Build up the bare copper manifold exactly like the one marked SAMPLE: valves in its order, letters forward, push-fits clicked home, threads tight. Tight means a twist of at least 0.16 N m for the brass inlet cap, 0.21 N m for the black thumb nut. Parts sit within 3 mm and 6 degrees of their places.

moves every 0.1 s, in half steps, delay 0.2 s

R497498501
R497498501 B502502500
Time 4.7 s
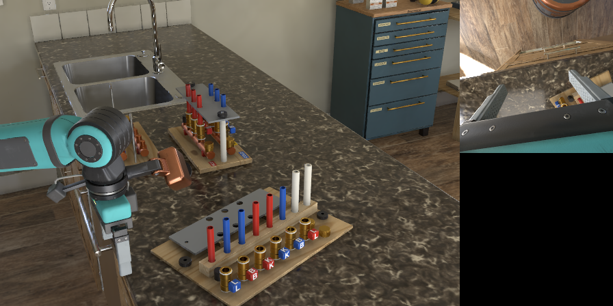C526 R441651463500600500459500591110

B508508499
B516517498
B524526497
B530533497
B536539496
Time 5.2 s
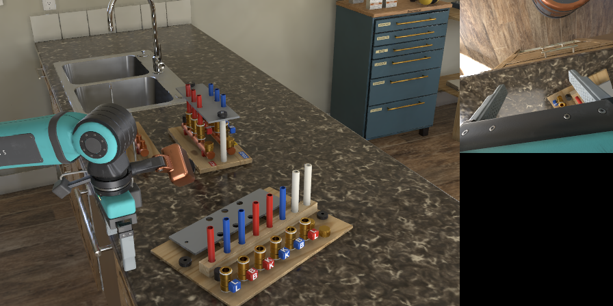C526 R444651470500600500459500591110

B541544495
B545548494
B547550495
B548550495
B547549495
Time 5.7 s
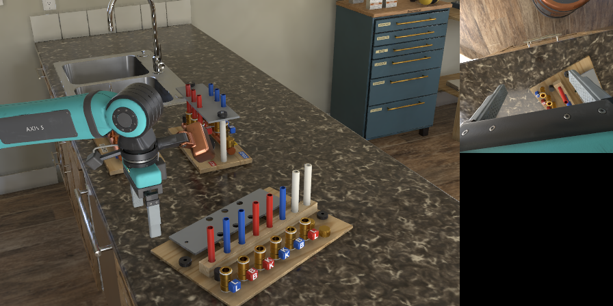C526 R452651494500600500461500592110

B544547495
B540544495
B536538496
B530531497
B522524497
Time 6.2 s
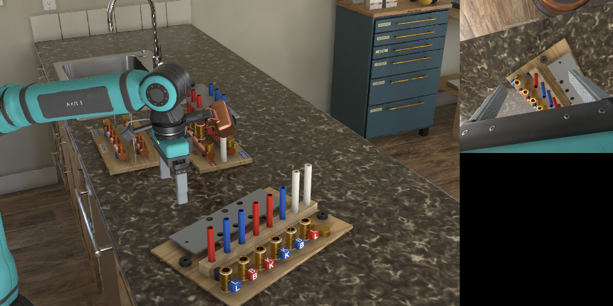C526 R464651525500600500462500593110

B514516498
B507507499
hold
hold
hold
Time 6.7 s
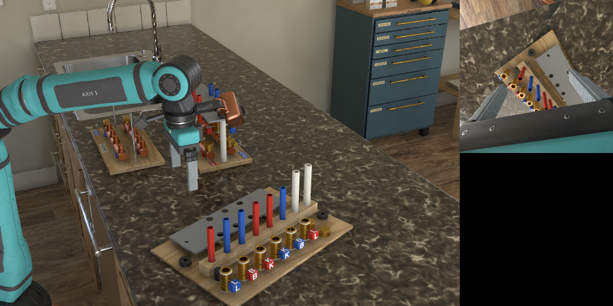C526 R467651534500600500463500593110

hold
R527506510501496498494
R557514517499494497484
R597526528500490496500
R621534537501488494490
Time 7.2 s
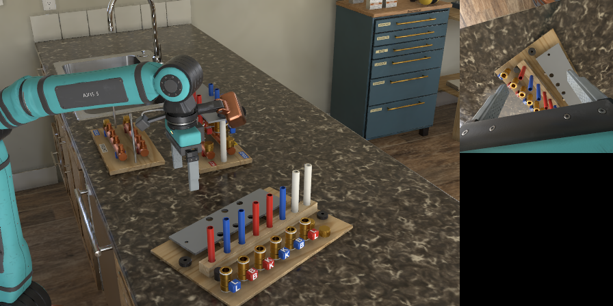C526 R469652534500600500462500592095

R636538542504484493500
R643540544504484493491
R647540544504484493500
R647542544504484493490
R647542544504484493500
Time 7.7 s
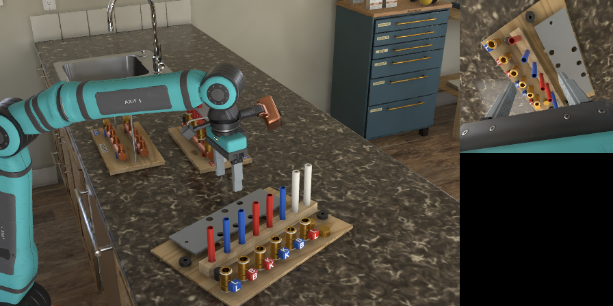C526 R495659541503600502453500588075

R647542544504484493490
R647540544504484493500
R645542543505484491491
R639552542505484491500
R629564539504486493496
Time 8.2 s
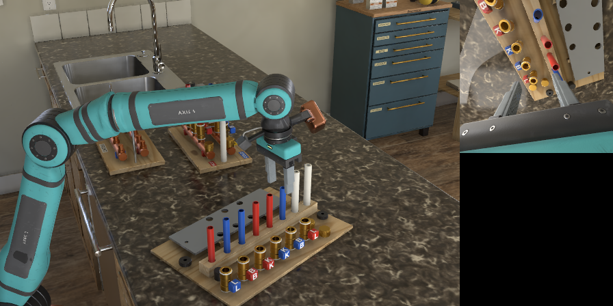C526 R526668550507600505444500583047

R609586534503488495500
R588604527503490495500
R556612519
R531606510502496496500
R511586504
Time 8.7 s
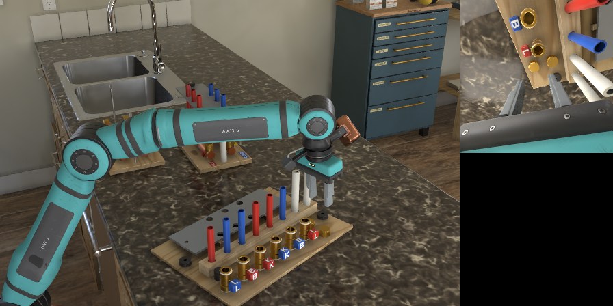C526 R551685557510599508436500577042

R504564502
R499536502
R497516501500500500500
hold
hold
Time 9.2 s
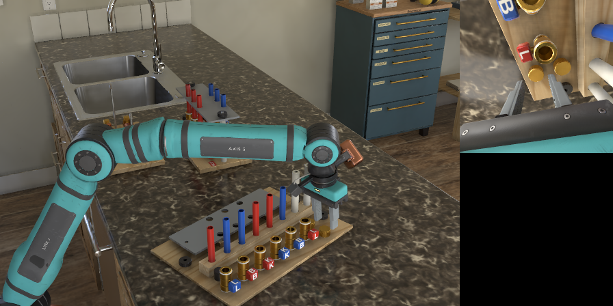C526 R553700557511599509435500576042

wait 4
R495494502
hold
hold
R496496503
hold
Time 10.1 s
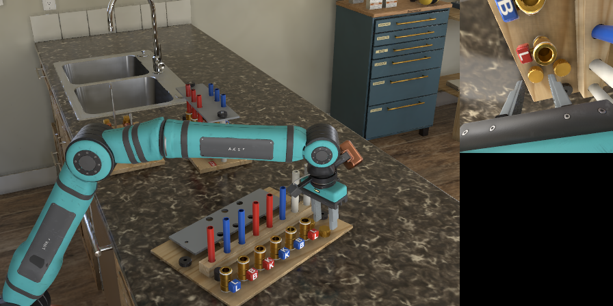C526 R553700557511599509435500576042

hold
R496510500
R494522499
R494530499
R496528500
R497520501
hold
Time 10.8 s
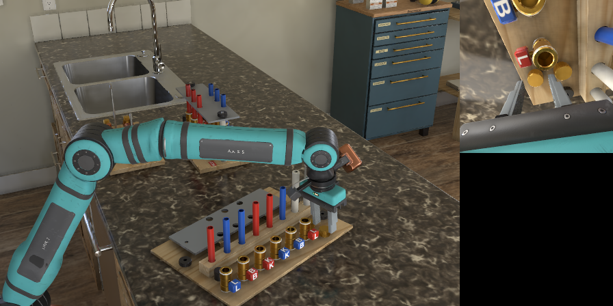C526 R553704557511599509435500576042

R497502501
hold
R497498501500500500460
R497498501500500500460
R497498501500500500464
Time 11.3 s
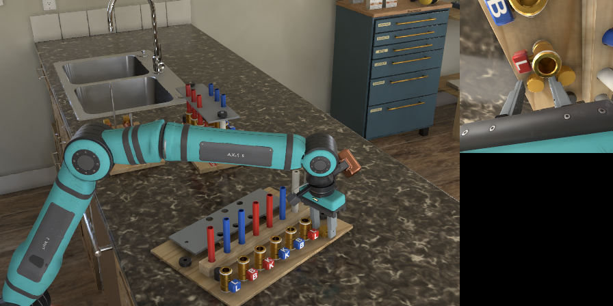C526 R552707557511599509435500576042

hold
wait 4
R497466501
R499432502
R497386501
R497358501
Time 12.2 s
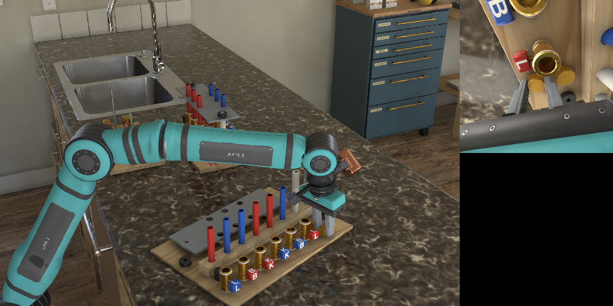C526 R553705557510599509435500576028

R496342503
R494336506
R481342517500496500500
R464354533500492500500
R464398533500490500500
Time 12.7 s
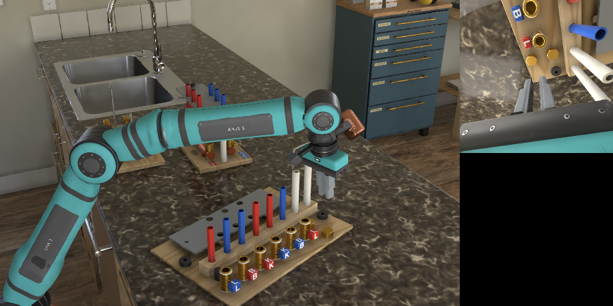C526 R552676558511599509435500576002

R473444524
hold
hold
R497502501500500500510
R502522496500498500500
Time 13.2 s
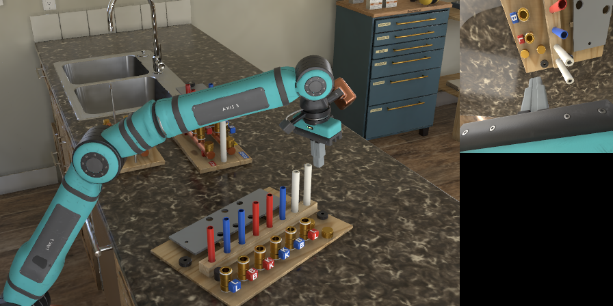C526 R548660562510599509432500573000

R508550489500496500523
R519584483500494500500
R523608478500492500511
R523610478500492500500
R520602479500492500505
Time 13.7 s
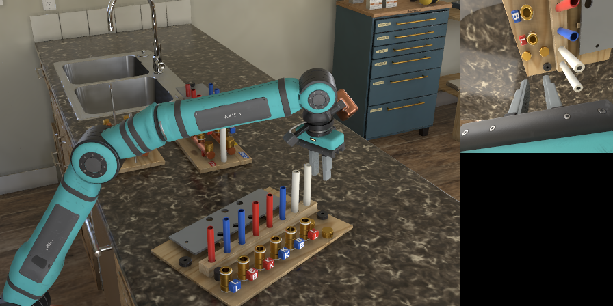C526 R550670560510599510430500572034

R514586483
R509574487498496499500
R505568491
R502566496501498498500
R500560500501498498500
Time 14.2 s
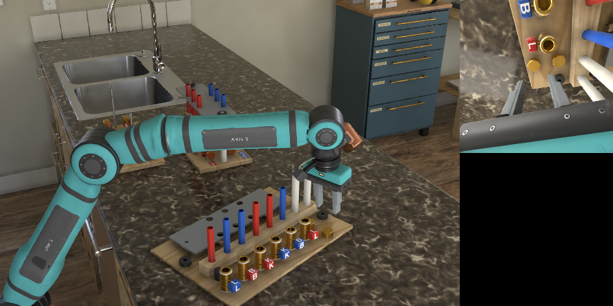C526 R554690556509599510427500568041

R499548502
R497528501
R497512501
hold
hold
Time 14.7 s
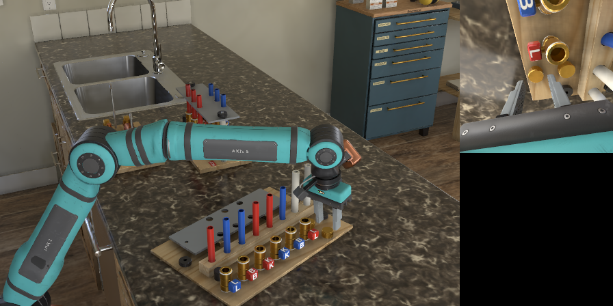C526 R555700556510599510426500568041

hold
R497510501
R497522501
R497530501
R497526501
R497518501
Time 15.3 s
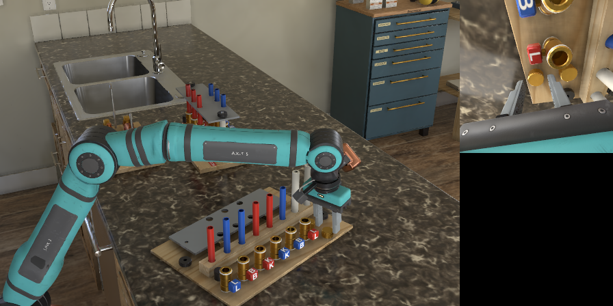C526 R554703556510599510426500568041

R497510501
hold
hold
hold
R497496501500500500460
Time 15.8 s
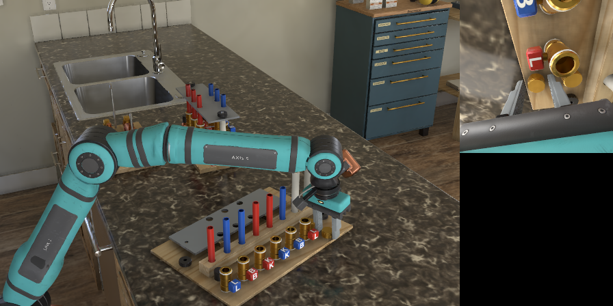C526 R554707556510599510426500568041

hold
hold
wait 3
R497464501
R497428501
R497382501
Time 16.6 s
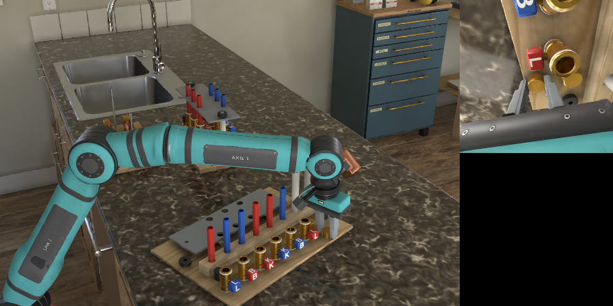C526 R554707556509599510426500568028

R496354503
R487342511500498500500
R473346524500494500500
R445368550500488500500
R420396575500482500500
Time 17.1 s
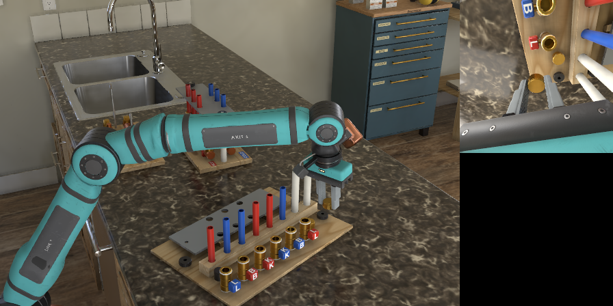C526 R553679557510599511426500567028

R397432597499476502500
R385462611500472500500
R378484616500470500500
R374492618500470500500
R374494618502470501500
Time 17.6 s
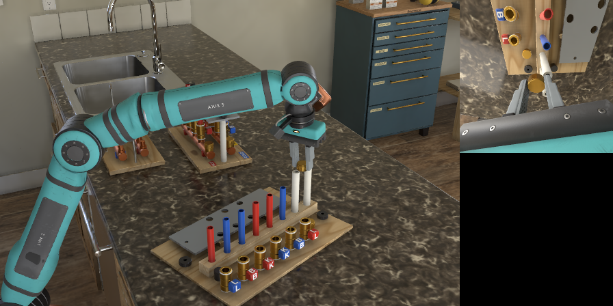C526 R537666573508599511417500556028

R374496618502468501500
R374496618502468501500
R373496620502470501500
R373496620502470501500
R373496620502470501500
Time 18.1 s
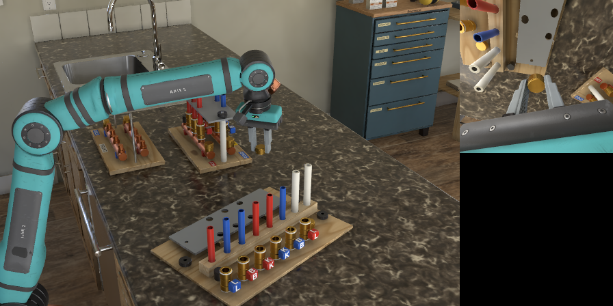C526 R512665597506599513407501536028

R374496618502468501500
R374496618500468500500
R374496618502470501500
R373498620502470501500
R374496618501470503500
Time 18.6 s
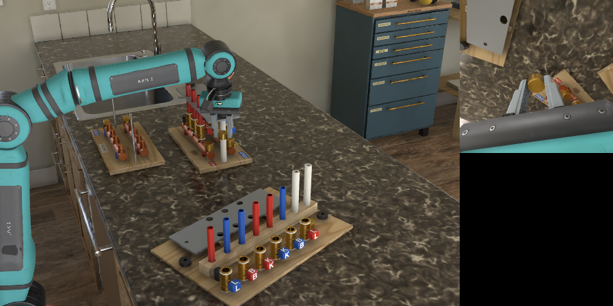C526 R486665621503599513401501515028

R374496618501470503500
R374496618502470501500
R374496618502468501500
R374496618502468501500
R374496618502468501500
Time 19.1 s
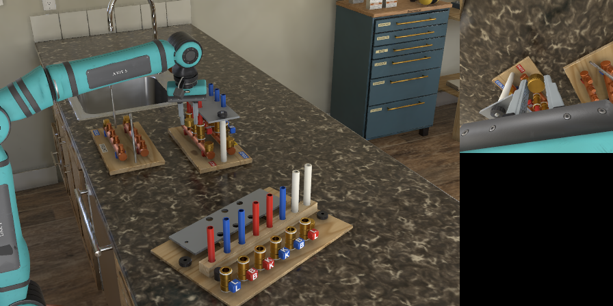C526 R458665648500599513400501491028

R374496618502470501500
R374496618502470501500
R374496618501470503500
R375496616501468503500
R375496616501468503500
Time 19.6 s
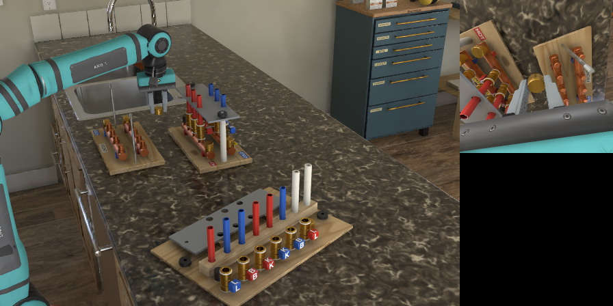C526 R433665672497599512405501470028

R375496616504470502500
R374496618504470502500
R374498618502470501500
R377502617501470503500
R380512615501470503500
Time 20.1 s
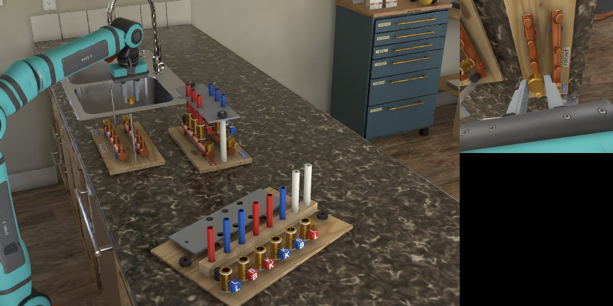C526 R410665694494599512413501452028

R390538602501472503500
R404568589502476501500
R432594563502484501500
R458604539502490501500
R481594517
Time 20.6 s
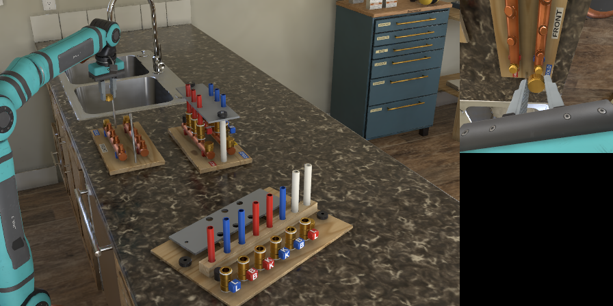C526 R388672715492599510424500435028

R493572505
R497542501
hold
hold
R499498497
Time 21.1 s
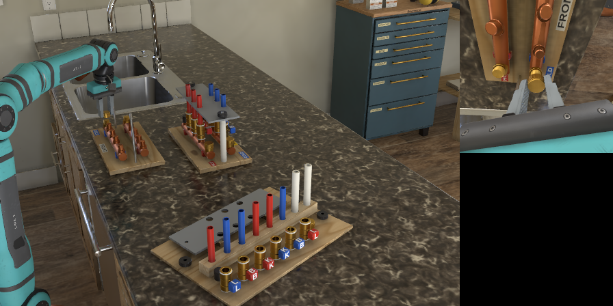C526 R384688719491599510426500433028

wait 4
R500498496
R501498494
hold
R500496496
hold
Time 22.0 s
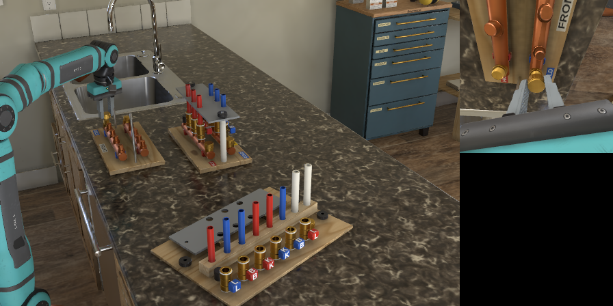C526 R384689718491599510426500433028

hold
R498498499
R496498503
R495498504
R496500503
R496504500
R496508498
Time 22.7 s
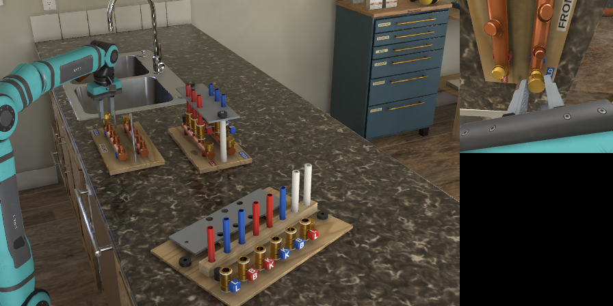C526 R384689719491599510426500433028

R497510496
R499510497
R499512497
R499512497
R499512497
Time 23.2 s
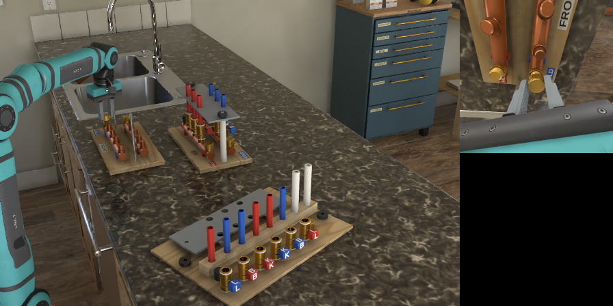C526 R384691719491599510426500433028

R499492497
hold
hold
hold
hold
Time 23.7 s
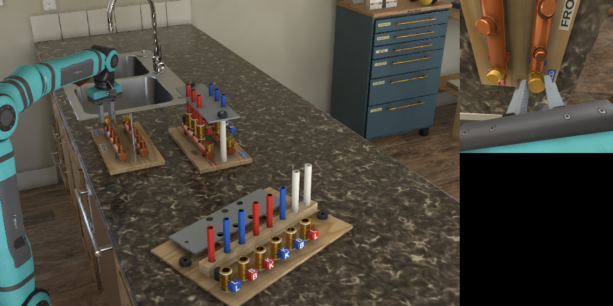C526 R384693719491599510426500433028

hold
hold
R499498497
R499496497
hold
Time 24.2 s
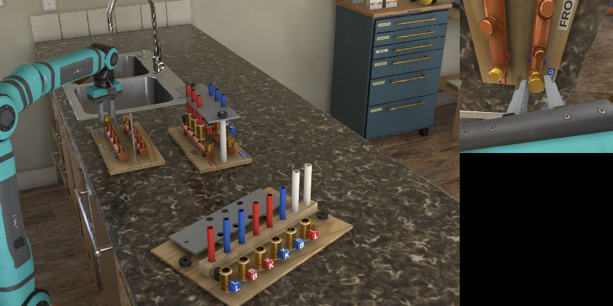C526 R384691719491599510426500433028

hold
R499502497
R497506496
R497508496
R499506497
R499504497
R499504497
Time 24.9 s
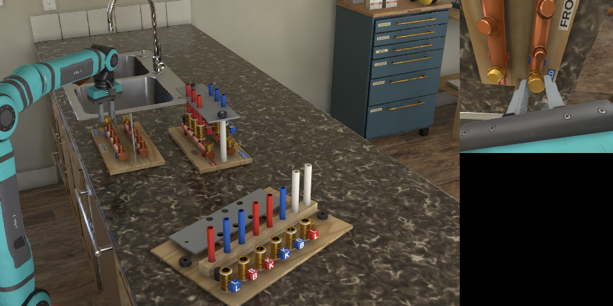C526 R384693719491599510426500433028

R499504497
R499506497
R499496497
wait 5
R499498497500542500500
R499498497500584500500
R499500497500618500500
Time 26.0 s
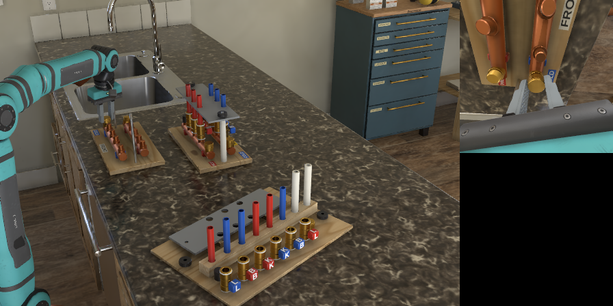C526 R384693719491599510426500433028

R499500497500628500500
R499500497500632500500
R499500497500634500500
R499500497500634500500
R497500496501634498500
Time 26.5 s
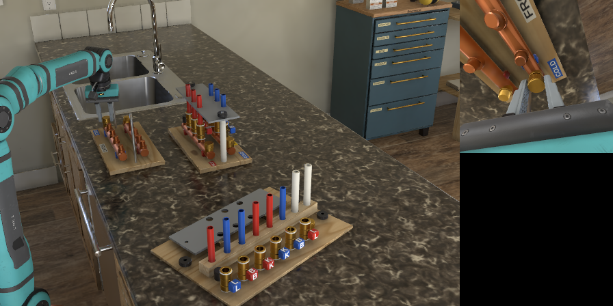C526 R384693719500599513400500500028

R497500496501632498500
R497500496501634498500
R499500497500634500500
R499500497500626500500
R499500497500590500500
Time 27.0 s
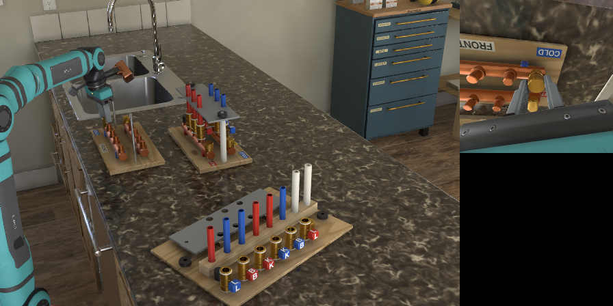C526 R384693719512599507450500587028

R499500497500548500510
R499500497500504500508
R499498497500478500500
R497496496500462500500
R497496496500456500500
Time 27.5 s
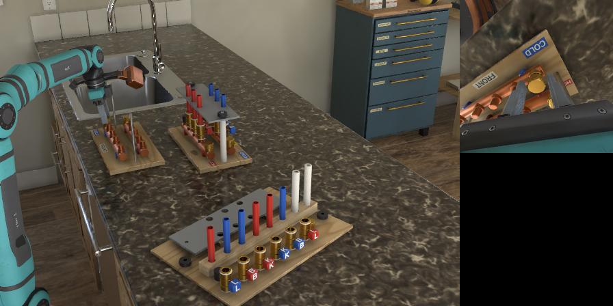C526 R384694719514599500496500600037

R499498497500456500500
R498498499500450500500
R498498499500428500500
R499496497502400501500
R500496496502380501500
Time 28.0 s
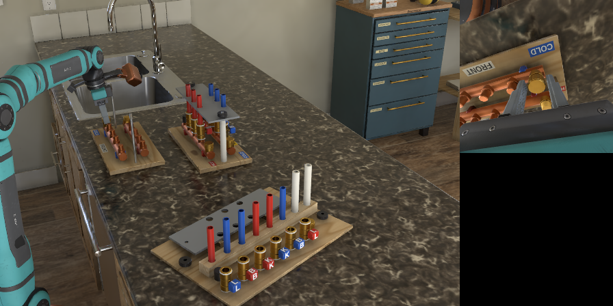C526 R384694719513599504467501594036

R499498497502370501500
R499498497503368499500
R499496497503368499500
R499496497502368501500
R499496497500368500500
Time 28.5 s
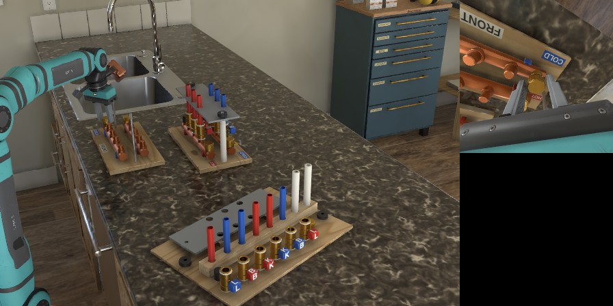C526 R384694719506599512409500541036

R498498499499366502500
R499498497499374502500
R499498497499408502500
R499498497502458501464
R499498497500524500500
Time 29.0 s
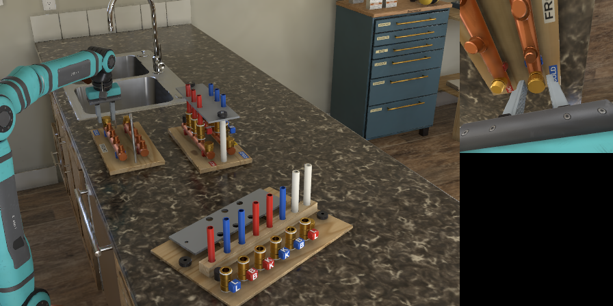C526 R384694719494599512413500451036

R499496497500580500500
R499496497500614500500
R499496497500630500500
R499496497502634501500
R499496497500634500500
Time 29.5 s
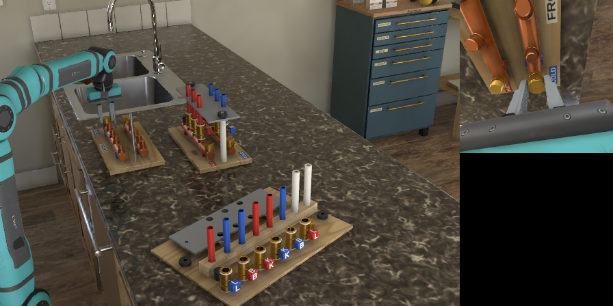C526 R384694719495599513407500463028

R499496497500632500500
R499496497500632500500
R499496497501634498500
R499496497501634498500
R499496497501634498500
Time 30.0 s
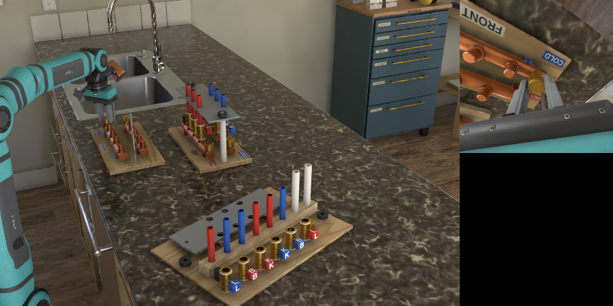C526 R384694719507599511416500554028

R499496497501626498500
R499496497501590498500
R499496497501548498510
R499496497501504498508
R499496497500476500500
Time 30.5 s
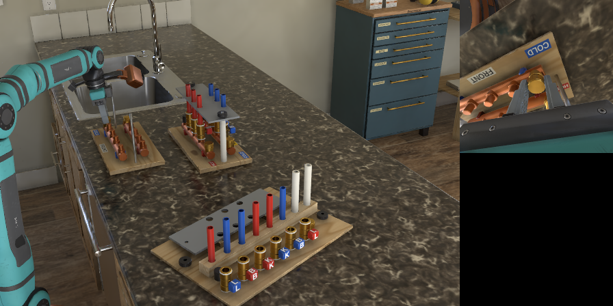C526 R384694719513599501494500600028

R498498499500462500500
R498498499500456500500
R499498497500456500500
R499496497500450500500
R499498497500428500500
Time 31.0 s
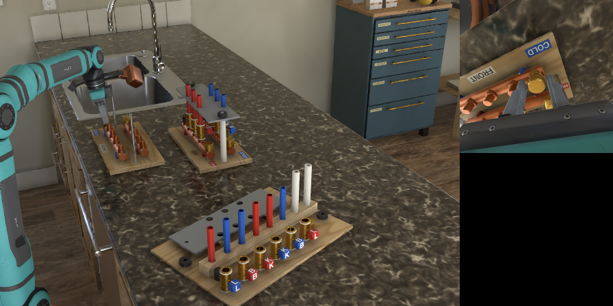C526 R384694719513599503477500597036

R499498497502400501500
R499498497502380501500
R499496497502370501500
R499496497503368499500
R499496497503368499500
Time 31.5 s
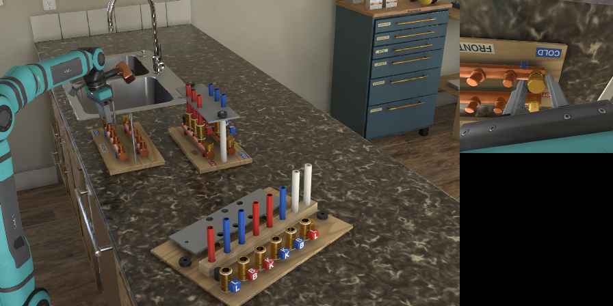C526 R384694719510599509431500572036

R499496497502368501500
R497498496500366500500
R498498499499366502500
R499498497500374500500
R499496497499410502500
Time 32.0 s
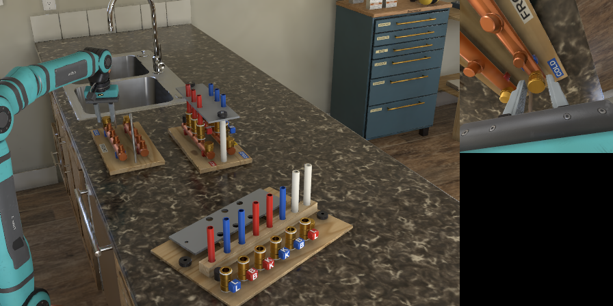C526 R384694719498599514401500486036

R499498497499458502464
R499498497499524502500
R499498497500578500500
R499498497500614500500
R499498497500630500500
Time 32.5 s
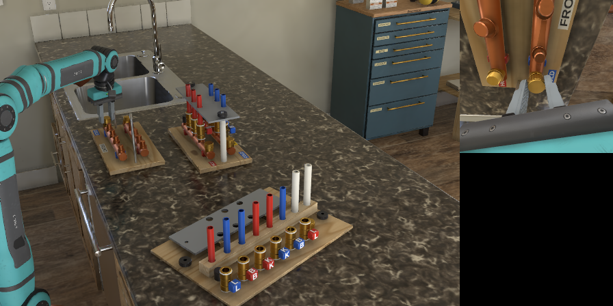C526 R384694719491599510422500437028

R499498497502634501500
R499498497501634498500
R499498497501634498500
R499498497501632498500
R499498497501632498500
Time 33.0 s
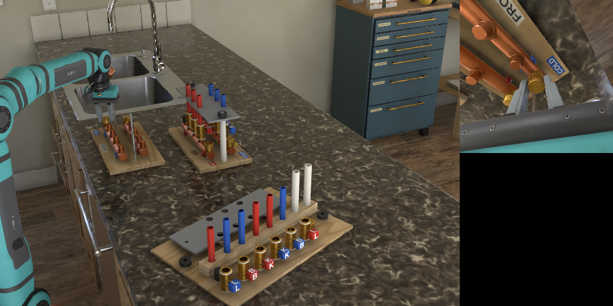C526 R384694719504599513404500528028

R499498497500632500500
R499498497500634500500
R499498497501626498500
R499498497501592498500
hold
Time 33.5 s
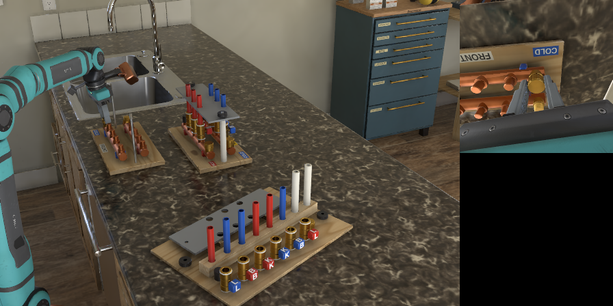C526 R384694719512599506458500591028

hold
hold
hold
hold
R499498497500458500510
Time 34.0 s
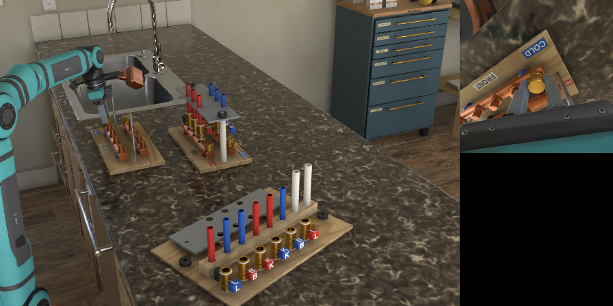C526 R384694719514599500497500600028

R499498497500416500508
R499496497500382500500
R499496497500370500500
R499498497501368498500
R499498497502368501500
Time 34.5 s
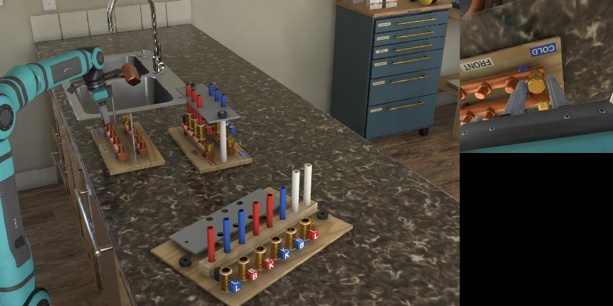C526 R384694719512599506454500589036

R499496497502368501500
R499496497502368501500
R499496497502366501500
R499498497502366501500
R499496497502366501500
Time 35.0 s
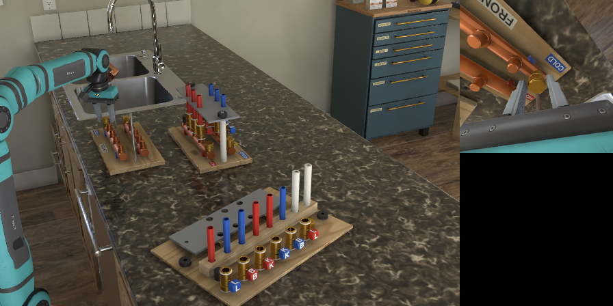C526 R384694719502599513401500515036

R498498499500374500500
R498496499499410502500
R498498499499458502464
R499498497499524502500
R499498497500580500500
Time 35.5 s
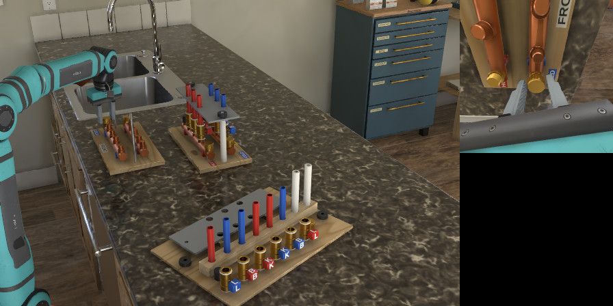C526 R384694719491599511424500435029

R499498497500616500500
R499498497500630500500
R499498497500634500500
R499498497500634500500
R499498497500634500500
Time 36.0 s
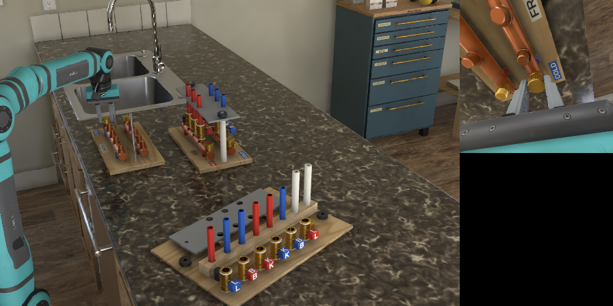C526 R384694719499599514400500490028

R497498496500634500500
R497498496500632500500
R497498496501632498500
R497498496501632498500
R497498496501626498500
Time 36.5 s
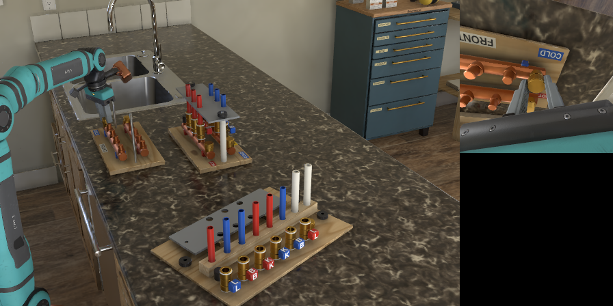C526 R384694719510599509435500576028

R499498497500592500500
R499498497500544500510
R499498497500476500508
R498498499500422500500
R499496497500384500500
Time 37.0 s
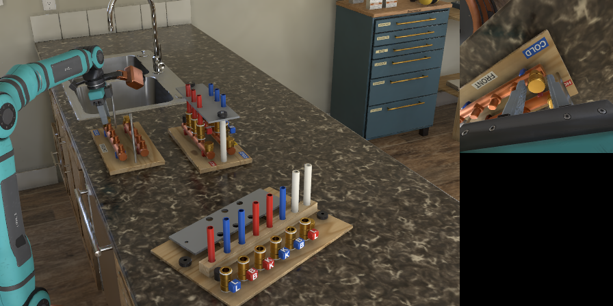C526 R384694719514599500495500600037

R499496497502370501500
R499498497502368501500
R499498497502368501500
R498498499502368501500
R499496497502366501500
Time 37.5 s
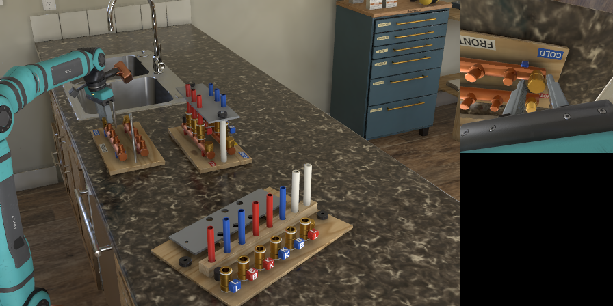C526 R384694719509599510424500566036

R499496497502366501500
R499496497502366501500
R499496497502368501500
R499498497500374500500
R499498497500410500500
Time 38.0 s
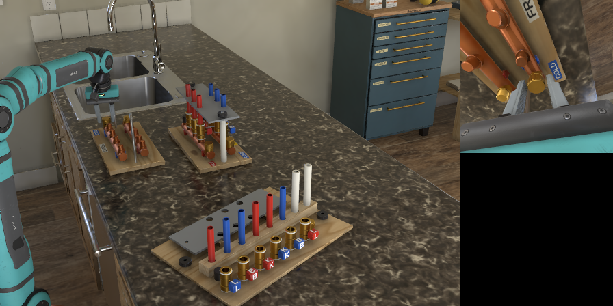C526 R384694719496599513406500467036

R498498499499458502464
R499498497499524502500
R499498497499580502500
R499498497500616500500
R499498497500630500500
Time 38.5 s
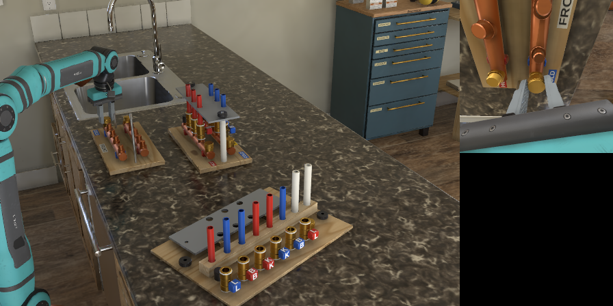C526 R384694719492599511419500442028

R499498497500632500500
R499498497500632500500
R499498497500632500500
R499498497500634500500
R499498497501634498500
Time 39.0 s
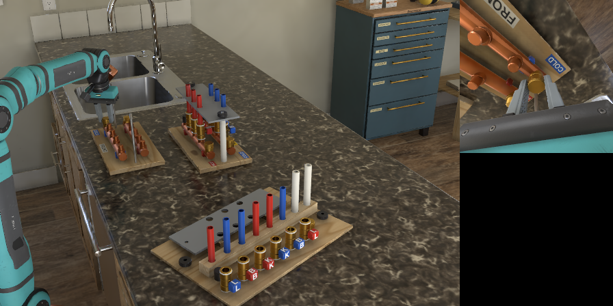C526 R384694719504599513404500528028

R499498497501634498500
R499498497501632498500
R499498497501626498500
R499498497501590498500
R499496497501550498500
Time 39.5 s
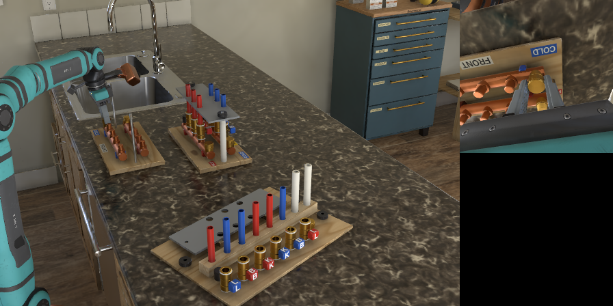C526 R384694719513599504467500594028

hold
hold
hold
hold
R499496497500458500510
R499496497500416500508
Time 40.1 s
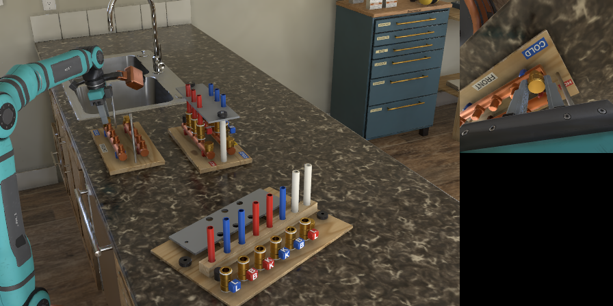C526 R384694719514599500497500600028

R499496497500382500500
R498498499500370500500
R499498497502368501500
R499498497502368501500
R499498497502368501500
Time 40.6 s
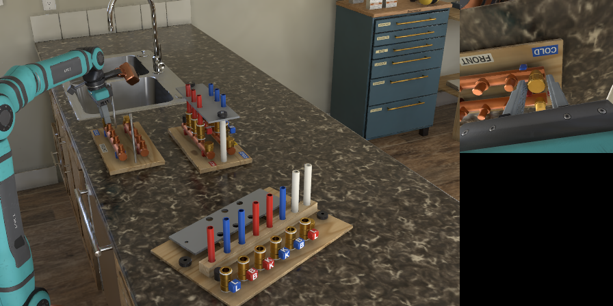C526 R384694719512599507446501584036

R499496497502366501500
R499498497502366501500
R499496497502366501500
R499496497502368501500
R499496497502374501500
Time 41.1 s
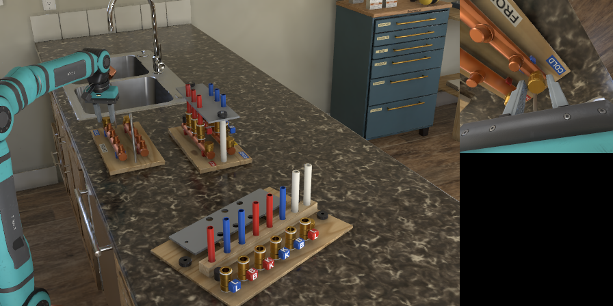C526 R384694719500599513400500495036

R498498499500410500500
R498498499499458502464
R499498497499524502500
R499498497499580502500
R499498497500616500500
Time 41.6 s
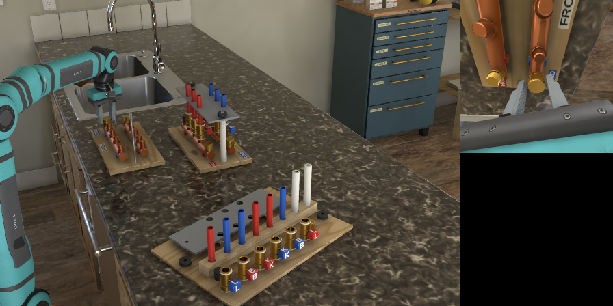C526 R384694719491599511424500435028

R499498497500630500500
R499498497500634500500
R499498497500634500500
R499498497500634500500
R499498497500634500500
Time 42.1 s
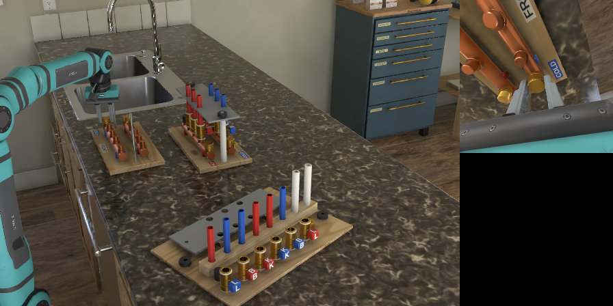C526 R384694719500599514400500500028

R497498496500632500500
R499498497500632500500
R497498496501632498500
R497498496501626498500
R497498496501592498500
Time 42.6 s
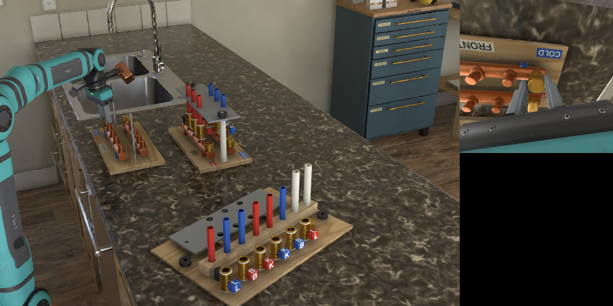C526 R384694719511599508442500581028

R499498497500544500510
R499498497500476500508
R498498499500420500500
R499496497500384500500
R499496497502372501500
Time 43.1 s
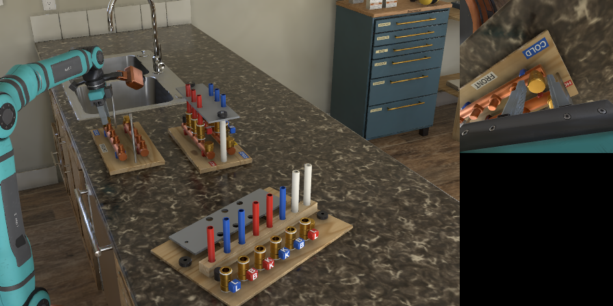C526 R384695719514599501486500599036

R499498497502368501500
R499498497502368501500
R498498499502366501500
R499496497502368501500
R499496497502368501500
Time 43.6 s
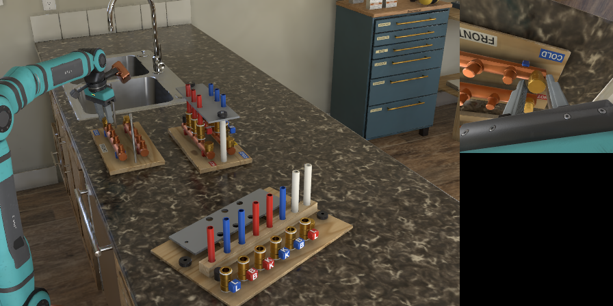C526 R384695719508599511419500558036

R499496497502368501500
R499496497502366501500
R499498497500374500500
R499498497500408500500
R498498499500456500464
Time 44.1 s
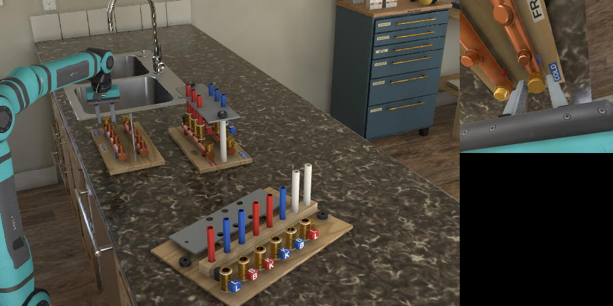C526 R384694719496599513405500468036

R499498497499524502500
R499498497499580502500
R499498497499616502500
R499498497500630500500
R499498497500634500500
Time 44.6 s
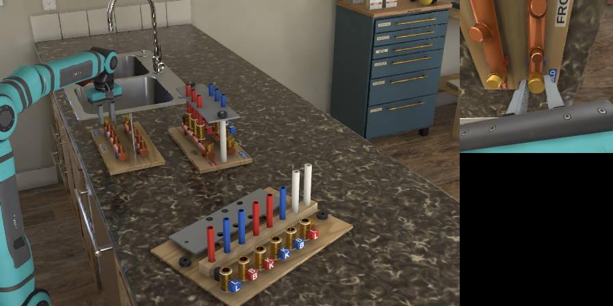C526 R384694719493599512415500448028

R499498497500634500500
R499498497500632500500
R499498497500632500500
R499498497500632500500
R499498497501634498500
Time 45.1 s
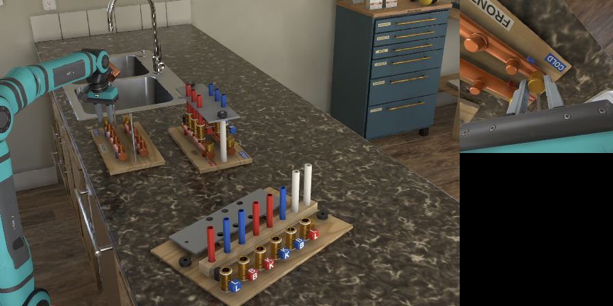C526 R384695719505599512407500537028

R499498497501634498500
R499498497501626498500
R499498497501590498500
R499498497501550498500
hold
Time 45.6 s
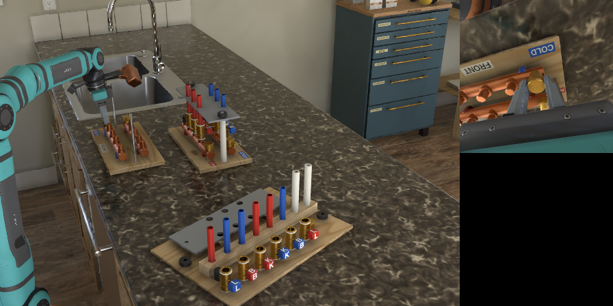C526 R384695719513599503476500597028

hold
hold
R499496497500500500500
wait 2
R499496497500458500510
R499496497500416500508
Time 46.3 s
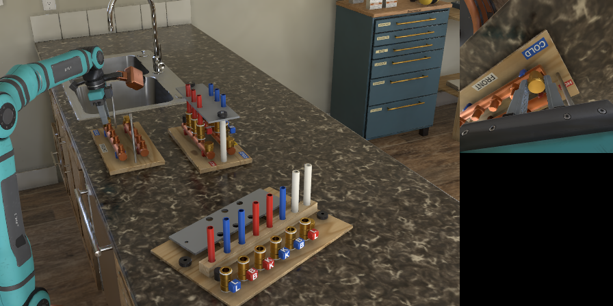C526 R384695719514599500498500600028

R499496497500382500500
R499498497502370501500
R499498497502368501500
R499498497502366501500
R498496499503366499500
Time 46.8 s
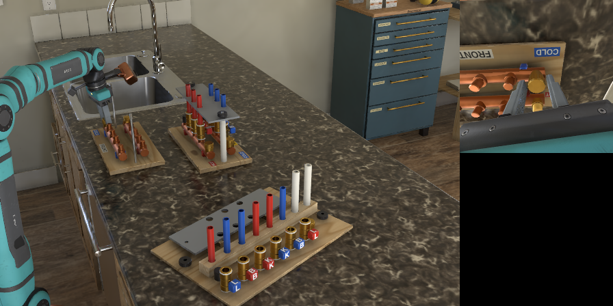C526 R384695719511599508438501579036

R499496497502366501500
R499498497502368501500
R499498497500368500500
R498498499500368500500
R499496497500374500500
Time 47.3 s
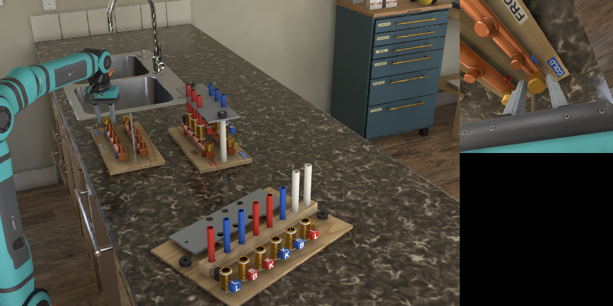C526 R384695719500599514400500495036

R499496497501410503500
R499498497501456503464
R499498497499524502500
R499498497500580500500
R499498497500616500500
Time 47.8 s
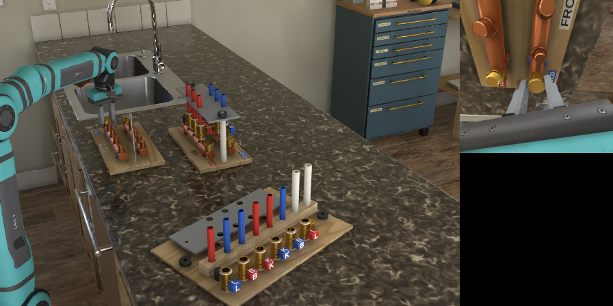C526 R384694719491599511424500435028

R499498497500630500500
R499498497500632500500
R499498497500632500500
R499498497500632500500
R498498499500634500500
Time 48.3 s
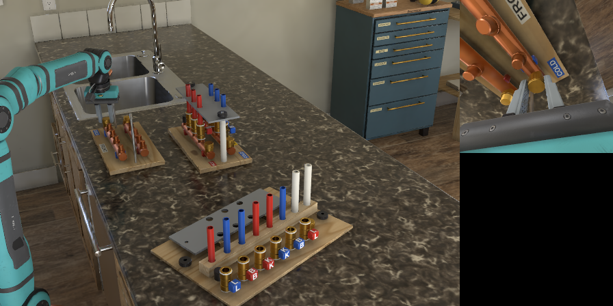C526 R384695719501599514400500510028

R498498499500634500500
R498498499501634498500
R499498497501632498500
R499498497501626498500
R499498497501590498500
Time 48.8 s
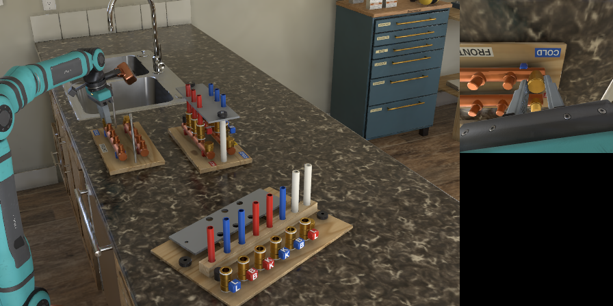C526 R384695719512599506450500587028

R499498497500542500510
R499498497500474500508
R499498497500418500500
R498496499500382500500
R499496497503368499500
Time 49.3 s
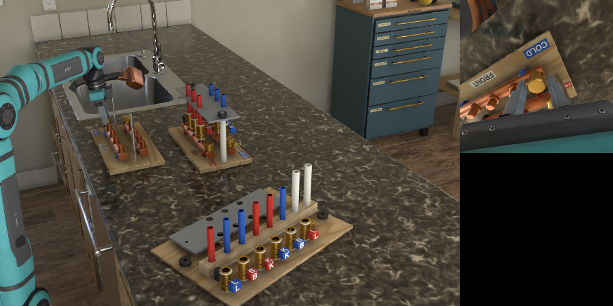C526 R384695719513599501486500599036

R499498497502366501500
R499498497502366501500
R498498499502366501500
R499496497502366501500
R499496497502366501500
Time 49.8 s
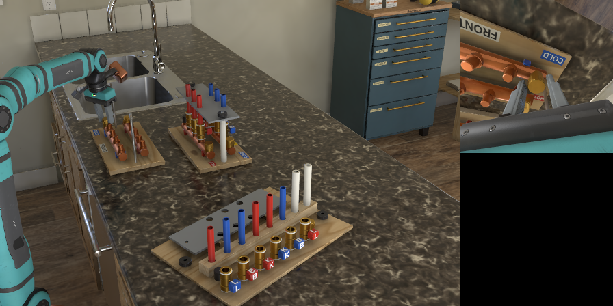C526 R384695719507599511412500548036

R499496497502366501500
R499498497502392501500
R499498497500434500464
R499498497500494500500
R496498498500550500500
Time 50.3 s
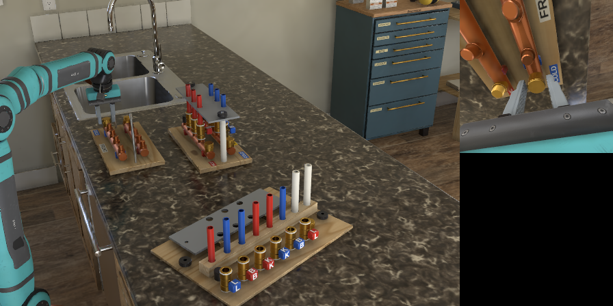C526 R384695719495599513408500462036

R498498499500590500500
R498498499500608500500
R498498499500616500500
R499498497502616501500
R499498497502608501500
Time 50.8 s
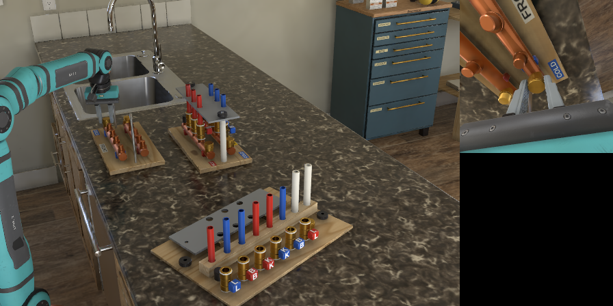C526 R384695719501599514400500502028

R498498499502596501500
R499498497502584501500
R498498499500578500500
R499498497500562500500
R499498497500540500500
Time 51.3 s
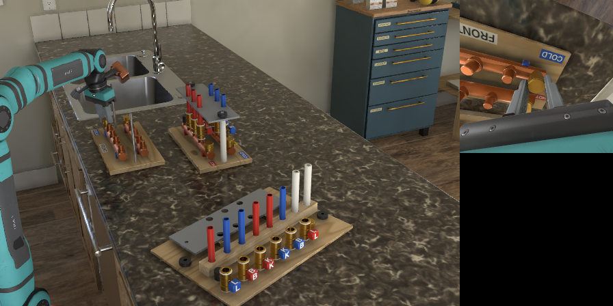C526 R384695719509599510428500570029

hold
hold
hold
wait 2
R499496497501500498510
R499496497501500498508
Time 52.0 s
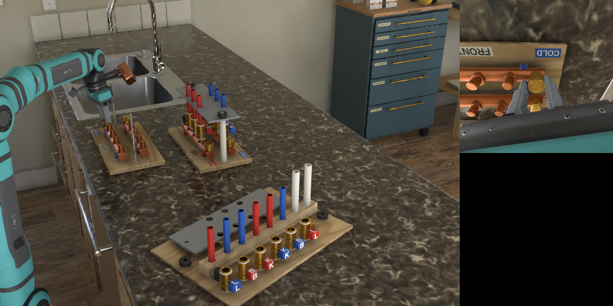C526 R384695719511599508441500581028

hold
R498496499500502500500
R498490499
R499462497
R501428494
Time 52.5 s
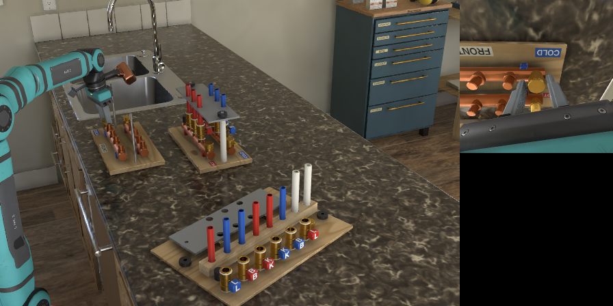C526 R384695719511599508441500581036

R509390487500496500500
R523372474500494500500
R550378450500488500500
R574398427500482500500
R597432405500476500500
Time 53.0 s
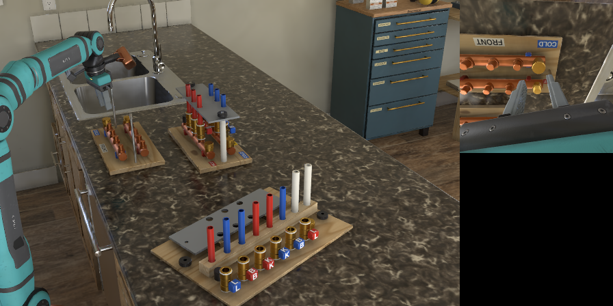C526 R387675716511599508439500579036

R608460395500474500500
R614480387500472500500
R618488384499472497500
R619492382499472497500
R620492383499472497500
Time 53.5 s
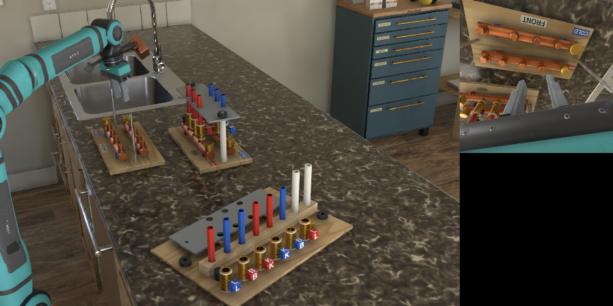C526 R407666698509599510427499569036

R620492383500470500500
R620492383500470500500
R620492383498470499500
R620492383499472497503
R620492383499472497500
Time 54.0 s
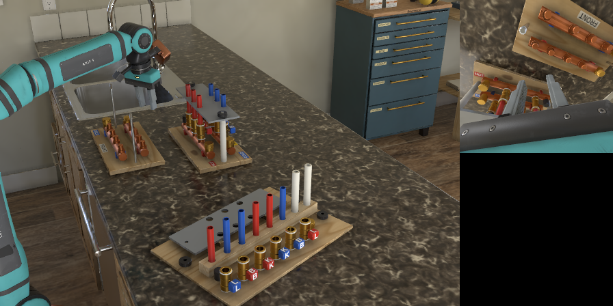C526 R431665675506599512414499552036

R620494383498472499500
R620494383498472499500
R620494383498472499500
R619492382498470499500
R619494382498470499500
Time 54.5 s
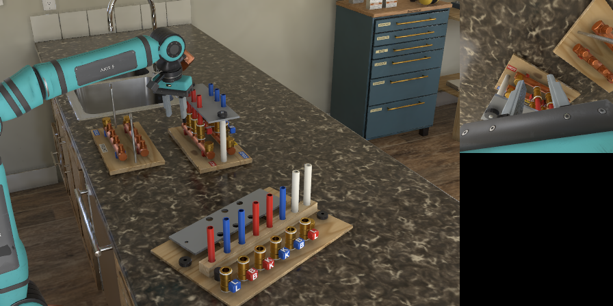C526 R456664652504599514406499533039

R620494383498470499500
R620494383498472499500
R620494383498472499500
R620494383498472499500
R620494383498472499500
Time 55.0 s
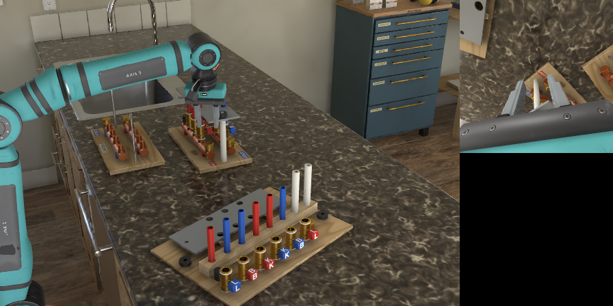C526 R483662626501599515401500511039

R620494383498472499500
R620494385498472499500
R620494385498470499500
R621494386498470499500
R621494386498470499500
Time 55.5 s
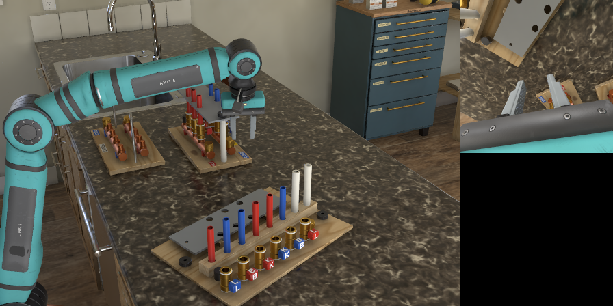C526 R507661602499599515400500490039

R621496386498472499500
R619498387498472499500
R611504392497470501500
R601518402497466501500
R584550421497456501500
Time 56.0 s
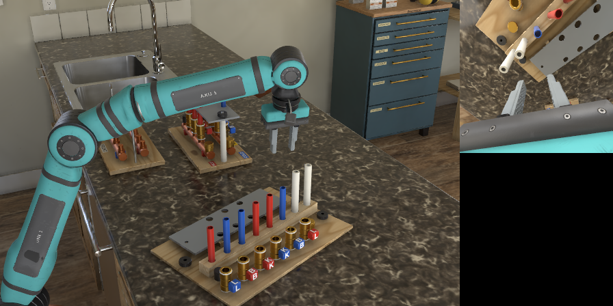C526 R532660579496599514405500470039

R563584439498448499500
R537612461498444499500
R517620482498444499500
R503612495500452500500
R498594499500460500500
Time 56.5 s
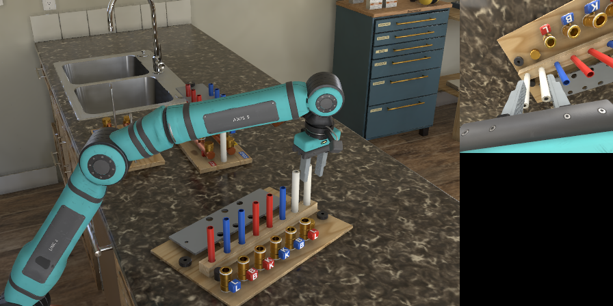C526 R544674566492599512419500442039

R497572501500474500500
R497550501498484499500
R497530501
R497512501
R497502501500498500500
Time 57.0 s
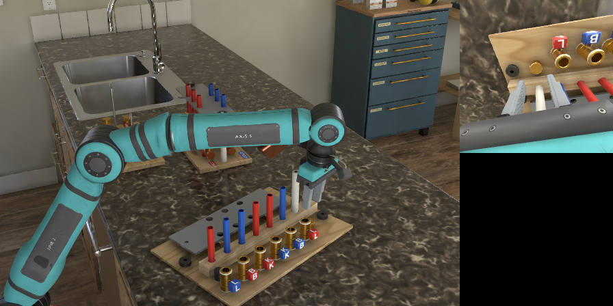C526 R545691566490599509434500425039

hold
hold
R497500501
R495518502
R495540502
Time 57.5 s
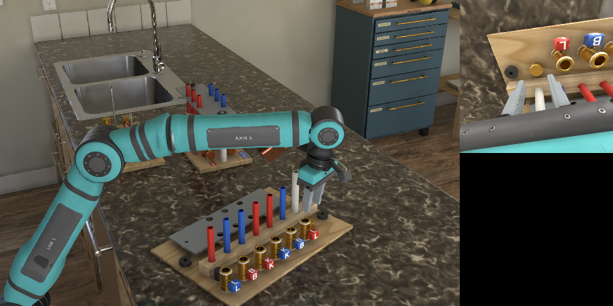C526 R545693566489599509435500424039

R495558502
R496562503
R496554503
R496538503
R497522501
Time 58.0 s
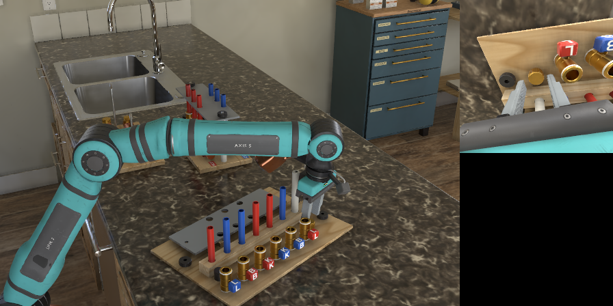C526 R544702566489599509435500424039

R496510500
R497504501
hold
hold
R497496501500500500461
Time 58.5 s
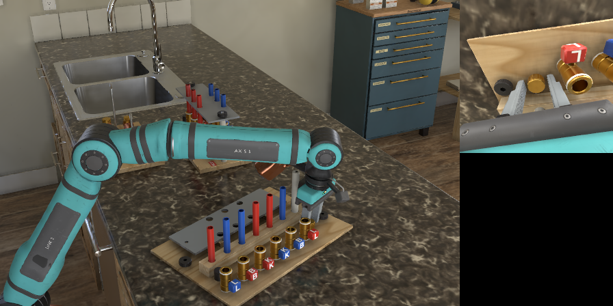C526 R544707566489599509435500424039

hold
hold
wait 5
R495496504
hold
hold
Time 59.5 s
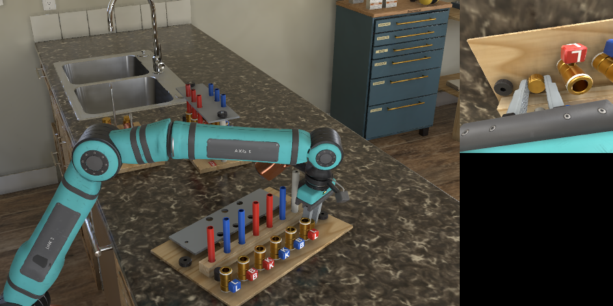C526 R544707566489599509435500424028

hold
hold
R497464501
R499426502
R497380501
R497354501
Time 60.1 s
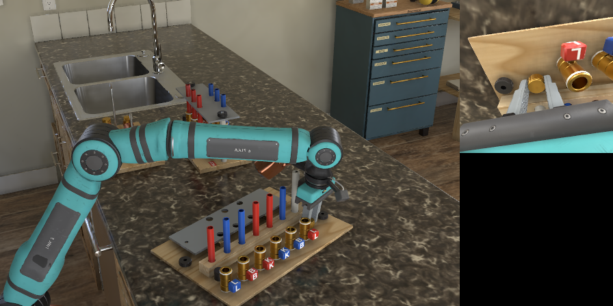C526 R544705566489599509435500424028

R497346501
R493352505
R480372516500498500500
R459394533500494500500
R435428553500488500500
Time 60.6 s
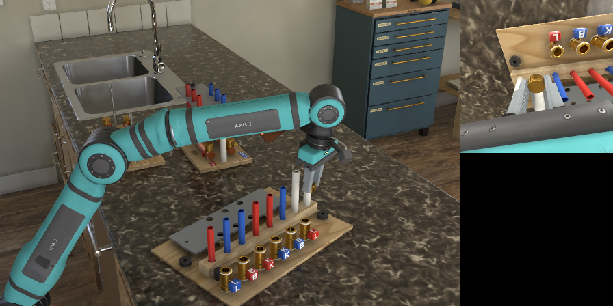C526 R544677567489599509435500424028

R413454571500484500500
R392474589500482500500
R378484602500480500500
R369488606500478500500
R365488609500476500500
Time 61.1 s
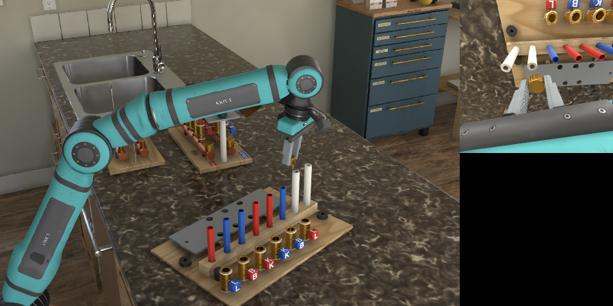C526 R529665579489599508442500418028

R365488609500476500500
R366488612502476501500
R366488612502476501500
R368488613502476501500
R370488614500476500500
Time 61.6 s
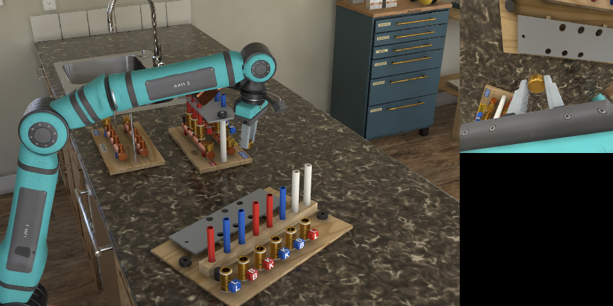C526 R502663602488599506457500410028

R371488616502476501500
R374490618502476501500
R377488622502476501500
R380488624502476501500
R381488626501476503500
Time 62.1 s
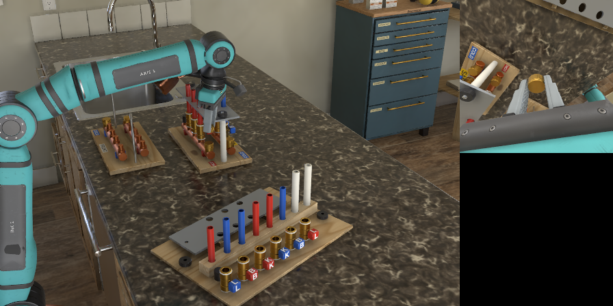C526 R476661625487599503473500404028

R384488628501476503500
R386490629502476501500
R390490631502476501500
R391488634502476501500
R396488637502476501500
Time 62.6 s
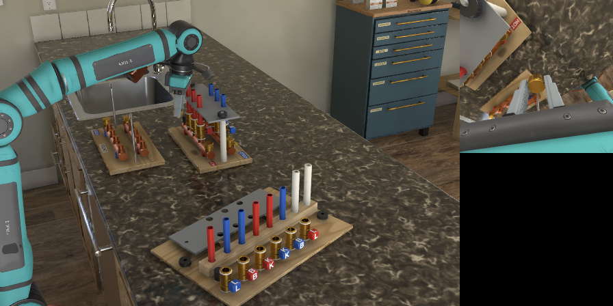C526 R453660651487599501489499401028

R398490641502476501500
R400490641502476501500
R400488641502476501500
R403488641501476503500
R403488641501476503500
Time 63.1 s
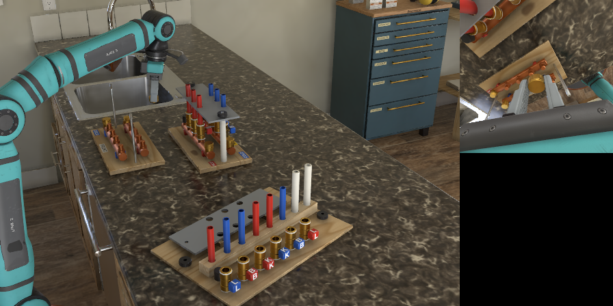C526 R432658679487599498506499400028

R405490642501476503500
R403490641504476502500
R409492633504478502500
R417498619502480501500
R432520600502484501500
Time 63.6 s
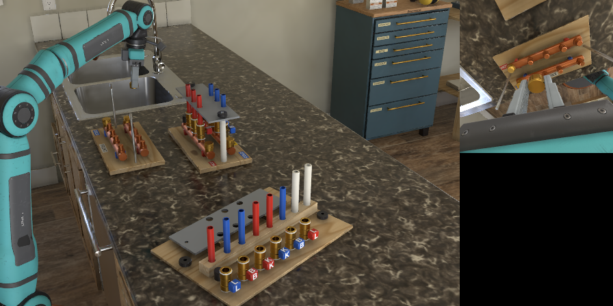C526 R412657708487599496523499403028

R446548578502488501500
R466582550502492501500
R482608524
R492620507
R497618501
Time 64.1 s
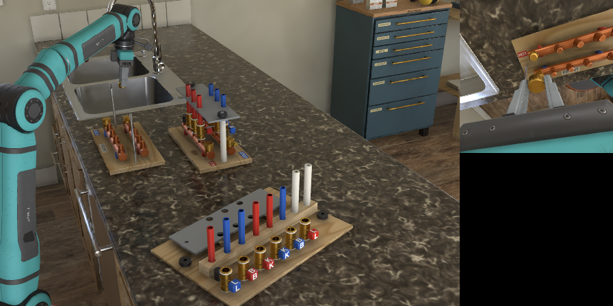C526 R401665726487599495533499405028

R498598499
R499574497
R499542497
R499518497
hold
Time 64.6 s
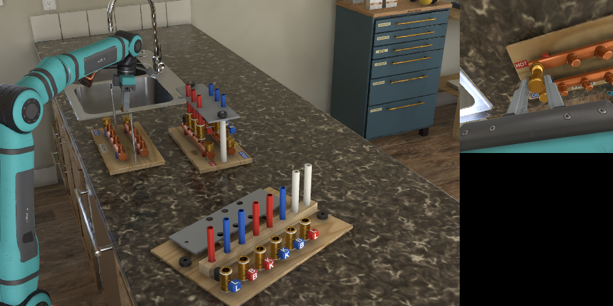C526 R400687727487599495533500406028

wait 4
R500498496
R501498494
hold
hold
hold
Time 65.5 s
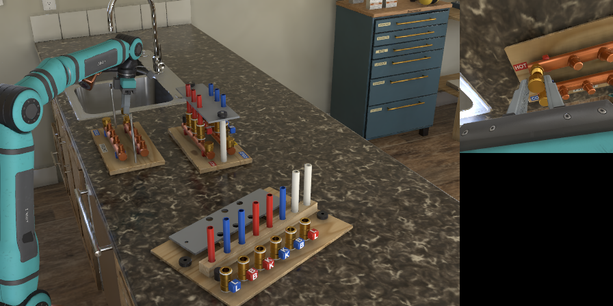C526 R400688726487599495533500406028

hold
R499500497
R498502495
R498506495
R498508495
R499510497
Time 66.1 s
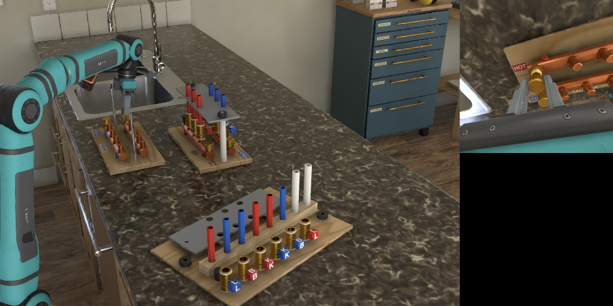C526 R400689726487599495533500406028

R499512497
R499512497
R499512497
R499496497
hold
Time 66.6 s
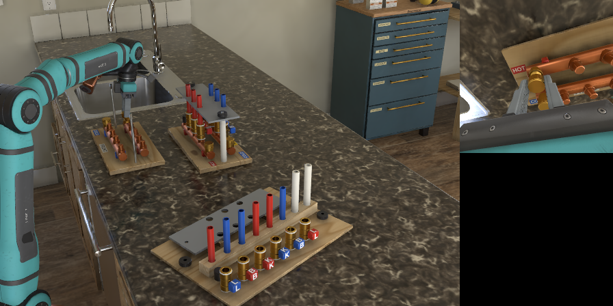C526 R400692726487599495533500406028

hold
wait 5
R499494497
hold
hold
R499500497
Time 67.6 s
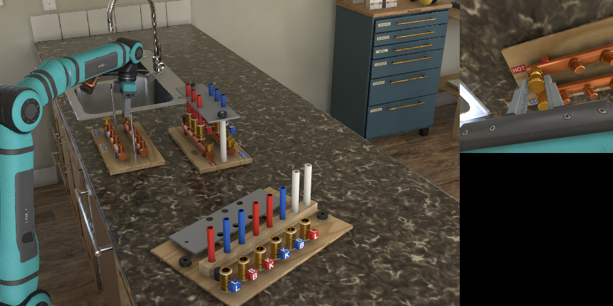C526 R400691726487599495533500406028

R499504497
R497506496
R497508496
R497508496
R499496497
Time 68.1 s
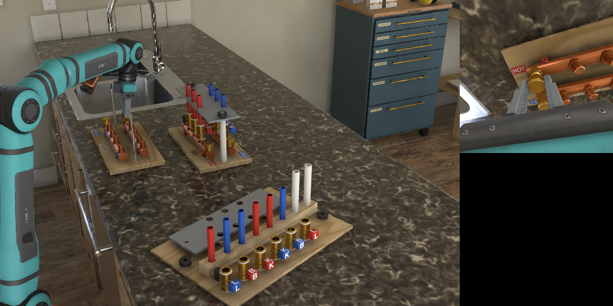C526 R401692726487599495533500406028

hold
hold
hold
hold
hold
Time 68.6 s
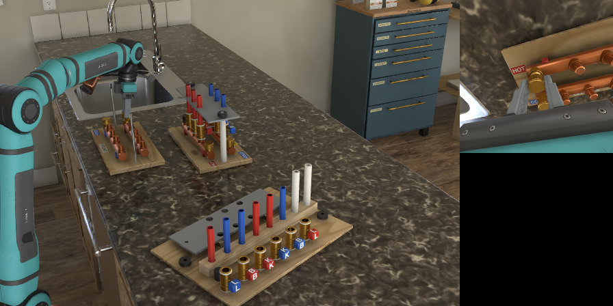C526 R400692726487599495533500406028

hold
R496496498
R496494498
hold
R499496497
R499502497
R499506497
R499508497
R497508496
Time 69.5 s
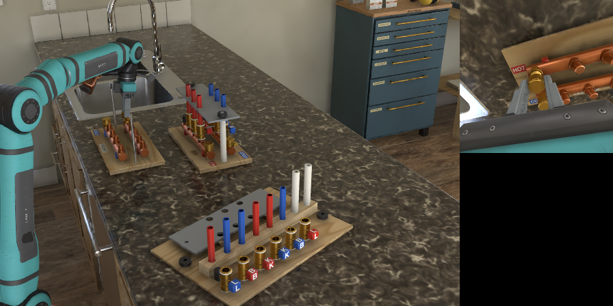C526 R400692726487599495533500406028

R499496497
R497490496
hold
hold
hold
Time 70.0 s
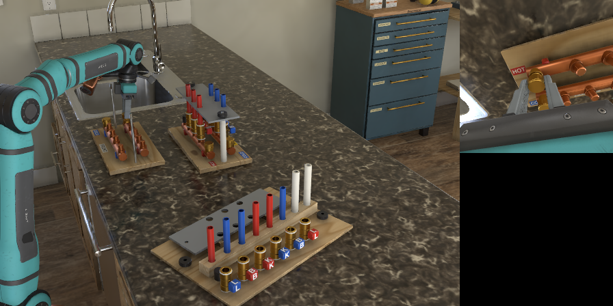C526 R400692726487599495533500406028

hold
R498482499
R498472499
R499472497
R499482497
hold
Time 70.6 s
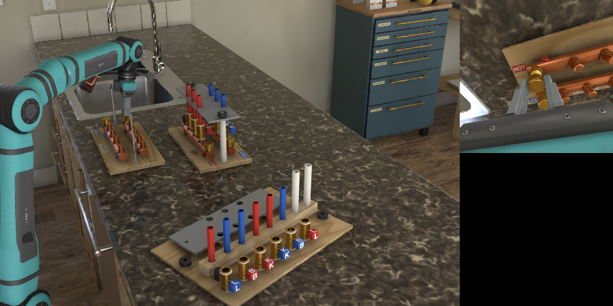C526 R400690726487599495533500406028

hold
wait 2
R499500497
R499502497
R499506497
R499510497
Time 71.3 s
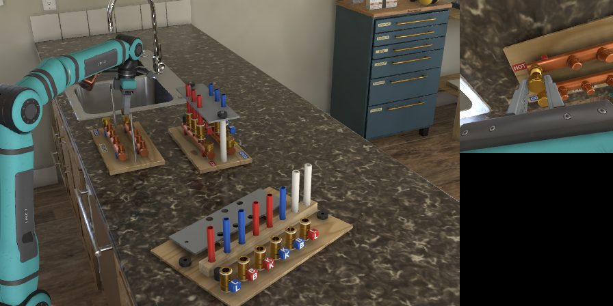C526 R400689726487599495533500406028

R499512497
R499512497
R499512497
R499512497
R499512497
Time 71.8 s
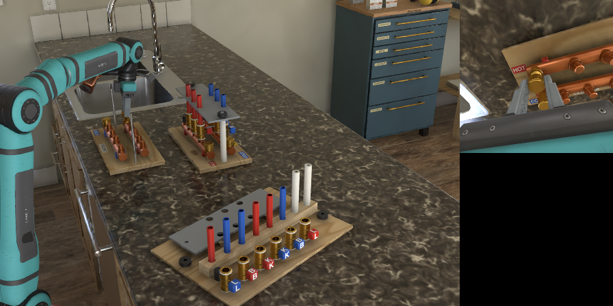C526 R400692726487599495533500406028

R499512497
R498508499
R499496497
hold
hold
hold
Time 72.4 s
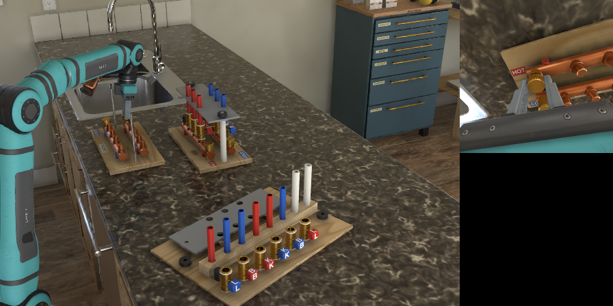C526 R401693726487599495533500406028

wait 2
R496498498500540500500
R496498498500582500500
R496498498500616500500
R499498497500628500500
R499498497500630500500
R499498497500630500500
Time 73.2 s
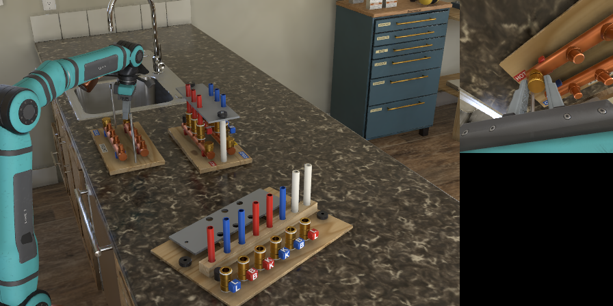C526 R401693726486599501489500401028

R497498496500630500500
R497498496500630500500
R497498496500630500500
R497498496500622500500
R497498496500588500500
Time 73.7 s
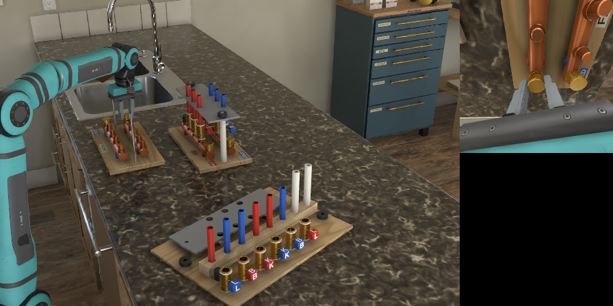C526 R401693726493599511414500449028

R497498496502542501510
R497498496500476500508
R497498496500422500500
R497498496500384500500
R497498496500370500500
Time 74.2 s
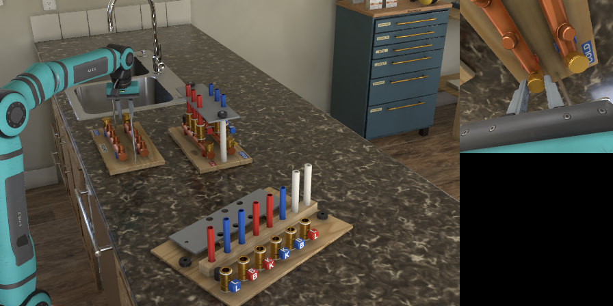C526 R401693726498599514401500485028

R499498497500364500500
R499498497500366500500
R498498499499366502500
R498496499499366502500
R499496497499366502500
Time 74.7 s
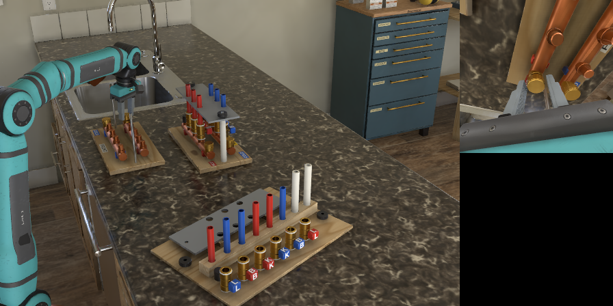C526 R400694726488599507452500412036

R499496497500366500500
R499498497498366499500
R496496498498374499500
R499498497498410499500
R499498497498458499464
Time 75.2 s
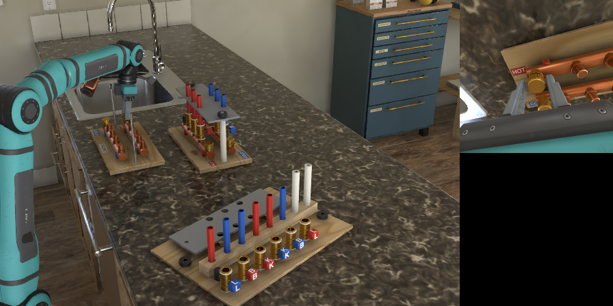C526 R400693726487599495544501410036

R499498497500524500500
R499496497500578500500
R499496497500616500500
R499496497500630500500
R499496497500634500500
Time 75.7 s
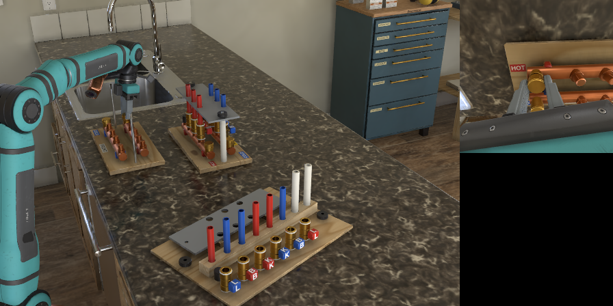C526 R400694726488599494547500412028

R497496496500632500500
R497496496500632500500
R497496496500632500500
R497496496500634500500
R497496496500634500500
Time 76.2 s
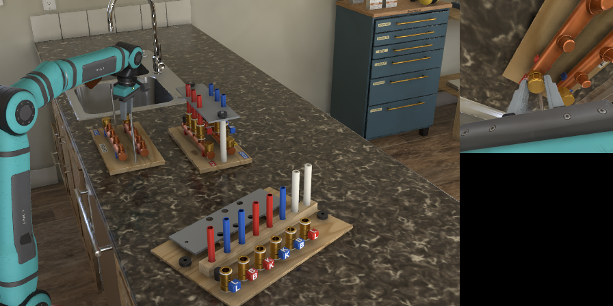C526 R400694726488599506456500410028

R497496496500634500500
R497496496502626501500
R497496496502590501500
R497496496502542501510
R497496496500476500508
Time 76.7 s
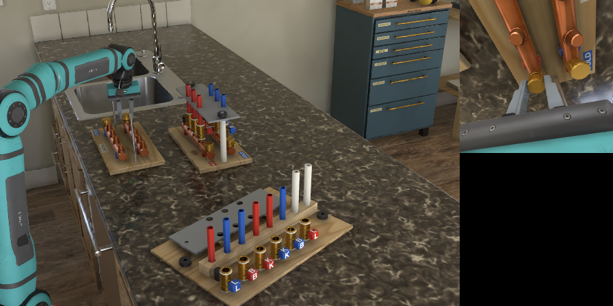C526 R401694726498599514402500482028

R497496496500420500500
R499498497500384500500
R499498497500370500500
R499496497500368500500
R499498497499368502500
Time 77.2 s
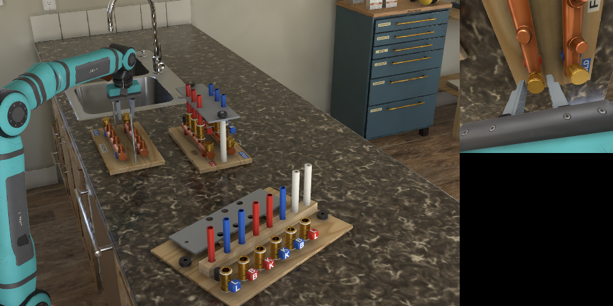C526 R400694726494599512412500452036

R498498499499368502500
R500498500499366502500
R499496497500366500500
R499496497498366499500
R497498496498368499500
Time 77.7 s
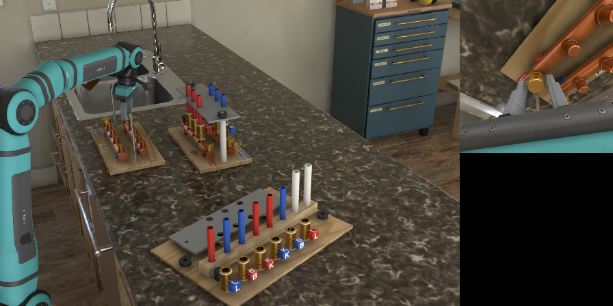C526 R400694726486599502488501401036

R496498498498374499500
R498498499498410499500
R499498497498458499464
R499498497498526499500
R499496497500580500500
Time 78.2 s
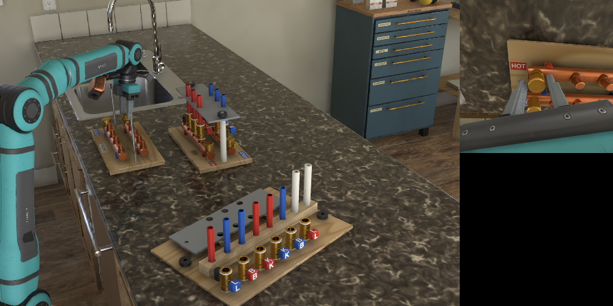C526 R400694726490599491566500425036

R499496497500614500500
R499496497500628500500
R499496497500632500500
R499496497500634500500
R499496497500634500500
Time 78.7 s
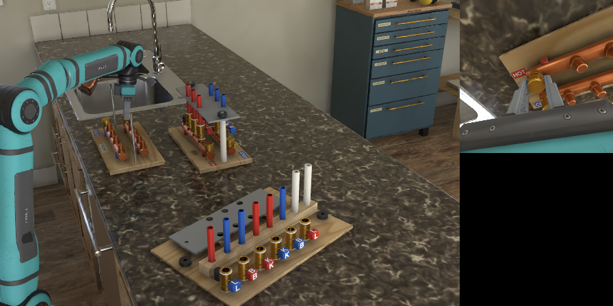C526 R400694726486599498512500401028

R497496496500634500500
R497496496500632500500
R497496496502632501500
R497496496502632501500
R497496496500626500500
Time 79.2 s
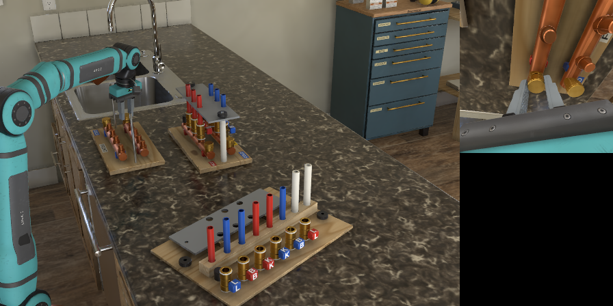C526 R400694726492599511420500440028

R497496496500590500500
R497496496500550500500
hold
hold
hold
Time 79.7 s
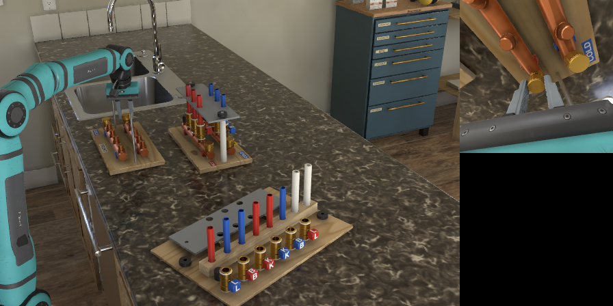C526 R401694726499599514400500494028

hold
R497496496500456500510
R497496496500414500508
R497496496500380500500
R499496497500370500500
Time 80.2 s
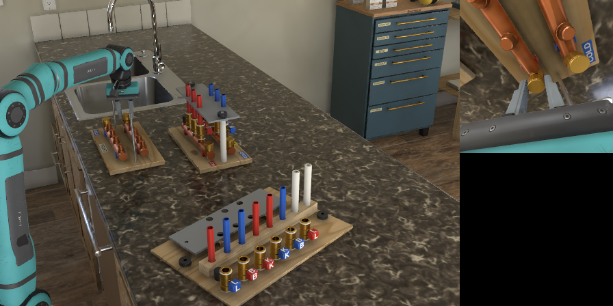C526 R400694726498599513401500485038

R501498498499368502500
R499498497499368502500
R498498499499366502500
R498498499499366502500
R499496497500366500500
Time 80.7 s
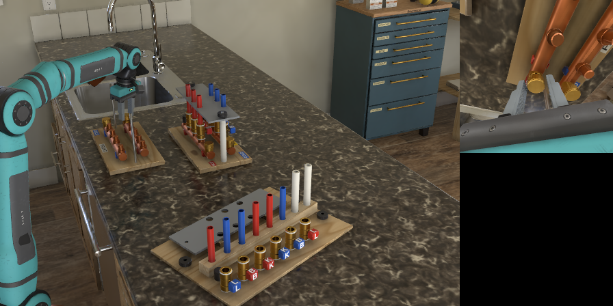C526 R400694726488599507452500412036

R499498497500368500500
R499498497500368500500
R497498496498374499500
R499496497498410499500
R499496497498458499464
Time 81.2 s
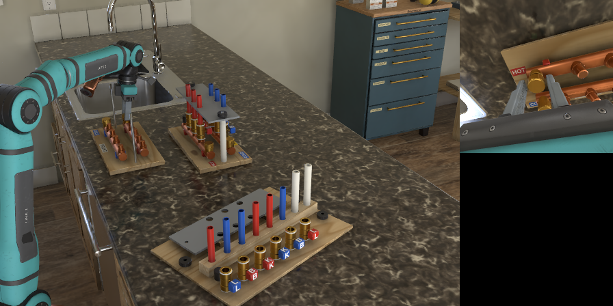C526 R400694726487599495543501410036

R499496497498524499500
R499498497498578499500
R499498497500614500500
R499498497500630500500
R499498497500634500500
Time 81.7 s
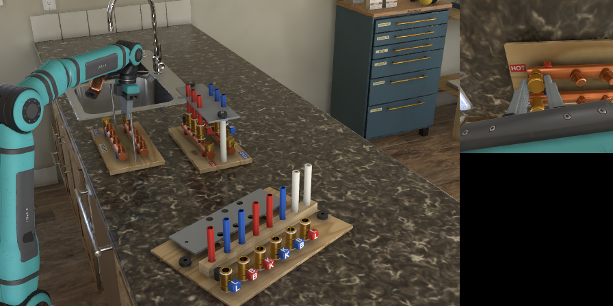C526 R400694726488599494547500412028

R499498497500634500500
R499498497500634500500
R497498496500632500500
R497498496500632500500
R497498496500632500500
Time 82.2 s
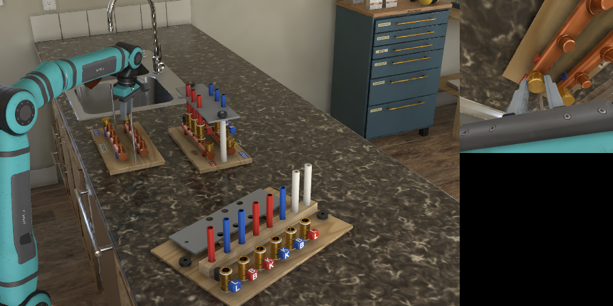C526 R400694726488599506456500410028

R497498496500634500500
R497498496502626501500
R497498496502590501500
R497498496502542501510
R497498496500476500508
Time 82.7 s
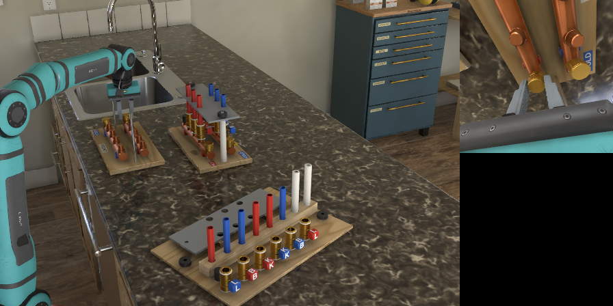C526 R401694726498599514402500482028

R497496496500422500500
R499496497500386500500
R499496497500370500500
R501496498499368502500
R499498497499366502500
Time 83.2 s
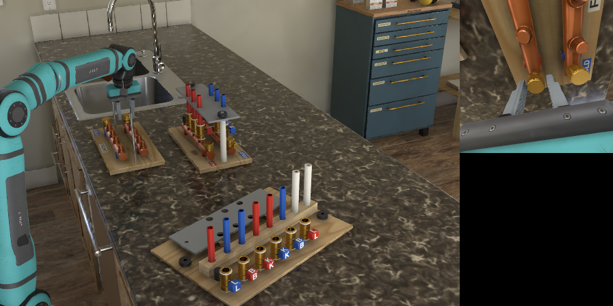C526 R400694726494599512412500452036

R498498499499366502500
R498498499499366502500
R499498497500368500500
R498498499498368499500
R498498499498368499500
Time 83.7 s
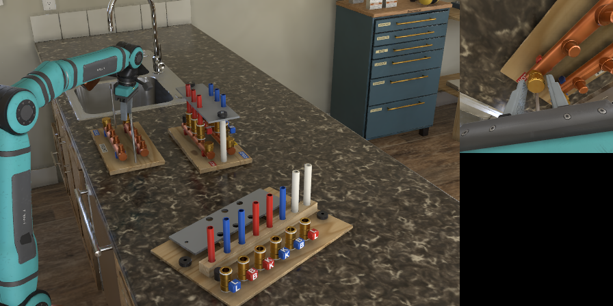C526 R400694726486599501498501400036

R496496498498374499500
R499496497498410499500
R500498496500458500464
R500498496500524500500
R497498496500578500500
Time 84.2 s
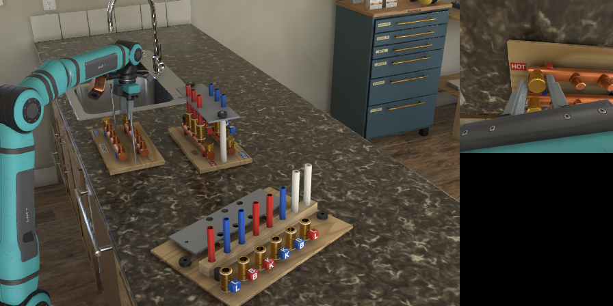C526 R400694726490599491566500425032

R497498496500614500500
R497498496500630500500
R499498497499634502500
R499498497499634502500
R497498496500634500500
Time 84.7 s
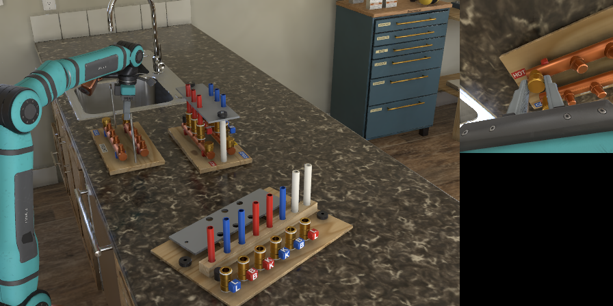C526 R400694726487599498512500401028

R497498496500634500500
R496498498500634500500
R496498498500634500500
R497498496502634501500
R497498496502626501500
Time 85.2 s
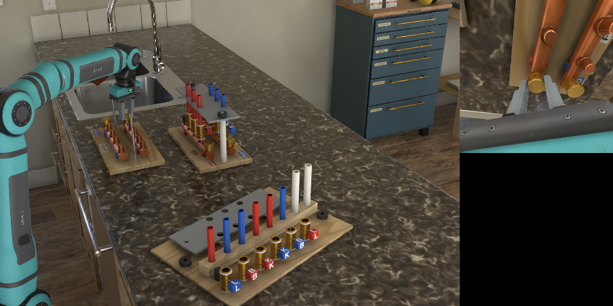C526 R400694726491599510426500433028

R497498496502592501500
hold
hold
hold
R496498498500502500500
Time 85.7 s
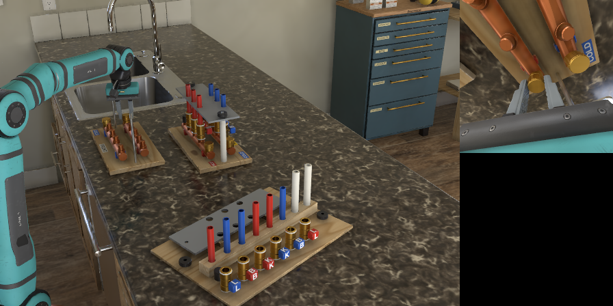C526 R401694726499599514400500494028

hold
hold
hold
R499498497500458500510
R499498497500416500508
R499498497500380500500
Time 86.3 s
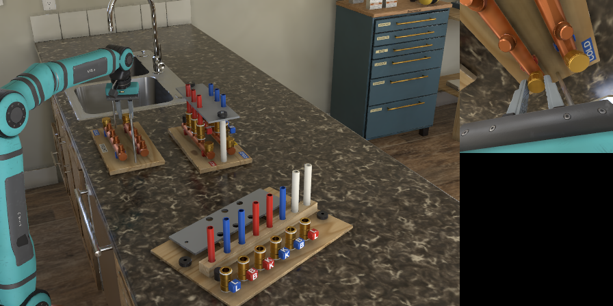C526 R401694726499599514400500495028

R499496497500370500500
R499496497499368502500
R499496497499368502500
R498498499499366502500
R498498499499366502500
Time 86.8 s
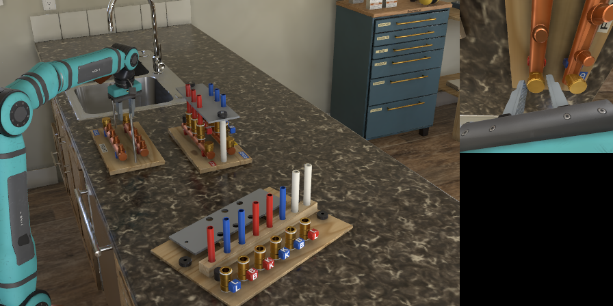C526 R400694726490599509436500423036

R499498497500366500500
R499498497500368500500
R499496497500368500500
R497496496498374499500
R499496497498410499500
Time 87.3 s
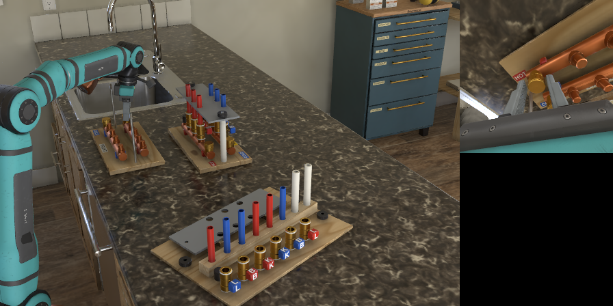C526 R400694726486599497526501403036

R499498497498458499464
R499498497498524499500
R499498497500578500500
R499498497500614500500
R499498497500630500500
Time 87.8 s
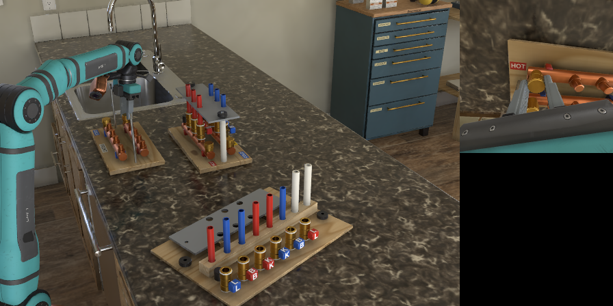C526 R400694726489599491564500424028

R499498497499634502500
R499498497500634500500
R499498497500634500500
R499498497500634500500
R499498497500634500500
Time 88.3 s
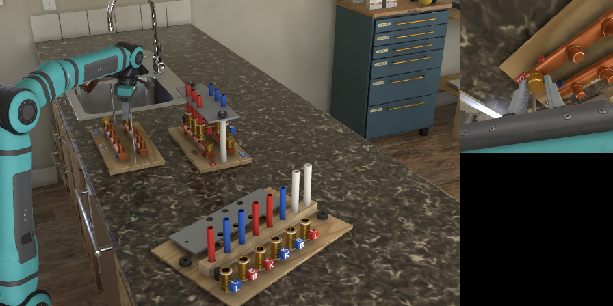C526 R400694726486599502483500401028

R496498498500632500500
R496498498500632500500
R497498496502626501500
R497498496502592501500
R499498497502544501510
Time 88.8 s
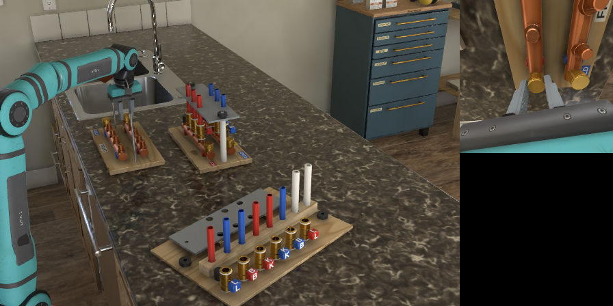C526 R401694726494599512410500456028

R499498497500476500508
R499496497500420500500
R499496497500384500500
R499496497500370500500
R498496499500368500500
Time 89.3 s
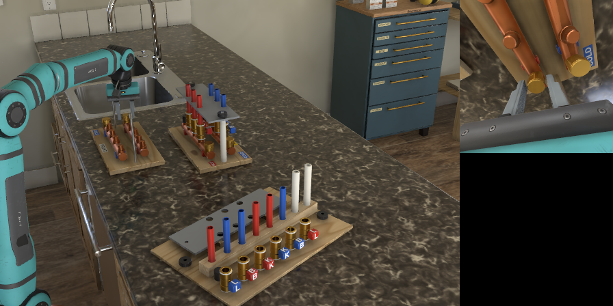C526 R400694726497599513403500477036

R498498499499368502500
R498498499499368502500
R499498497499368502500
R497496496500366500500
R497496496500366500500
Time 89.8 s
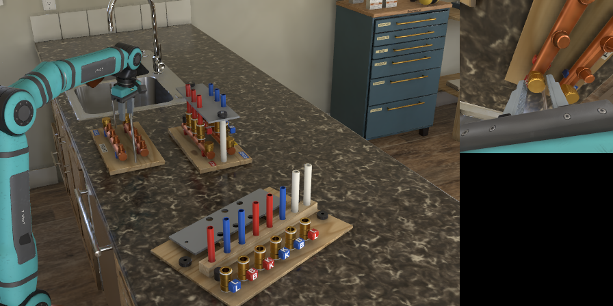C526 R400694726488599506460500408036

R498498499498366499500
R499498497498374499500
R499498497498410499500
R499496497498458499464
R497496496498524499500
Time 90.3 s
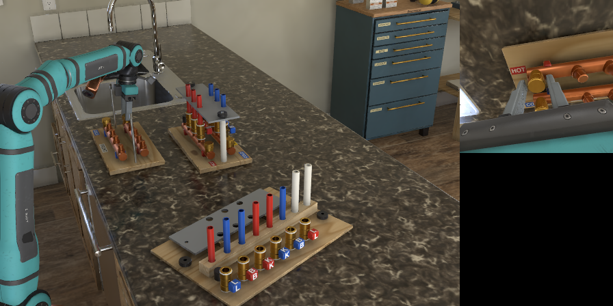C526 R400694726489599493558501419036

R499498497500580500500
R499498497500616500500
R499498497500630500500
R499498497499634502500
R499498497500634500500
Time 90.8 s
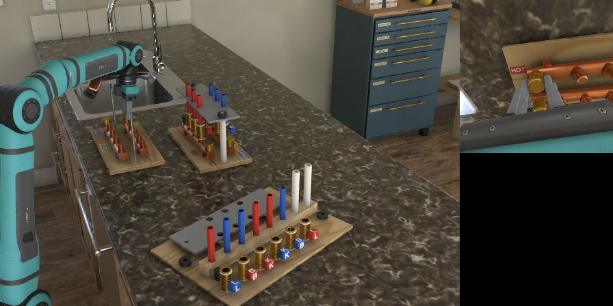C526 R400694726487599495539500408028

R499498497500634500500
R499498497500632500500
R499498497500634500500
R499498497500632500500
R496498498500634500500
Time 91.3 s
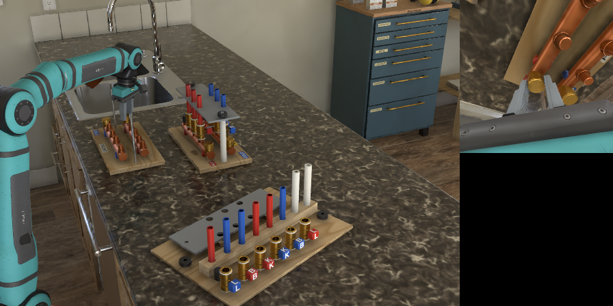C526 R400694726488599507448500415028

R497498496502626501500
R497498496502590501500
R499498497502550501500
hold
hold
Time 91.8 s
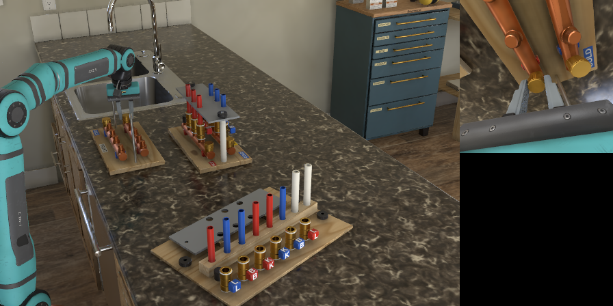C526 R401694726499599514400500491028

hold
hold
R497498496500458500510
R497498496500416500508
R498496499500380500500
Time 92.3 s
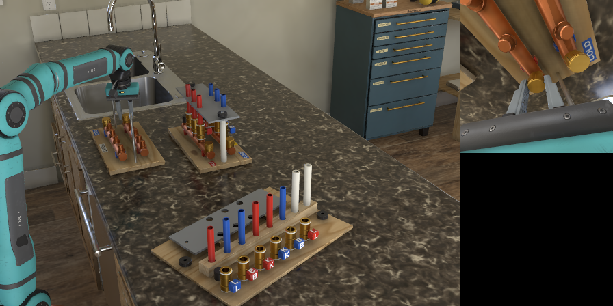C526 R400694726499599514400500495030

R499496497500370500500
R499496497502368501500
R499498497499368502500
R498498499499366502500
R500498500499366502500
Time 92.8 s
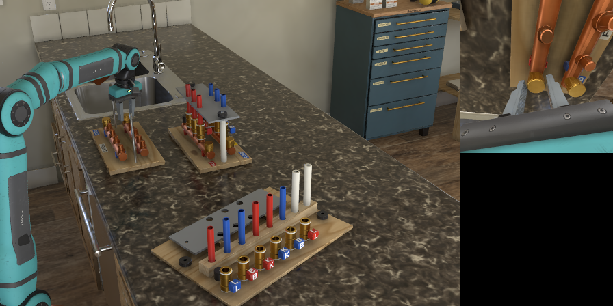C526 R400694726490599509436501423036

R499496497500366500500
R499496497500368500500
R497496496498368499500
R497498496498374499500
R499498497498410499500
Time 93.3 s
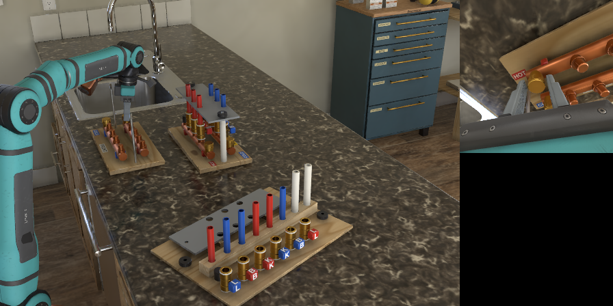C526 R400694726486599497526501403036

R499498497498458499464
R499498497498524499500
R499496497500578500500
R499496497500614500500
R499498497500630500500
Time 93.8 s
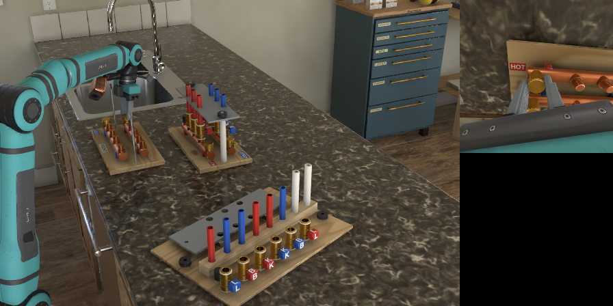C526 R400695726489599492560500420028

R499498497500634500500
R499496497500634500500
R499496497500634500500
R497496496500634500500
R497496496500634500500
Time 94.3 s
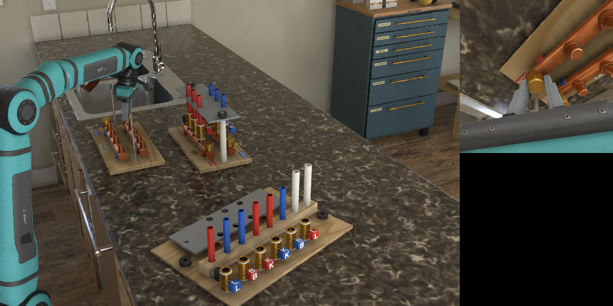C526 R400695726487599504474500403028

R496496498500632500500
R496496498500632500500
R497496496502626501500
R497496496502592501500
R497496496502544501510
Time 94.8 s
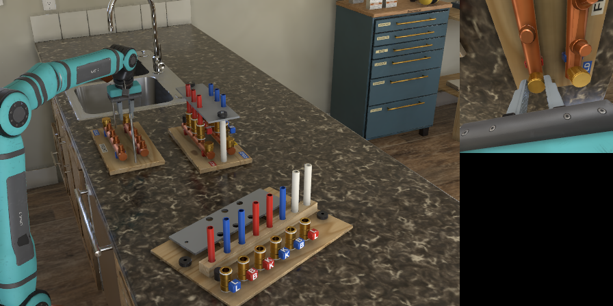C526 R400695726495599512406500465028

R497496496500476500508
R498496499500422500500
R500498500500386500500
R501498498500372500500
R499496497501368503500
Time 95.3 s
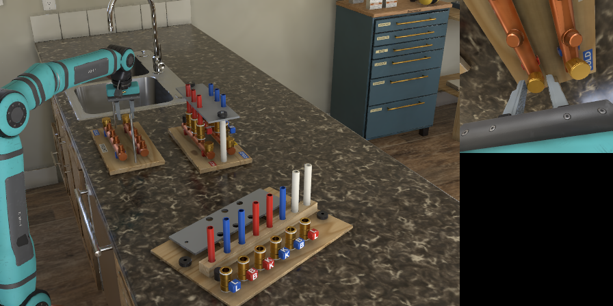C526 R400695726496599513405500469036

R497496496499366502500
R499498497499366502500
R499498497500366500500
R499498497500366500500
R498498499500368500500
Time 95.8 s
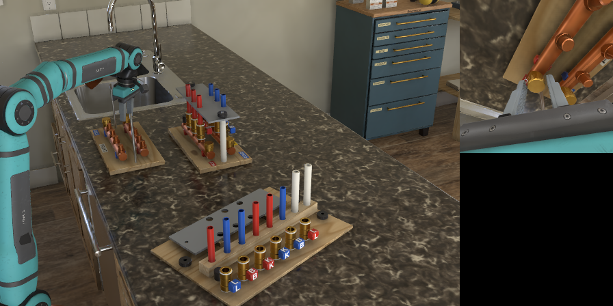C526 R400695726487599505469500405036

R498498499498368499500
R497498496498374499500
R499496497498410499500
R499496497498456499464
R499496497498522499500
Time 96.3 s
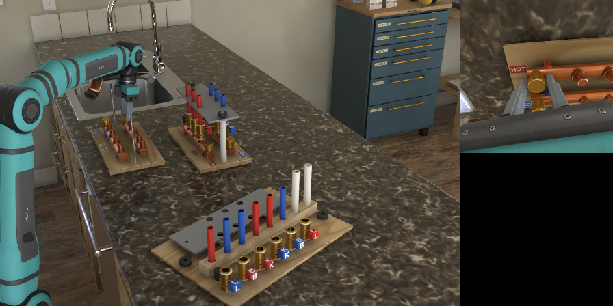C526 R400695726489599493558501419036

R496498498498572499500
R497498496500608500500
R499498497500620500500
R499498497500624500500
R499498497499624502500
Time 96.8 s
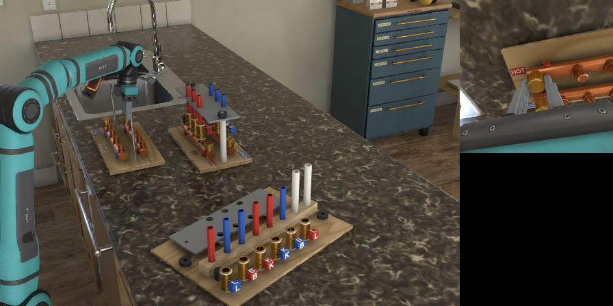C526 R400695726487599496533500406028

R497498496500624500500
R496498498500622500500
R496498498500608500500
R497498496502592501500
R497498496502580501500
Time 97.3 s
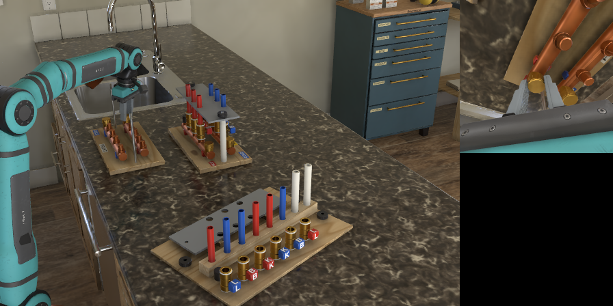C526 R400695726489599508443500418028

R497498496502572501500
R497498496500552500500
hold
hold
hold
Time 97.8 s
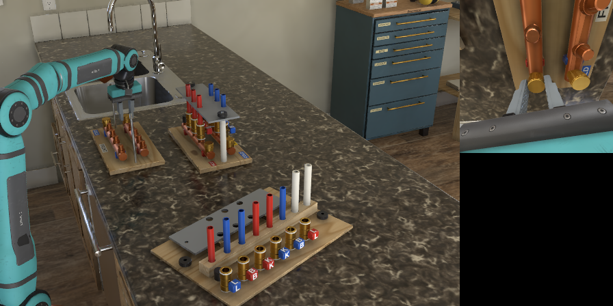C526 R400695726493599512414500450028

hold
R499496497500500500500
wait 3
R499496497500500500510
R499496497500500500508
R497494496500502500500
R497472496
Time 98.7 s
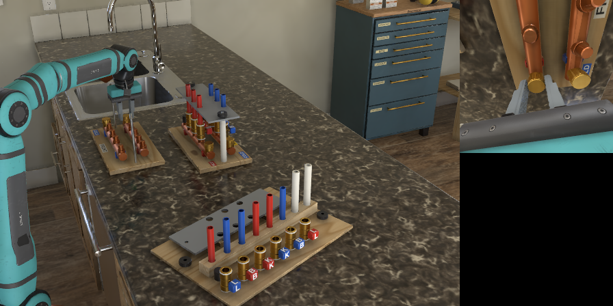C526 R400695726493599512413500452038

R497440496
R505402487
R512376474
R528378445498498499500
R545396413496498498500
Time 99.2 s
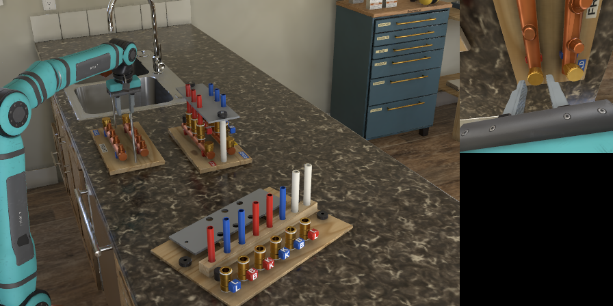C526 R400687726493599512412500452036

R560432385495498497500
R570464367493498496500
R573488358493498496500
R576500352493498496500
R577504351493498496500
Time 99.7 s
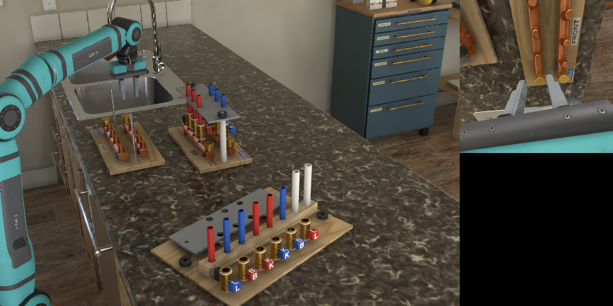C526 R410669709494599510413500451036

R580504350493498496500
R580506352493498496500
R585504353493498496500
R589506357491498495500
R594506360491498495500
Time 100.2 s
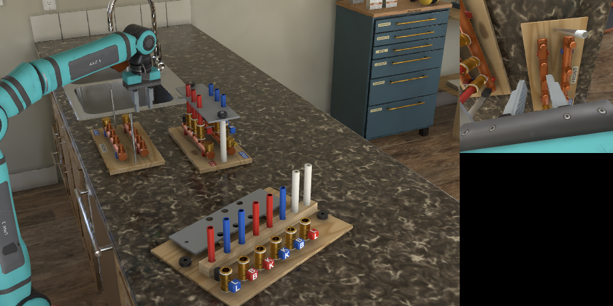C526 R426669679496600506413500450036

R599506365491498495500
R606506369491498495500
R612506374491498495500
R616506379492498493500
R620506383492498493500
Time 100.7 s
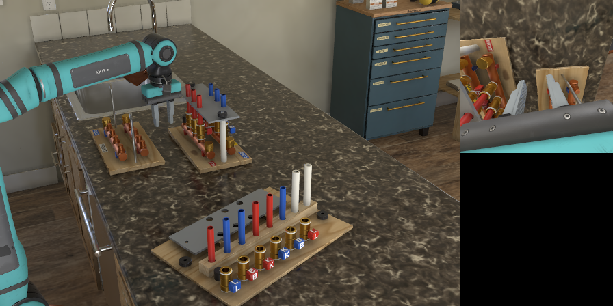C526 R445670652499600502414500448036

R625506388494498494500
R632506396493498496500
R636506401491498495500
R641506408491496495500
R643506414491498495500
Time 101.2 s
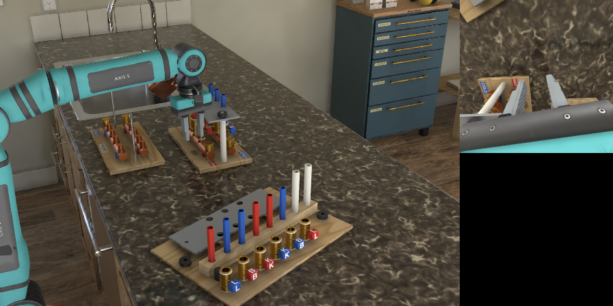C526 R470671628501600498415500447036

R645506417492498493500
R646508420494498494500
R648506421494498494500
R650508422493498496500
R647512423491498495500
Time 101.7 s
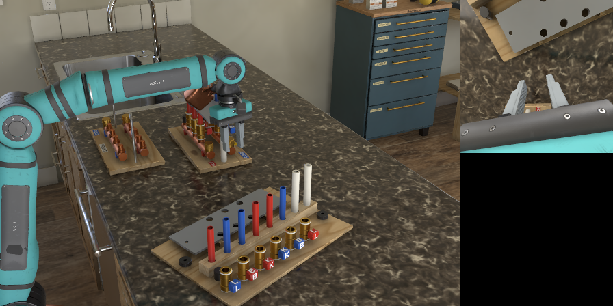C526 R499673611504600493416500446036

R642524427492498493500
R627550435494498494500
R610578444496498495500
R578600461
R547608476497498496500
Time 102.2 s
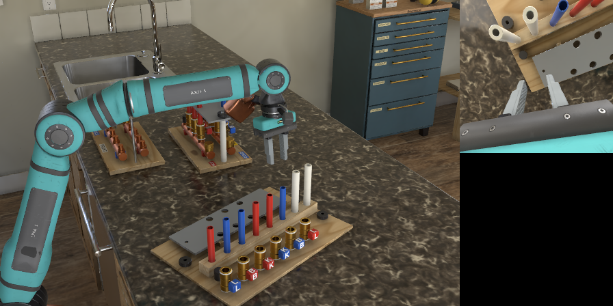C526 R530678594507599489417500444036

R521594491
R505574498
R500546500
R499524502
hold
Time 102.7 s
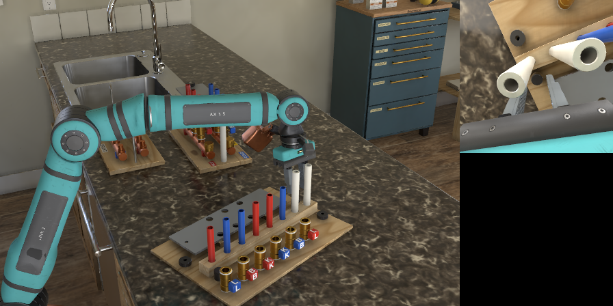C526 R539696590508599488417500444036

hold
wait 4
R496496503
R495496504
hold
hold
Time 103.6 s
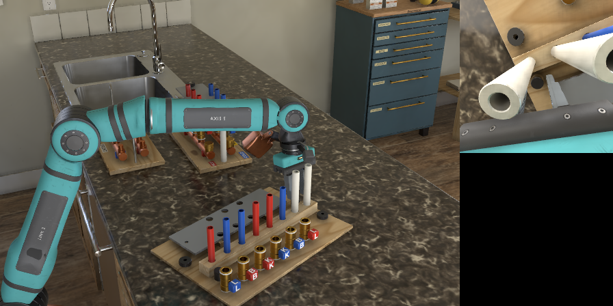C526 R539699590509599488417500444036

hold
R496516503
R496532503
R496540503
R496534503
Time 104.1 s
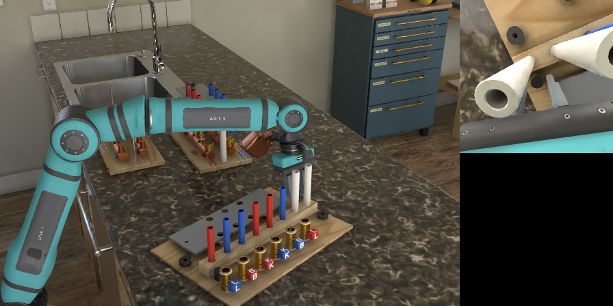C526 R538700591508599488417500444036

R497520501
R499510502
hold
hold
R497498501500500500464
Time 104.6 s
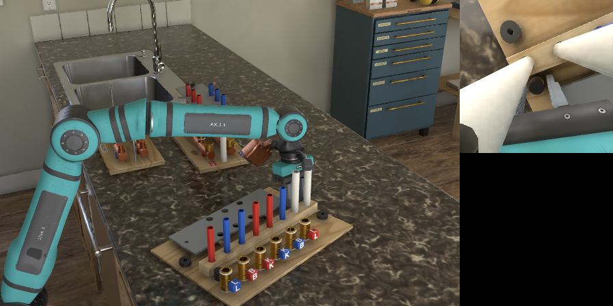C526 R538706591509599488417500444036

hold
hold
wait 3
R496466503
R494434503
R481394510
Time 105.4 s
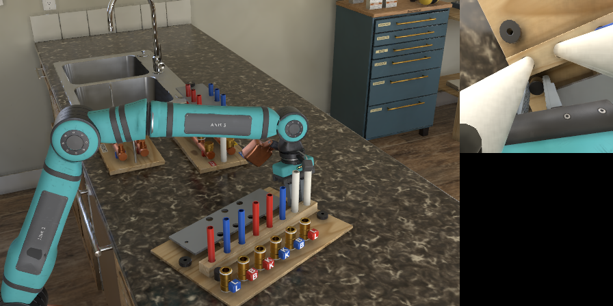C526 R538706591508599488417500444024

R463374518
R435376535
R410390549
R387416561
R373436570499498502500
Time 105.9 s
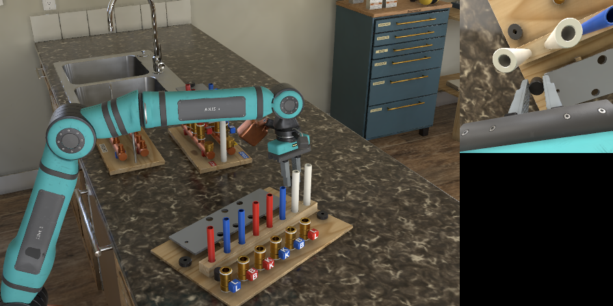C526 R534688593509599488417500444024

R364450574
R360456577
R359458576502498501500
R358460577
R358460577502498501500
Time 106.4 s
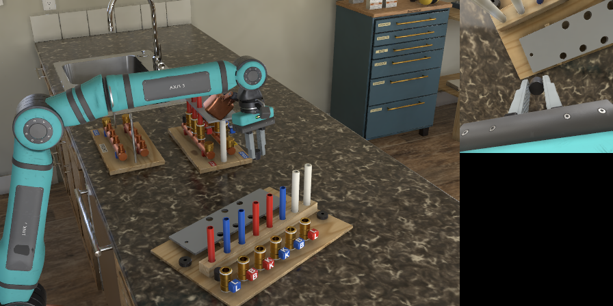C526 R509674607509599487418500443024

R358460577
R359460576500498500500
R359460576
R360460577502496501500
R359460578
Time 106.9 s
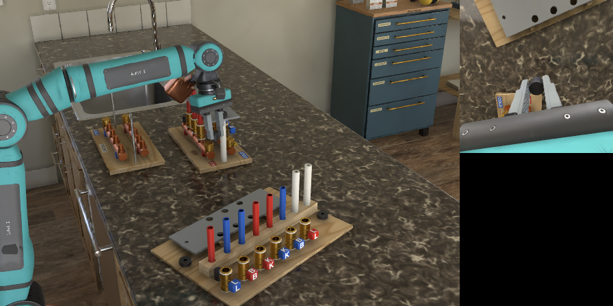C526 R478666624509599487419500442024

R359460578
R358460577
R359458576502498501500
R359458576
R359460576
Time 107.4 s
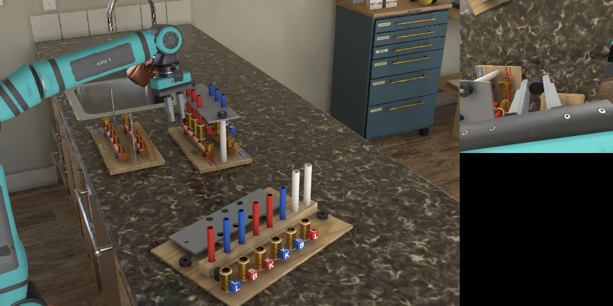C526 R449658640510599488420500441024

R359462576501498503500
R360474577
R365492572501498503500
R383536564
R407580550
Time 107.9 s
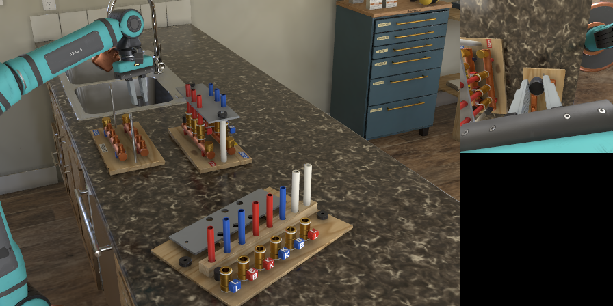C526 R424651654510599488420500440024

R442620532
R469638515
R486638504
R496622500502498501500
R496596498
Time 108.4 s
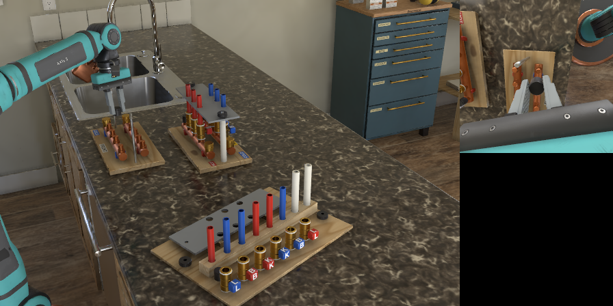C526 R406667664509599487421500439024

R498568499
R498540499
hold
hold
hold
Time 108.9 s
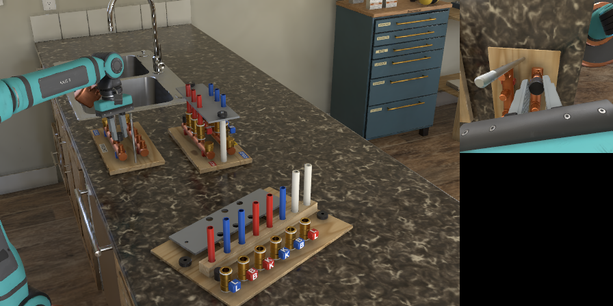C526 R406687664509599488421500439024

hold
hold
R499498497
R500498496
hold
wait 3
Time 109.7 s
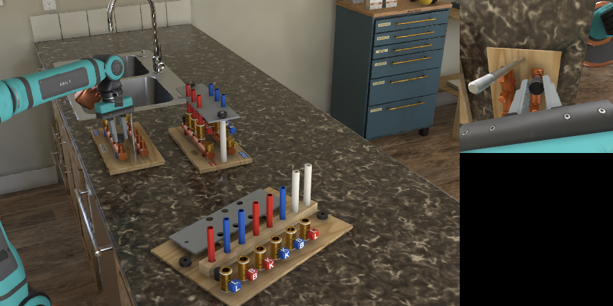C526 R406687664509599488421500439024

R499502497
R498504499
R498508499
R498510499
R498512499
R499512497
R499512497
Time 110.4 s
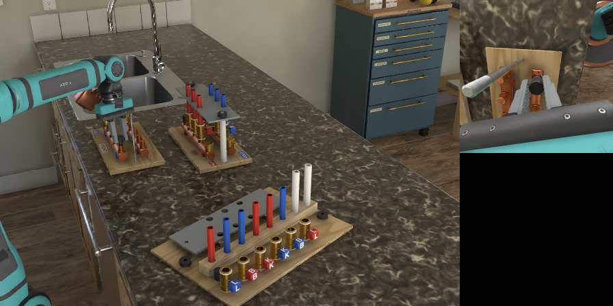C526 R406689664509599488421500439024

R499510497
R498512499
R498512499
R498512499
R498512499
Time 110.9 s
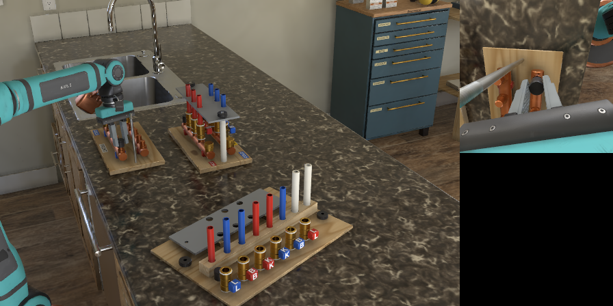C526 R406692664509599488421500439024

R499512497
R499512497
R499512497
R499516497
R499518497500500500500
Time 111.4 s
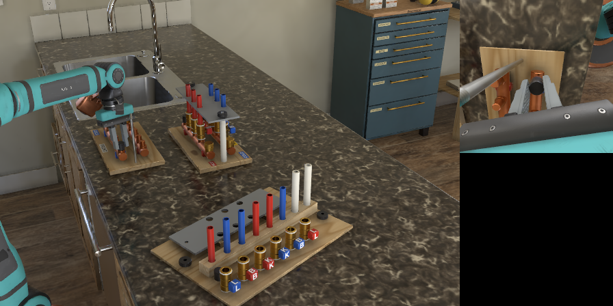C526 R406694664509599488421500439024

hold
R499512497
R499508497
R499504497
R499500497
R499496497
R497492496
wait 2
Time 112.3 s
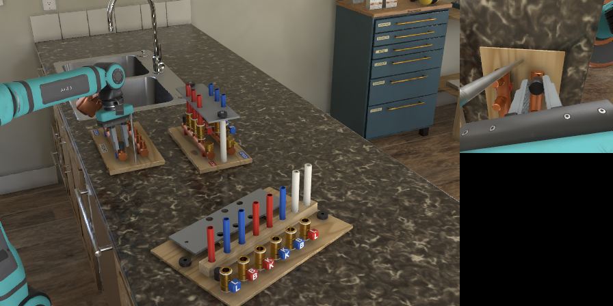C526 R406694664509599489421500439024

hold
R499494497500500500511
R499490497
R498466499
R498434499
R498392499
R499362497
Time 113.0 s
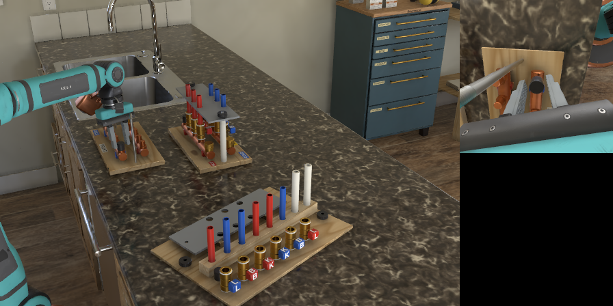C526 R406692664509599489421500439035

R501346494500504500500
R505344482500510500500
R519358456500526500500
R534380425499544502500
R550420395497566501500
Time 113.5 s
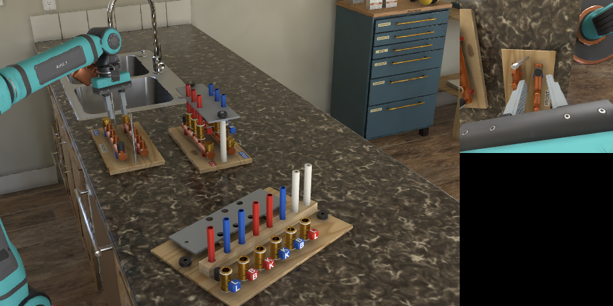C526 R407664663509599489419500441035

R562458374498580499500
R568488359498588499500
R570504354498592499500
R572512350498594499500
R571516352498594499500
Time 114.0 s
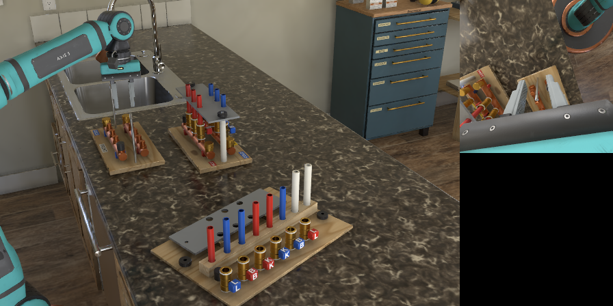C526 R418651641502599486401500486035

R572518350498594499500
R571516352498594499500
R573516353498594499500
R575516354496594498500
R575518354496594498500
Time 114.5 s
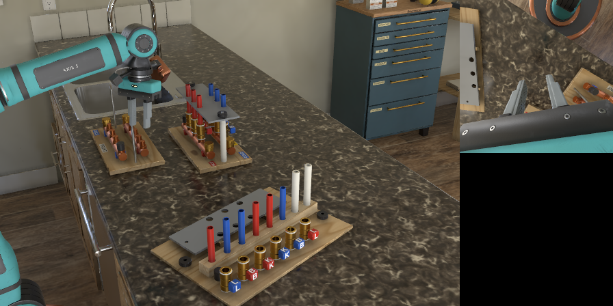C526 R434655608491599489417499556035

R575516354496594498500
R573516353498594499500
R575518354497594501500
R575518354497594501500
R577518355497594501500
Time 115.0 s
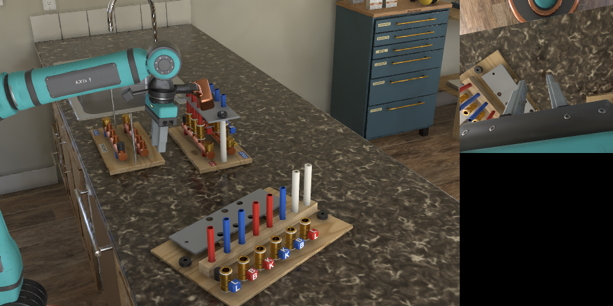C526 R448658582486599496463499593035

R575516354498594499500
R577516355498594499500
R577518355498594499500
R577518355497594501500
R576520357497592501500
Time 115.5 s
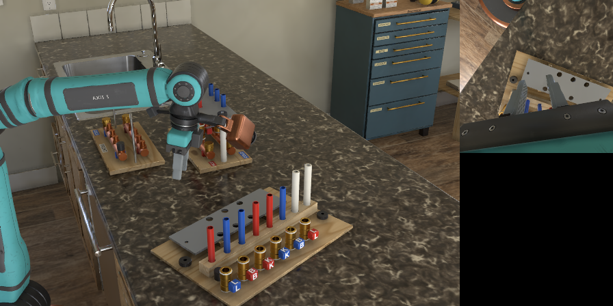C526 R464661553486599506529499596035

R575526359497590501500
R571548370497584501500
R563574384498576499500
R547606414498556499500
R530626441498538499500
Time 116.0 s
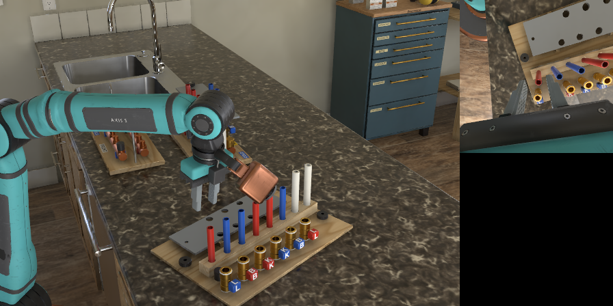C526 R480667525491599513580500560035

R515632469498520499500
R505622487
R499598497
R498570499
R497540501
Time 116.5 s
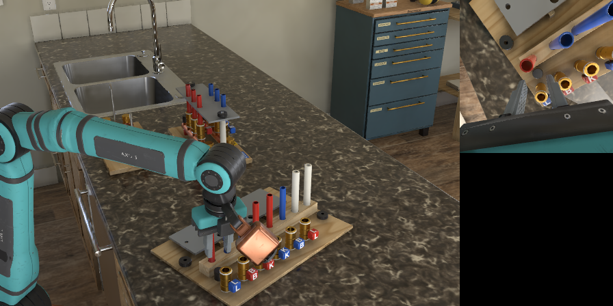C526 R485692515494599514591500541035

R497518501
R497504501
hold
hold
hold
hold
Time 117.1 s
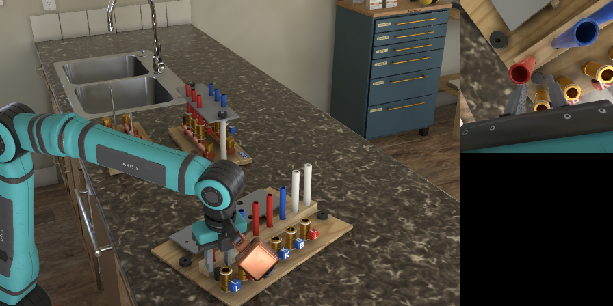C526 R485699515494599514591500541035

R496498503
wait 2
R500514500
R503530499
R503538499
R502534501
R499520502
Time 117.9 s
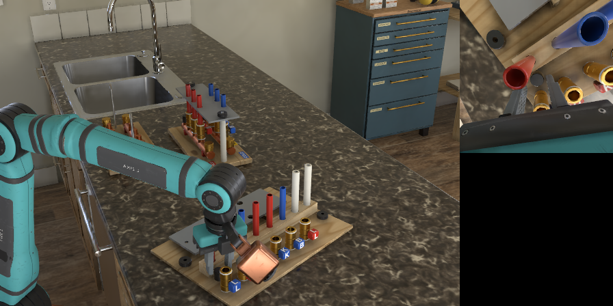C526 R485702515494599514591500541035

R497512501
hold
hold
hold
R497496501500500500465
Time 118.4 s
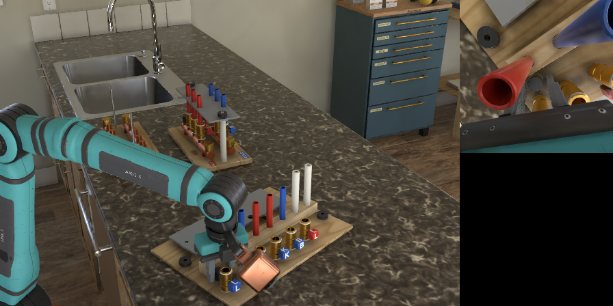C526 R486707515494599514591500541035

hold
hold
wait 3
R497466501
R497432501
R497388501
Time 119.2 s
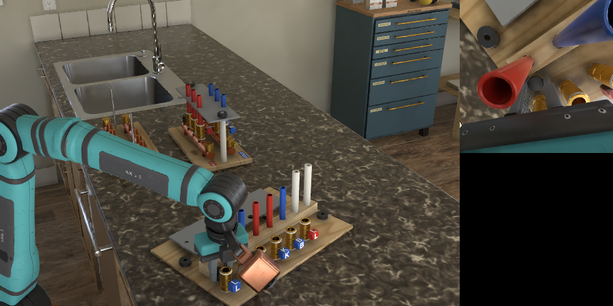C526 R486707515494599514591500541024

R497358501
R499342502
R499338502
R496348503
R493362508500498500500
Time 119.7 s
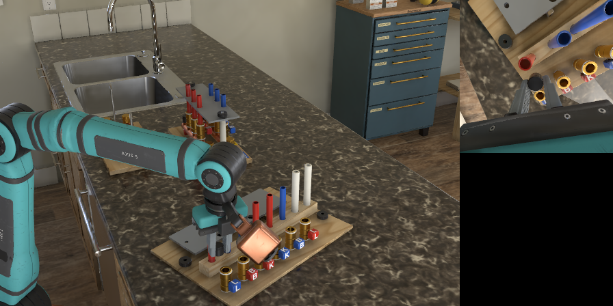C526 R486686515494599514591500540024

R486384526500488500500
R477404551500476500500
R465434581500462500500
R454460605500452500500
R444478624502442501500
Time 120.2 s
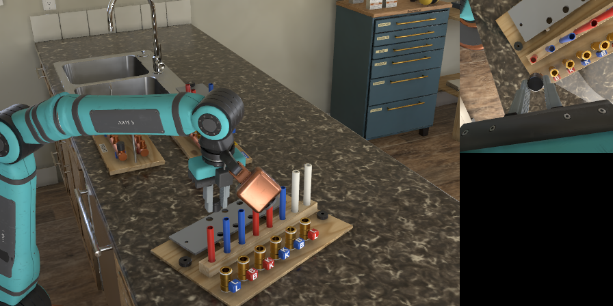C526 R485659518494599513589500545024

R438486639502434501500
R436488647502430501500
R434488651500428500500
R433488652500428500500
R433488652502426501500
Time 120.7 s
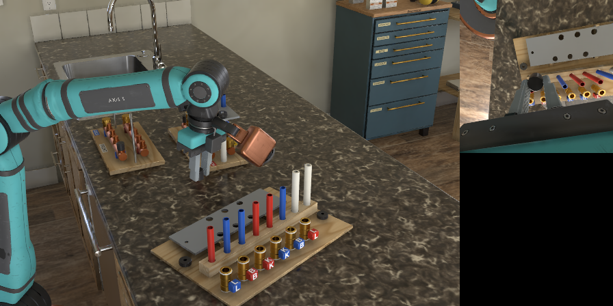C526 R473654546488599509559500580024

R436488652502426501500
R436490652502426501500
R436490652503428499500
R433490652503428499500
R436488652503428499500
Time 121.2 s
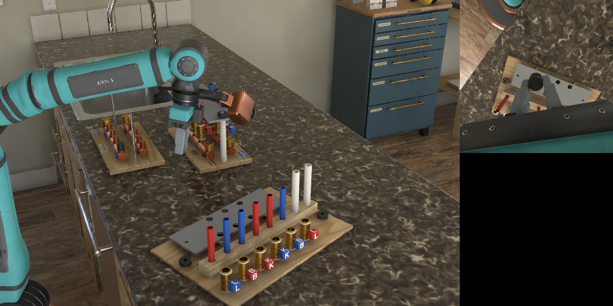C526 R462652573485599501516501599024

R436490652502428501500
R437490653502428501500
R437490653504428502500
R437488653504428502500
R437488653504428502500
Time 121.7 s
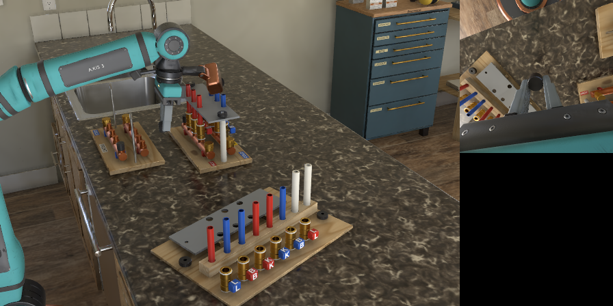C526 R449650604486599493465501594024

R437490653502428501500
R437490653502428501500
R437490653502428501500
R440490652502428501500
R442490644502430501500
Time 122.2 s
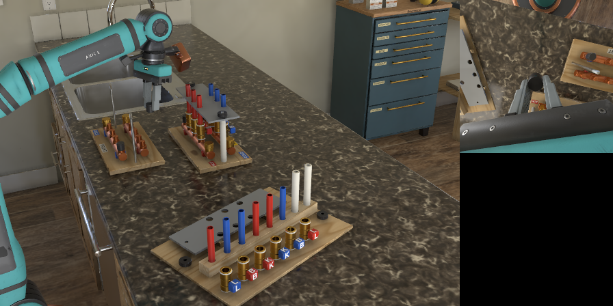C526 R437648635491599487423501564024

R447496635502436501500
R453510616502444501500
R461534597501454503500
R473566567501468503500
R483594539
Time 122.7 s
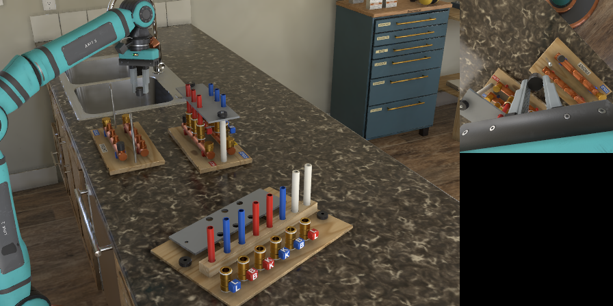C526 R425647664498599484402501521024

R493622517
R498640504503498499500
R500638500
R499624497
R498596499
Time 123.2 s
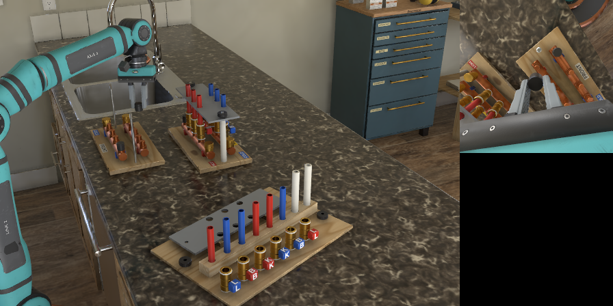C526 R422667673499599484400500507024

R499570497
R498540499
R499518497
hold
hold
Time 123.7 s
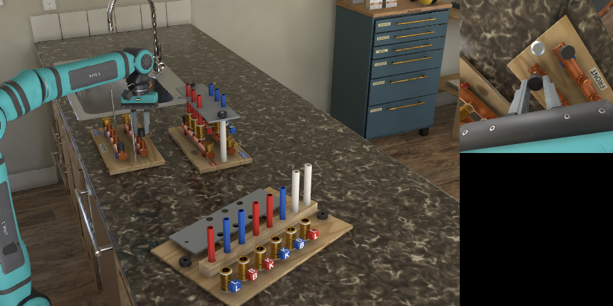C526 R422687673499599484400500506024

hold
hold
hold
R499498497
R500498496
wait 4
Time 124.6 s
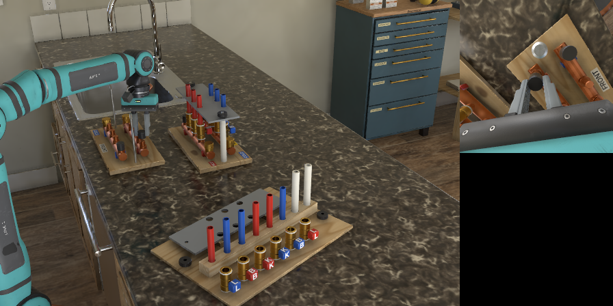C526 R422688673499599485400500506024

R499500497
R499504497
R499508497
R499510497
R499510497
R499510497
R499512497
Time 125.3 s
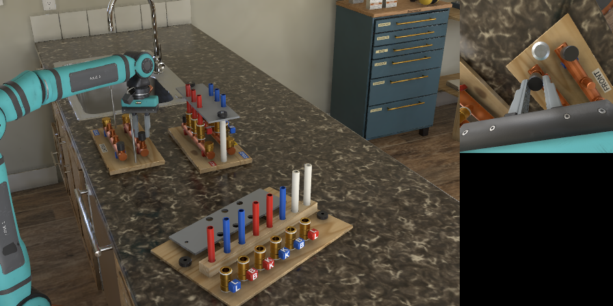C526 R422689673499599485400500506024

R499512497
R499512497
R499512497
R499512497
R499512497
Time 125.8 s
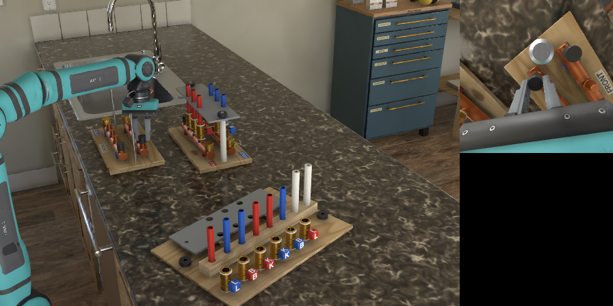C526 R422692673499599485400500506024

R499512497
R499512497
R499512497
R499514497
R499516497
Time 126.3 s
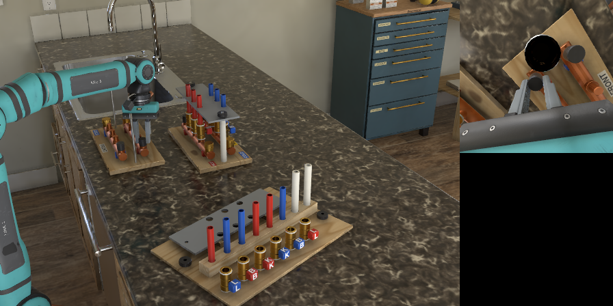C526 R422694673499599485400500506024

R499514497
R499510497
R499506497
R499502497
R499498497
R499494497
R499490497
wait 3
R499492497500500500511
R499490497
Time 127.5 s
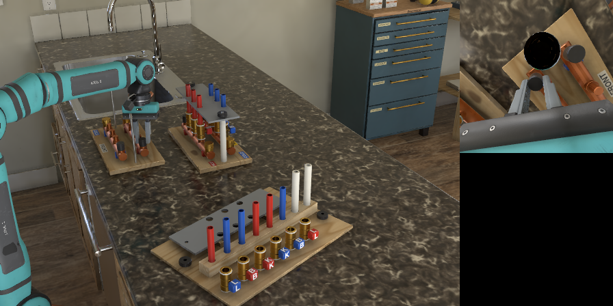C526 R422694673499599485400500506024

R499468497
R500438496
R506398489500498500500
R515374476500496500500
R537376452502492501500
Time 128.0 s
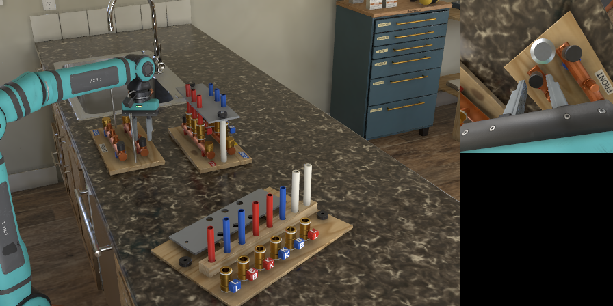C526 R422690673499599485400500506035

R558394427502488501500
R579428402503482499500
R592460386503480499503
R599482376503478499500
R601494373503478499500
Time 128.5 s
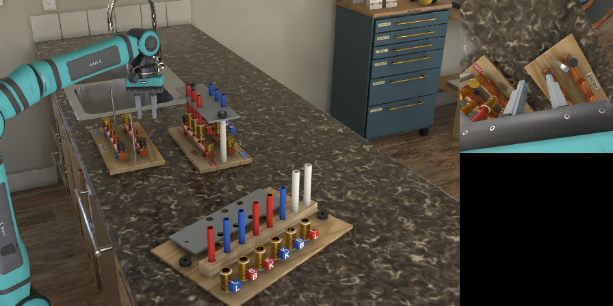C526 R431668663500599486400500500035

R602498371503478499500
R603500369503476499500
R605500370503476499500
R605500370503476499500
R604500372503478499500
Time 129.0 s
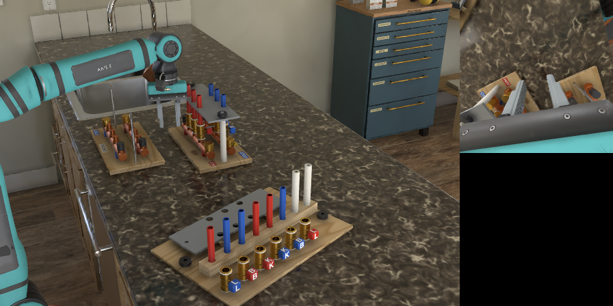C526 R451666638501599489401500484038

R604500372503478499500
R604502372503478499500
R605502370502476501500
R605502370502476501500
R605500370502476501503
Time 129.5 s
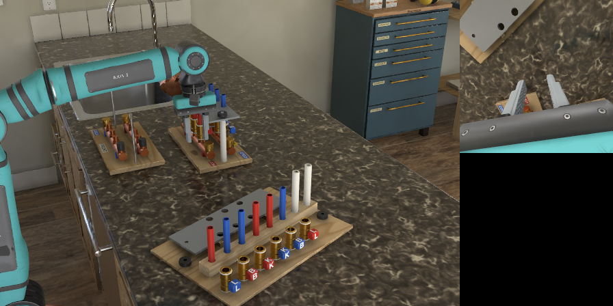C526 R473666612502600493405500469038

R604500372502478501500
R602500371502478501500
R602502371502478501500
R602502371502478501500
R604502372502478501500
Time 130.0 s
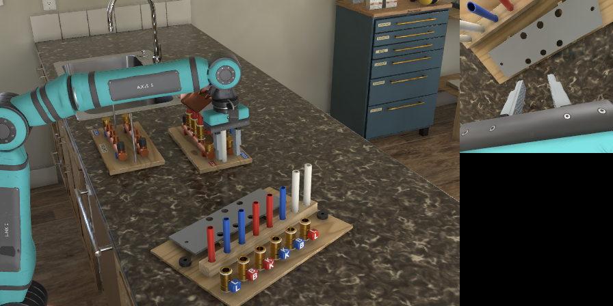C526 R494666586502600496412500453041

R603502374502478501500
R602510376502478501500
R597520380502478501500
R585550394502480501500
R570580413502484501500
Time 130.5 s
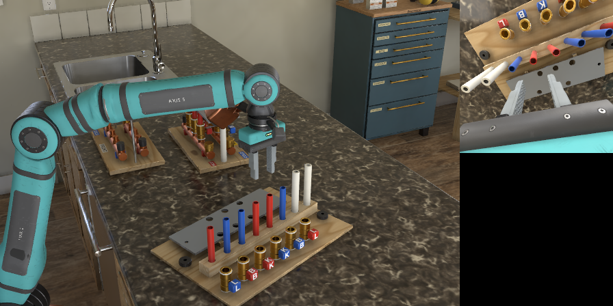C526 R515667561501600499420500440041

R546600441500490500500
R526604464498494499500
R509588484
R500566496
R498538499
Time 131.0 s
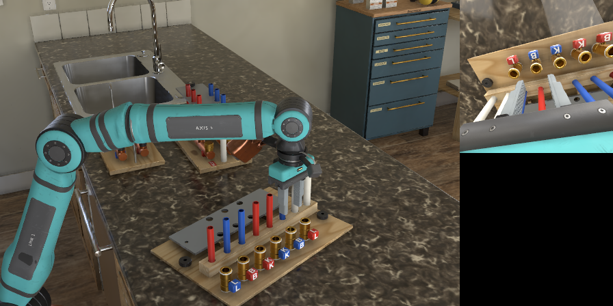C526 R529683544500600501427500432041

R497516501500500500500
hold
hold
hold
hold
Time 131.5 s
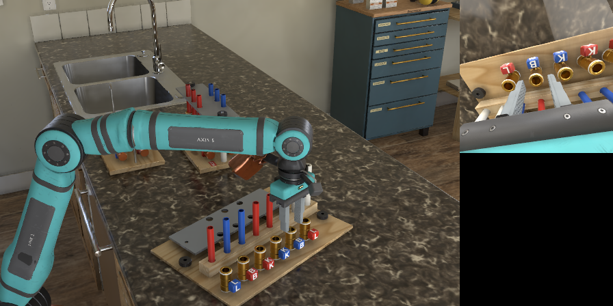C526 R530692543500600500427500431041

hold
R497496505
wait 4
R496524503
R494548503
R494556503
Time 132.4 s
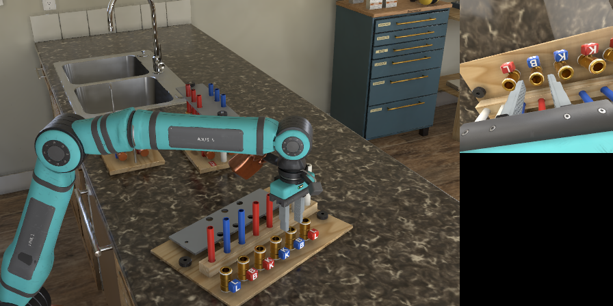C526 R530692543500600500427500431041

R494542503
R496524503
hold
R499504502
hold
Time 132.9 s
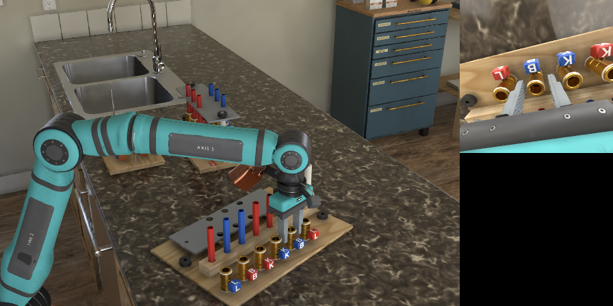C526 R529701544500600500427500431041

R497498501500500500460
hold
hold
hold
hold
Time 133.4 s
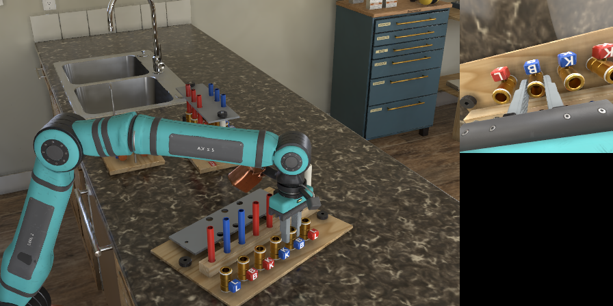C526 R529701544500600500427500431027

hold
R497464501
R497428501
R496382503
R493356510500502500500
R480350528500508500500
R464360553500516500500
R441394587500526500500
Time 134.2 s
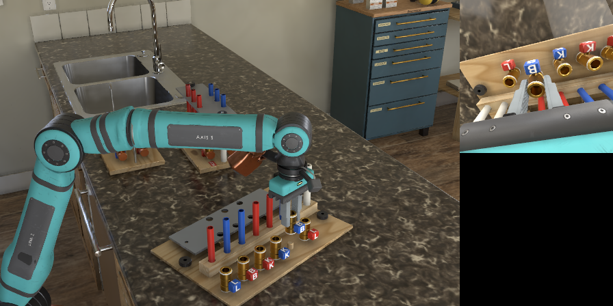C526 R529687544500600500427500431027

R425430612500534500500
R415466631500538500500
R408484639500540500500
R406496643500542500500
R405500644501544498500
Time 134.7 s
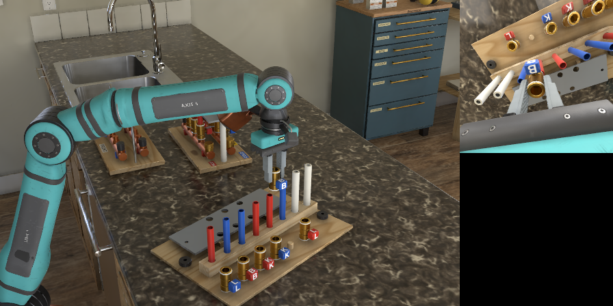C526 R517666564500600500414500448027

R405502644503544499500
R404502643503544499500
R404504643502542501500
R402504642502542501500
R400504641502542501500
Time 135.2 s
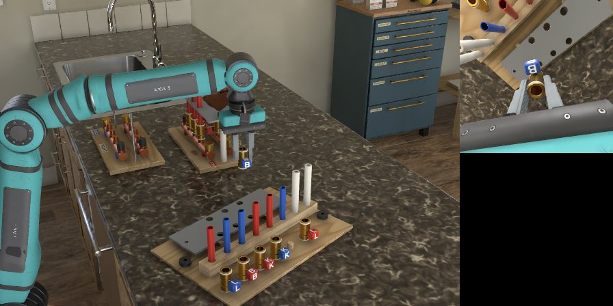C526 R500667590500600499403500474027

R397502640503544499500
R393502638503544499500
R391502637503544499500
R391504634502544501500
R388504630502544501500
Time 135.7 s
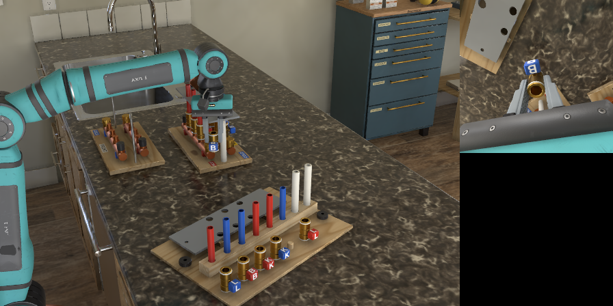C526 R480668619500600499400500505027

R384504628502544501500
R382502625503544499500
R380502624503542499500
R379504621502542501500
R376504619502544501500
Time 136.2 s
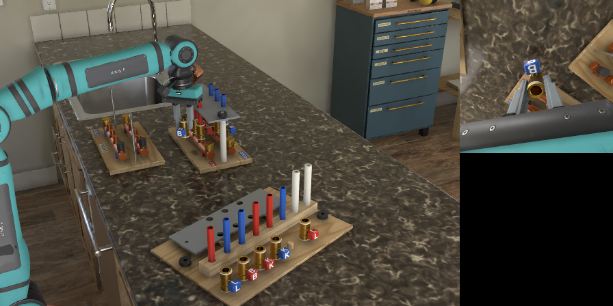C526 R455669648500600499408501538027

R372504617502544501500
R372504614502544501500
R370502614502542501500
R370504614502544501500
R370504614502544501500
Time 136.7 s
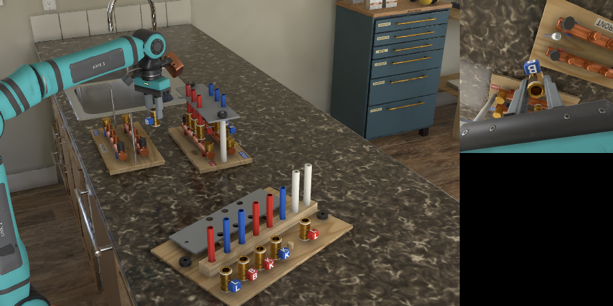C526 R432670670501600500422501562027

R371504612502544501500
R373502611502542501500
R383504602502540501500
R393508592502534501500
R412524573502528501500
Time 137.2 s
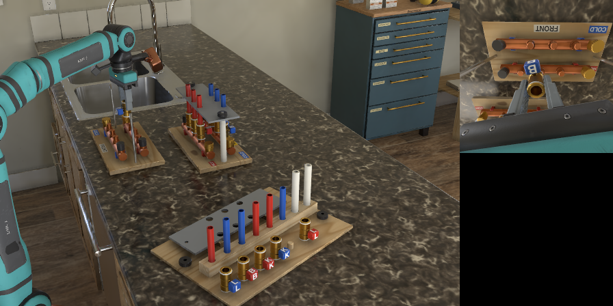C526 R406671693501600500444501583027

R433544557501522503500
R458556536501514503500
R478554520
R490534506
R496516500500502500500
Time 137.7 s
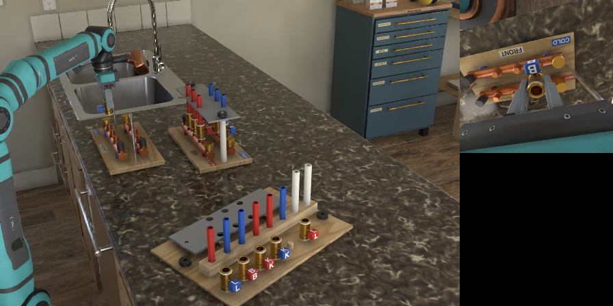C526 R389677708500600500462500592027

hold
hold
R499498497
hold
hold
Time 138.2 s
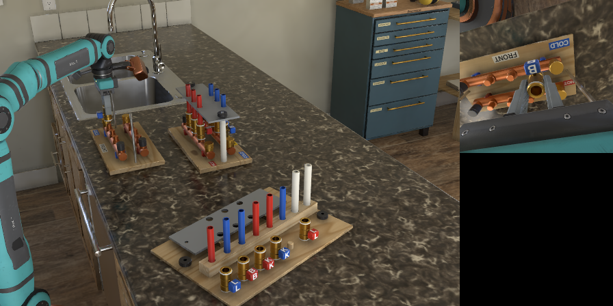C526 R388682709500600500463500593027

hold
R499496493
hold
hold
R500498496
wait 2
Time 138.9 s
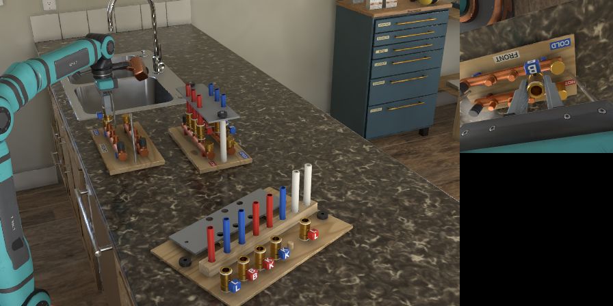C526 R388682709500600500463500593027

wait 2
R499500497
R500502496
R500506496
R500508496
R497510496
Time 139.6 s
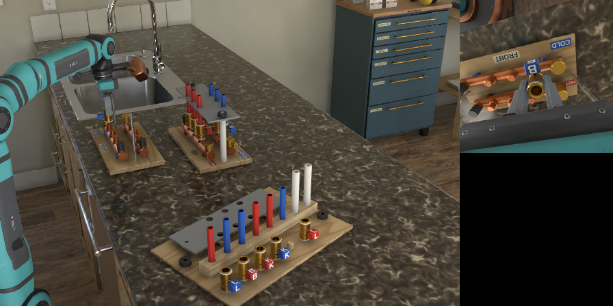C526 R389683709500600500463500593027

R499512497
R499512497
R499510497
R499512497
R499512497501500498500
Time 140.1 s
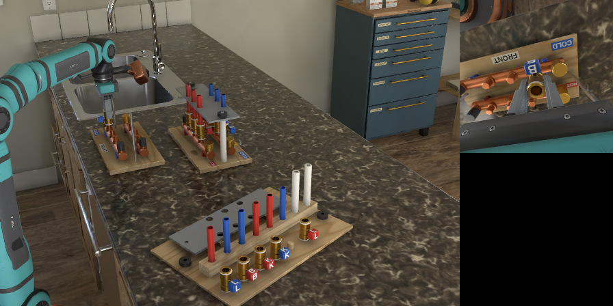C526 R389686708500600500463500593027

R499514497
R499516497
R499516497
R499516497
R501520498
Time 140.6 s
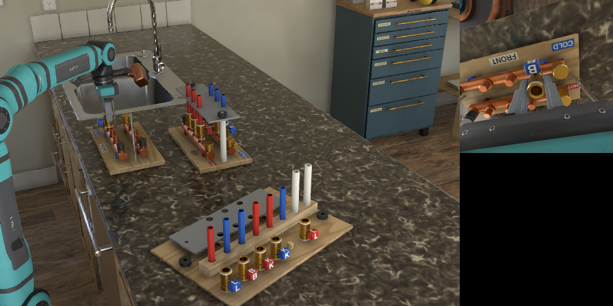C526 R388688708500600501463499593027

R501522498
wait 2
R499508497
R499504497
R499500497
R499496497
R500492496
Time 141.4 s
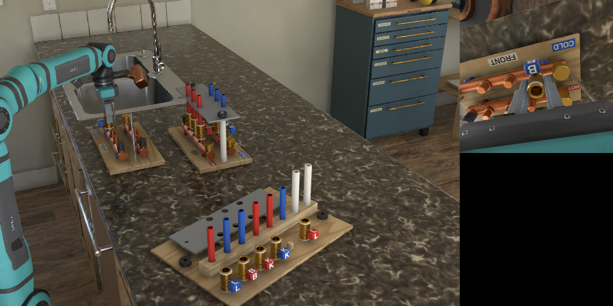C526 R388689709500600500463500593027

R500490496
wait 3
R499492497500500500515
R499490497
R499464497
R501434498
R499390497
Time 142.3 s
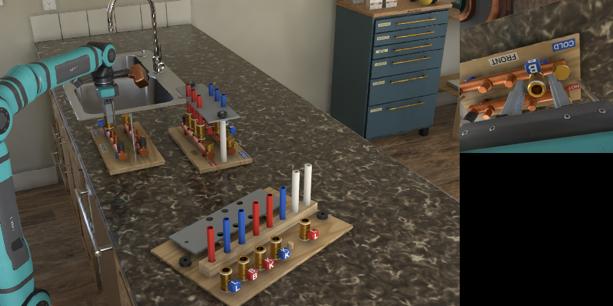C526 R389688708500600501463499593042

R501360494
R509348480500494500500
R520352459500488500500
R539384424500478500500
R558420393500470500500
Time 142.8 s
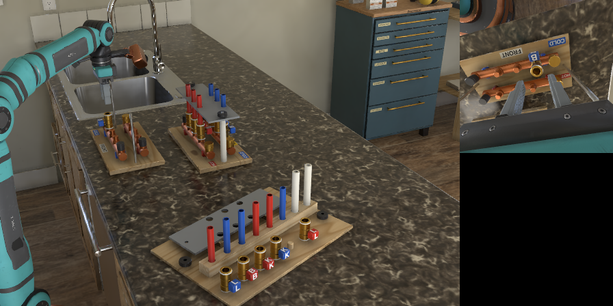C526 R389668708500600501463499593042

R572462368498464499500
R579492359498460499500
R579508354498460499500
R580514352500458500500
R581516351500458500500
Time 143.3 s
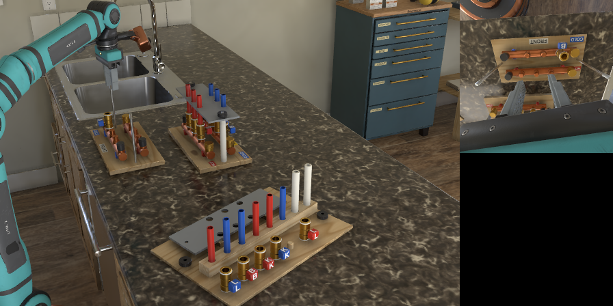C526 R402653685500600500442500582042

R583518352499458497500
R584518350499458497500
R583518352499458497500
R583518352498458499500
R583518352498458499500
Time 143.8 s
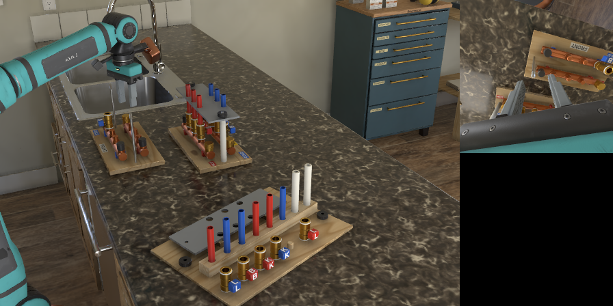C526 R418656658499600501423499563042

R583518352498458499500
R582518349499458497500
R582518349496458498500
R584518350496458498500
R583518352496456498500
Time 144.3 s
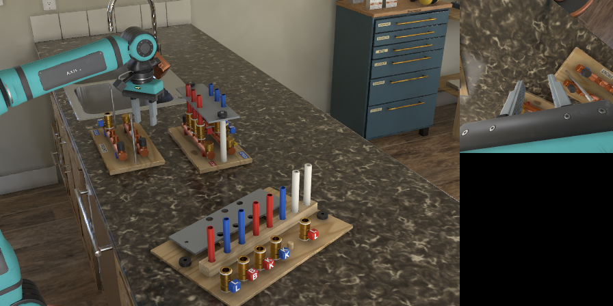C526 R435660628499600501407499538042

R583518352498456499500
R583518352498458499500
R583518352498458499500
R585520353496458498500
R583518352496458498500
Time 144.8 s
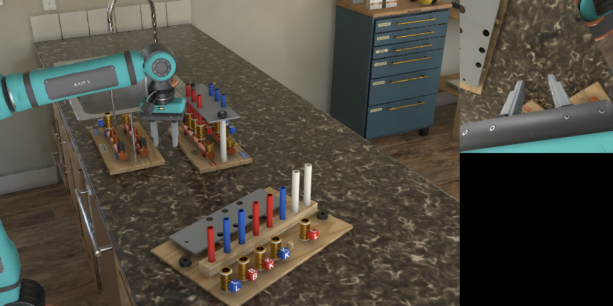C526 R452664598499600501400499508042

R584520350496458498500
R584518350498458499500
R584518350498458499500
R583518352497458501500
R583518352496458500500
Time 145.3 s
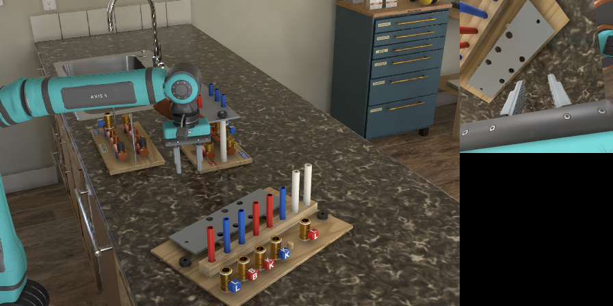C526 R469667569500600501402500478042

R582520353496458498500
R581520355498460499500
R579522359498460499500
R574532369497464501500
R565548385496466498500
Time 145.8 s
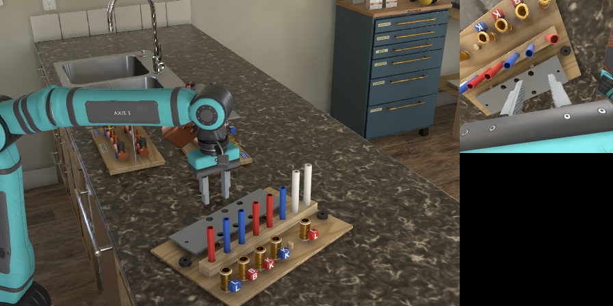C526 R487672536500600501415501448042

R550570413498474499500
R533586440498482499500
R518584467
R508570486
R502540496
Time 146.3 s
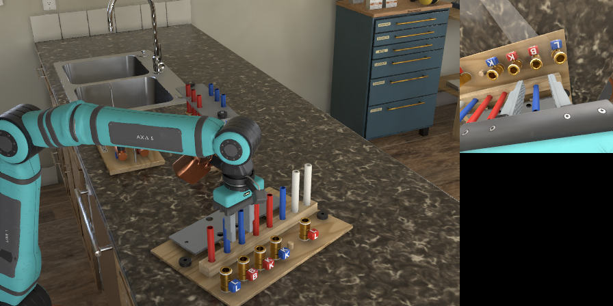C526 R498682517500600501426501432042

R497518501
R497504501
hold
hold
hold
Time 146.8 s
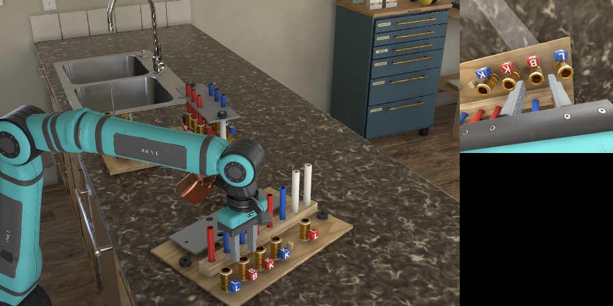C526 R500692515500600500427500431042

hold
hold
R497496505
hold
hold
R496496503
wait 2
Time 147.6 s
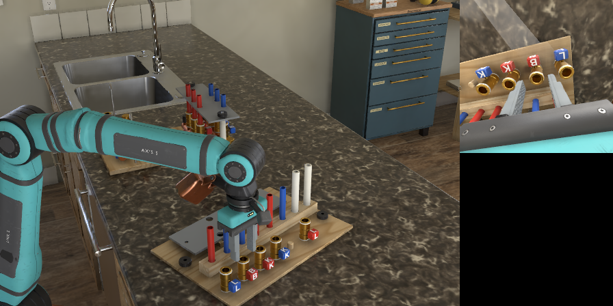C526 R499692515500600500427500431042

R497524501
R497548501
R497556501
R497544501
R497524501
R497512501
hold
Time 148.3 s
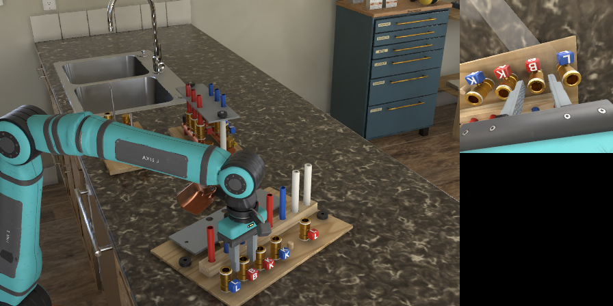C526 R499699515500600500427500431042

hold
hold
R497496501500500500460
R497496501500500500460
R497498501500500500464
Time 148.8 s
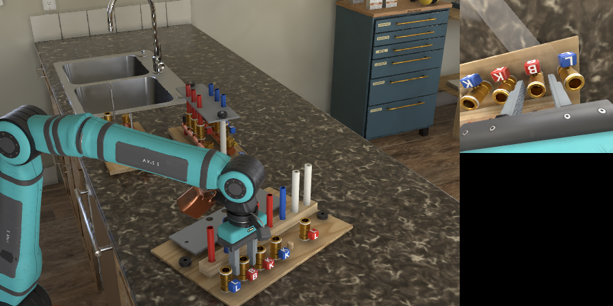C526 R499701515500600500427500431042

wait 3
R497466501
R496430503
R496384503
R495356509498502499500
R490350531498508499500
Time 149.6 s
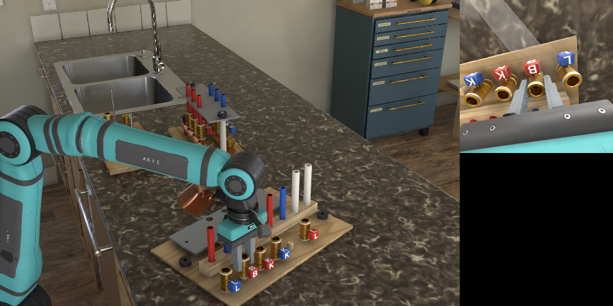C526 R499698515499600501427500431027

R480360557498516499500
R468392596500524500500
R458428623500532500500
R453464645501538498500
R447486656501542498500
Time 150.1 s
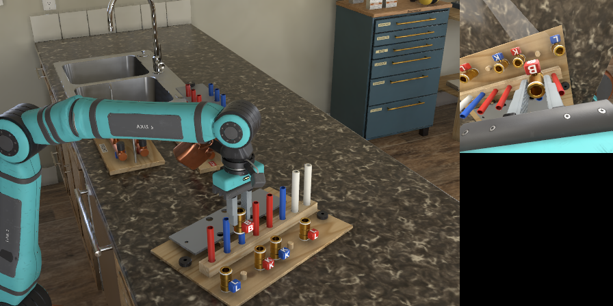C526 R497670523500600500422500437027

R447498660503542499500
R446502662503542499500
R446504662503542499500
R446504662503544499500
R443504663502544501500
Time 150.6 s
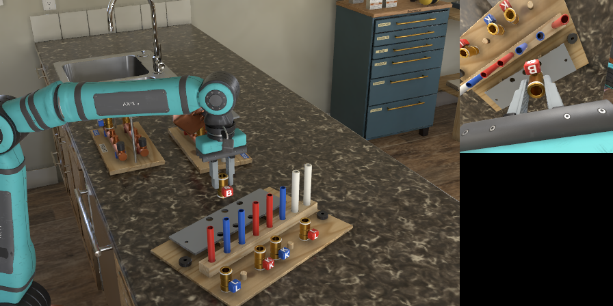C526 R488667554500600499408500461027

R443502663502544501500
R440504661502544501500
R438502660503544499500
R434504658503544499500
R433504657503542499500
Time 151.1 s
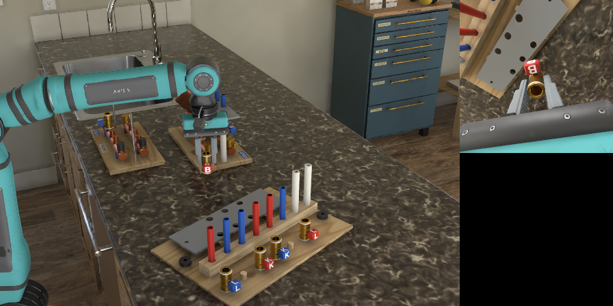C526 R477667586500600499400500492027

R429504655503542499500
R425504655503544499500
R421504653503544499500
R419504652503544499500
R417504648503544499500
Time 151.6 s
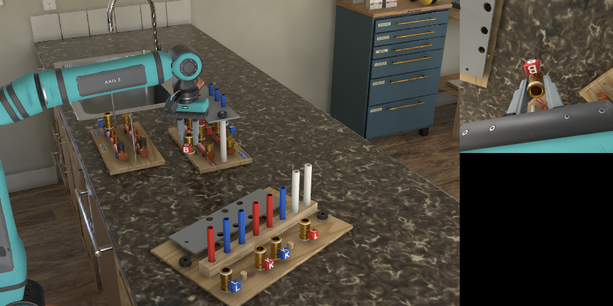C526 R463669618500600499403500523027

R415504647502544501500
R412504645502544501500
R410504644502542501500
R406506643502542501500
R405504642503544499500
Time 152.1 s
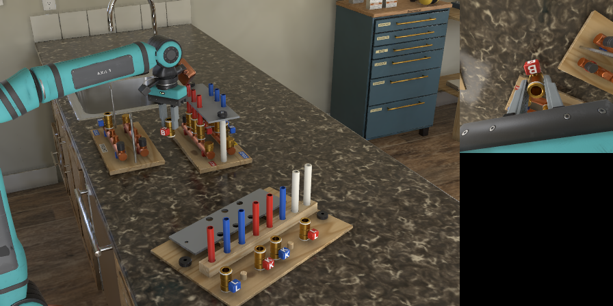C526 R447669649500600499415501552027

R405504642503544499500
R405504642502544501500
R405504642502544501500
R407506638502542501500
R412506628502540501500
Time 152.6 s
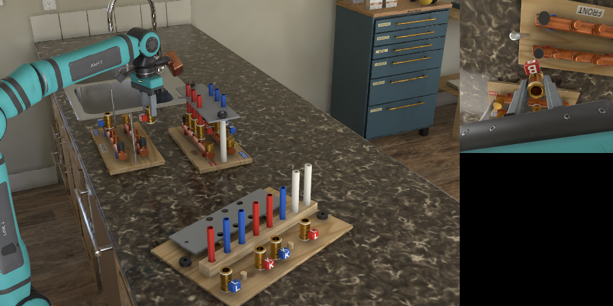C526 R428671678501600500434501576027

R423510613502536501500
R438526594502528501500
R452544572502522501500
R469554545502514501500
R483552523
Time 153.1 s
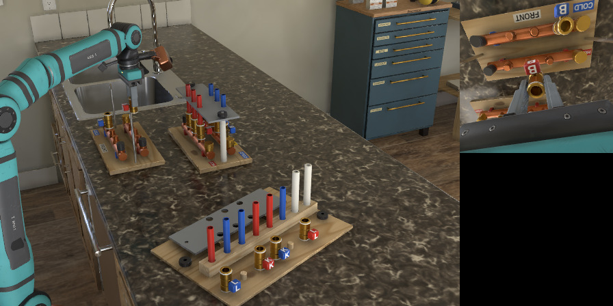C526 R411673703501600500457501590027

R494536506
R497518501
hold
hold
hold
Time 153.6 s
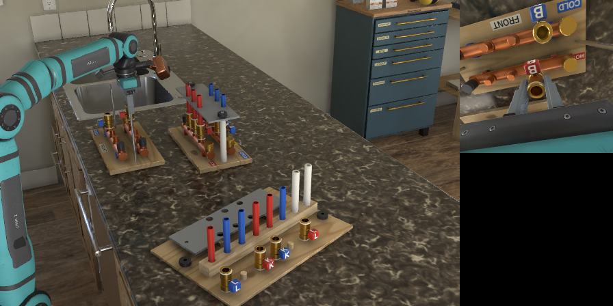C526 R408682709500600500463500593027

hold
hold
R500496496
R501496494
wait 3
R497498496
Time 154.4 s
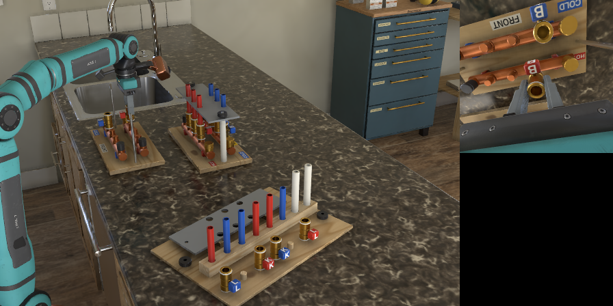C526 R408682709500600500463500593027

R497500496
R497502496
R499506497
R499508497
R499510497
R499510497
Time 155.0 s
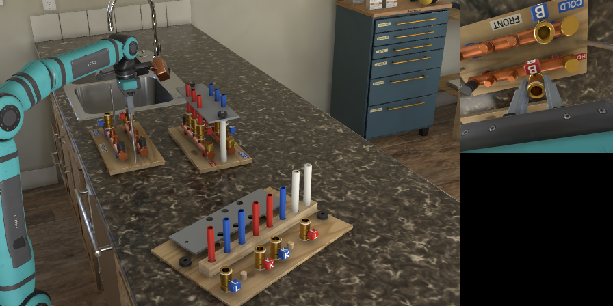C526 R408683709500600500463500593027

R499510497
R499510497
R499510497
R499512497
R499514497
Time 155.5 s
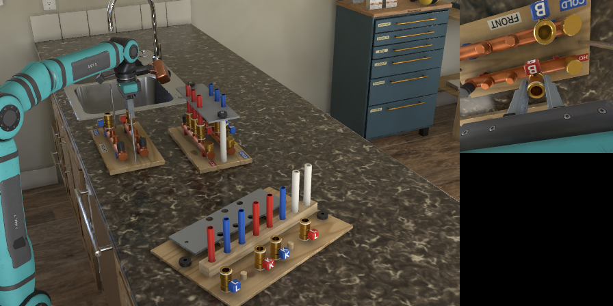C526 R408686709500600500463500593027

R499516497
R499516497
R499516497
R499520497
R499522497
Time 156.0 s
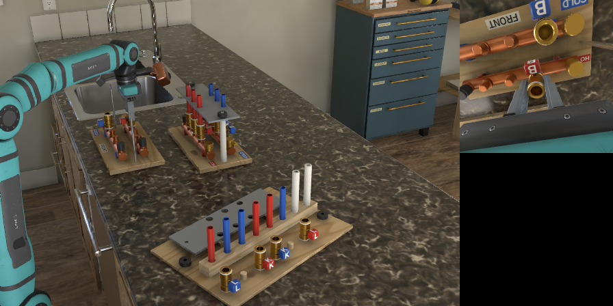C526 R408688709501600501463500593027

R499522497
hold
R499510497
R499506497
R499502497
R499498497
R499494497
R499492497
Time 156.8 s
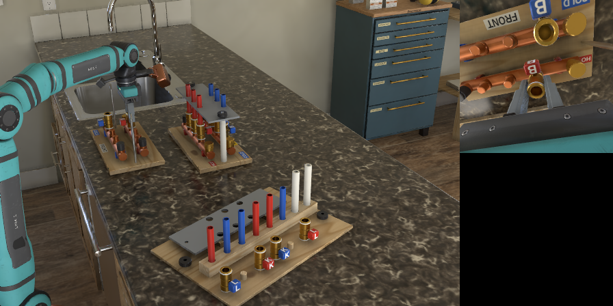C526 R408689709500600500463500593027

R499490497
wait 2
R499494497500500500515
R499490497
R499468497
R499436497
R499392497
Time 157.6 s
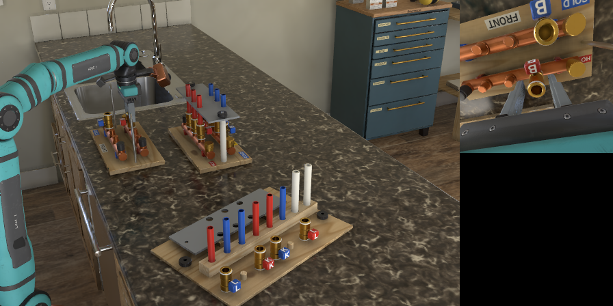C526 R408688709500600500463500593042

R501362494
R506348481500496500500
R514354458500490500500
R529382422500480500500
R542418389500470500500
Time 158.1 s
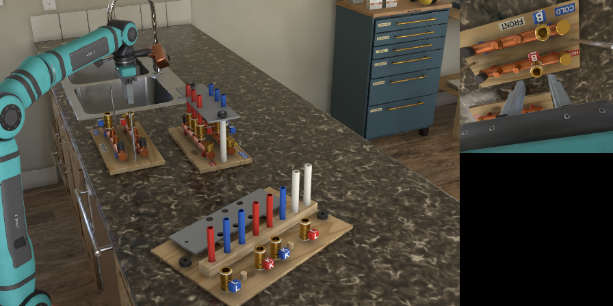C526 R408668708500600500463500593042

R551458364500464500500
R556488351500460500500
R558506347500460500500
R559514345498458499500
R560518344498458499500
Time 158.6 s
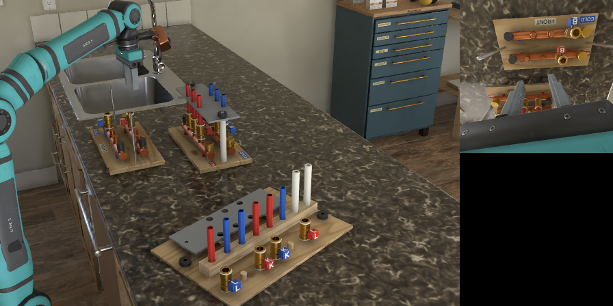C526 R416653687500600501445499583042

R560518344499458497500
R561518342499458497500
R562516345499458497500
R562518345498458499500
R562518345498458499500
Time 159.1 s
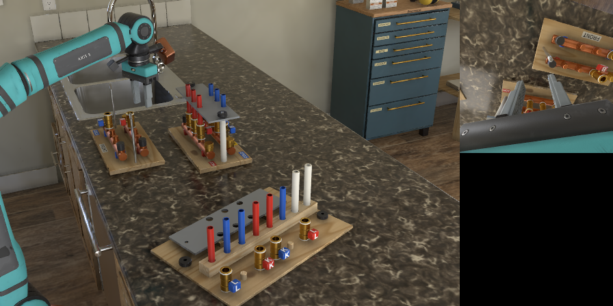C526 R430657653500600501421499561042

R560518344498456499500
R561516342498456499500
R561516342498458499500
R563518343498458499500
R562520345496458498500
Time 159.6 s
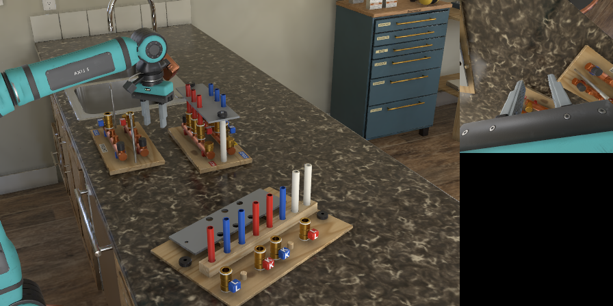C526 R441660625500600501407499537042

R562518345496458498500
R562518345496458498500
R563518343497458501500
R561518342497458501500
R561518342497458501500
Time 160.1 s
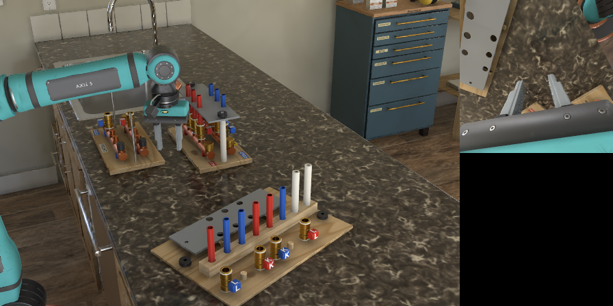C526 R454664593500600501400500508042

R560518344496458498500
R562518345496458498500
R562518345496458498500
R562518345498458499500
R563518343497458501500
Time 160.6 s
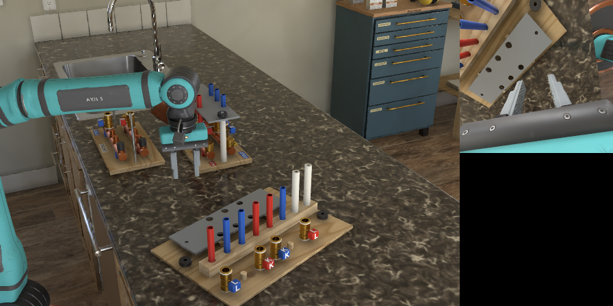C526 R467668562500600501403500478042

R562518345497458501500
R560518348496460500500
R557520353496460498500
R551532364496464498500
R547548380498468499500
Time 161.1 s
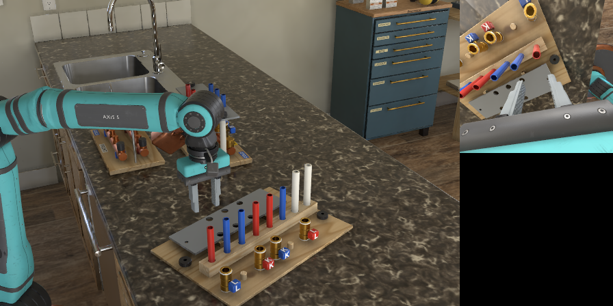C526 R481672527500600501415500447042

R536572408497476501500
R525586438497484501500
R512584466498490499500
R505568487498496499500
R500540496
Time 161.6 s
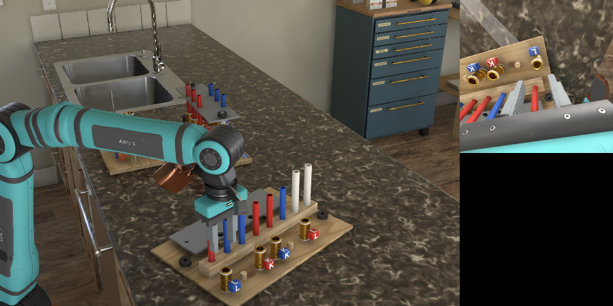C526 R489682507500600501426500433042

hold
hold
hold
hold
hold
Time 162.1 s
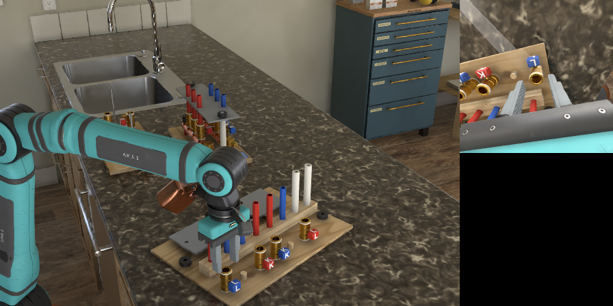C526 R490691505500600500427500431042

hold
R497498505
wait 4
R497524501
R496548500
R496556500
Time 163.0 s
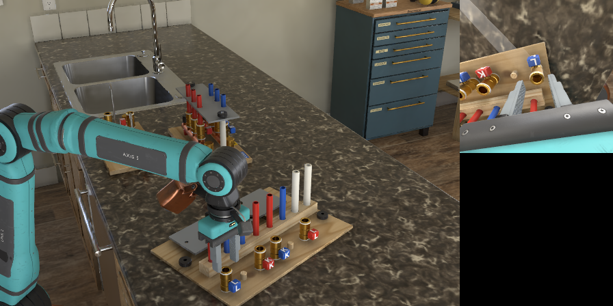C526 R490692506500600500427500431042

R497542501
R497524501
hold
R497504501
hold
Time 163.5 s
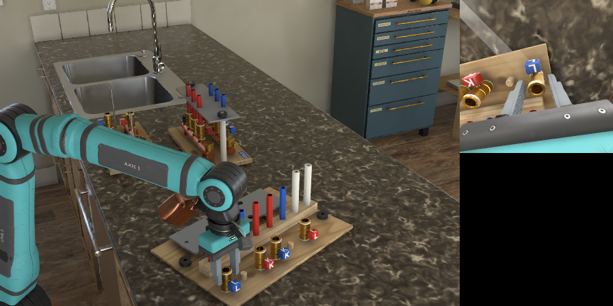C526 R490701506500600500427500431042

R497498501500500500460
R497498501500500500460
R497496501500500500462
hold
hold
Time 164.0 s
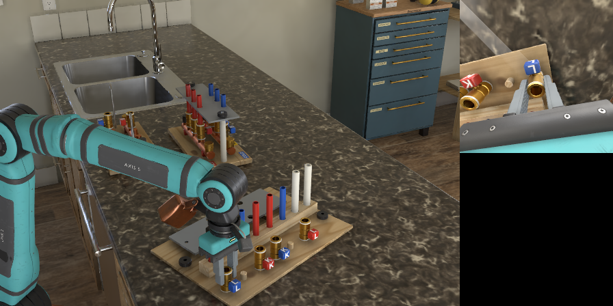C526 R489701506500600500427500431027

hold
R497464501
R497430501
R496386503
R493360508500502500500
R481352526500508500500
R464360549500516500500
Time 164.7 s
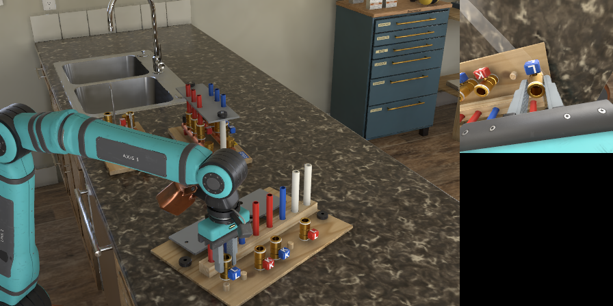C526 R489690506500600500427500431027

R442392582498524499500
R424426606498532499500
R411462625500538500500
R405484633503542499500
R401498635503542499500
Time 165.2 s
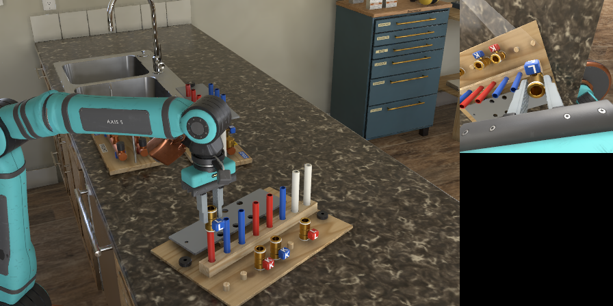C526 R480667519500600499418499443027

R400502637503542499500
R399502639502542501500
R401504640502544501500
R403504641502544501500
R403504641503544499500
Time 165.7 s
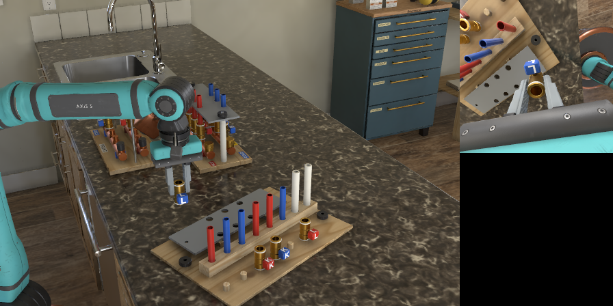C526 R461667547500600499405500470027

R406504643503544499500
R408504644503544499500
R412504645503544499500
R415504647503542499500
R417502648503542499500
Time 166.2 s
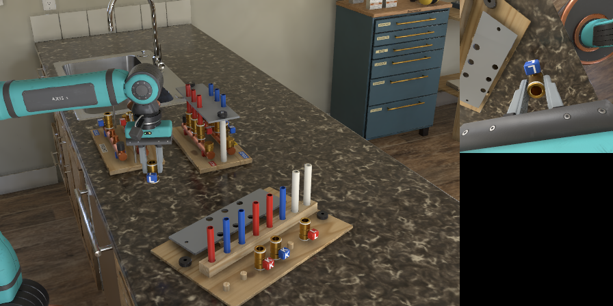C526 R442668576500600499400500501027

R421502648502544501500
R425504650502544501500
R428504652503544499500
R429504655504544500500
R431504656504544500500
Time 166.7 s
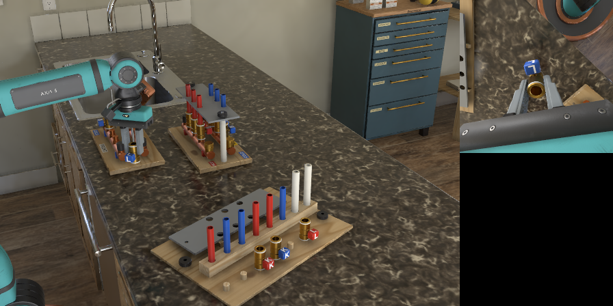C526 R426669606500600499405501532027

R434504658504544500500
R439504658502544501500
R441502659502544501500
R442504660502542501500
R441504662502542501500
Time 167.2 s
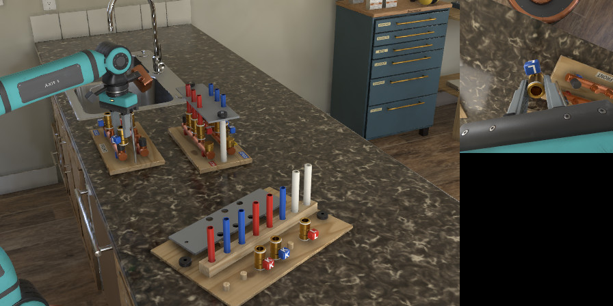C526 R412670641500600499422501562027

R441504662503544499500
R441504662502544501500
R443506658502544501500
R448506645502540501500
R454510630502534501500
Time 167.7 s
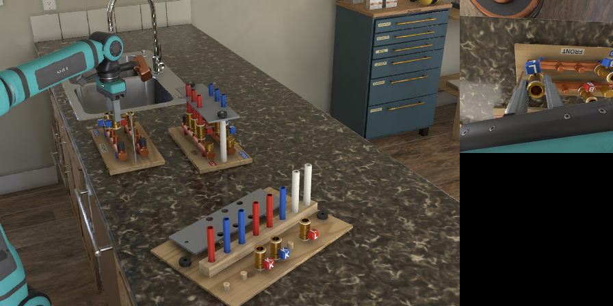C526 R402671670501600499442501581027

R461526604502528501500
R471544582502522501500
R481556551
R490552527
R495536509
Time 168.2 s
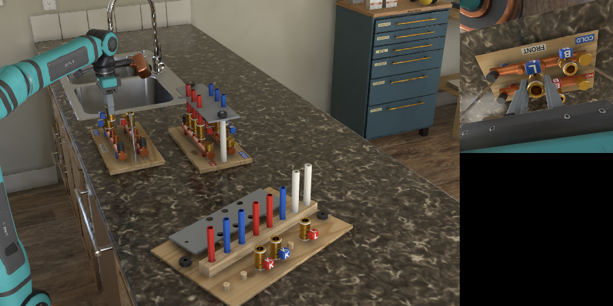C526 R394677694500600500462501592027

hold
hold
R499498497500502500500
R499498497
hold
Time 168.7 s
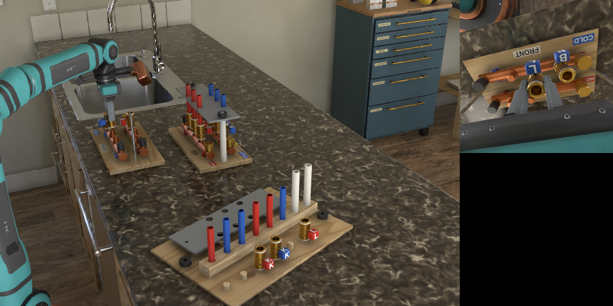C526 R393682696500600500462500593027

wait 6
R498496495
R499496493
hold
hold
hold
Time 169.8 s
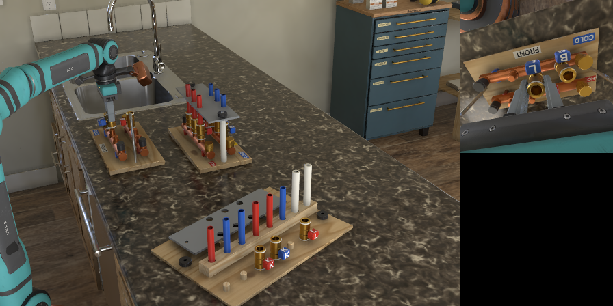C526 R393682695500600500463500593027

hold
R499500497500496500500
R501502498499492502500
R501506498
R501508498
R499510497
R497510496
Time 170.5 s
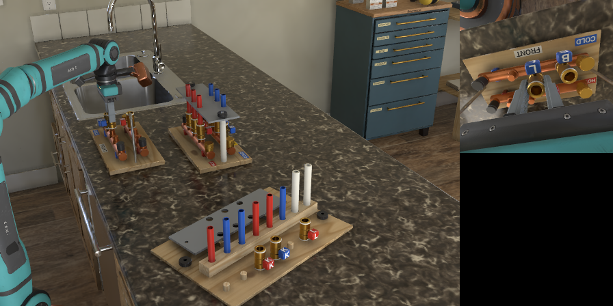C526 R394684695499600499460500592027

R499510497
R499514497
R499518497
R499522497
R499528497
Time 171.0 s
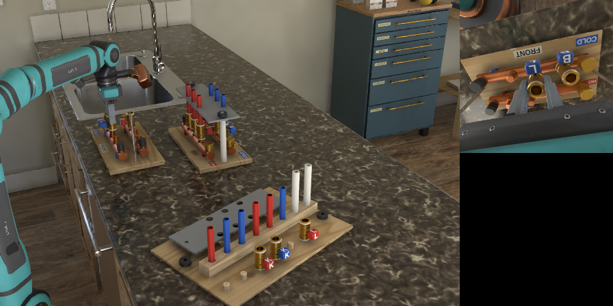C526 R394684695499600500460500592027

R499528497
R499518497
R499516497
R499520497
R499522497
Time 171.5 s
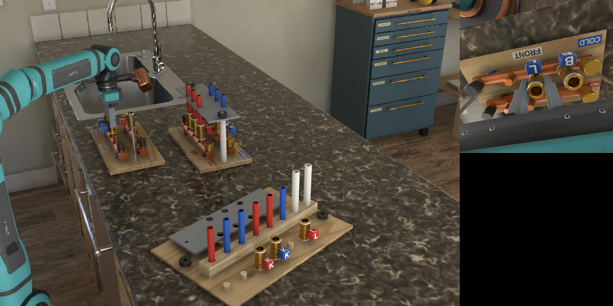C526 R394688695499600500460500592027

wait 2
R500510496
R500506496
R500502496
R500498496
R500494496
R500492496
R500490496
hold
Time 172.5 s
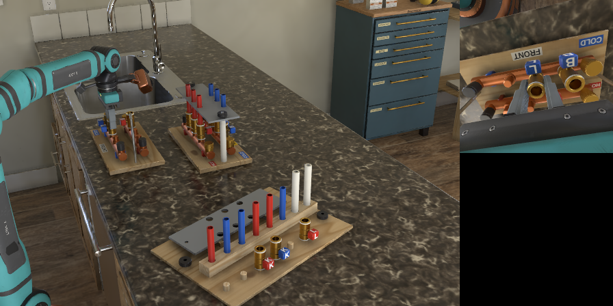C526 R394689695499600500460500592027

hold
R500494496501500498516
R500492496
R499466497
R498434499
R498392499
R500362496
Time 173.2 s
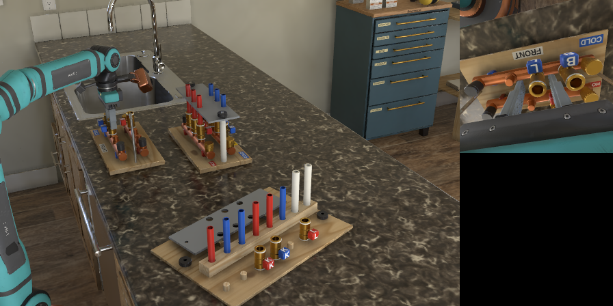C526 R394688695500600500460500592043

R513348484500494500500
R529352468499488502500
R558380440499478502500
R582416417500470500500
R602456396500462500500
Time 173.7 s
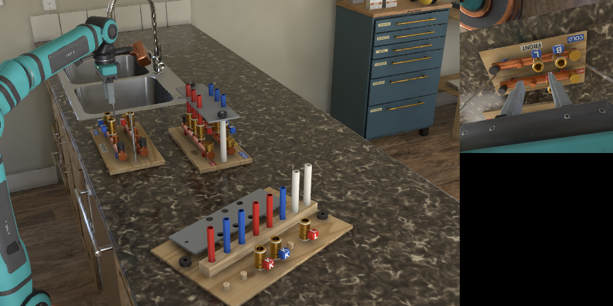C526 R395662694500600500458500591043

R611484385498458499500
R615502381498456499500
R618510380499454497500
R621514379501454498500
R621514379499454497500
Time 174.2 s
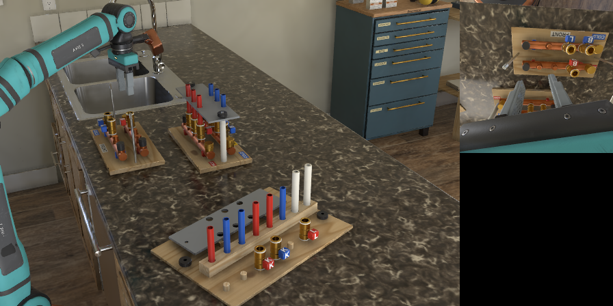C526 R415652675499600500436499577043

R621514379498454499500
R621514379498454499500
R621514379498454499500
R621514379499454497500
R621514379499456497500
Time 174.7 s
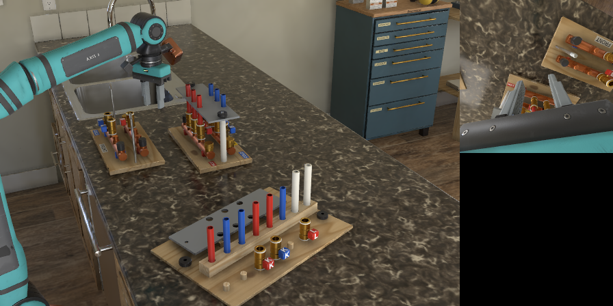C526 R439655651499600500415499552043

R619514378498456499500
R619514378498454499500
R621514379498454499500
R620514381498454499500
R620514381498456499500
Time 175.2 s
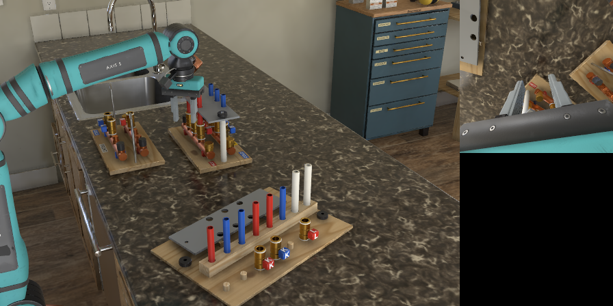C526 R466658624499600500402499519043

R620514381498454499500
R621514379498454499500
R621514379498454499500
R620514381498456499500
R620514381498456499500
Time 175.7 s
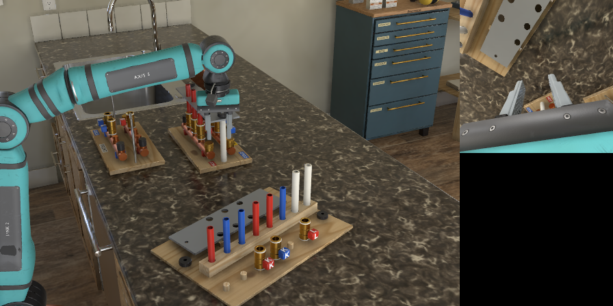C526 R491661601499600500401500487043

R620514381498456499500
R620514381498454499500
R617516382498454499500
R615522385498456499500
R610534389498458499500
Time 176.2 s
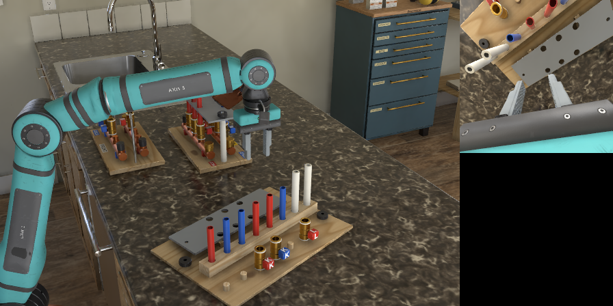C526 R513664579500600501409500460043

R599560401498462499500
R583588418498468499500
R556606444498478499500
R533608465498486499500
R513592484
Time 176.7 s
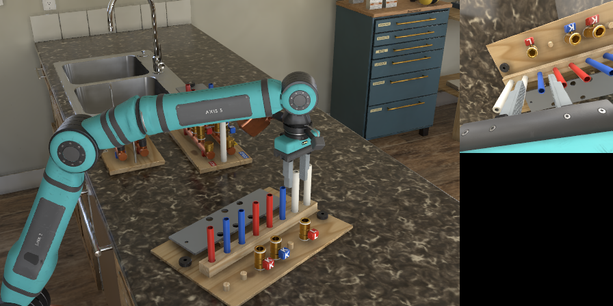C526 R535673557500600501424500435043

R503570495
R498542499
R497518501
hold
hold
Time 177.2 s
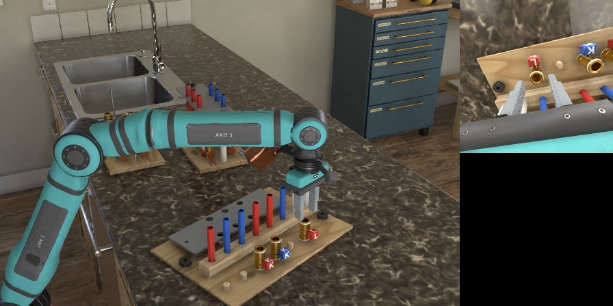C526 R540691553500600500428500430043

hold
hold
hold
R497496505
hold
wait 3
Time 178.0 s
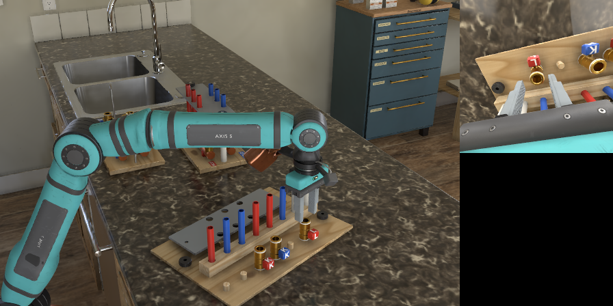C526 R540692553500600500428500430043

R496524500
R496548500
R496554500
R495542502
R496522503
R496512503
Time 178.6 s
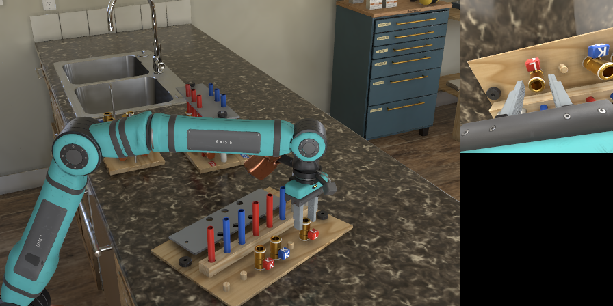C526 R539699553500600500428500430043

hold
hold
hold
R497498501500500500460
R497496501500500500460
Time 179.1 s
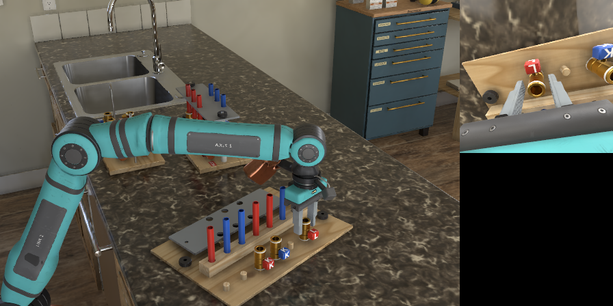C526 R539701553500600500428500430043

R497496501500500500468
hold
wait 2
R497464501
R497428501
R496382503
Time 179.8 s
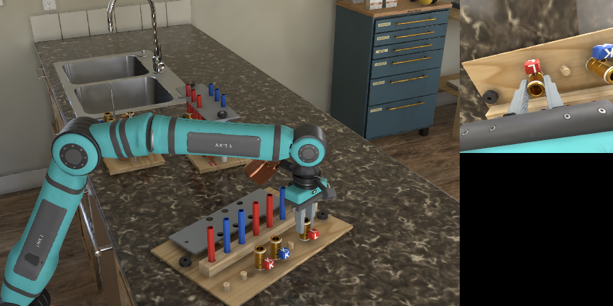C526 R539701553500600500428500430027

R492356507500504500500
R475350525500510500500
R456360547500518500500
R428394577500530500500
R409430601501538498500
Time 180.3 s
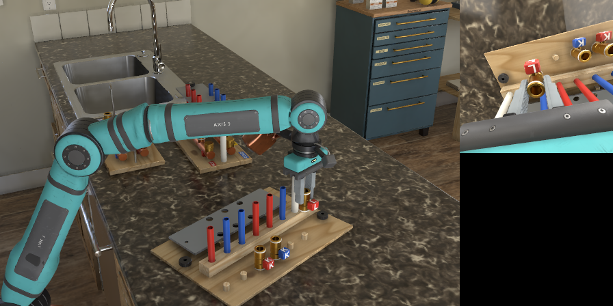C526 R538678555499600500426500433027

R396466616501544498500
R389486624501548498500
R385498627500548500500
R384502628502550501500
R383504627502550501500
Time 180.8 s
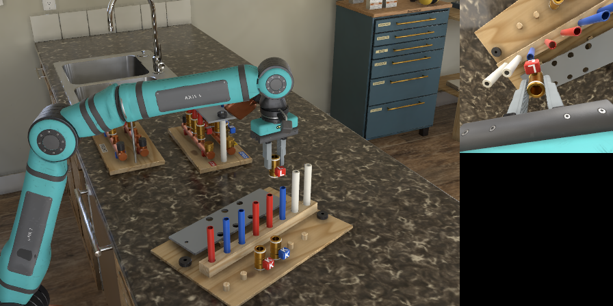C526 R519666576500600500410500456027

R383504627502550501500
R384504628502550501500
R384502628503548499500
R384502628503548499500
R383502627503548499500
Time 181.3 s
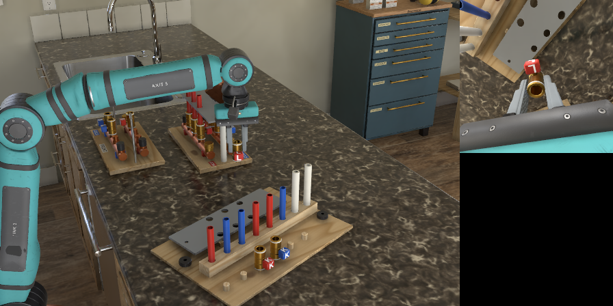C526 R496668602500600499400500491027

R384504628502550501500
R384504628502550501500
R384504628502550501500
R384502628502550501500
R385504627502550501500
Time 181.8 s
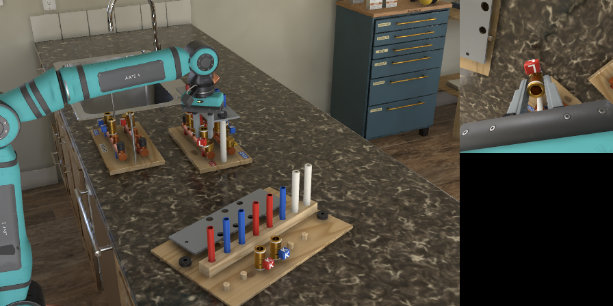C526 R470669631500600500404500529027

R385504627502550501500
R385504627503550499500
R384504628503548499500
R384504628502548501500
R384504628502550501500
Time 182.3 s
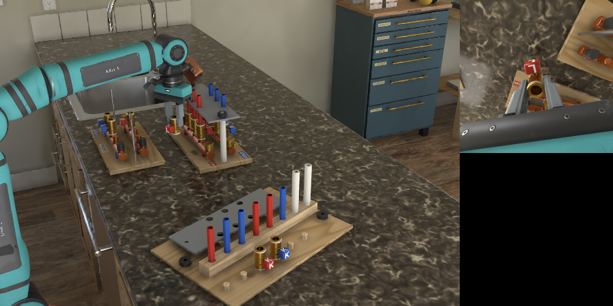C526 R450670654500600500419500558027

R387504628502550501500
R386504625502550501500
R396504616502544501500
R405506603502540501500
R424524586502532501500
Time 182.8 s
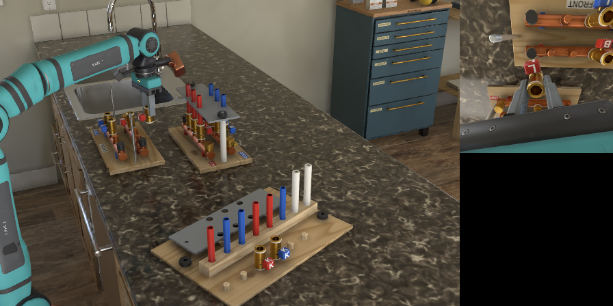C526 R425672683501600500446501584027

R440542565502526501500
R462556541
R480554521500510500500
R492536507
R497516501500502500500
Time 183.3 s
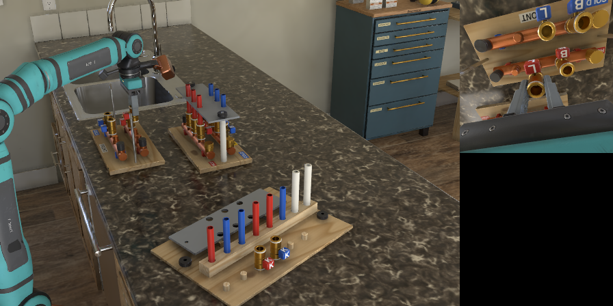C526 R413679695500600500461500592027

hold
R499498497
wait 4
R501496494
hold
hold
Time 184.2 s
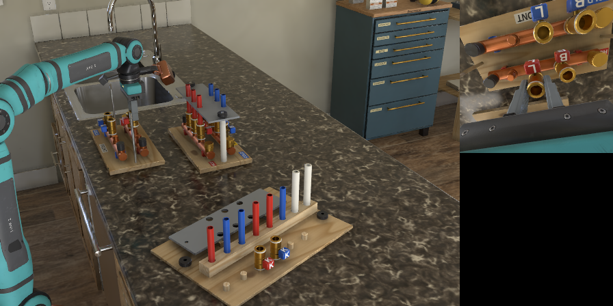C526 R413682696500600500462500592027

hold
R499498497
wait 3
R497500496
R496504498
R498508499
R498510499
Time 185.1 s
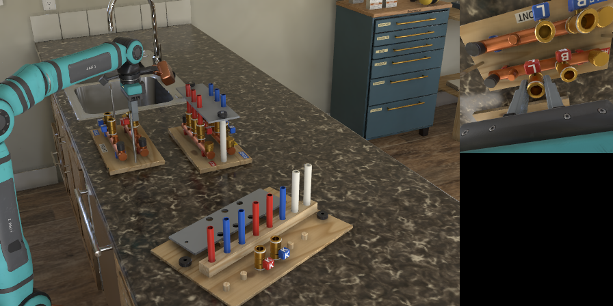C526 R413683696500600500462500592027

R499510497
R499510497
R499510497
R499510497
R499512497
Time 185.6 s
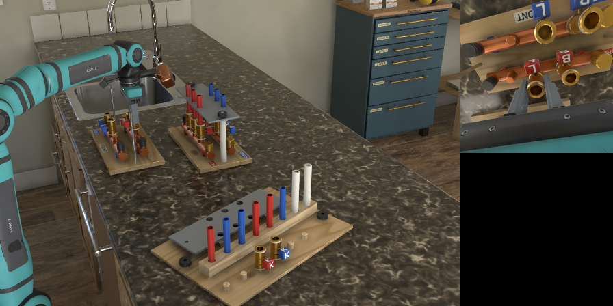C526 R413685696500600500462500592027

R499512497
R499516497
R499516497
R499516497
R499518497
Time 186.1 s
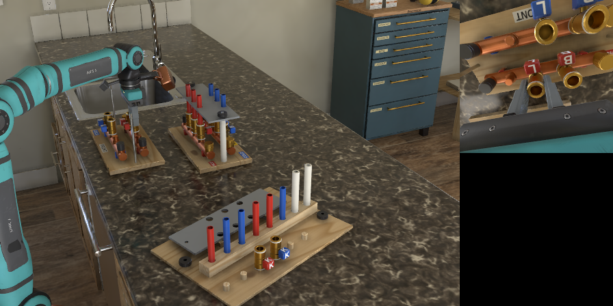C526 R413688696500600500462500592027

R499522497
R499522497
R499518497
R499514497
R499510497
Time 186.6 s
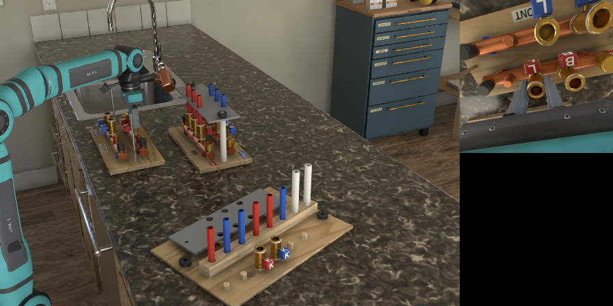C526 R413689696500600500462500592027

R499506497
R499502497
R499498497
R499494497
R499492497
R499490497
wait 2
R499494497500500500515
R499492497
R499468497
R499438497
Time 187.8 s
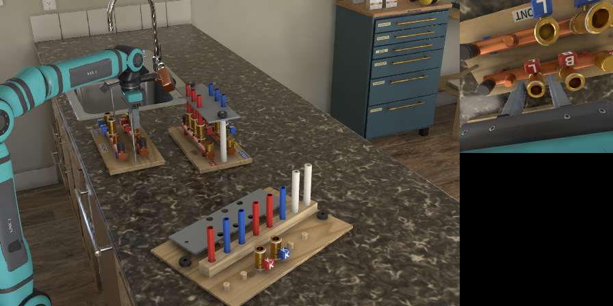C526 R413688696500600500462500592042

R502396492500498500500
R510372482500496500500
R526370457500486500500
R544386428500476500500
R563420398500466500500
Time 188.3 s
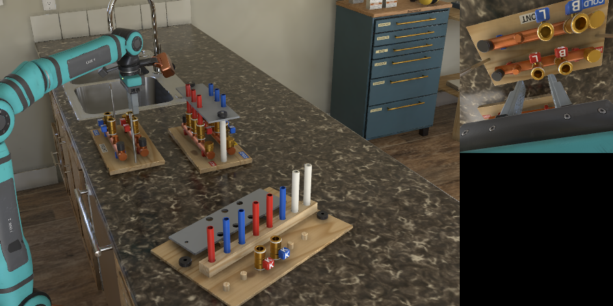C526 R414672695500600500461500592042

R575454379500460500500
R583482368500456500500
R586496363500454500500
R590504360500454500500
R590506360498452499500
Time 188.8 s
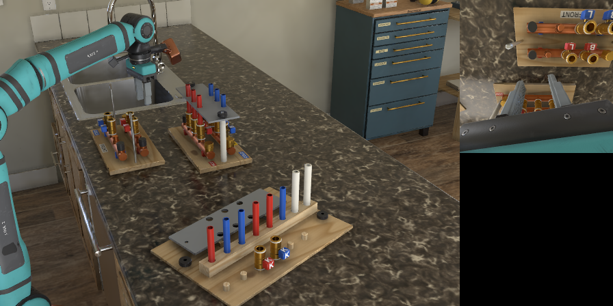C526 R428660673500600500439499579042

R590506360499452497500
R588506359499452497500
R588508359498454499500
R590508360498454499500
R589508362498454499500
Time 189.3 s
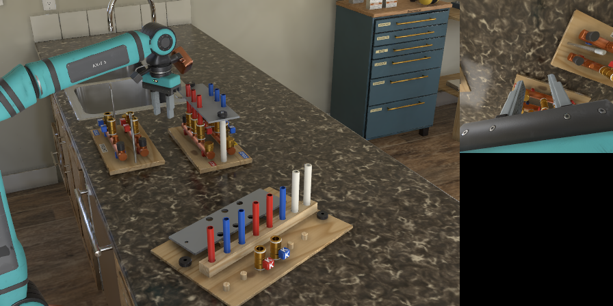C526 R446661645500600501416499554042

R590506360498452499500
R590506360498452499500
R590506360498452499500
R590508360498454499500
R590508360496454498500
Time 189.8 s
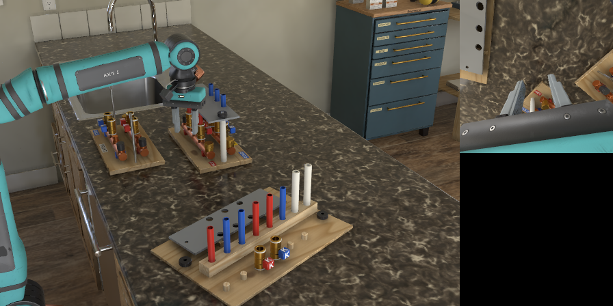C526 R465662617500600501403499523042

R590506360496454498500
R589506362496452498500
R589506362498452499500
R589508362498452499500
R590508360498454499500
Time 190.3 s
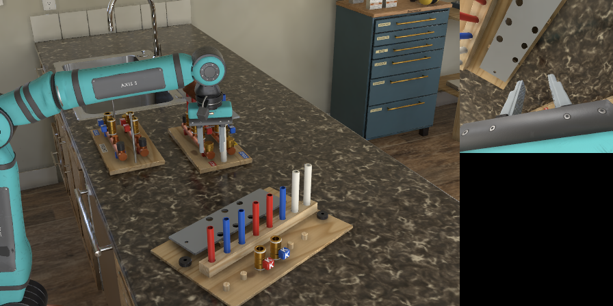C526 R485664587500600501401500487042

R590508360498454499500
R590508360498454499500
R589508362498454499500
R587516365496454500500
R583528372496456500500
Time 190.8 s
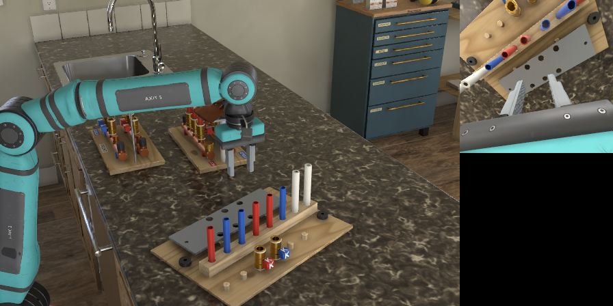C526 R501665561500600502409501458042

R575556388496460500500
R562584406498468499500
R542602436498478499500
R523606462498488499500
R509590484498494499500
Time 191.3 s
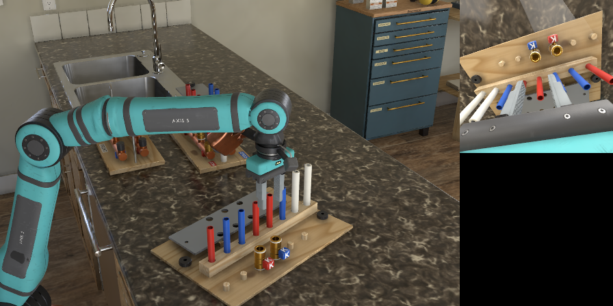C526 R517675537500600501425500434042

R503568495
R500540500
hold
hold
hold
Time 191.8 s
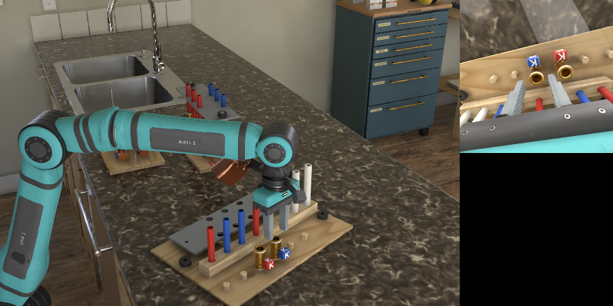C526 R520691534500600500428500431042

R497498501
hold
hold
hold
R495496504
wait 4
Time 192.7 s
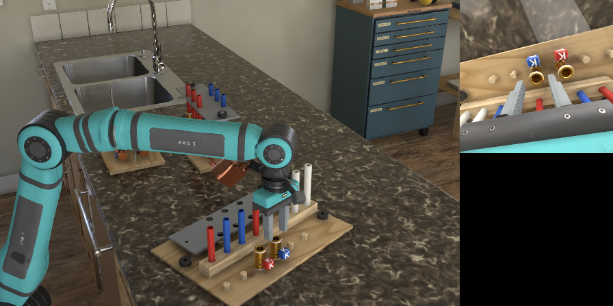C526 R519692534500600500427500431042

R497524501
R497548501
R497556501
R497542501
R496524503
R496512503
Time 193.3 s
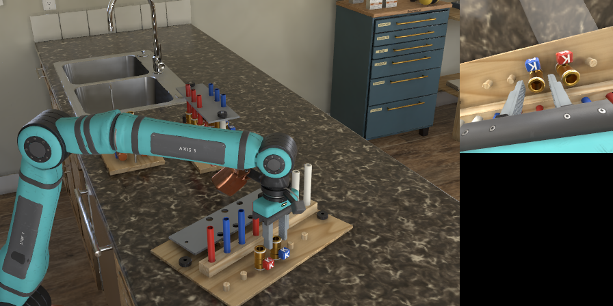C526 R519700534500600500427500431042

hold
hold
hold
R497496501500500500460
R497496501500500500460
R497496501500500500462
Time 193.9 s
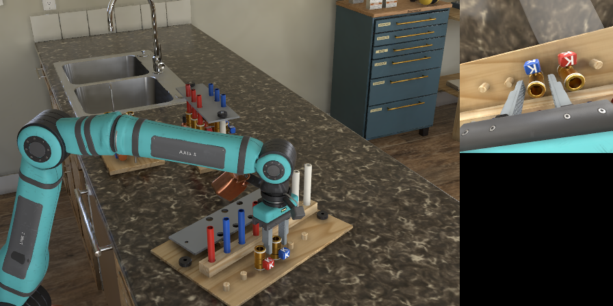C526 R519701534500600500427500431042

hold
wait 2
R497464501
R497428501
R496382503
R492354507500502500500
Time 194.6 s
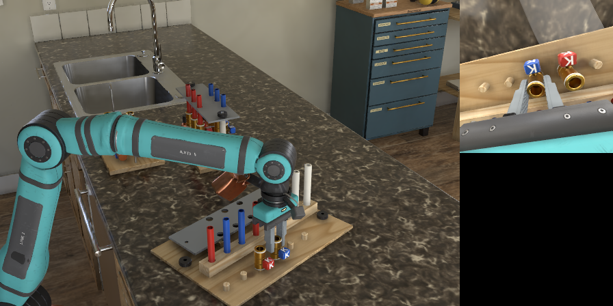C526 R519701534500600500427500431027

R479346525500510500500
R461354547500518500500
R436384576498528499500
R416416600498536499500
R401448619500542500500
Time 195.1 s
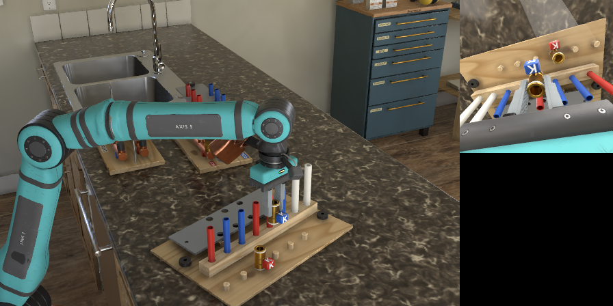C526 R517674537499600500425500434027

R393468629503548499500
R390478631503550499500
R389484633503550499500
R389484633502548501500
R391484634502548501500
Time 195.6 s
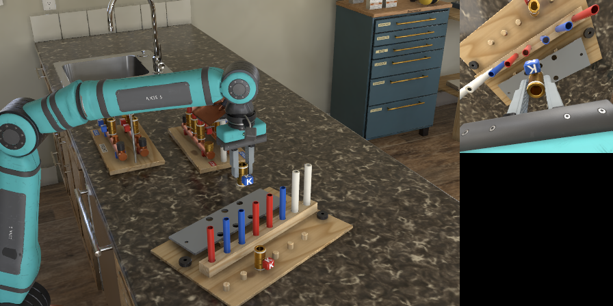C526 R498663560500600500408500460027

R391484634502550501500
R390484636503550499500
R388484635503550499500
R388484635503550499500
R389484633502550501500
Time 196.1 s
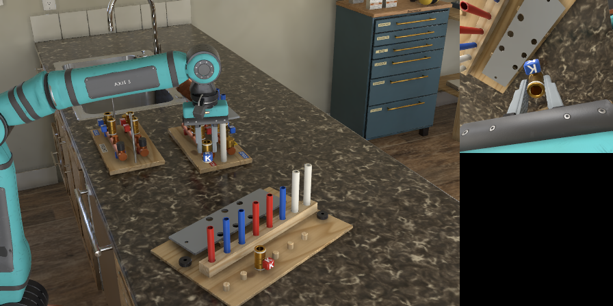C526 R476660587500600499400500494027

R389486633502550501500
R391484634502550501500
R389484633502550501500
R391484634503550499500
R389484633503550499500
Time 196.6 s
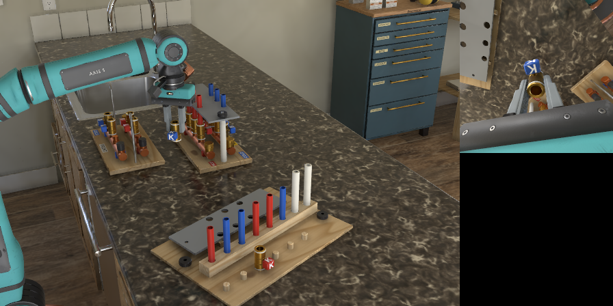C526 R454657615500600499404500529027

R389484633503548499500
R391486634502548501500
R391486634502550501500
R391486634502550501500
R389484633502550501500
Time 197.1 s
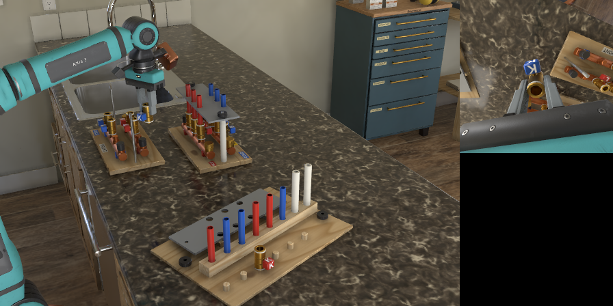C526 R430654645501600499423501563027

R390488631502550501500
R393506629502548501500
R401534619502544501500
R421576596502536501500
R442610569502526501500
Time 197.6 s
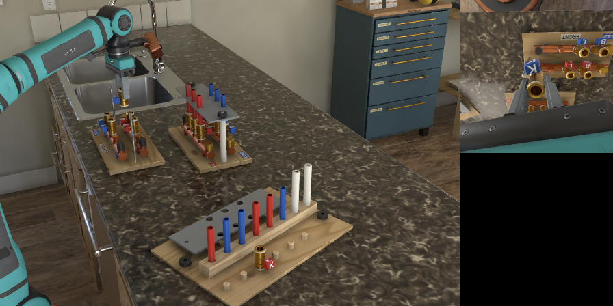C526 R410652669501600499447501585027

R466628538
R483626518
R494602503502502501500
R498576499
R499544497
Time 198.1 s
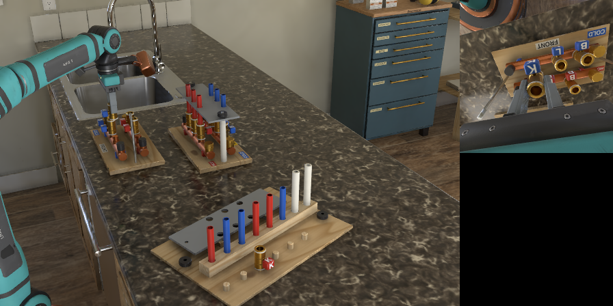C526 R399672683501600500462501593027

hold
hold
hold
hold
hold
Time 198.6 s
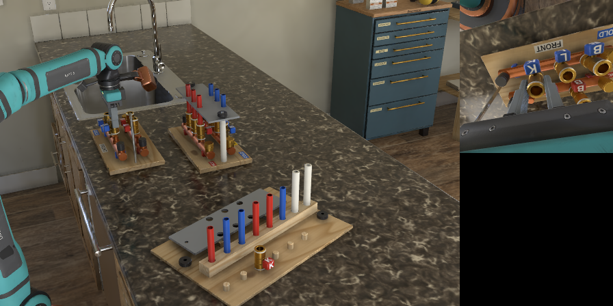C526 R399683683500600500463500593027

hold
R500498496
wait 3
R499496497
hold
hold
R499498497
R499502497
R499504497
R497508496
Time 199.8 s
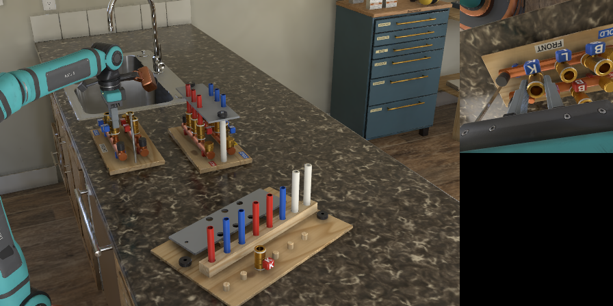C526 R399683683500600500463500593027

R497510496
R499510497
R499510497
R499510497
R499510497
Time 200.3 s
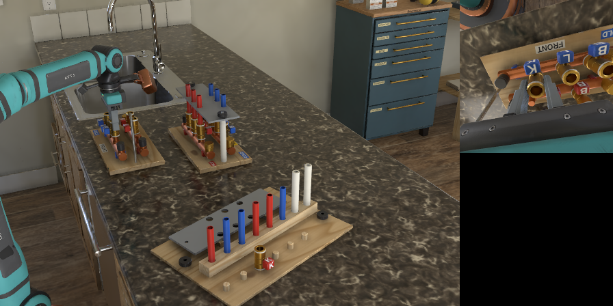C526 R399685682500600500463500593027

R499512497
R499514497
R499516497
R499516497
R499516497
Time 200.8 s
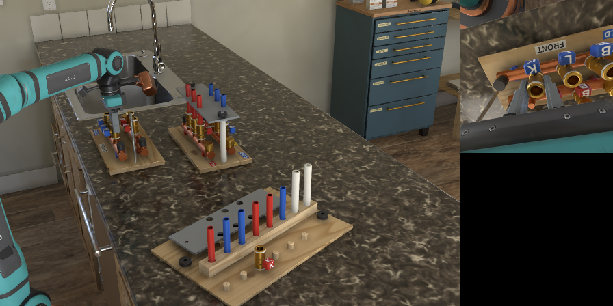C526 R399687682500600500463500593027

R499520497
R499522497
R499524497
hold
R499514497
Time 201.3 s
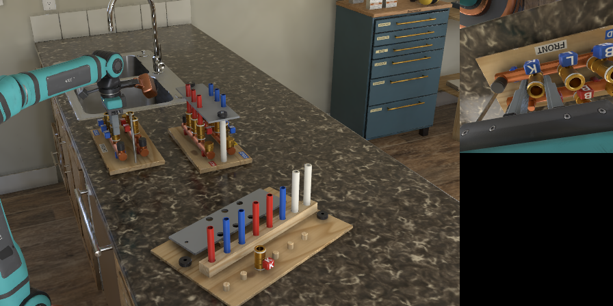C526 R399689682500600501463499593027

R499510497
R499506497
R499502497
R499498497
R499494497
R499492497
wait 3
R499496497500500500515
R499492497
R499466497
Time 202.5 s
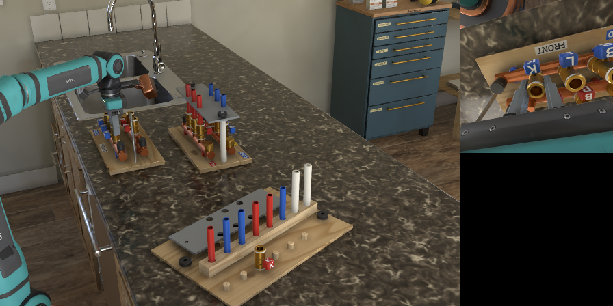C526 R399689683500600500463500593027

R499434497
R499392497
R501362494
R510350482500494500500
R522354464500488500500
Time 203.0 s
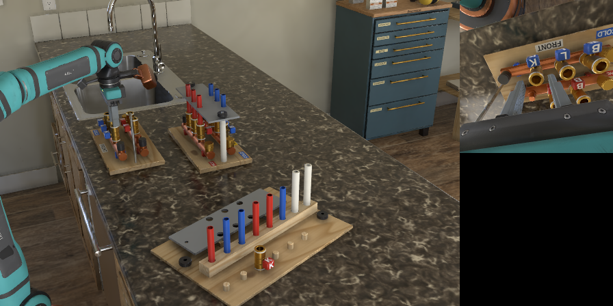C526 R399678682500600500463500593042

R545384431500476500500
R564420403500466500500
R582462378498460499500
R591490367498456499500
R593510362498454499500
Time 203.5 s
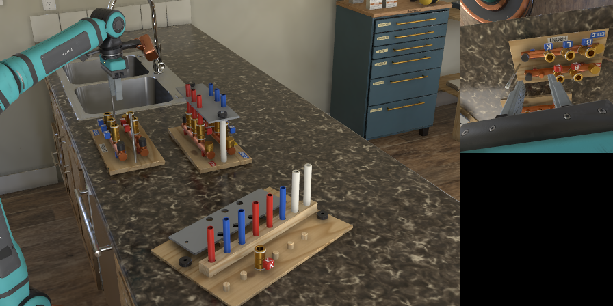C526 R407654672500600501450499587042

R594518360498452499500
R594520360498450499500
R594520360498450499500
R594522360498452499500
R594522360498452499500
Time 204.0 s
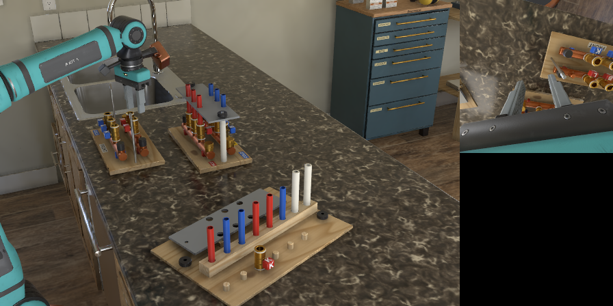C526 R426656644500600501424499566042

R594522360499452497500
R594520360498452499500
R594520360498452499500
R596522361498452499500
R596522361498450499500
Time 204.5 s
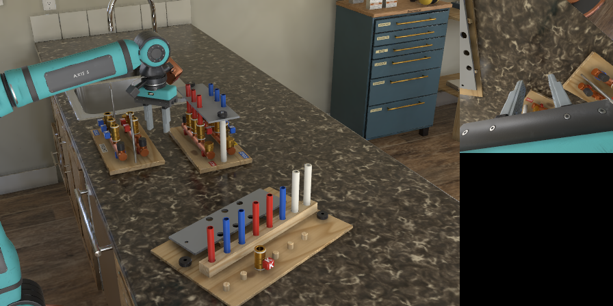C526 R447660614499600501406499533042

R594522360498450499500
R594522360496452498500
R594522360496452498500
R595522358496452498500
R594520360498452499500
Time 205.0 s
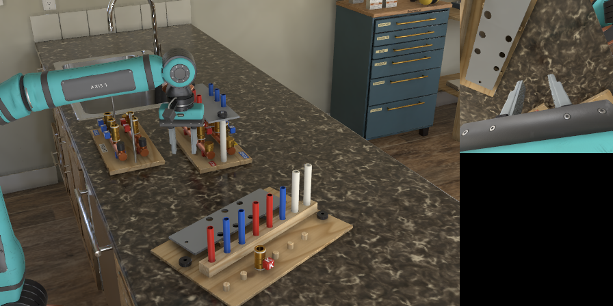C526 R465664589500600501400500503042

R594522360498452499500
R596522361498452499500
R596522361498452499500
R595522363497452501500
R593522364496452500500
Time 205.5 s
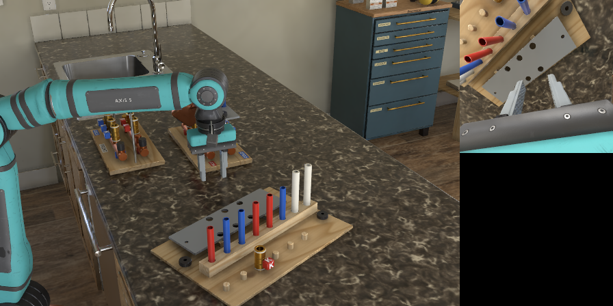C526 R487669558500600501406500465042

R590524369496454498500
R582536378496458498500
R572552393498462499500
R556574419498472499500
R537588445498480499500
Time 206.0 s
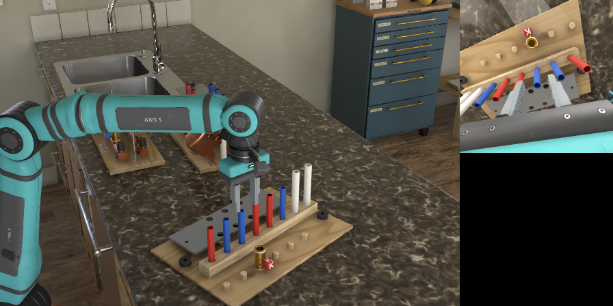C526 R503674534500600501420501440042

R519584469
R507568488
R500540496
hold
R497504501
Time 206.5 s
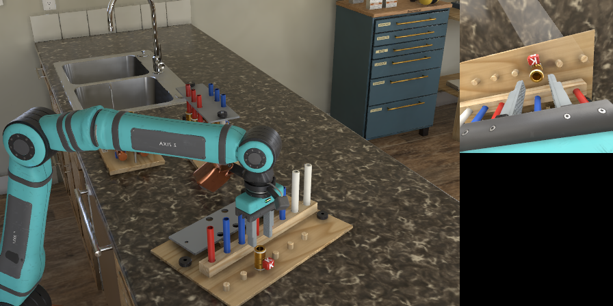C526 R510690525500600500427500431042

hold
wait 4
R498496504
R497496505
hold
hold
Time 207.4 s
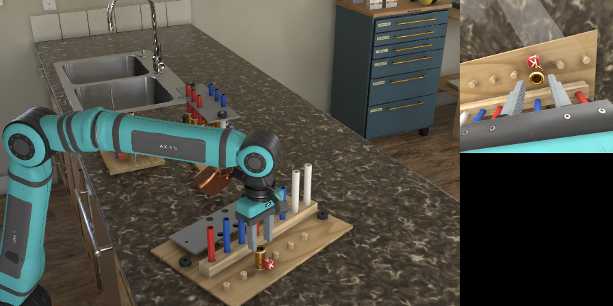C526 R510692525500600500427500431042

hold
hold
R497524501
R496548500
R496556500
R497544501
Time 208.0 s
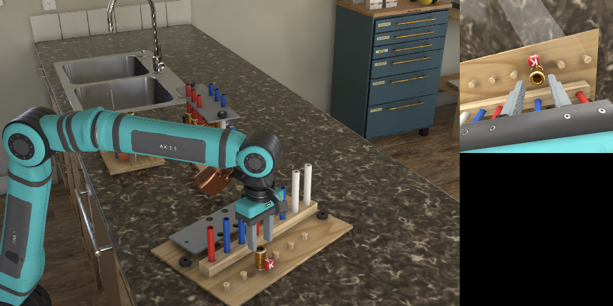C526 R510695525500600500427500431042

R497524501
R497512501
hold
hold
R497498501500500500460
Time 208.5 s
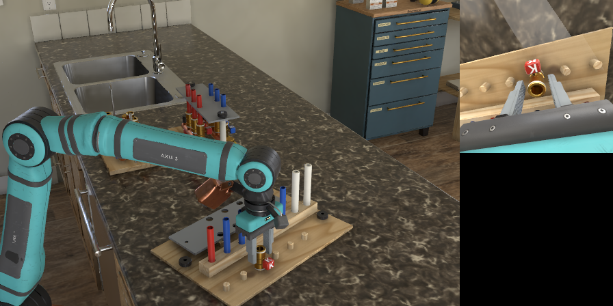C526 R509701525500600500427500431042

R497498501500500500460
R499498502500500500473
hold
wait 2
R497466501
R497432501
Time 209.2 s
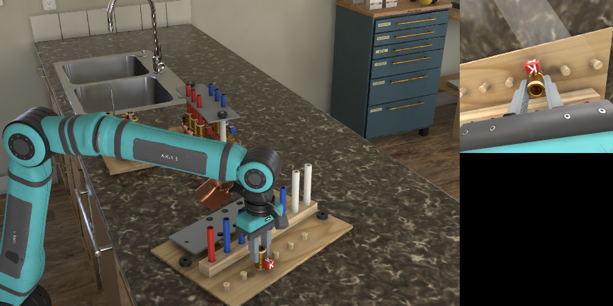C526 R509701525500600500427500431027

R496386503
R495360509500502500500
R487350527500508500500
R478360554500516500500
R463392589500528500500
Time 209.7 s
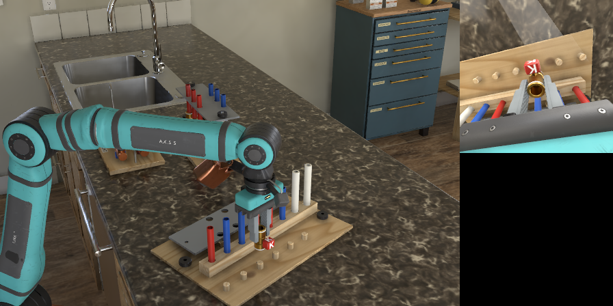C526 R509684525500600500427500432027

R452426617500538500500
R444460640500544500500
R441484650501548498500
R439496654501548498500
R438502655501550498500
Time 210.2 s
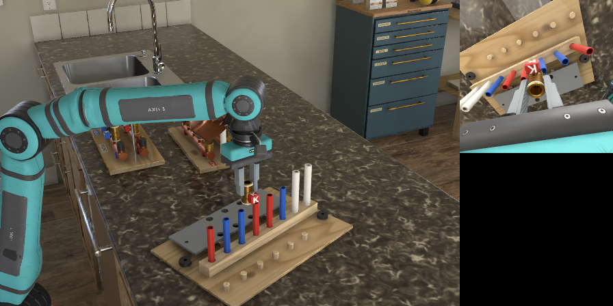C526 R501666549500600499412499453027

R435504656503550499500
R434504655503550499500
R432504654503550499500
R430504653502550501500
R426504653502550501500
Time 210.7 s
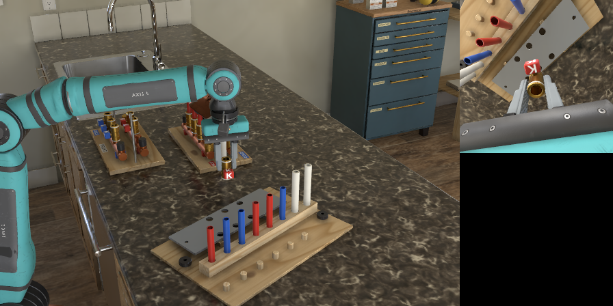C526 R489667577500600499401500484027

R422506651502550501500
R417504648503550499500
R414506645503550499500
R411504643503550499500
R407504641503550499500
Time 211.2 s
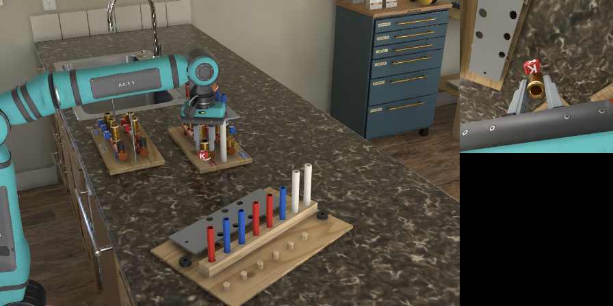C526 R475669608500600499402500519027

R404504639503550499500
R401504635502550501500
R399504634502550501500
R396504632502550501500
R392504630502550501500
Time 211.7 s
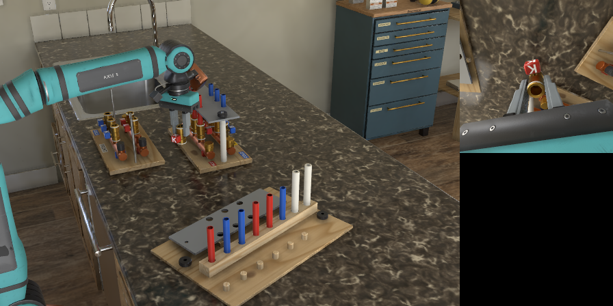C526 R454670639500600499417500556027

R392506628502550501500
R392506628502550501500
R395506625500548500500
R403506616500546500500
R412510603502540501500
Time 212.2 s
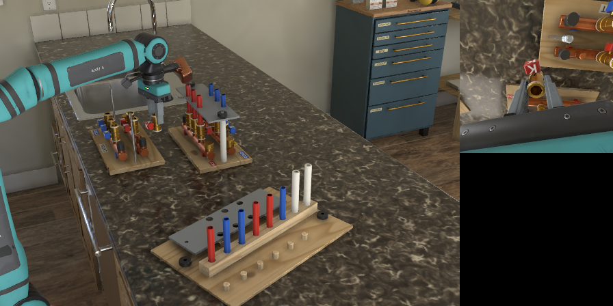C526 R435671663500600500439500579027

R430526583502532501500
R445544563502524501500
R466554538502516501500
R481554519
R493534505
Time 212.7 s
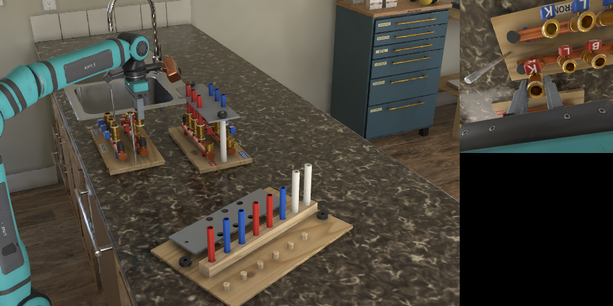C526 R419676681500600499460501592027

hold
R498502499
hold
R499498497
hold
hold
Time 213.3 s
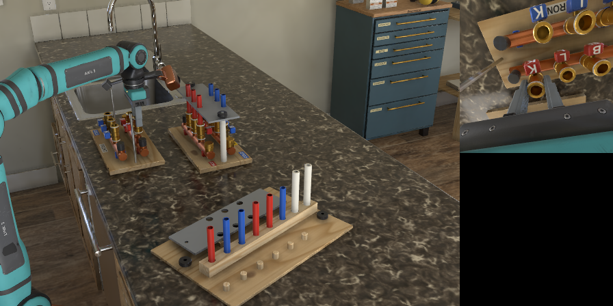C526 R418682683500600500462500593027

hold
R500498496
R499498493
hold
hold
R499496497
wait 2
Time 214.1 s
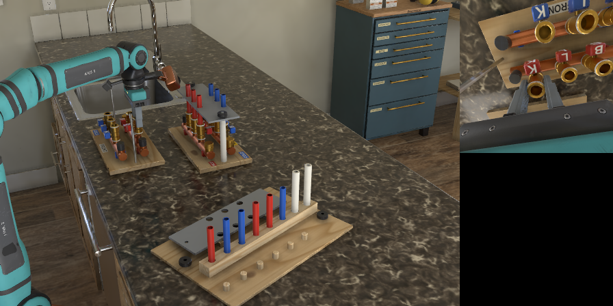C526 R418683683500600500462500593027

R499498497
R499500497
R499504497
R498508499
R498510499
R498510499
R499510497
R499510497
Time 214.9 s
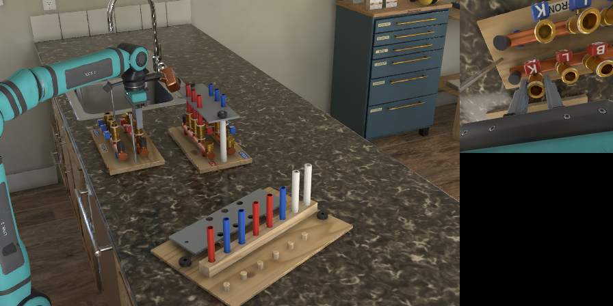C526 R418684683500600500462500593027

R499512497
R499512497
R499514497
R499516497
R499516497
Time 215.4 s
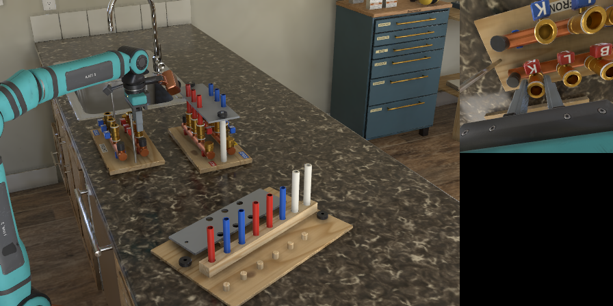C526 R418686683500600500462500593027

R499516497
R499520497
R499522497
R499524497
hold
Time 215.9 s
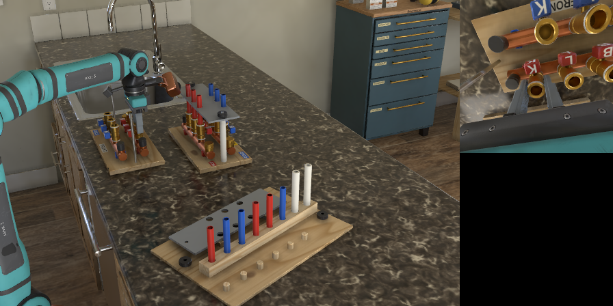C526 R418688683500600501462499593027

R499514497
R499510497
R499506497
R499502497
R499498497
R499494497
R499492497
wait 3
R499496497501502498515
R499492497
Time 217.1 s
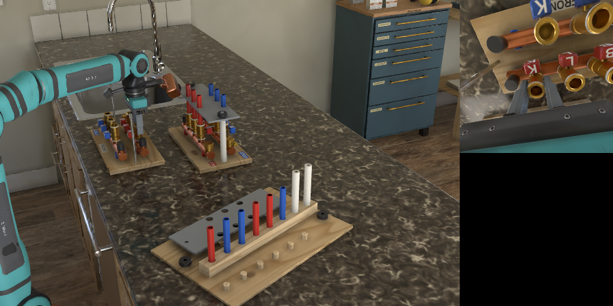C526 R418689683500600500462500593027

R499466497
R499436497500500500500
R502406496
R507392490
R523400474501500498500
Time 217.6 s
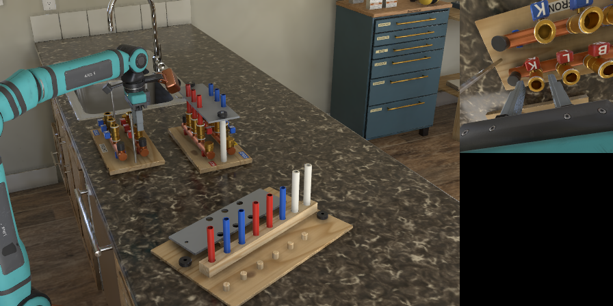C526 R418683683500600500463500593042

R545418456
R569444433500500496500
R589468416501500494500
R605482400502500492500
R615488389503500490497
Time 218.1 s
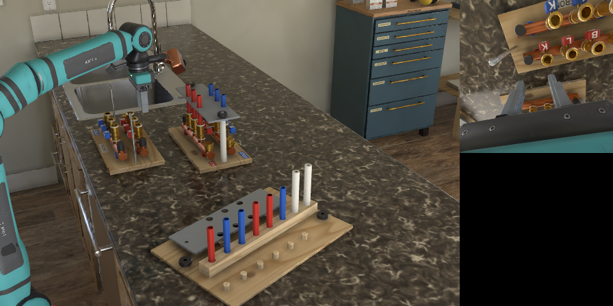C526 R426666676501600501463500593042

R620488383503500490500
R623490383503500490500
R625490384503498490500
R625490384501498489500
R623490383501500489500
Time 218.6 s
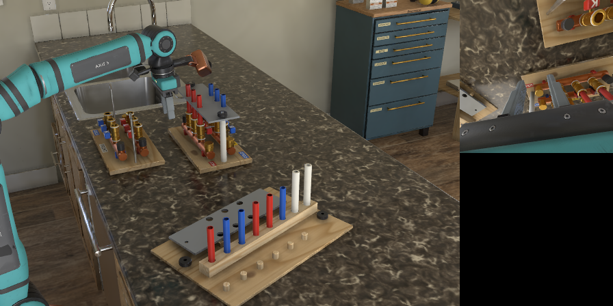C526 R453664651507600504462499593039

R623490383501500489500
R625490384501500489500
R624488385503500490497
R624490385503500490500
R622490384503500490500
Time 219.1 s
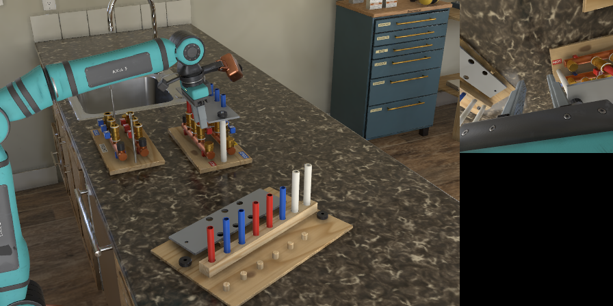C526 R475662630513599506462499592039

R623490383501500489500
R625490384501500489500
R625490384501500489500
R624490385503500490500
R624490385503500490500
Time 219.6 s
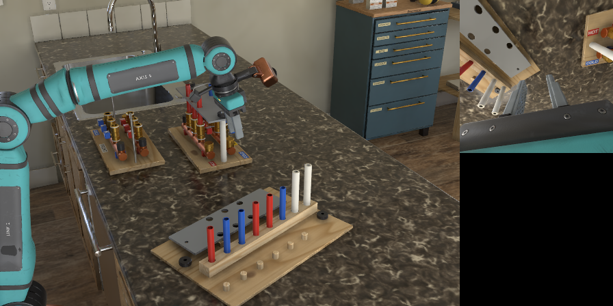C526 R503660605520598509462499592036

R620492388503500490497
R611494397500500491500
R597498409500500491500
R579518427
R560540444500500496500
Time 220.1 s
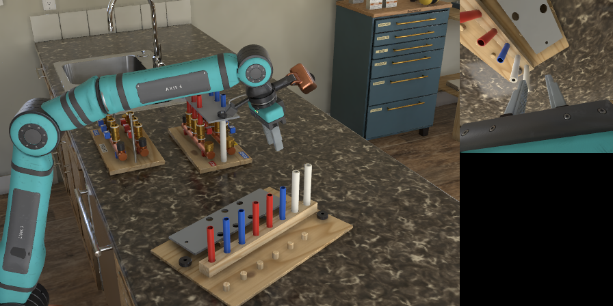C526 R525658584525596511462499592033

R537554466
R516552484
R503534495
hold
R497504501
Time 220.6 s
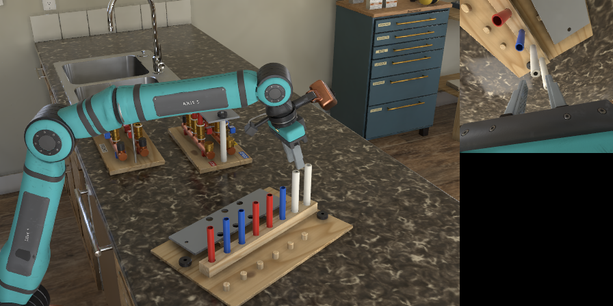C526 R536667575526596511462500592033

hold
hold
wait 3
R495496504
R494496506
hold
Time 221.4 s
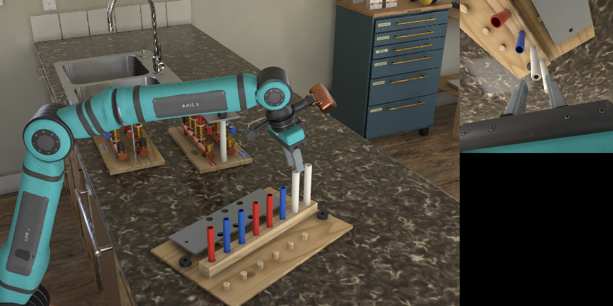C526 R536668575527596511462500592033

hold
hold
R498522499
R500548500
R500572500
R499576502
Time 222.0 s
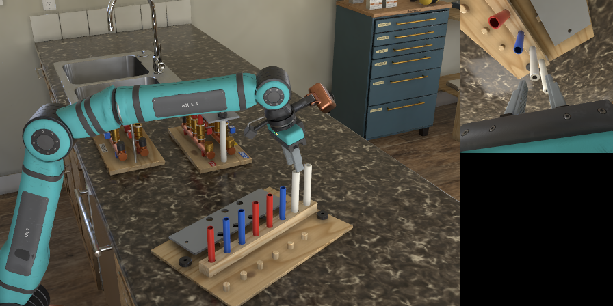C526 R535670575527596511462500592033

R497562501
R496542500
R496524500
R497512501501500498500
hold
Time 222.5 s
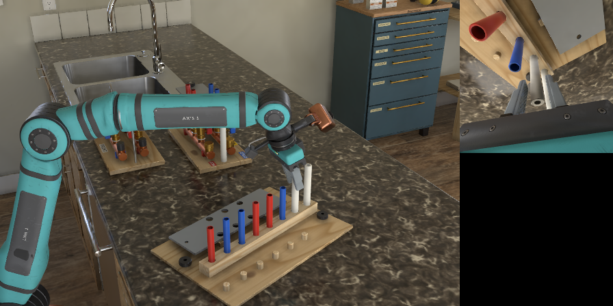C526 R536683575527596511462500592033

hold
hold
R497496501500500500467
hold
hold
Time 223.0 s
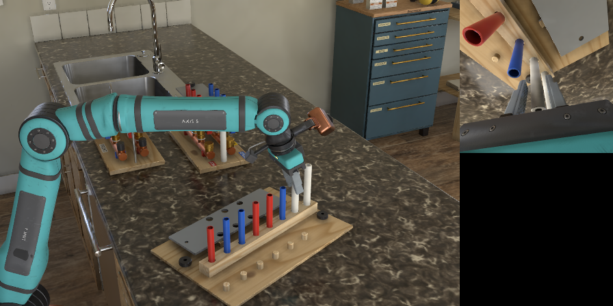C526 R536685575527595512462500592033

hold
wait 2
R496472503
R496448503
R495434502499500502500
R496434500498500504500
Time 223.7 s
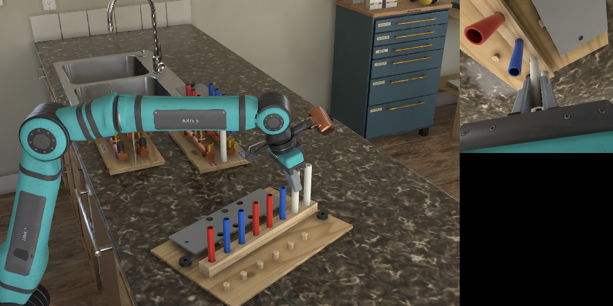C526 R536683575527596512462500592017

R496430500495500509500
R494418499493500517500
R491394500488500526500
R485376503487500532500
R469372519487500532500
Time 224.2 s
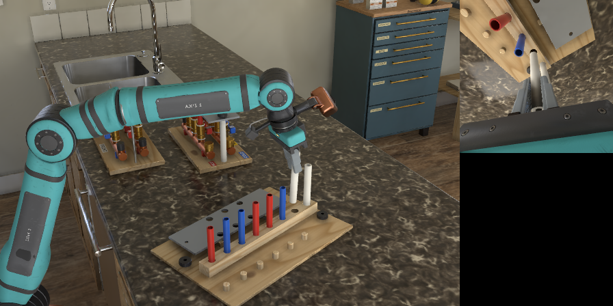C526 R535668575521597509461500592017

R449380538487500527500
R429408564492500519500
R412434586
R398460604499500502500
R389474615502502496500
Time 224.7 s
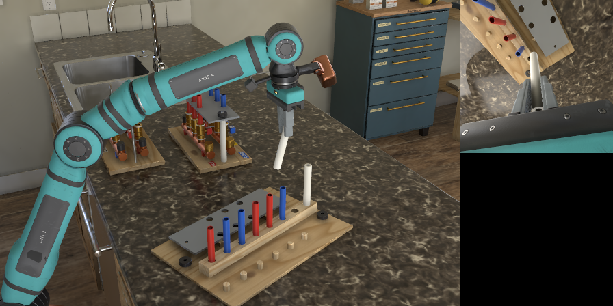C526 R527646582504600501461500592017

R387482620503502495500
R384484621503502495500
R386484622504500493500
R384484621504500493500
R384484621504500493500
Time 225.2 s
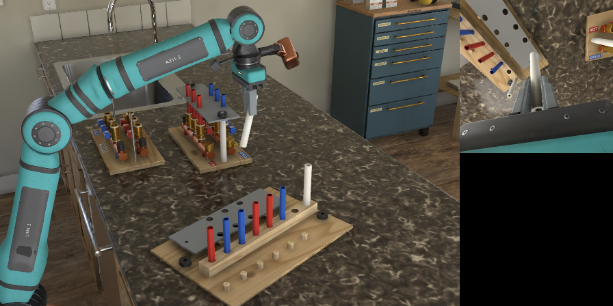C526 R505641605505600501462501593017

R384484621506502494500
R386486622
R386486622505502496500
R386486622503502495500
R386484622504500493500
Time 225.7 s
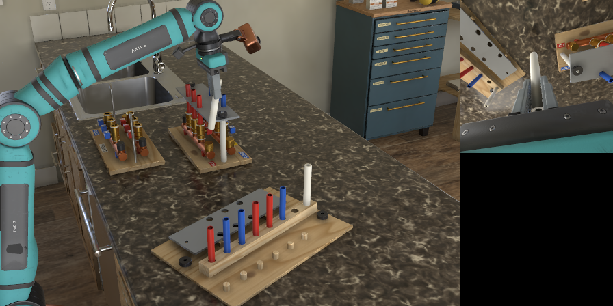C526 R482639630510599503463500593017

R384484621504500493500
R384484621506500494500
R386484622506502494500
R387484620
R387486620503502495500
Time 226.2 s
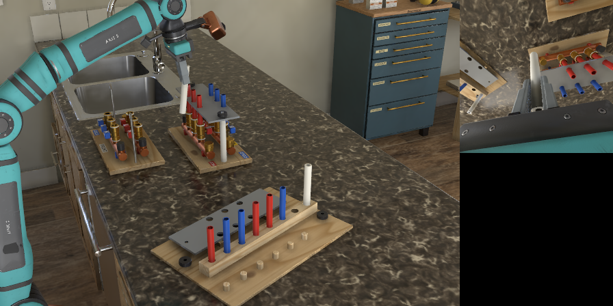C526 R459636655515599505464501593017

R387486620503500495500
R384486621504500493500
R384484621
R384484621505500496500
R387484620505502496500
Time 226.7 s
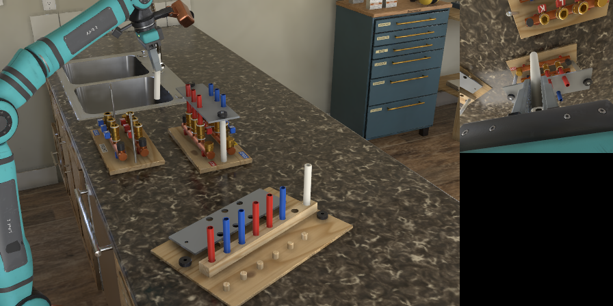C526 R436634680520598506465501593017

R387486620505502496500
R387484620503502495500
R385486619503500495500
R387484620503500495500
R393486613505500496500
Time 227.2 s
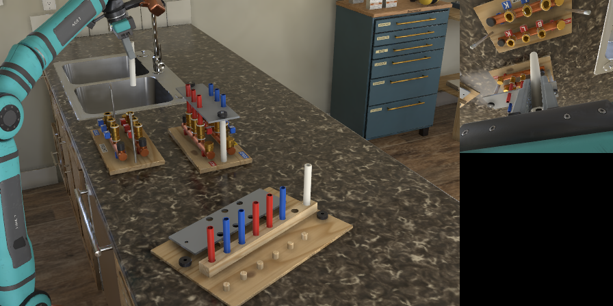C526 R413631705524597508466501594017

R403490602505502496500
R416506587
R432524570502500496500
R455540546
R475544525
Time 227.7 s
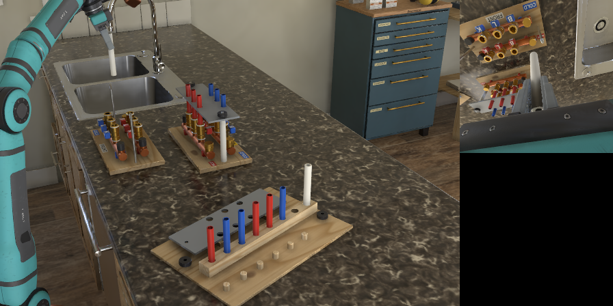C526 R393630727527596510466500594017

R489532508
hold
hold
hold
hold
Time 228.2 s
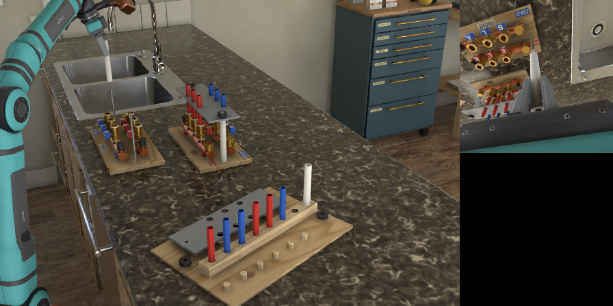C526 R389637731528595510466500594017

hold
hold
R501496494
hold
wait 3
R497498496
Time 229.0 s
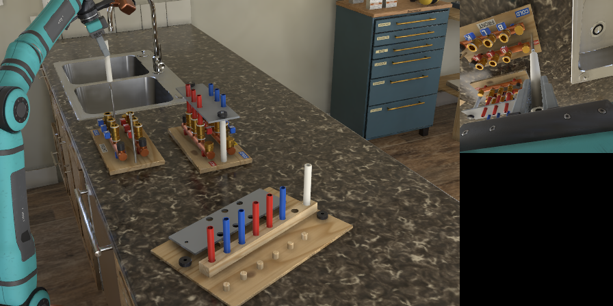C526 R389637731528595510466500594017

R498502495
R498504495
R498508495
R499508497
R499510497
R499510497
R497510496
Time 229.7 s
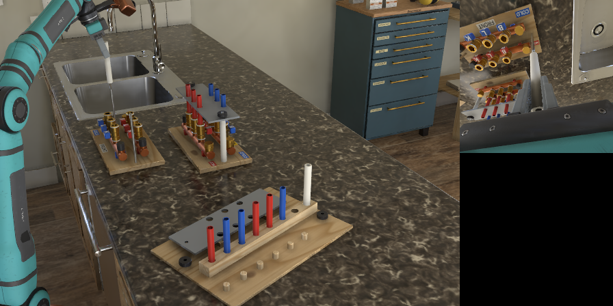C526 R389638731528595510466500594017

R497508496
hold
hold
hold
hold
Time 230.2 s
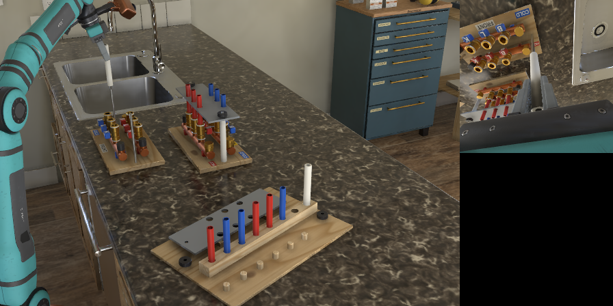C526 R389641731528595510466500594017

R499522497
R499546497
R499568497
R498574495
R497576496
R499574497
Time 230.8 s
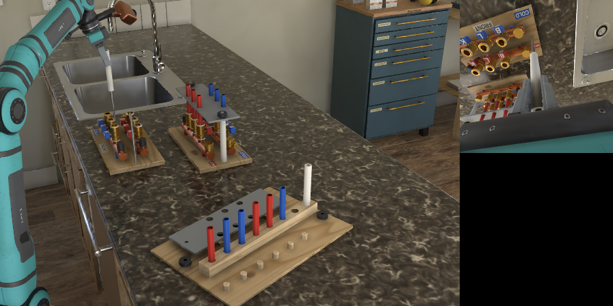C526 R389647731528595510466500594017

R499574497
R499574497
R497574496
R497574496
R499574497
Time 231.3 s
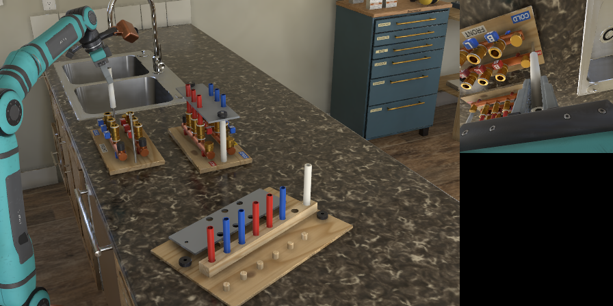C526 R389663731528595510466500594017

R499572497
R499560497
R497542496
R497524496
R499510497
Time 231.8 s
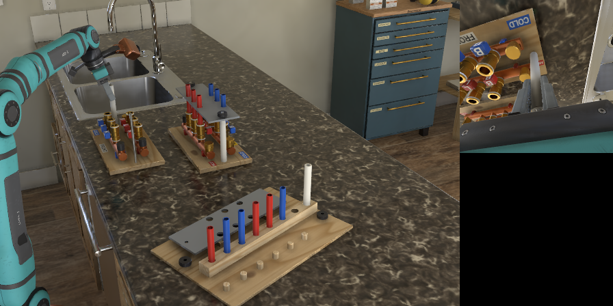C526 R389680731528595510466500594017

hold
R499500497
hold
hold
R499498497500500500516
R499492497
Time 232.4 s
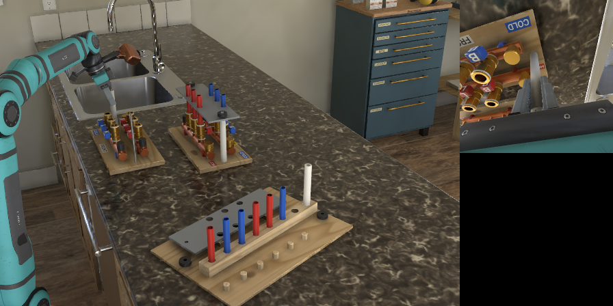C526 R389682731528595510466500594017

R499466497
R499432497
R499396497
R500376496
R506376489
R517390482
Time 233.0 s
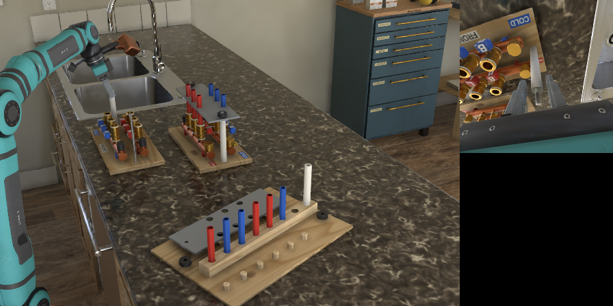C526 R389669731528596510466500594033

R536420463
R558450443
R581476419500502500500
R599490401
R609496391
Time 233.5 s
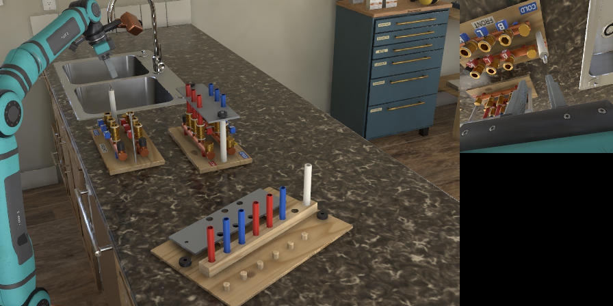C526 R396654725528596510466500594033

R616500388
R618500384
R618502384
R619500382
R619502382499502497500
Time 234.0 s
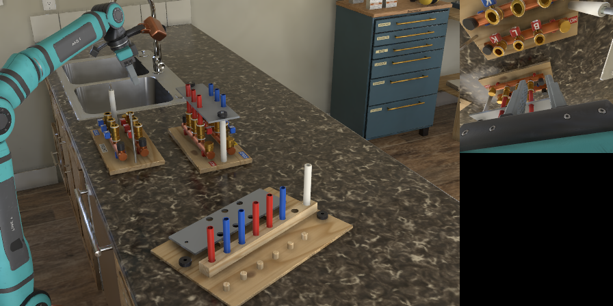C526 R421654701527596510466500594033

R620502383
R620500383
R620502383
R619502382
R620502383
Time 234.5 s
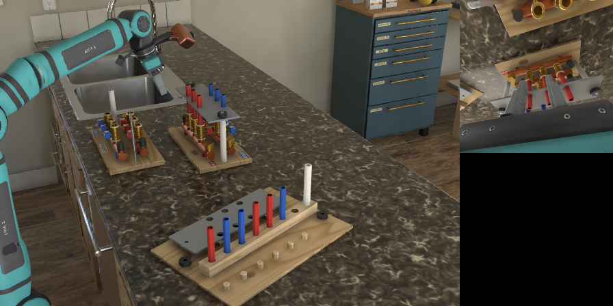C526 R443654680528596510467500594033

R620502385500502500500
R620502385
R620502385
R619502382
R620502383
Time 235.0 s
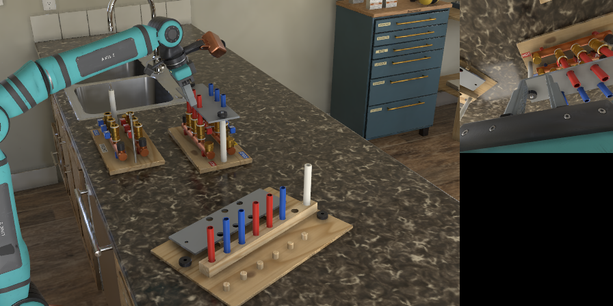C526 R467655657527596510468499595033

R620502383499502497500
R620502383
R620502385
R620502385
R621502386
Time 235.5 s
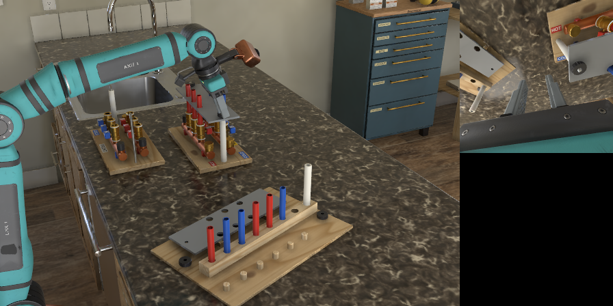C526 R492656633528596510468499595033

R621502386498502499500
R620502385
R620502385
R617502386
R615504389
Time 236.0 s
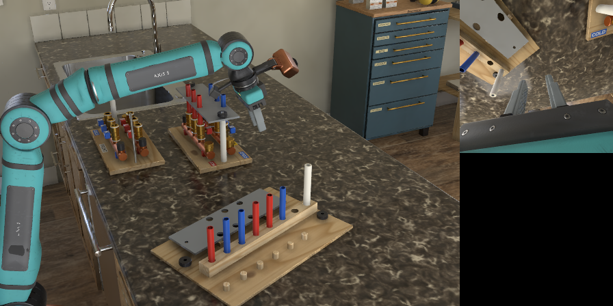C526 R517657610528596510469499595033

R605504400
R592510411
R572528430
R554546447
R532556467
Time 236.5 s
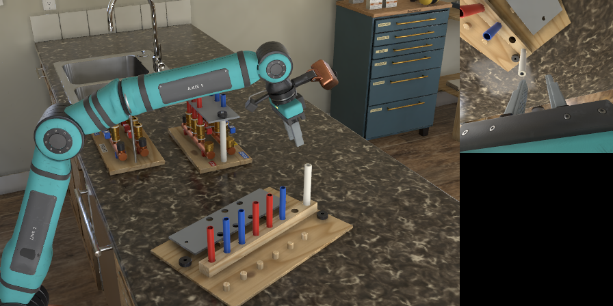C526 R540659588528596510469499595033

R513552484
R503534495
hold
hold
hold
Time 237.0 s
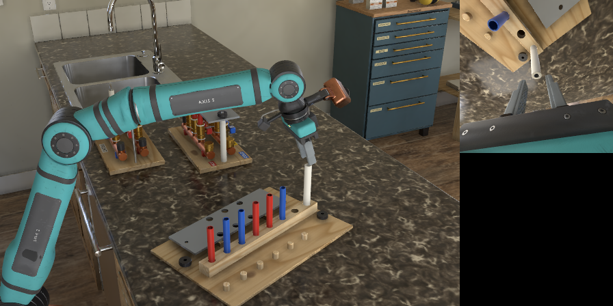C526 R545668583528596509469500595033

hold
hold
hold
R495496504
R494496506
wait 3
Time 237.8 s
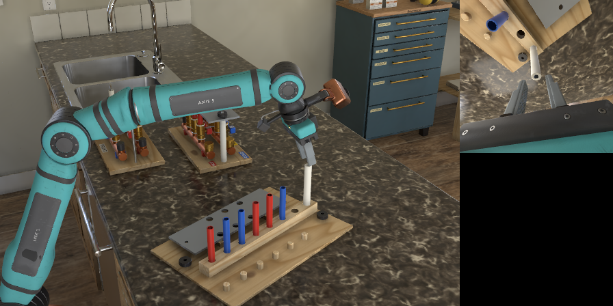C526 R545668584528596509469500595033

R496524503
R496550503
R496572503
R497574501
R497560501
R497542501
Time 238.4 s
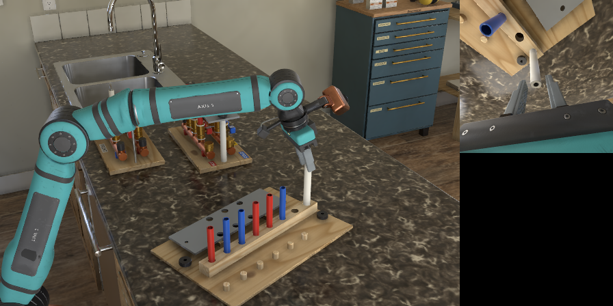C526 R544675584528596509469500595033

R497524501
R497512501
hold
hold
hold
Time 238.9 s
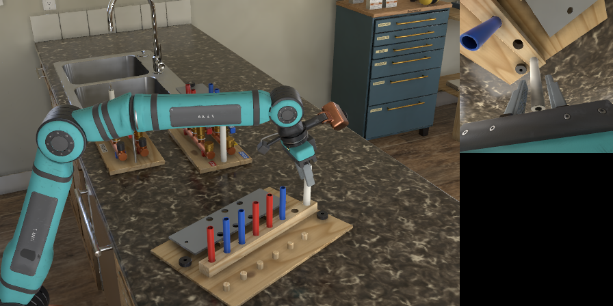C526 R545684584528596509469500595033

R497496501500500500467
hold
hold
hold
hold
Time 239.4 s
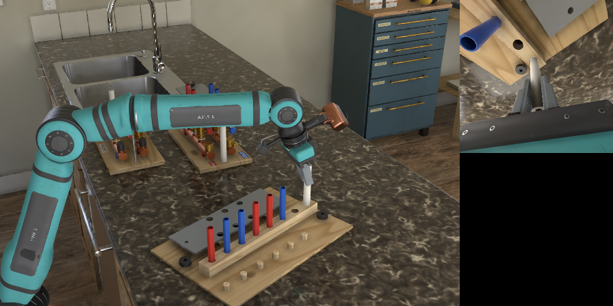C526 R545685584528596509469500595017

hold
R496466503
R496432503
R495398502
R490384506
R474390515
R452404529
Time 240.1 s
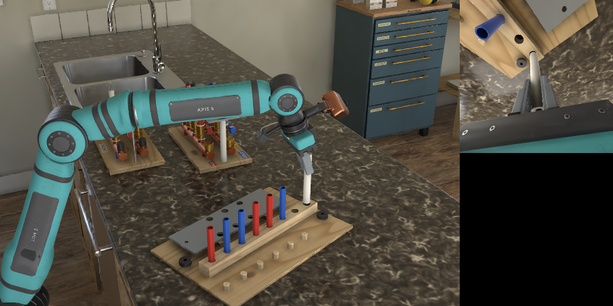C526 R544674584528596509469500595017

R423428545
R399446559
R379460571
R366466579
R359468583
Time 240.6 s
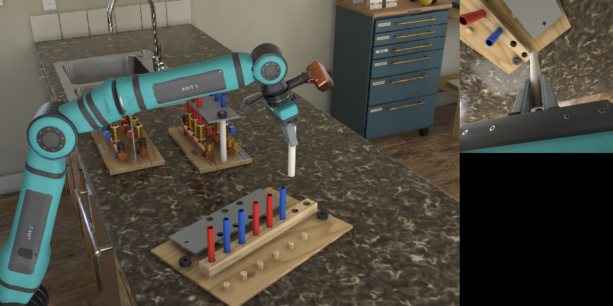C526 R532658592528596509469500595017

R356466585500500500500
R354466584
R354466584
R354468584
R356468585
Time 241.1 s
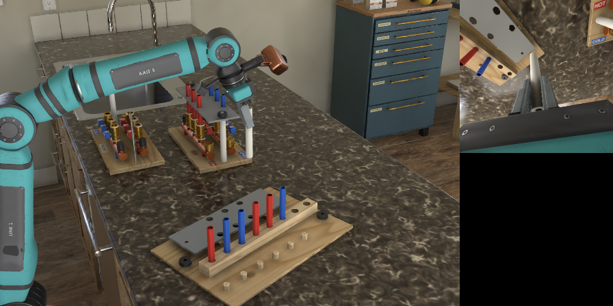C526 R504652608529595509470501595017

R356468585
R356468585
R354466584
R354466584
R354466584
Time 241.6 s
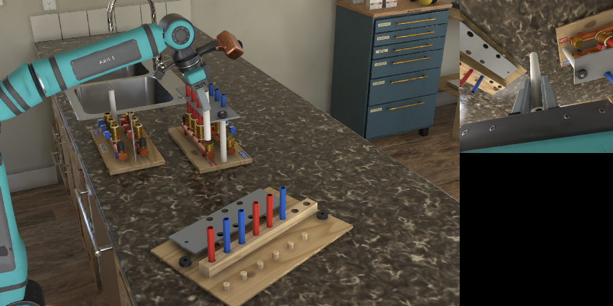C526 R474646626529595508470501595017

R357468584
R356468585
R357468584
R359468583
R367470578
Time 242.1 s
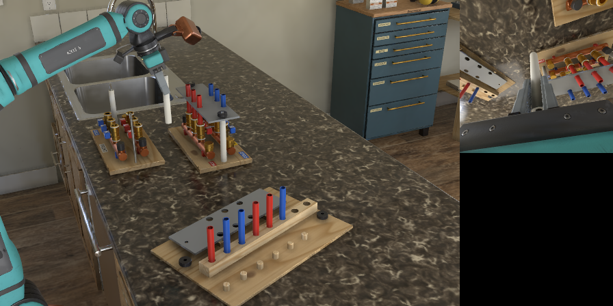C526 R445639644529595508470501595017

R383474568
R404482555
R432498538
R456514526
R476518514
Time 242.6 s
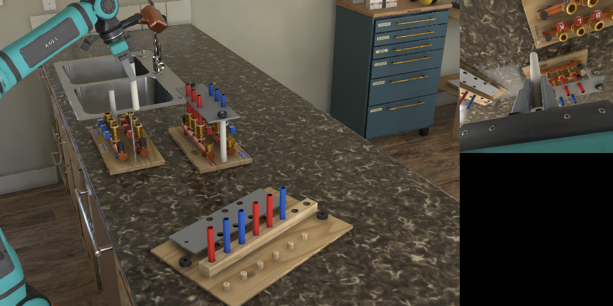C526 R421634658529595509470501595017

hold
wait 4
R499498497
R500498496
hold
hold
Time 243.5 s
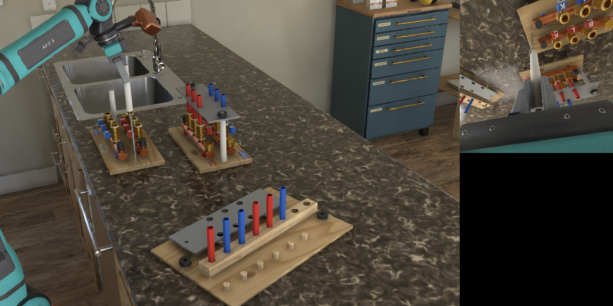C526 R417637661528596509470500595017

R497498496
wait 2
R498500499
R498502499
R498506499
R499508497
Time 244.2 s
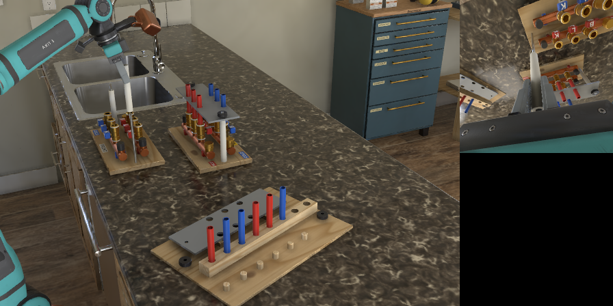C526 R417637660528596509470500595017

R499510497
R499510497
R498510499
R498510499
R498510499
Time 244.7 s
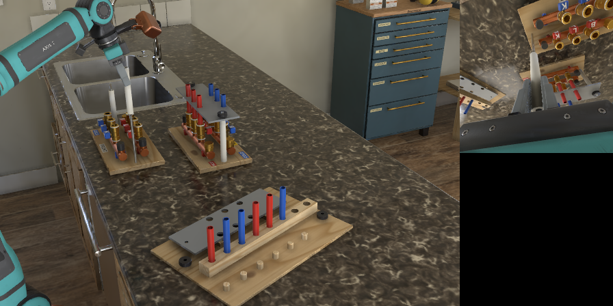C526 R417639660528596509470500595017

hold
hold
hold
hold
R497522496
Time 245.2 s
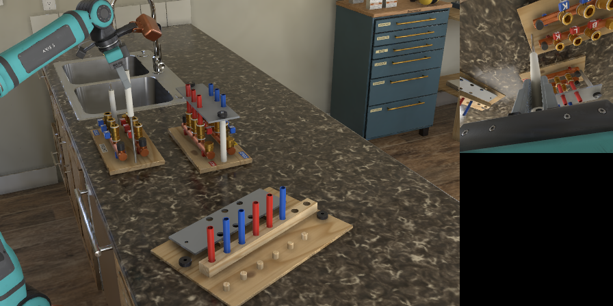C526 R417641660528596509470500595017

R497546496
R498568499
R498576499
R498578499
R498576499
R497574496
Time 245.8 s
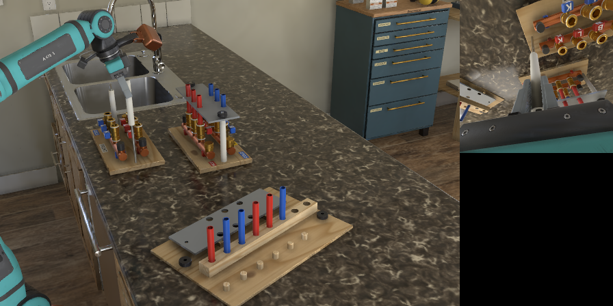C526 R417650660528596509469500595017

R499574497
R498576499
R498576499
R496576498
R496572498
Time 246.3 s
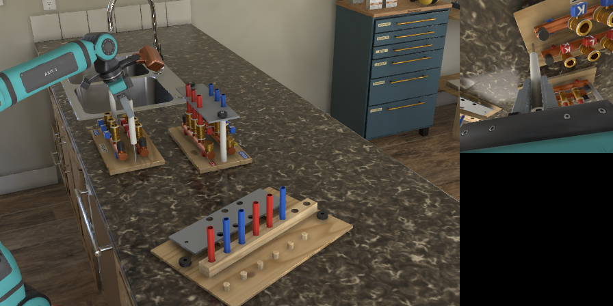C526 R417666660528596509470500595017

R496560498
R498542499
R498524499
R499512497
hold
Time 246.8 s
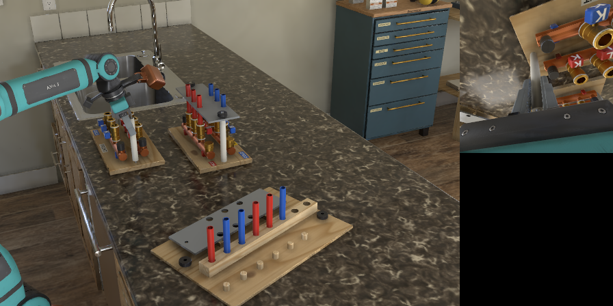C526 R417680660528596509469500595017

hold
R498500499
hold
hold
R498500499500500500516
R498498499
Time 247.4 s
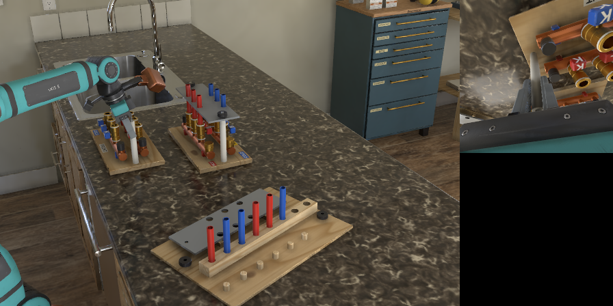C526 R417682660528596509470500595017

hold
hold
R498480499
R498450499
R498414499
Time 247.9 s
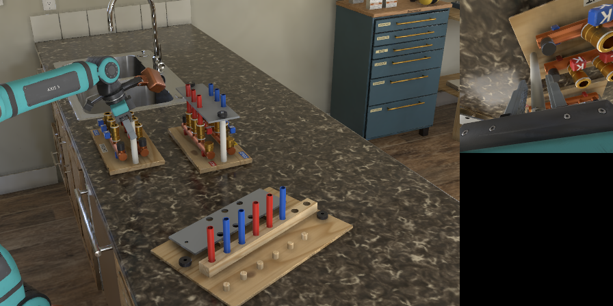C526 R417682660528596509470500595033

R497386496
R503376495
R511382488
R528406474499500502500
R546438457498500504500
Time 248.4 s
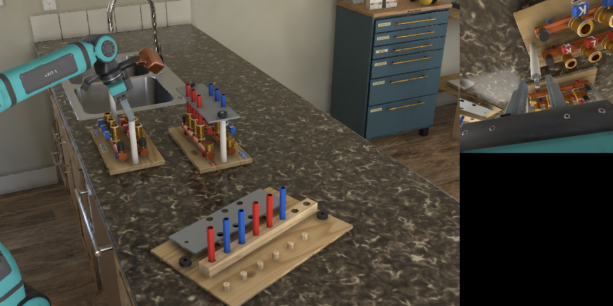C526 R417663660528596509469500595033

R571466436497500505500
R593488416498500508500
R610498403498500508500
R618504396498500508500
R622506393496498507500
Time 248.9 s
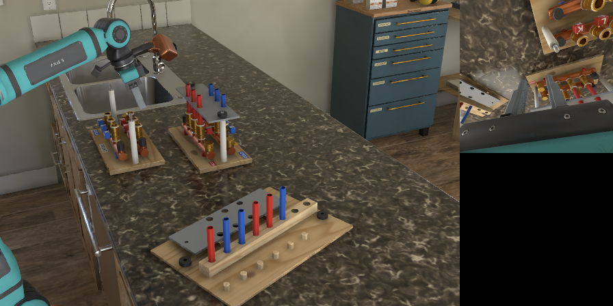C526 R432654647524597508469499595033

R623506392495498509500
R626506391495498509500
R624506390495500509500
R624506390496500507500
R624506390496498507500
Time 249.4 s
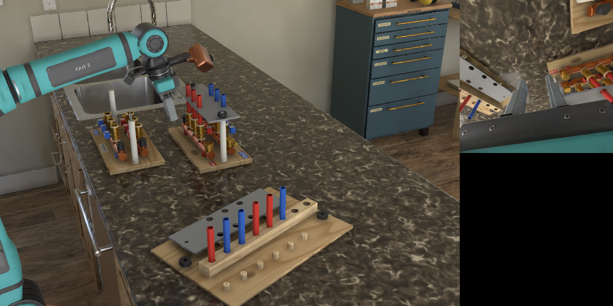C526 R455655628517598507468499595033

R624506390495498509500
R626506391493498508500
R625506393493498508500
R623506392495498509500
R623506392495500509497
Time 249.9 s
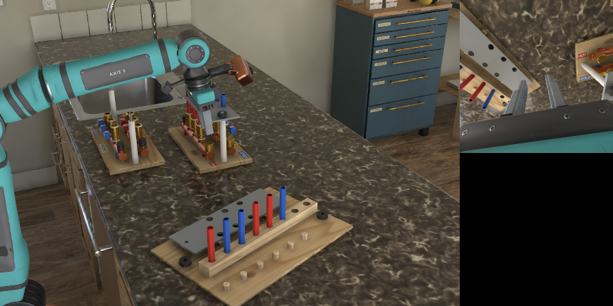C526 R481656606511599505467499594033

R623506392495500509500
R622506393495498509500
R620506397496498507500
R613516402496498507500
R603530411496500507500
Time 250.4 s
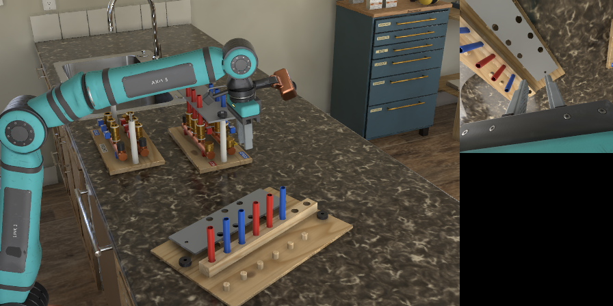C526 R506657584505600503466499594030

R584552425494500506500
R561574447
R535582469
R515572485
R503550495
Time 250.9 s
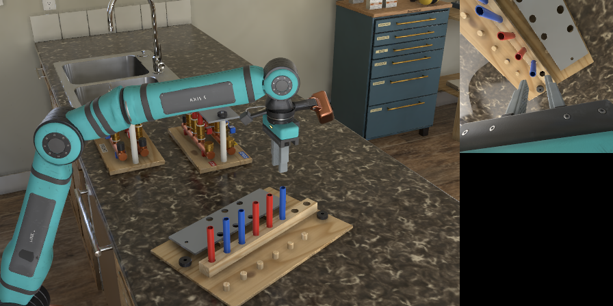C526 R525667568500600500466500594030

R498526499500500500500
R497510501
hold
hold
hold
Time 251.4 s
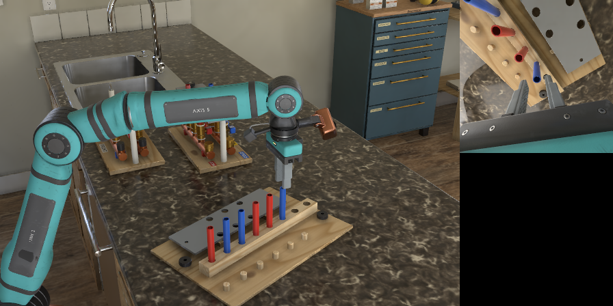C526 R526676566500600500466500594030

hold
hold
R496496503
hold
R495496504
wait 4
R499518502
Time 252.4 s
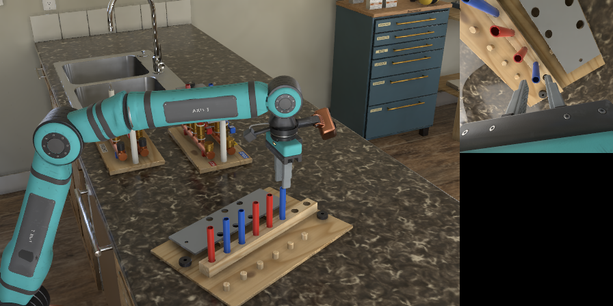C526 R526676567500600500466500594030

R499538502
R499558502
R497560501
R497550501
R497536501
R497522501
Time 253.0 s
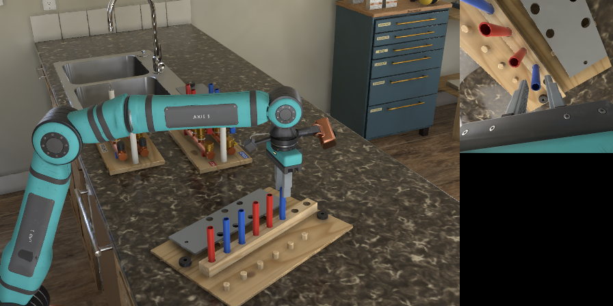C526 R526684567500600500466500594030

R497512501
R497504501
hold
R497498501500500500470
hold
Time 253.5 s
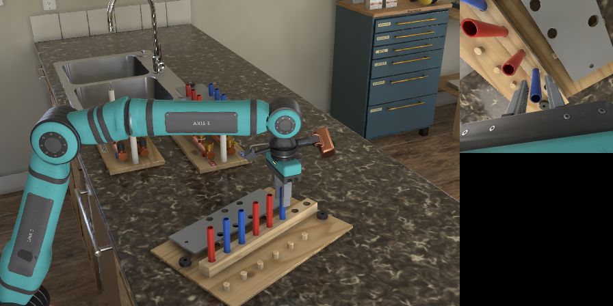C526 R526689567500600500466500594030

hold
hold
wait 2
R497466501
R497432501
R496398503
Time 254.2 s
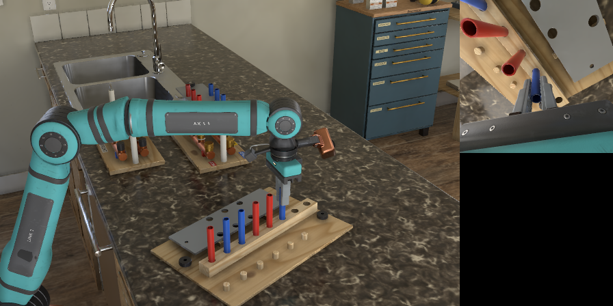C526 R526689567500600500466500594015

R492386507
R477392522
R460408540
R435434565
R418458583
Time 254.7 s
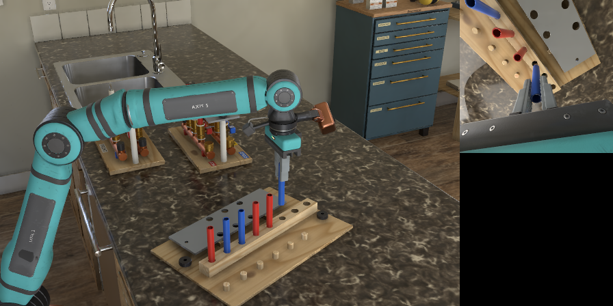C526 R525670568500600500466500594015

R400476600
R390484611
R384486617500502500500
R380486619
R380484619
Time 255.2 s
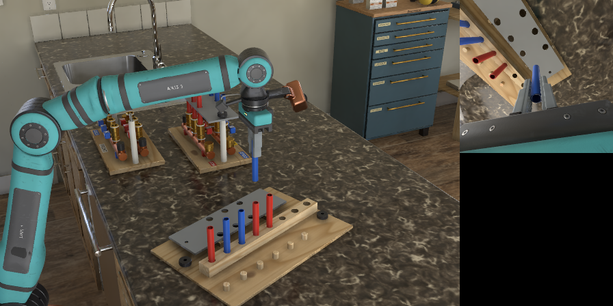C526 R507663586500600500466500594015

R380484619
R380484619503502499500
R382486620
R382486620
R382486620
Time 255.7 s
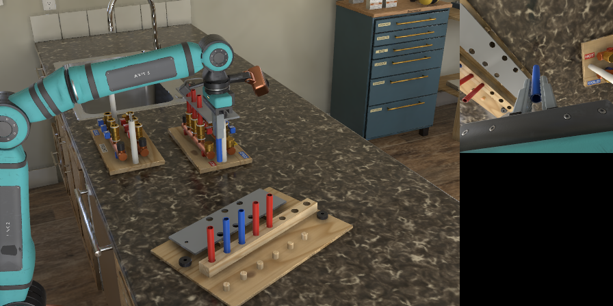C526 R483660611500600499467501594015

R380486619502502501500
R380486619
R380484619
R383484618
R383484618
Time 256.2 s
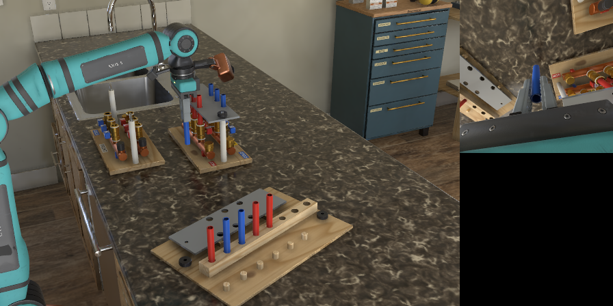C526 R459658635501600499468501595015

R383486618502502501500
R380486619
R380486619
R380484619
R382484620
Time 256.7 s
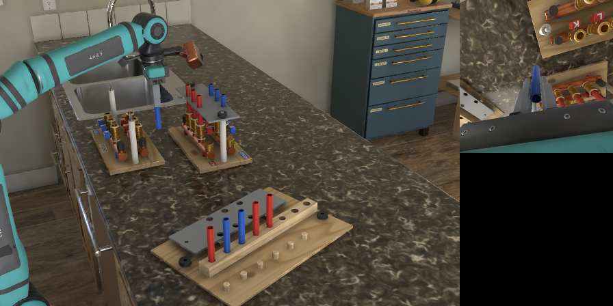C526 R436656660501600499469501595015

R382484620501502503500
R380486619
R381486618
R384486617502502501500
R393488608
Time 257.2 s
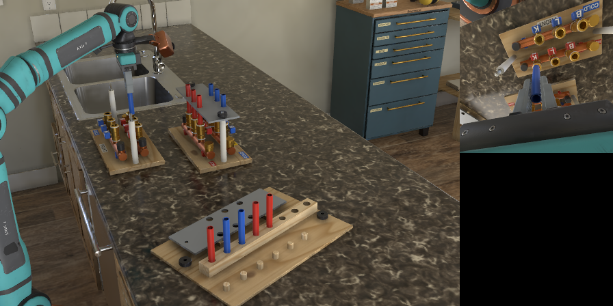C526 R409653687501600499470501595015

R403494598
R420514580
R436534563
R460548540
R480550521
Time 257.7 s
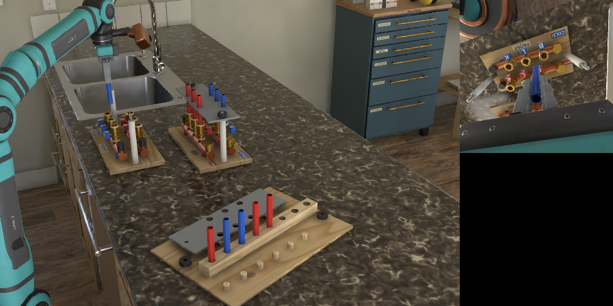C526 R392653705501600499470501595015

R493534505
hold
hold
R498500499
hold
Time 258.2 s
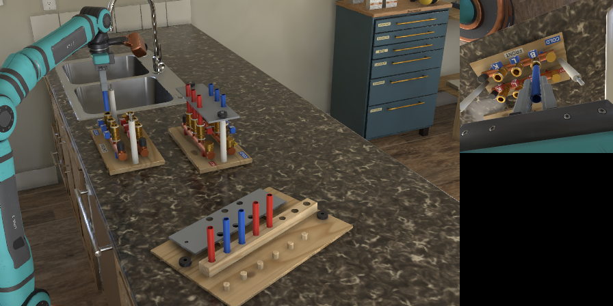C526 R388661709500600500470500596015

hold
hold
R500496496
R501496494
hold
R499498493
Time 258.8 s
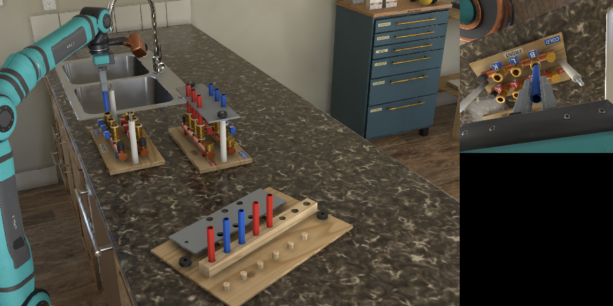C526 R388661709500600500470500596015

hold
hold
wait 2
R499500497
R499502497
R499506497
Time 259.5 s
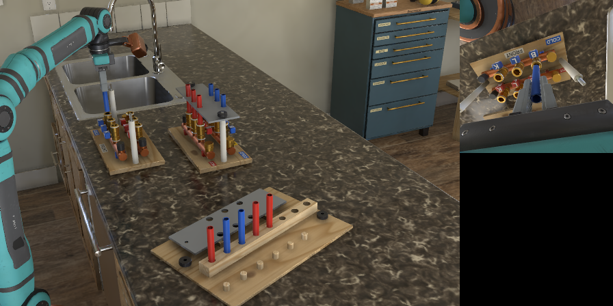C526 R388661708500600500470500596015

R497508496
R497510496
R497512496
R499512497
R499512497
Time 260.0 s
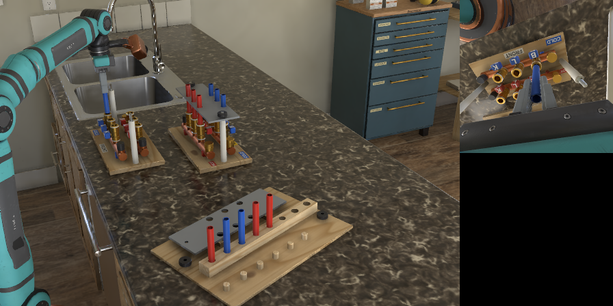C526 R388663708500600500470500596015

R499512497
R499510497
R499510497
R499510497
R499512497
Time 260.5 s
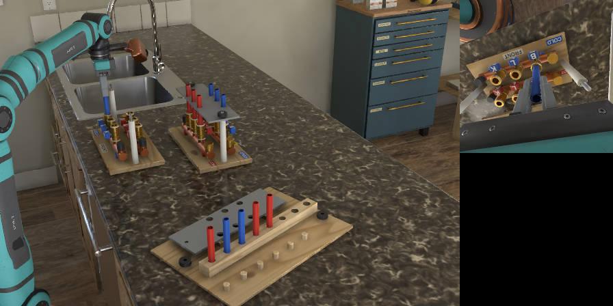C526 R388666708500600500470500596015

R499512497
R499512497
R499512497
R499514497
R499518497
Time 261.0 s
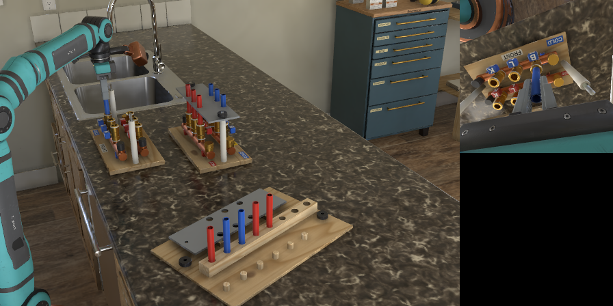C526 R388668708500600500470500596015

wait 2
R499514497
R499510497
R499506497
R499502497
R499498497
R499494497
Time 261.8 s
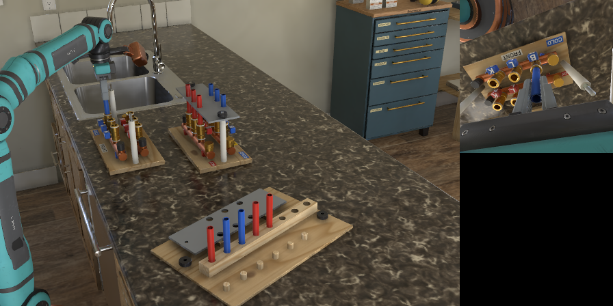C526 R388669708500600500470500596015

R499492497
hold
hold
R499494497500500500515
R499492497
R499466497
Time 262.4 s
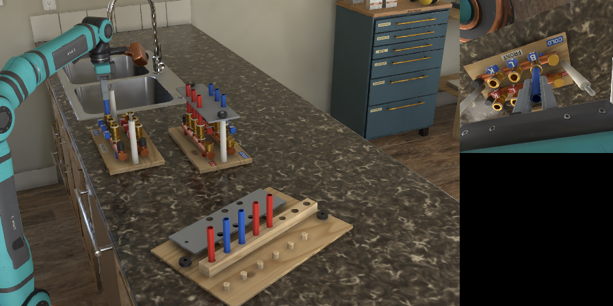C526 R388668708500600500470500596016

R499436497
R499400497
R502382492
R514386478
R532406458
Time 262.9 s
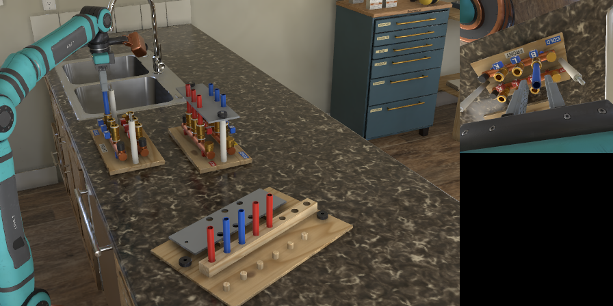C526 R388658708500600500470500596030

R552440433
R571474411
R588500393
R599512381
R606516373
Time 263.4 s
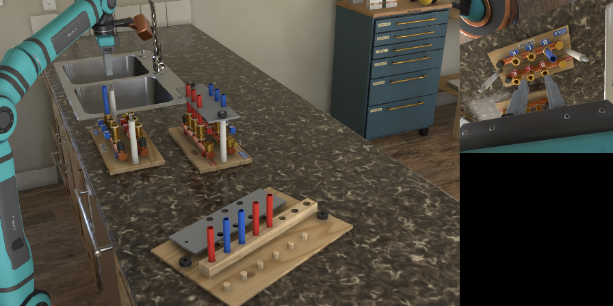C526 R397643698500600500470500596030

R608516368
R608518368
R610518369
R610518369
R611518367
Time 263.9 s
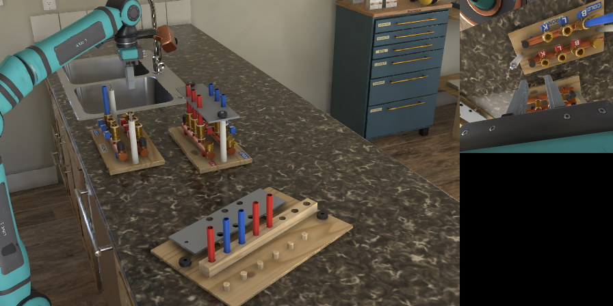C526 R419647672499600500470499596030

R610518369499500497500
R610518369
R610518369
R610520369
R610520369
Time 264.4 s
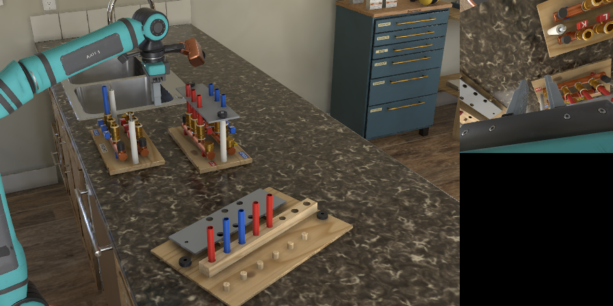C526 R442651646499600501470499596030

R610520369
R611518367
R611518367
R610520369
R610520369
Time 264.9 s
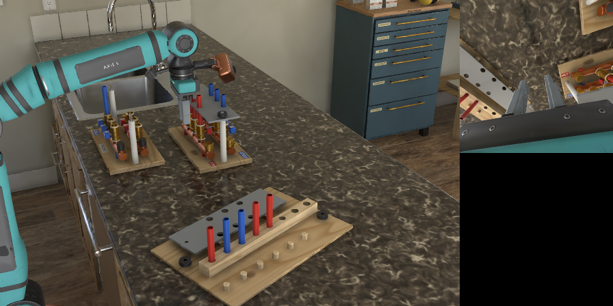C526 R464655620499600501470499596030

R610520369
R610518369
R610518369
R609518371
R609520371
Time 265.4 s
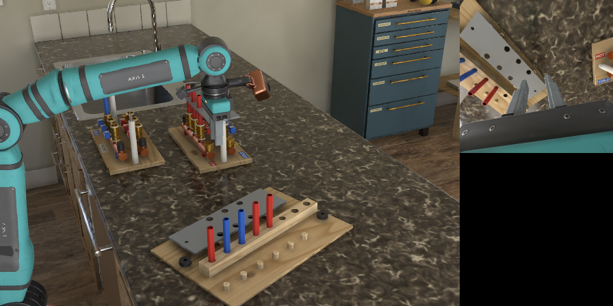C526 R487659593500600501470499596030

R607520374
R600520384
R588522397
R567538418
R551554439
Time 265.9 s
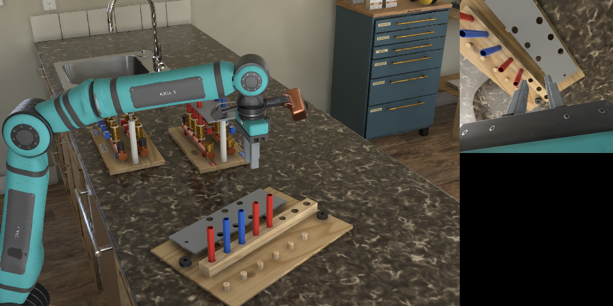C526 R509663568500600501471499596030

R529562463
R515556481
R503536495
hold
hold
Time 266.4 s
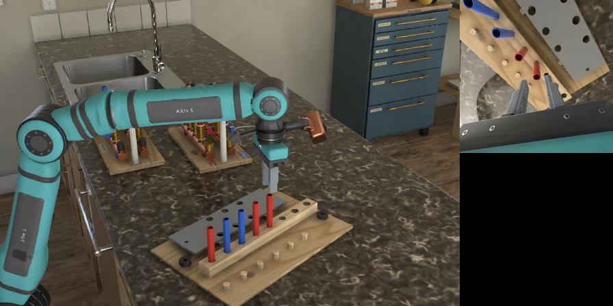C526 R517674558500600500470500596030

hold
R497498501
hold
hold
hold
R495496504
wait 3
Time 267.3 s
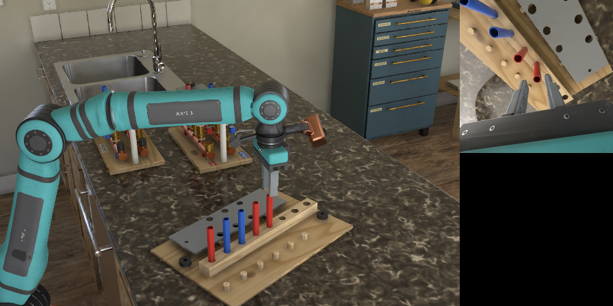C526 R517676558500600500470500596030

hold
R497518501
R497540501
R497558501
R496560503
R496550503
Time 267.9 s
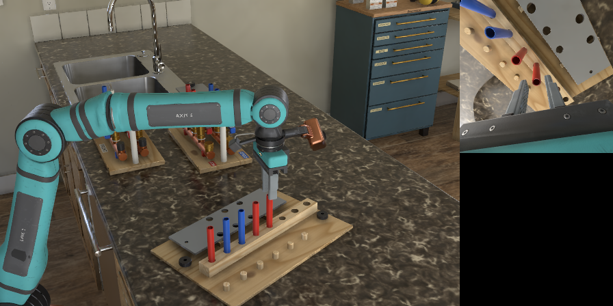C526 R517680558500600500470500596030

R498538504
R497524501
hold
R497504501
hold
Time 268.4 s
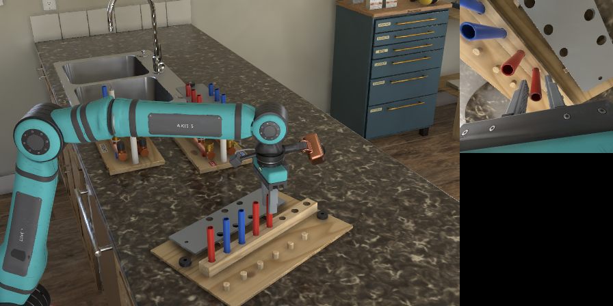C526 R517689558500600500470500596030

R497498501500500500470
hold
hold
hold
hold
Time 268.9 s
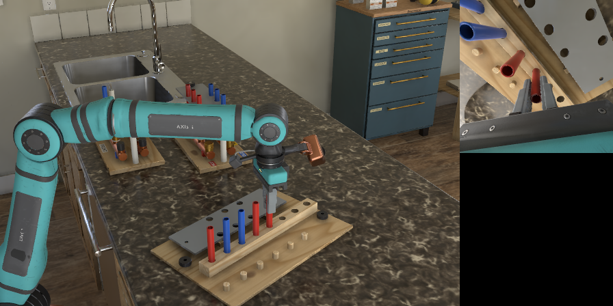C526 R517689558500600500470500596015

hold
R497466501
R497432501
R496398503
R493386508
R481392526
R465410547
R445438572
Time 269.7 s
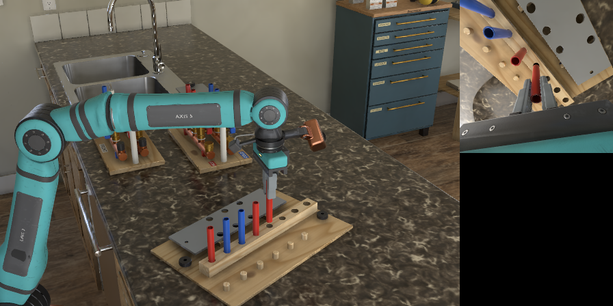C526 R517677558500600500470500596015

R429462593
R415480613
R406484626
R400488633
R398488633
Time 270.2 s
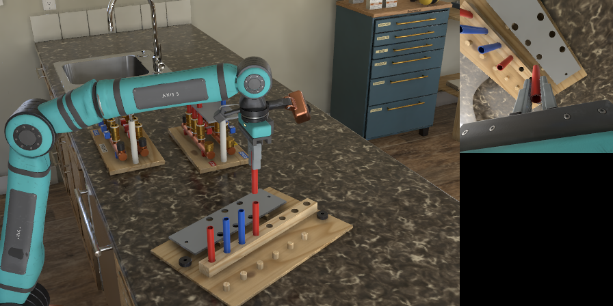C526 R507664573500600500470500596015

R398490633
R399488636
R399488636
R399488636
R399490636
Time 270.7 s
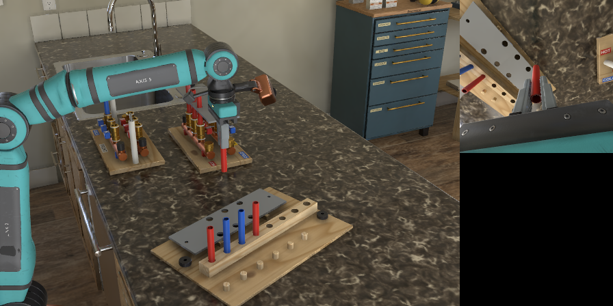C526 R487662600500600499470501596015

R399490636
R399490636
R399488634502498501500
R398490633
R399490634
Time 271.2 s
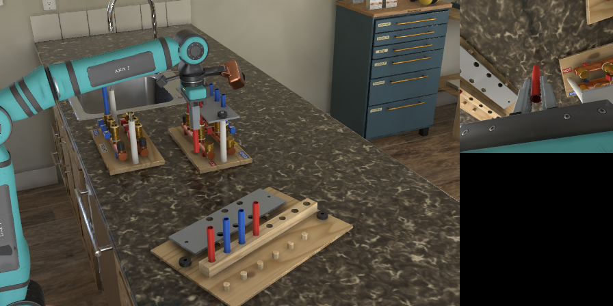C526 R465660630500600499470501596015

R399490636
R399488636
R399488634
R399488634
R399488634
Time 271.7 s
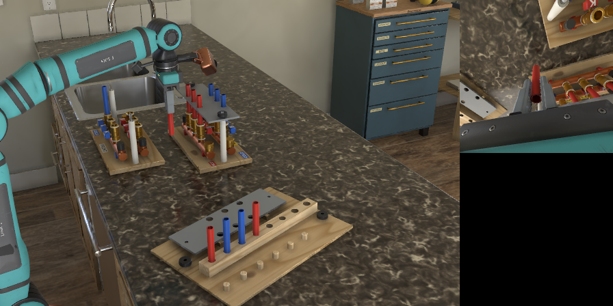C526 R446659655500600499470501595015

R399490634
R399490634
R400490633
R406490626
R414492615
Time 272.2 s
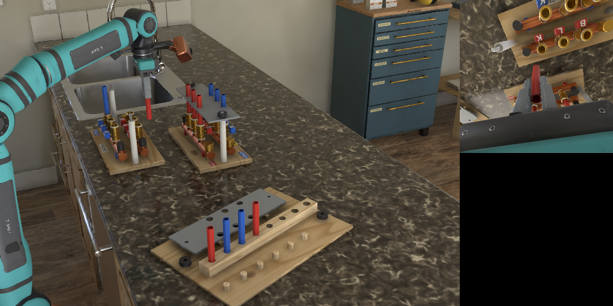C526 R426657683501600499470501595015

R429498596
R443504576
R463518548
R478528527
R491524509
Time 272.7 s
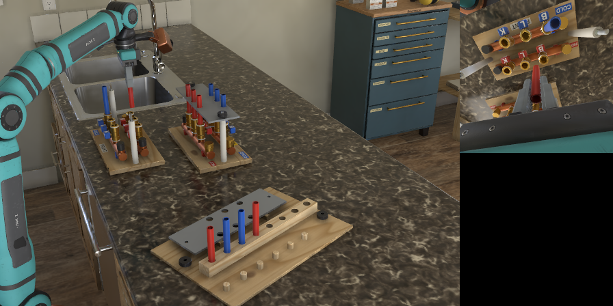C526 R410656705500600499470501595015

R497514501
R498504499
hold
hold
hold
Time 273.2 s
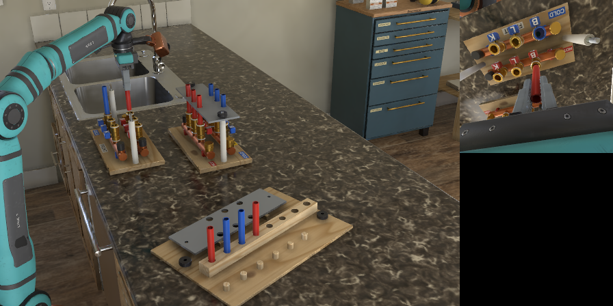C526 R407661709500600500470500595015

hold
hold
R501496494
hold
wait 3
R497500496
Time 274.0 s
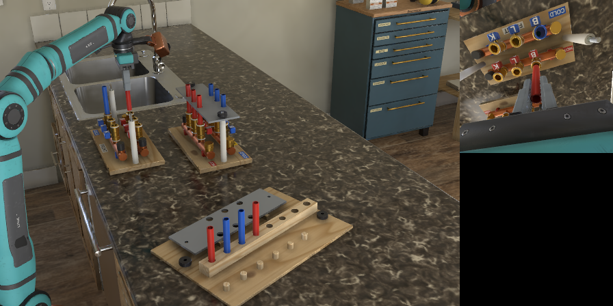C526 R408661709500600500470500595015

R497502496
R499504497
R499506497
R500510496
R500512496
R497512496
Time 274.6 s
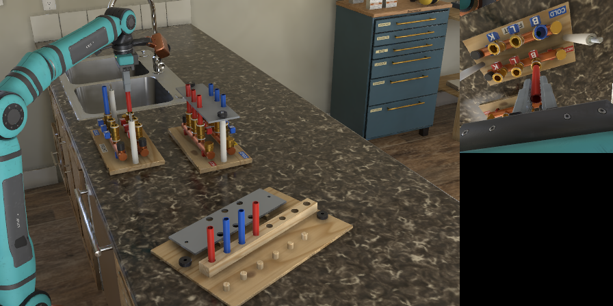C526 R408662709500600500470500595015

R499512497
R499512497
R499514497
R499510497
R497510496
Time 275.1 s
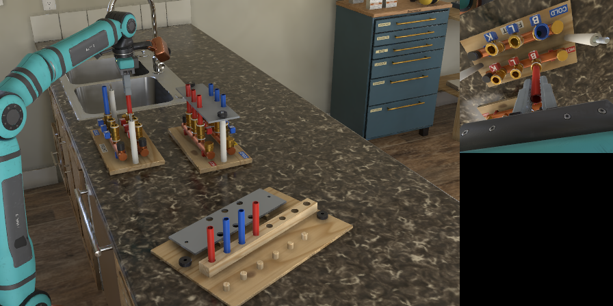C526 R408665709500600500470500595015

R499512497
R499512497
R499512497
R499510497
R499510497
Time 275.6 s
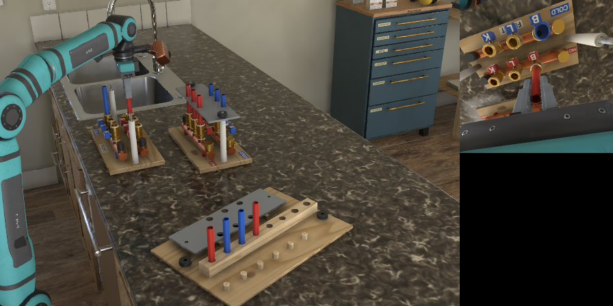C526 R408668709500600500470500595015

R499514497
R499516497
hold
hold
R499510497
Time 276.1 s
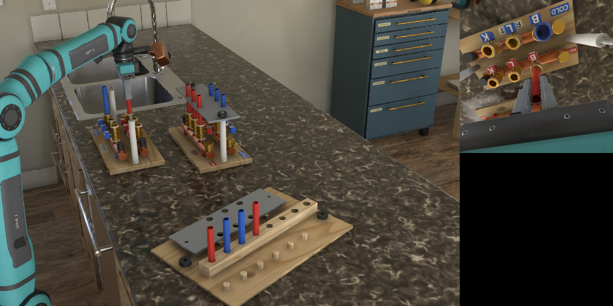C526 R408669708500600501470499595015

R499506497
R499502497
R499498497
R499494497
R499492497
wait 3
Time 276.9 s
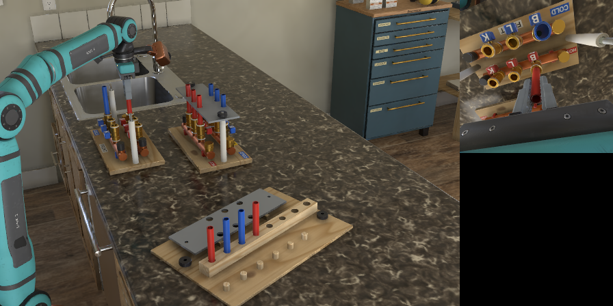C526 R408669709500600500470500595015

R499494497500500500515
R499492497
R499466497
R499438497
R497402496
R499384493
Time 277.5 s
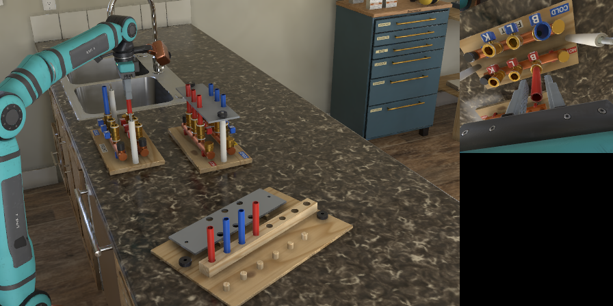C526 R408667709500600500470500595030

R510386478
R520402459
R536438431
R549470406
R561498383
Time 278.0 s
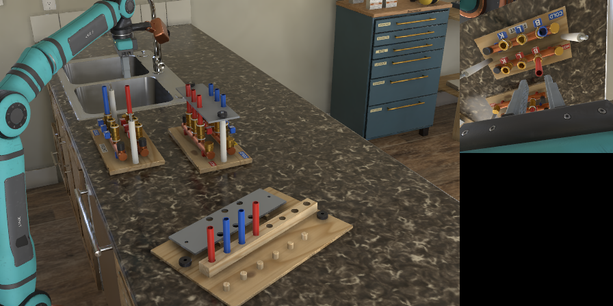C526 R409647706500600500470500595030

R570510367
R576516357
R578516353
R579518352
R576518352
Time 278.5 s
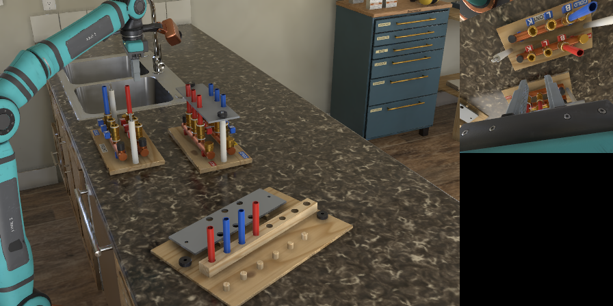C526 R421645684499600500470499595030

R579518352
R578518353499498497500
R579518352
R579518352
R579518352
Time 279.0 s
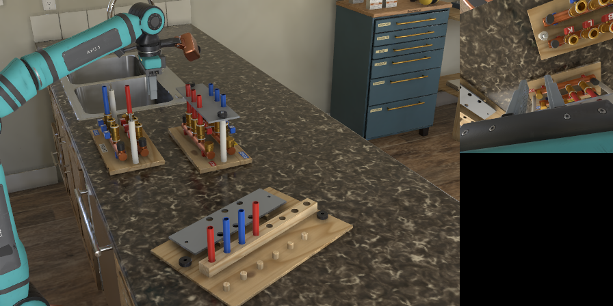C526 R437649654499600501469499595030

R578520353
R578520353
R578518353
R579518352
R579518352
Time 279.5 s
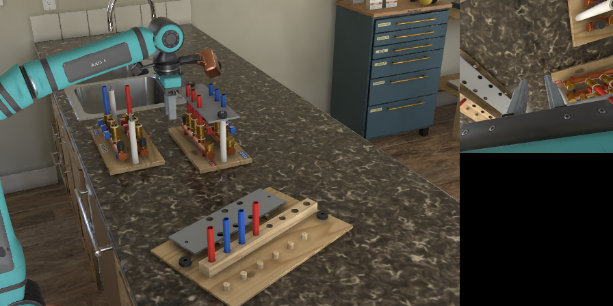C526 R455653622499600501469499595030

R580520352
R579520354
R578520353
R578518353
R578518353
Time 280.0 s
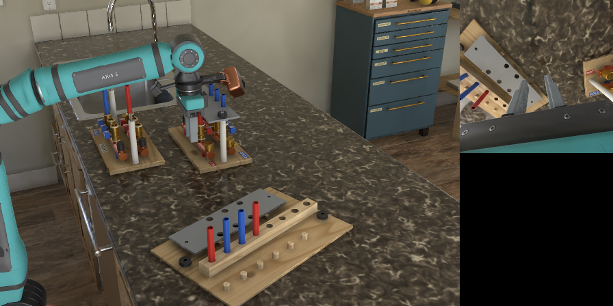C526 R470657595500600501469499595030

R579518354
R578520356
R578520358
R569520369
R559522387
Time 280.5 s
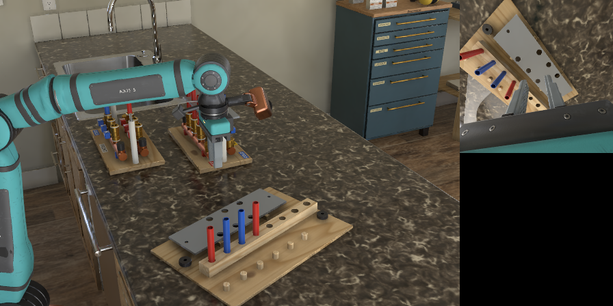C526 R486661565500600501469499595030

R546538411
R535554435
R522560460
R511556481
R501536494
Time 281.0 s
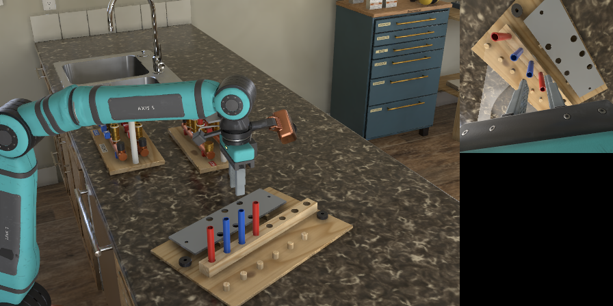C526 R498668543500600501469499595030

hold
hold
hold
hold
hold
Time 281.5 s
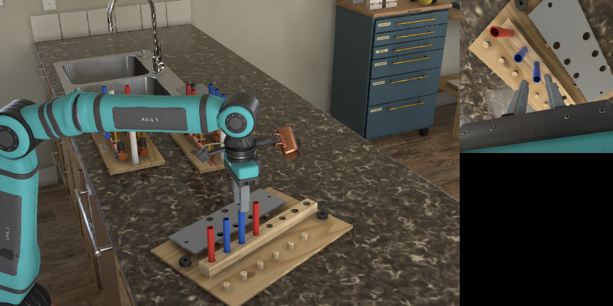C526 R499676540500600500469500595030

hold
R497498505
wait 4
R497518501
R497538501
R497556501
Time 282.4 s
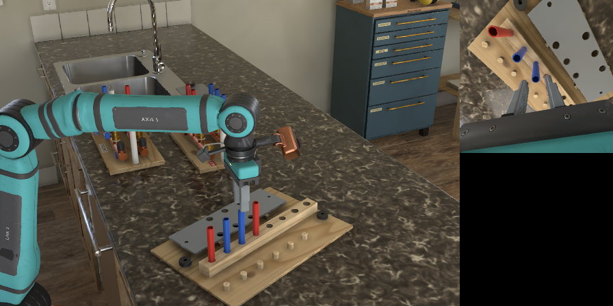C526 R499676541500600500469500595030

R497560501
R497552501
R497538501
R497522501
R497512501
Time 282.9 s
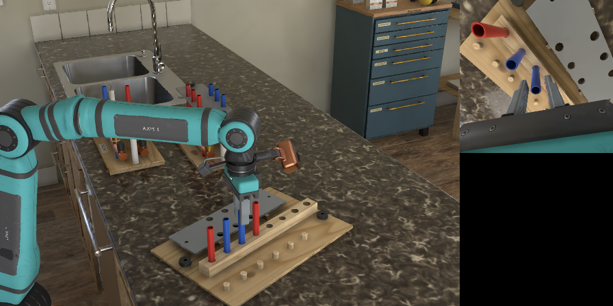C526 R499686541500600500469500595030

hold
hold
hold
R496496503500500500470
hold
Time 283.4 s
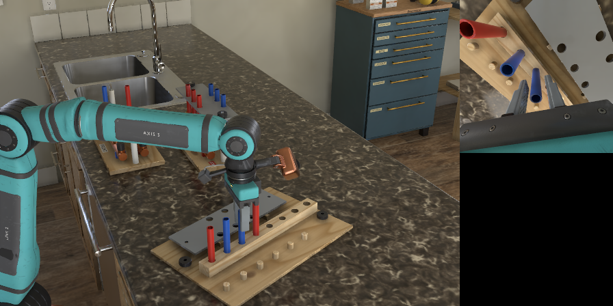C526 R499689541500600500469500595030

hold
hold
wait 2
R497466501
R497430501
R497386501
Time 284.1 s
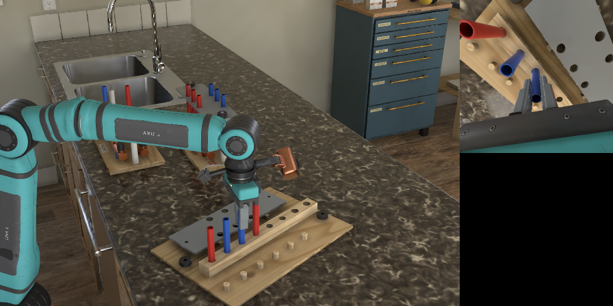C526 R499689541500600500469500595015

R496360503
R489346512
R478348527
R459366555
R441390584
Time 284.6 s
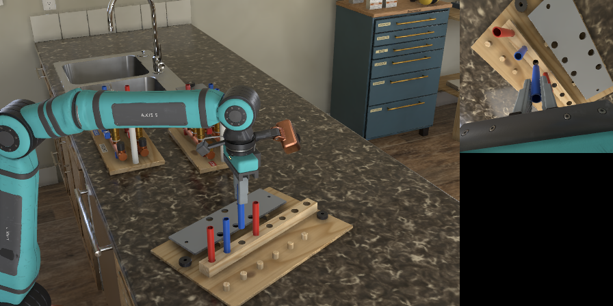C526 R499665542500600500469500595015

R425424609500498500500
R412454623
R406474631
R403484636
R402486638
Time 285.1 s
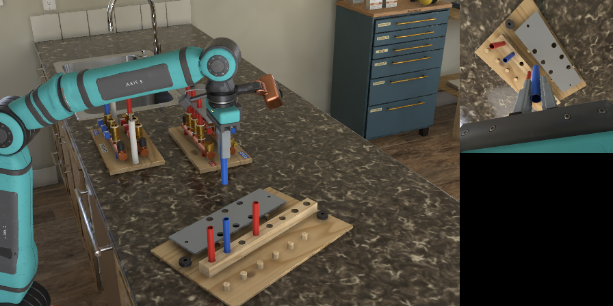C526 R488648558500600500468500595015

R404488639
R404486639
R404488639502498501500
R402488638
R402488638
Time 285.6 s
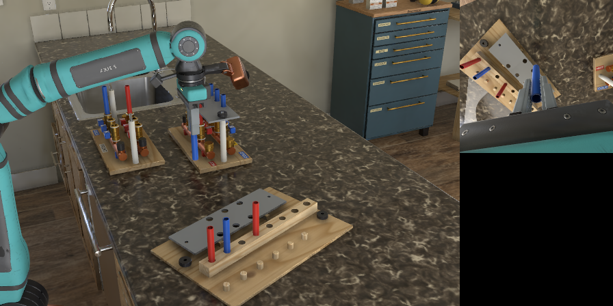C526 R469645585500600499468501595015

R402488638
R402488638
R403488636
R405488637502498501500
R405488637
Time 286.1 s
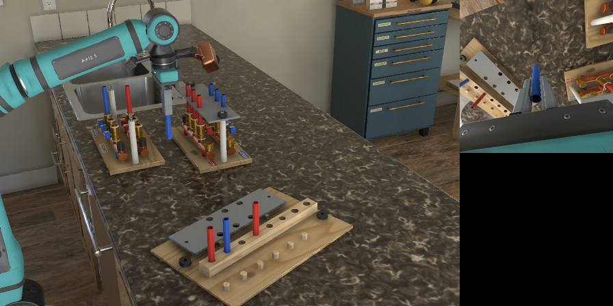C526 R450643614500600499467501594015

R402488638
R402488638
R402486638
R404488639
R404488639502498501500
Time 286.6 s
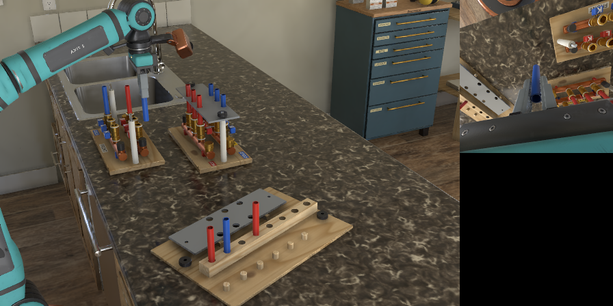C526 R430641642500600499466501594015

R403488636
R403488636
R404494634
R407504634
R415536622
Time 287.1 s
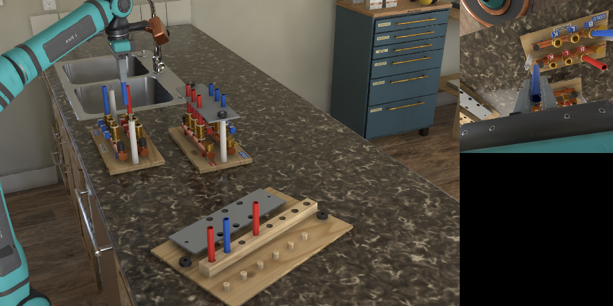C526 R411639670501600499465501594015

R426566606
R446594573
R467602544
R484590516
R493570505
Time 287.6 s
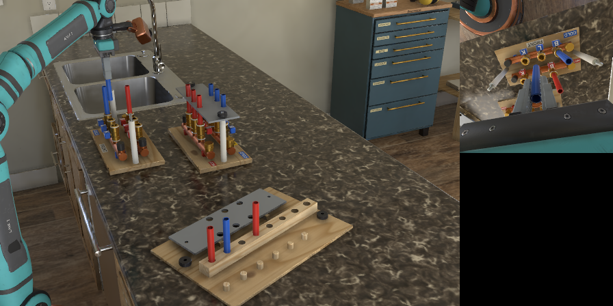C526 R394649694500600499465501594015

R498540499
hold
R501506498
hold
hold
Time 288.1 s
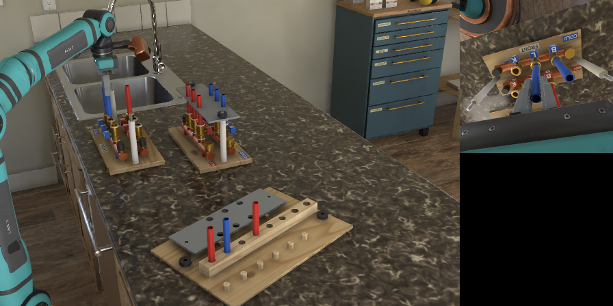C526 R393660696500600500465500594015

hold
hold
R497496496
R498496495
R499496493
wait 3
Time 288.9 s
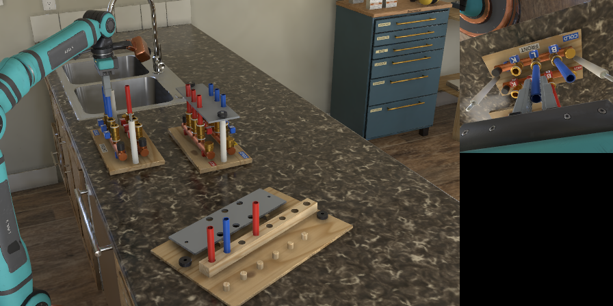C526 R393661696500600500465500594015

hold
R499500497
R499502497
R501506498
R499508497
R499512497
R499512497
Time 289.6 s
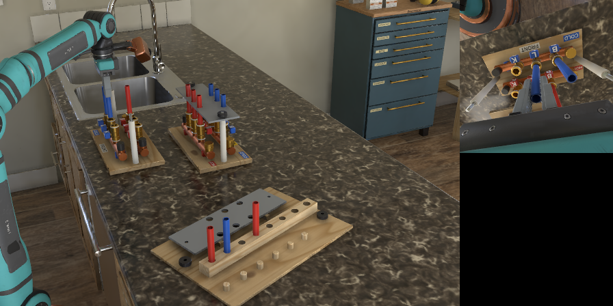C526 R394661696500600500465500594015

R499512497
R499512497
R497512496
R497512496
R497510496
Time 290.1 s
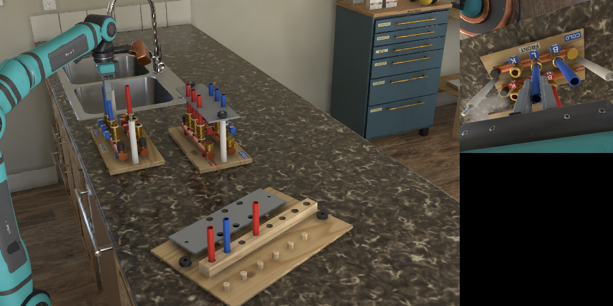C526 R394664696500600500465500594015

R499510497
R499512497
R499512497
R497512496
R497510496
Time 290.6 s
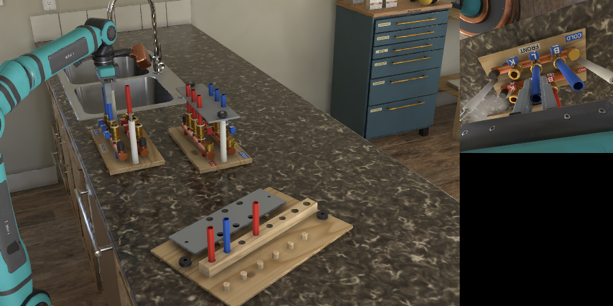C526 R394667696500600500465500594015

R499512497
R499516497500498500500
hold
R499516497
R499512497
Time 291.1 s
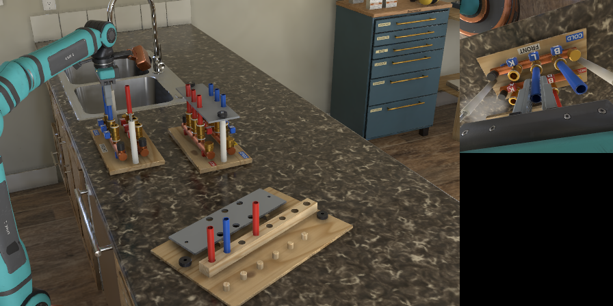C526 R393669695500600500465500594015

R499508497
R499504497
R499500497
R499496497
R499492497
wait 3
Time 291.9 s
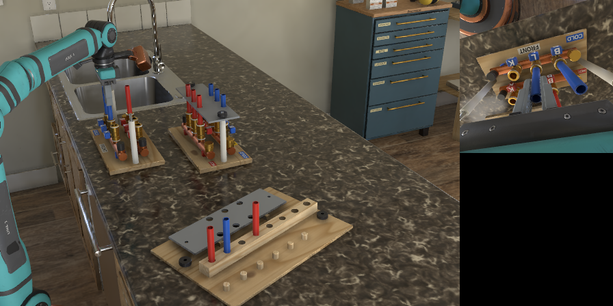C526 R394669696500600500465500594015

R499494497500500500515
R499492497
R499466497
R499434497
R499398497
R501380494
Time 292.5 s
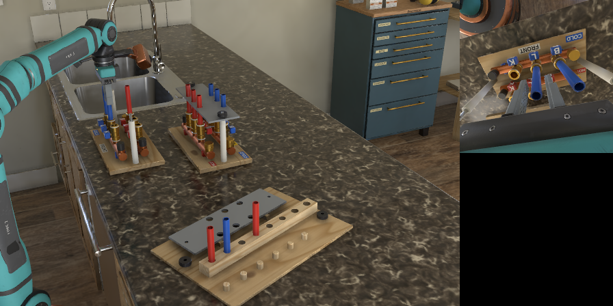C526 R394666696500600500465500594030

R514386478
R530406457
R552442430
R569476408
R585502387
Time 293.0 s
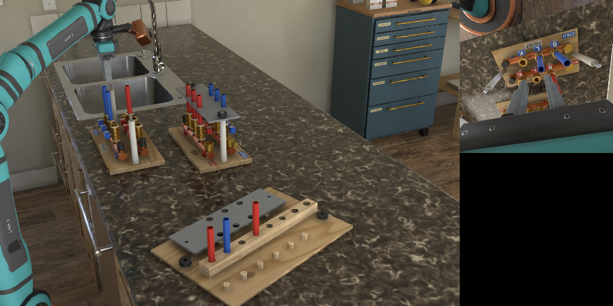C526 R397645692500600500465500593030

R596514375
R601518366
R604520363
R604520363499500497500
R605520361
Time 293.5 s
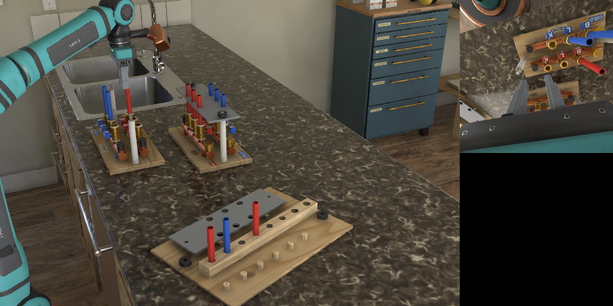C526 R415646669499600500465499594030

R604520363
R605520361
R604520363
R605520361
R604520363
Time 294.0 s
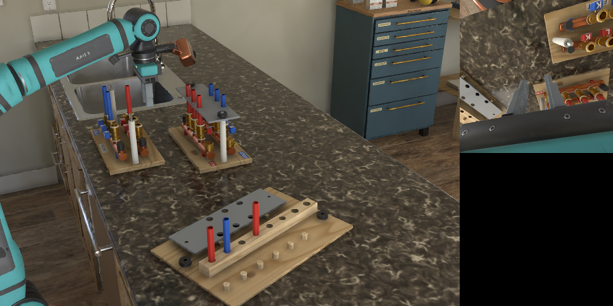C526 R436650641499600501465499594030

R607520362498498499500
R606520364
R607522362
R604522363
R604522363
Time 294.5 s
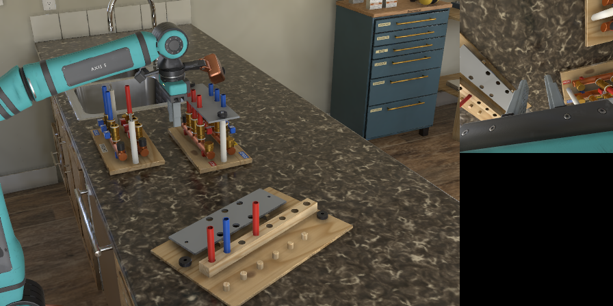C526 R458654614499600501464499593030

R604520363
R606520364
R606522364
R606522364
R604522363
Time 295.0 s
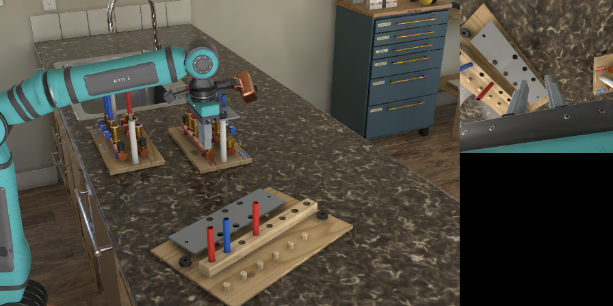C526 R481659584499600501464499593030

R602520367496498498500
R594520378
R583524393
R567540414
R551556436
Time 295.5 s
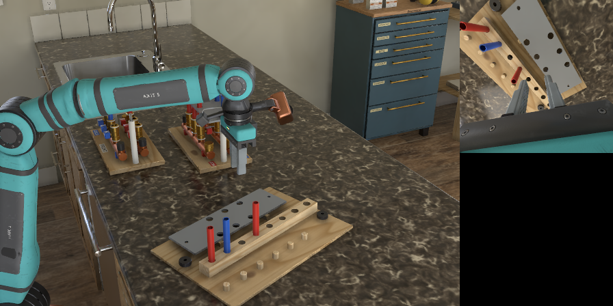C526 R500663560499600500463499593030

R528562461
R512556482
R502536492
hold
hold
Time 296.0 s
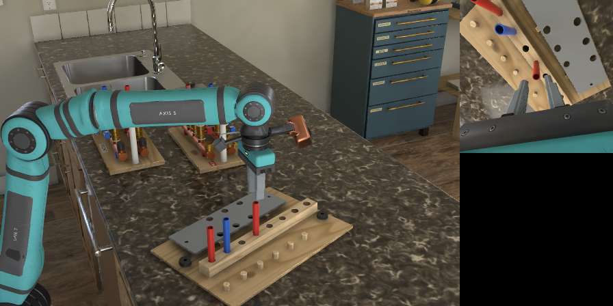C526 R509675549500600500463500593030

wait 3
R498498504
R497498505
hold
hold
R496496503
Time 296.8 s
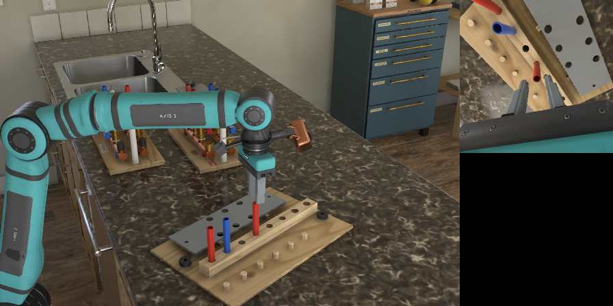C526 R509676549500600500463500593030

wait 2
R496518503
R496540500
R496558500
R497560501
R496550503
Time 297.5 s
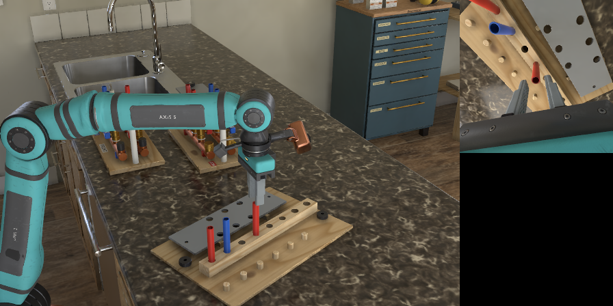C526 R508678550500600500463500593030

R496538503
R497522501501500498500
R497512501
hold
hold
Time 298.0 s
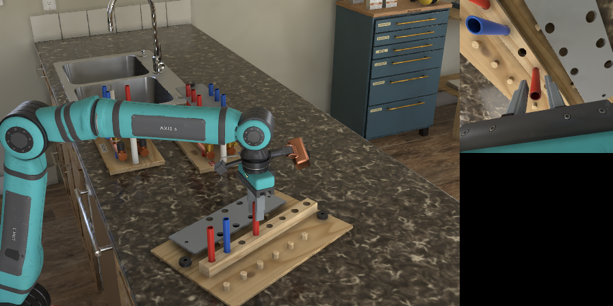C526 R508689550500600500463500593030

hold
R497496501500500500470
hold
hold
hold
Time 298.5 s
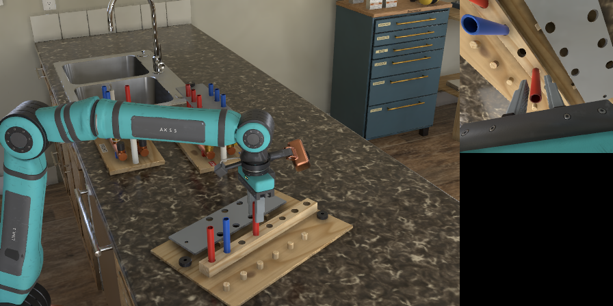C526 R508689550500600500463500593018

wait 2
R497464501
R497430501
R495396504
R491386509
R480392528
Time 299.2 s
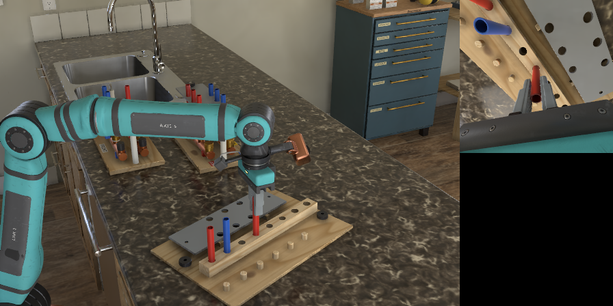C526 R508683549500600500463500593015

R466410550
R446436578
R432460600
R419476620
R412482632
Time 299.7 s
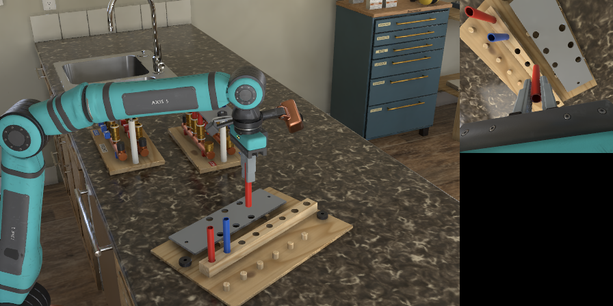C526 R503665558500600500463500593015

R406482640
R405482642
R404484643
R404484643
R404484643
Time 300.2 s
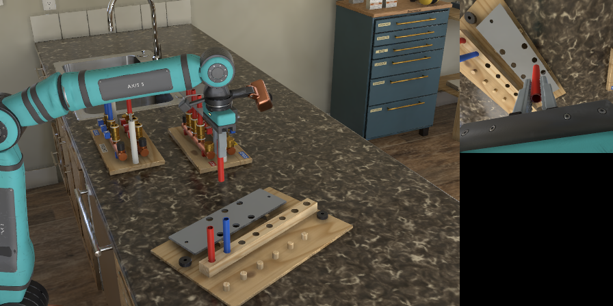C526 R485661585500600499463501593015

R405484642
R405484642
R405484642
R404484643
R404484643502502501500
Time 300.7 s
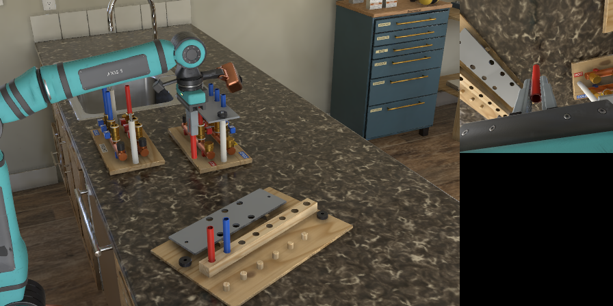C526 R466659614500600499463501593015

R405484642
R405484642
R405484642
R405484642
R405484642
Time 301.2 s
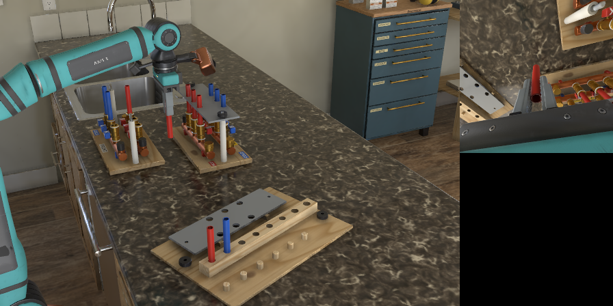C526 R447656643501600499464501593015

R405484642
R405484642
R407486641
R412486632
R422492619
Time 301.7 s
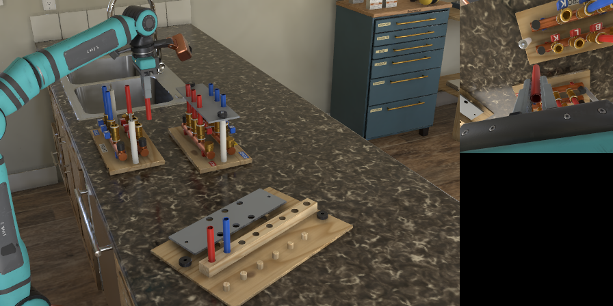C526 R426652675501600499464501593015

R434510596
R449534577
R467548548
R482550524
R493536508
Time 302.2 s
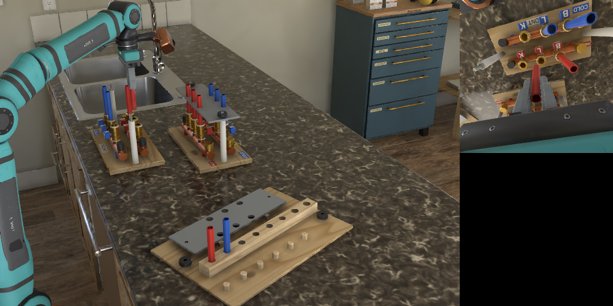C526 R413656695500600499464501593015

hold
hold
hold
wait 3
R499498493
hold
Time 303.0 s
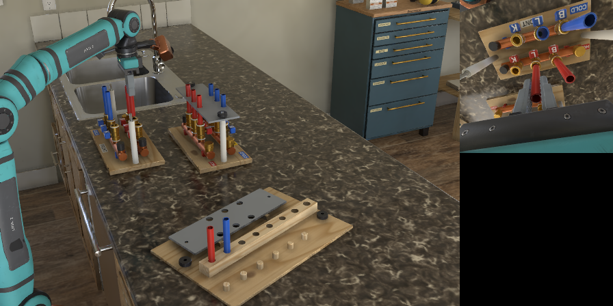C526 R413661696500600500464500593015

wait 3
R499498497
R499500497
R499504497
R499508497
R499510497
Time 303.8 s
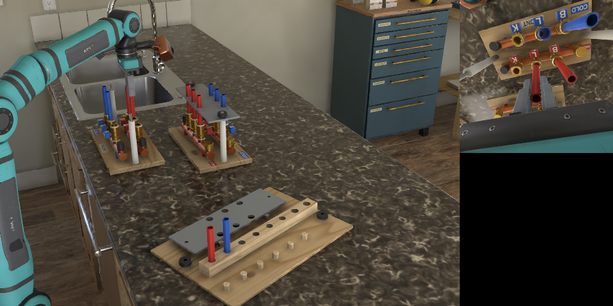C526 R413661696500600500464500593015

R499512497
R499512497
R499512497
R499512497
R499512497
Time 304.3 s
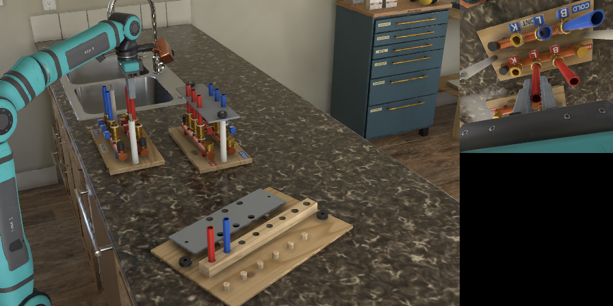C526 R413663696500600500464500593015

R499510497
R497510496
R497512496
R497512496
R499512497
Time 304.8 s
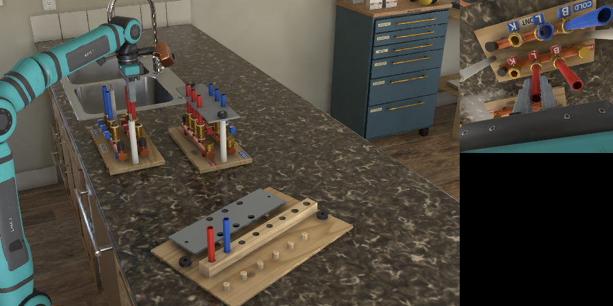C526 R413666696500600500464500593015

R499510497
R499512497
R499516497
R498518499
hold
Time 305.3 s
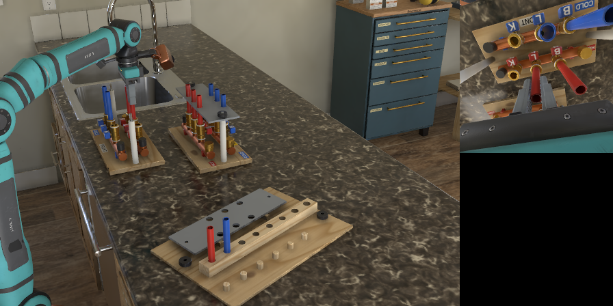C526 R413668696500600500464500593015

R499514497
R499510497
R499506497
R499502497
R499498497
R499494497
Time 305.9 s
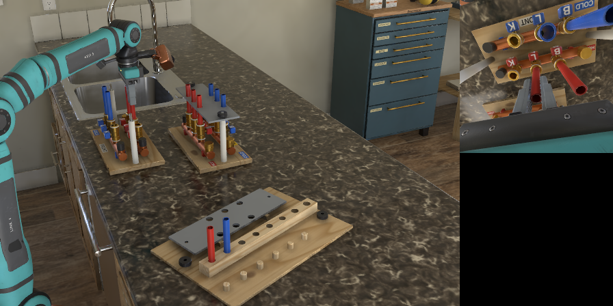C526 R413669696500600500464500593015

R499492497
hold
hold
hold
R497494496501500498515
R497492496
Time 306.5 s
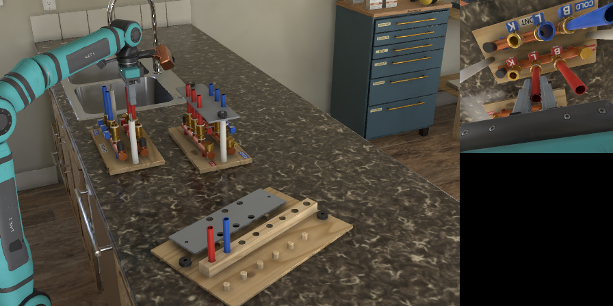C526 R413669696500600500464500593015

R499468497
R499436497
R499400497
R499382493
R508386477
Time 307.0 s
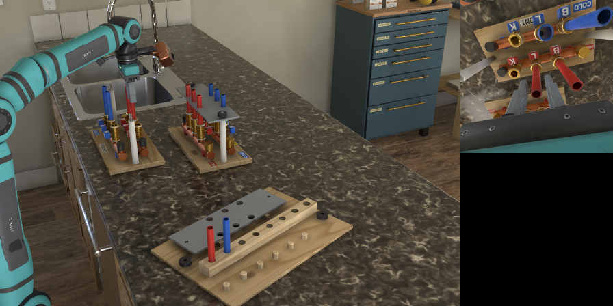C526 R413664696501600500464500593030

R520406454
R534442425
R546474400
R556500376
R563512359
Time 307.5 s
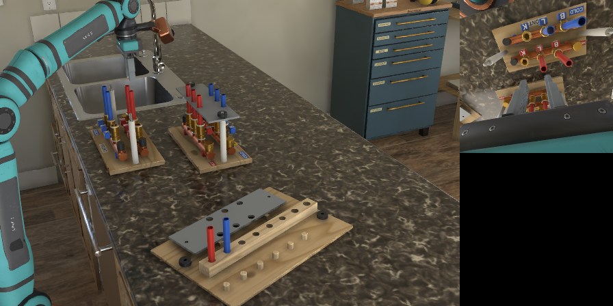C526 R416644690501600500464500593030

R568516350
R570518347
R570520347
R570520347
R570520347
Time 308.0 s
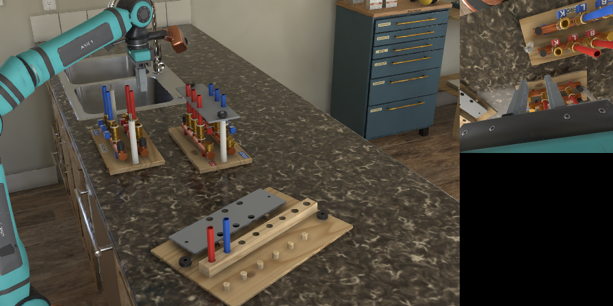C526 R428646663500600501464499593030

R570520347
R570520347498498499500
R571520345
R571520345
R573520346
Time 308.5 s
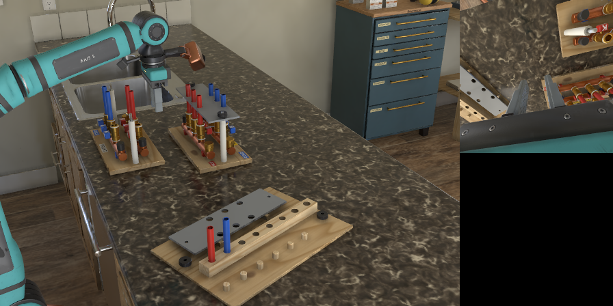C526 R444651629500600501464499593030

R572520348
R572520348
R570520347
R570520347
R570522347
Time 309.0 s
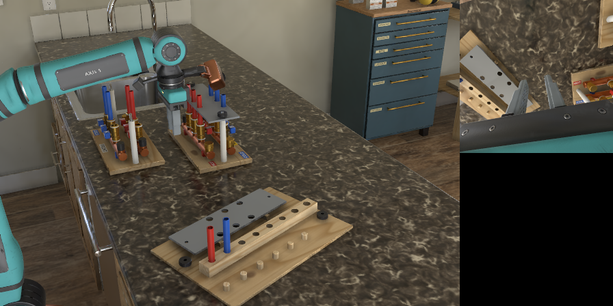C526 R458655601500600501463499593030

R570520347
R571520345
R572520348
R572522348
R569520353
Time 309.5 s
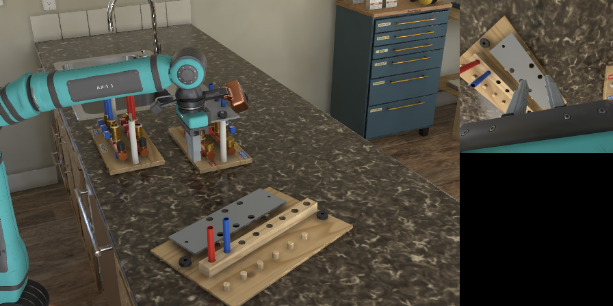C526 R474659567500600501463499593030

R563522364
R554524379
R543538405497498501500
R532554429
R518562458
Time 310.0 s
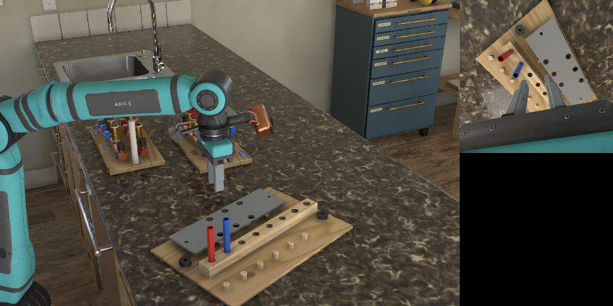C526 R486664541500600501463499593030

R509556480498500499500
R501536494
hold
hold
hold
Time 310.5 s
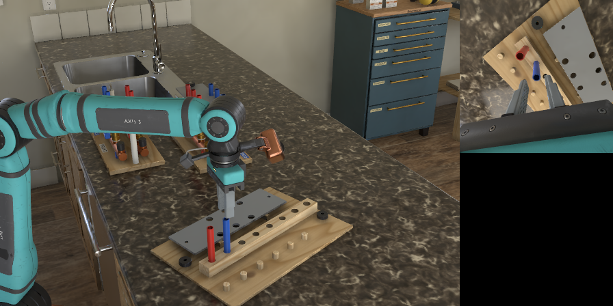C526 R490675532500600500463499593030

hold
hold
hold
R495498504
hold
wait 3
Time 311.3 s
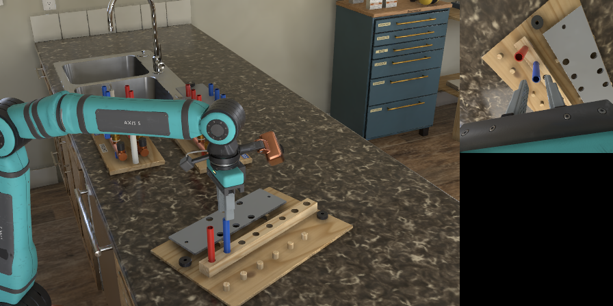C526 R490676532500600500463500593030

R496518503
R496540503
R496558503
R497560501
R497550501
R497536501
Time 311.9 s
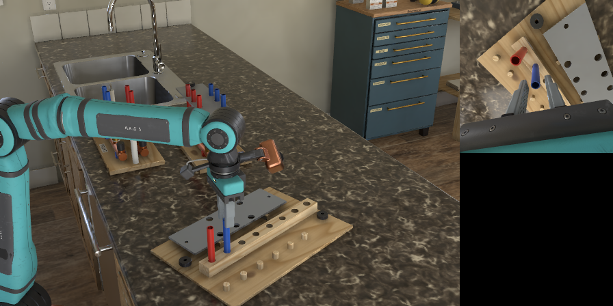C526 R490684532500600500463500593030

R497522501
R497512501
hold
hold
hold
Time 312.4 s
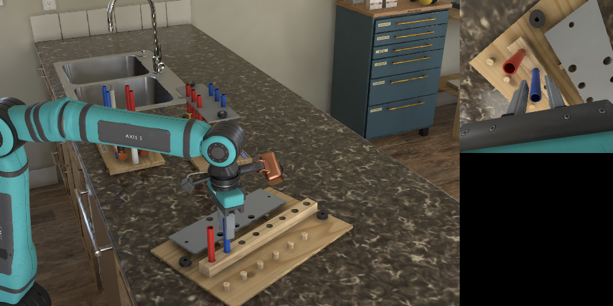C526 R490689532500600500463500593030

R497498501500500500470
hold
hold
hold
hold
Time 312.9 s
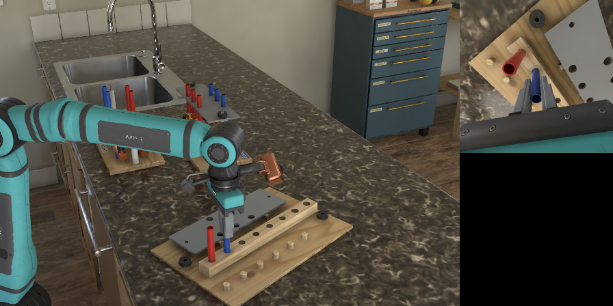C526 R490689532500600500463500593015

hold
R497464501
R497430501
R495394504
R491382509
R477392526
R459410546
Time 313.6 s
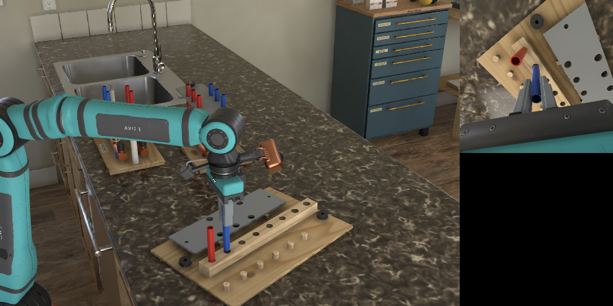C526 R490679532500600500463500593015

R435438574
R417460594
R400476612500498500500
R391482621
R387484628
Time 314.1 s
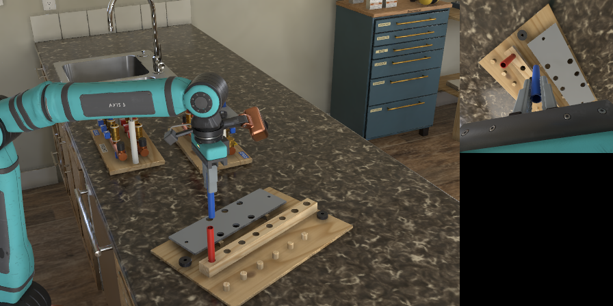C526 R480664545500600500463500593015

R386484629
R387484632
R386484634
R390484636
R393484638
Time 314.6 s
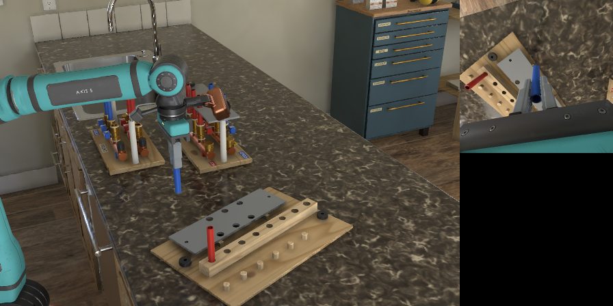C526 R455661573500600499462501592015

R398484641
R402484642
R407484645
R411484647503498499500
R415484652
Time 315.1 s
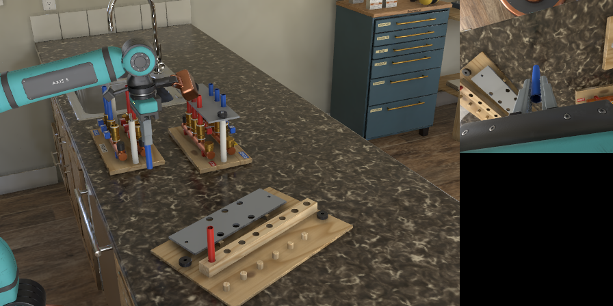C526 R436658599500600499462501592015

R417484653
R422484656
R426484658
R429484659
R433484661
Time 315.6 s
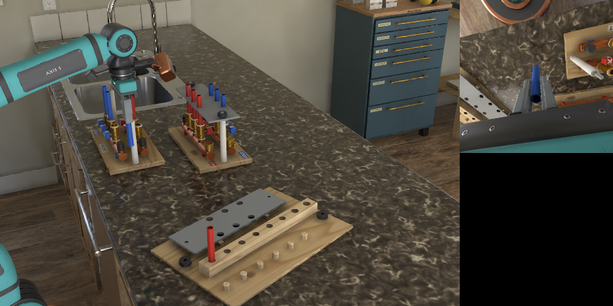C526 R418655633501600499461501592015

R433484661
R435484661503498504500
R439486649
R444492636
R453512611502500501500
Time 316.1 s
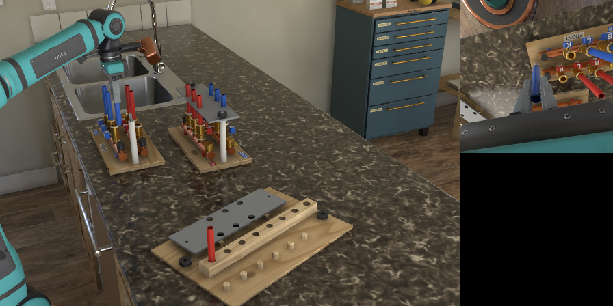C526 R405652665501600499460501592015

R463534589
R477550558
R488550530
R496536511
R497518501
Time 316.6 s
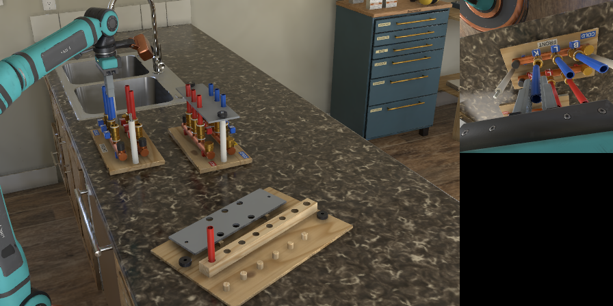C526 R399657682500600499460501592015

hold
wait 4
R500498496
R501498494
hold
hold
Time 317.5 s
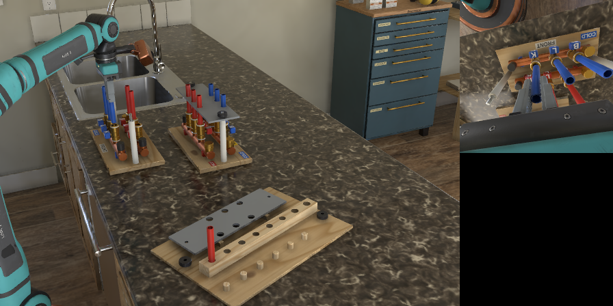C526 R398661683500600500460500592015

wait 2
R499500497
R497502496
R497506496
R497510496
R499512497
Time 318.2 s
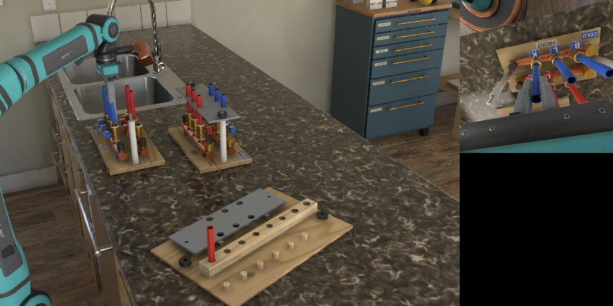C526 R399661682500600500460500592015

R499512497
R499512497
R498512499
R498512499
R498512499
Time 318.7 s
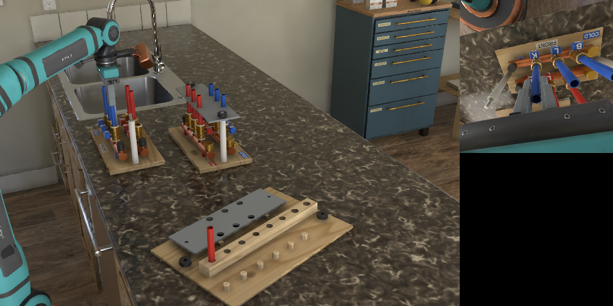C526 R399664682500600500460500592015

R497510496
R497510496
R497512496
R499512497
R499512497
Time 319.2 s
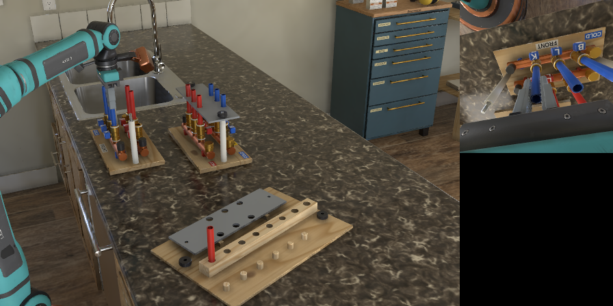C526 R398667682500600500460500592015

R499512497
R499514497
R499518497
hold
hold
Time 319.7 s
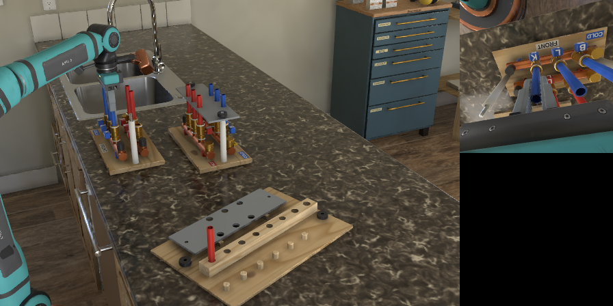C526 R398668682500600501460500592015

R498514499
R498510499
R498506499
R498502499
R499498497
R499494497
R499492497
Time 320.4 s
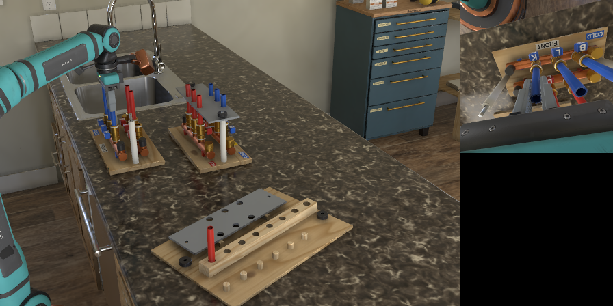C526 R398669682500600500460500592015

hold
hold
R499496497500500500515
R499492497
R499466497
R499436497
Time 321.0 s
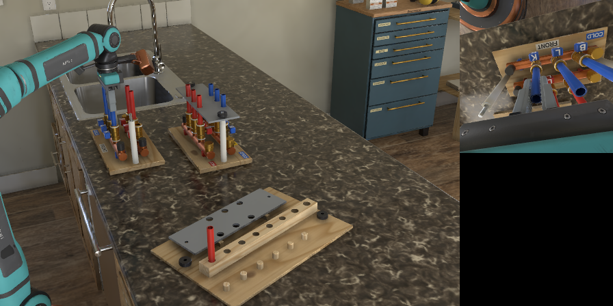C526 R399668682500600500460500592025

R497402496
R499384493
R507388479
R520404459
R535440428
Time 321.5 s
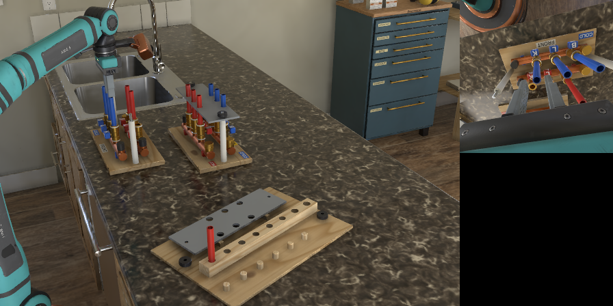C526 R399653682500600500460500592030

R548472403
R559500379
R569512365
R572518355
R574520351499498497500
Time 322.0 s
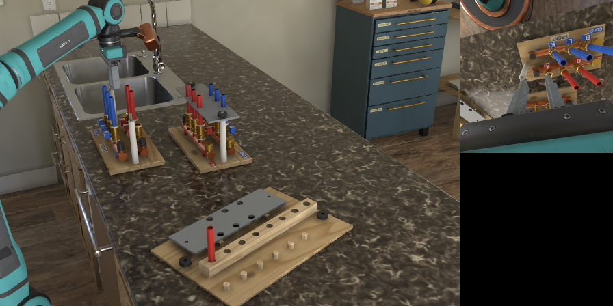C526 R407644666499600500460500592030

R575522350
R575520350
R575520350
R577522351498498499500
R575522350
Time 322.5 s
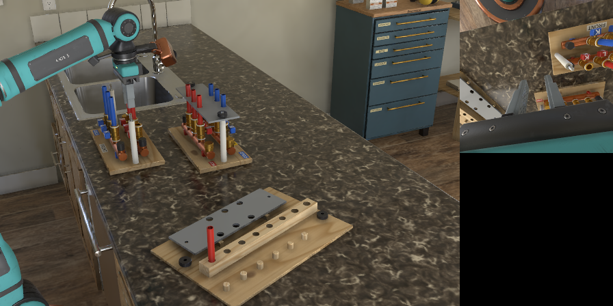C526 R423648636500600501460499591030

R577522351
R575520350
R575520350
R575520350
R575522350
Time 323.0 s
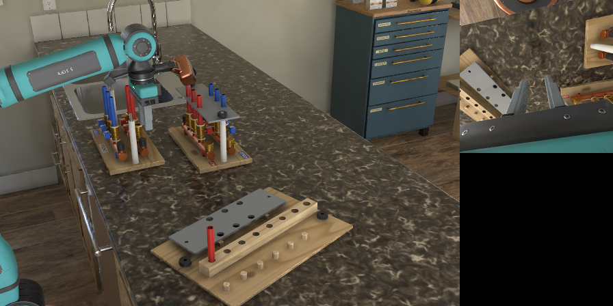C526 R438653606499600501459499591030

R577522351
R577522351498498499500
R577522351
R575522350
R575522350
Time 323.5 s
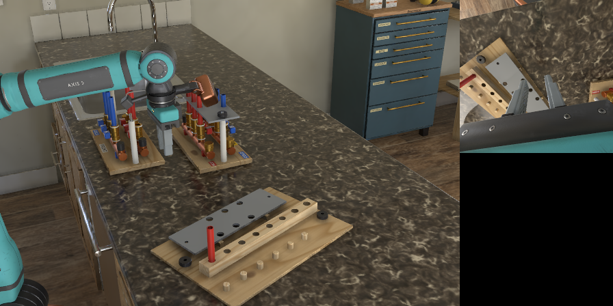C526 R454657576500600502459499591030

R575520350
R576522352496498500500
R574520356
R567522368
R557524383
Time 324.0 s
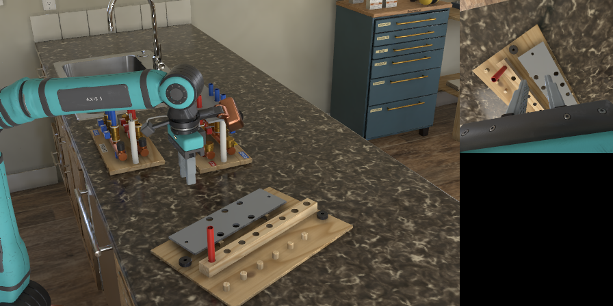C526 R470662546500600501458499591030

R546540407
R533556431
R520562459
R509556480
R501536494
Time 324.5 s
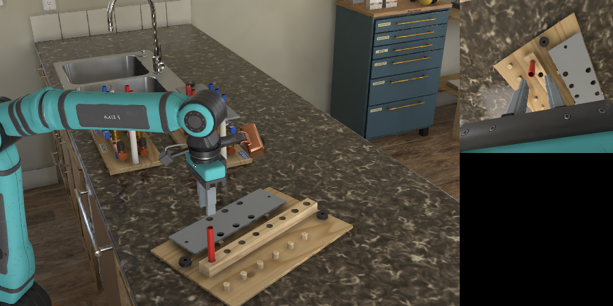C526 R480669525500600500457499590030

hold
R497504501
hold
hold
hold
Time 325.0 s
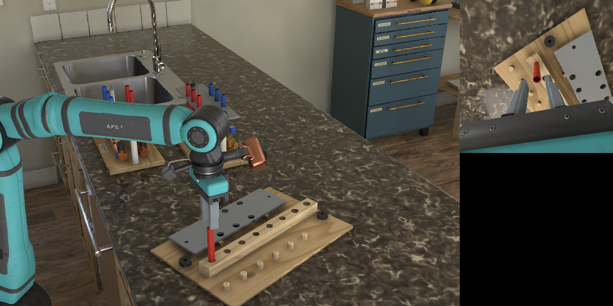C526 R481676523500600500457500590030

hold
hold
R495496504
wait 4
R497520501
R497540501
R497558501
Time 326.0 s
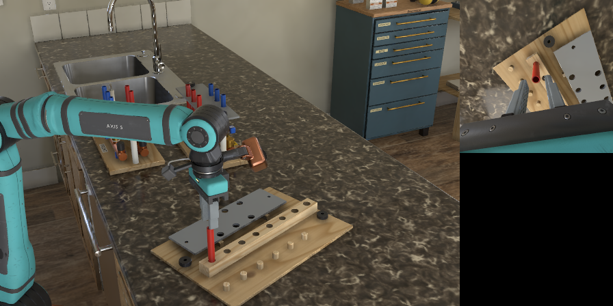C526 R481676524500600500457500590030

R497560501
R497550501
R496538503
R497522501
R496512503
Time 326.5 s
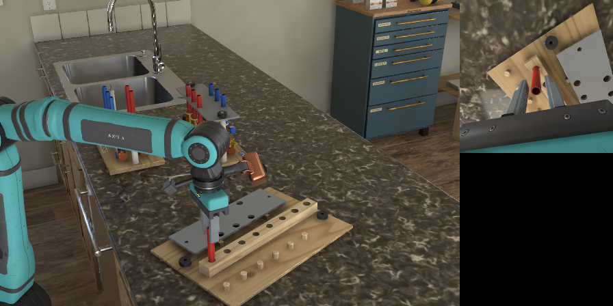C526 R481686524500600500457500590030

hold
hold
hold
R499498502501500498470
hold
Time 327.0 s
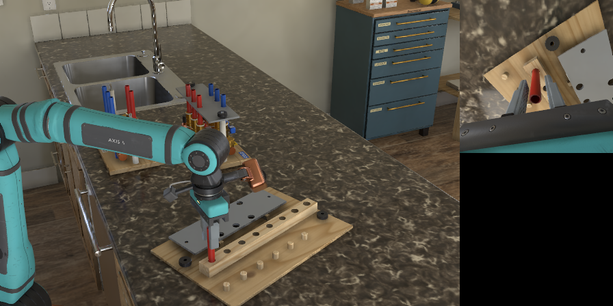C526 R481689524500600500457500590030

hold
hold
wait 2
R497466501
R497432501
R496398503
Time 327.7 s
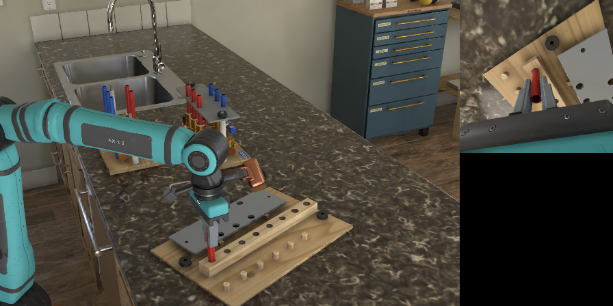C526 R481689524500600500457500590015

R493386508
R486392526
R477408551
R464436583
R455458608
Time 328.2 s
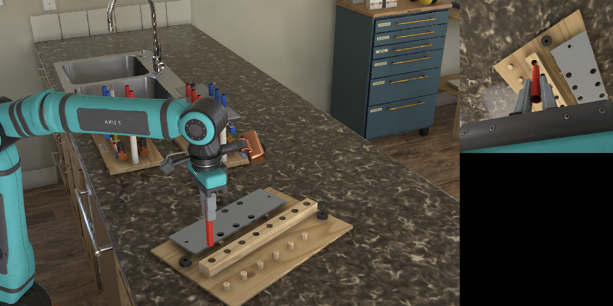C526 R480670526501600500457500590015

R445474630
R440480643
R436482652
R435484656502502501500
R435484656
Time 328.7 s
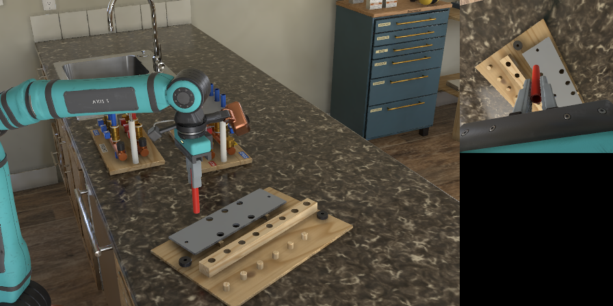C526 R471663549500600499457501590015

R435484656
R435484656
R434484658
R435484656
R435484656503502499500
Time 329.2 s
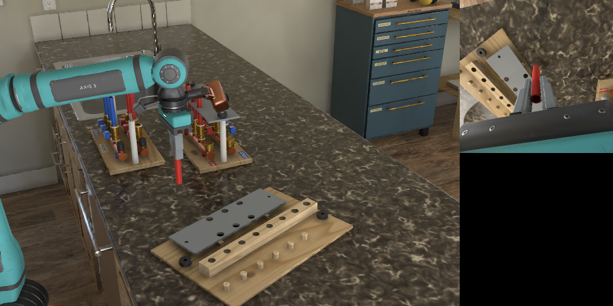C526 R458660581500600499458501591015

R435484656
R435484656
R435484656
R435486656
R435486656
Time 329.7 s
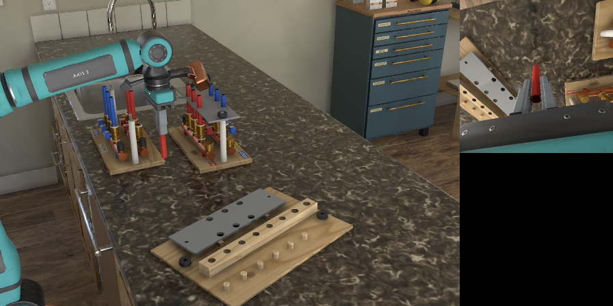C526 R446657613501600499459501591015

R435486656
R437484657
R437484657502502501500
R437484657
R436484654
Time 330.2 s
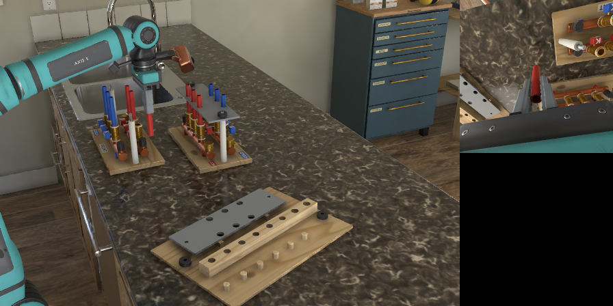C526 R432654648501600499459501591015

R440486643
R446494628
R456514606
R467536582
R478548552
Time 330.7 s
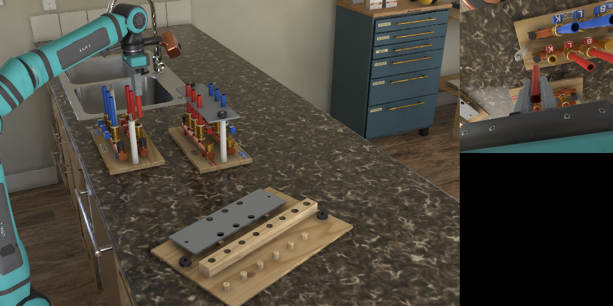C526 R421652674501600499459501591015

R488550526
R495534509
hold
R498504499
hold
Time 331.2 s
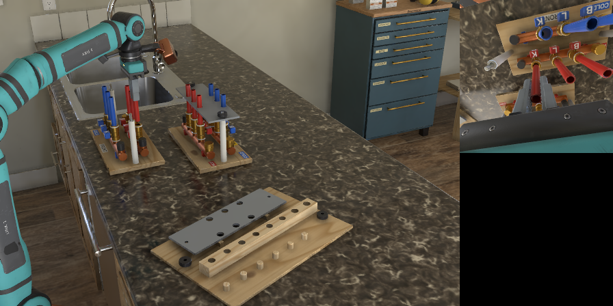C526 R418660683500600500460500591015

hold
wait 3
R501498494
hold
hold
hold
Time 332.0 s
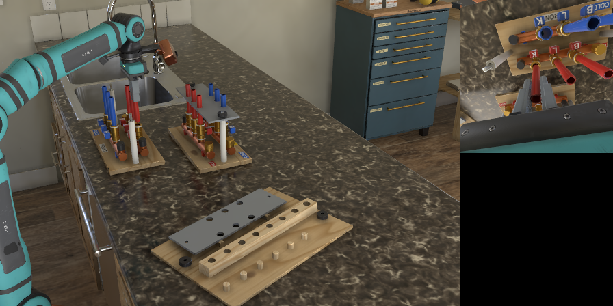C526 R418661683500600500460500591015

hold
R499498497
R499502497
R499504497
R499508497
R499510497
R499512497
R499512497
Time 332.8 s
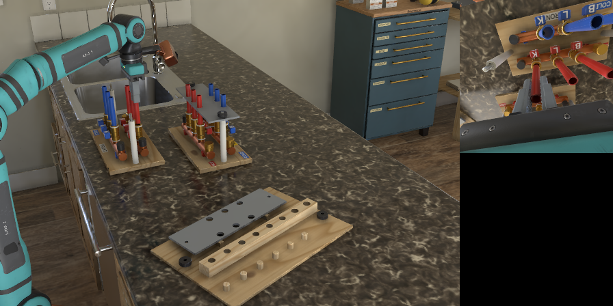C526 R418662683500600500460500591015

R499512497
R499514497
R501518498
R500518500
R498512499501500498500
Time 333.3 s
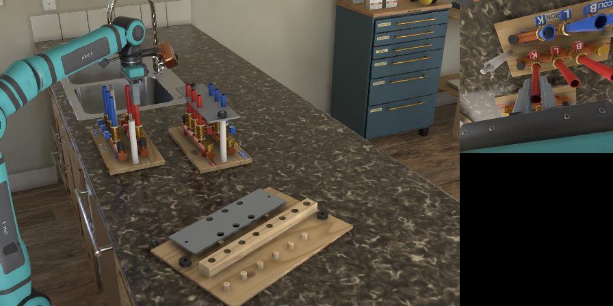C526 R418664683500600500460500591015

R497512496
R497512496
R499512497
R499512497
R499512497
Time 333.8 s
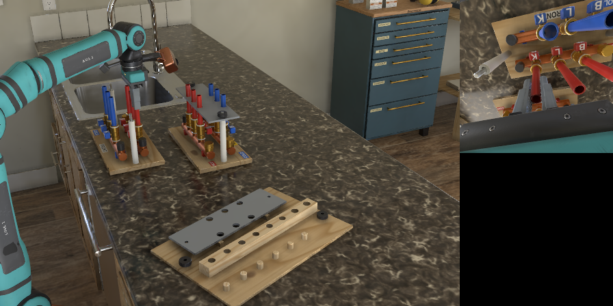C526 R418668683501600500460500591015

R501516498
R501518498
R501518498
R501516498
R501512498
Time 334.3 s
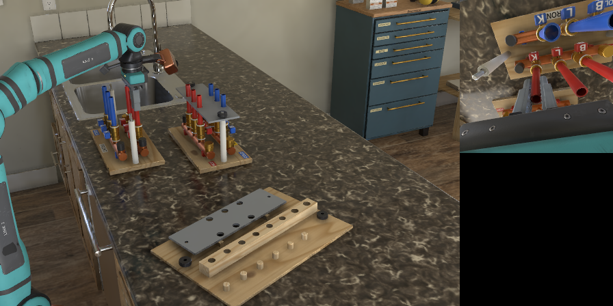C526 R418669683500600501460500591015

R501508498
R501504498
R501500498
R501496498
R501494498
hold
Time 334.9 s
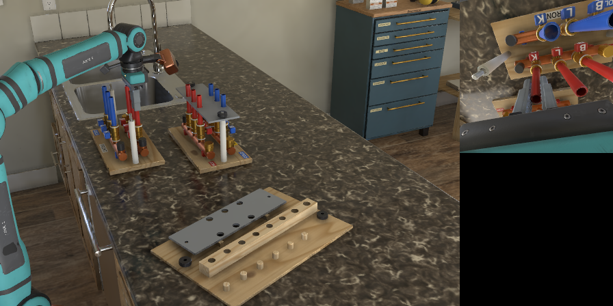C526 R418669683500600500460500591015

hold
hold
R499496497501500498515
R499492497
R499468497
R499434497
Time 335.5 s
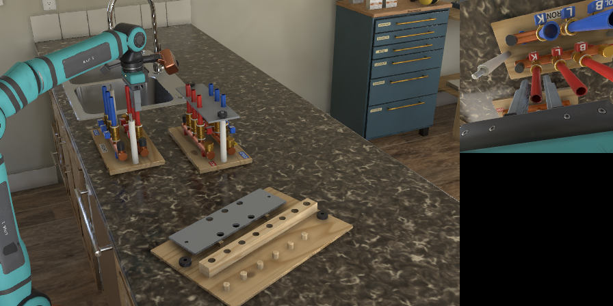C526 R418669683500600500460500591030

R499400497
R501382494500500500504
R512390477
R527412455500498500506
R545456426500494500500
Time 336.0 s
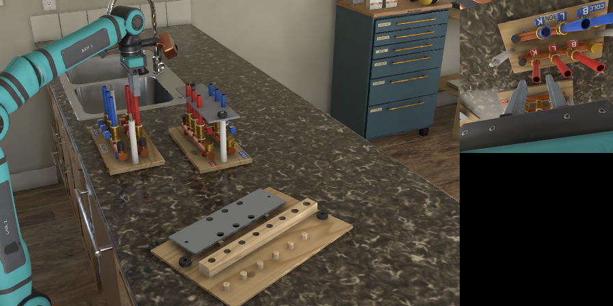C526 R419653683500600500460500591034

R558496406500492500508
R571528386500490500500
R580542375500490500508
R585548369498488499500
R587550365498488499508
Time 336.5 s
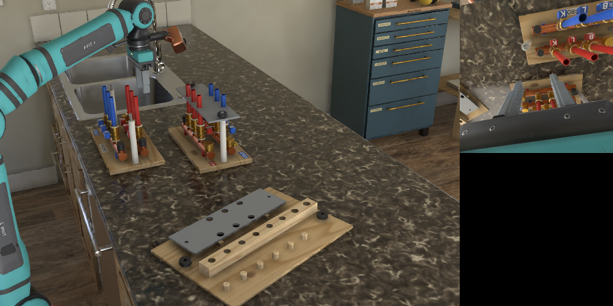C526 R429648667500600501455499590056

R587552365499488497500
R587552365499488497507
R587552365499488497500
R588552363498488499508
R588552363498488499500
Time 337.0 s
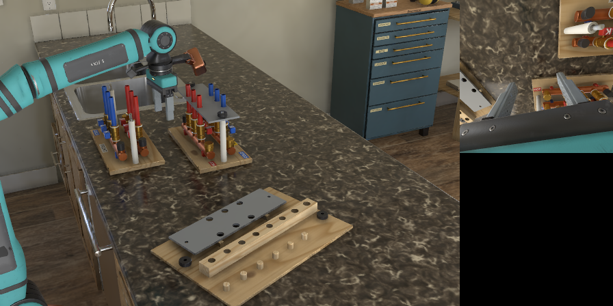C526 R447659640500600501448499585071

R588552363498488499508
R587552365498488499500
R587552365498488499508
R589554366498488499500
R587552365498488499507
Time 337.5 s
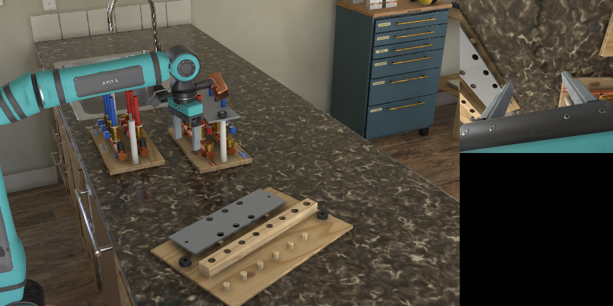C526 R465670612500600501441499581095

R587552365496490498500
R584550371496490498506
R578548383496490498500
R567548398498490499500
R552558421
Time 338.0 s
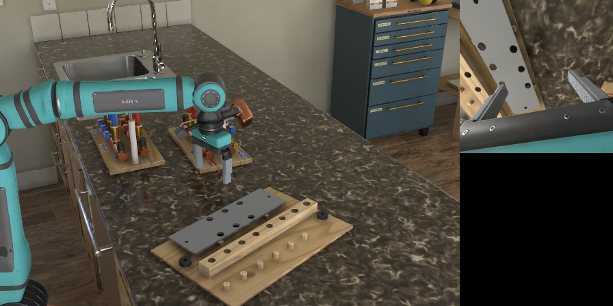C526 R483681586500600501435499576108

R537568440498494499500
R521570466
R510560482
R501538494
R498518499
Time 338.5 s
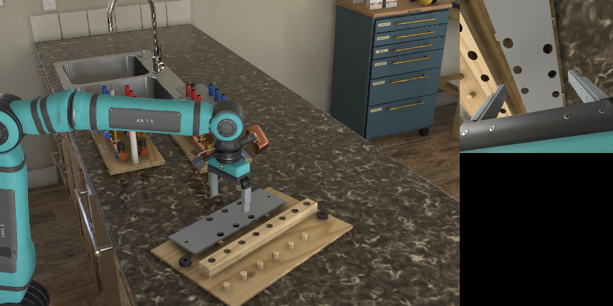C526 R493695571500600500431500573108

hold
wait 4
R498498504
R497498505
hold
hold
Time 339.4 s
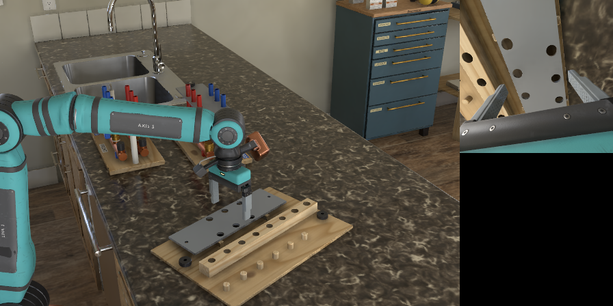C526 R493697571500600500431500573108

hold
R497520501
R496542500
R497550501
R497540501
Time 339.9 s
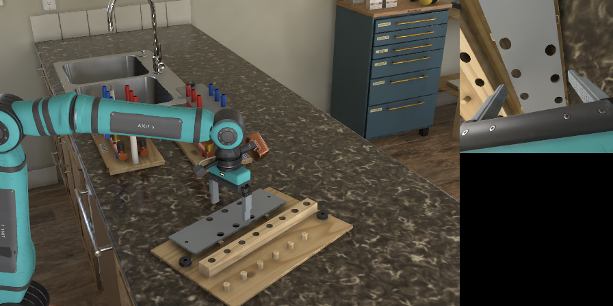C526 R492699572500600500431500573108

R497524501
R497512501
R497504501
hold
R497498501500500500460
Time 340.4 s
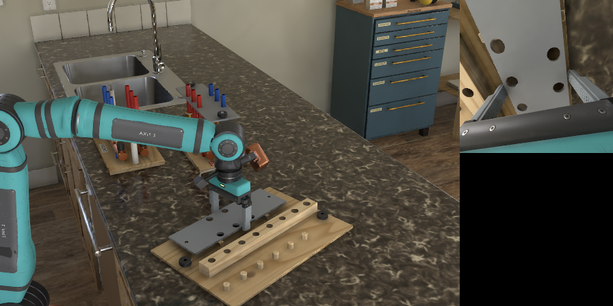C526 R492706572500600500431500573108

R497498501500500500460
R497498501500500500460
R497498501500500500490
R497498501500500500490
R497498501500500500490
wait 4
R497466501
R497430501
R497382501
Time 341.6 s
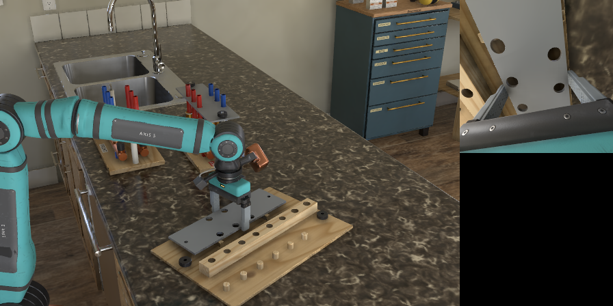C526 R492706572500600500431500573102

R496352503
R493340510500498500500
R481340522500494500500
R463358548500488500500
R443378576500480500500
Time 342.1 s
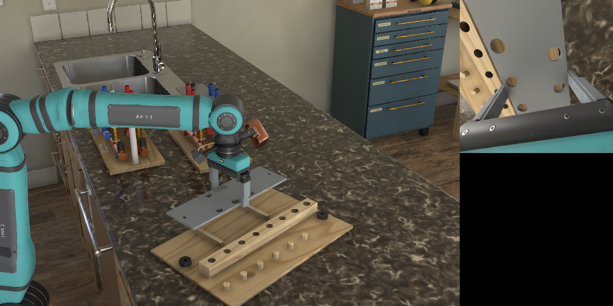C526 R492685572500600500431500572102

R424410602500472500500
R413438619500468500500
R404460630502466501500
R401470635502464501500
R400474637502462501500
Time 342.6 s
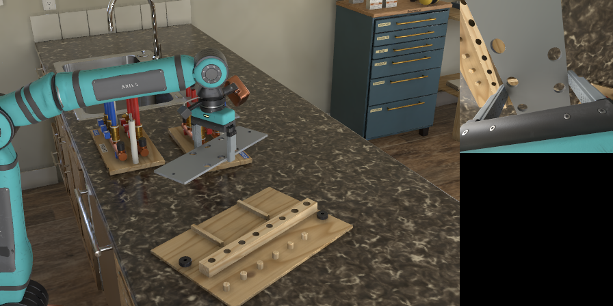C526 R481662587500600499421501562102

R400476637502462501500
R400474637502462501500
R399474636502464501500
R399474636502464501500
R399476636502464501500
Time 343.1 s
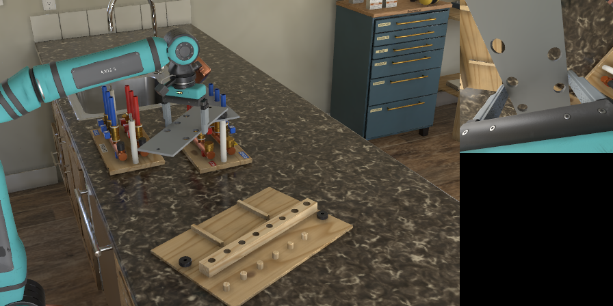C526 R460656617500600499407501537102

R400476637502462501500
R400476637502462501500
R399476636502462501500
R399476636502462501500
R399474636502462501500
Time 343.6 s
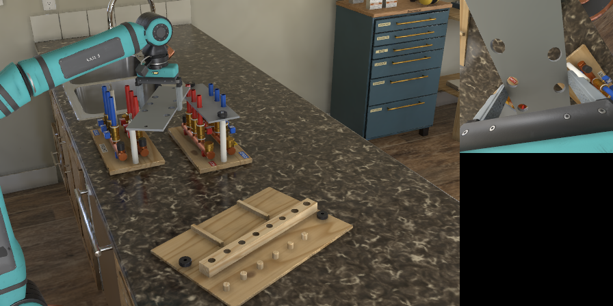C526 R442651643501600499401501514102

R400474637502464501500
R400474637501464503500
R401478635501464503500
R405486628501464503500
R413500619502468501500
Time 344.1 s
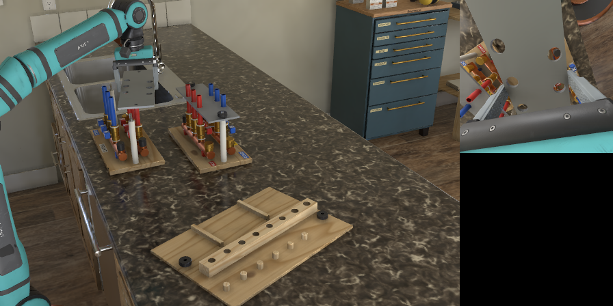C526 R420646673501600499401501485102

R427530597502474501500
R445558572502480501500
R467568544
R484562521502494501500
R493540508
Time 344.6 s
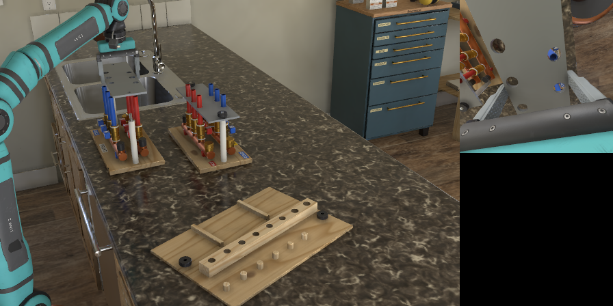C526 R405649693501600499406500466102

hold
hold
hold
hold
hold
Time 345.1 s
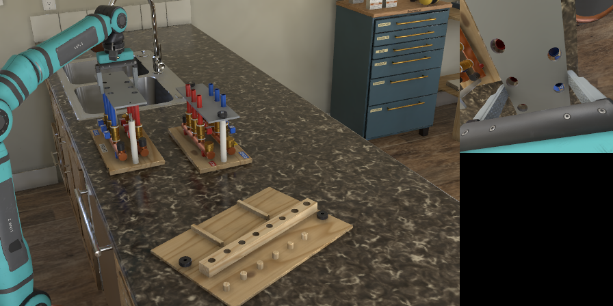C526 R403657696500600500407500464102

hold
R500496496
R499496493
hold
hold
R499496497
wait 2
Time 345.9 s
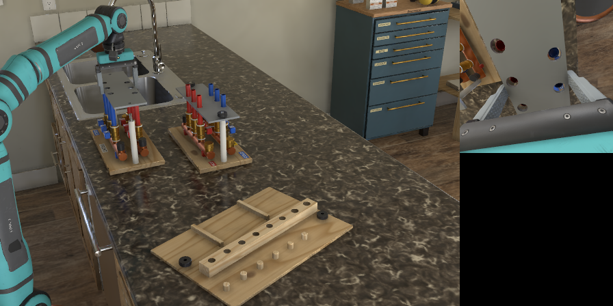C526 R403657696500600500407500464102

R497498496
hold
R496502498
R496504498
R496508498
R497508496
R499510497
R499510497
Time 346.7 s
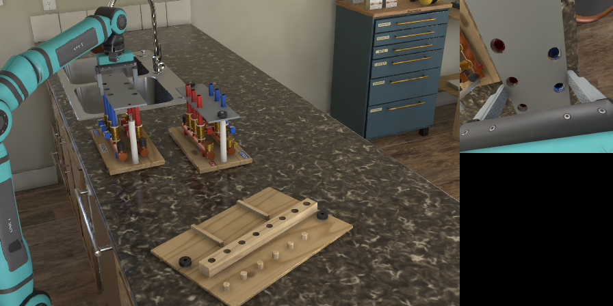C526 R403659696500600500407500464102

R499510497
R499508497
R497508496
R499508497
R499510497
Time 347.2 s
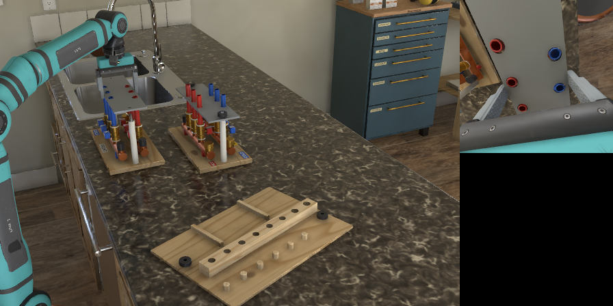C526 R403662696500600500407500464102

R499510497
R499510497
R497508496
R497508496
R497510496
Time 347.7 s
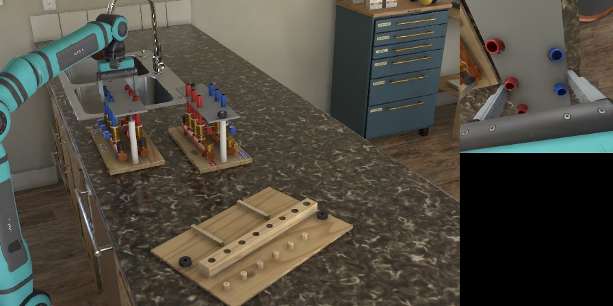C526 R403664696500600500407500464102

R499510497
R499510497
R499510497
R499510497500500500500
R499508497
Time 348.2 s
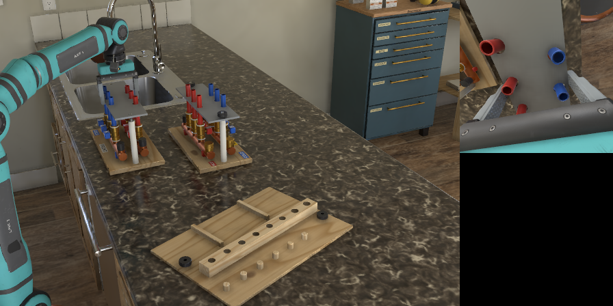C526 R403667696500600500407500464102

R499508497
R499508497
R499510497
R499510497
hold
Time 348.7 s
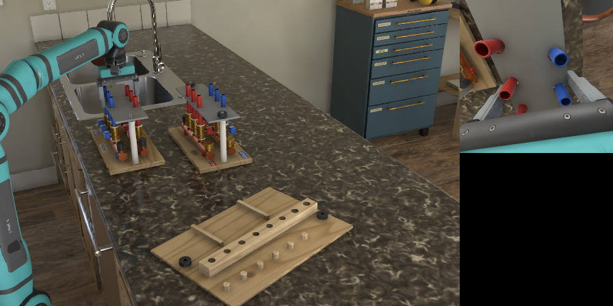C526 R403669696500600501407500464102

R499496497500500500500
hold
hold
hold
hold
hold
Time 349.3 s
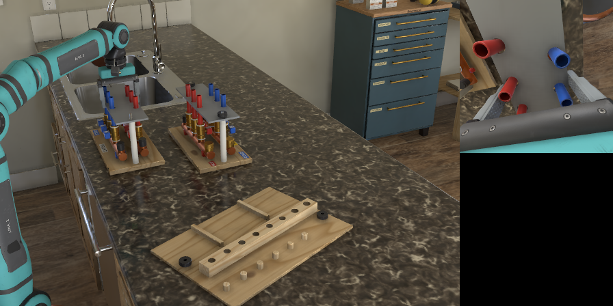C526 R403670696500600501407500463102

R499496497498500499500
R499494497496500498500
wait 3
R497502496
R497506496
hold
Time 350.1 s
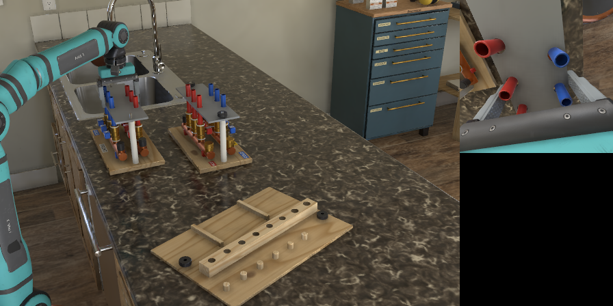C526 R403669696500600500407500463102

R499506497
R499502497500500500500
hold
hold
R499500497502500501510
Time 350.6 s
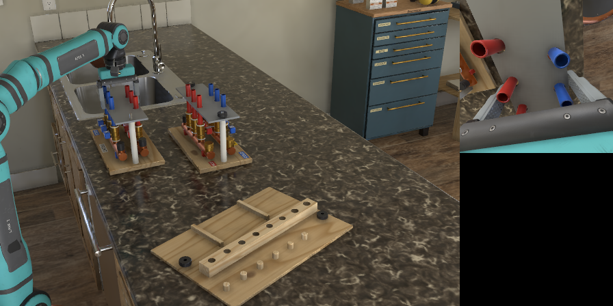C526 R403670696501600498407500463102

R499492497
R499466497
R499434497
R500404496
R501394489500500500497
R511408467
R519434440500500500496
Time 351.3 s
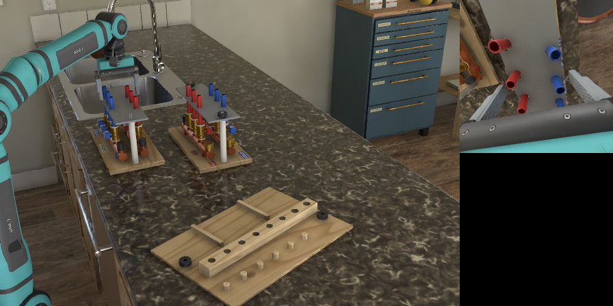C526 R403660696500600499407500463110

R532470408
R541500383500498500495
R547518364
R553528353500498500494
R554530347
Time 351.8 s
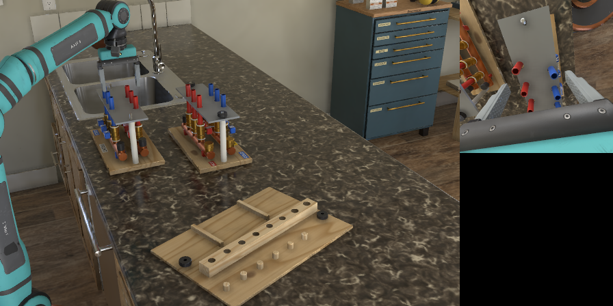C526 R409651681500600499407500463098

R555532345498500499495
R556532344498500499500
R556534344498498499495
R556534344
R555532345499498497495
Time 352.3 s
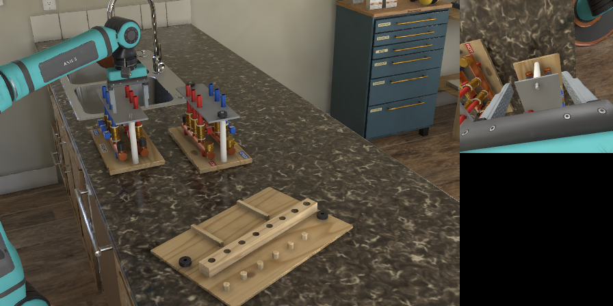C526 R420658650500600500407499462082

R555532345
R555532345498500499495
R556534344498500499500
R556532344498498499495
R556532344
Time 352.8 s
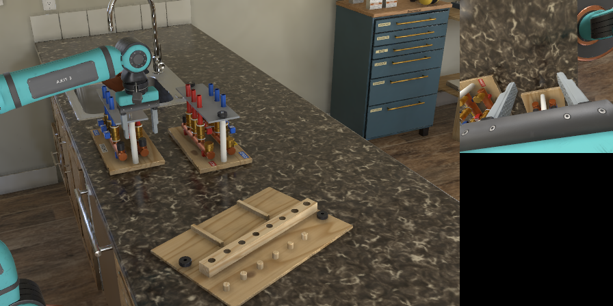C526 R431665619500600500408500461072

R556532344498498499495
R556534344
R556534344498500499495
R556532344496500498500
R556532344496500498494
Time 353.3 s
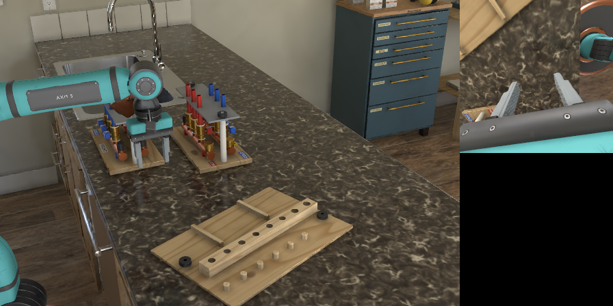C526 R443672587500600501408500460057

R557532345
R557532345497498501496
R555532348
R553536353497498501496
R548548367
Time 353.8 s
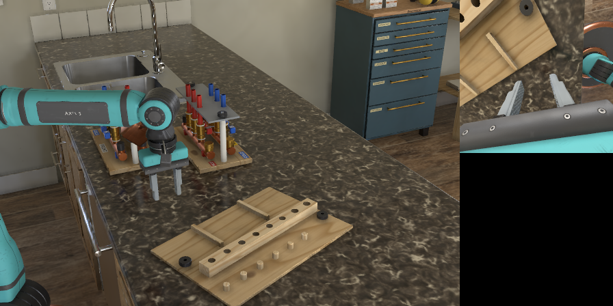C526 R455679556500600501409500459047

R542562382
R533580411
R522590439
R511584467
R503568486
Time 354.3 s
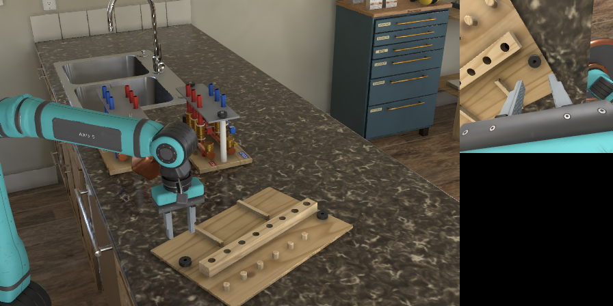C526 R464691532499600501409500459043

R499540497
hold
R497504501
hold
hold
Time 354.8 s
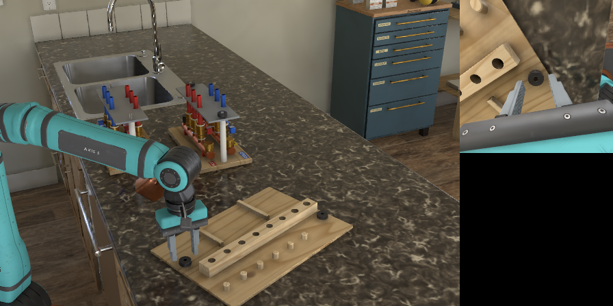C526 R465702529500600500409500459043

hold
hold
hold
R497498505
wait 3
R497496501
hold
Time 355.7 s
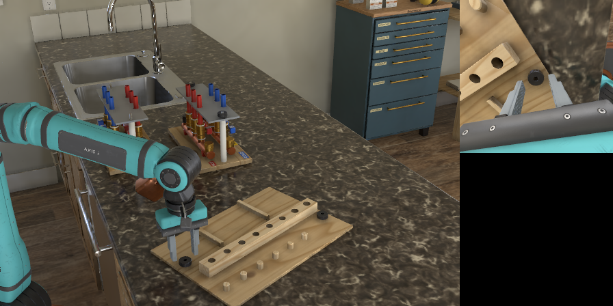C526 R465702529500600500409500459043

hold
R497508501
R497520501
R497526501
R497524501
R497516501
R497510501
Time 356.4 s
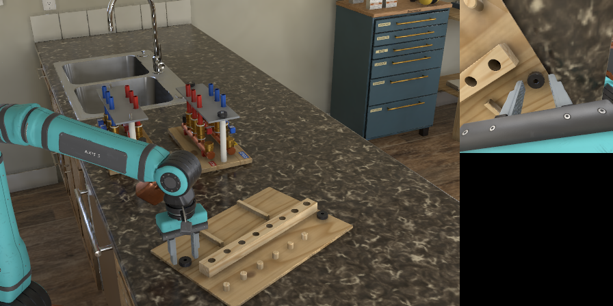C526 R465706529500600500409500459043

hold
hold
hold
R497498501500500500460
R497498501500500500460
R499498502500500500467
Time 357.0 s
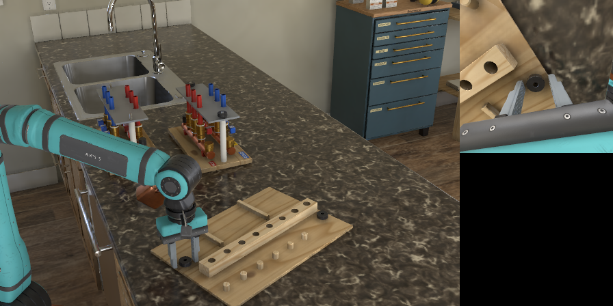C526 R465707529500600500409500459043

hold
hold
hold
R495466504
R493436510501498498500
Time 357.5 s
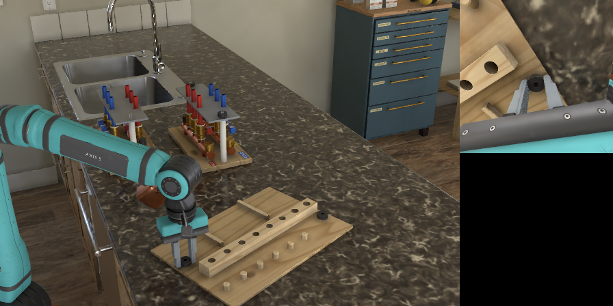C526 R465707529499600500409500459027

R485406531501492498500
R476398553500488500500
R464408583500482500500
R456426606500476500500
R447444626500472500500
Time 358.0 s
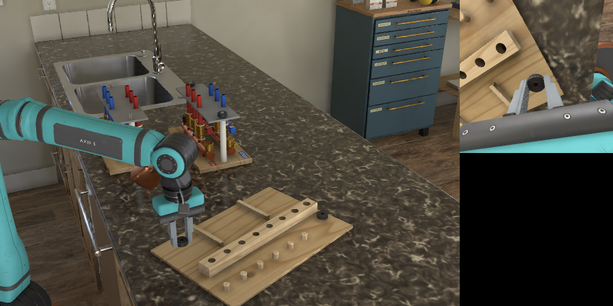C526 R462692536500600500411500454027

R442454639500470500500
R438458646500468500500
R437458650502466501500
R437458650502466501500
R438458651502466501500
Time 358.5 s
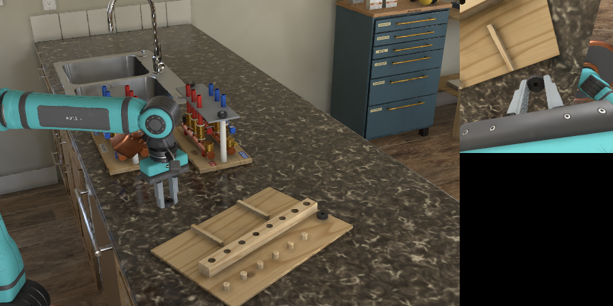C526 R452682561500600499422499438027

R438458651503466499500
R438458651503466499500
R437458650504466502500
R437458648504466502500
R439458649504466502500
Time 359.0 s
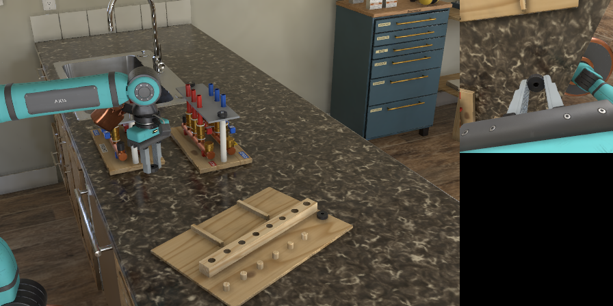C526 R440674591501600499438499421027

R439458649502466501500
R438458651502466501500
R438458651502466501500
R438460651504466502500
R437460650504466502500
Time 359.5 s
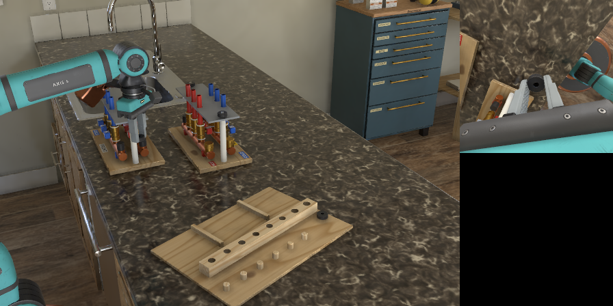C526 R428665622500600499459499409027

R437460650502466501500
R437458650502466501500
R437458653502466501500
R438458651502466501500
R438460651502466501500
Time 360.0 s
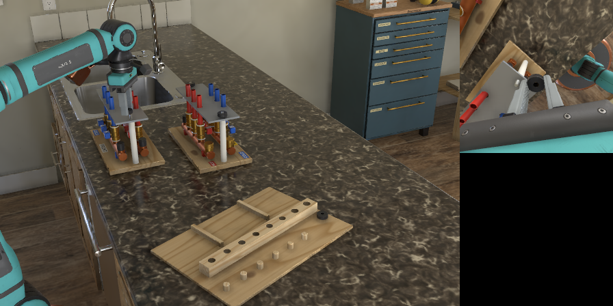C526 R416657652501600499481499402027

R438460651502466501500
R438458651502466501500
R438458651502466501500
R438458651502466501500
R438460651502466501500
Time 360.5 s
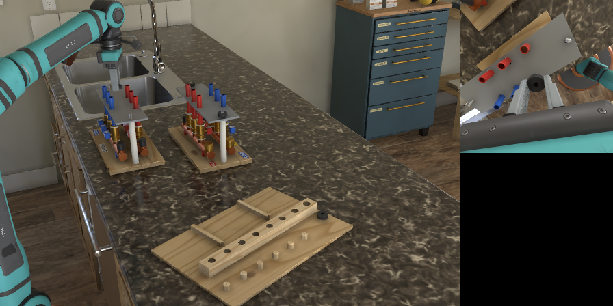C526 R403649683501600499505499400027

R439462649502468501500
R440470647502468501500
R443498642502468501500
R448532629502470501500
R461566597502478501500
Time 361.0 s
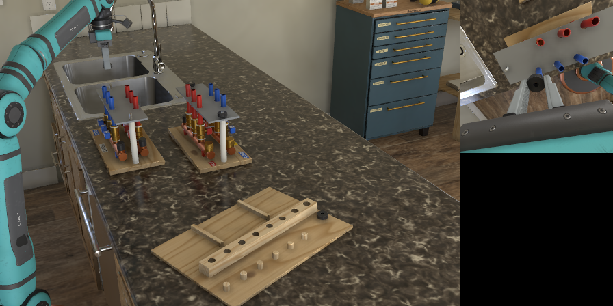C526 R390641716501600500530500405027

R475586559502486501500
R486582526
R493566508
R497540501
hold
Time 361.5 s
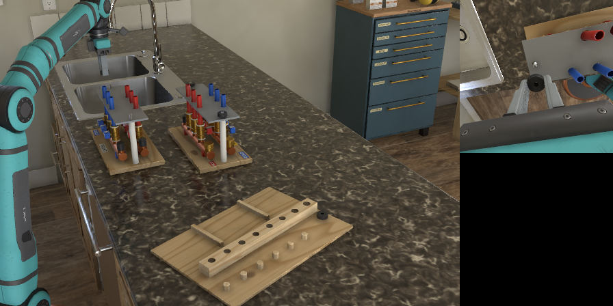C526 R385655729500600500540500408027

hold
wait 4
R500498496
hold
hold
R500496496
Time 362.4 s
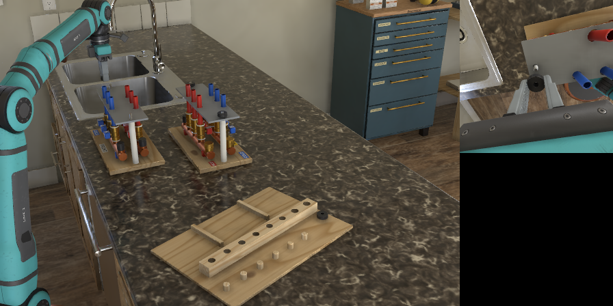C526 R385659730500600500540500408027

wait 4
R501500498
R507502499
R511504501
R512504502
R511504501
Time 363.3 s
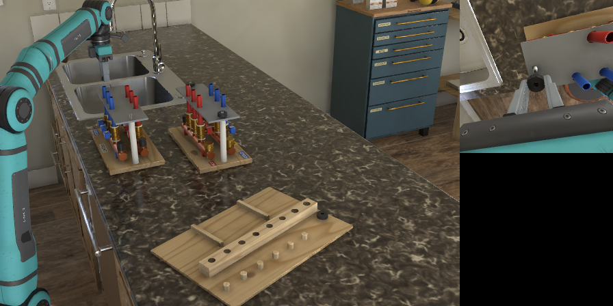C526 R386659730500600500540500408027

R511504501
R509504500
R505506498
R502510496
R499512497
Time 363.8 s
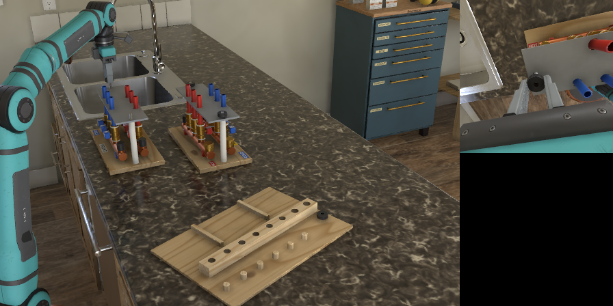C526 R389661731500600500540500408027

R499512497
R499512497
R499494497
hold
hold
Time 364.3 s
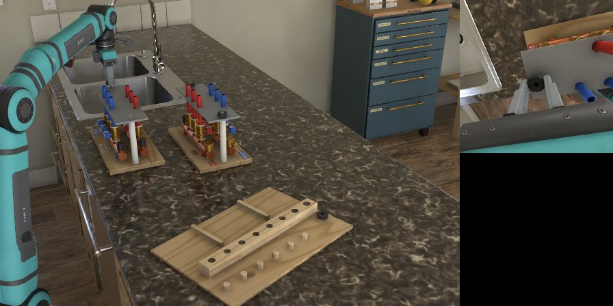C526 R389664731500600500540500408027

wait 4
R499496497
hold
hold
hold
R499502497
R497506496
R497510496
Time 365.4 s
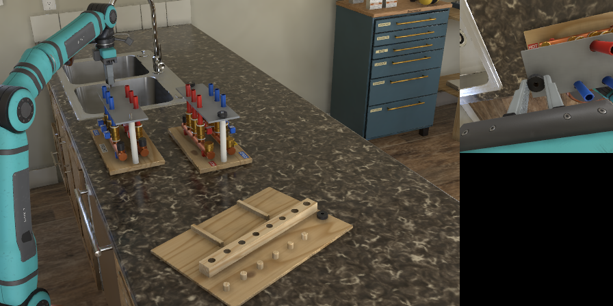C526 R389662731500600500540500408027

R499512497
R499512497
R499512497
R499510497
R499508497
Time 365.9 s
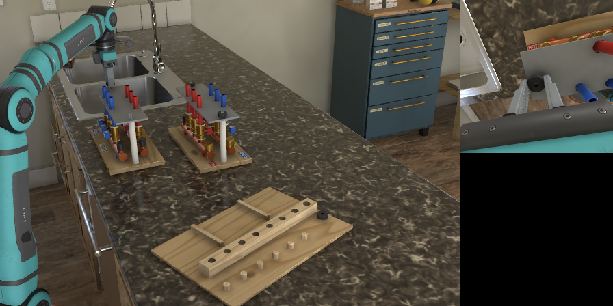C526 R389665731500600500540500408027

R499496497
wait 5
R500498496500544500500
R500498496500590500500
R500498496500626500500
R500498496500638500500
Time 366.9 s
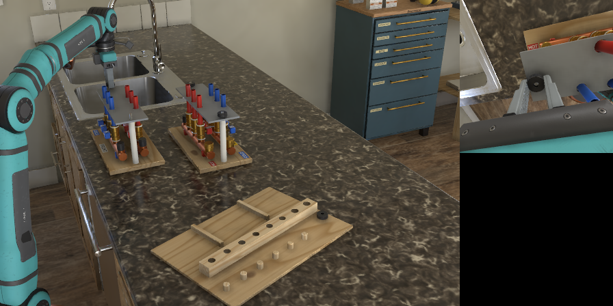C526 R389665731500600500536500407027

R500500496500640500500
R498500495500640500500
R498500495500640500500
R499500493500642500500
R499500493500642500500
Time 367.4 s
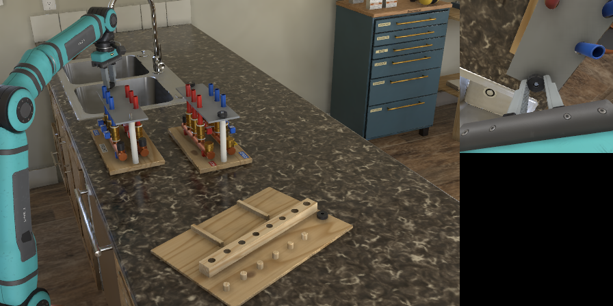C526 R389665731500600500447500415027

R499500493500642500500
R498500492500642500500
R498500492500642500500
R498500492500642500500
R498500492500642500500
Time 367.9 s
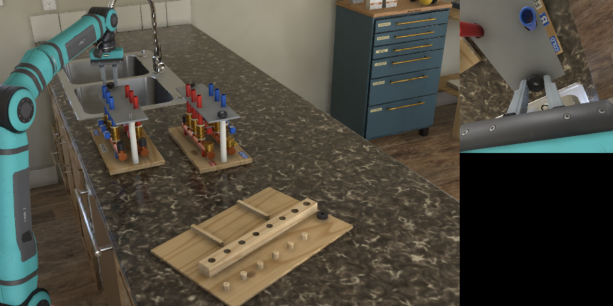C526 R389665731500600500400500500027

R495500493500640500500
R495500493500640500500
R495500493500640500500
R495500493499642502500
R494500494499642502500
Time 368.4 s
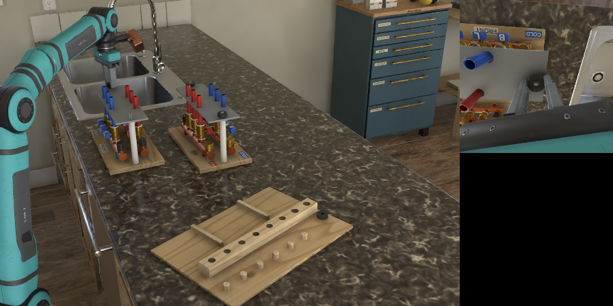C526 R389666731500600501455500589027

R494500494499642502500
R494500494499642502500
R494500494499642502500
R495500497499640502500
R495500497501640503500
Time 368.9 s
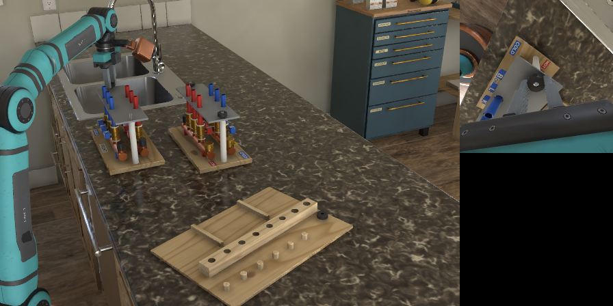C526 R389666731501600500542499591027

R495500497501640503500
R495500497502634501500
R496500498502598501500
hold
hold
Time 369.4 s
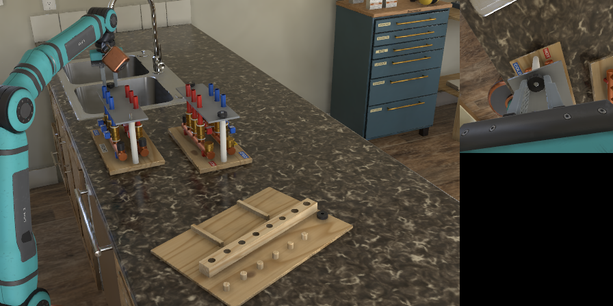C526 R389666730501600500599499514027

hold
hold
hold
R499498497500500500500
hold
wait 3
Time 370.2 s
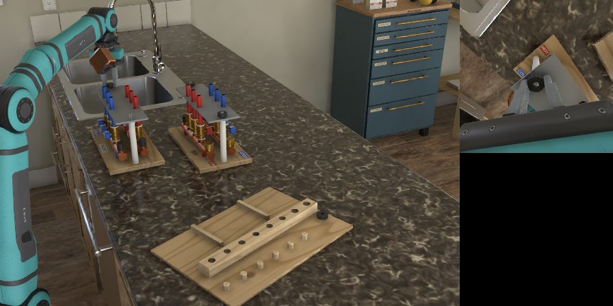C526 R389666730500600500600500491027

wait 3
R499498497500454500511
R496500498500408500500
R496500498500370500500
R496498498502358501500
R497496496502356501500
R499496497501354498500
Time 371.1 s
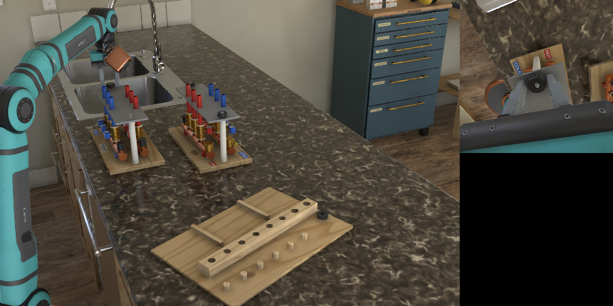C526 R389666731500600499592500539038

R499496497501354498500
R499496497501354498500
R497496496502354501500
R497498496502354501500
R497498496502354501500
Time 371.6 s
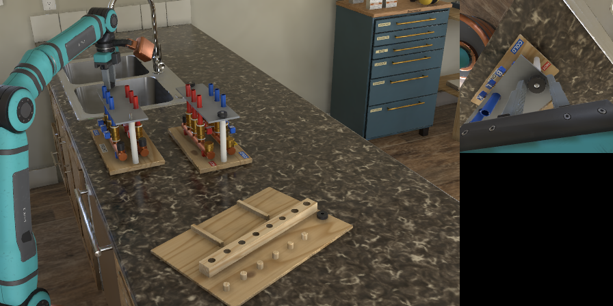C526 R389666731500600499512501599038

R499498497503354499500
R499496497503356499500
R499496497502356501500
R499496497500354500500
R499498497500354500500
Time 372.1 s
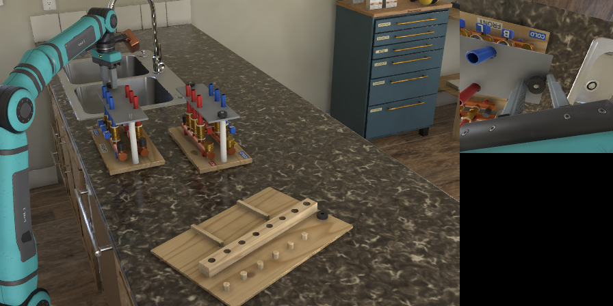C526 R389666731500600500421500561038

R499498497500354500500
R499496497500354500500
R499496497500354500500
R499496497500354500500
R499498497499356502500
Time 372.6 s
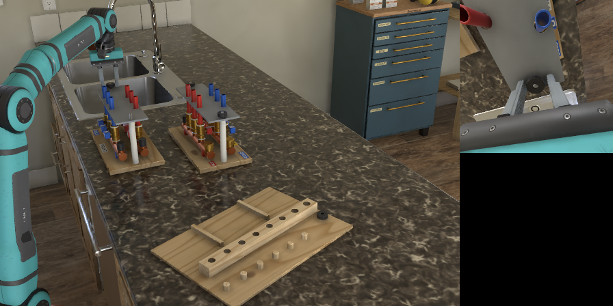C526 R389666731501600500408501462038

R499498497499356502500
R499498497499354502500
R499496497500354500500
R499496497500354500500
R499496497498354499500
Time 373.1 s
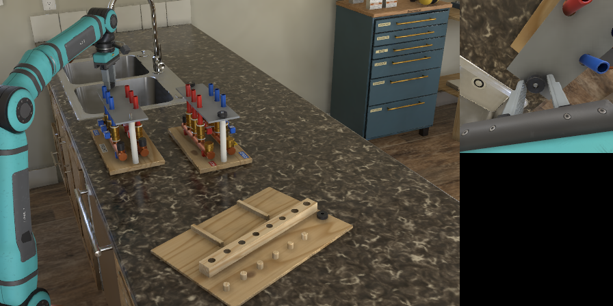C526 R389666731500600500486500401038

R499498497498354499500
R499498497498362499500
R497498496500402500500
R497496496500454500462
R497496496500528500500
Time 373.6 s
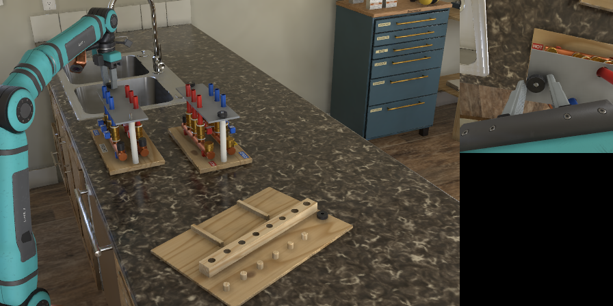C526 R389666731500600500577500437038

R499496497500586500500
R499496497500626500500
R499496497500642500500
R499496497500646500500
R499496497500646500500
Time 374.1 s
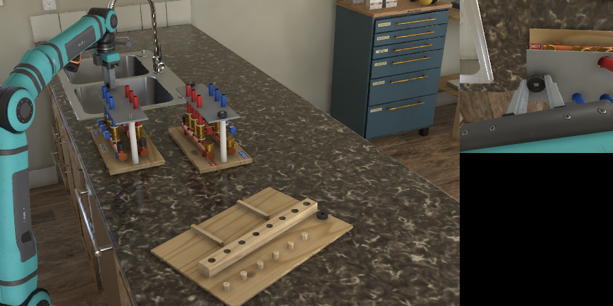C526 R389666731500600500551500414029

R500496496500646500500
R500496496500646500500
R498496495500646500500
R498496495500646500500
R499496493500646500500
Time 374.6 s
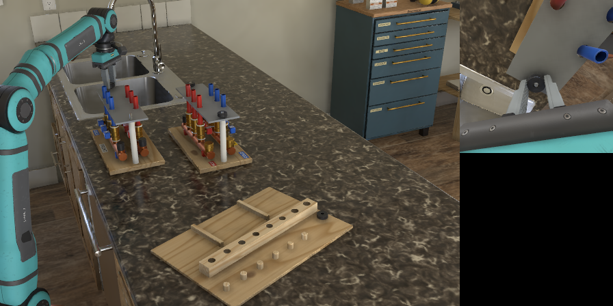C526 R389666731500600500451500413029

R499496493500646500500
R499496493500646500500
R498496492500646500500
R498498492500646500500
R498498492500646500500
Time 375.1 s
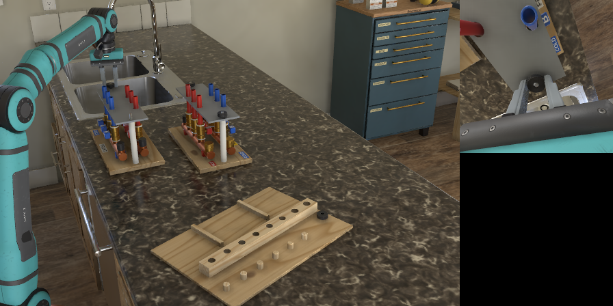C526 R389666731500600500400500498029

R497498494499646502500
R495498493499646502500
R495498493499646502500
R495498493499646502500
R495496493499646502500
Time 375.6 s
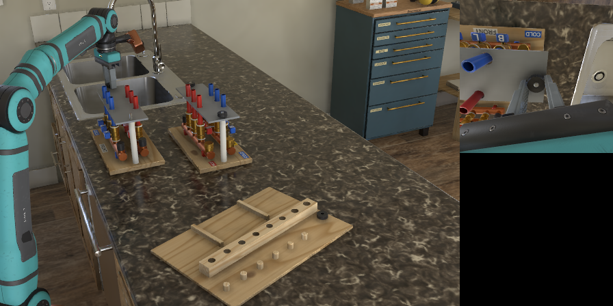C526 R389666731500600500448500585029

R494496494499646502500
R496496495499646502500
R496496495499646502500
R496498495499646502500
R495498497499646502500
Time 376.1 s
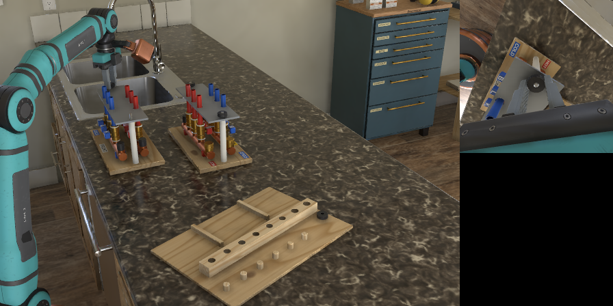C526 R389666731500600500548500588029

R495498497500644500500
R495498497502638501500
R496496498502598501500
R496496498502554501500
hold
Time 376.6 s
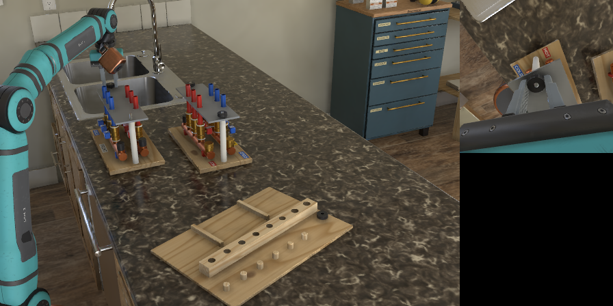C526 R389666730501600500600499499029

hold
hold
hold
R499498497500500500500
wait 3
R497496496500454500510
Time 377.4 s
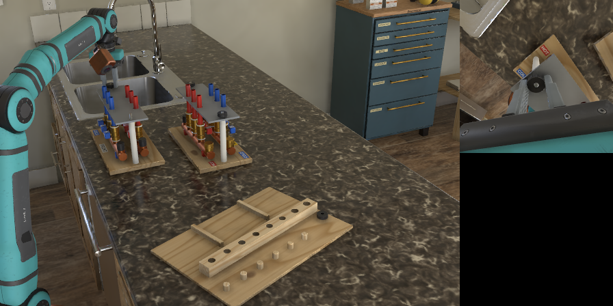C526 R389666730500600500600500490029

R496496498500406500509
R496496498500370500500
R499498497500358500500
R499498497500354500500
R499498497500354500500
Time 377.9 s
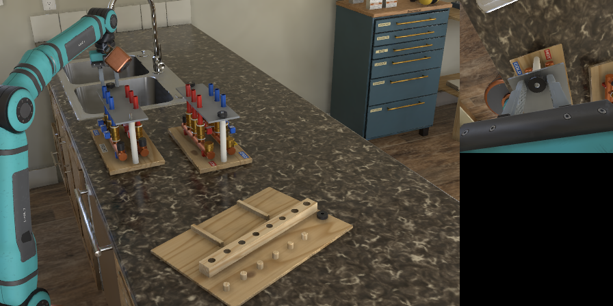C526 R389666731500600500588500548038

R497496496500354500500
R497496496503354499500
R497496496503354499500
R499496497503354499500
R499498497500354500500
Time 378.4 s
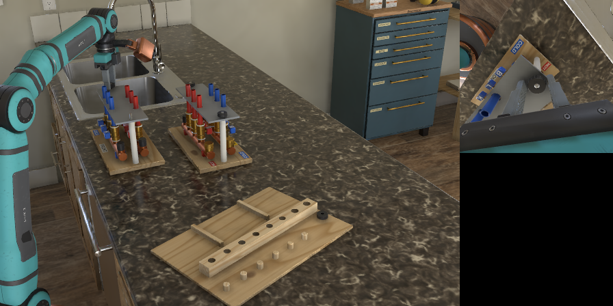C526 R389666731500600500512501599038

R499498497500354500500
R499498497500354500500
R499496497502356501500
R499496497502356501500
R499496497502354501500
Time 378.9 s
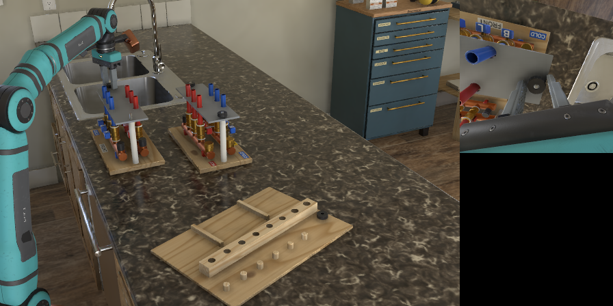C526 R389666731500600499420501561038

R499498497500354500500
R499498497500354500500
R499498497500354500500
R499496497499354502500
R499496497499354502500
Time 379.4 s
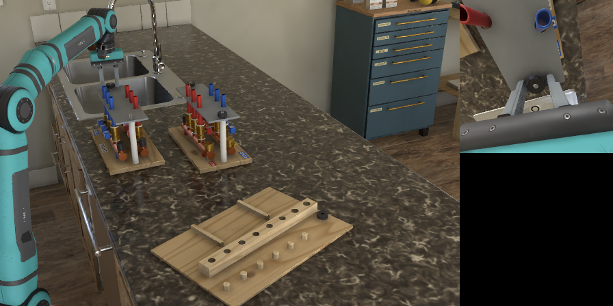C526 R389666731501600500408501462038

R499496497499356502500
R499498497500356500500
R497498496500354500500
R497498496500354500500
R499498497498354499500
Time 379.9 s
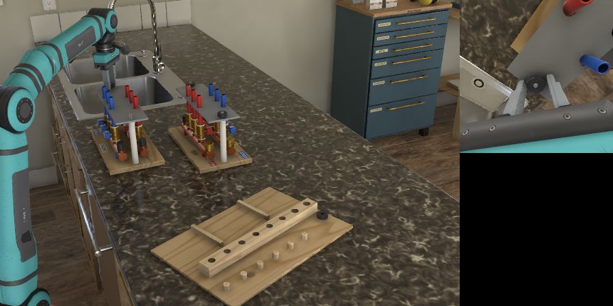C526 R389666731500600500486500401038

R499496497498354499500
R499496497498362499500
R499496497500400500500
R499498497500454500462
R499498497500528500500
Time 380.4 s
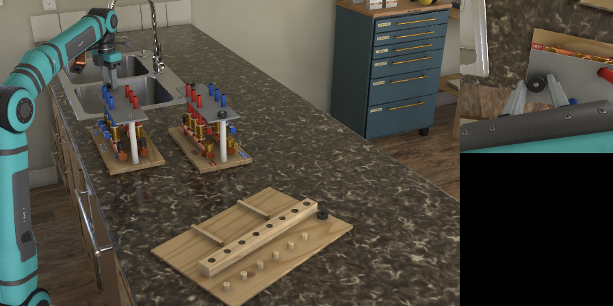C526 R389666731500600500577500437038

R497498496500588500500
R499498497500626500500
R499498497500642500500
R499498497500646500500
R500498496500648500500
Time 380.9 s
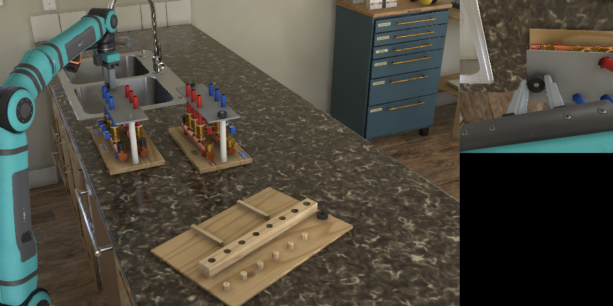C526 R389666731500600500551500414029

R500498496500646500500
R500498496500646500500
R498498495500646500500
R498498495500646500500
R498498495500646500500
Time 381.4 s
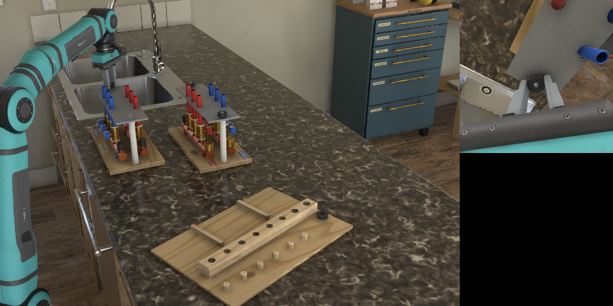C526 R389666731500600500452500412029

R498498495500648500500
R499498493500648500500
R499498493500648500500
R498498492500646500500
R497498494500646500500
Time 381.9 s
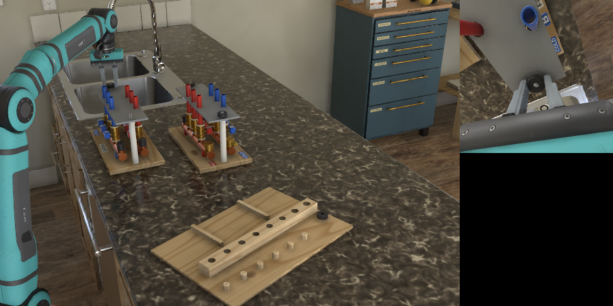C526 R389666731500600500400500508029

R497498494500646500500
R497498494500646500500
R497498494500646500500
R497498494502646501500
R497498494502646501500
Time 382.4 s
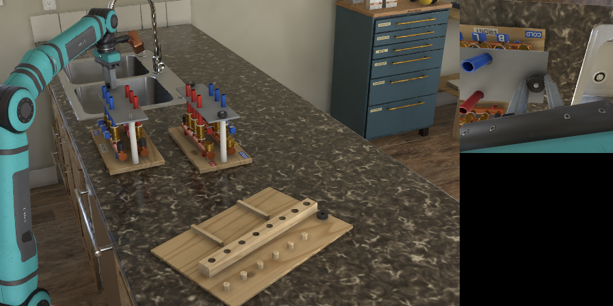C526 R389666731500600500448500585028

R496498495500648500500
R496498495500648500500
R496498495499646502500
R496498495499646502500
R496498495499646502500
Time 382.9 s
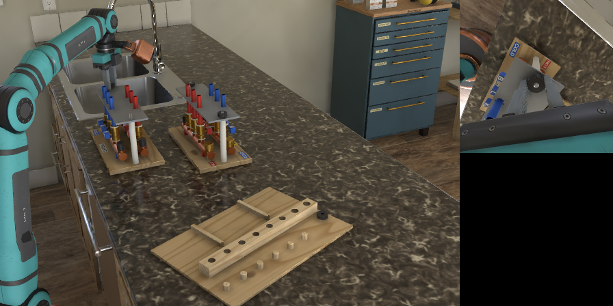C526 R389667731500600500548500588028

R496498495499646502500
R497498496499638502500
R497498496499600502500
R497498496499556502500
hold
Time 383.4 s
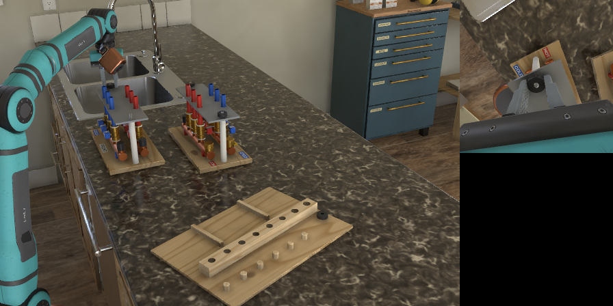C526 R389667731501600500600499506028

hold
hold
R496498498502500501500
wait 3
R497498496500454500510
R497498496500408500500
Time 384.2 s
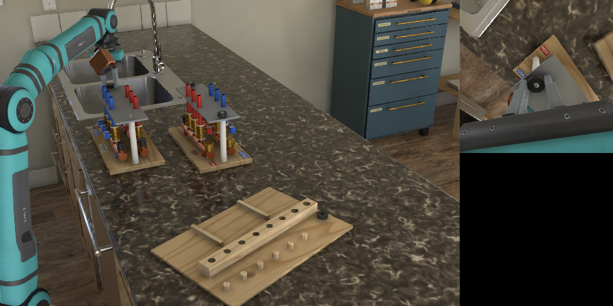C526 R389667731500600500600500490028

R499496497500370500500
R499496497500358500500
R499496497500354500500
R499498497500354500500
R499496497502354501500
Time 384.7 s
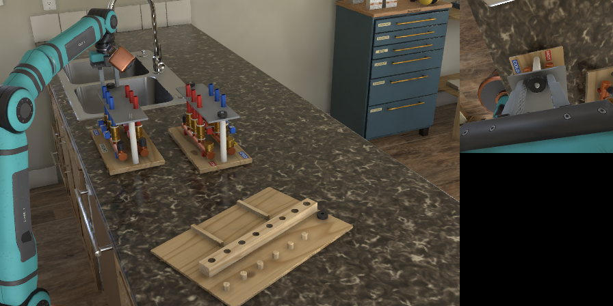C526 R389667731500600500588500548038

R499496497502354501500
R497496496503354499500
R497498496501354498500
R497498496501354498500
R499498497500354500500
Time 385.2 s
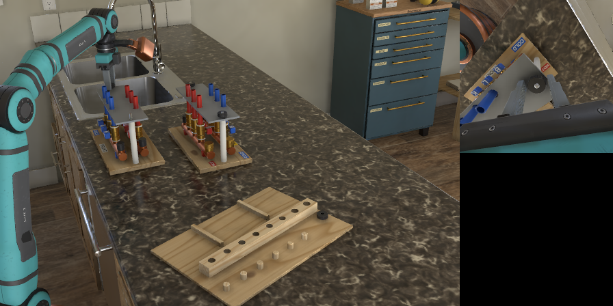C526 R389667731500600500502500600038

R499498497502354501500
R499496497502356501500
R499496497502356501500
R499496497500354500500
R499498497500354500500
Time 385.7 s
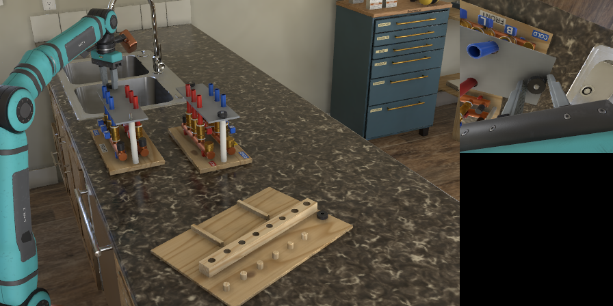C526 R389667731500600500415500552038

R499498497500354500500
R499496497499354502500
R499496497499354502500
R499498497499354502500
R499498497500356500500
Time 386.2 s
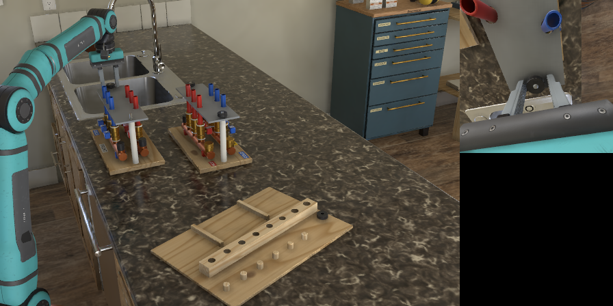C526 R389667730501600500417500444038

R499496497500356500500
R499496497500354500500
R499498497500354500500
R499498497498354499500
R497498496498354499500
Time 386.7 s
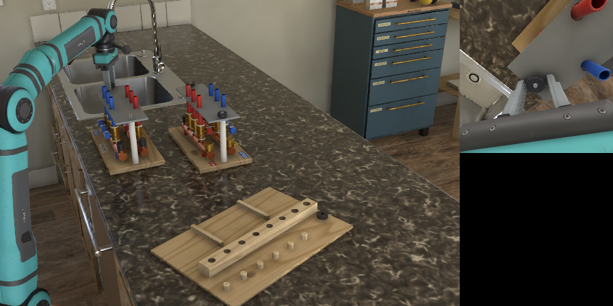C526 R389666731500600501496501400038

R497496496498362499500
R499498497498400499500
R499496497500454500462
R499498497500528500500
R499496497500588500500
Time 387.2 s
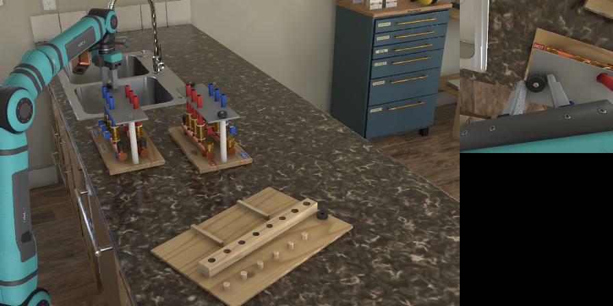C526 R389667730500600500581500442038

R499496497500626500500
R499496497500642500500
R499496497500646500500
R499496497500648500500
R500496496500646500500
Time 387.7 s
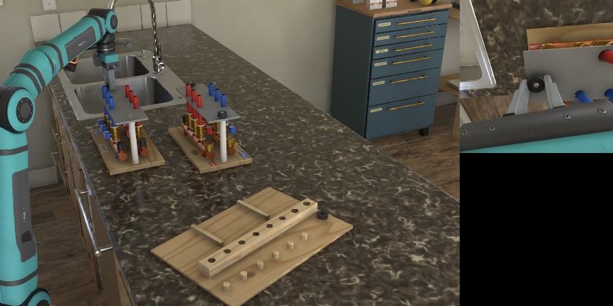C526 R389667731500600500542500409028

R500496496500646500500
R500496496500646500500
R498498495500648500500
R499496493501648498500
R499496493501648498500
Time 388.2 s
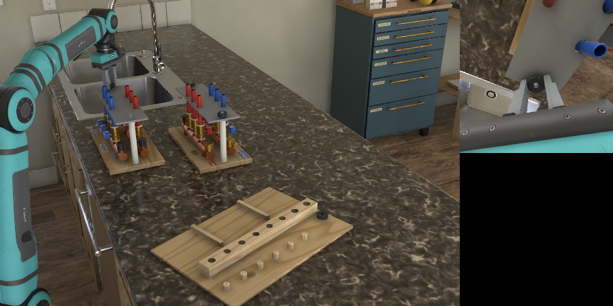C526 R389667731500600500443500418028

R498496495501646498500
R498496495500646500500
R497496494500646500500
R497496494500648500500
R497498494500648500500
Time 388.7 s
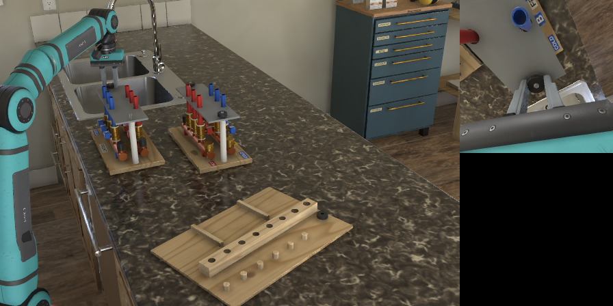C526 R389667731500600500402500518027

R497498494500648500500
R497498494500646500500
R497498494500646500500
R497498494499646502500
R496498495499646502500
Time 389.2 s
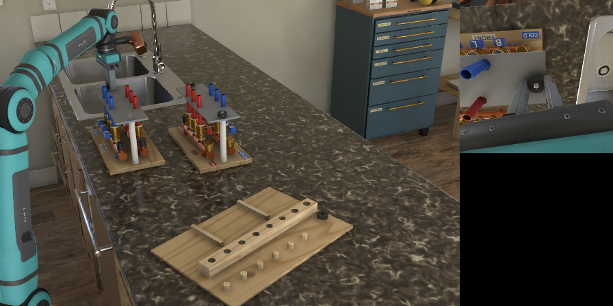C526 R389667731500600501457499590027

R496498495499646502500
R496498495499646502500
R496498495499648502500
R496498495500648500500
R496498495502648501500
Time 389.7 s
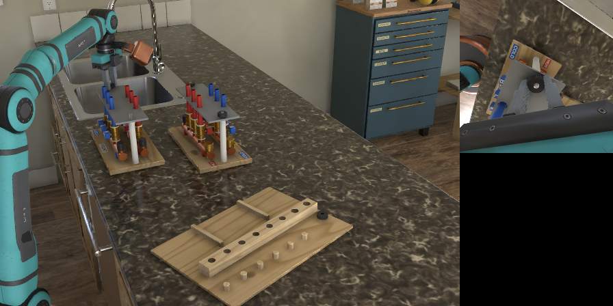C526 R389667731500600500564500577027

R497498496502638501500
R497498496502600501500
hold
hold
R497496496500506500500
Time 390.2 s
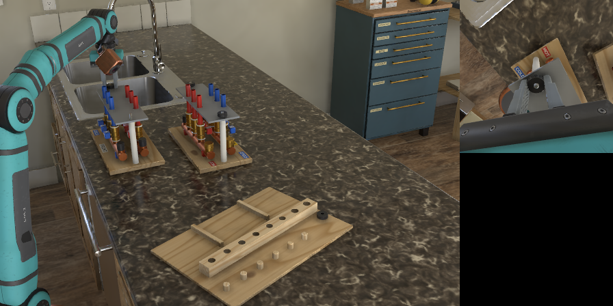C526 R389667731500600500600500500027

hold
hold
hold
R497496496500454500511
R497496496500408500500
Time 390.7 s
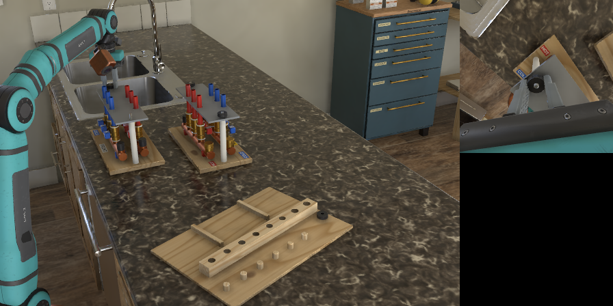C526 R389667731500600500600500491027

R497498496500370500500
R499498497500358500500
R499498497500354500500
R499496497500354500500
R499498497500354500500
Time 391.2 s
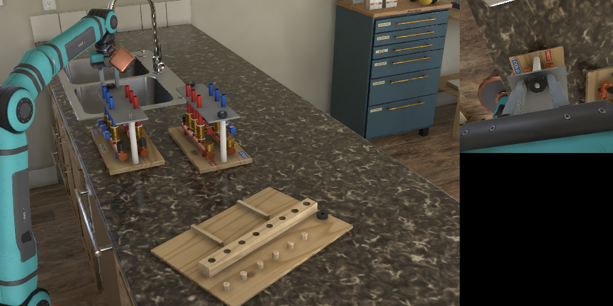C526 R389667730500600500582500557038

R499498497502354501500
R499498497503354499500
R497496496503354499500
R497496496503354499500
R497496496500354500500
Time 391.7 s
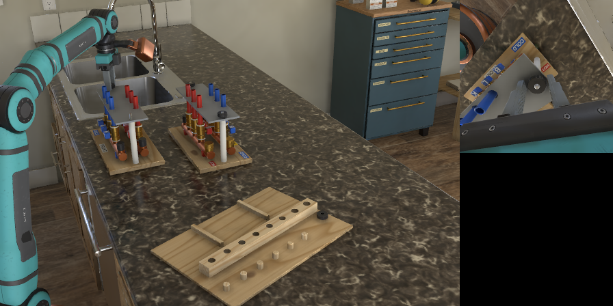C526 R389667731500600499502501600038

R499498497500354500500
R499498497500354500500
R499496497502354501500
R499496497502354501500
R499496497502354501500
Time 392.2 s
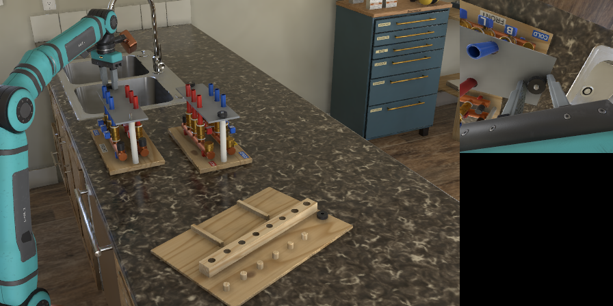C526 R389667731500600499414501552038

R499498497500362500500
R499498497500400500500
R499498497499452502462
R499498497499524502500
R497498496499580502500
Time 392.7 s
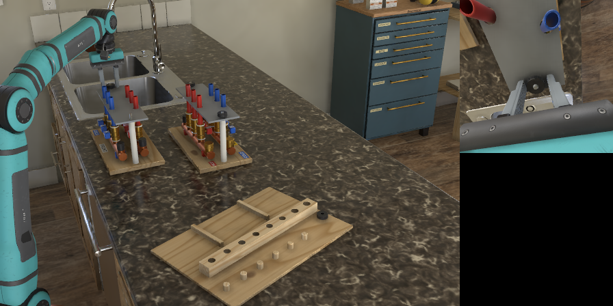C526 R389667731501600500411501454038

R497498496500616500500
R497498496500630500500
R499498497500634500500
R499498497500636500500
R499498497500634500500
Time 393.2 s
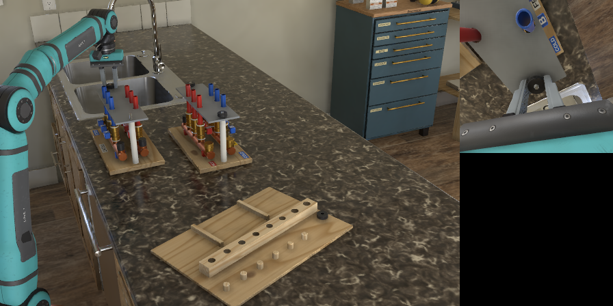C526 R389667731500600500401500512028

R499498497501634498500
R499498497501634498500
R499498497501634498500
R499498497501634498500
R500498496500634500500
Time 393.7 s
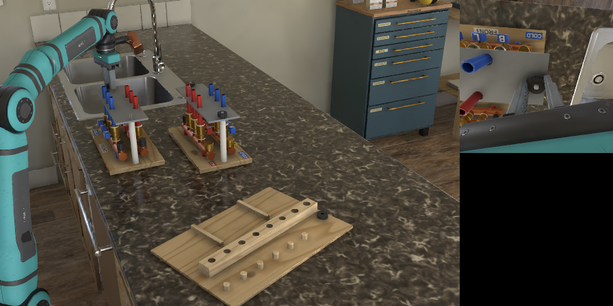C526 R389667731500600500445500584028

R500498496500634500500
R500498496500632500500
R500498496498616499500
R501498494498596499500
R501498494498582499500
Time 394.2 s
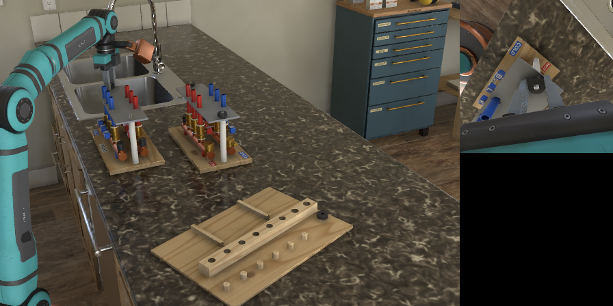C526 R388667731499600501537500593028

R501498494498572499500
R499498493498552499500
hold
hold
hold
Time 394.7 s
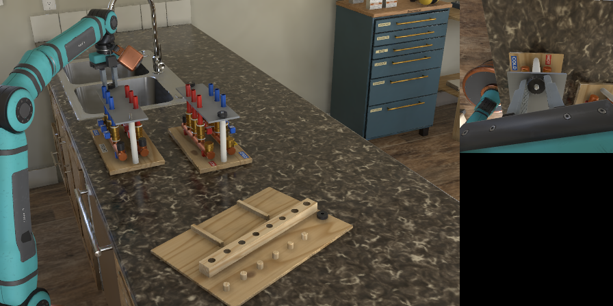C526 R389667731500600501583500555028

hold
R499496497500500500500
hold
hold
hold
R499498497
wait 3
R499498497500500500510
hold
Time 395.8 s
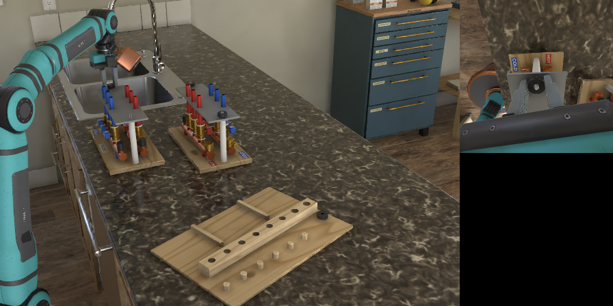C526 R389667731500600501584500554028

R498498495498502499500
R499498493
hold
R498478495
R499446497
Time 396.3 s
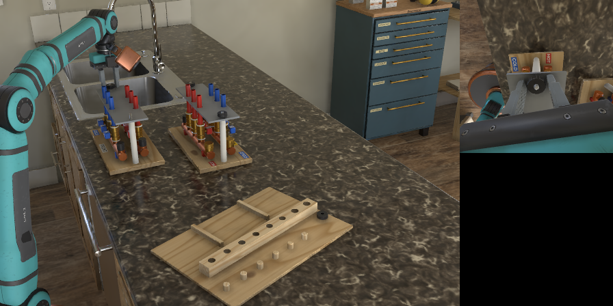C526 R389667731500600500585500553038

R506408489
R515380476
R536382451
R561408422
R582448395
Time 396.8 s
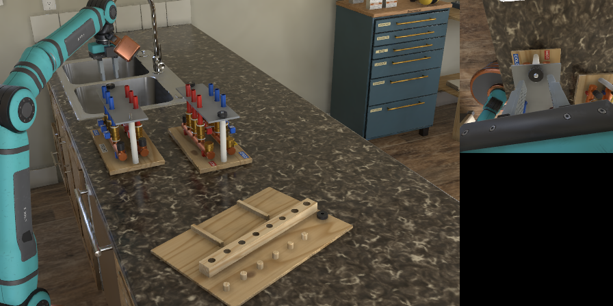C526 R390656730500600500585500553038

R596486379500498500500
R598510374
R601526373
R602530371500498500500
R603530369
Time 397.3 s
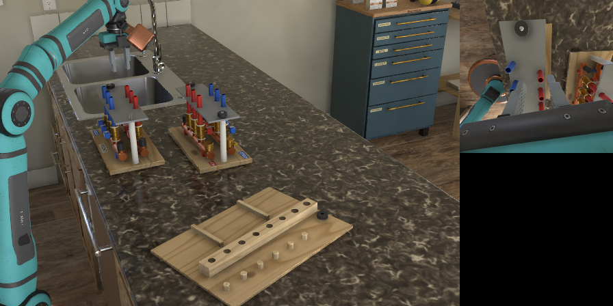C526 R405645710500600500584500554038

R603530369499498497500
R603530369499498497500
R605530370499498497500
R607530371
R608532372498498499500
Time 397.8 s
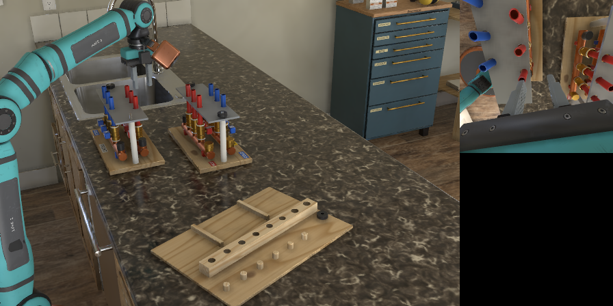C526 R426652685499600501584500555038

R609532375498496499503
R611530376
R613532380
R615530381497498496500
R618532384
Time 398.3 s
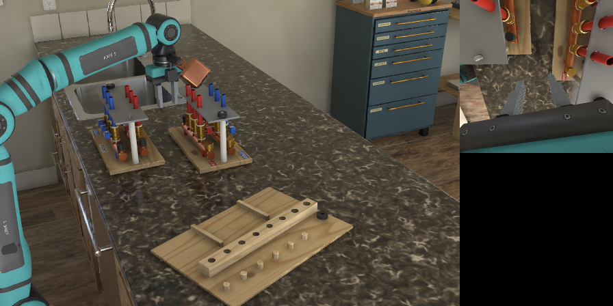C526 R448658660499600501582501557041

R621530386
R622532389498498499500
R626532391
R626532393499498497500
R628532394499498497500
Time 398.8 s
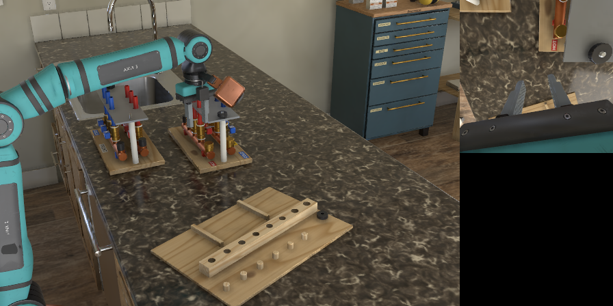C526 R472665637499600500582500558041

R629532397
R631532398498498499500
R633532402498496499500
R633532402
R634532404
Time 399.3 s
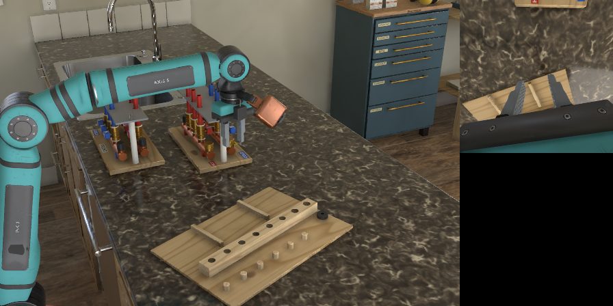C526 R498671616499600501581500559041

R632532404
R634532404499498497500
R631532405
R628532408
R617540416498498499500
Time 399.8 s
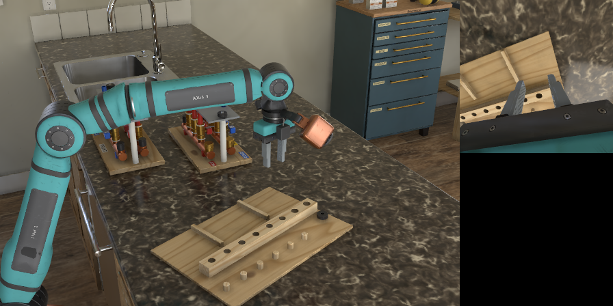C526 R526678596499600500580500560041

R606554423
R583572440
R558586456500498500500
R533586477
R516572488
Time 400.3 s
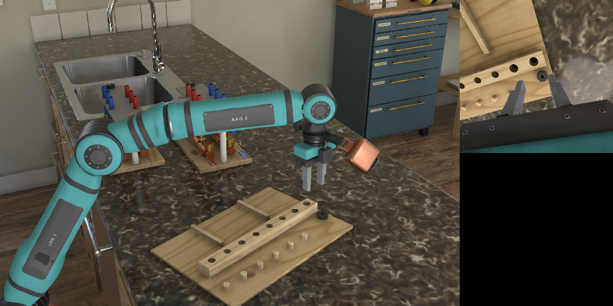C526 R551690578500600500579500562041

R504550497
hold
R497508501
hold
hold
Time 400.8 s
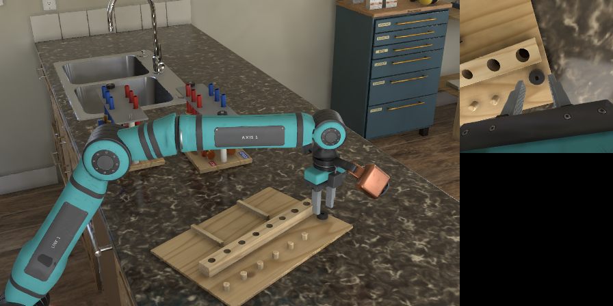C526 R554702576499600500578500562041

hold
hold
R496496503
R495496504
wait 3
R497498501
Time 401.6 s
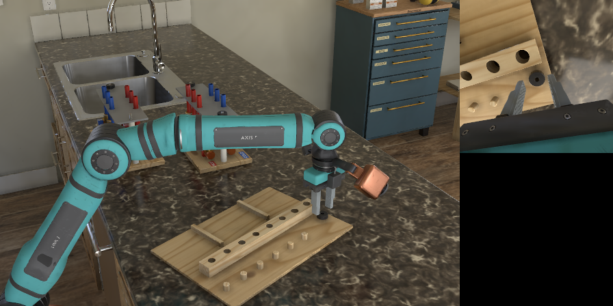C526 R554702576500600500578500562041

R499508502
R500518500
R500526500
R498524499
R497516501
R497508501
hold
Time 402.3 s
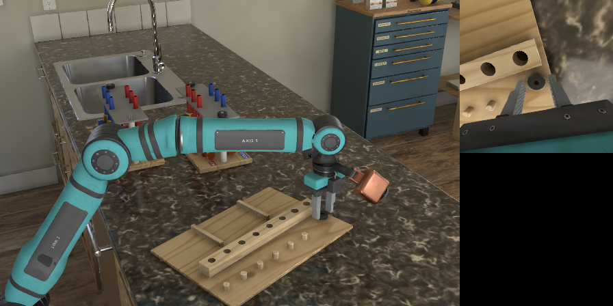C526 R554706576499600500578500562041

hold
R497498501498500499460
hold
hold
hold
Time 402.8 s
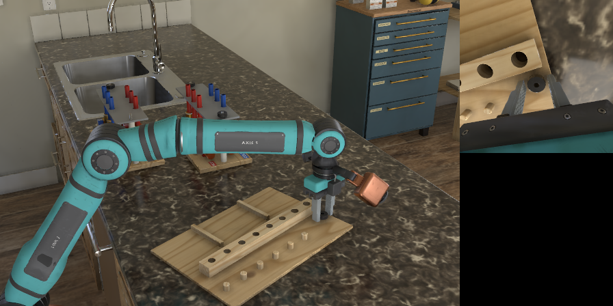C526 R554707576500600500578500562029

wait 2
R495466502500498500500
R490436506500494500500
R471406516501478498500
R450398530501462498500
R423408545500440500500
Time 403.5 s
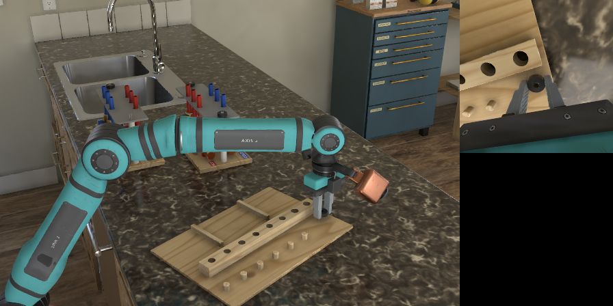C526 R554704576500600500578500563029

R403426557500426500500
R386444568500410500500
R372452576502400501500
R366456579502392501500
R362458582502390501500
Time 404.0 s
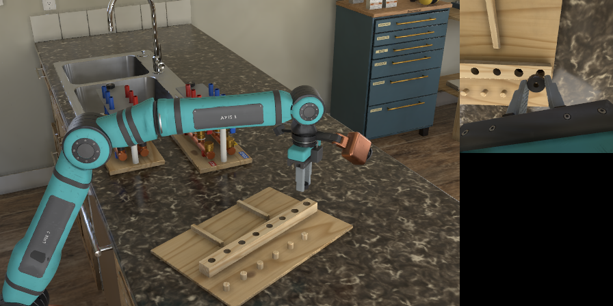C526 R539687585500600500546500589029

R362458582500390500500
R360458581500390500500
R360458581502390501500
R360458581501390503500
R363458580501390503500
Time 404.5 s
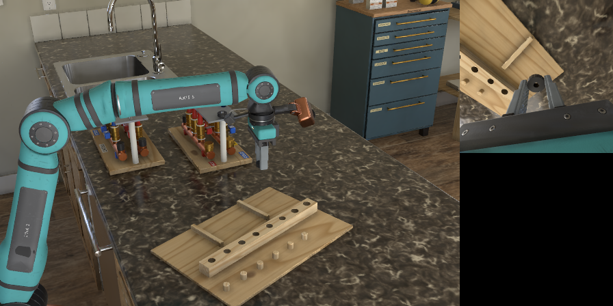C526 R512679601501600499470501595029

R362458582501390503500
R362458582502390501500
R362458582502392501500
R362458582502392501500
R363458580501390503500
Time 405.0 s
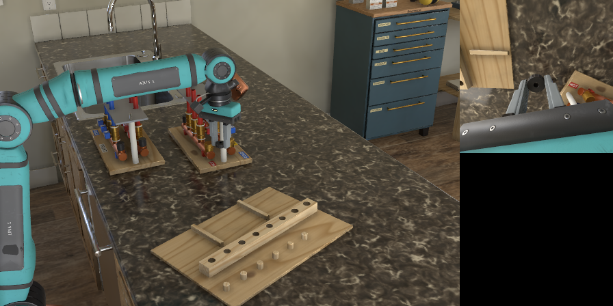C526 R484671618501600499411501545029

R363460580501390503500
R363458580501390503500
R361458579501390503500
R360458581501390503500
R360458581501390503500
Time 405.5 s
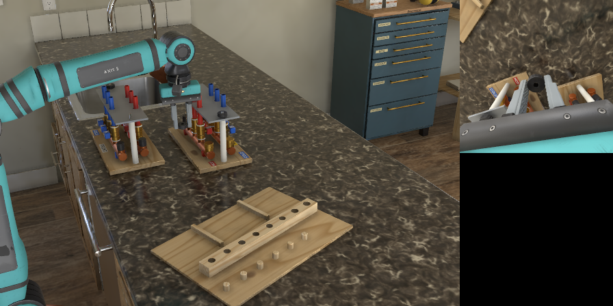C526 R456663634501600500405501469029

R363460580499392502500
R372462576499398502500
R383468568501406503500
R399486559501418503500
R417508548501432503500
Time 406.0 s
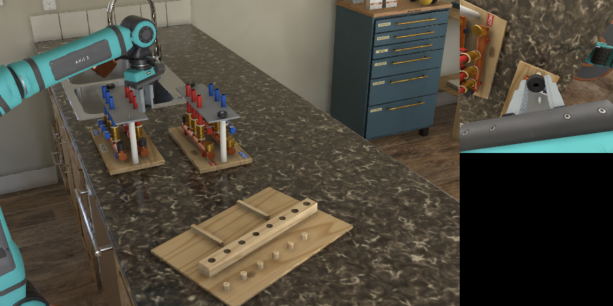C526 R429655651501600499454500411029

R441528534502454501500
R465536518502474501500
R485528508
R495516502
hold
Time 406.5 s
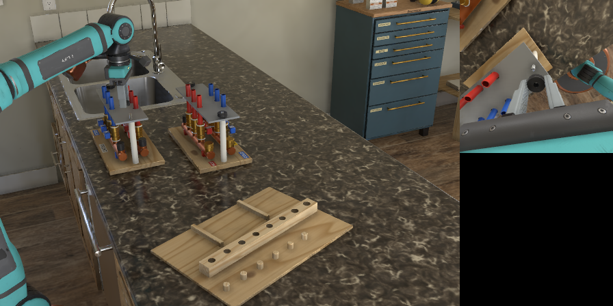C526 R413657660500600500497500400029

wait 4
R499498497
hold
hold
R499498497
hold
hold
R501500498
R504502497
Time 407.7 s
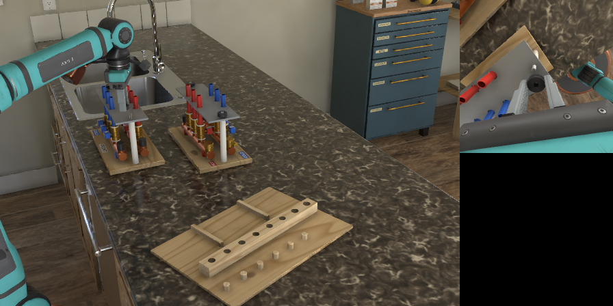C526 R413659660500600500498500400029

R508502498
R511504497
R513504498
R513504498
R513504498
R512504500
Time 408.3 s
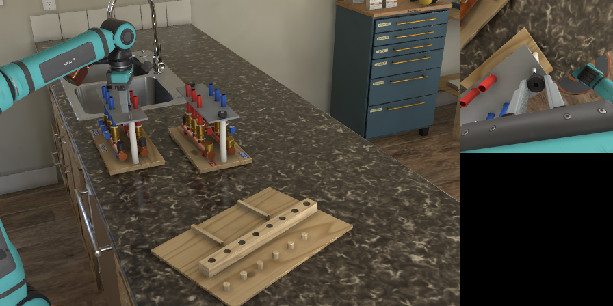C526 R415660660500600500498500400029

R507506499
R503510499
R499512497
R499512497
R499512497
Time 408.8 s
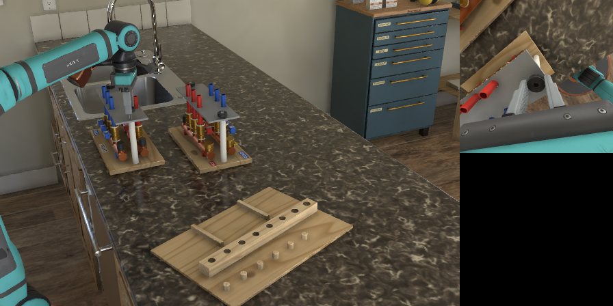C526 R417662660500600500498500400029

R499512497
R499512497
R499512497
R499512497
R499510497
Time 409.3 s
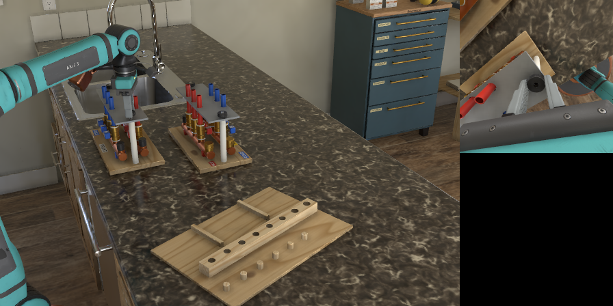C526 R417665660500600500498500400029

R499498497
hold
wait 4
R499498497498544499500
R499500497498588499500
R499500497500626500500
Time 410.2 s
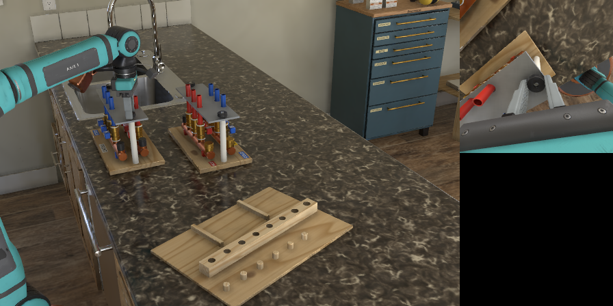C526 R417665660500600500498500400029

R500500496500638500500
R498500495500640500500
R498500495500640500500
R498500495500640500500
R498500495500642500500
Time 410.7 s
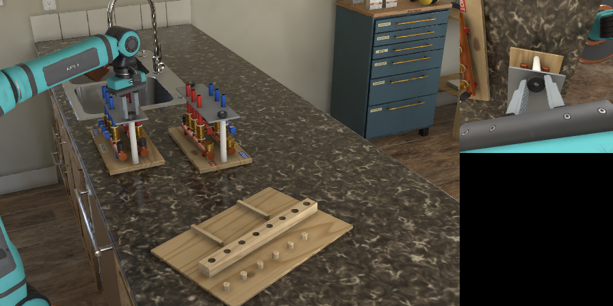C526 R417666660500600500422500437029

R498500495500642500500
R498500495500642500500
R497500494500642500500
R497500494500642500500
R497500494500642500500
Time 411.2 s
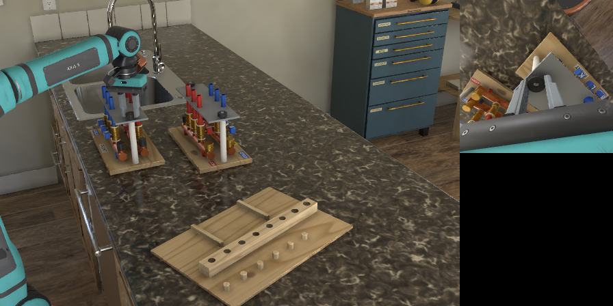C526 R417666661500600500405500532029

R496500495500640500500
R496500495500640500500
R496500495500640500500
R496500495500642500500
R496500495500642500500
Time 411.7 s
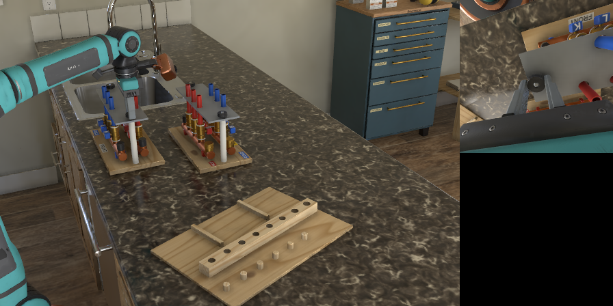C526 R417666660500600500476500597029

R496500495500642500500
R495500497500642500500
R495500497500642500500
R496500498500640500500
R496500498502640501500
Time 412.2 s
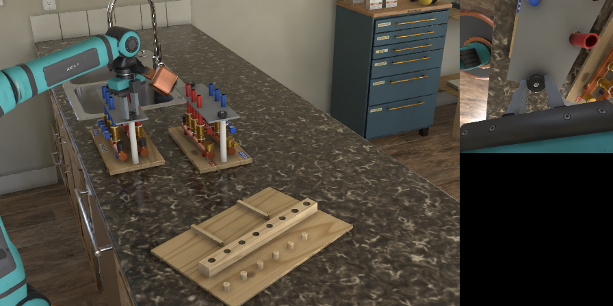C526 R417666660500600500569500572029

R496500498502640501500
R496500498502642501500
R496500498500634500500
R496500498499596502500
R496500498499552502500
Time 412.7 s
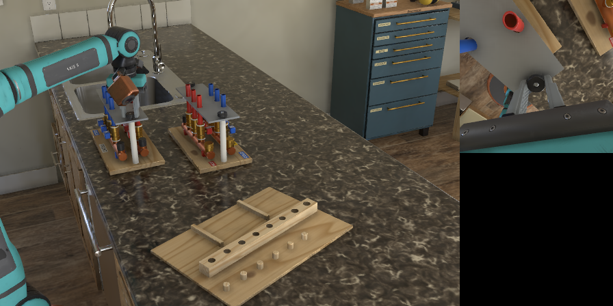C526 R417666660501600500598499480029

hold
hold
hold
hold
R498500499499454502510
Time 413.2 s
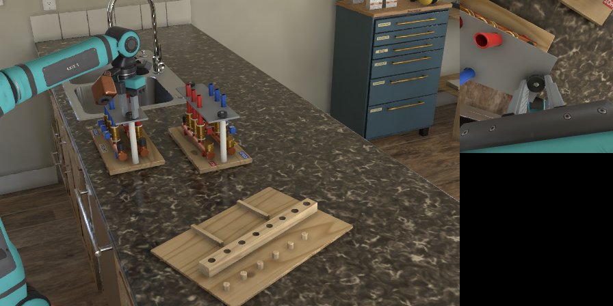C526 R417666660501600500587499450029

R498500499499408502509
R498500499500370500500
R499498497500358500500
R497498496500354500500
R497498496500354500500
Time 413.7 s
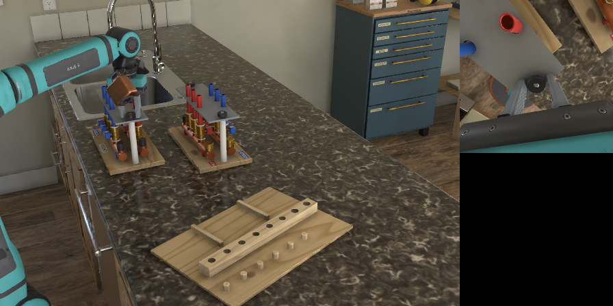C526 R417666660500600500600500497038

R498498499500354500500
R498498499501354498500
R498496499501354498500
R498498499503354499500
R499498497502354501500
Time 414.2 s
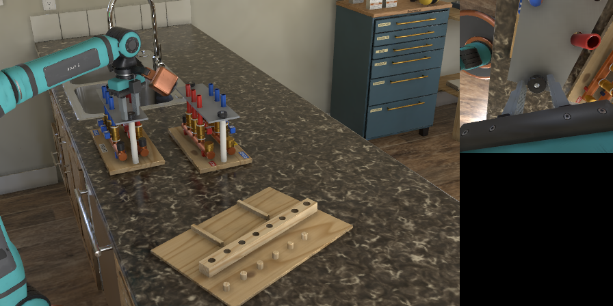C526 R417666660500600499553501585038

R499498497500354500500
R499498497500354500500
R496496498501354498500
R498498499502354501500
R498498499502354501500
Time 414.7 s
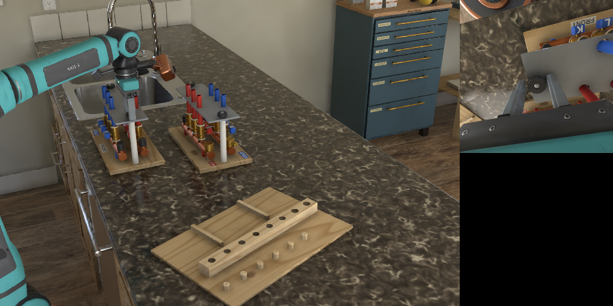C526 R417666660500600499453501588038

R499498497500354500500
R499498497500356500500
R497498496500356500500
R498498499499356502500
R498498499499354502500
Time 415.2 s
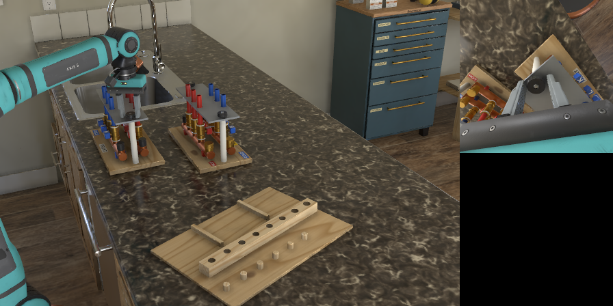C526 R417666660501600500400501504038

R498498499499354502500
R498498499500354500500
R499498497500354500500
R499498497500354500500
R499498497499354502500
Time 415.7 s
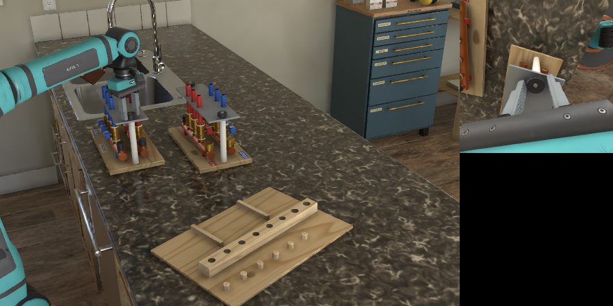C526 R417666660501600500446501416038

R498498499497354501500
R498498499498362499500
R498498499498402499500
R498496499500454500462
R498498499500528500500
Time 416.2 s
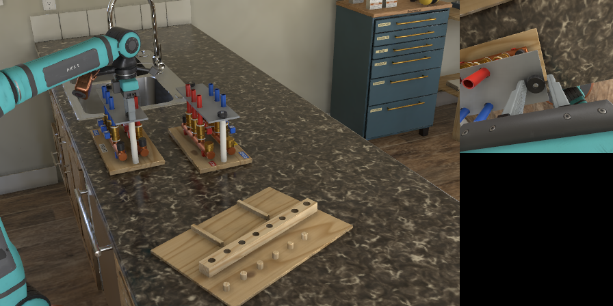C526 R417666660500600500544500410038

R498498499500586500500
R499498497500626500500
R499498497500642500500
R499498497500648500500
R499498497500648500500
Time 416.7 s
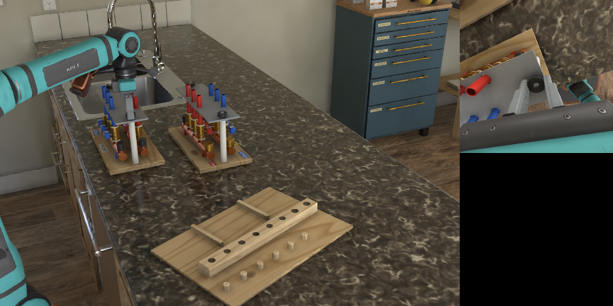C526 R417666660500600500512500401027

R499498497500648500500
R498498495500648500500
R498498495500648500500
R498498495500648500500
R498498495500648500500
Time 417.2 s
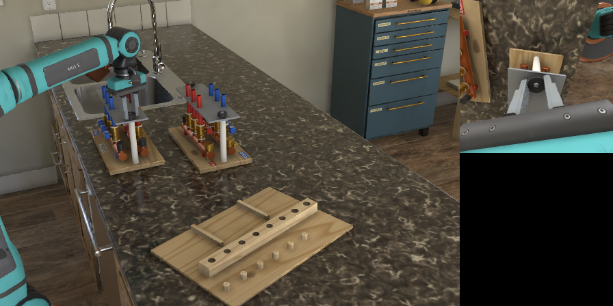C526 R417666660500600500420500440027

R498498495500648500500
R498498495500648500500
R497498494500648500500
R497498494500648500500
R496498495500648500500
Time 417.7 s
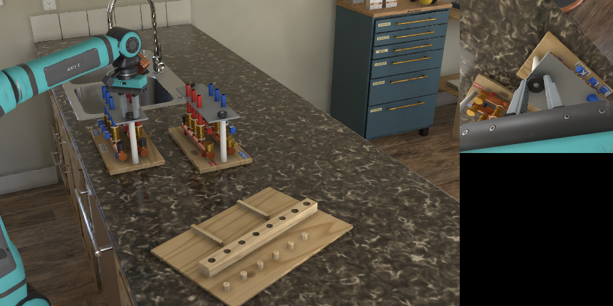C526 R417666660500600500408500539027

R496498495500648500500
R496498495500646500500
R496498495500646500500
R496498495500648500500
R496498495500648500500
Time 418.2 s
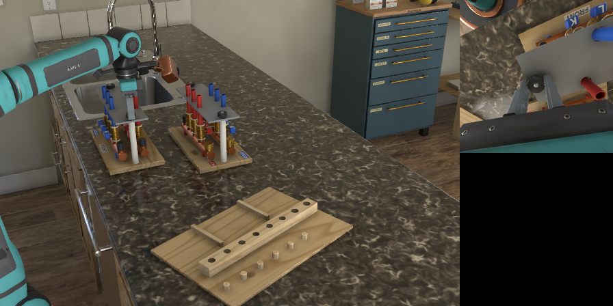C526 R417666660500600500487500599027

R496498495500648500500
R495498497500648500500
R496498498500648500500
R496498498499648502500
R496498498499648502500
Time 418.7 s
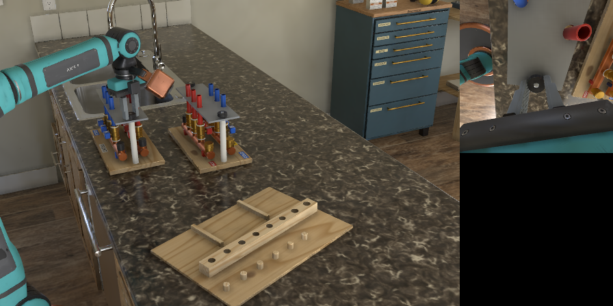C526 R417666660500600501579499561027

R496498498499646502500
R496498498499638502500
R496498498499600502500
hold
hold
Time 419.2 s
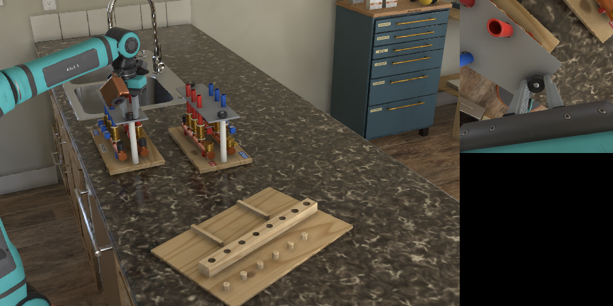C526 R417666660500600500591500458027

hold
hold
R498498499500500500500
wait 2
R498498499500454500511
R498498499500408500500
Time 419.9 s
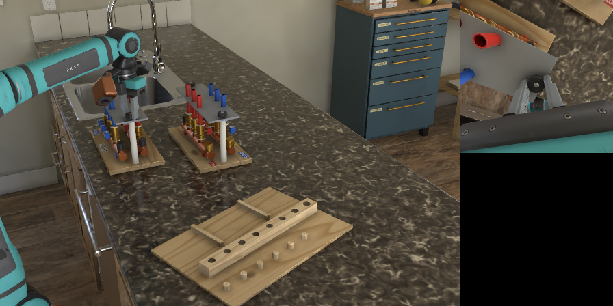C526 R417666660500600500587500450027

R499498497500370500500
R499498497500358500500
R497498496501354498500
R496498498501354498500
R496498498501354498500
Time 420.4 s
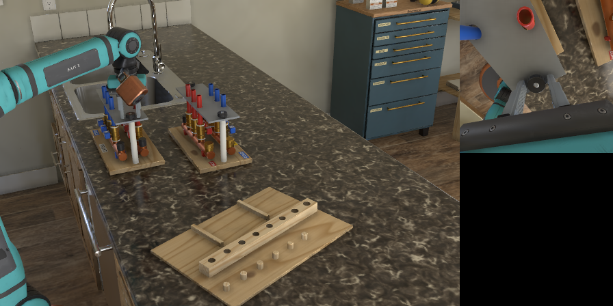C526 R417666660499600500598501518038

R498498499501354498500
R498498499501354498500
R499498497501354498500
R499498497500354500500
R499498497500354500500
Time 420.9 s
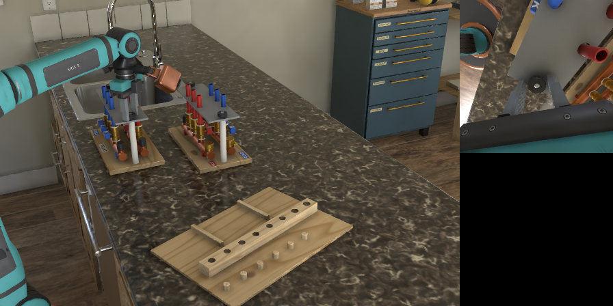C526 R417666660500600500534500594038

R498498499500354500500
R498498499502354501500
R498498499502356501500
R499498497502356501500
R499498497500354500500
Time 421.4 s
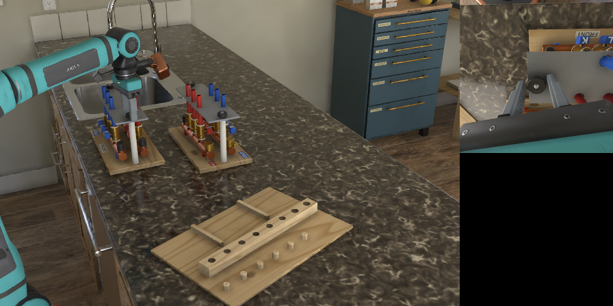C526 R417666660500600499436500576038

R499496497500354500500
R498496499500354500500
R498498499502354501500
R498498499500354500500
R499498497499354502500
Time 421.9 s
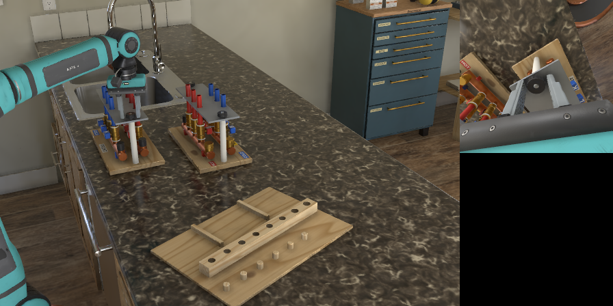C526 R417666660501600500401501483038

R498498499499356502500
R498498499499356502500
R498498499500354500500
R497498496500354500500
R499498497498354499500
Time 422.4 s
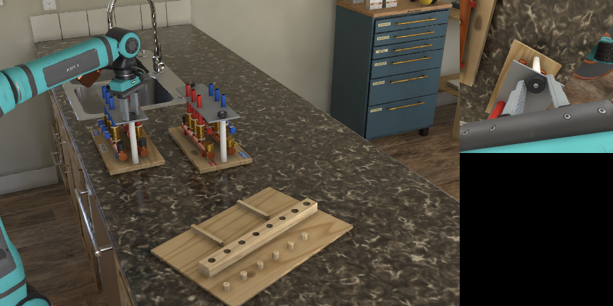C526 R417666660500600500465500406038

R498498499498362499500
R498498499498400499500
R498498499500454500462
R498498499500528500500
R498498499500588500500
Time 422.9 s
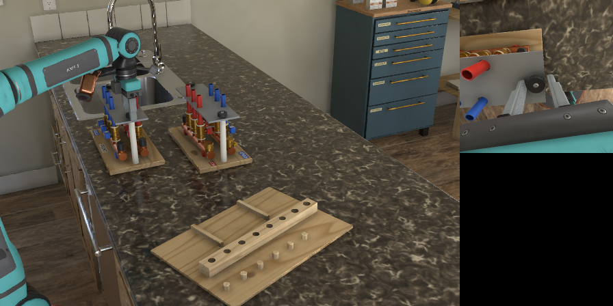C526 R417666660500600500553500415038

R499498497500626500500
R499498497500642500500
R499498497500646500500
R499498497500646500500
R499498497500646500500
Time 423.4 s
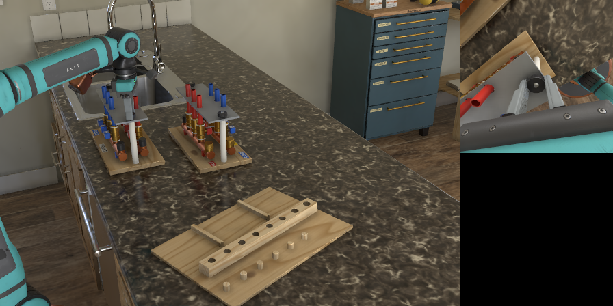C526 R417666660500600500490500401029

R498498495500646500500
R498498495500646500500
R498498495500646500500
R498498495500646500500
R498498495500646500500
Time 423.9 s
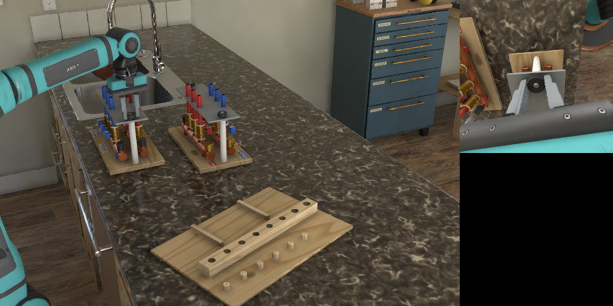C526 R417666660500600500409500458029

R498498495500646500500
R497498494500646500500
R497498494500646500500
R496498495500646500500
R496498495500646500500
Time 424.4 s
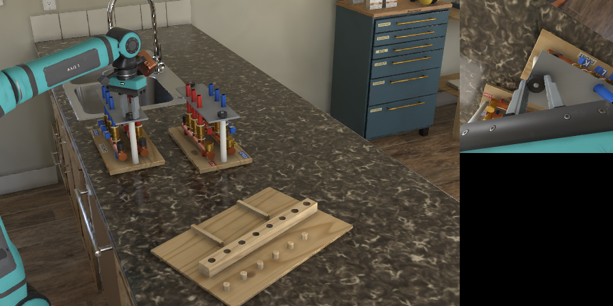C526 R417667660500600500425500566029

R496498495500646500500
R496498495500646500500
R496498495500646500500
R496498495500646500500
R496498495500648500500
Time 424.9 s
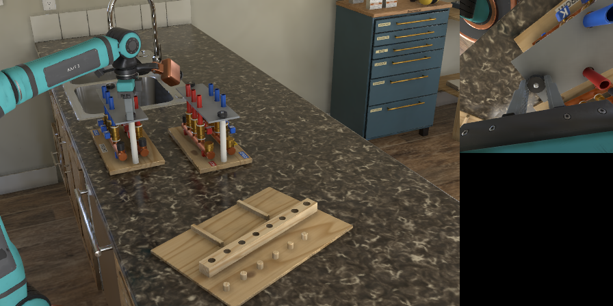C526 R417667660500600500519500598029

R495498497500648500500
R496498498500646500500
R496498498500646500500
R496498498500646500500
R496498498500646500500
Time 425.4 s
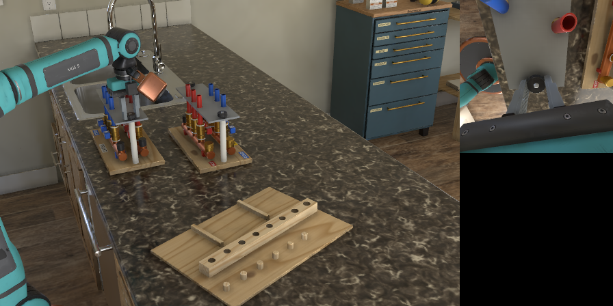C526 R417667660500600500594500533029

R496498498500638500500
R496498498500600500500
hold
hold
hold
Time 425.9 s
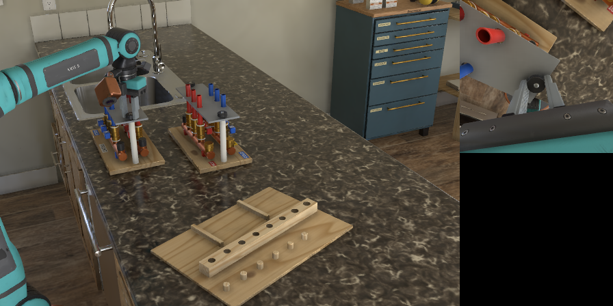C526 R417667660500600500589500454029

hold
hold
R498498499500454500510
R499498497500408500500
R499498497500370500500
R499498497500356500500
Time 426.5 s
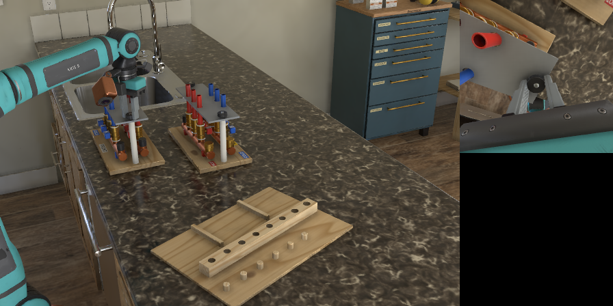C526 R417667660500600500589500454037

R498498499500354500500
R498498499501354498500
R498498499501354498500
R498498499501354498500
R496498498500354500500
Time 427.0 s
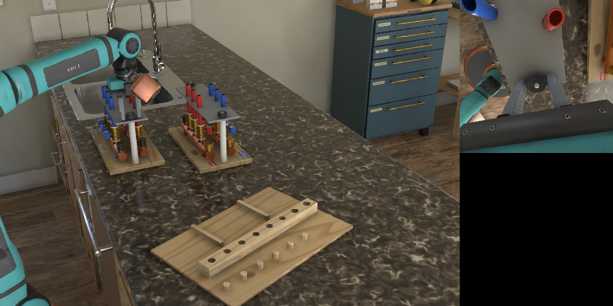C526 R417667660500600500583501556039

R498498499500354500500
R499498497500354500500
R499498497503354499500
R499498497502354501500
R497498496502356501500
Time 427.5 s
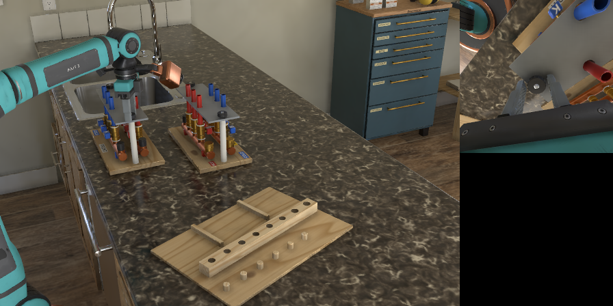C526 R417667660500600499493501600039

R498498499500356500500
R498498499502354501500
R498496499502354501500
R499498497502354501500
R499498497500354500500
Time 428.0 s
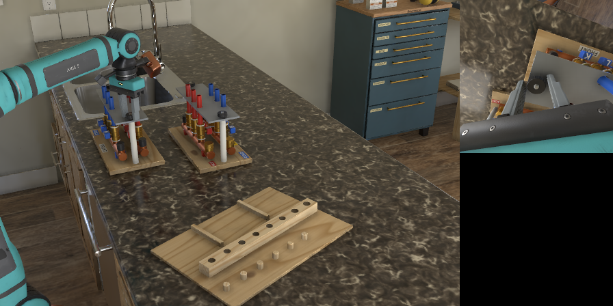C526 R417667660500600500410500544039

R499498497500354500500
R498498499500354500500
R498498499500356500500
R498498499499356502500
R498498499499354502500
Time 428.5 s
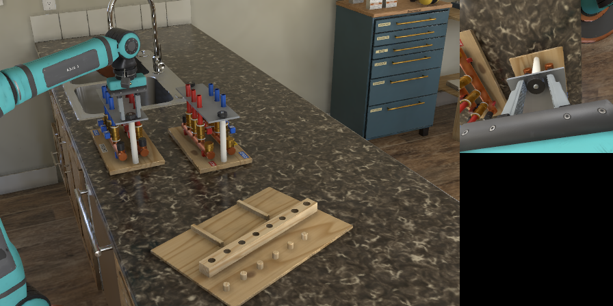C526 R417667660500600500412501453039

R498498499499354502500
R499498497500354500500
R499496497498354499500
R499498497498362499500
R498498499498400499500
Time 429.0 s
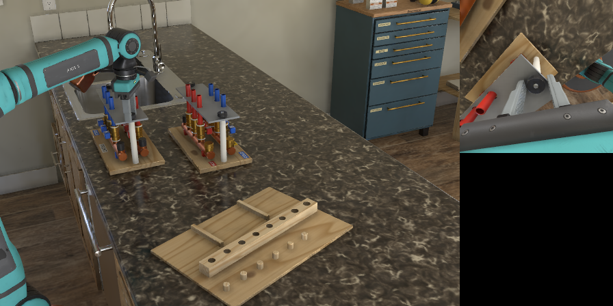C526 R417667660500600501506501400039

R498498499500454500461
R496498498500528500500
R496498498500588500500
R499498497500626500500
R499498497500642500500
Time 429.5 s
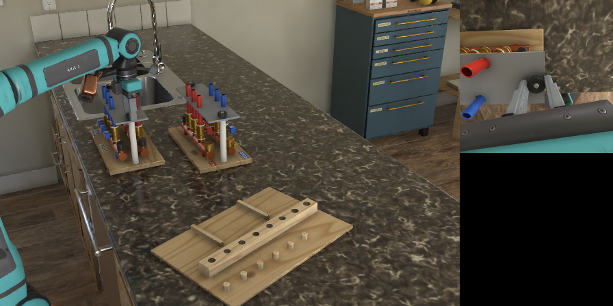C526 R417667660500600500552500414029

R499498497500646500500
R497498496500648500500
R497498496500648500500
R497498496500648500500
R497498496500648500500
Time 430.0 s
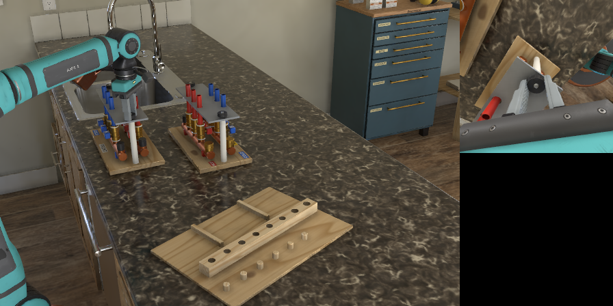C526 R417667660500600500460500408029

R497498496500648500500
R497498496500648500500
R497498496500648500500
R497498496502646501500
R497498496502646501500
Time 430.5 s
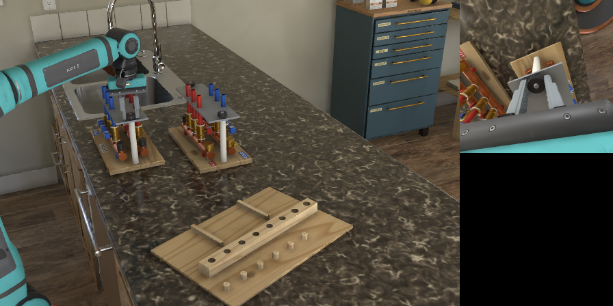C526 R417667660501600500400501499029

R497498496502648501500
R497498496500648500500
R497498496500648500500
R497498496500648500500
R497498496500648500500
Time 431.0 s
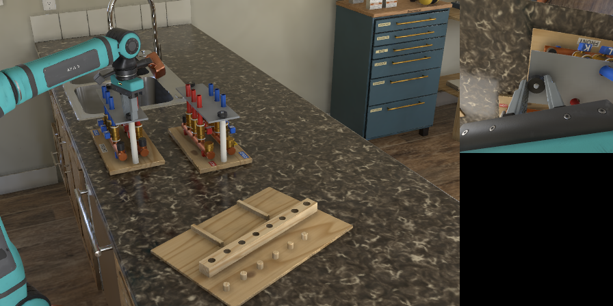C526 R417667660500600500448500586028

R497498496500648500500
R497498496500648500500
R497498496500648500500
R497498496500646500500
R497498496500646500500
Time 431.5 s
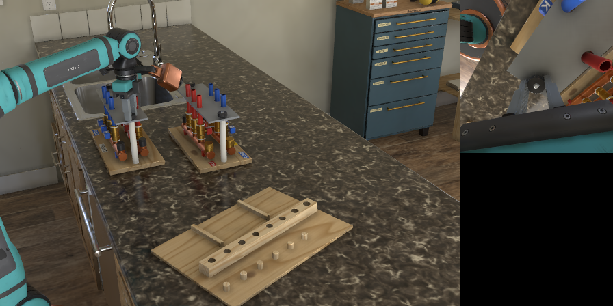C526 R417667660500600500539500592028

R497498496500646500500
R497498496500648500500
R497498496500648500500
R497498496500640500500
R497498496500600500500
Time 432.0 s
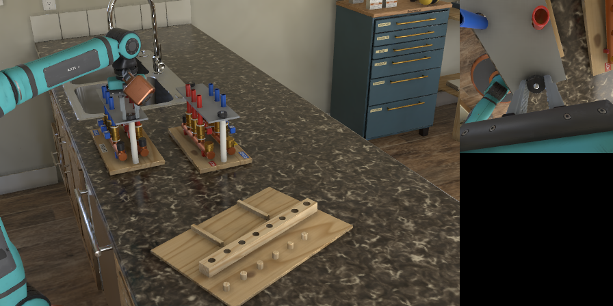C526 R417667660500600500599500513028

R497498496500556500500
hold
hold
hold
hold
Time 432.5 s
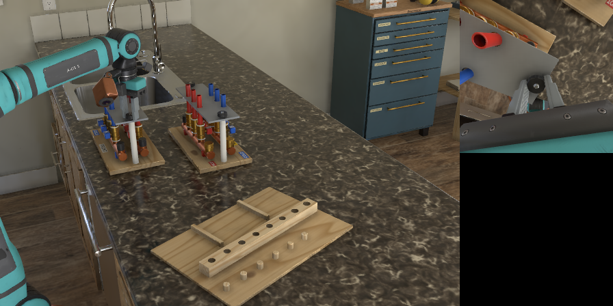C526 R417667660500600500587500451028

R499498497500500500500
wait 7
R499498497500454500510
R498498499500408500500
R498498499500370500500
R496498498500358500500
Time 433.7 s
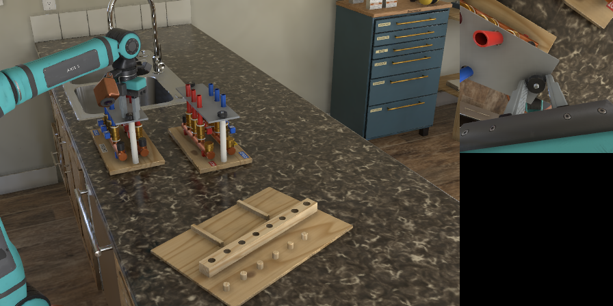C526 R417667660500600500592500460039

R496498498501354498500
R497498496501354498500
R498498499501354498500
R498498499501354498500
R498498499501354498500
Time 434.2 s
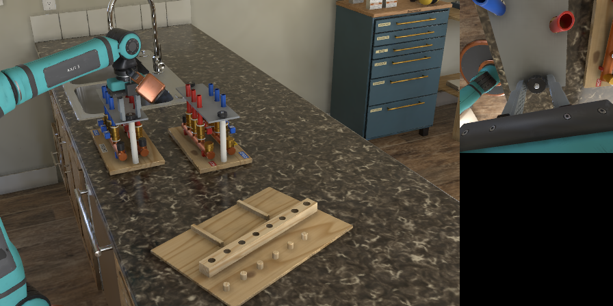C526 R417667660500600500582500557038

R499498497501354498500
R499498497500354500500
R499498497500354500500
R498498499500354500500
R498496499503354499500
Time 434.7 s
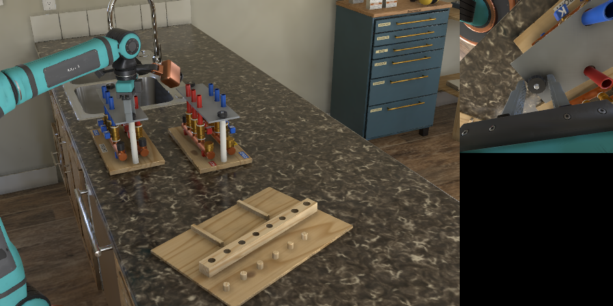C526 R417667660500600500492500600038

R498496499502354501500
R499498497502354501500
R499498497500354500500
R499498497500362500500
R496498498500402500500
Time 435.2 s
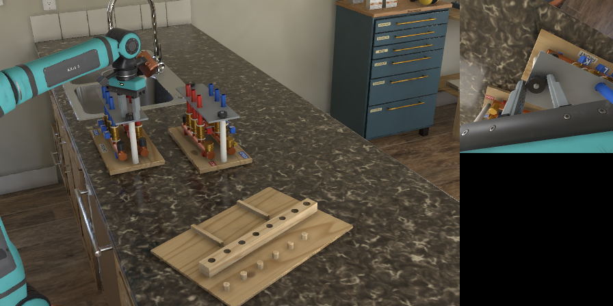C526 R417667660500600500410500543038

R498498499500454500462
R498498499502524501500
R498498499502580501500
R498498499502616501500
R498498499500630500500
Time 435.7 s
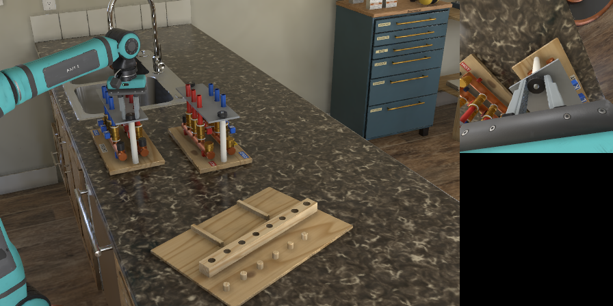C526 R417667660500600500400500502029

R498498499500634500500
R499498497500634500500
R499498497502634501500
R499498497502634501500
R499498497500634500500
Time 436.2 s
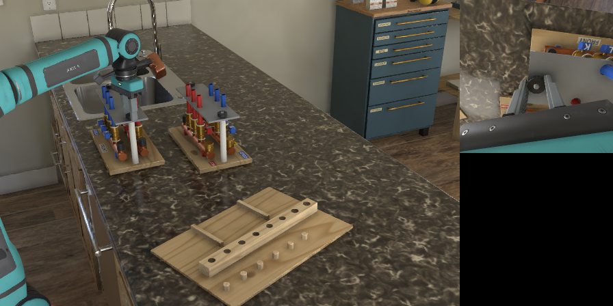C526 R417667660500600500441500581029

R499498497500634500500
R499498497500634500500
R499498497500634500500
R499498497500634500500
R499498497500632500500
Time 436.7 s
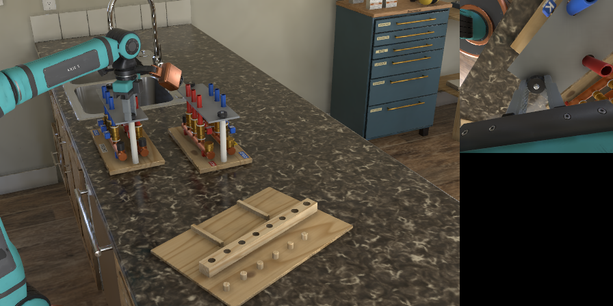C526 R417667660500600500532500595029

R499498497500616500500
R499498497500596500500
R499498497500582500500
R499498497500572500500
R499498497500552500500
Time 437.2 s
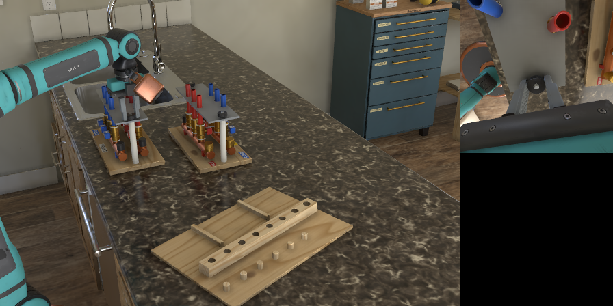C526 R417667660500600500592500540029

hold
R498498499
hold
hold
R498498499500510500500
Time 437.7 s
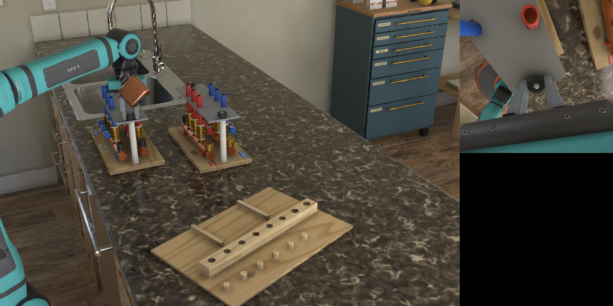C526 R417667660500600500599500513028

R498498499500520500500
R498498499500540500500
R498498499500556500500
R498498499500568500500
R498498499500570500500
R499498497500552500500
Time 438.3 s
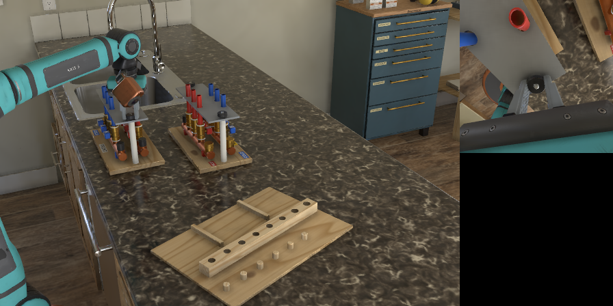C526 R417667660500600500600500495027

hold
R498498499500492500500
R498498499500486500500
hold
hold
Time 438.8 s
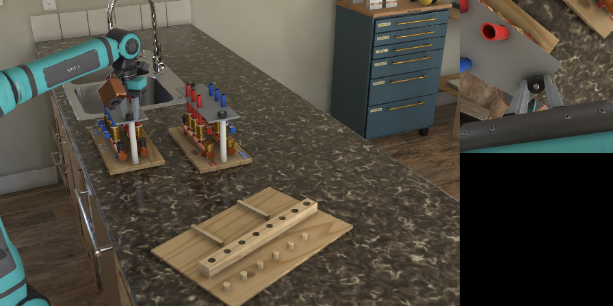C526 R417667660500600500595500468027

hold
R498498499500510500500
R498498499500520500500
R498498499500524500500
hold
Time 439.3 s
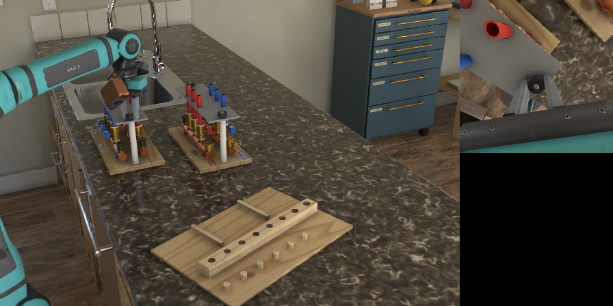C526 R417667660500600500595500470027

hold
hold
hold
R497498496500504500511
hold
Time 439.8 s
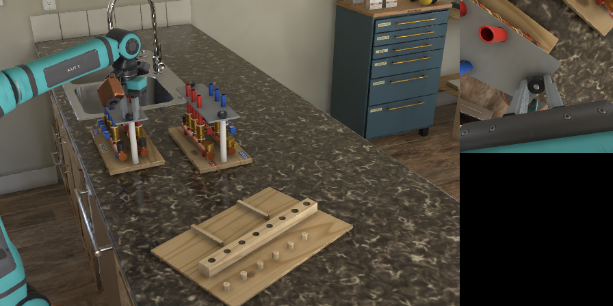C526 R417667660500600500593500462027

hold
R498498499
R498494499
R498470499
R497444496501498498500
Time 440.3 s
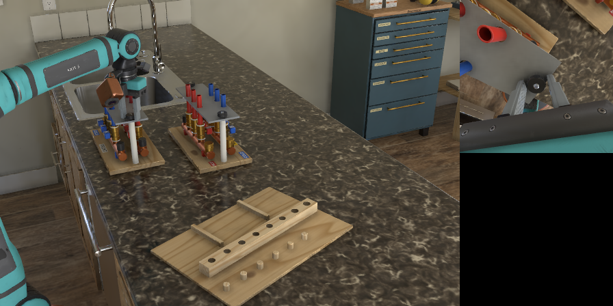C526 R417667660500600500592500461038

R491420491501488498500
R483410481500476500500
R472410469500458500500
R460414456500442500500
R451414444500424500500
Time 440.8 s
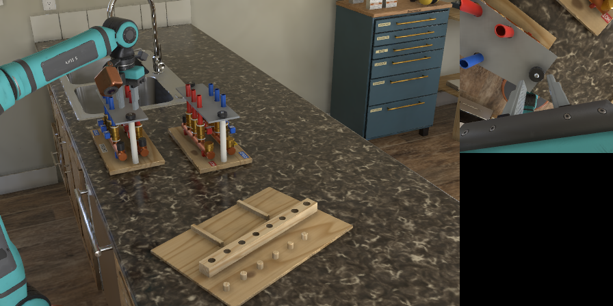C526 R416657659500600500594500466038

R444416435500414500500
R444434435500414500500
R449460443500422500500
R463496459500446500500
R477520476500468500500
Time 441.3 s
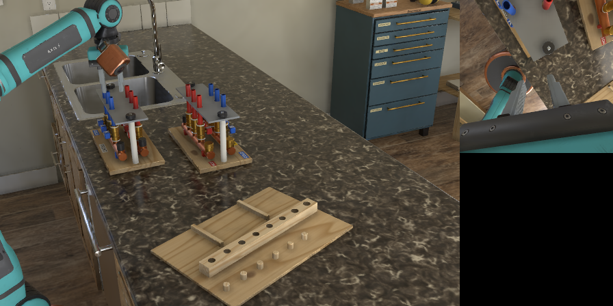C526 R407640649500600500599500516038

R490524490
hold
hold
hold
hold
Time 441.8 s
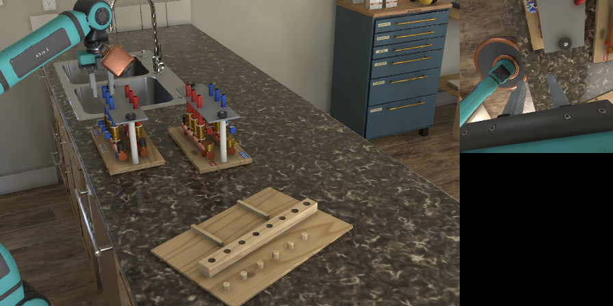C526 R402641643500600500591500541038

hold
hold
hold
hold
hold
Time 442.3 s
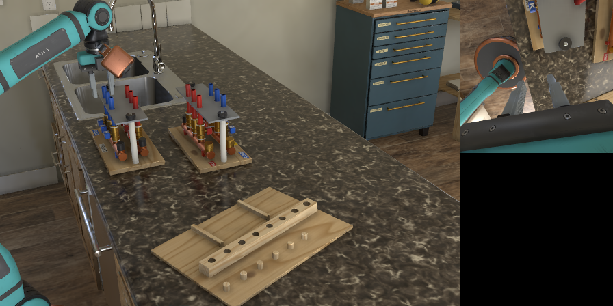C526 R402642643500600500591500540038

hold
hold
hold
hold
hold
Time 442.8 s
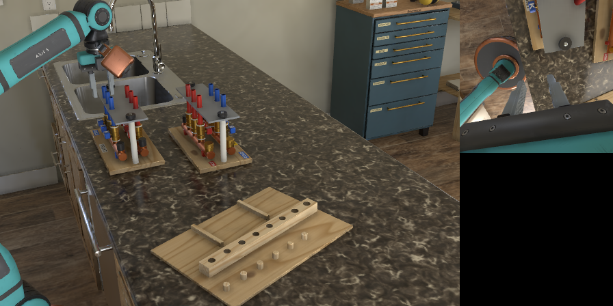C526 R402642643500600500591500540038

done
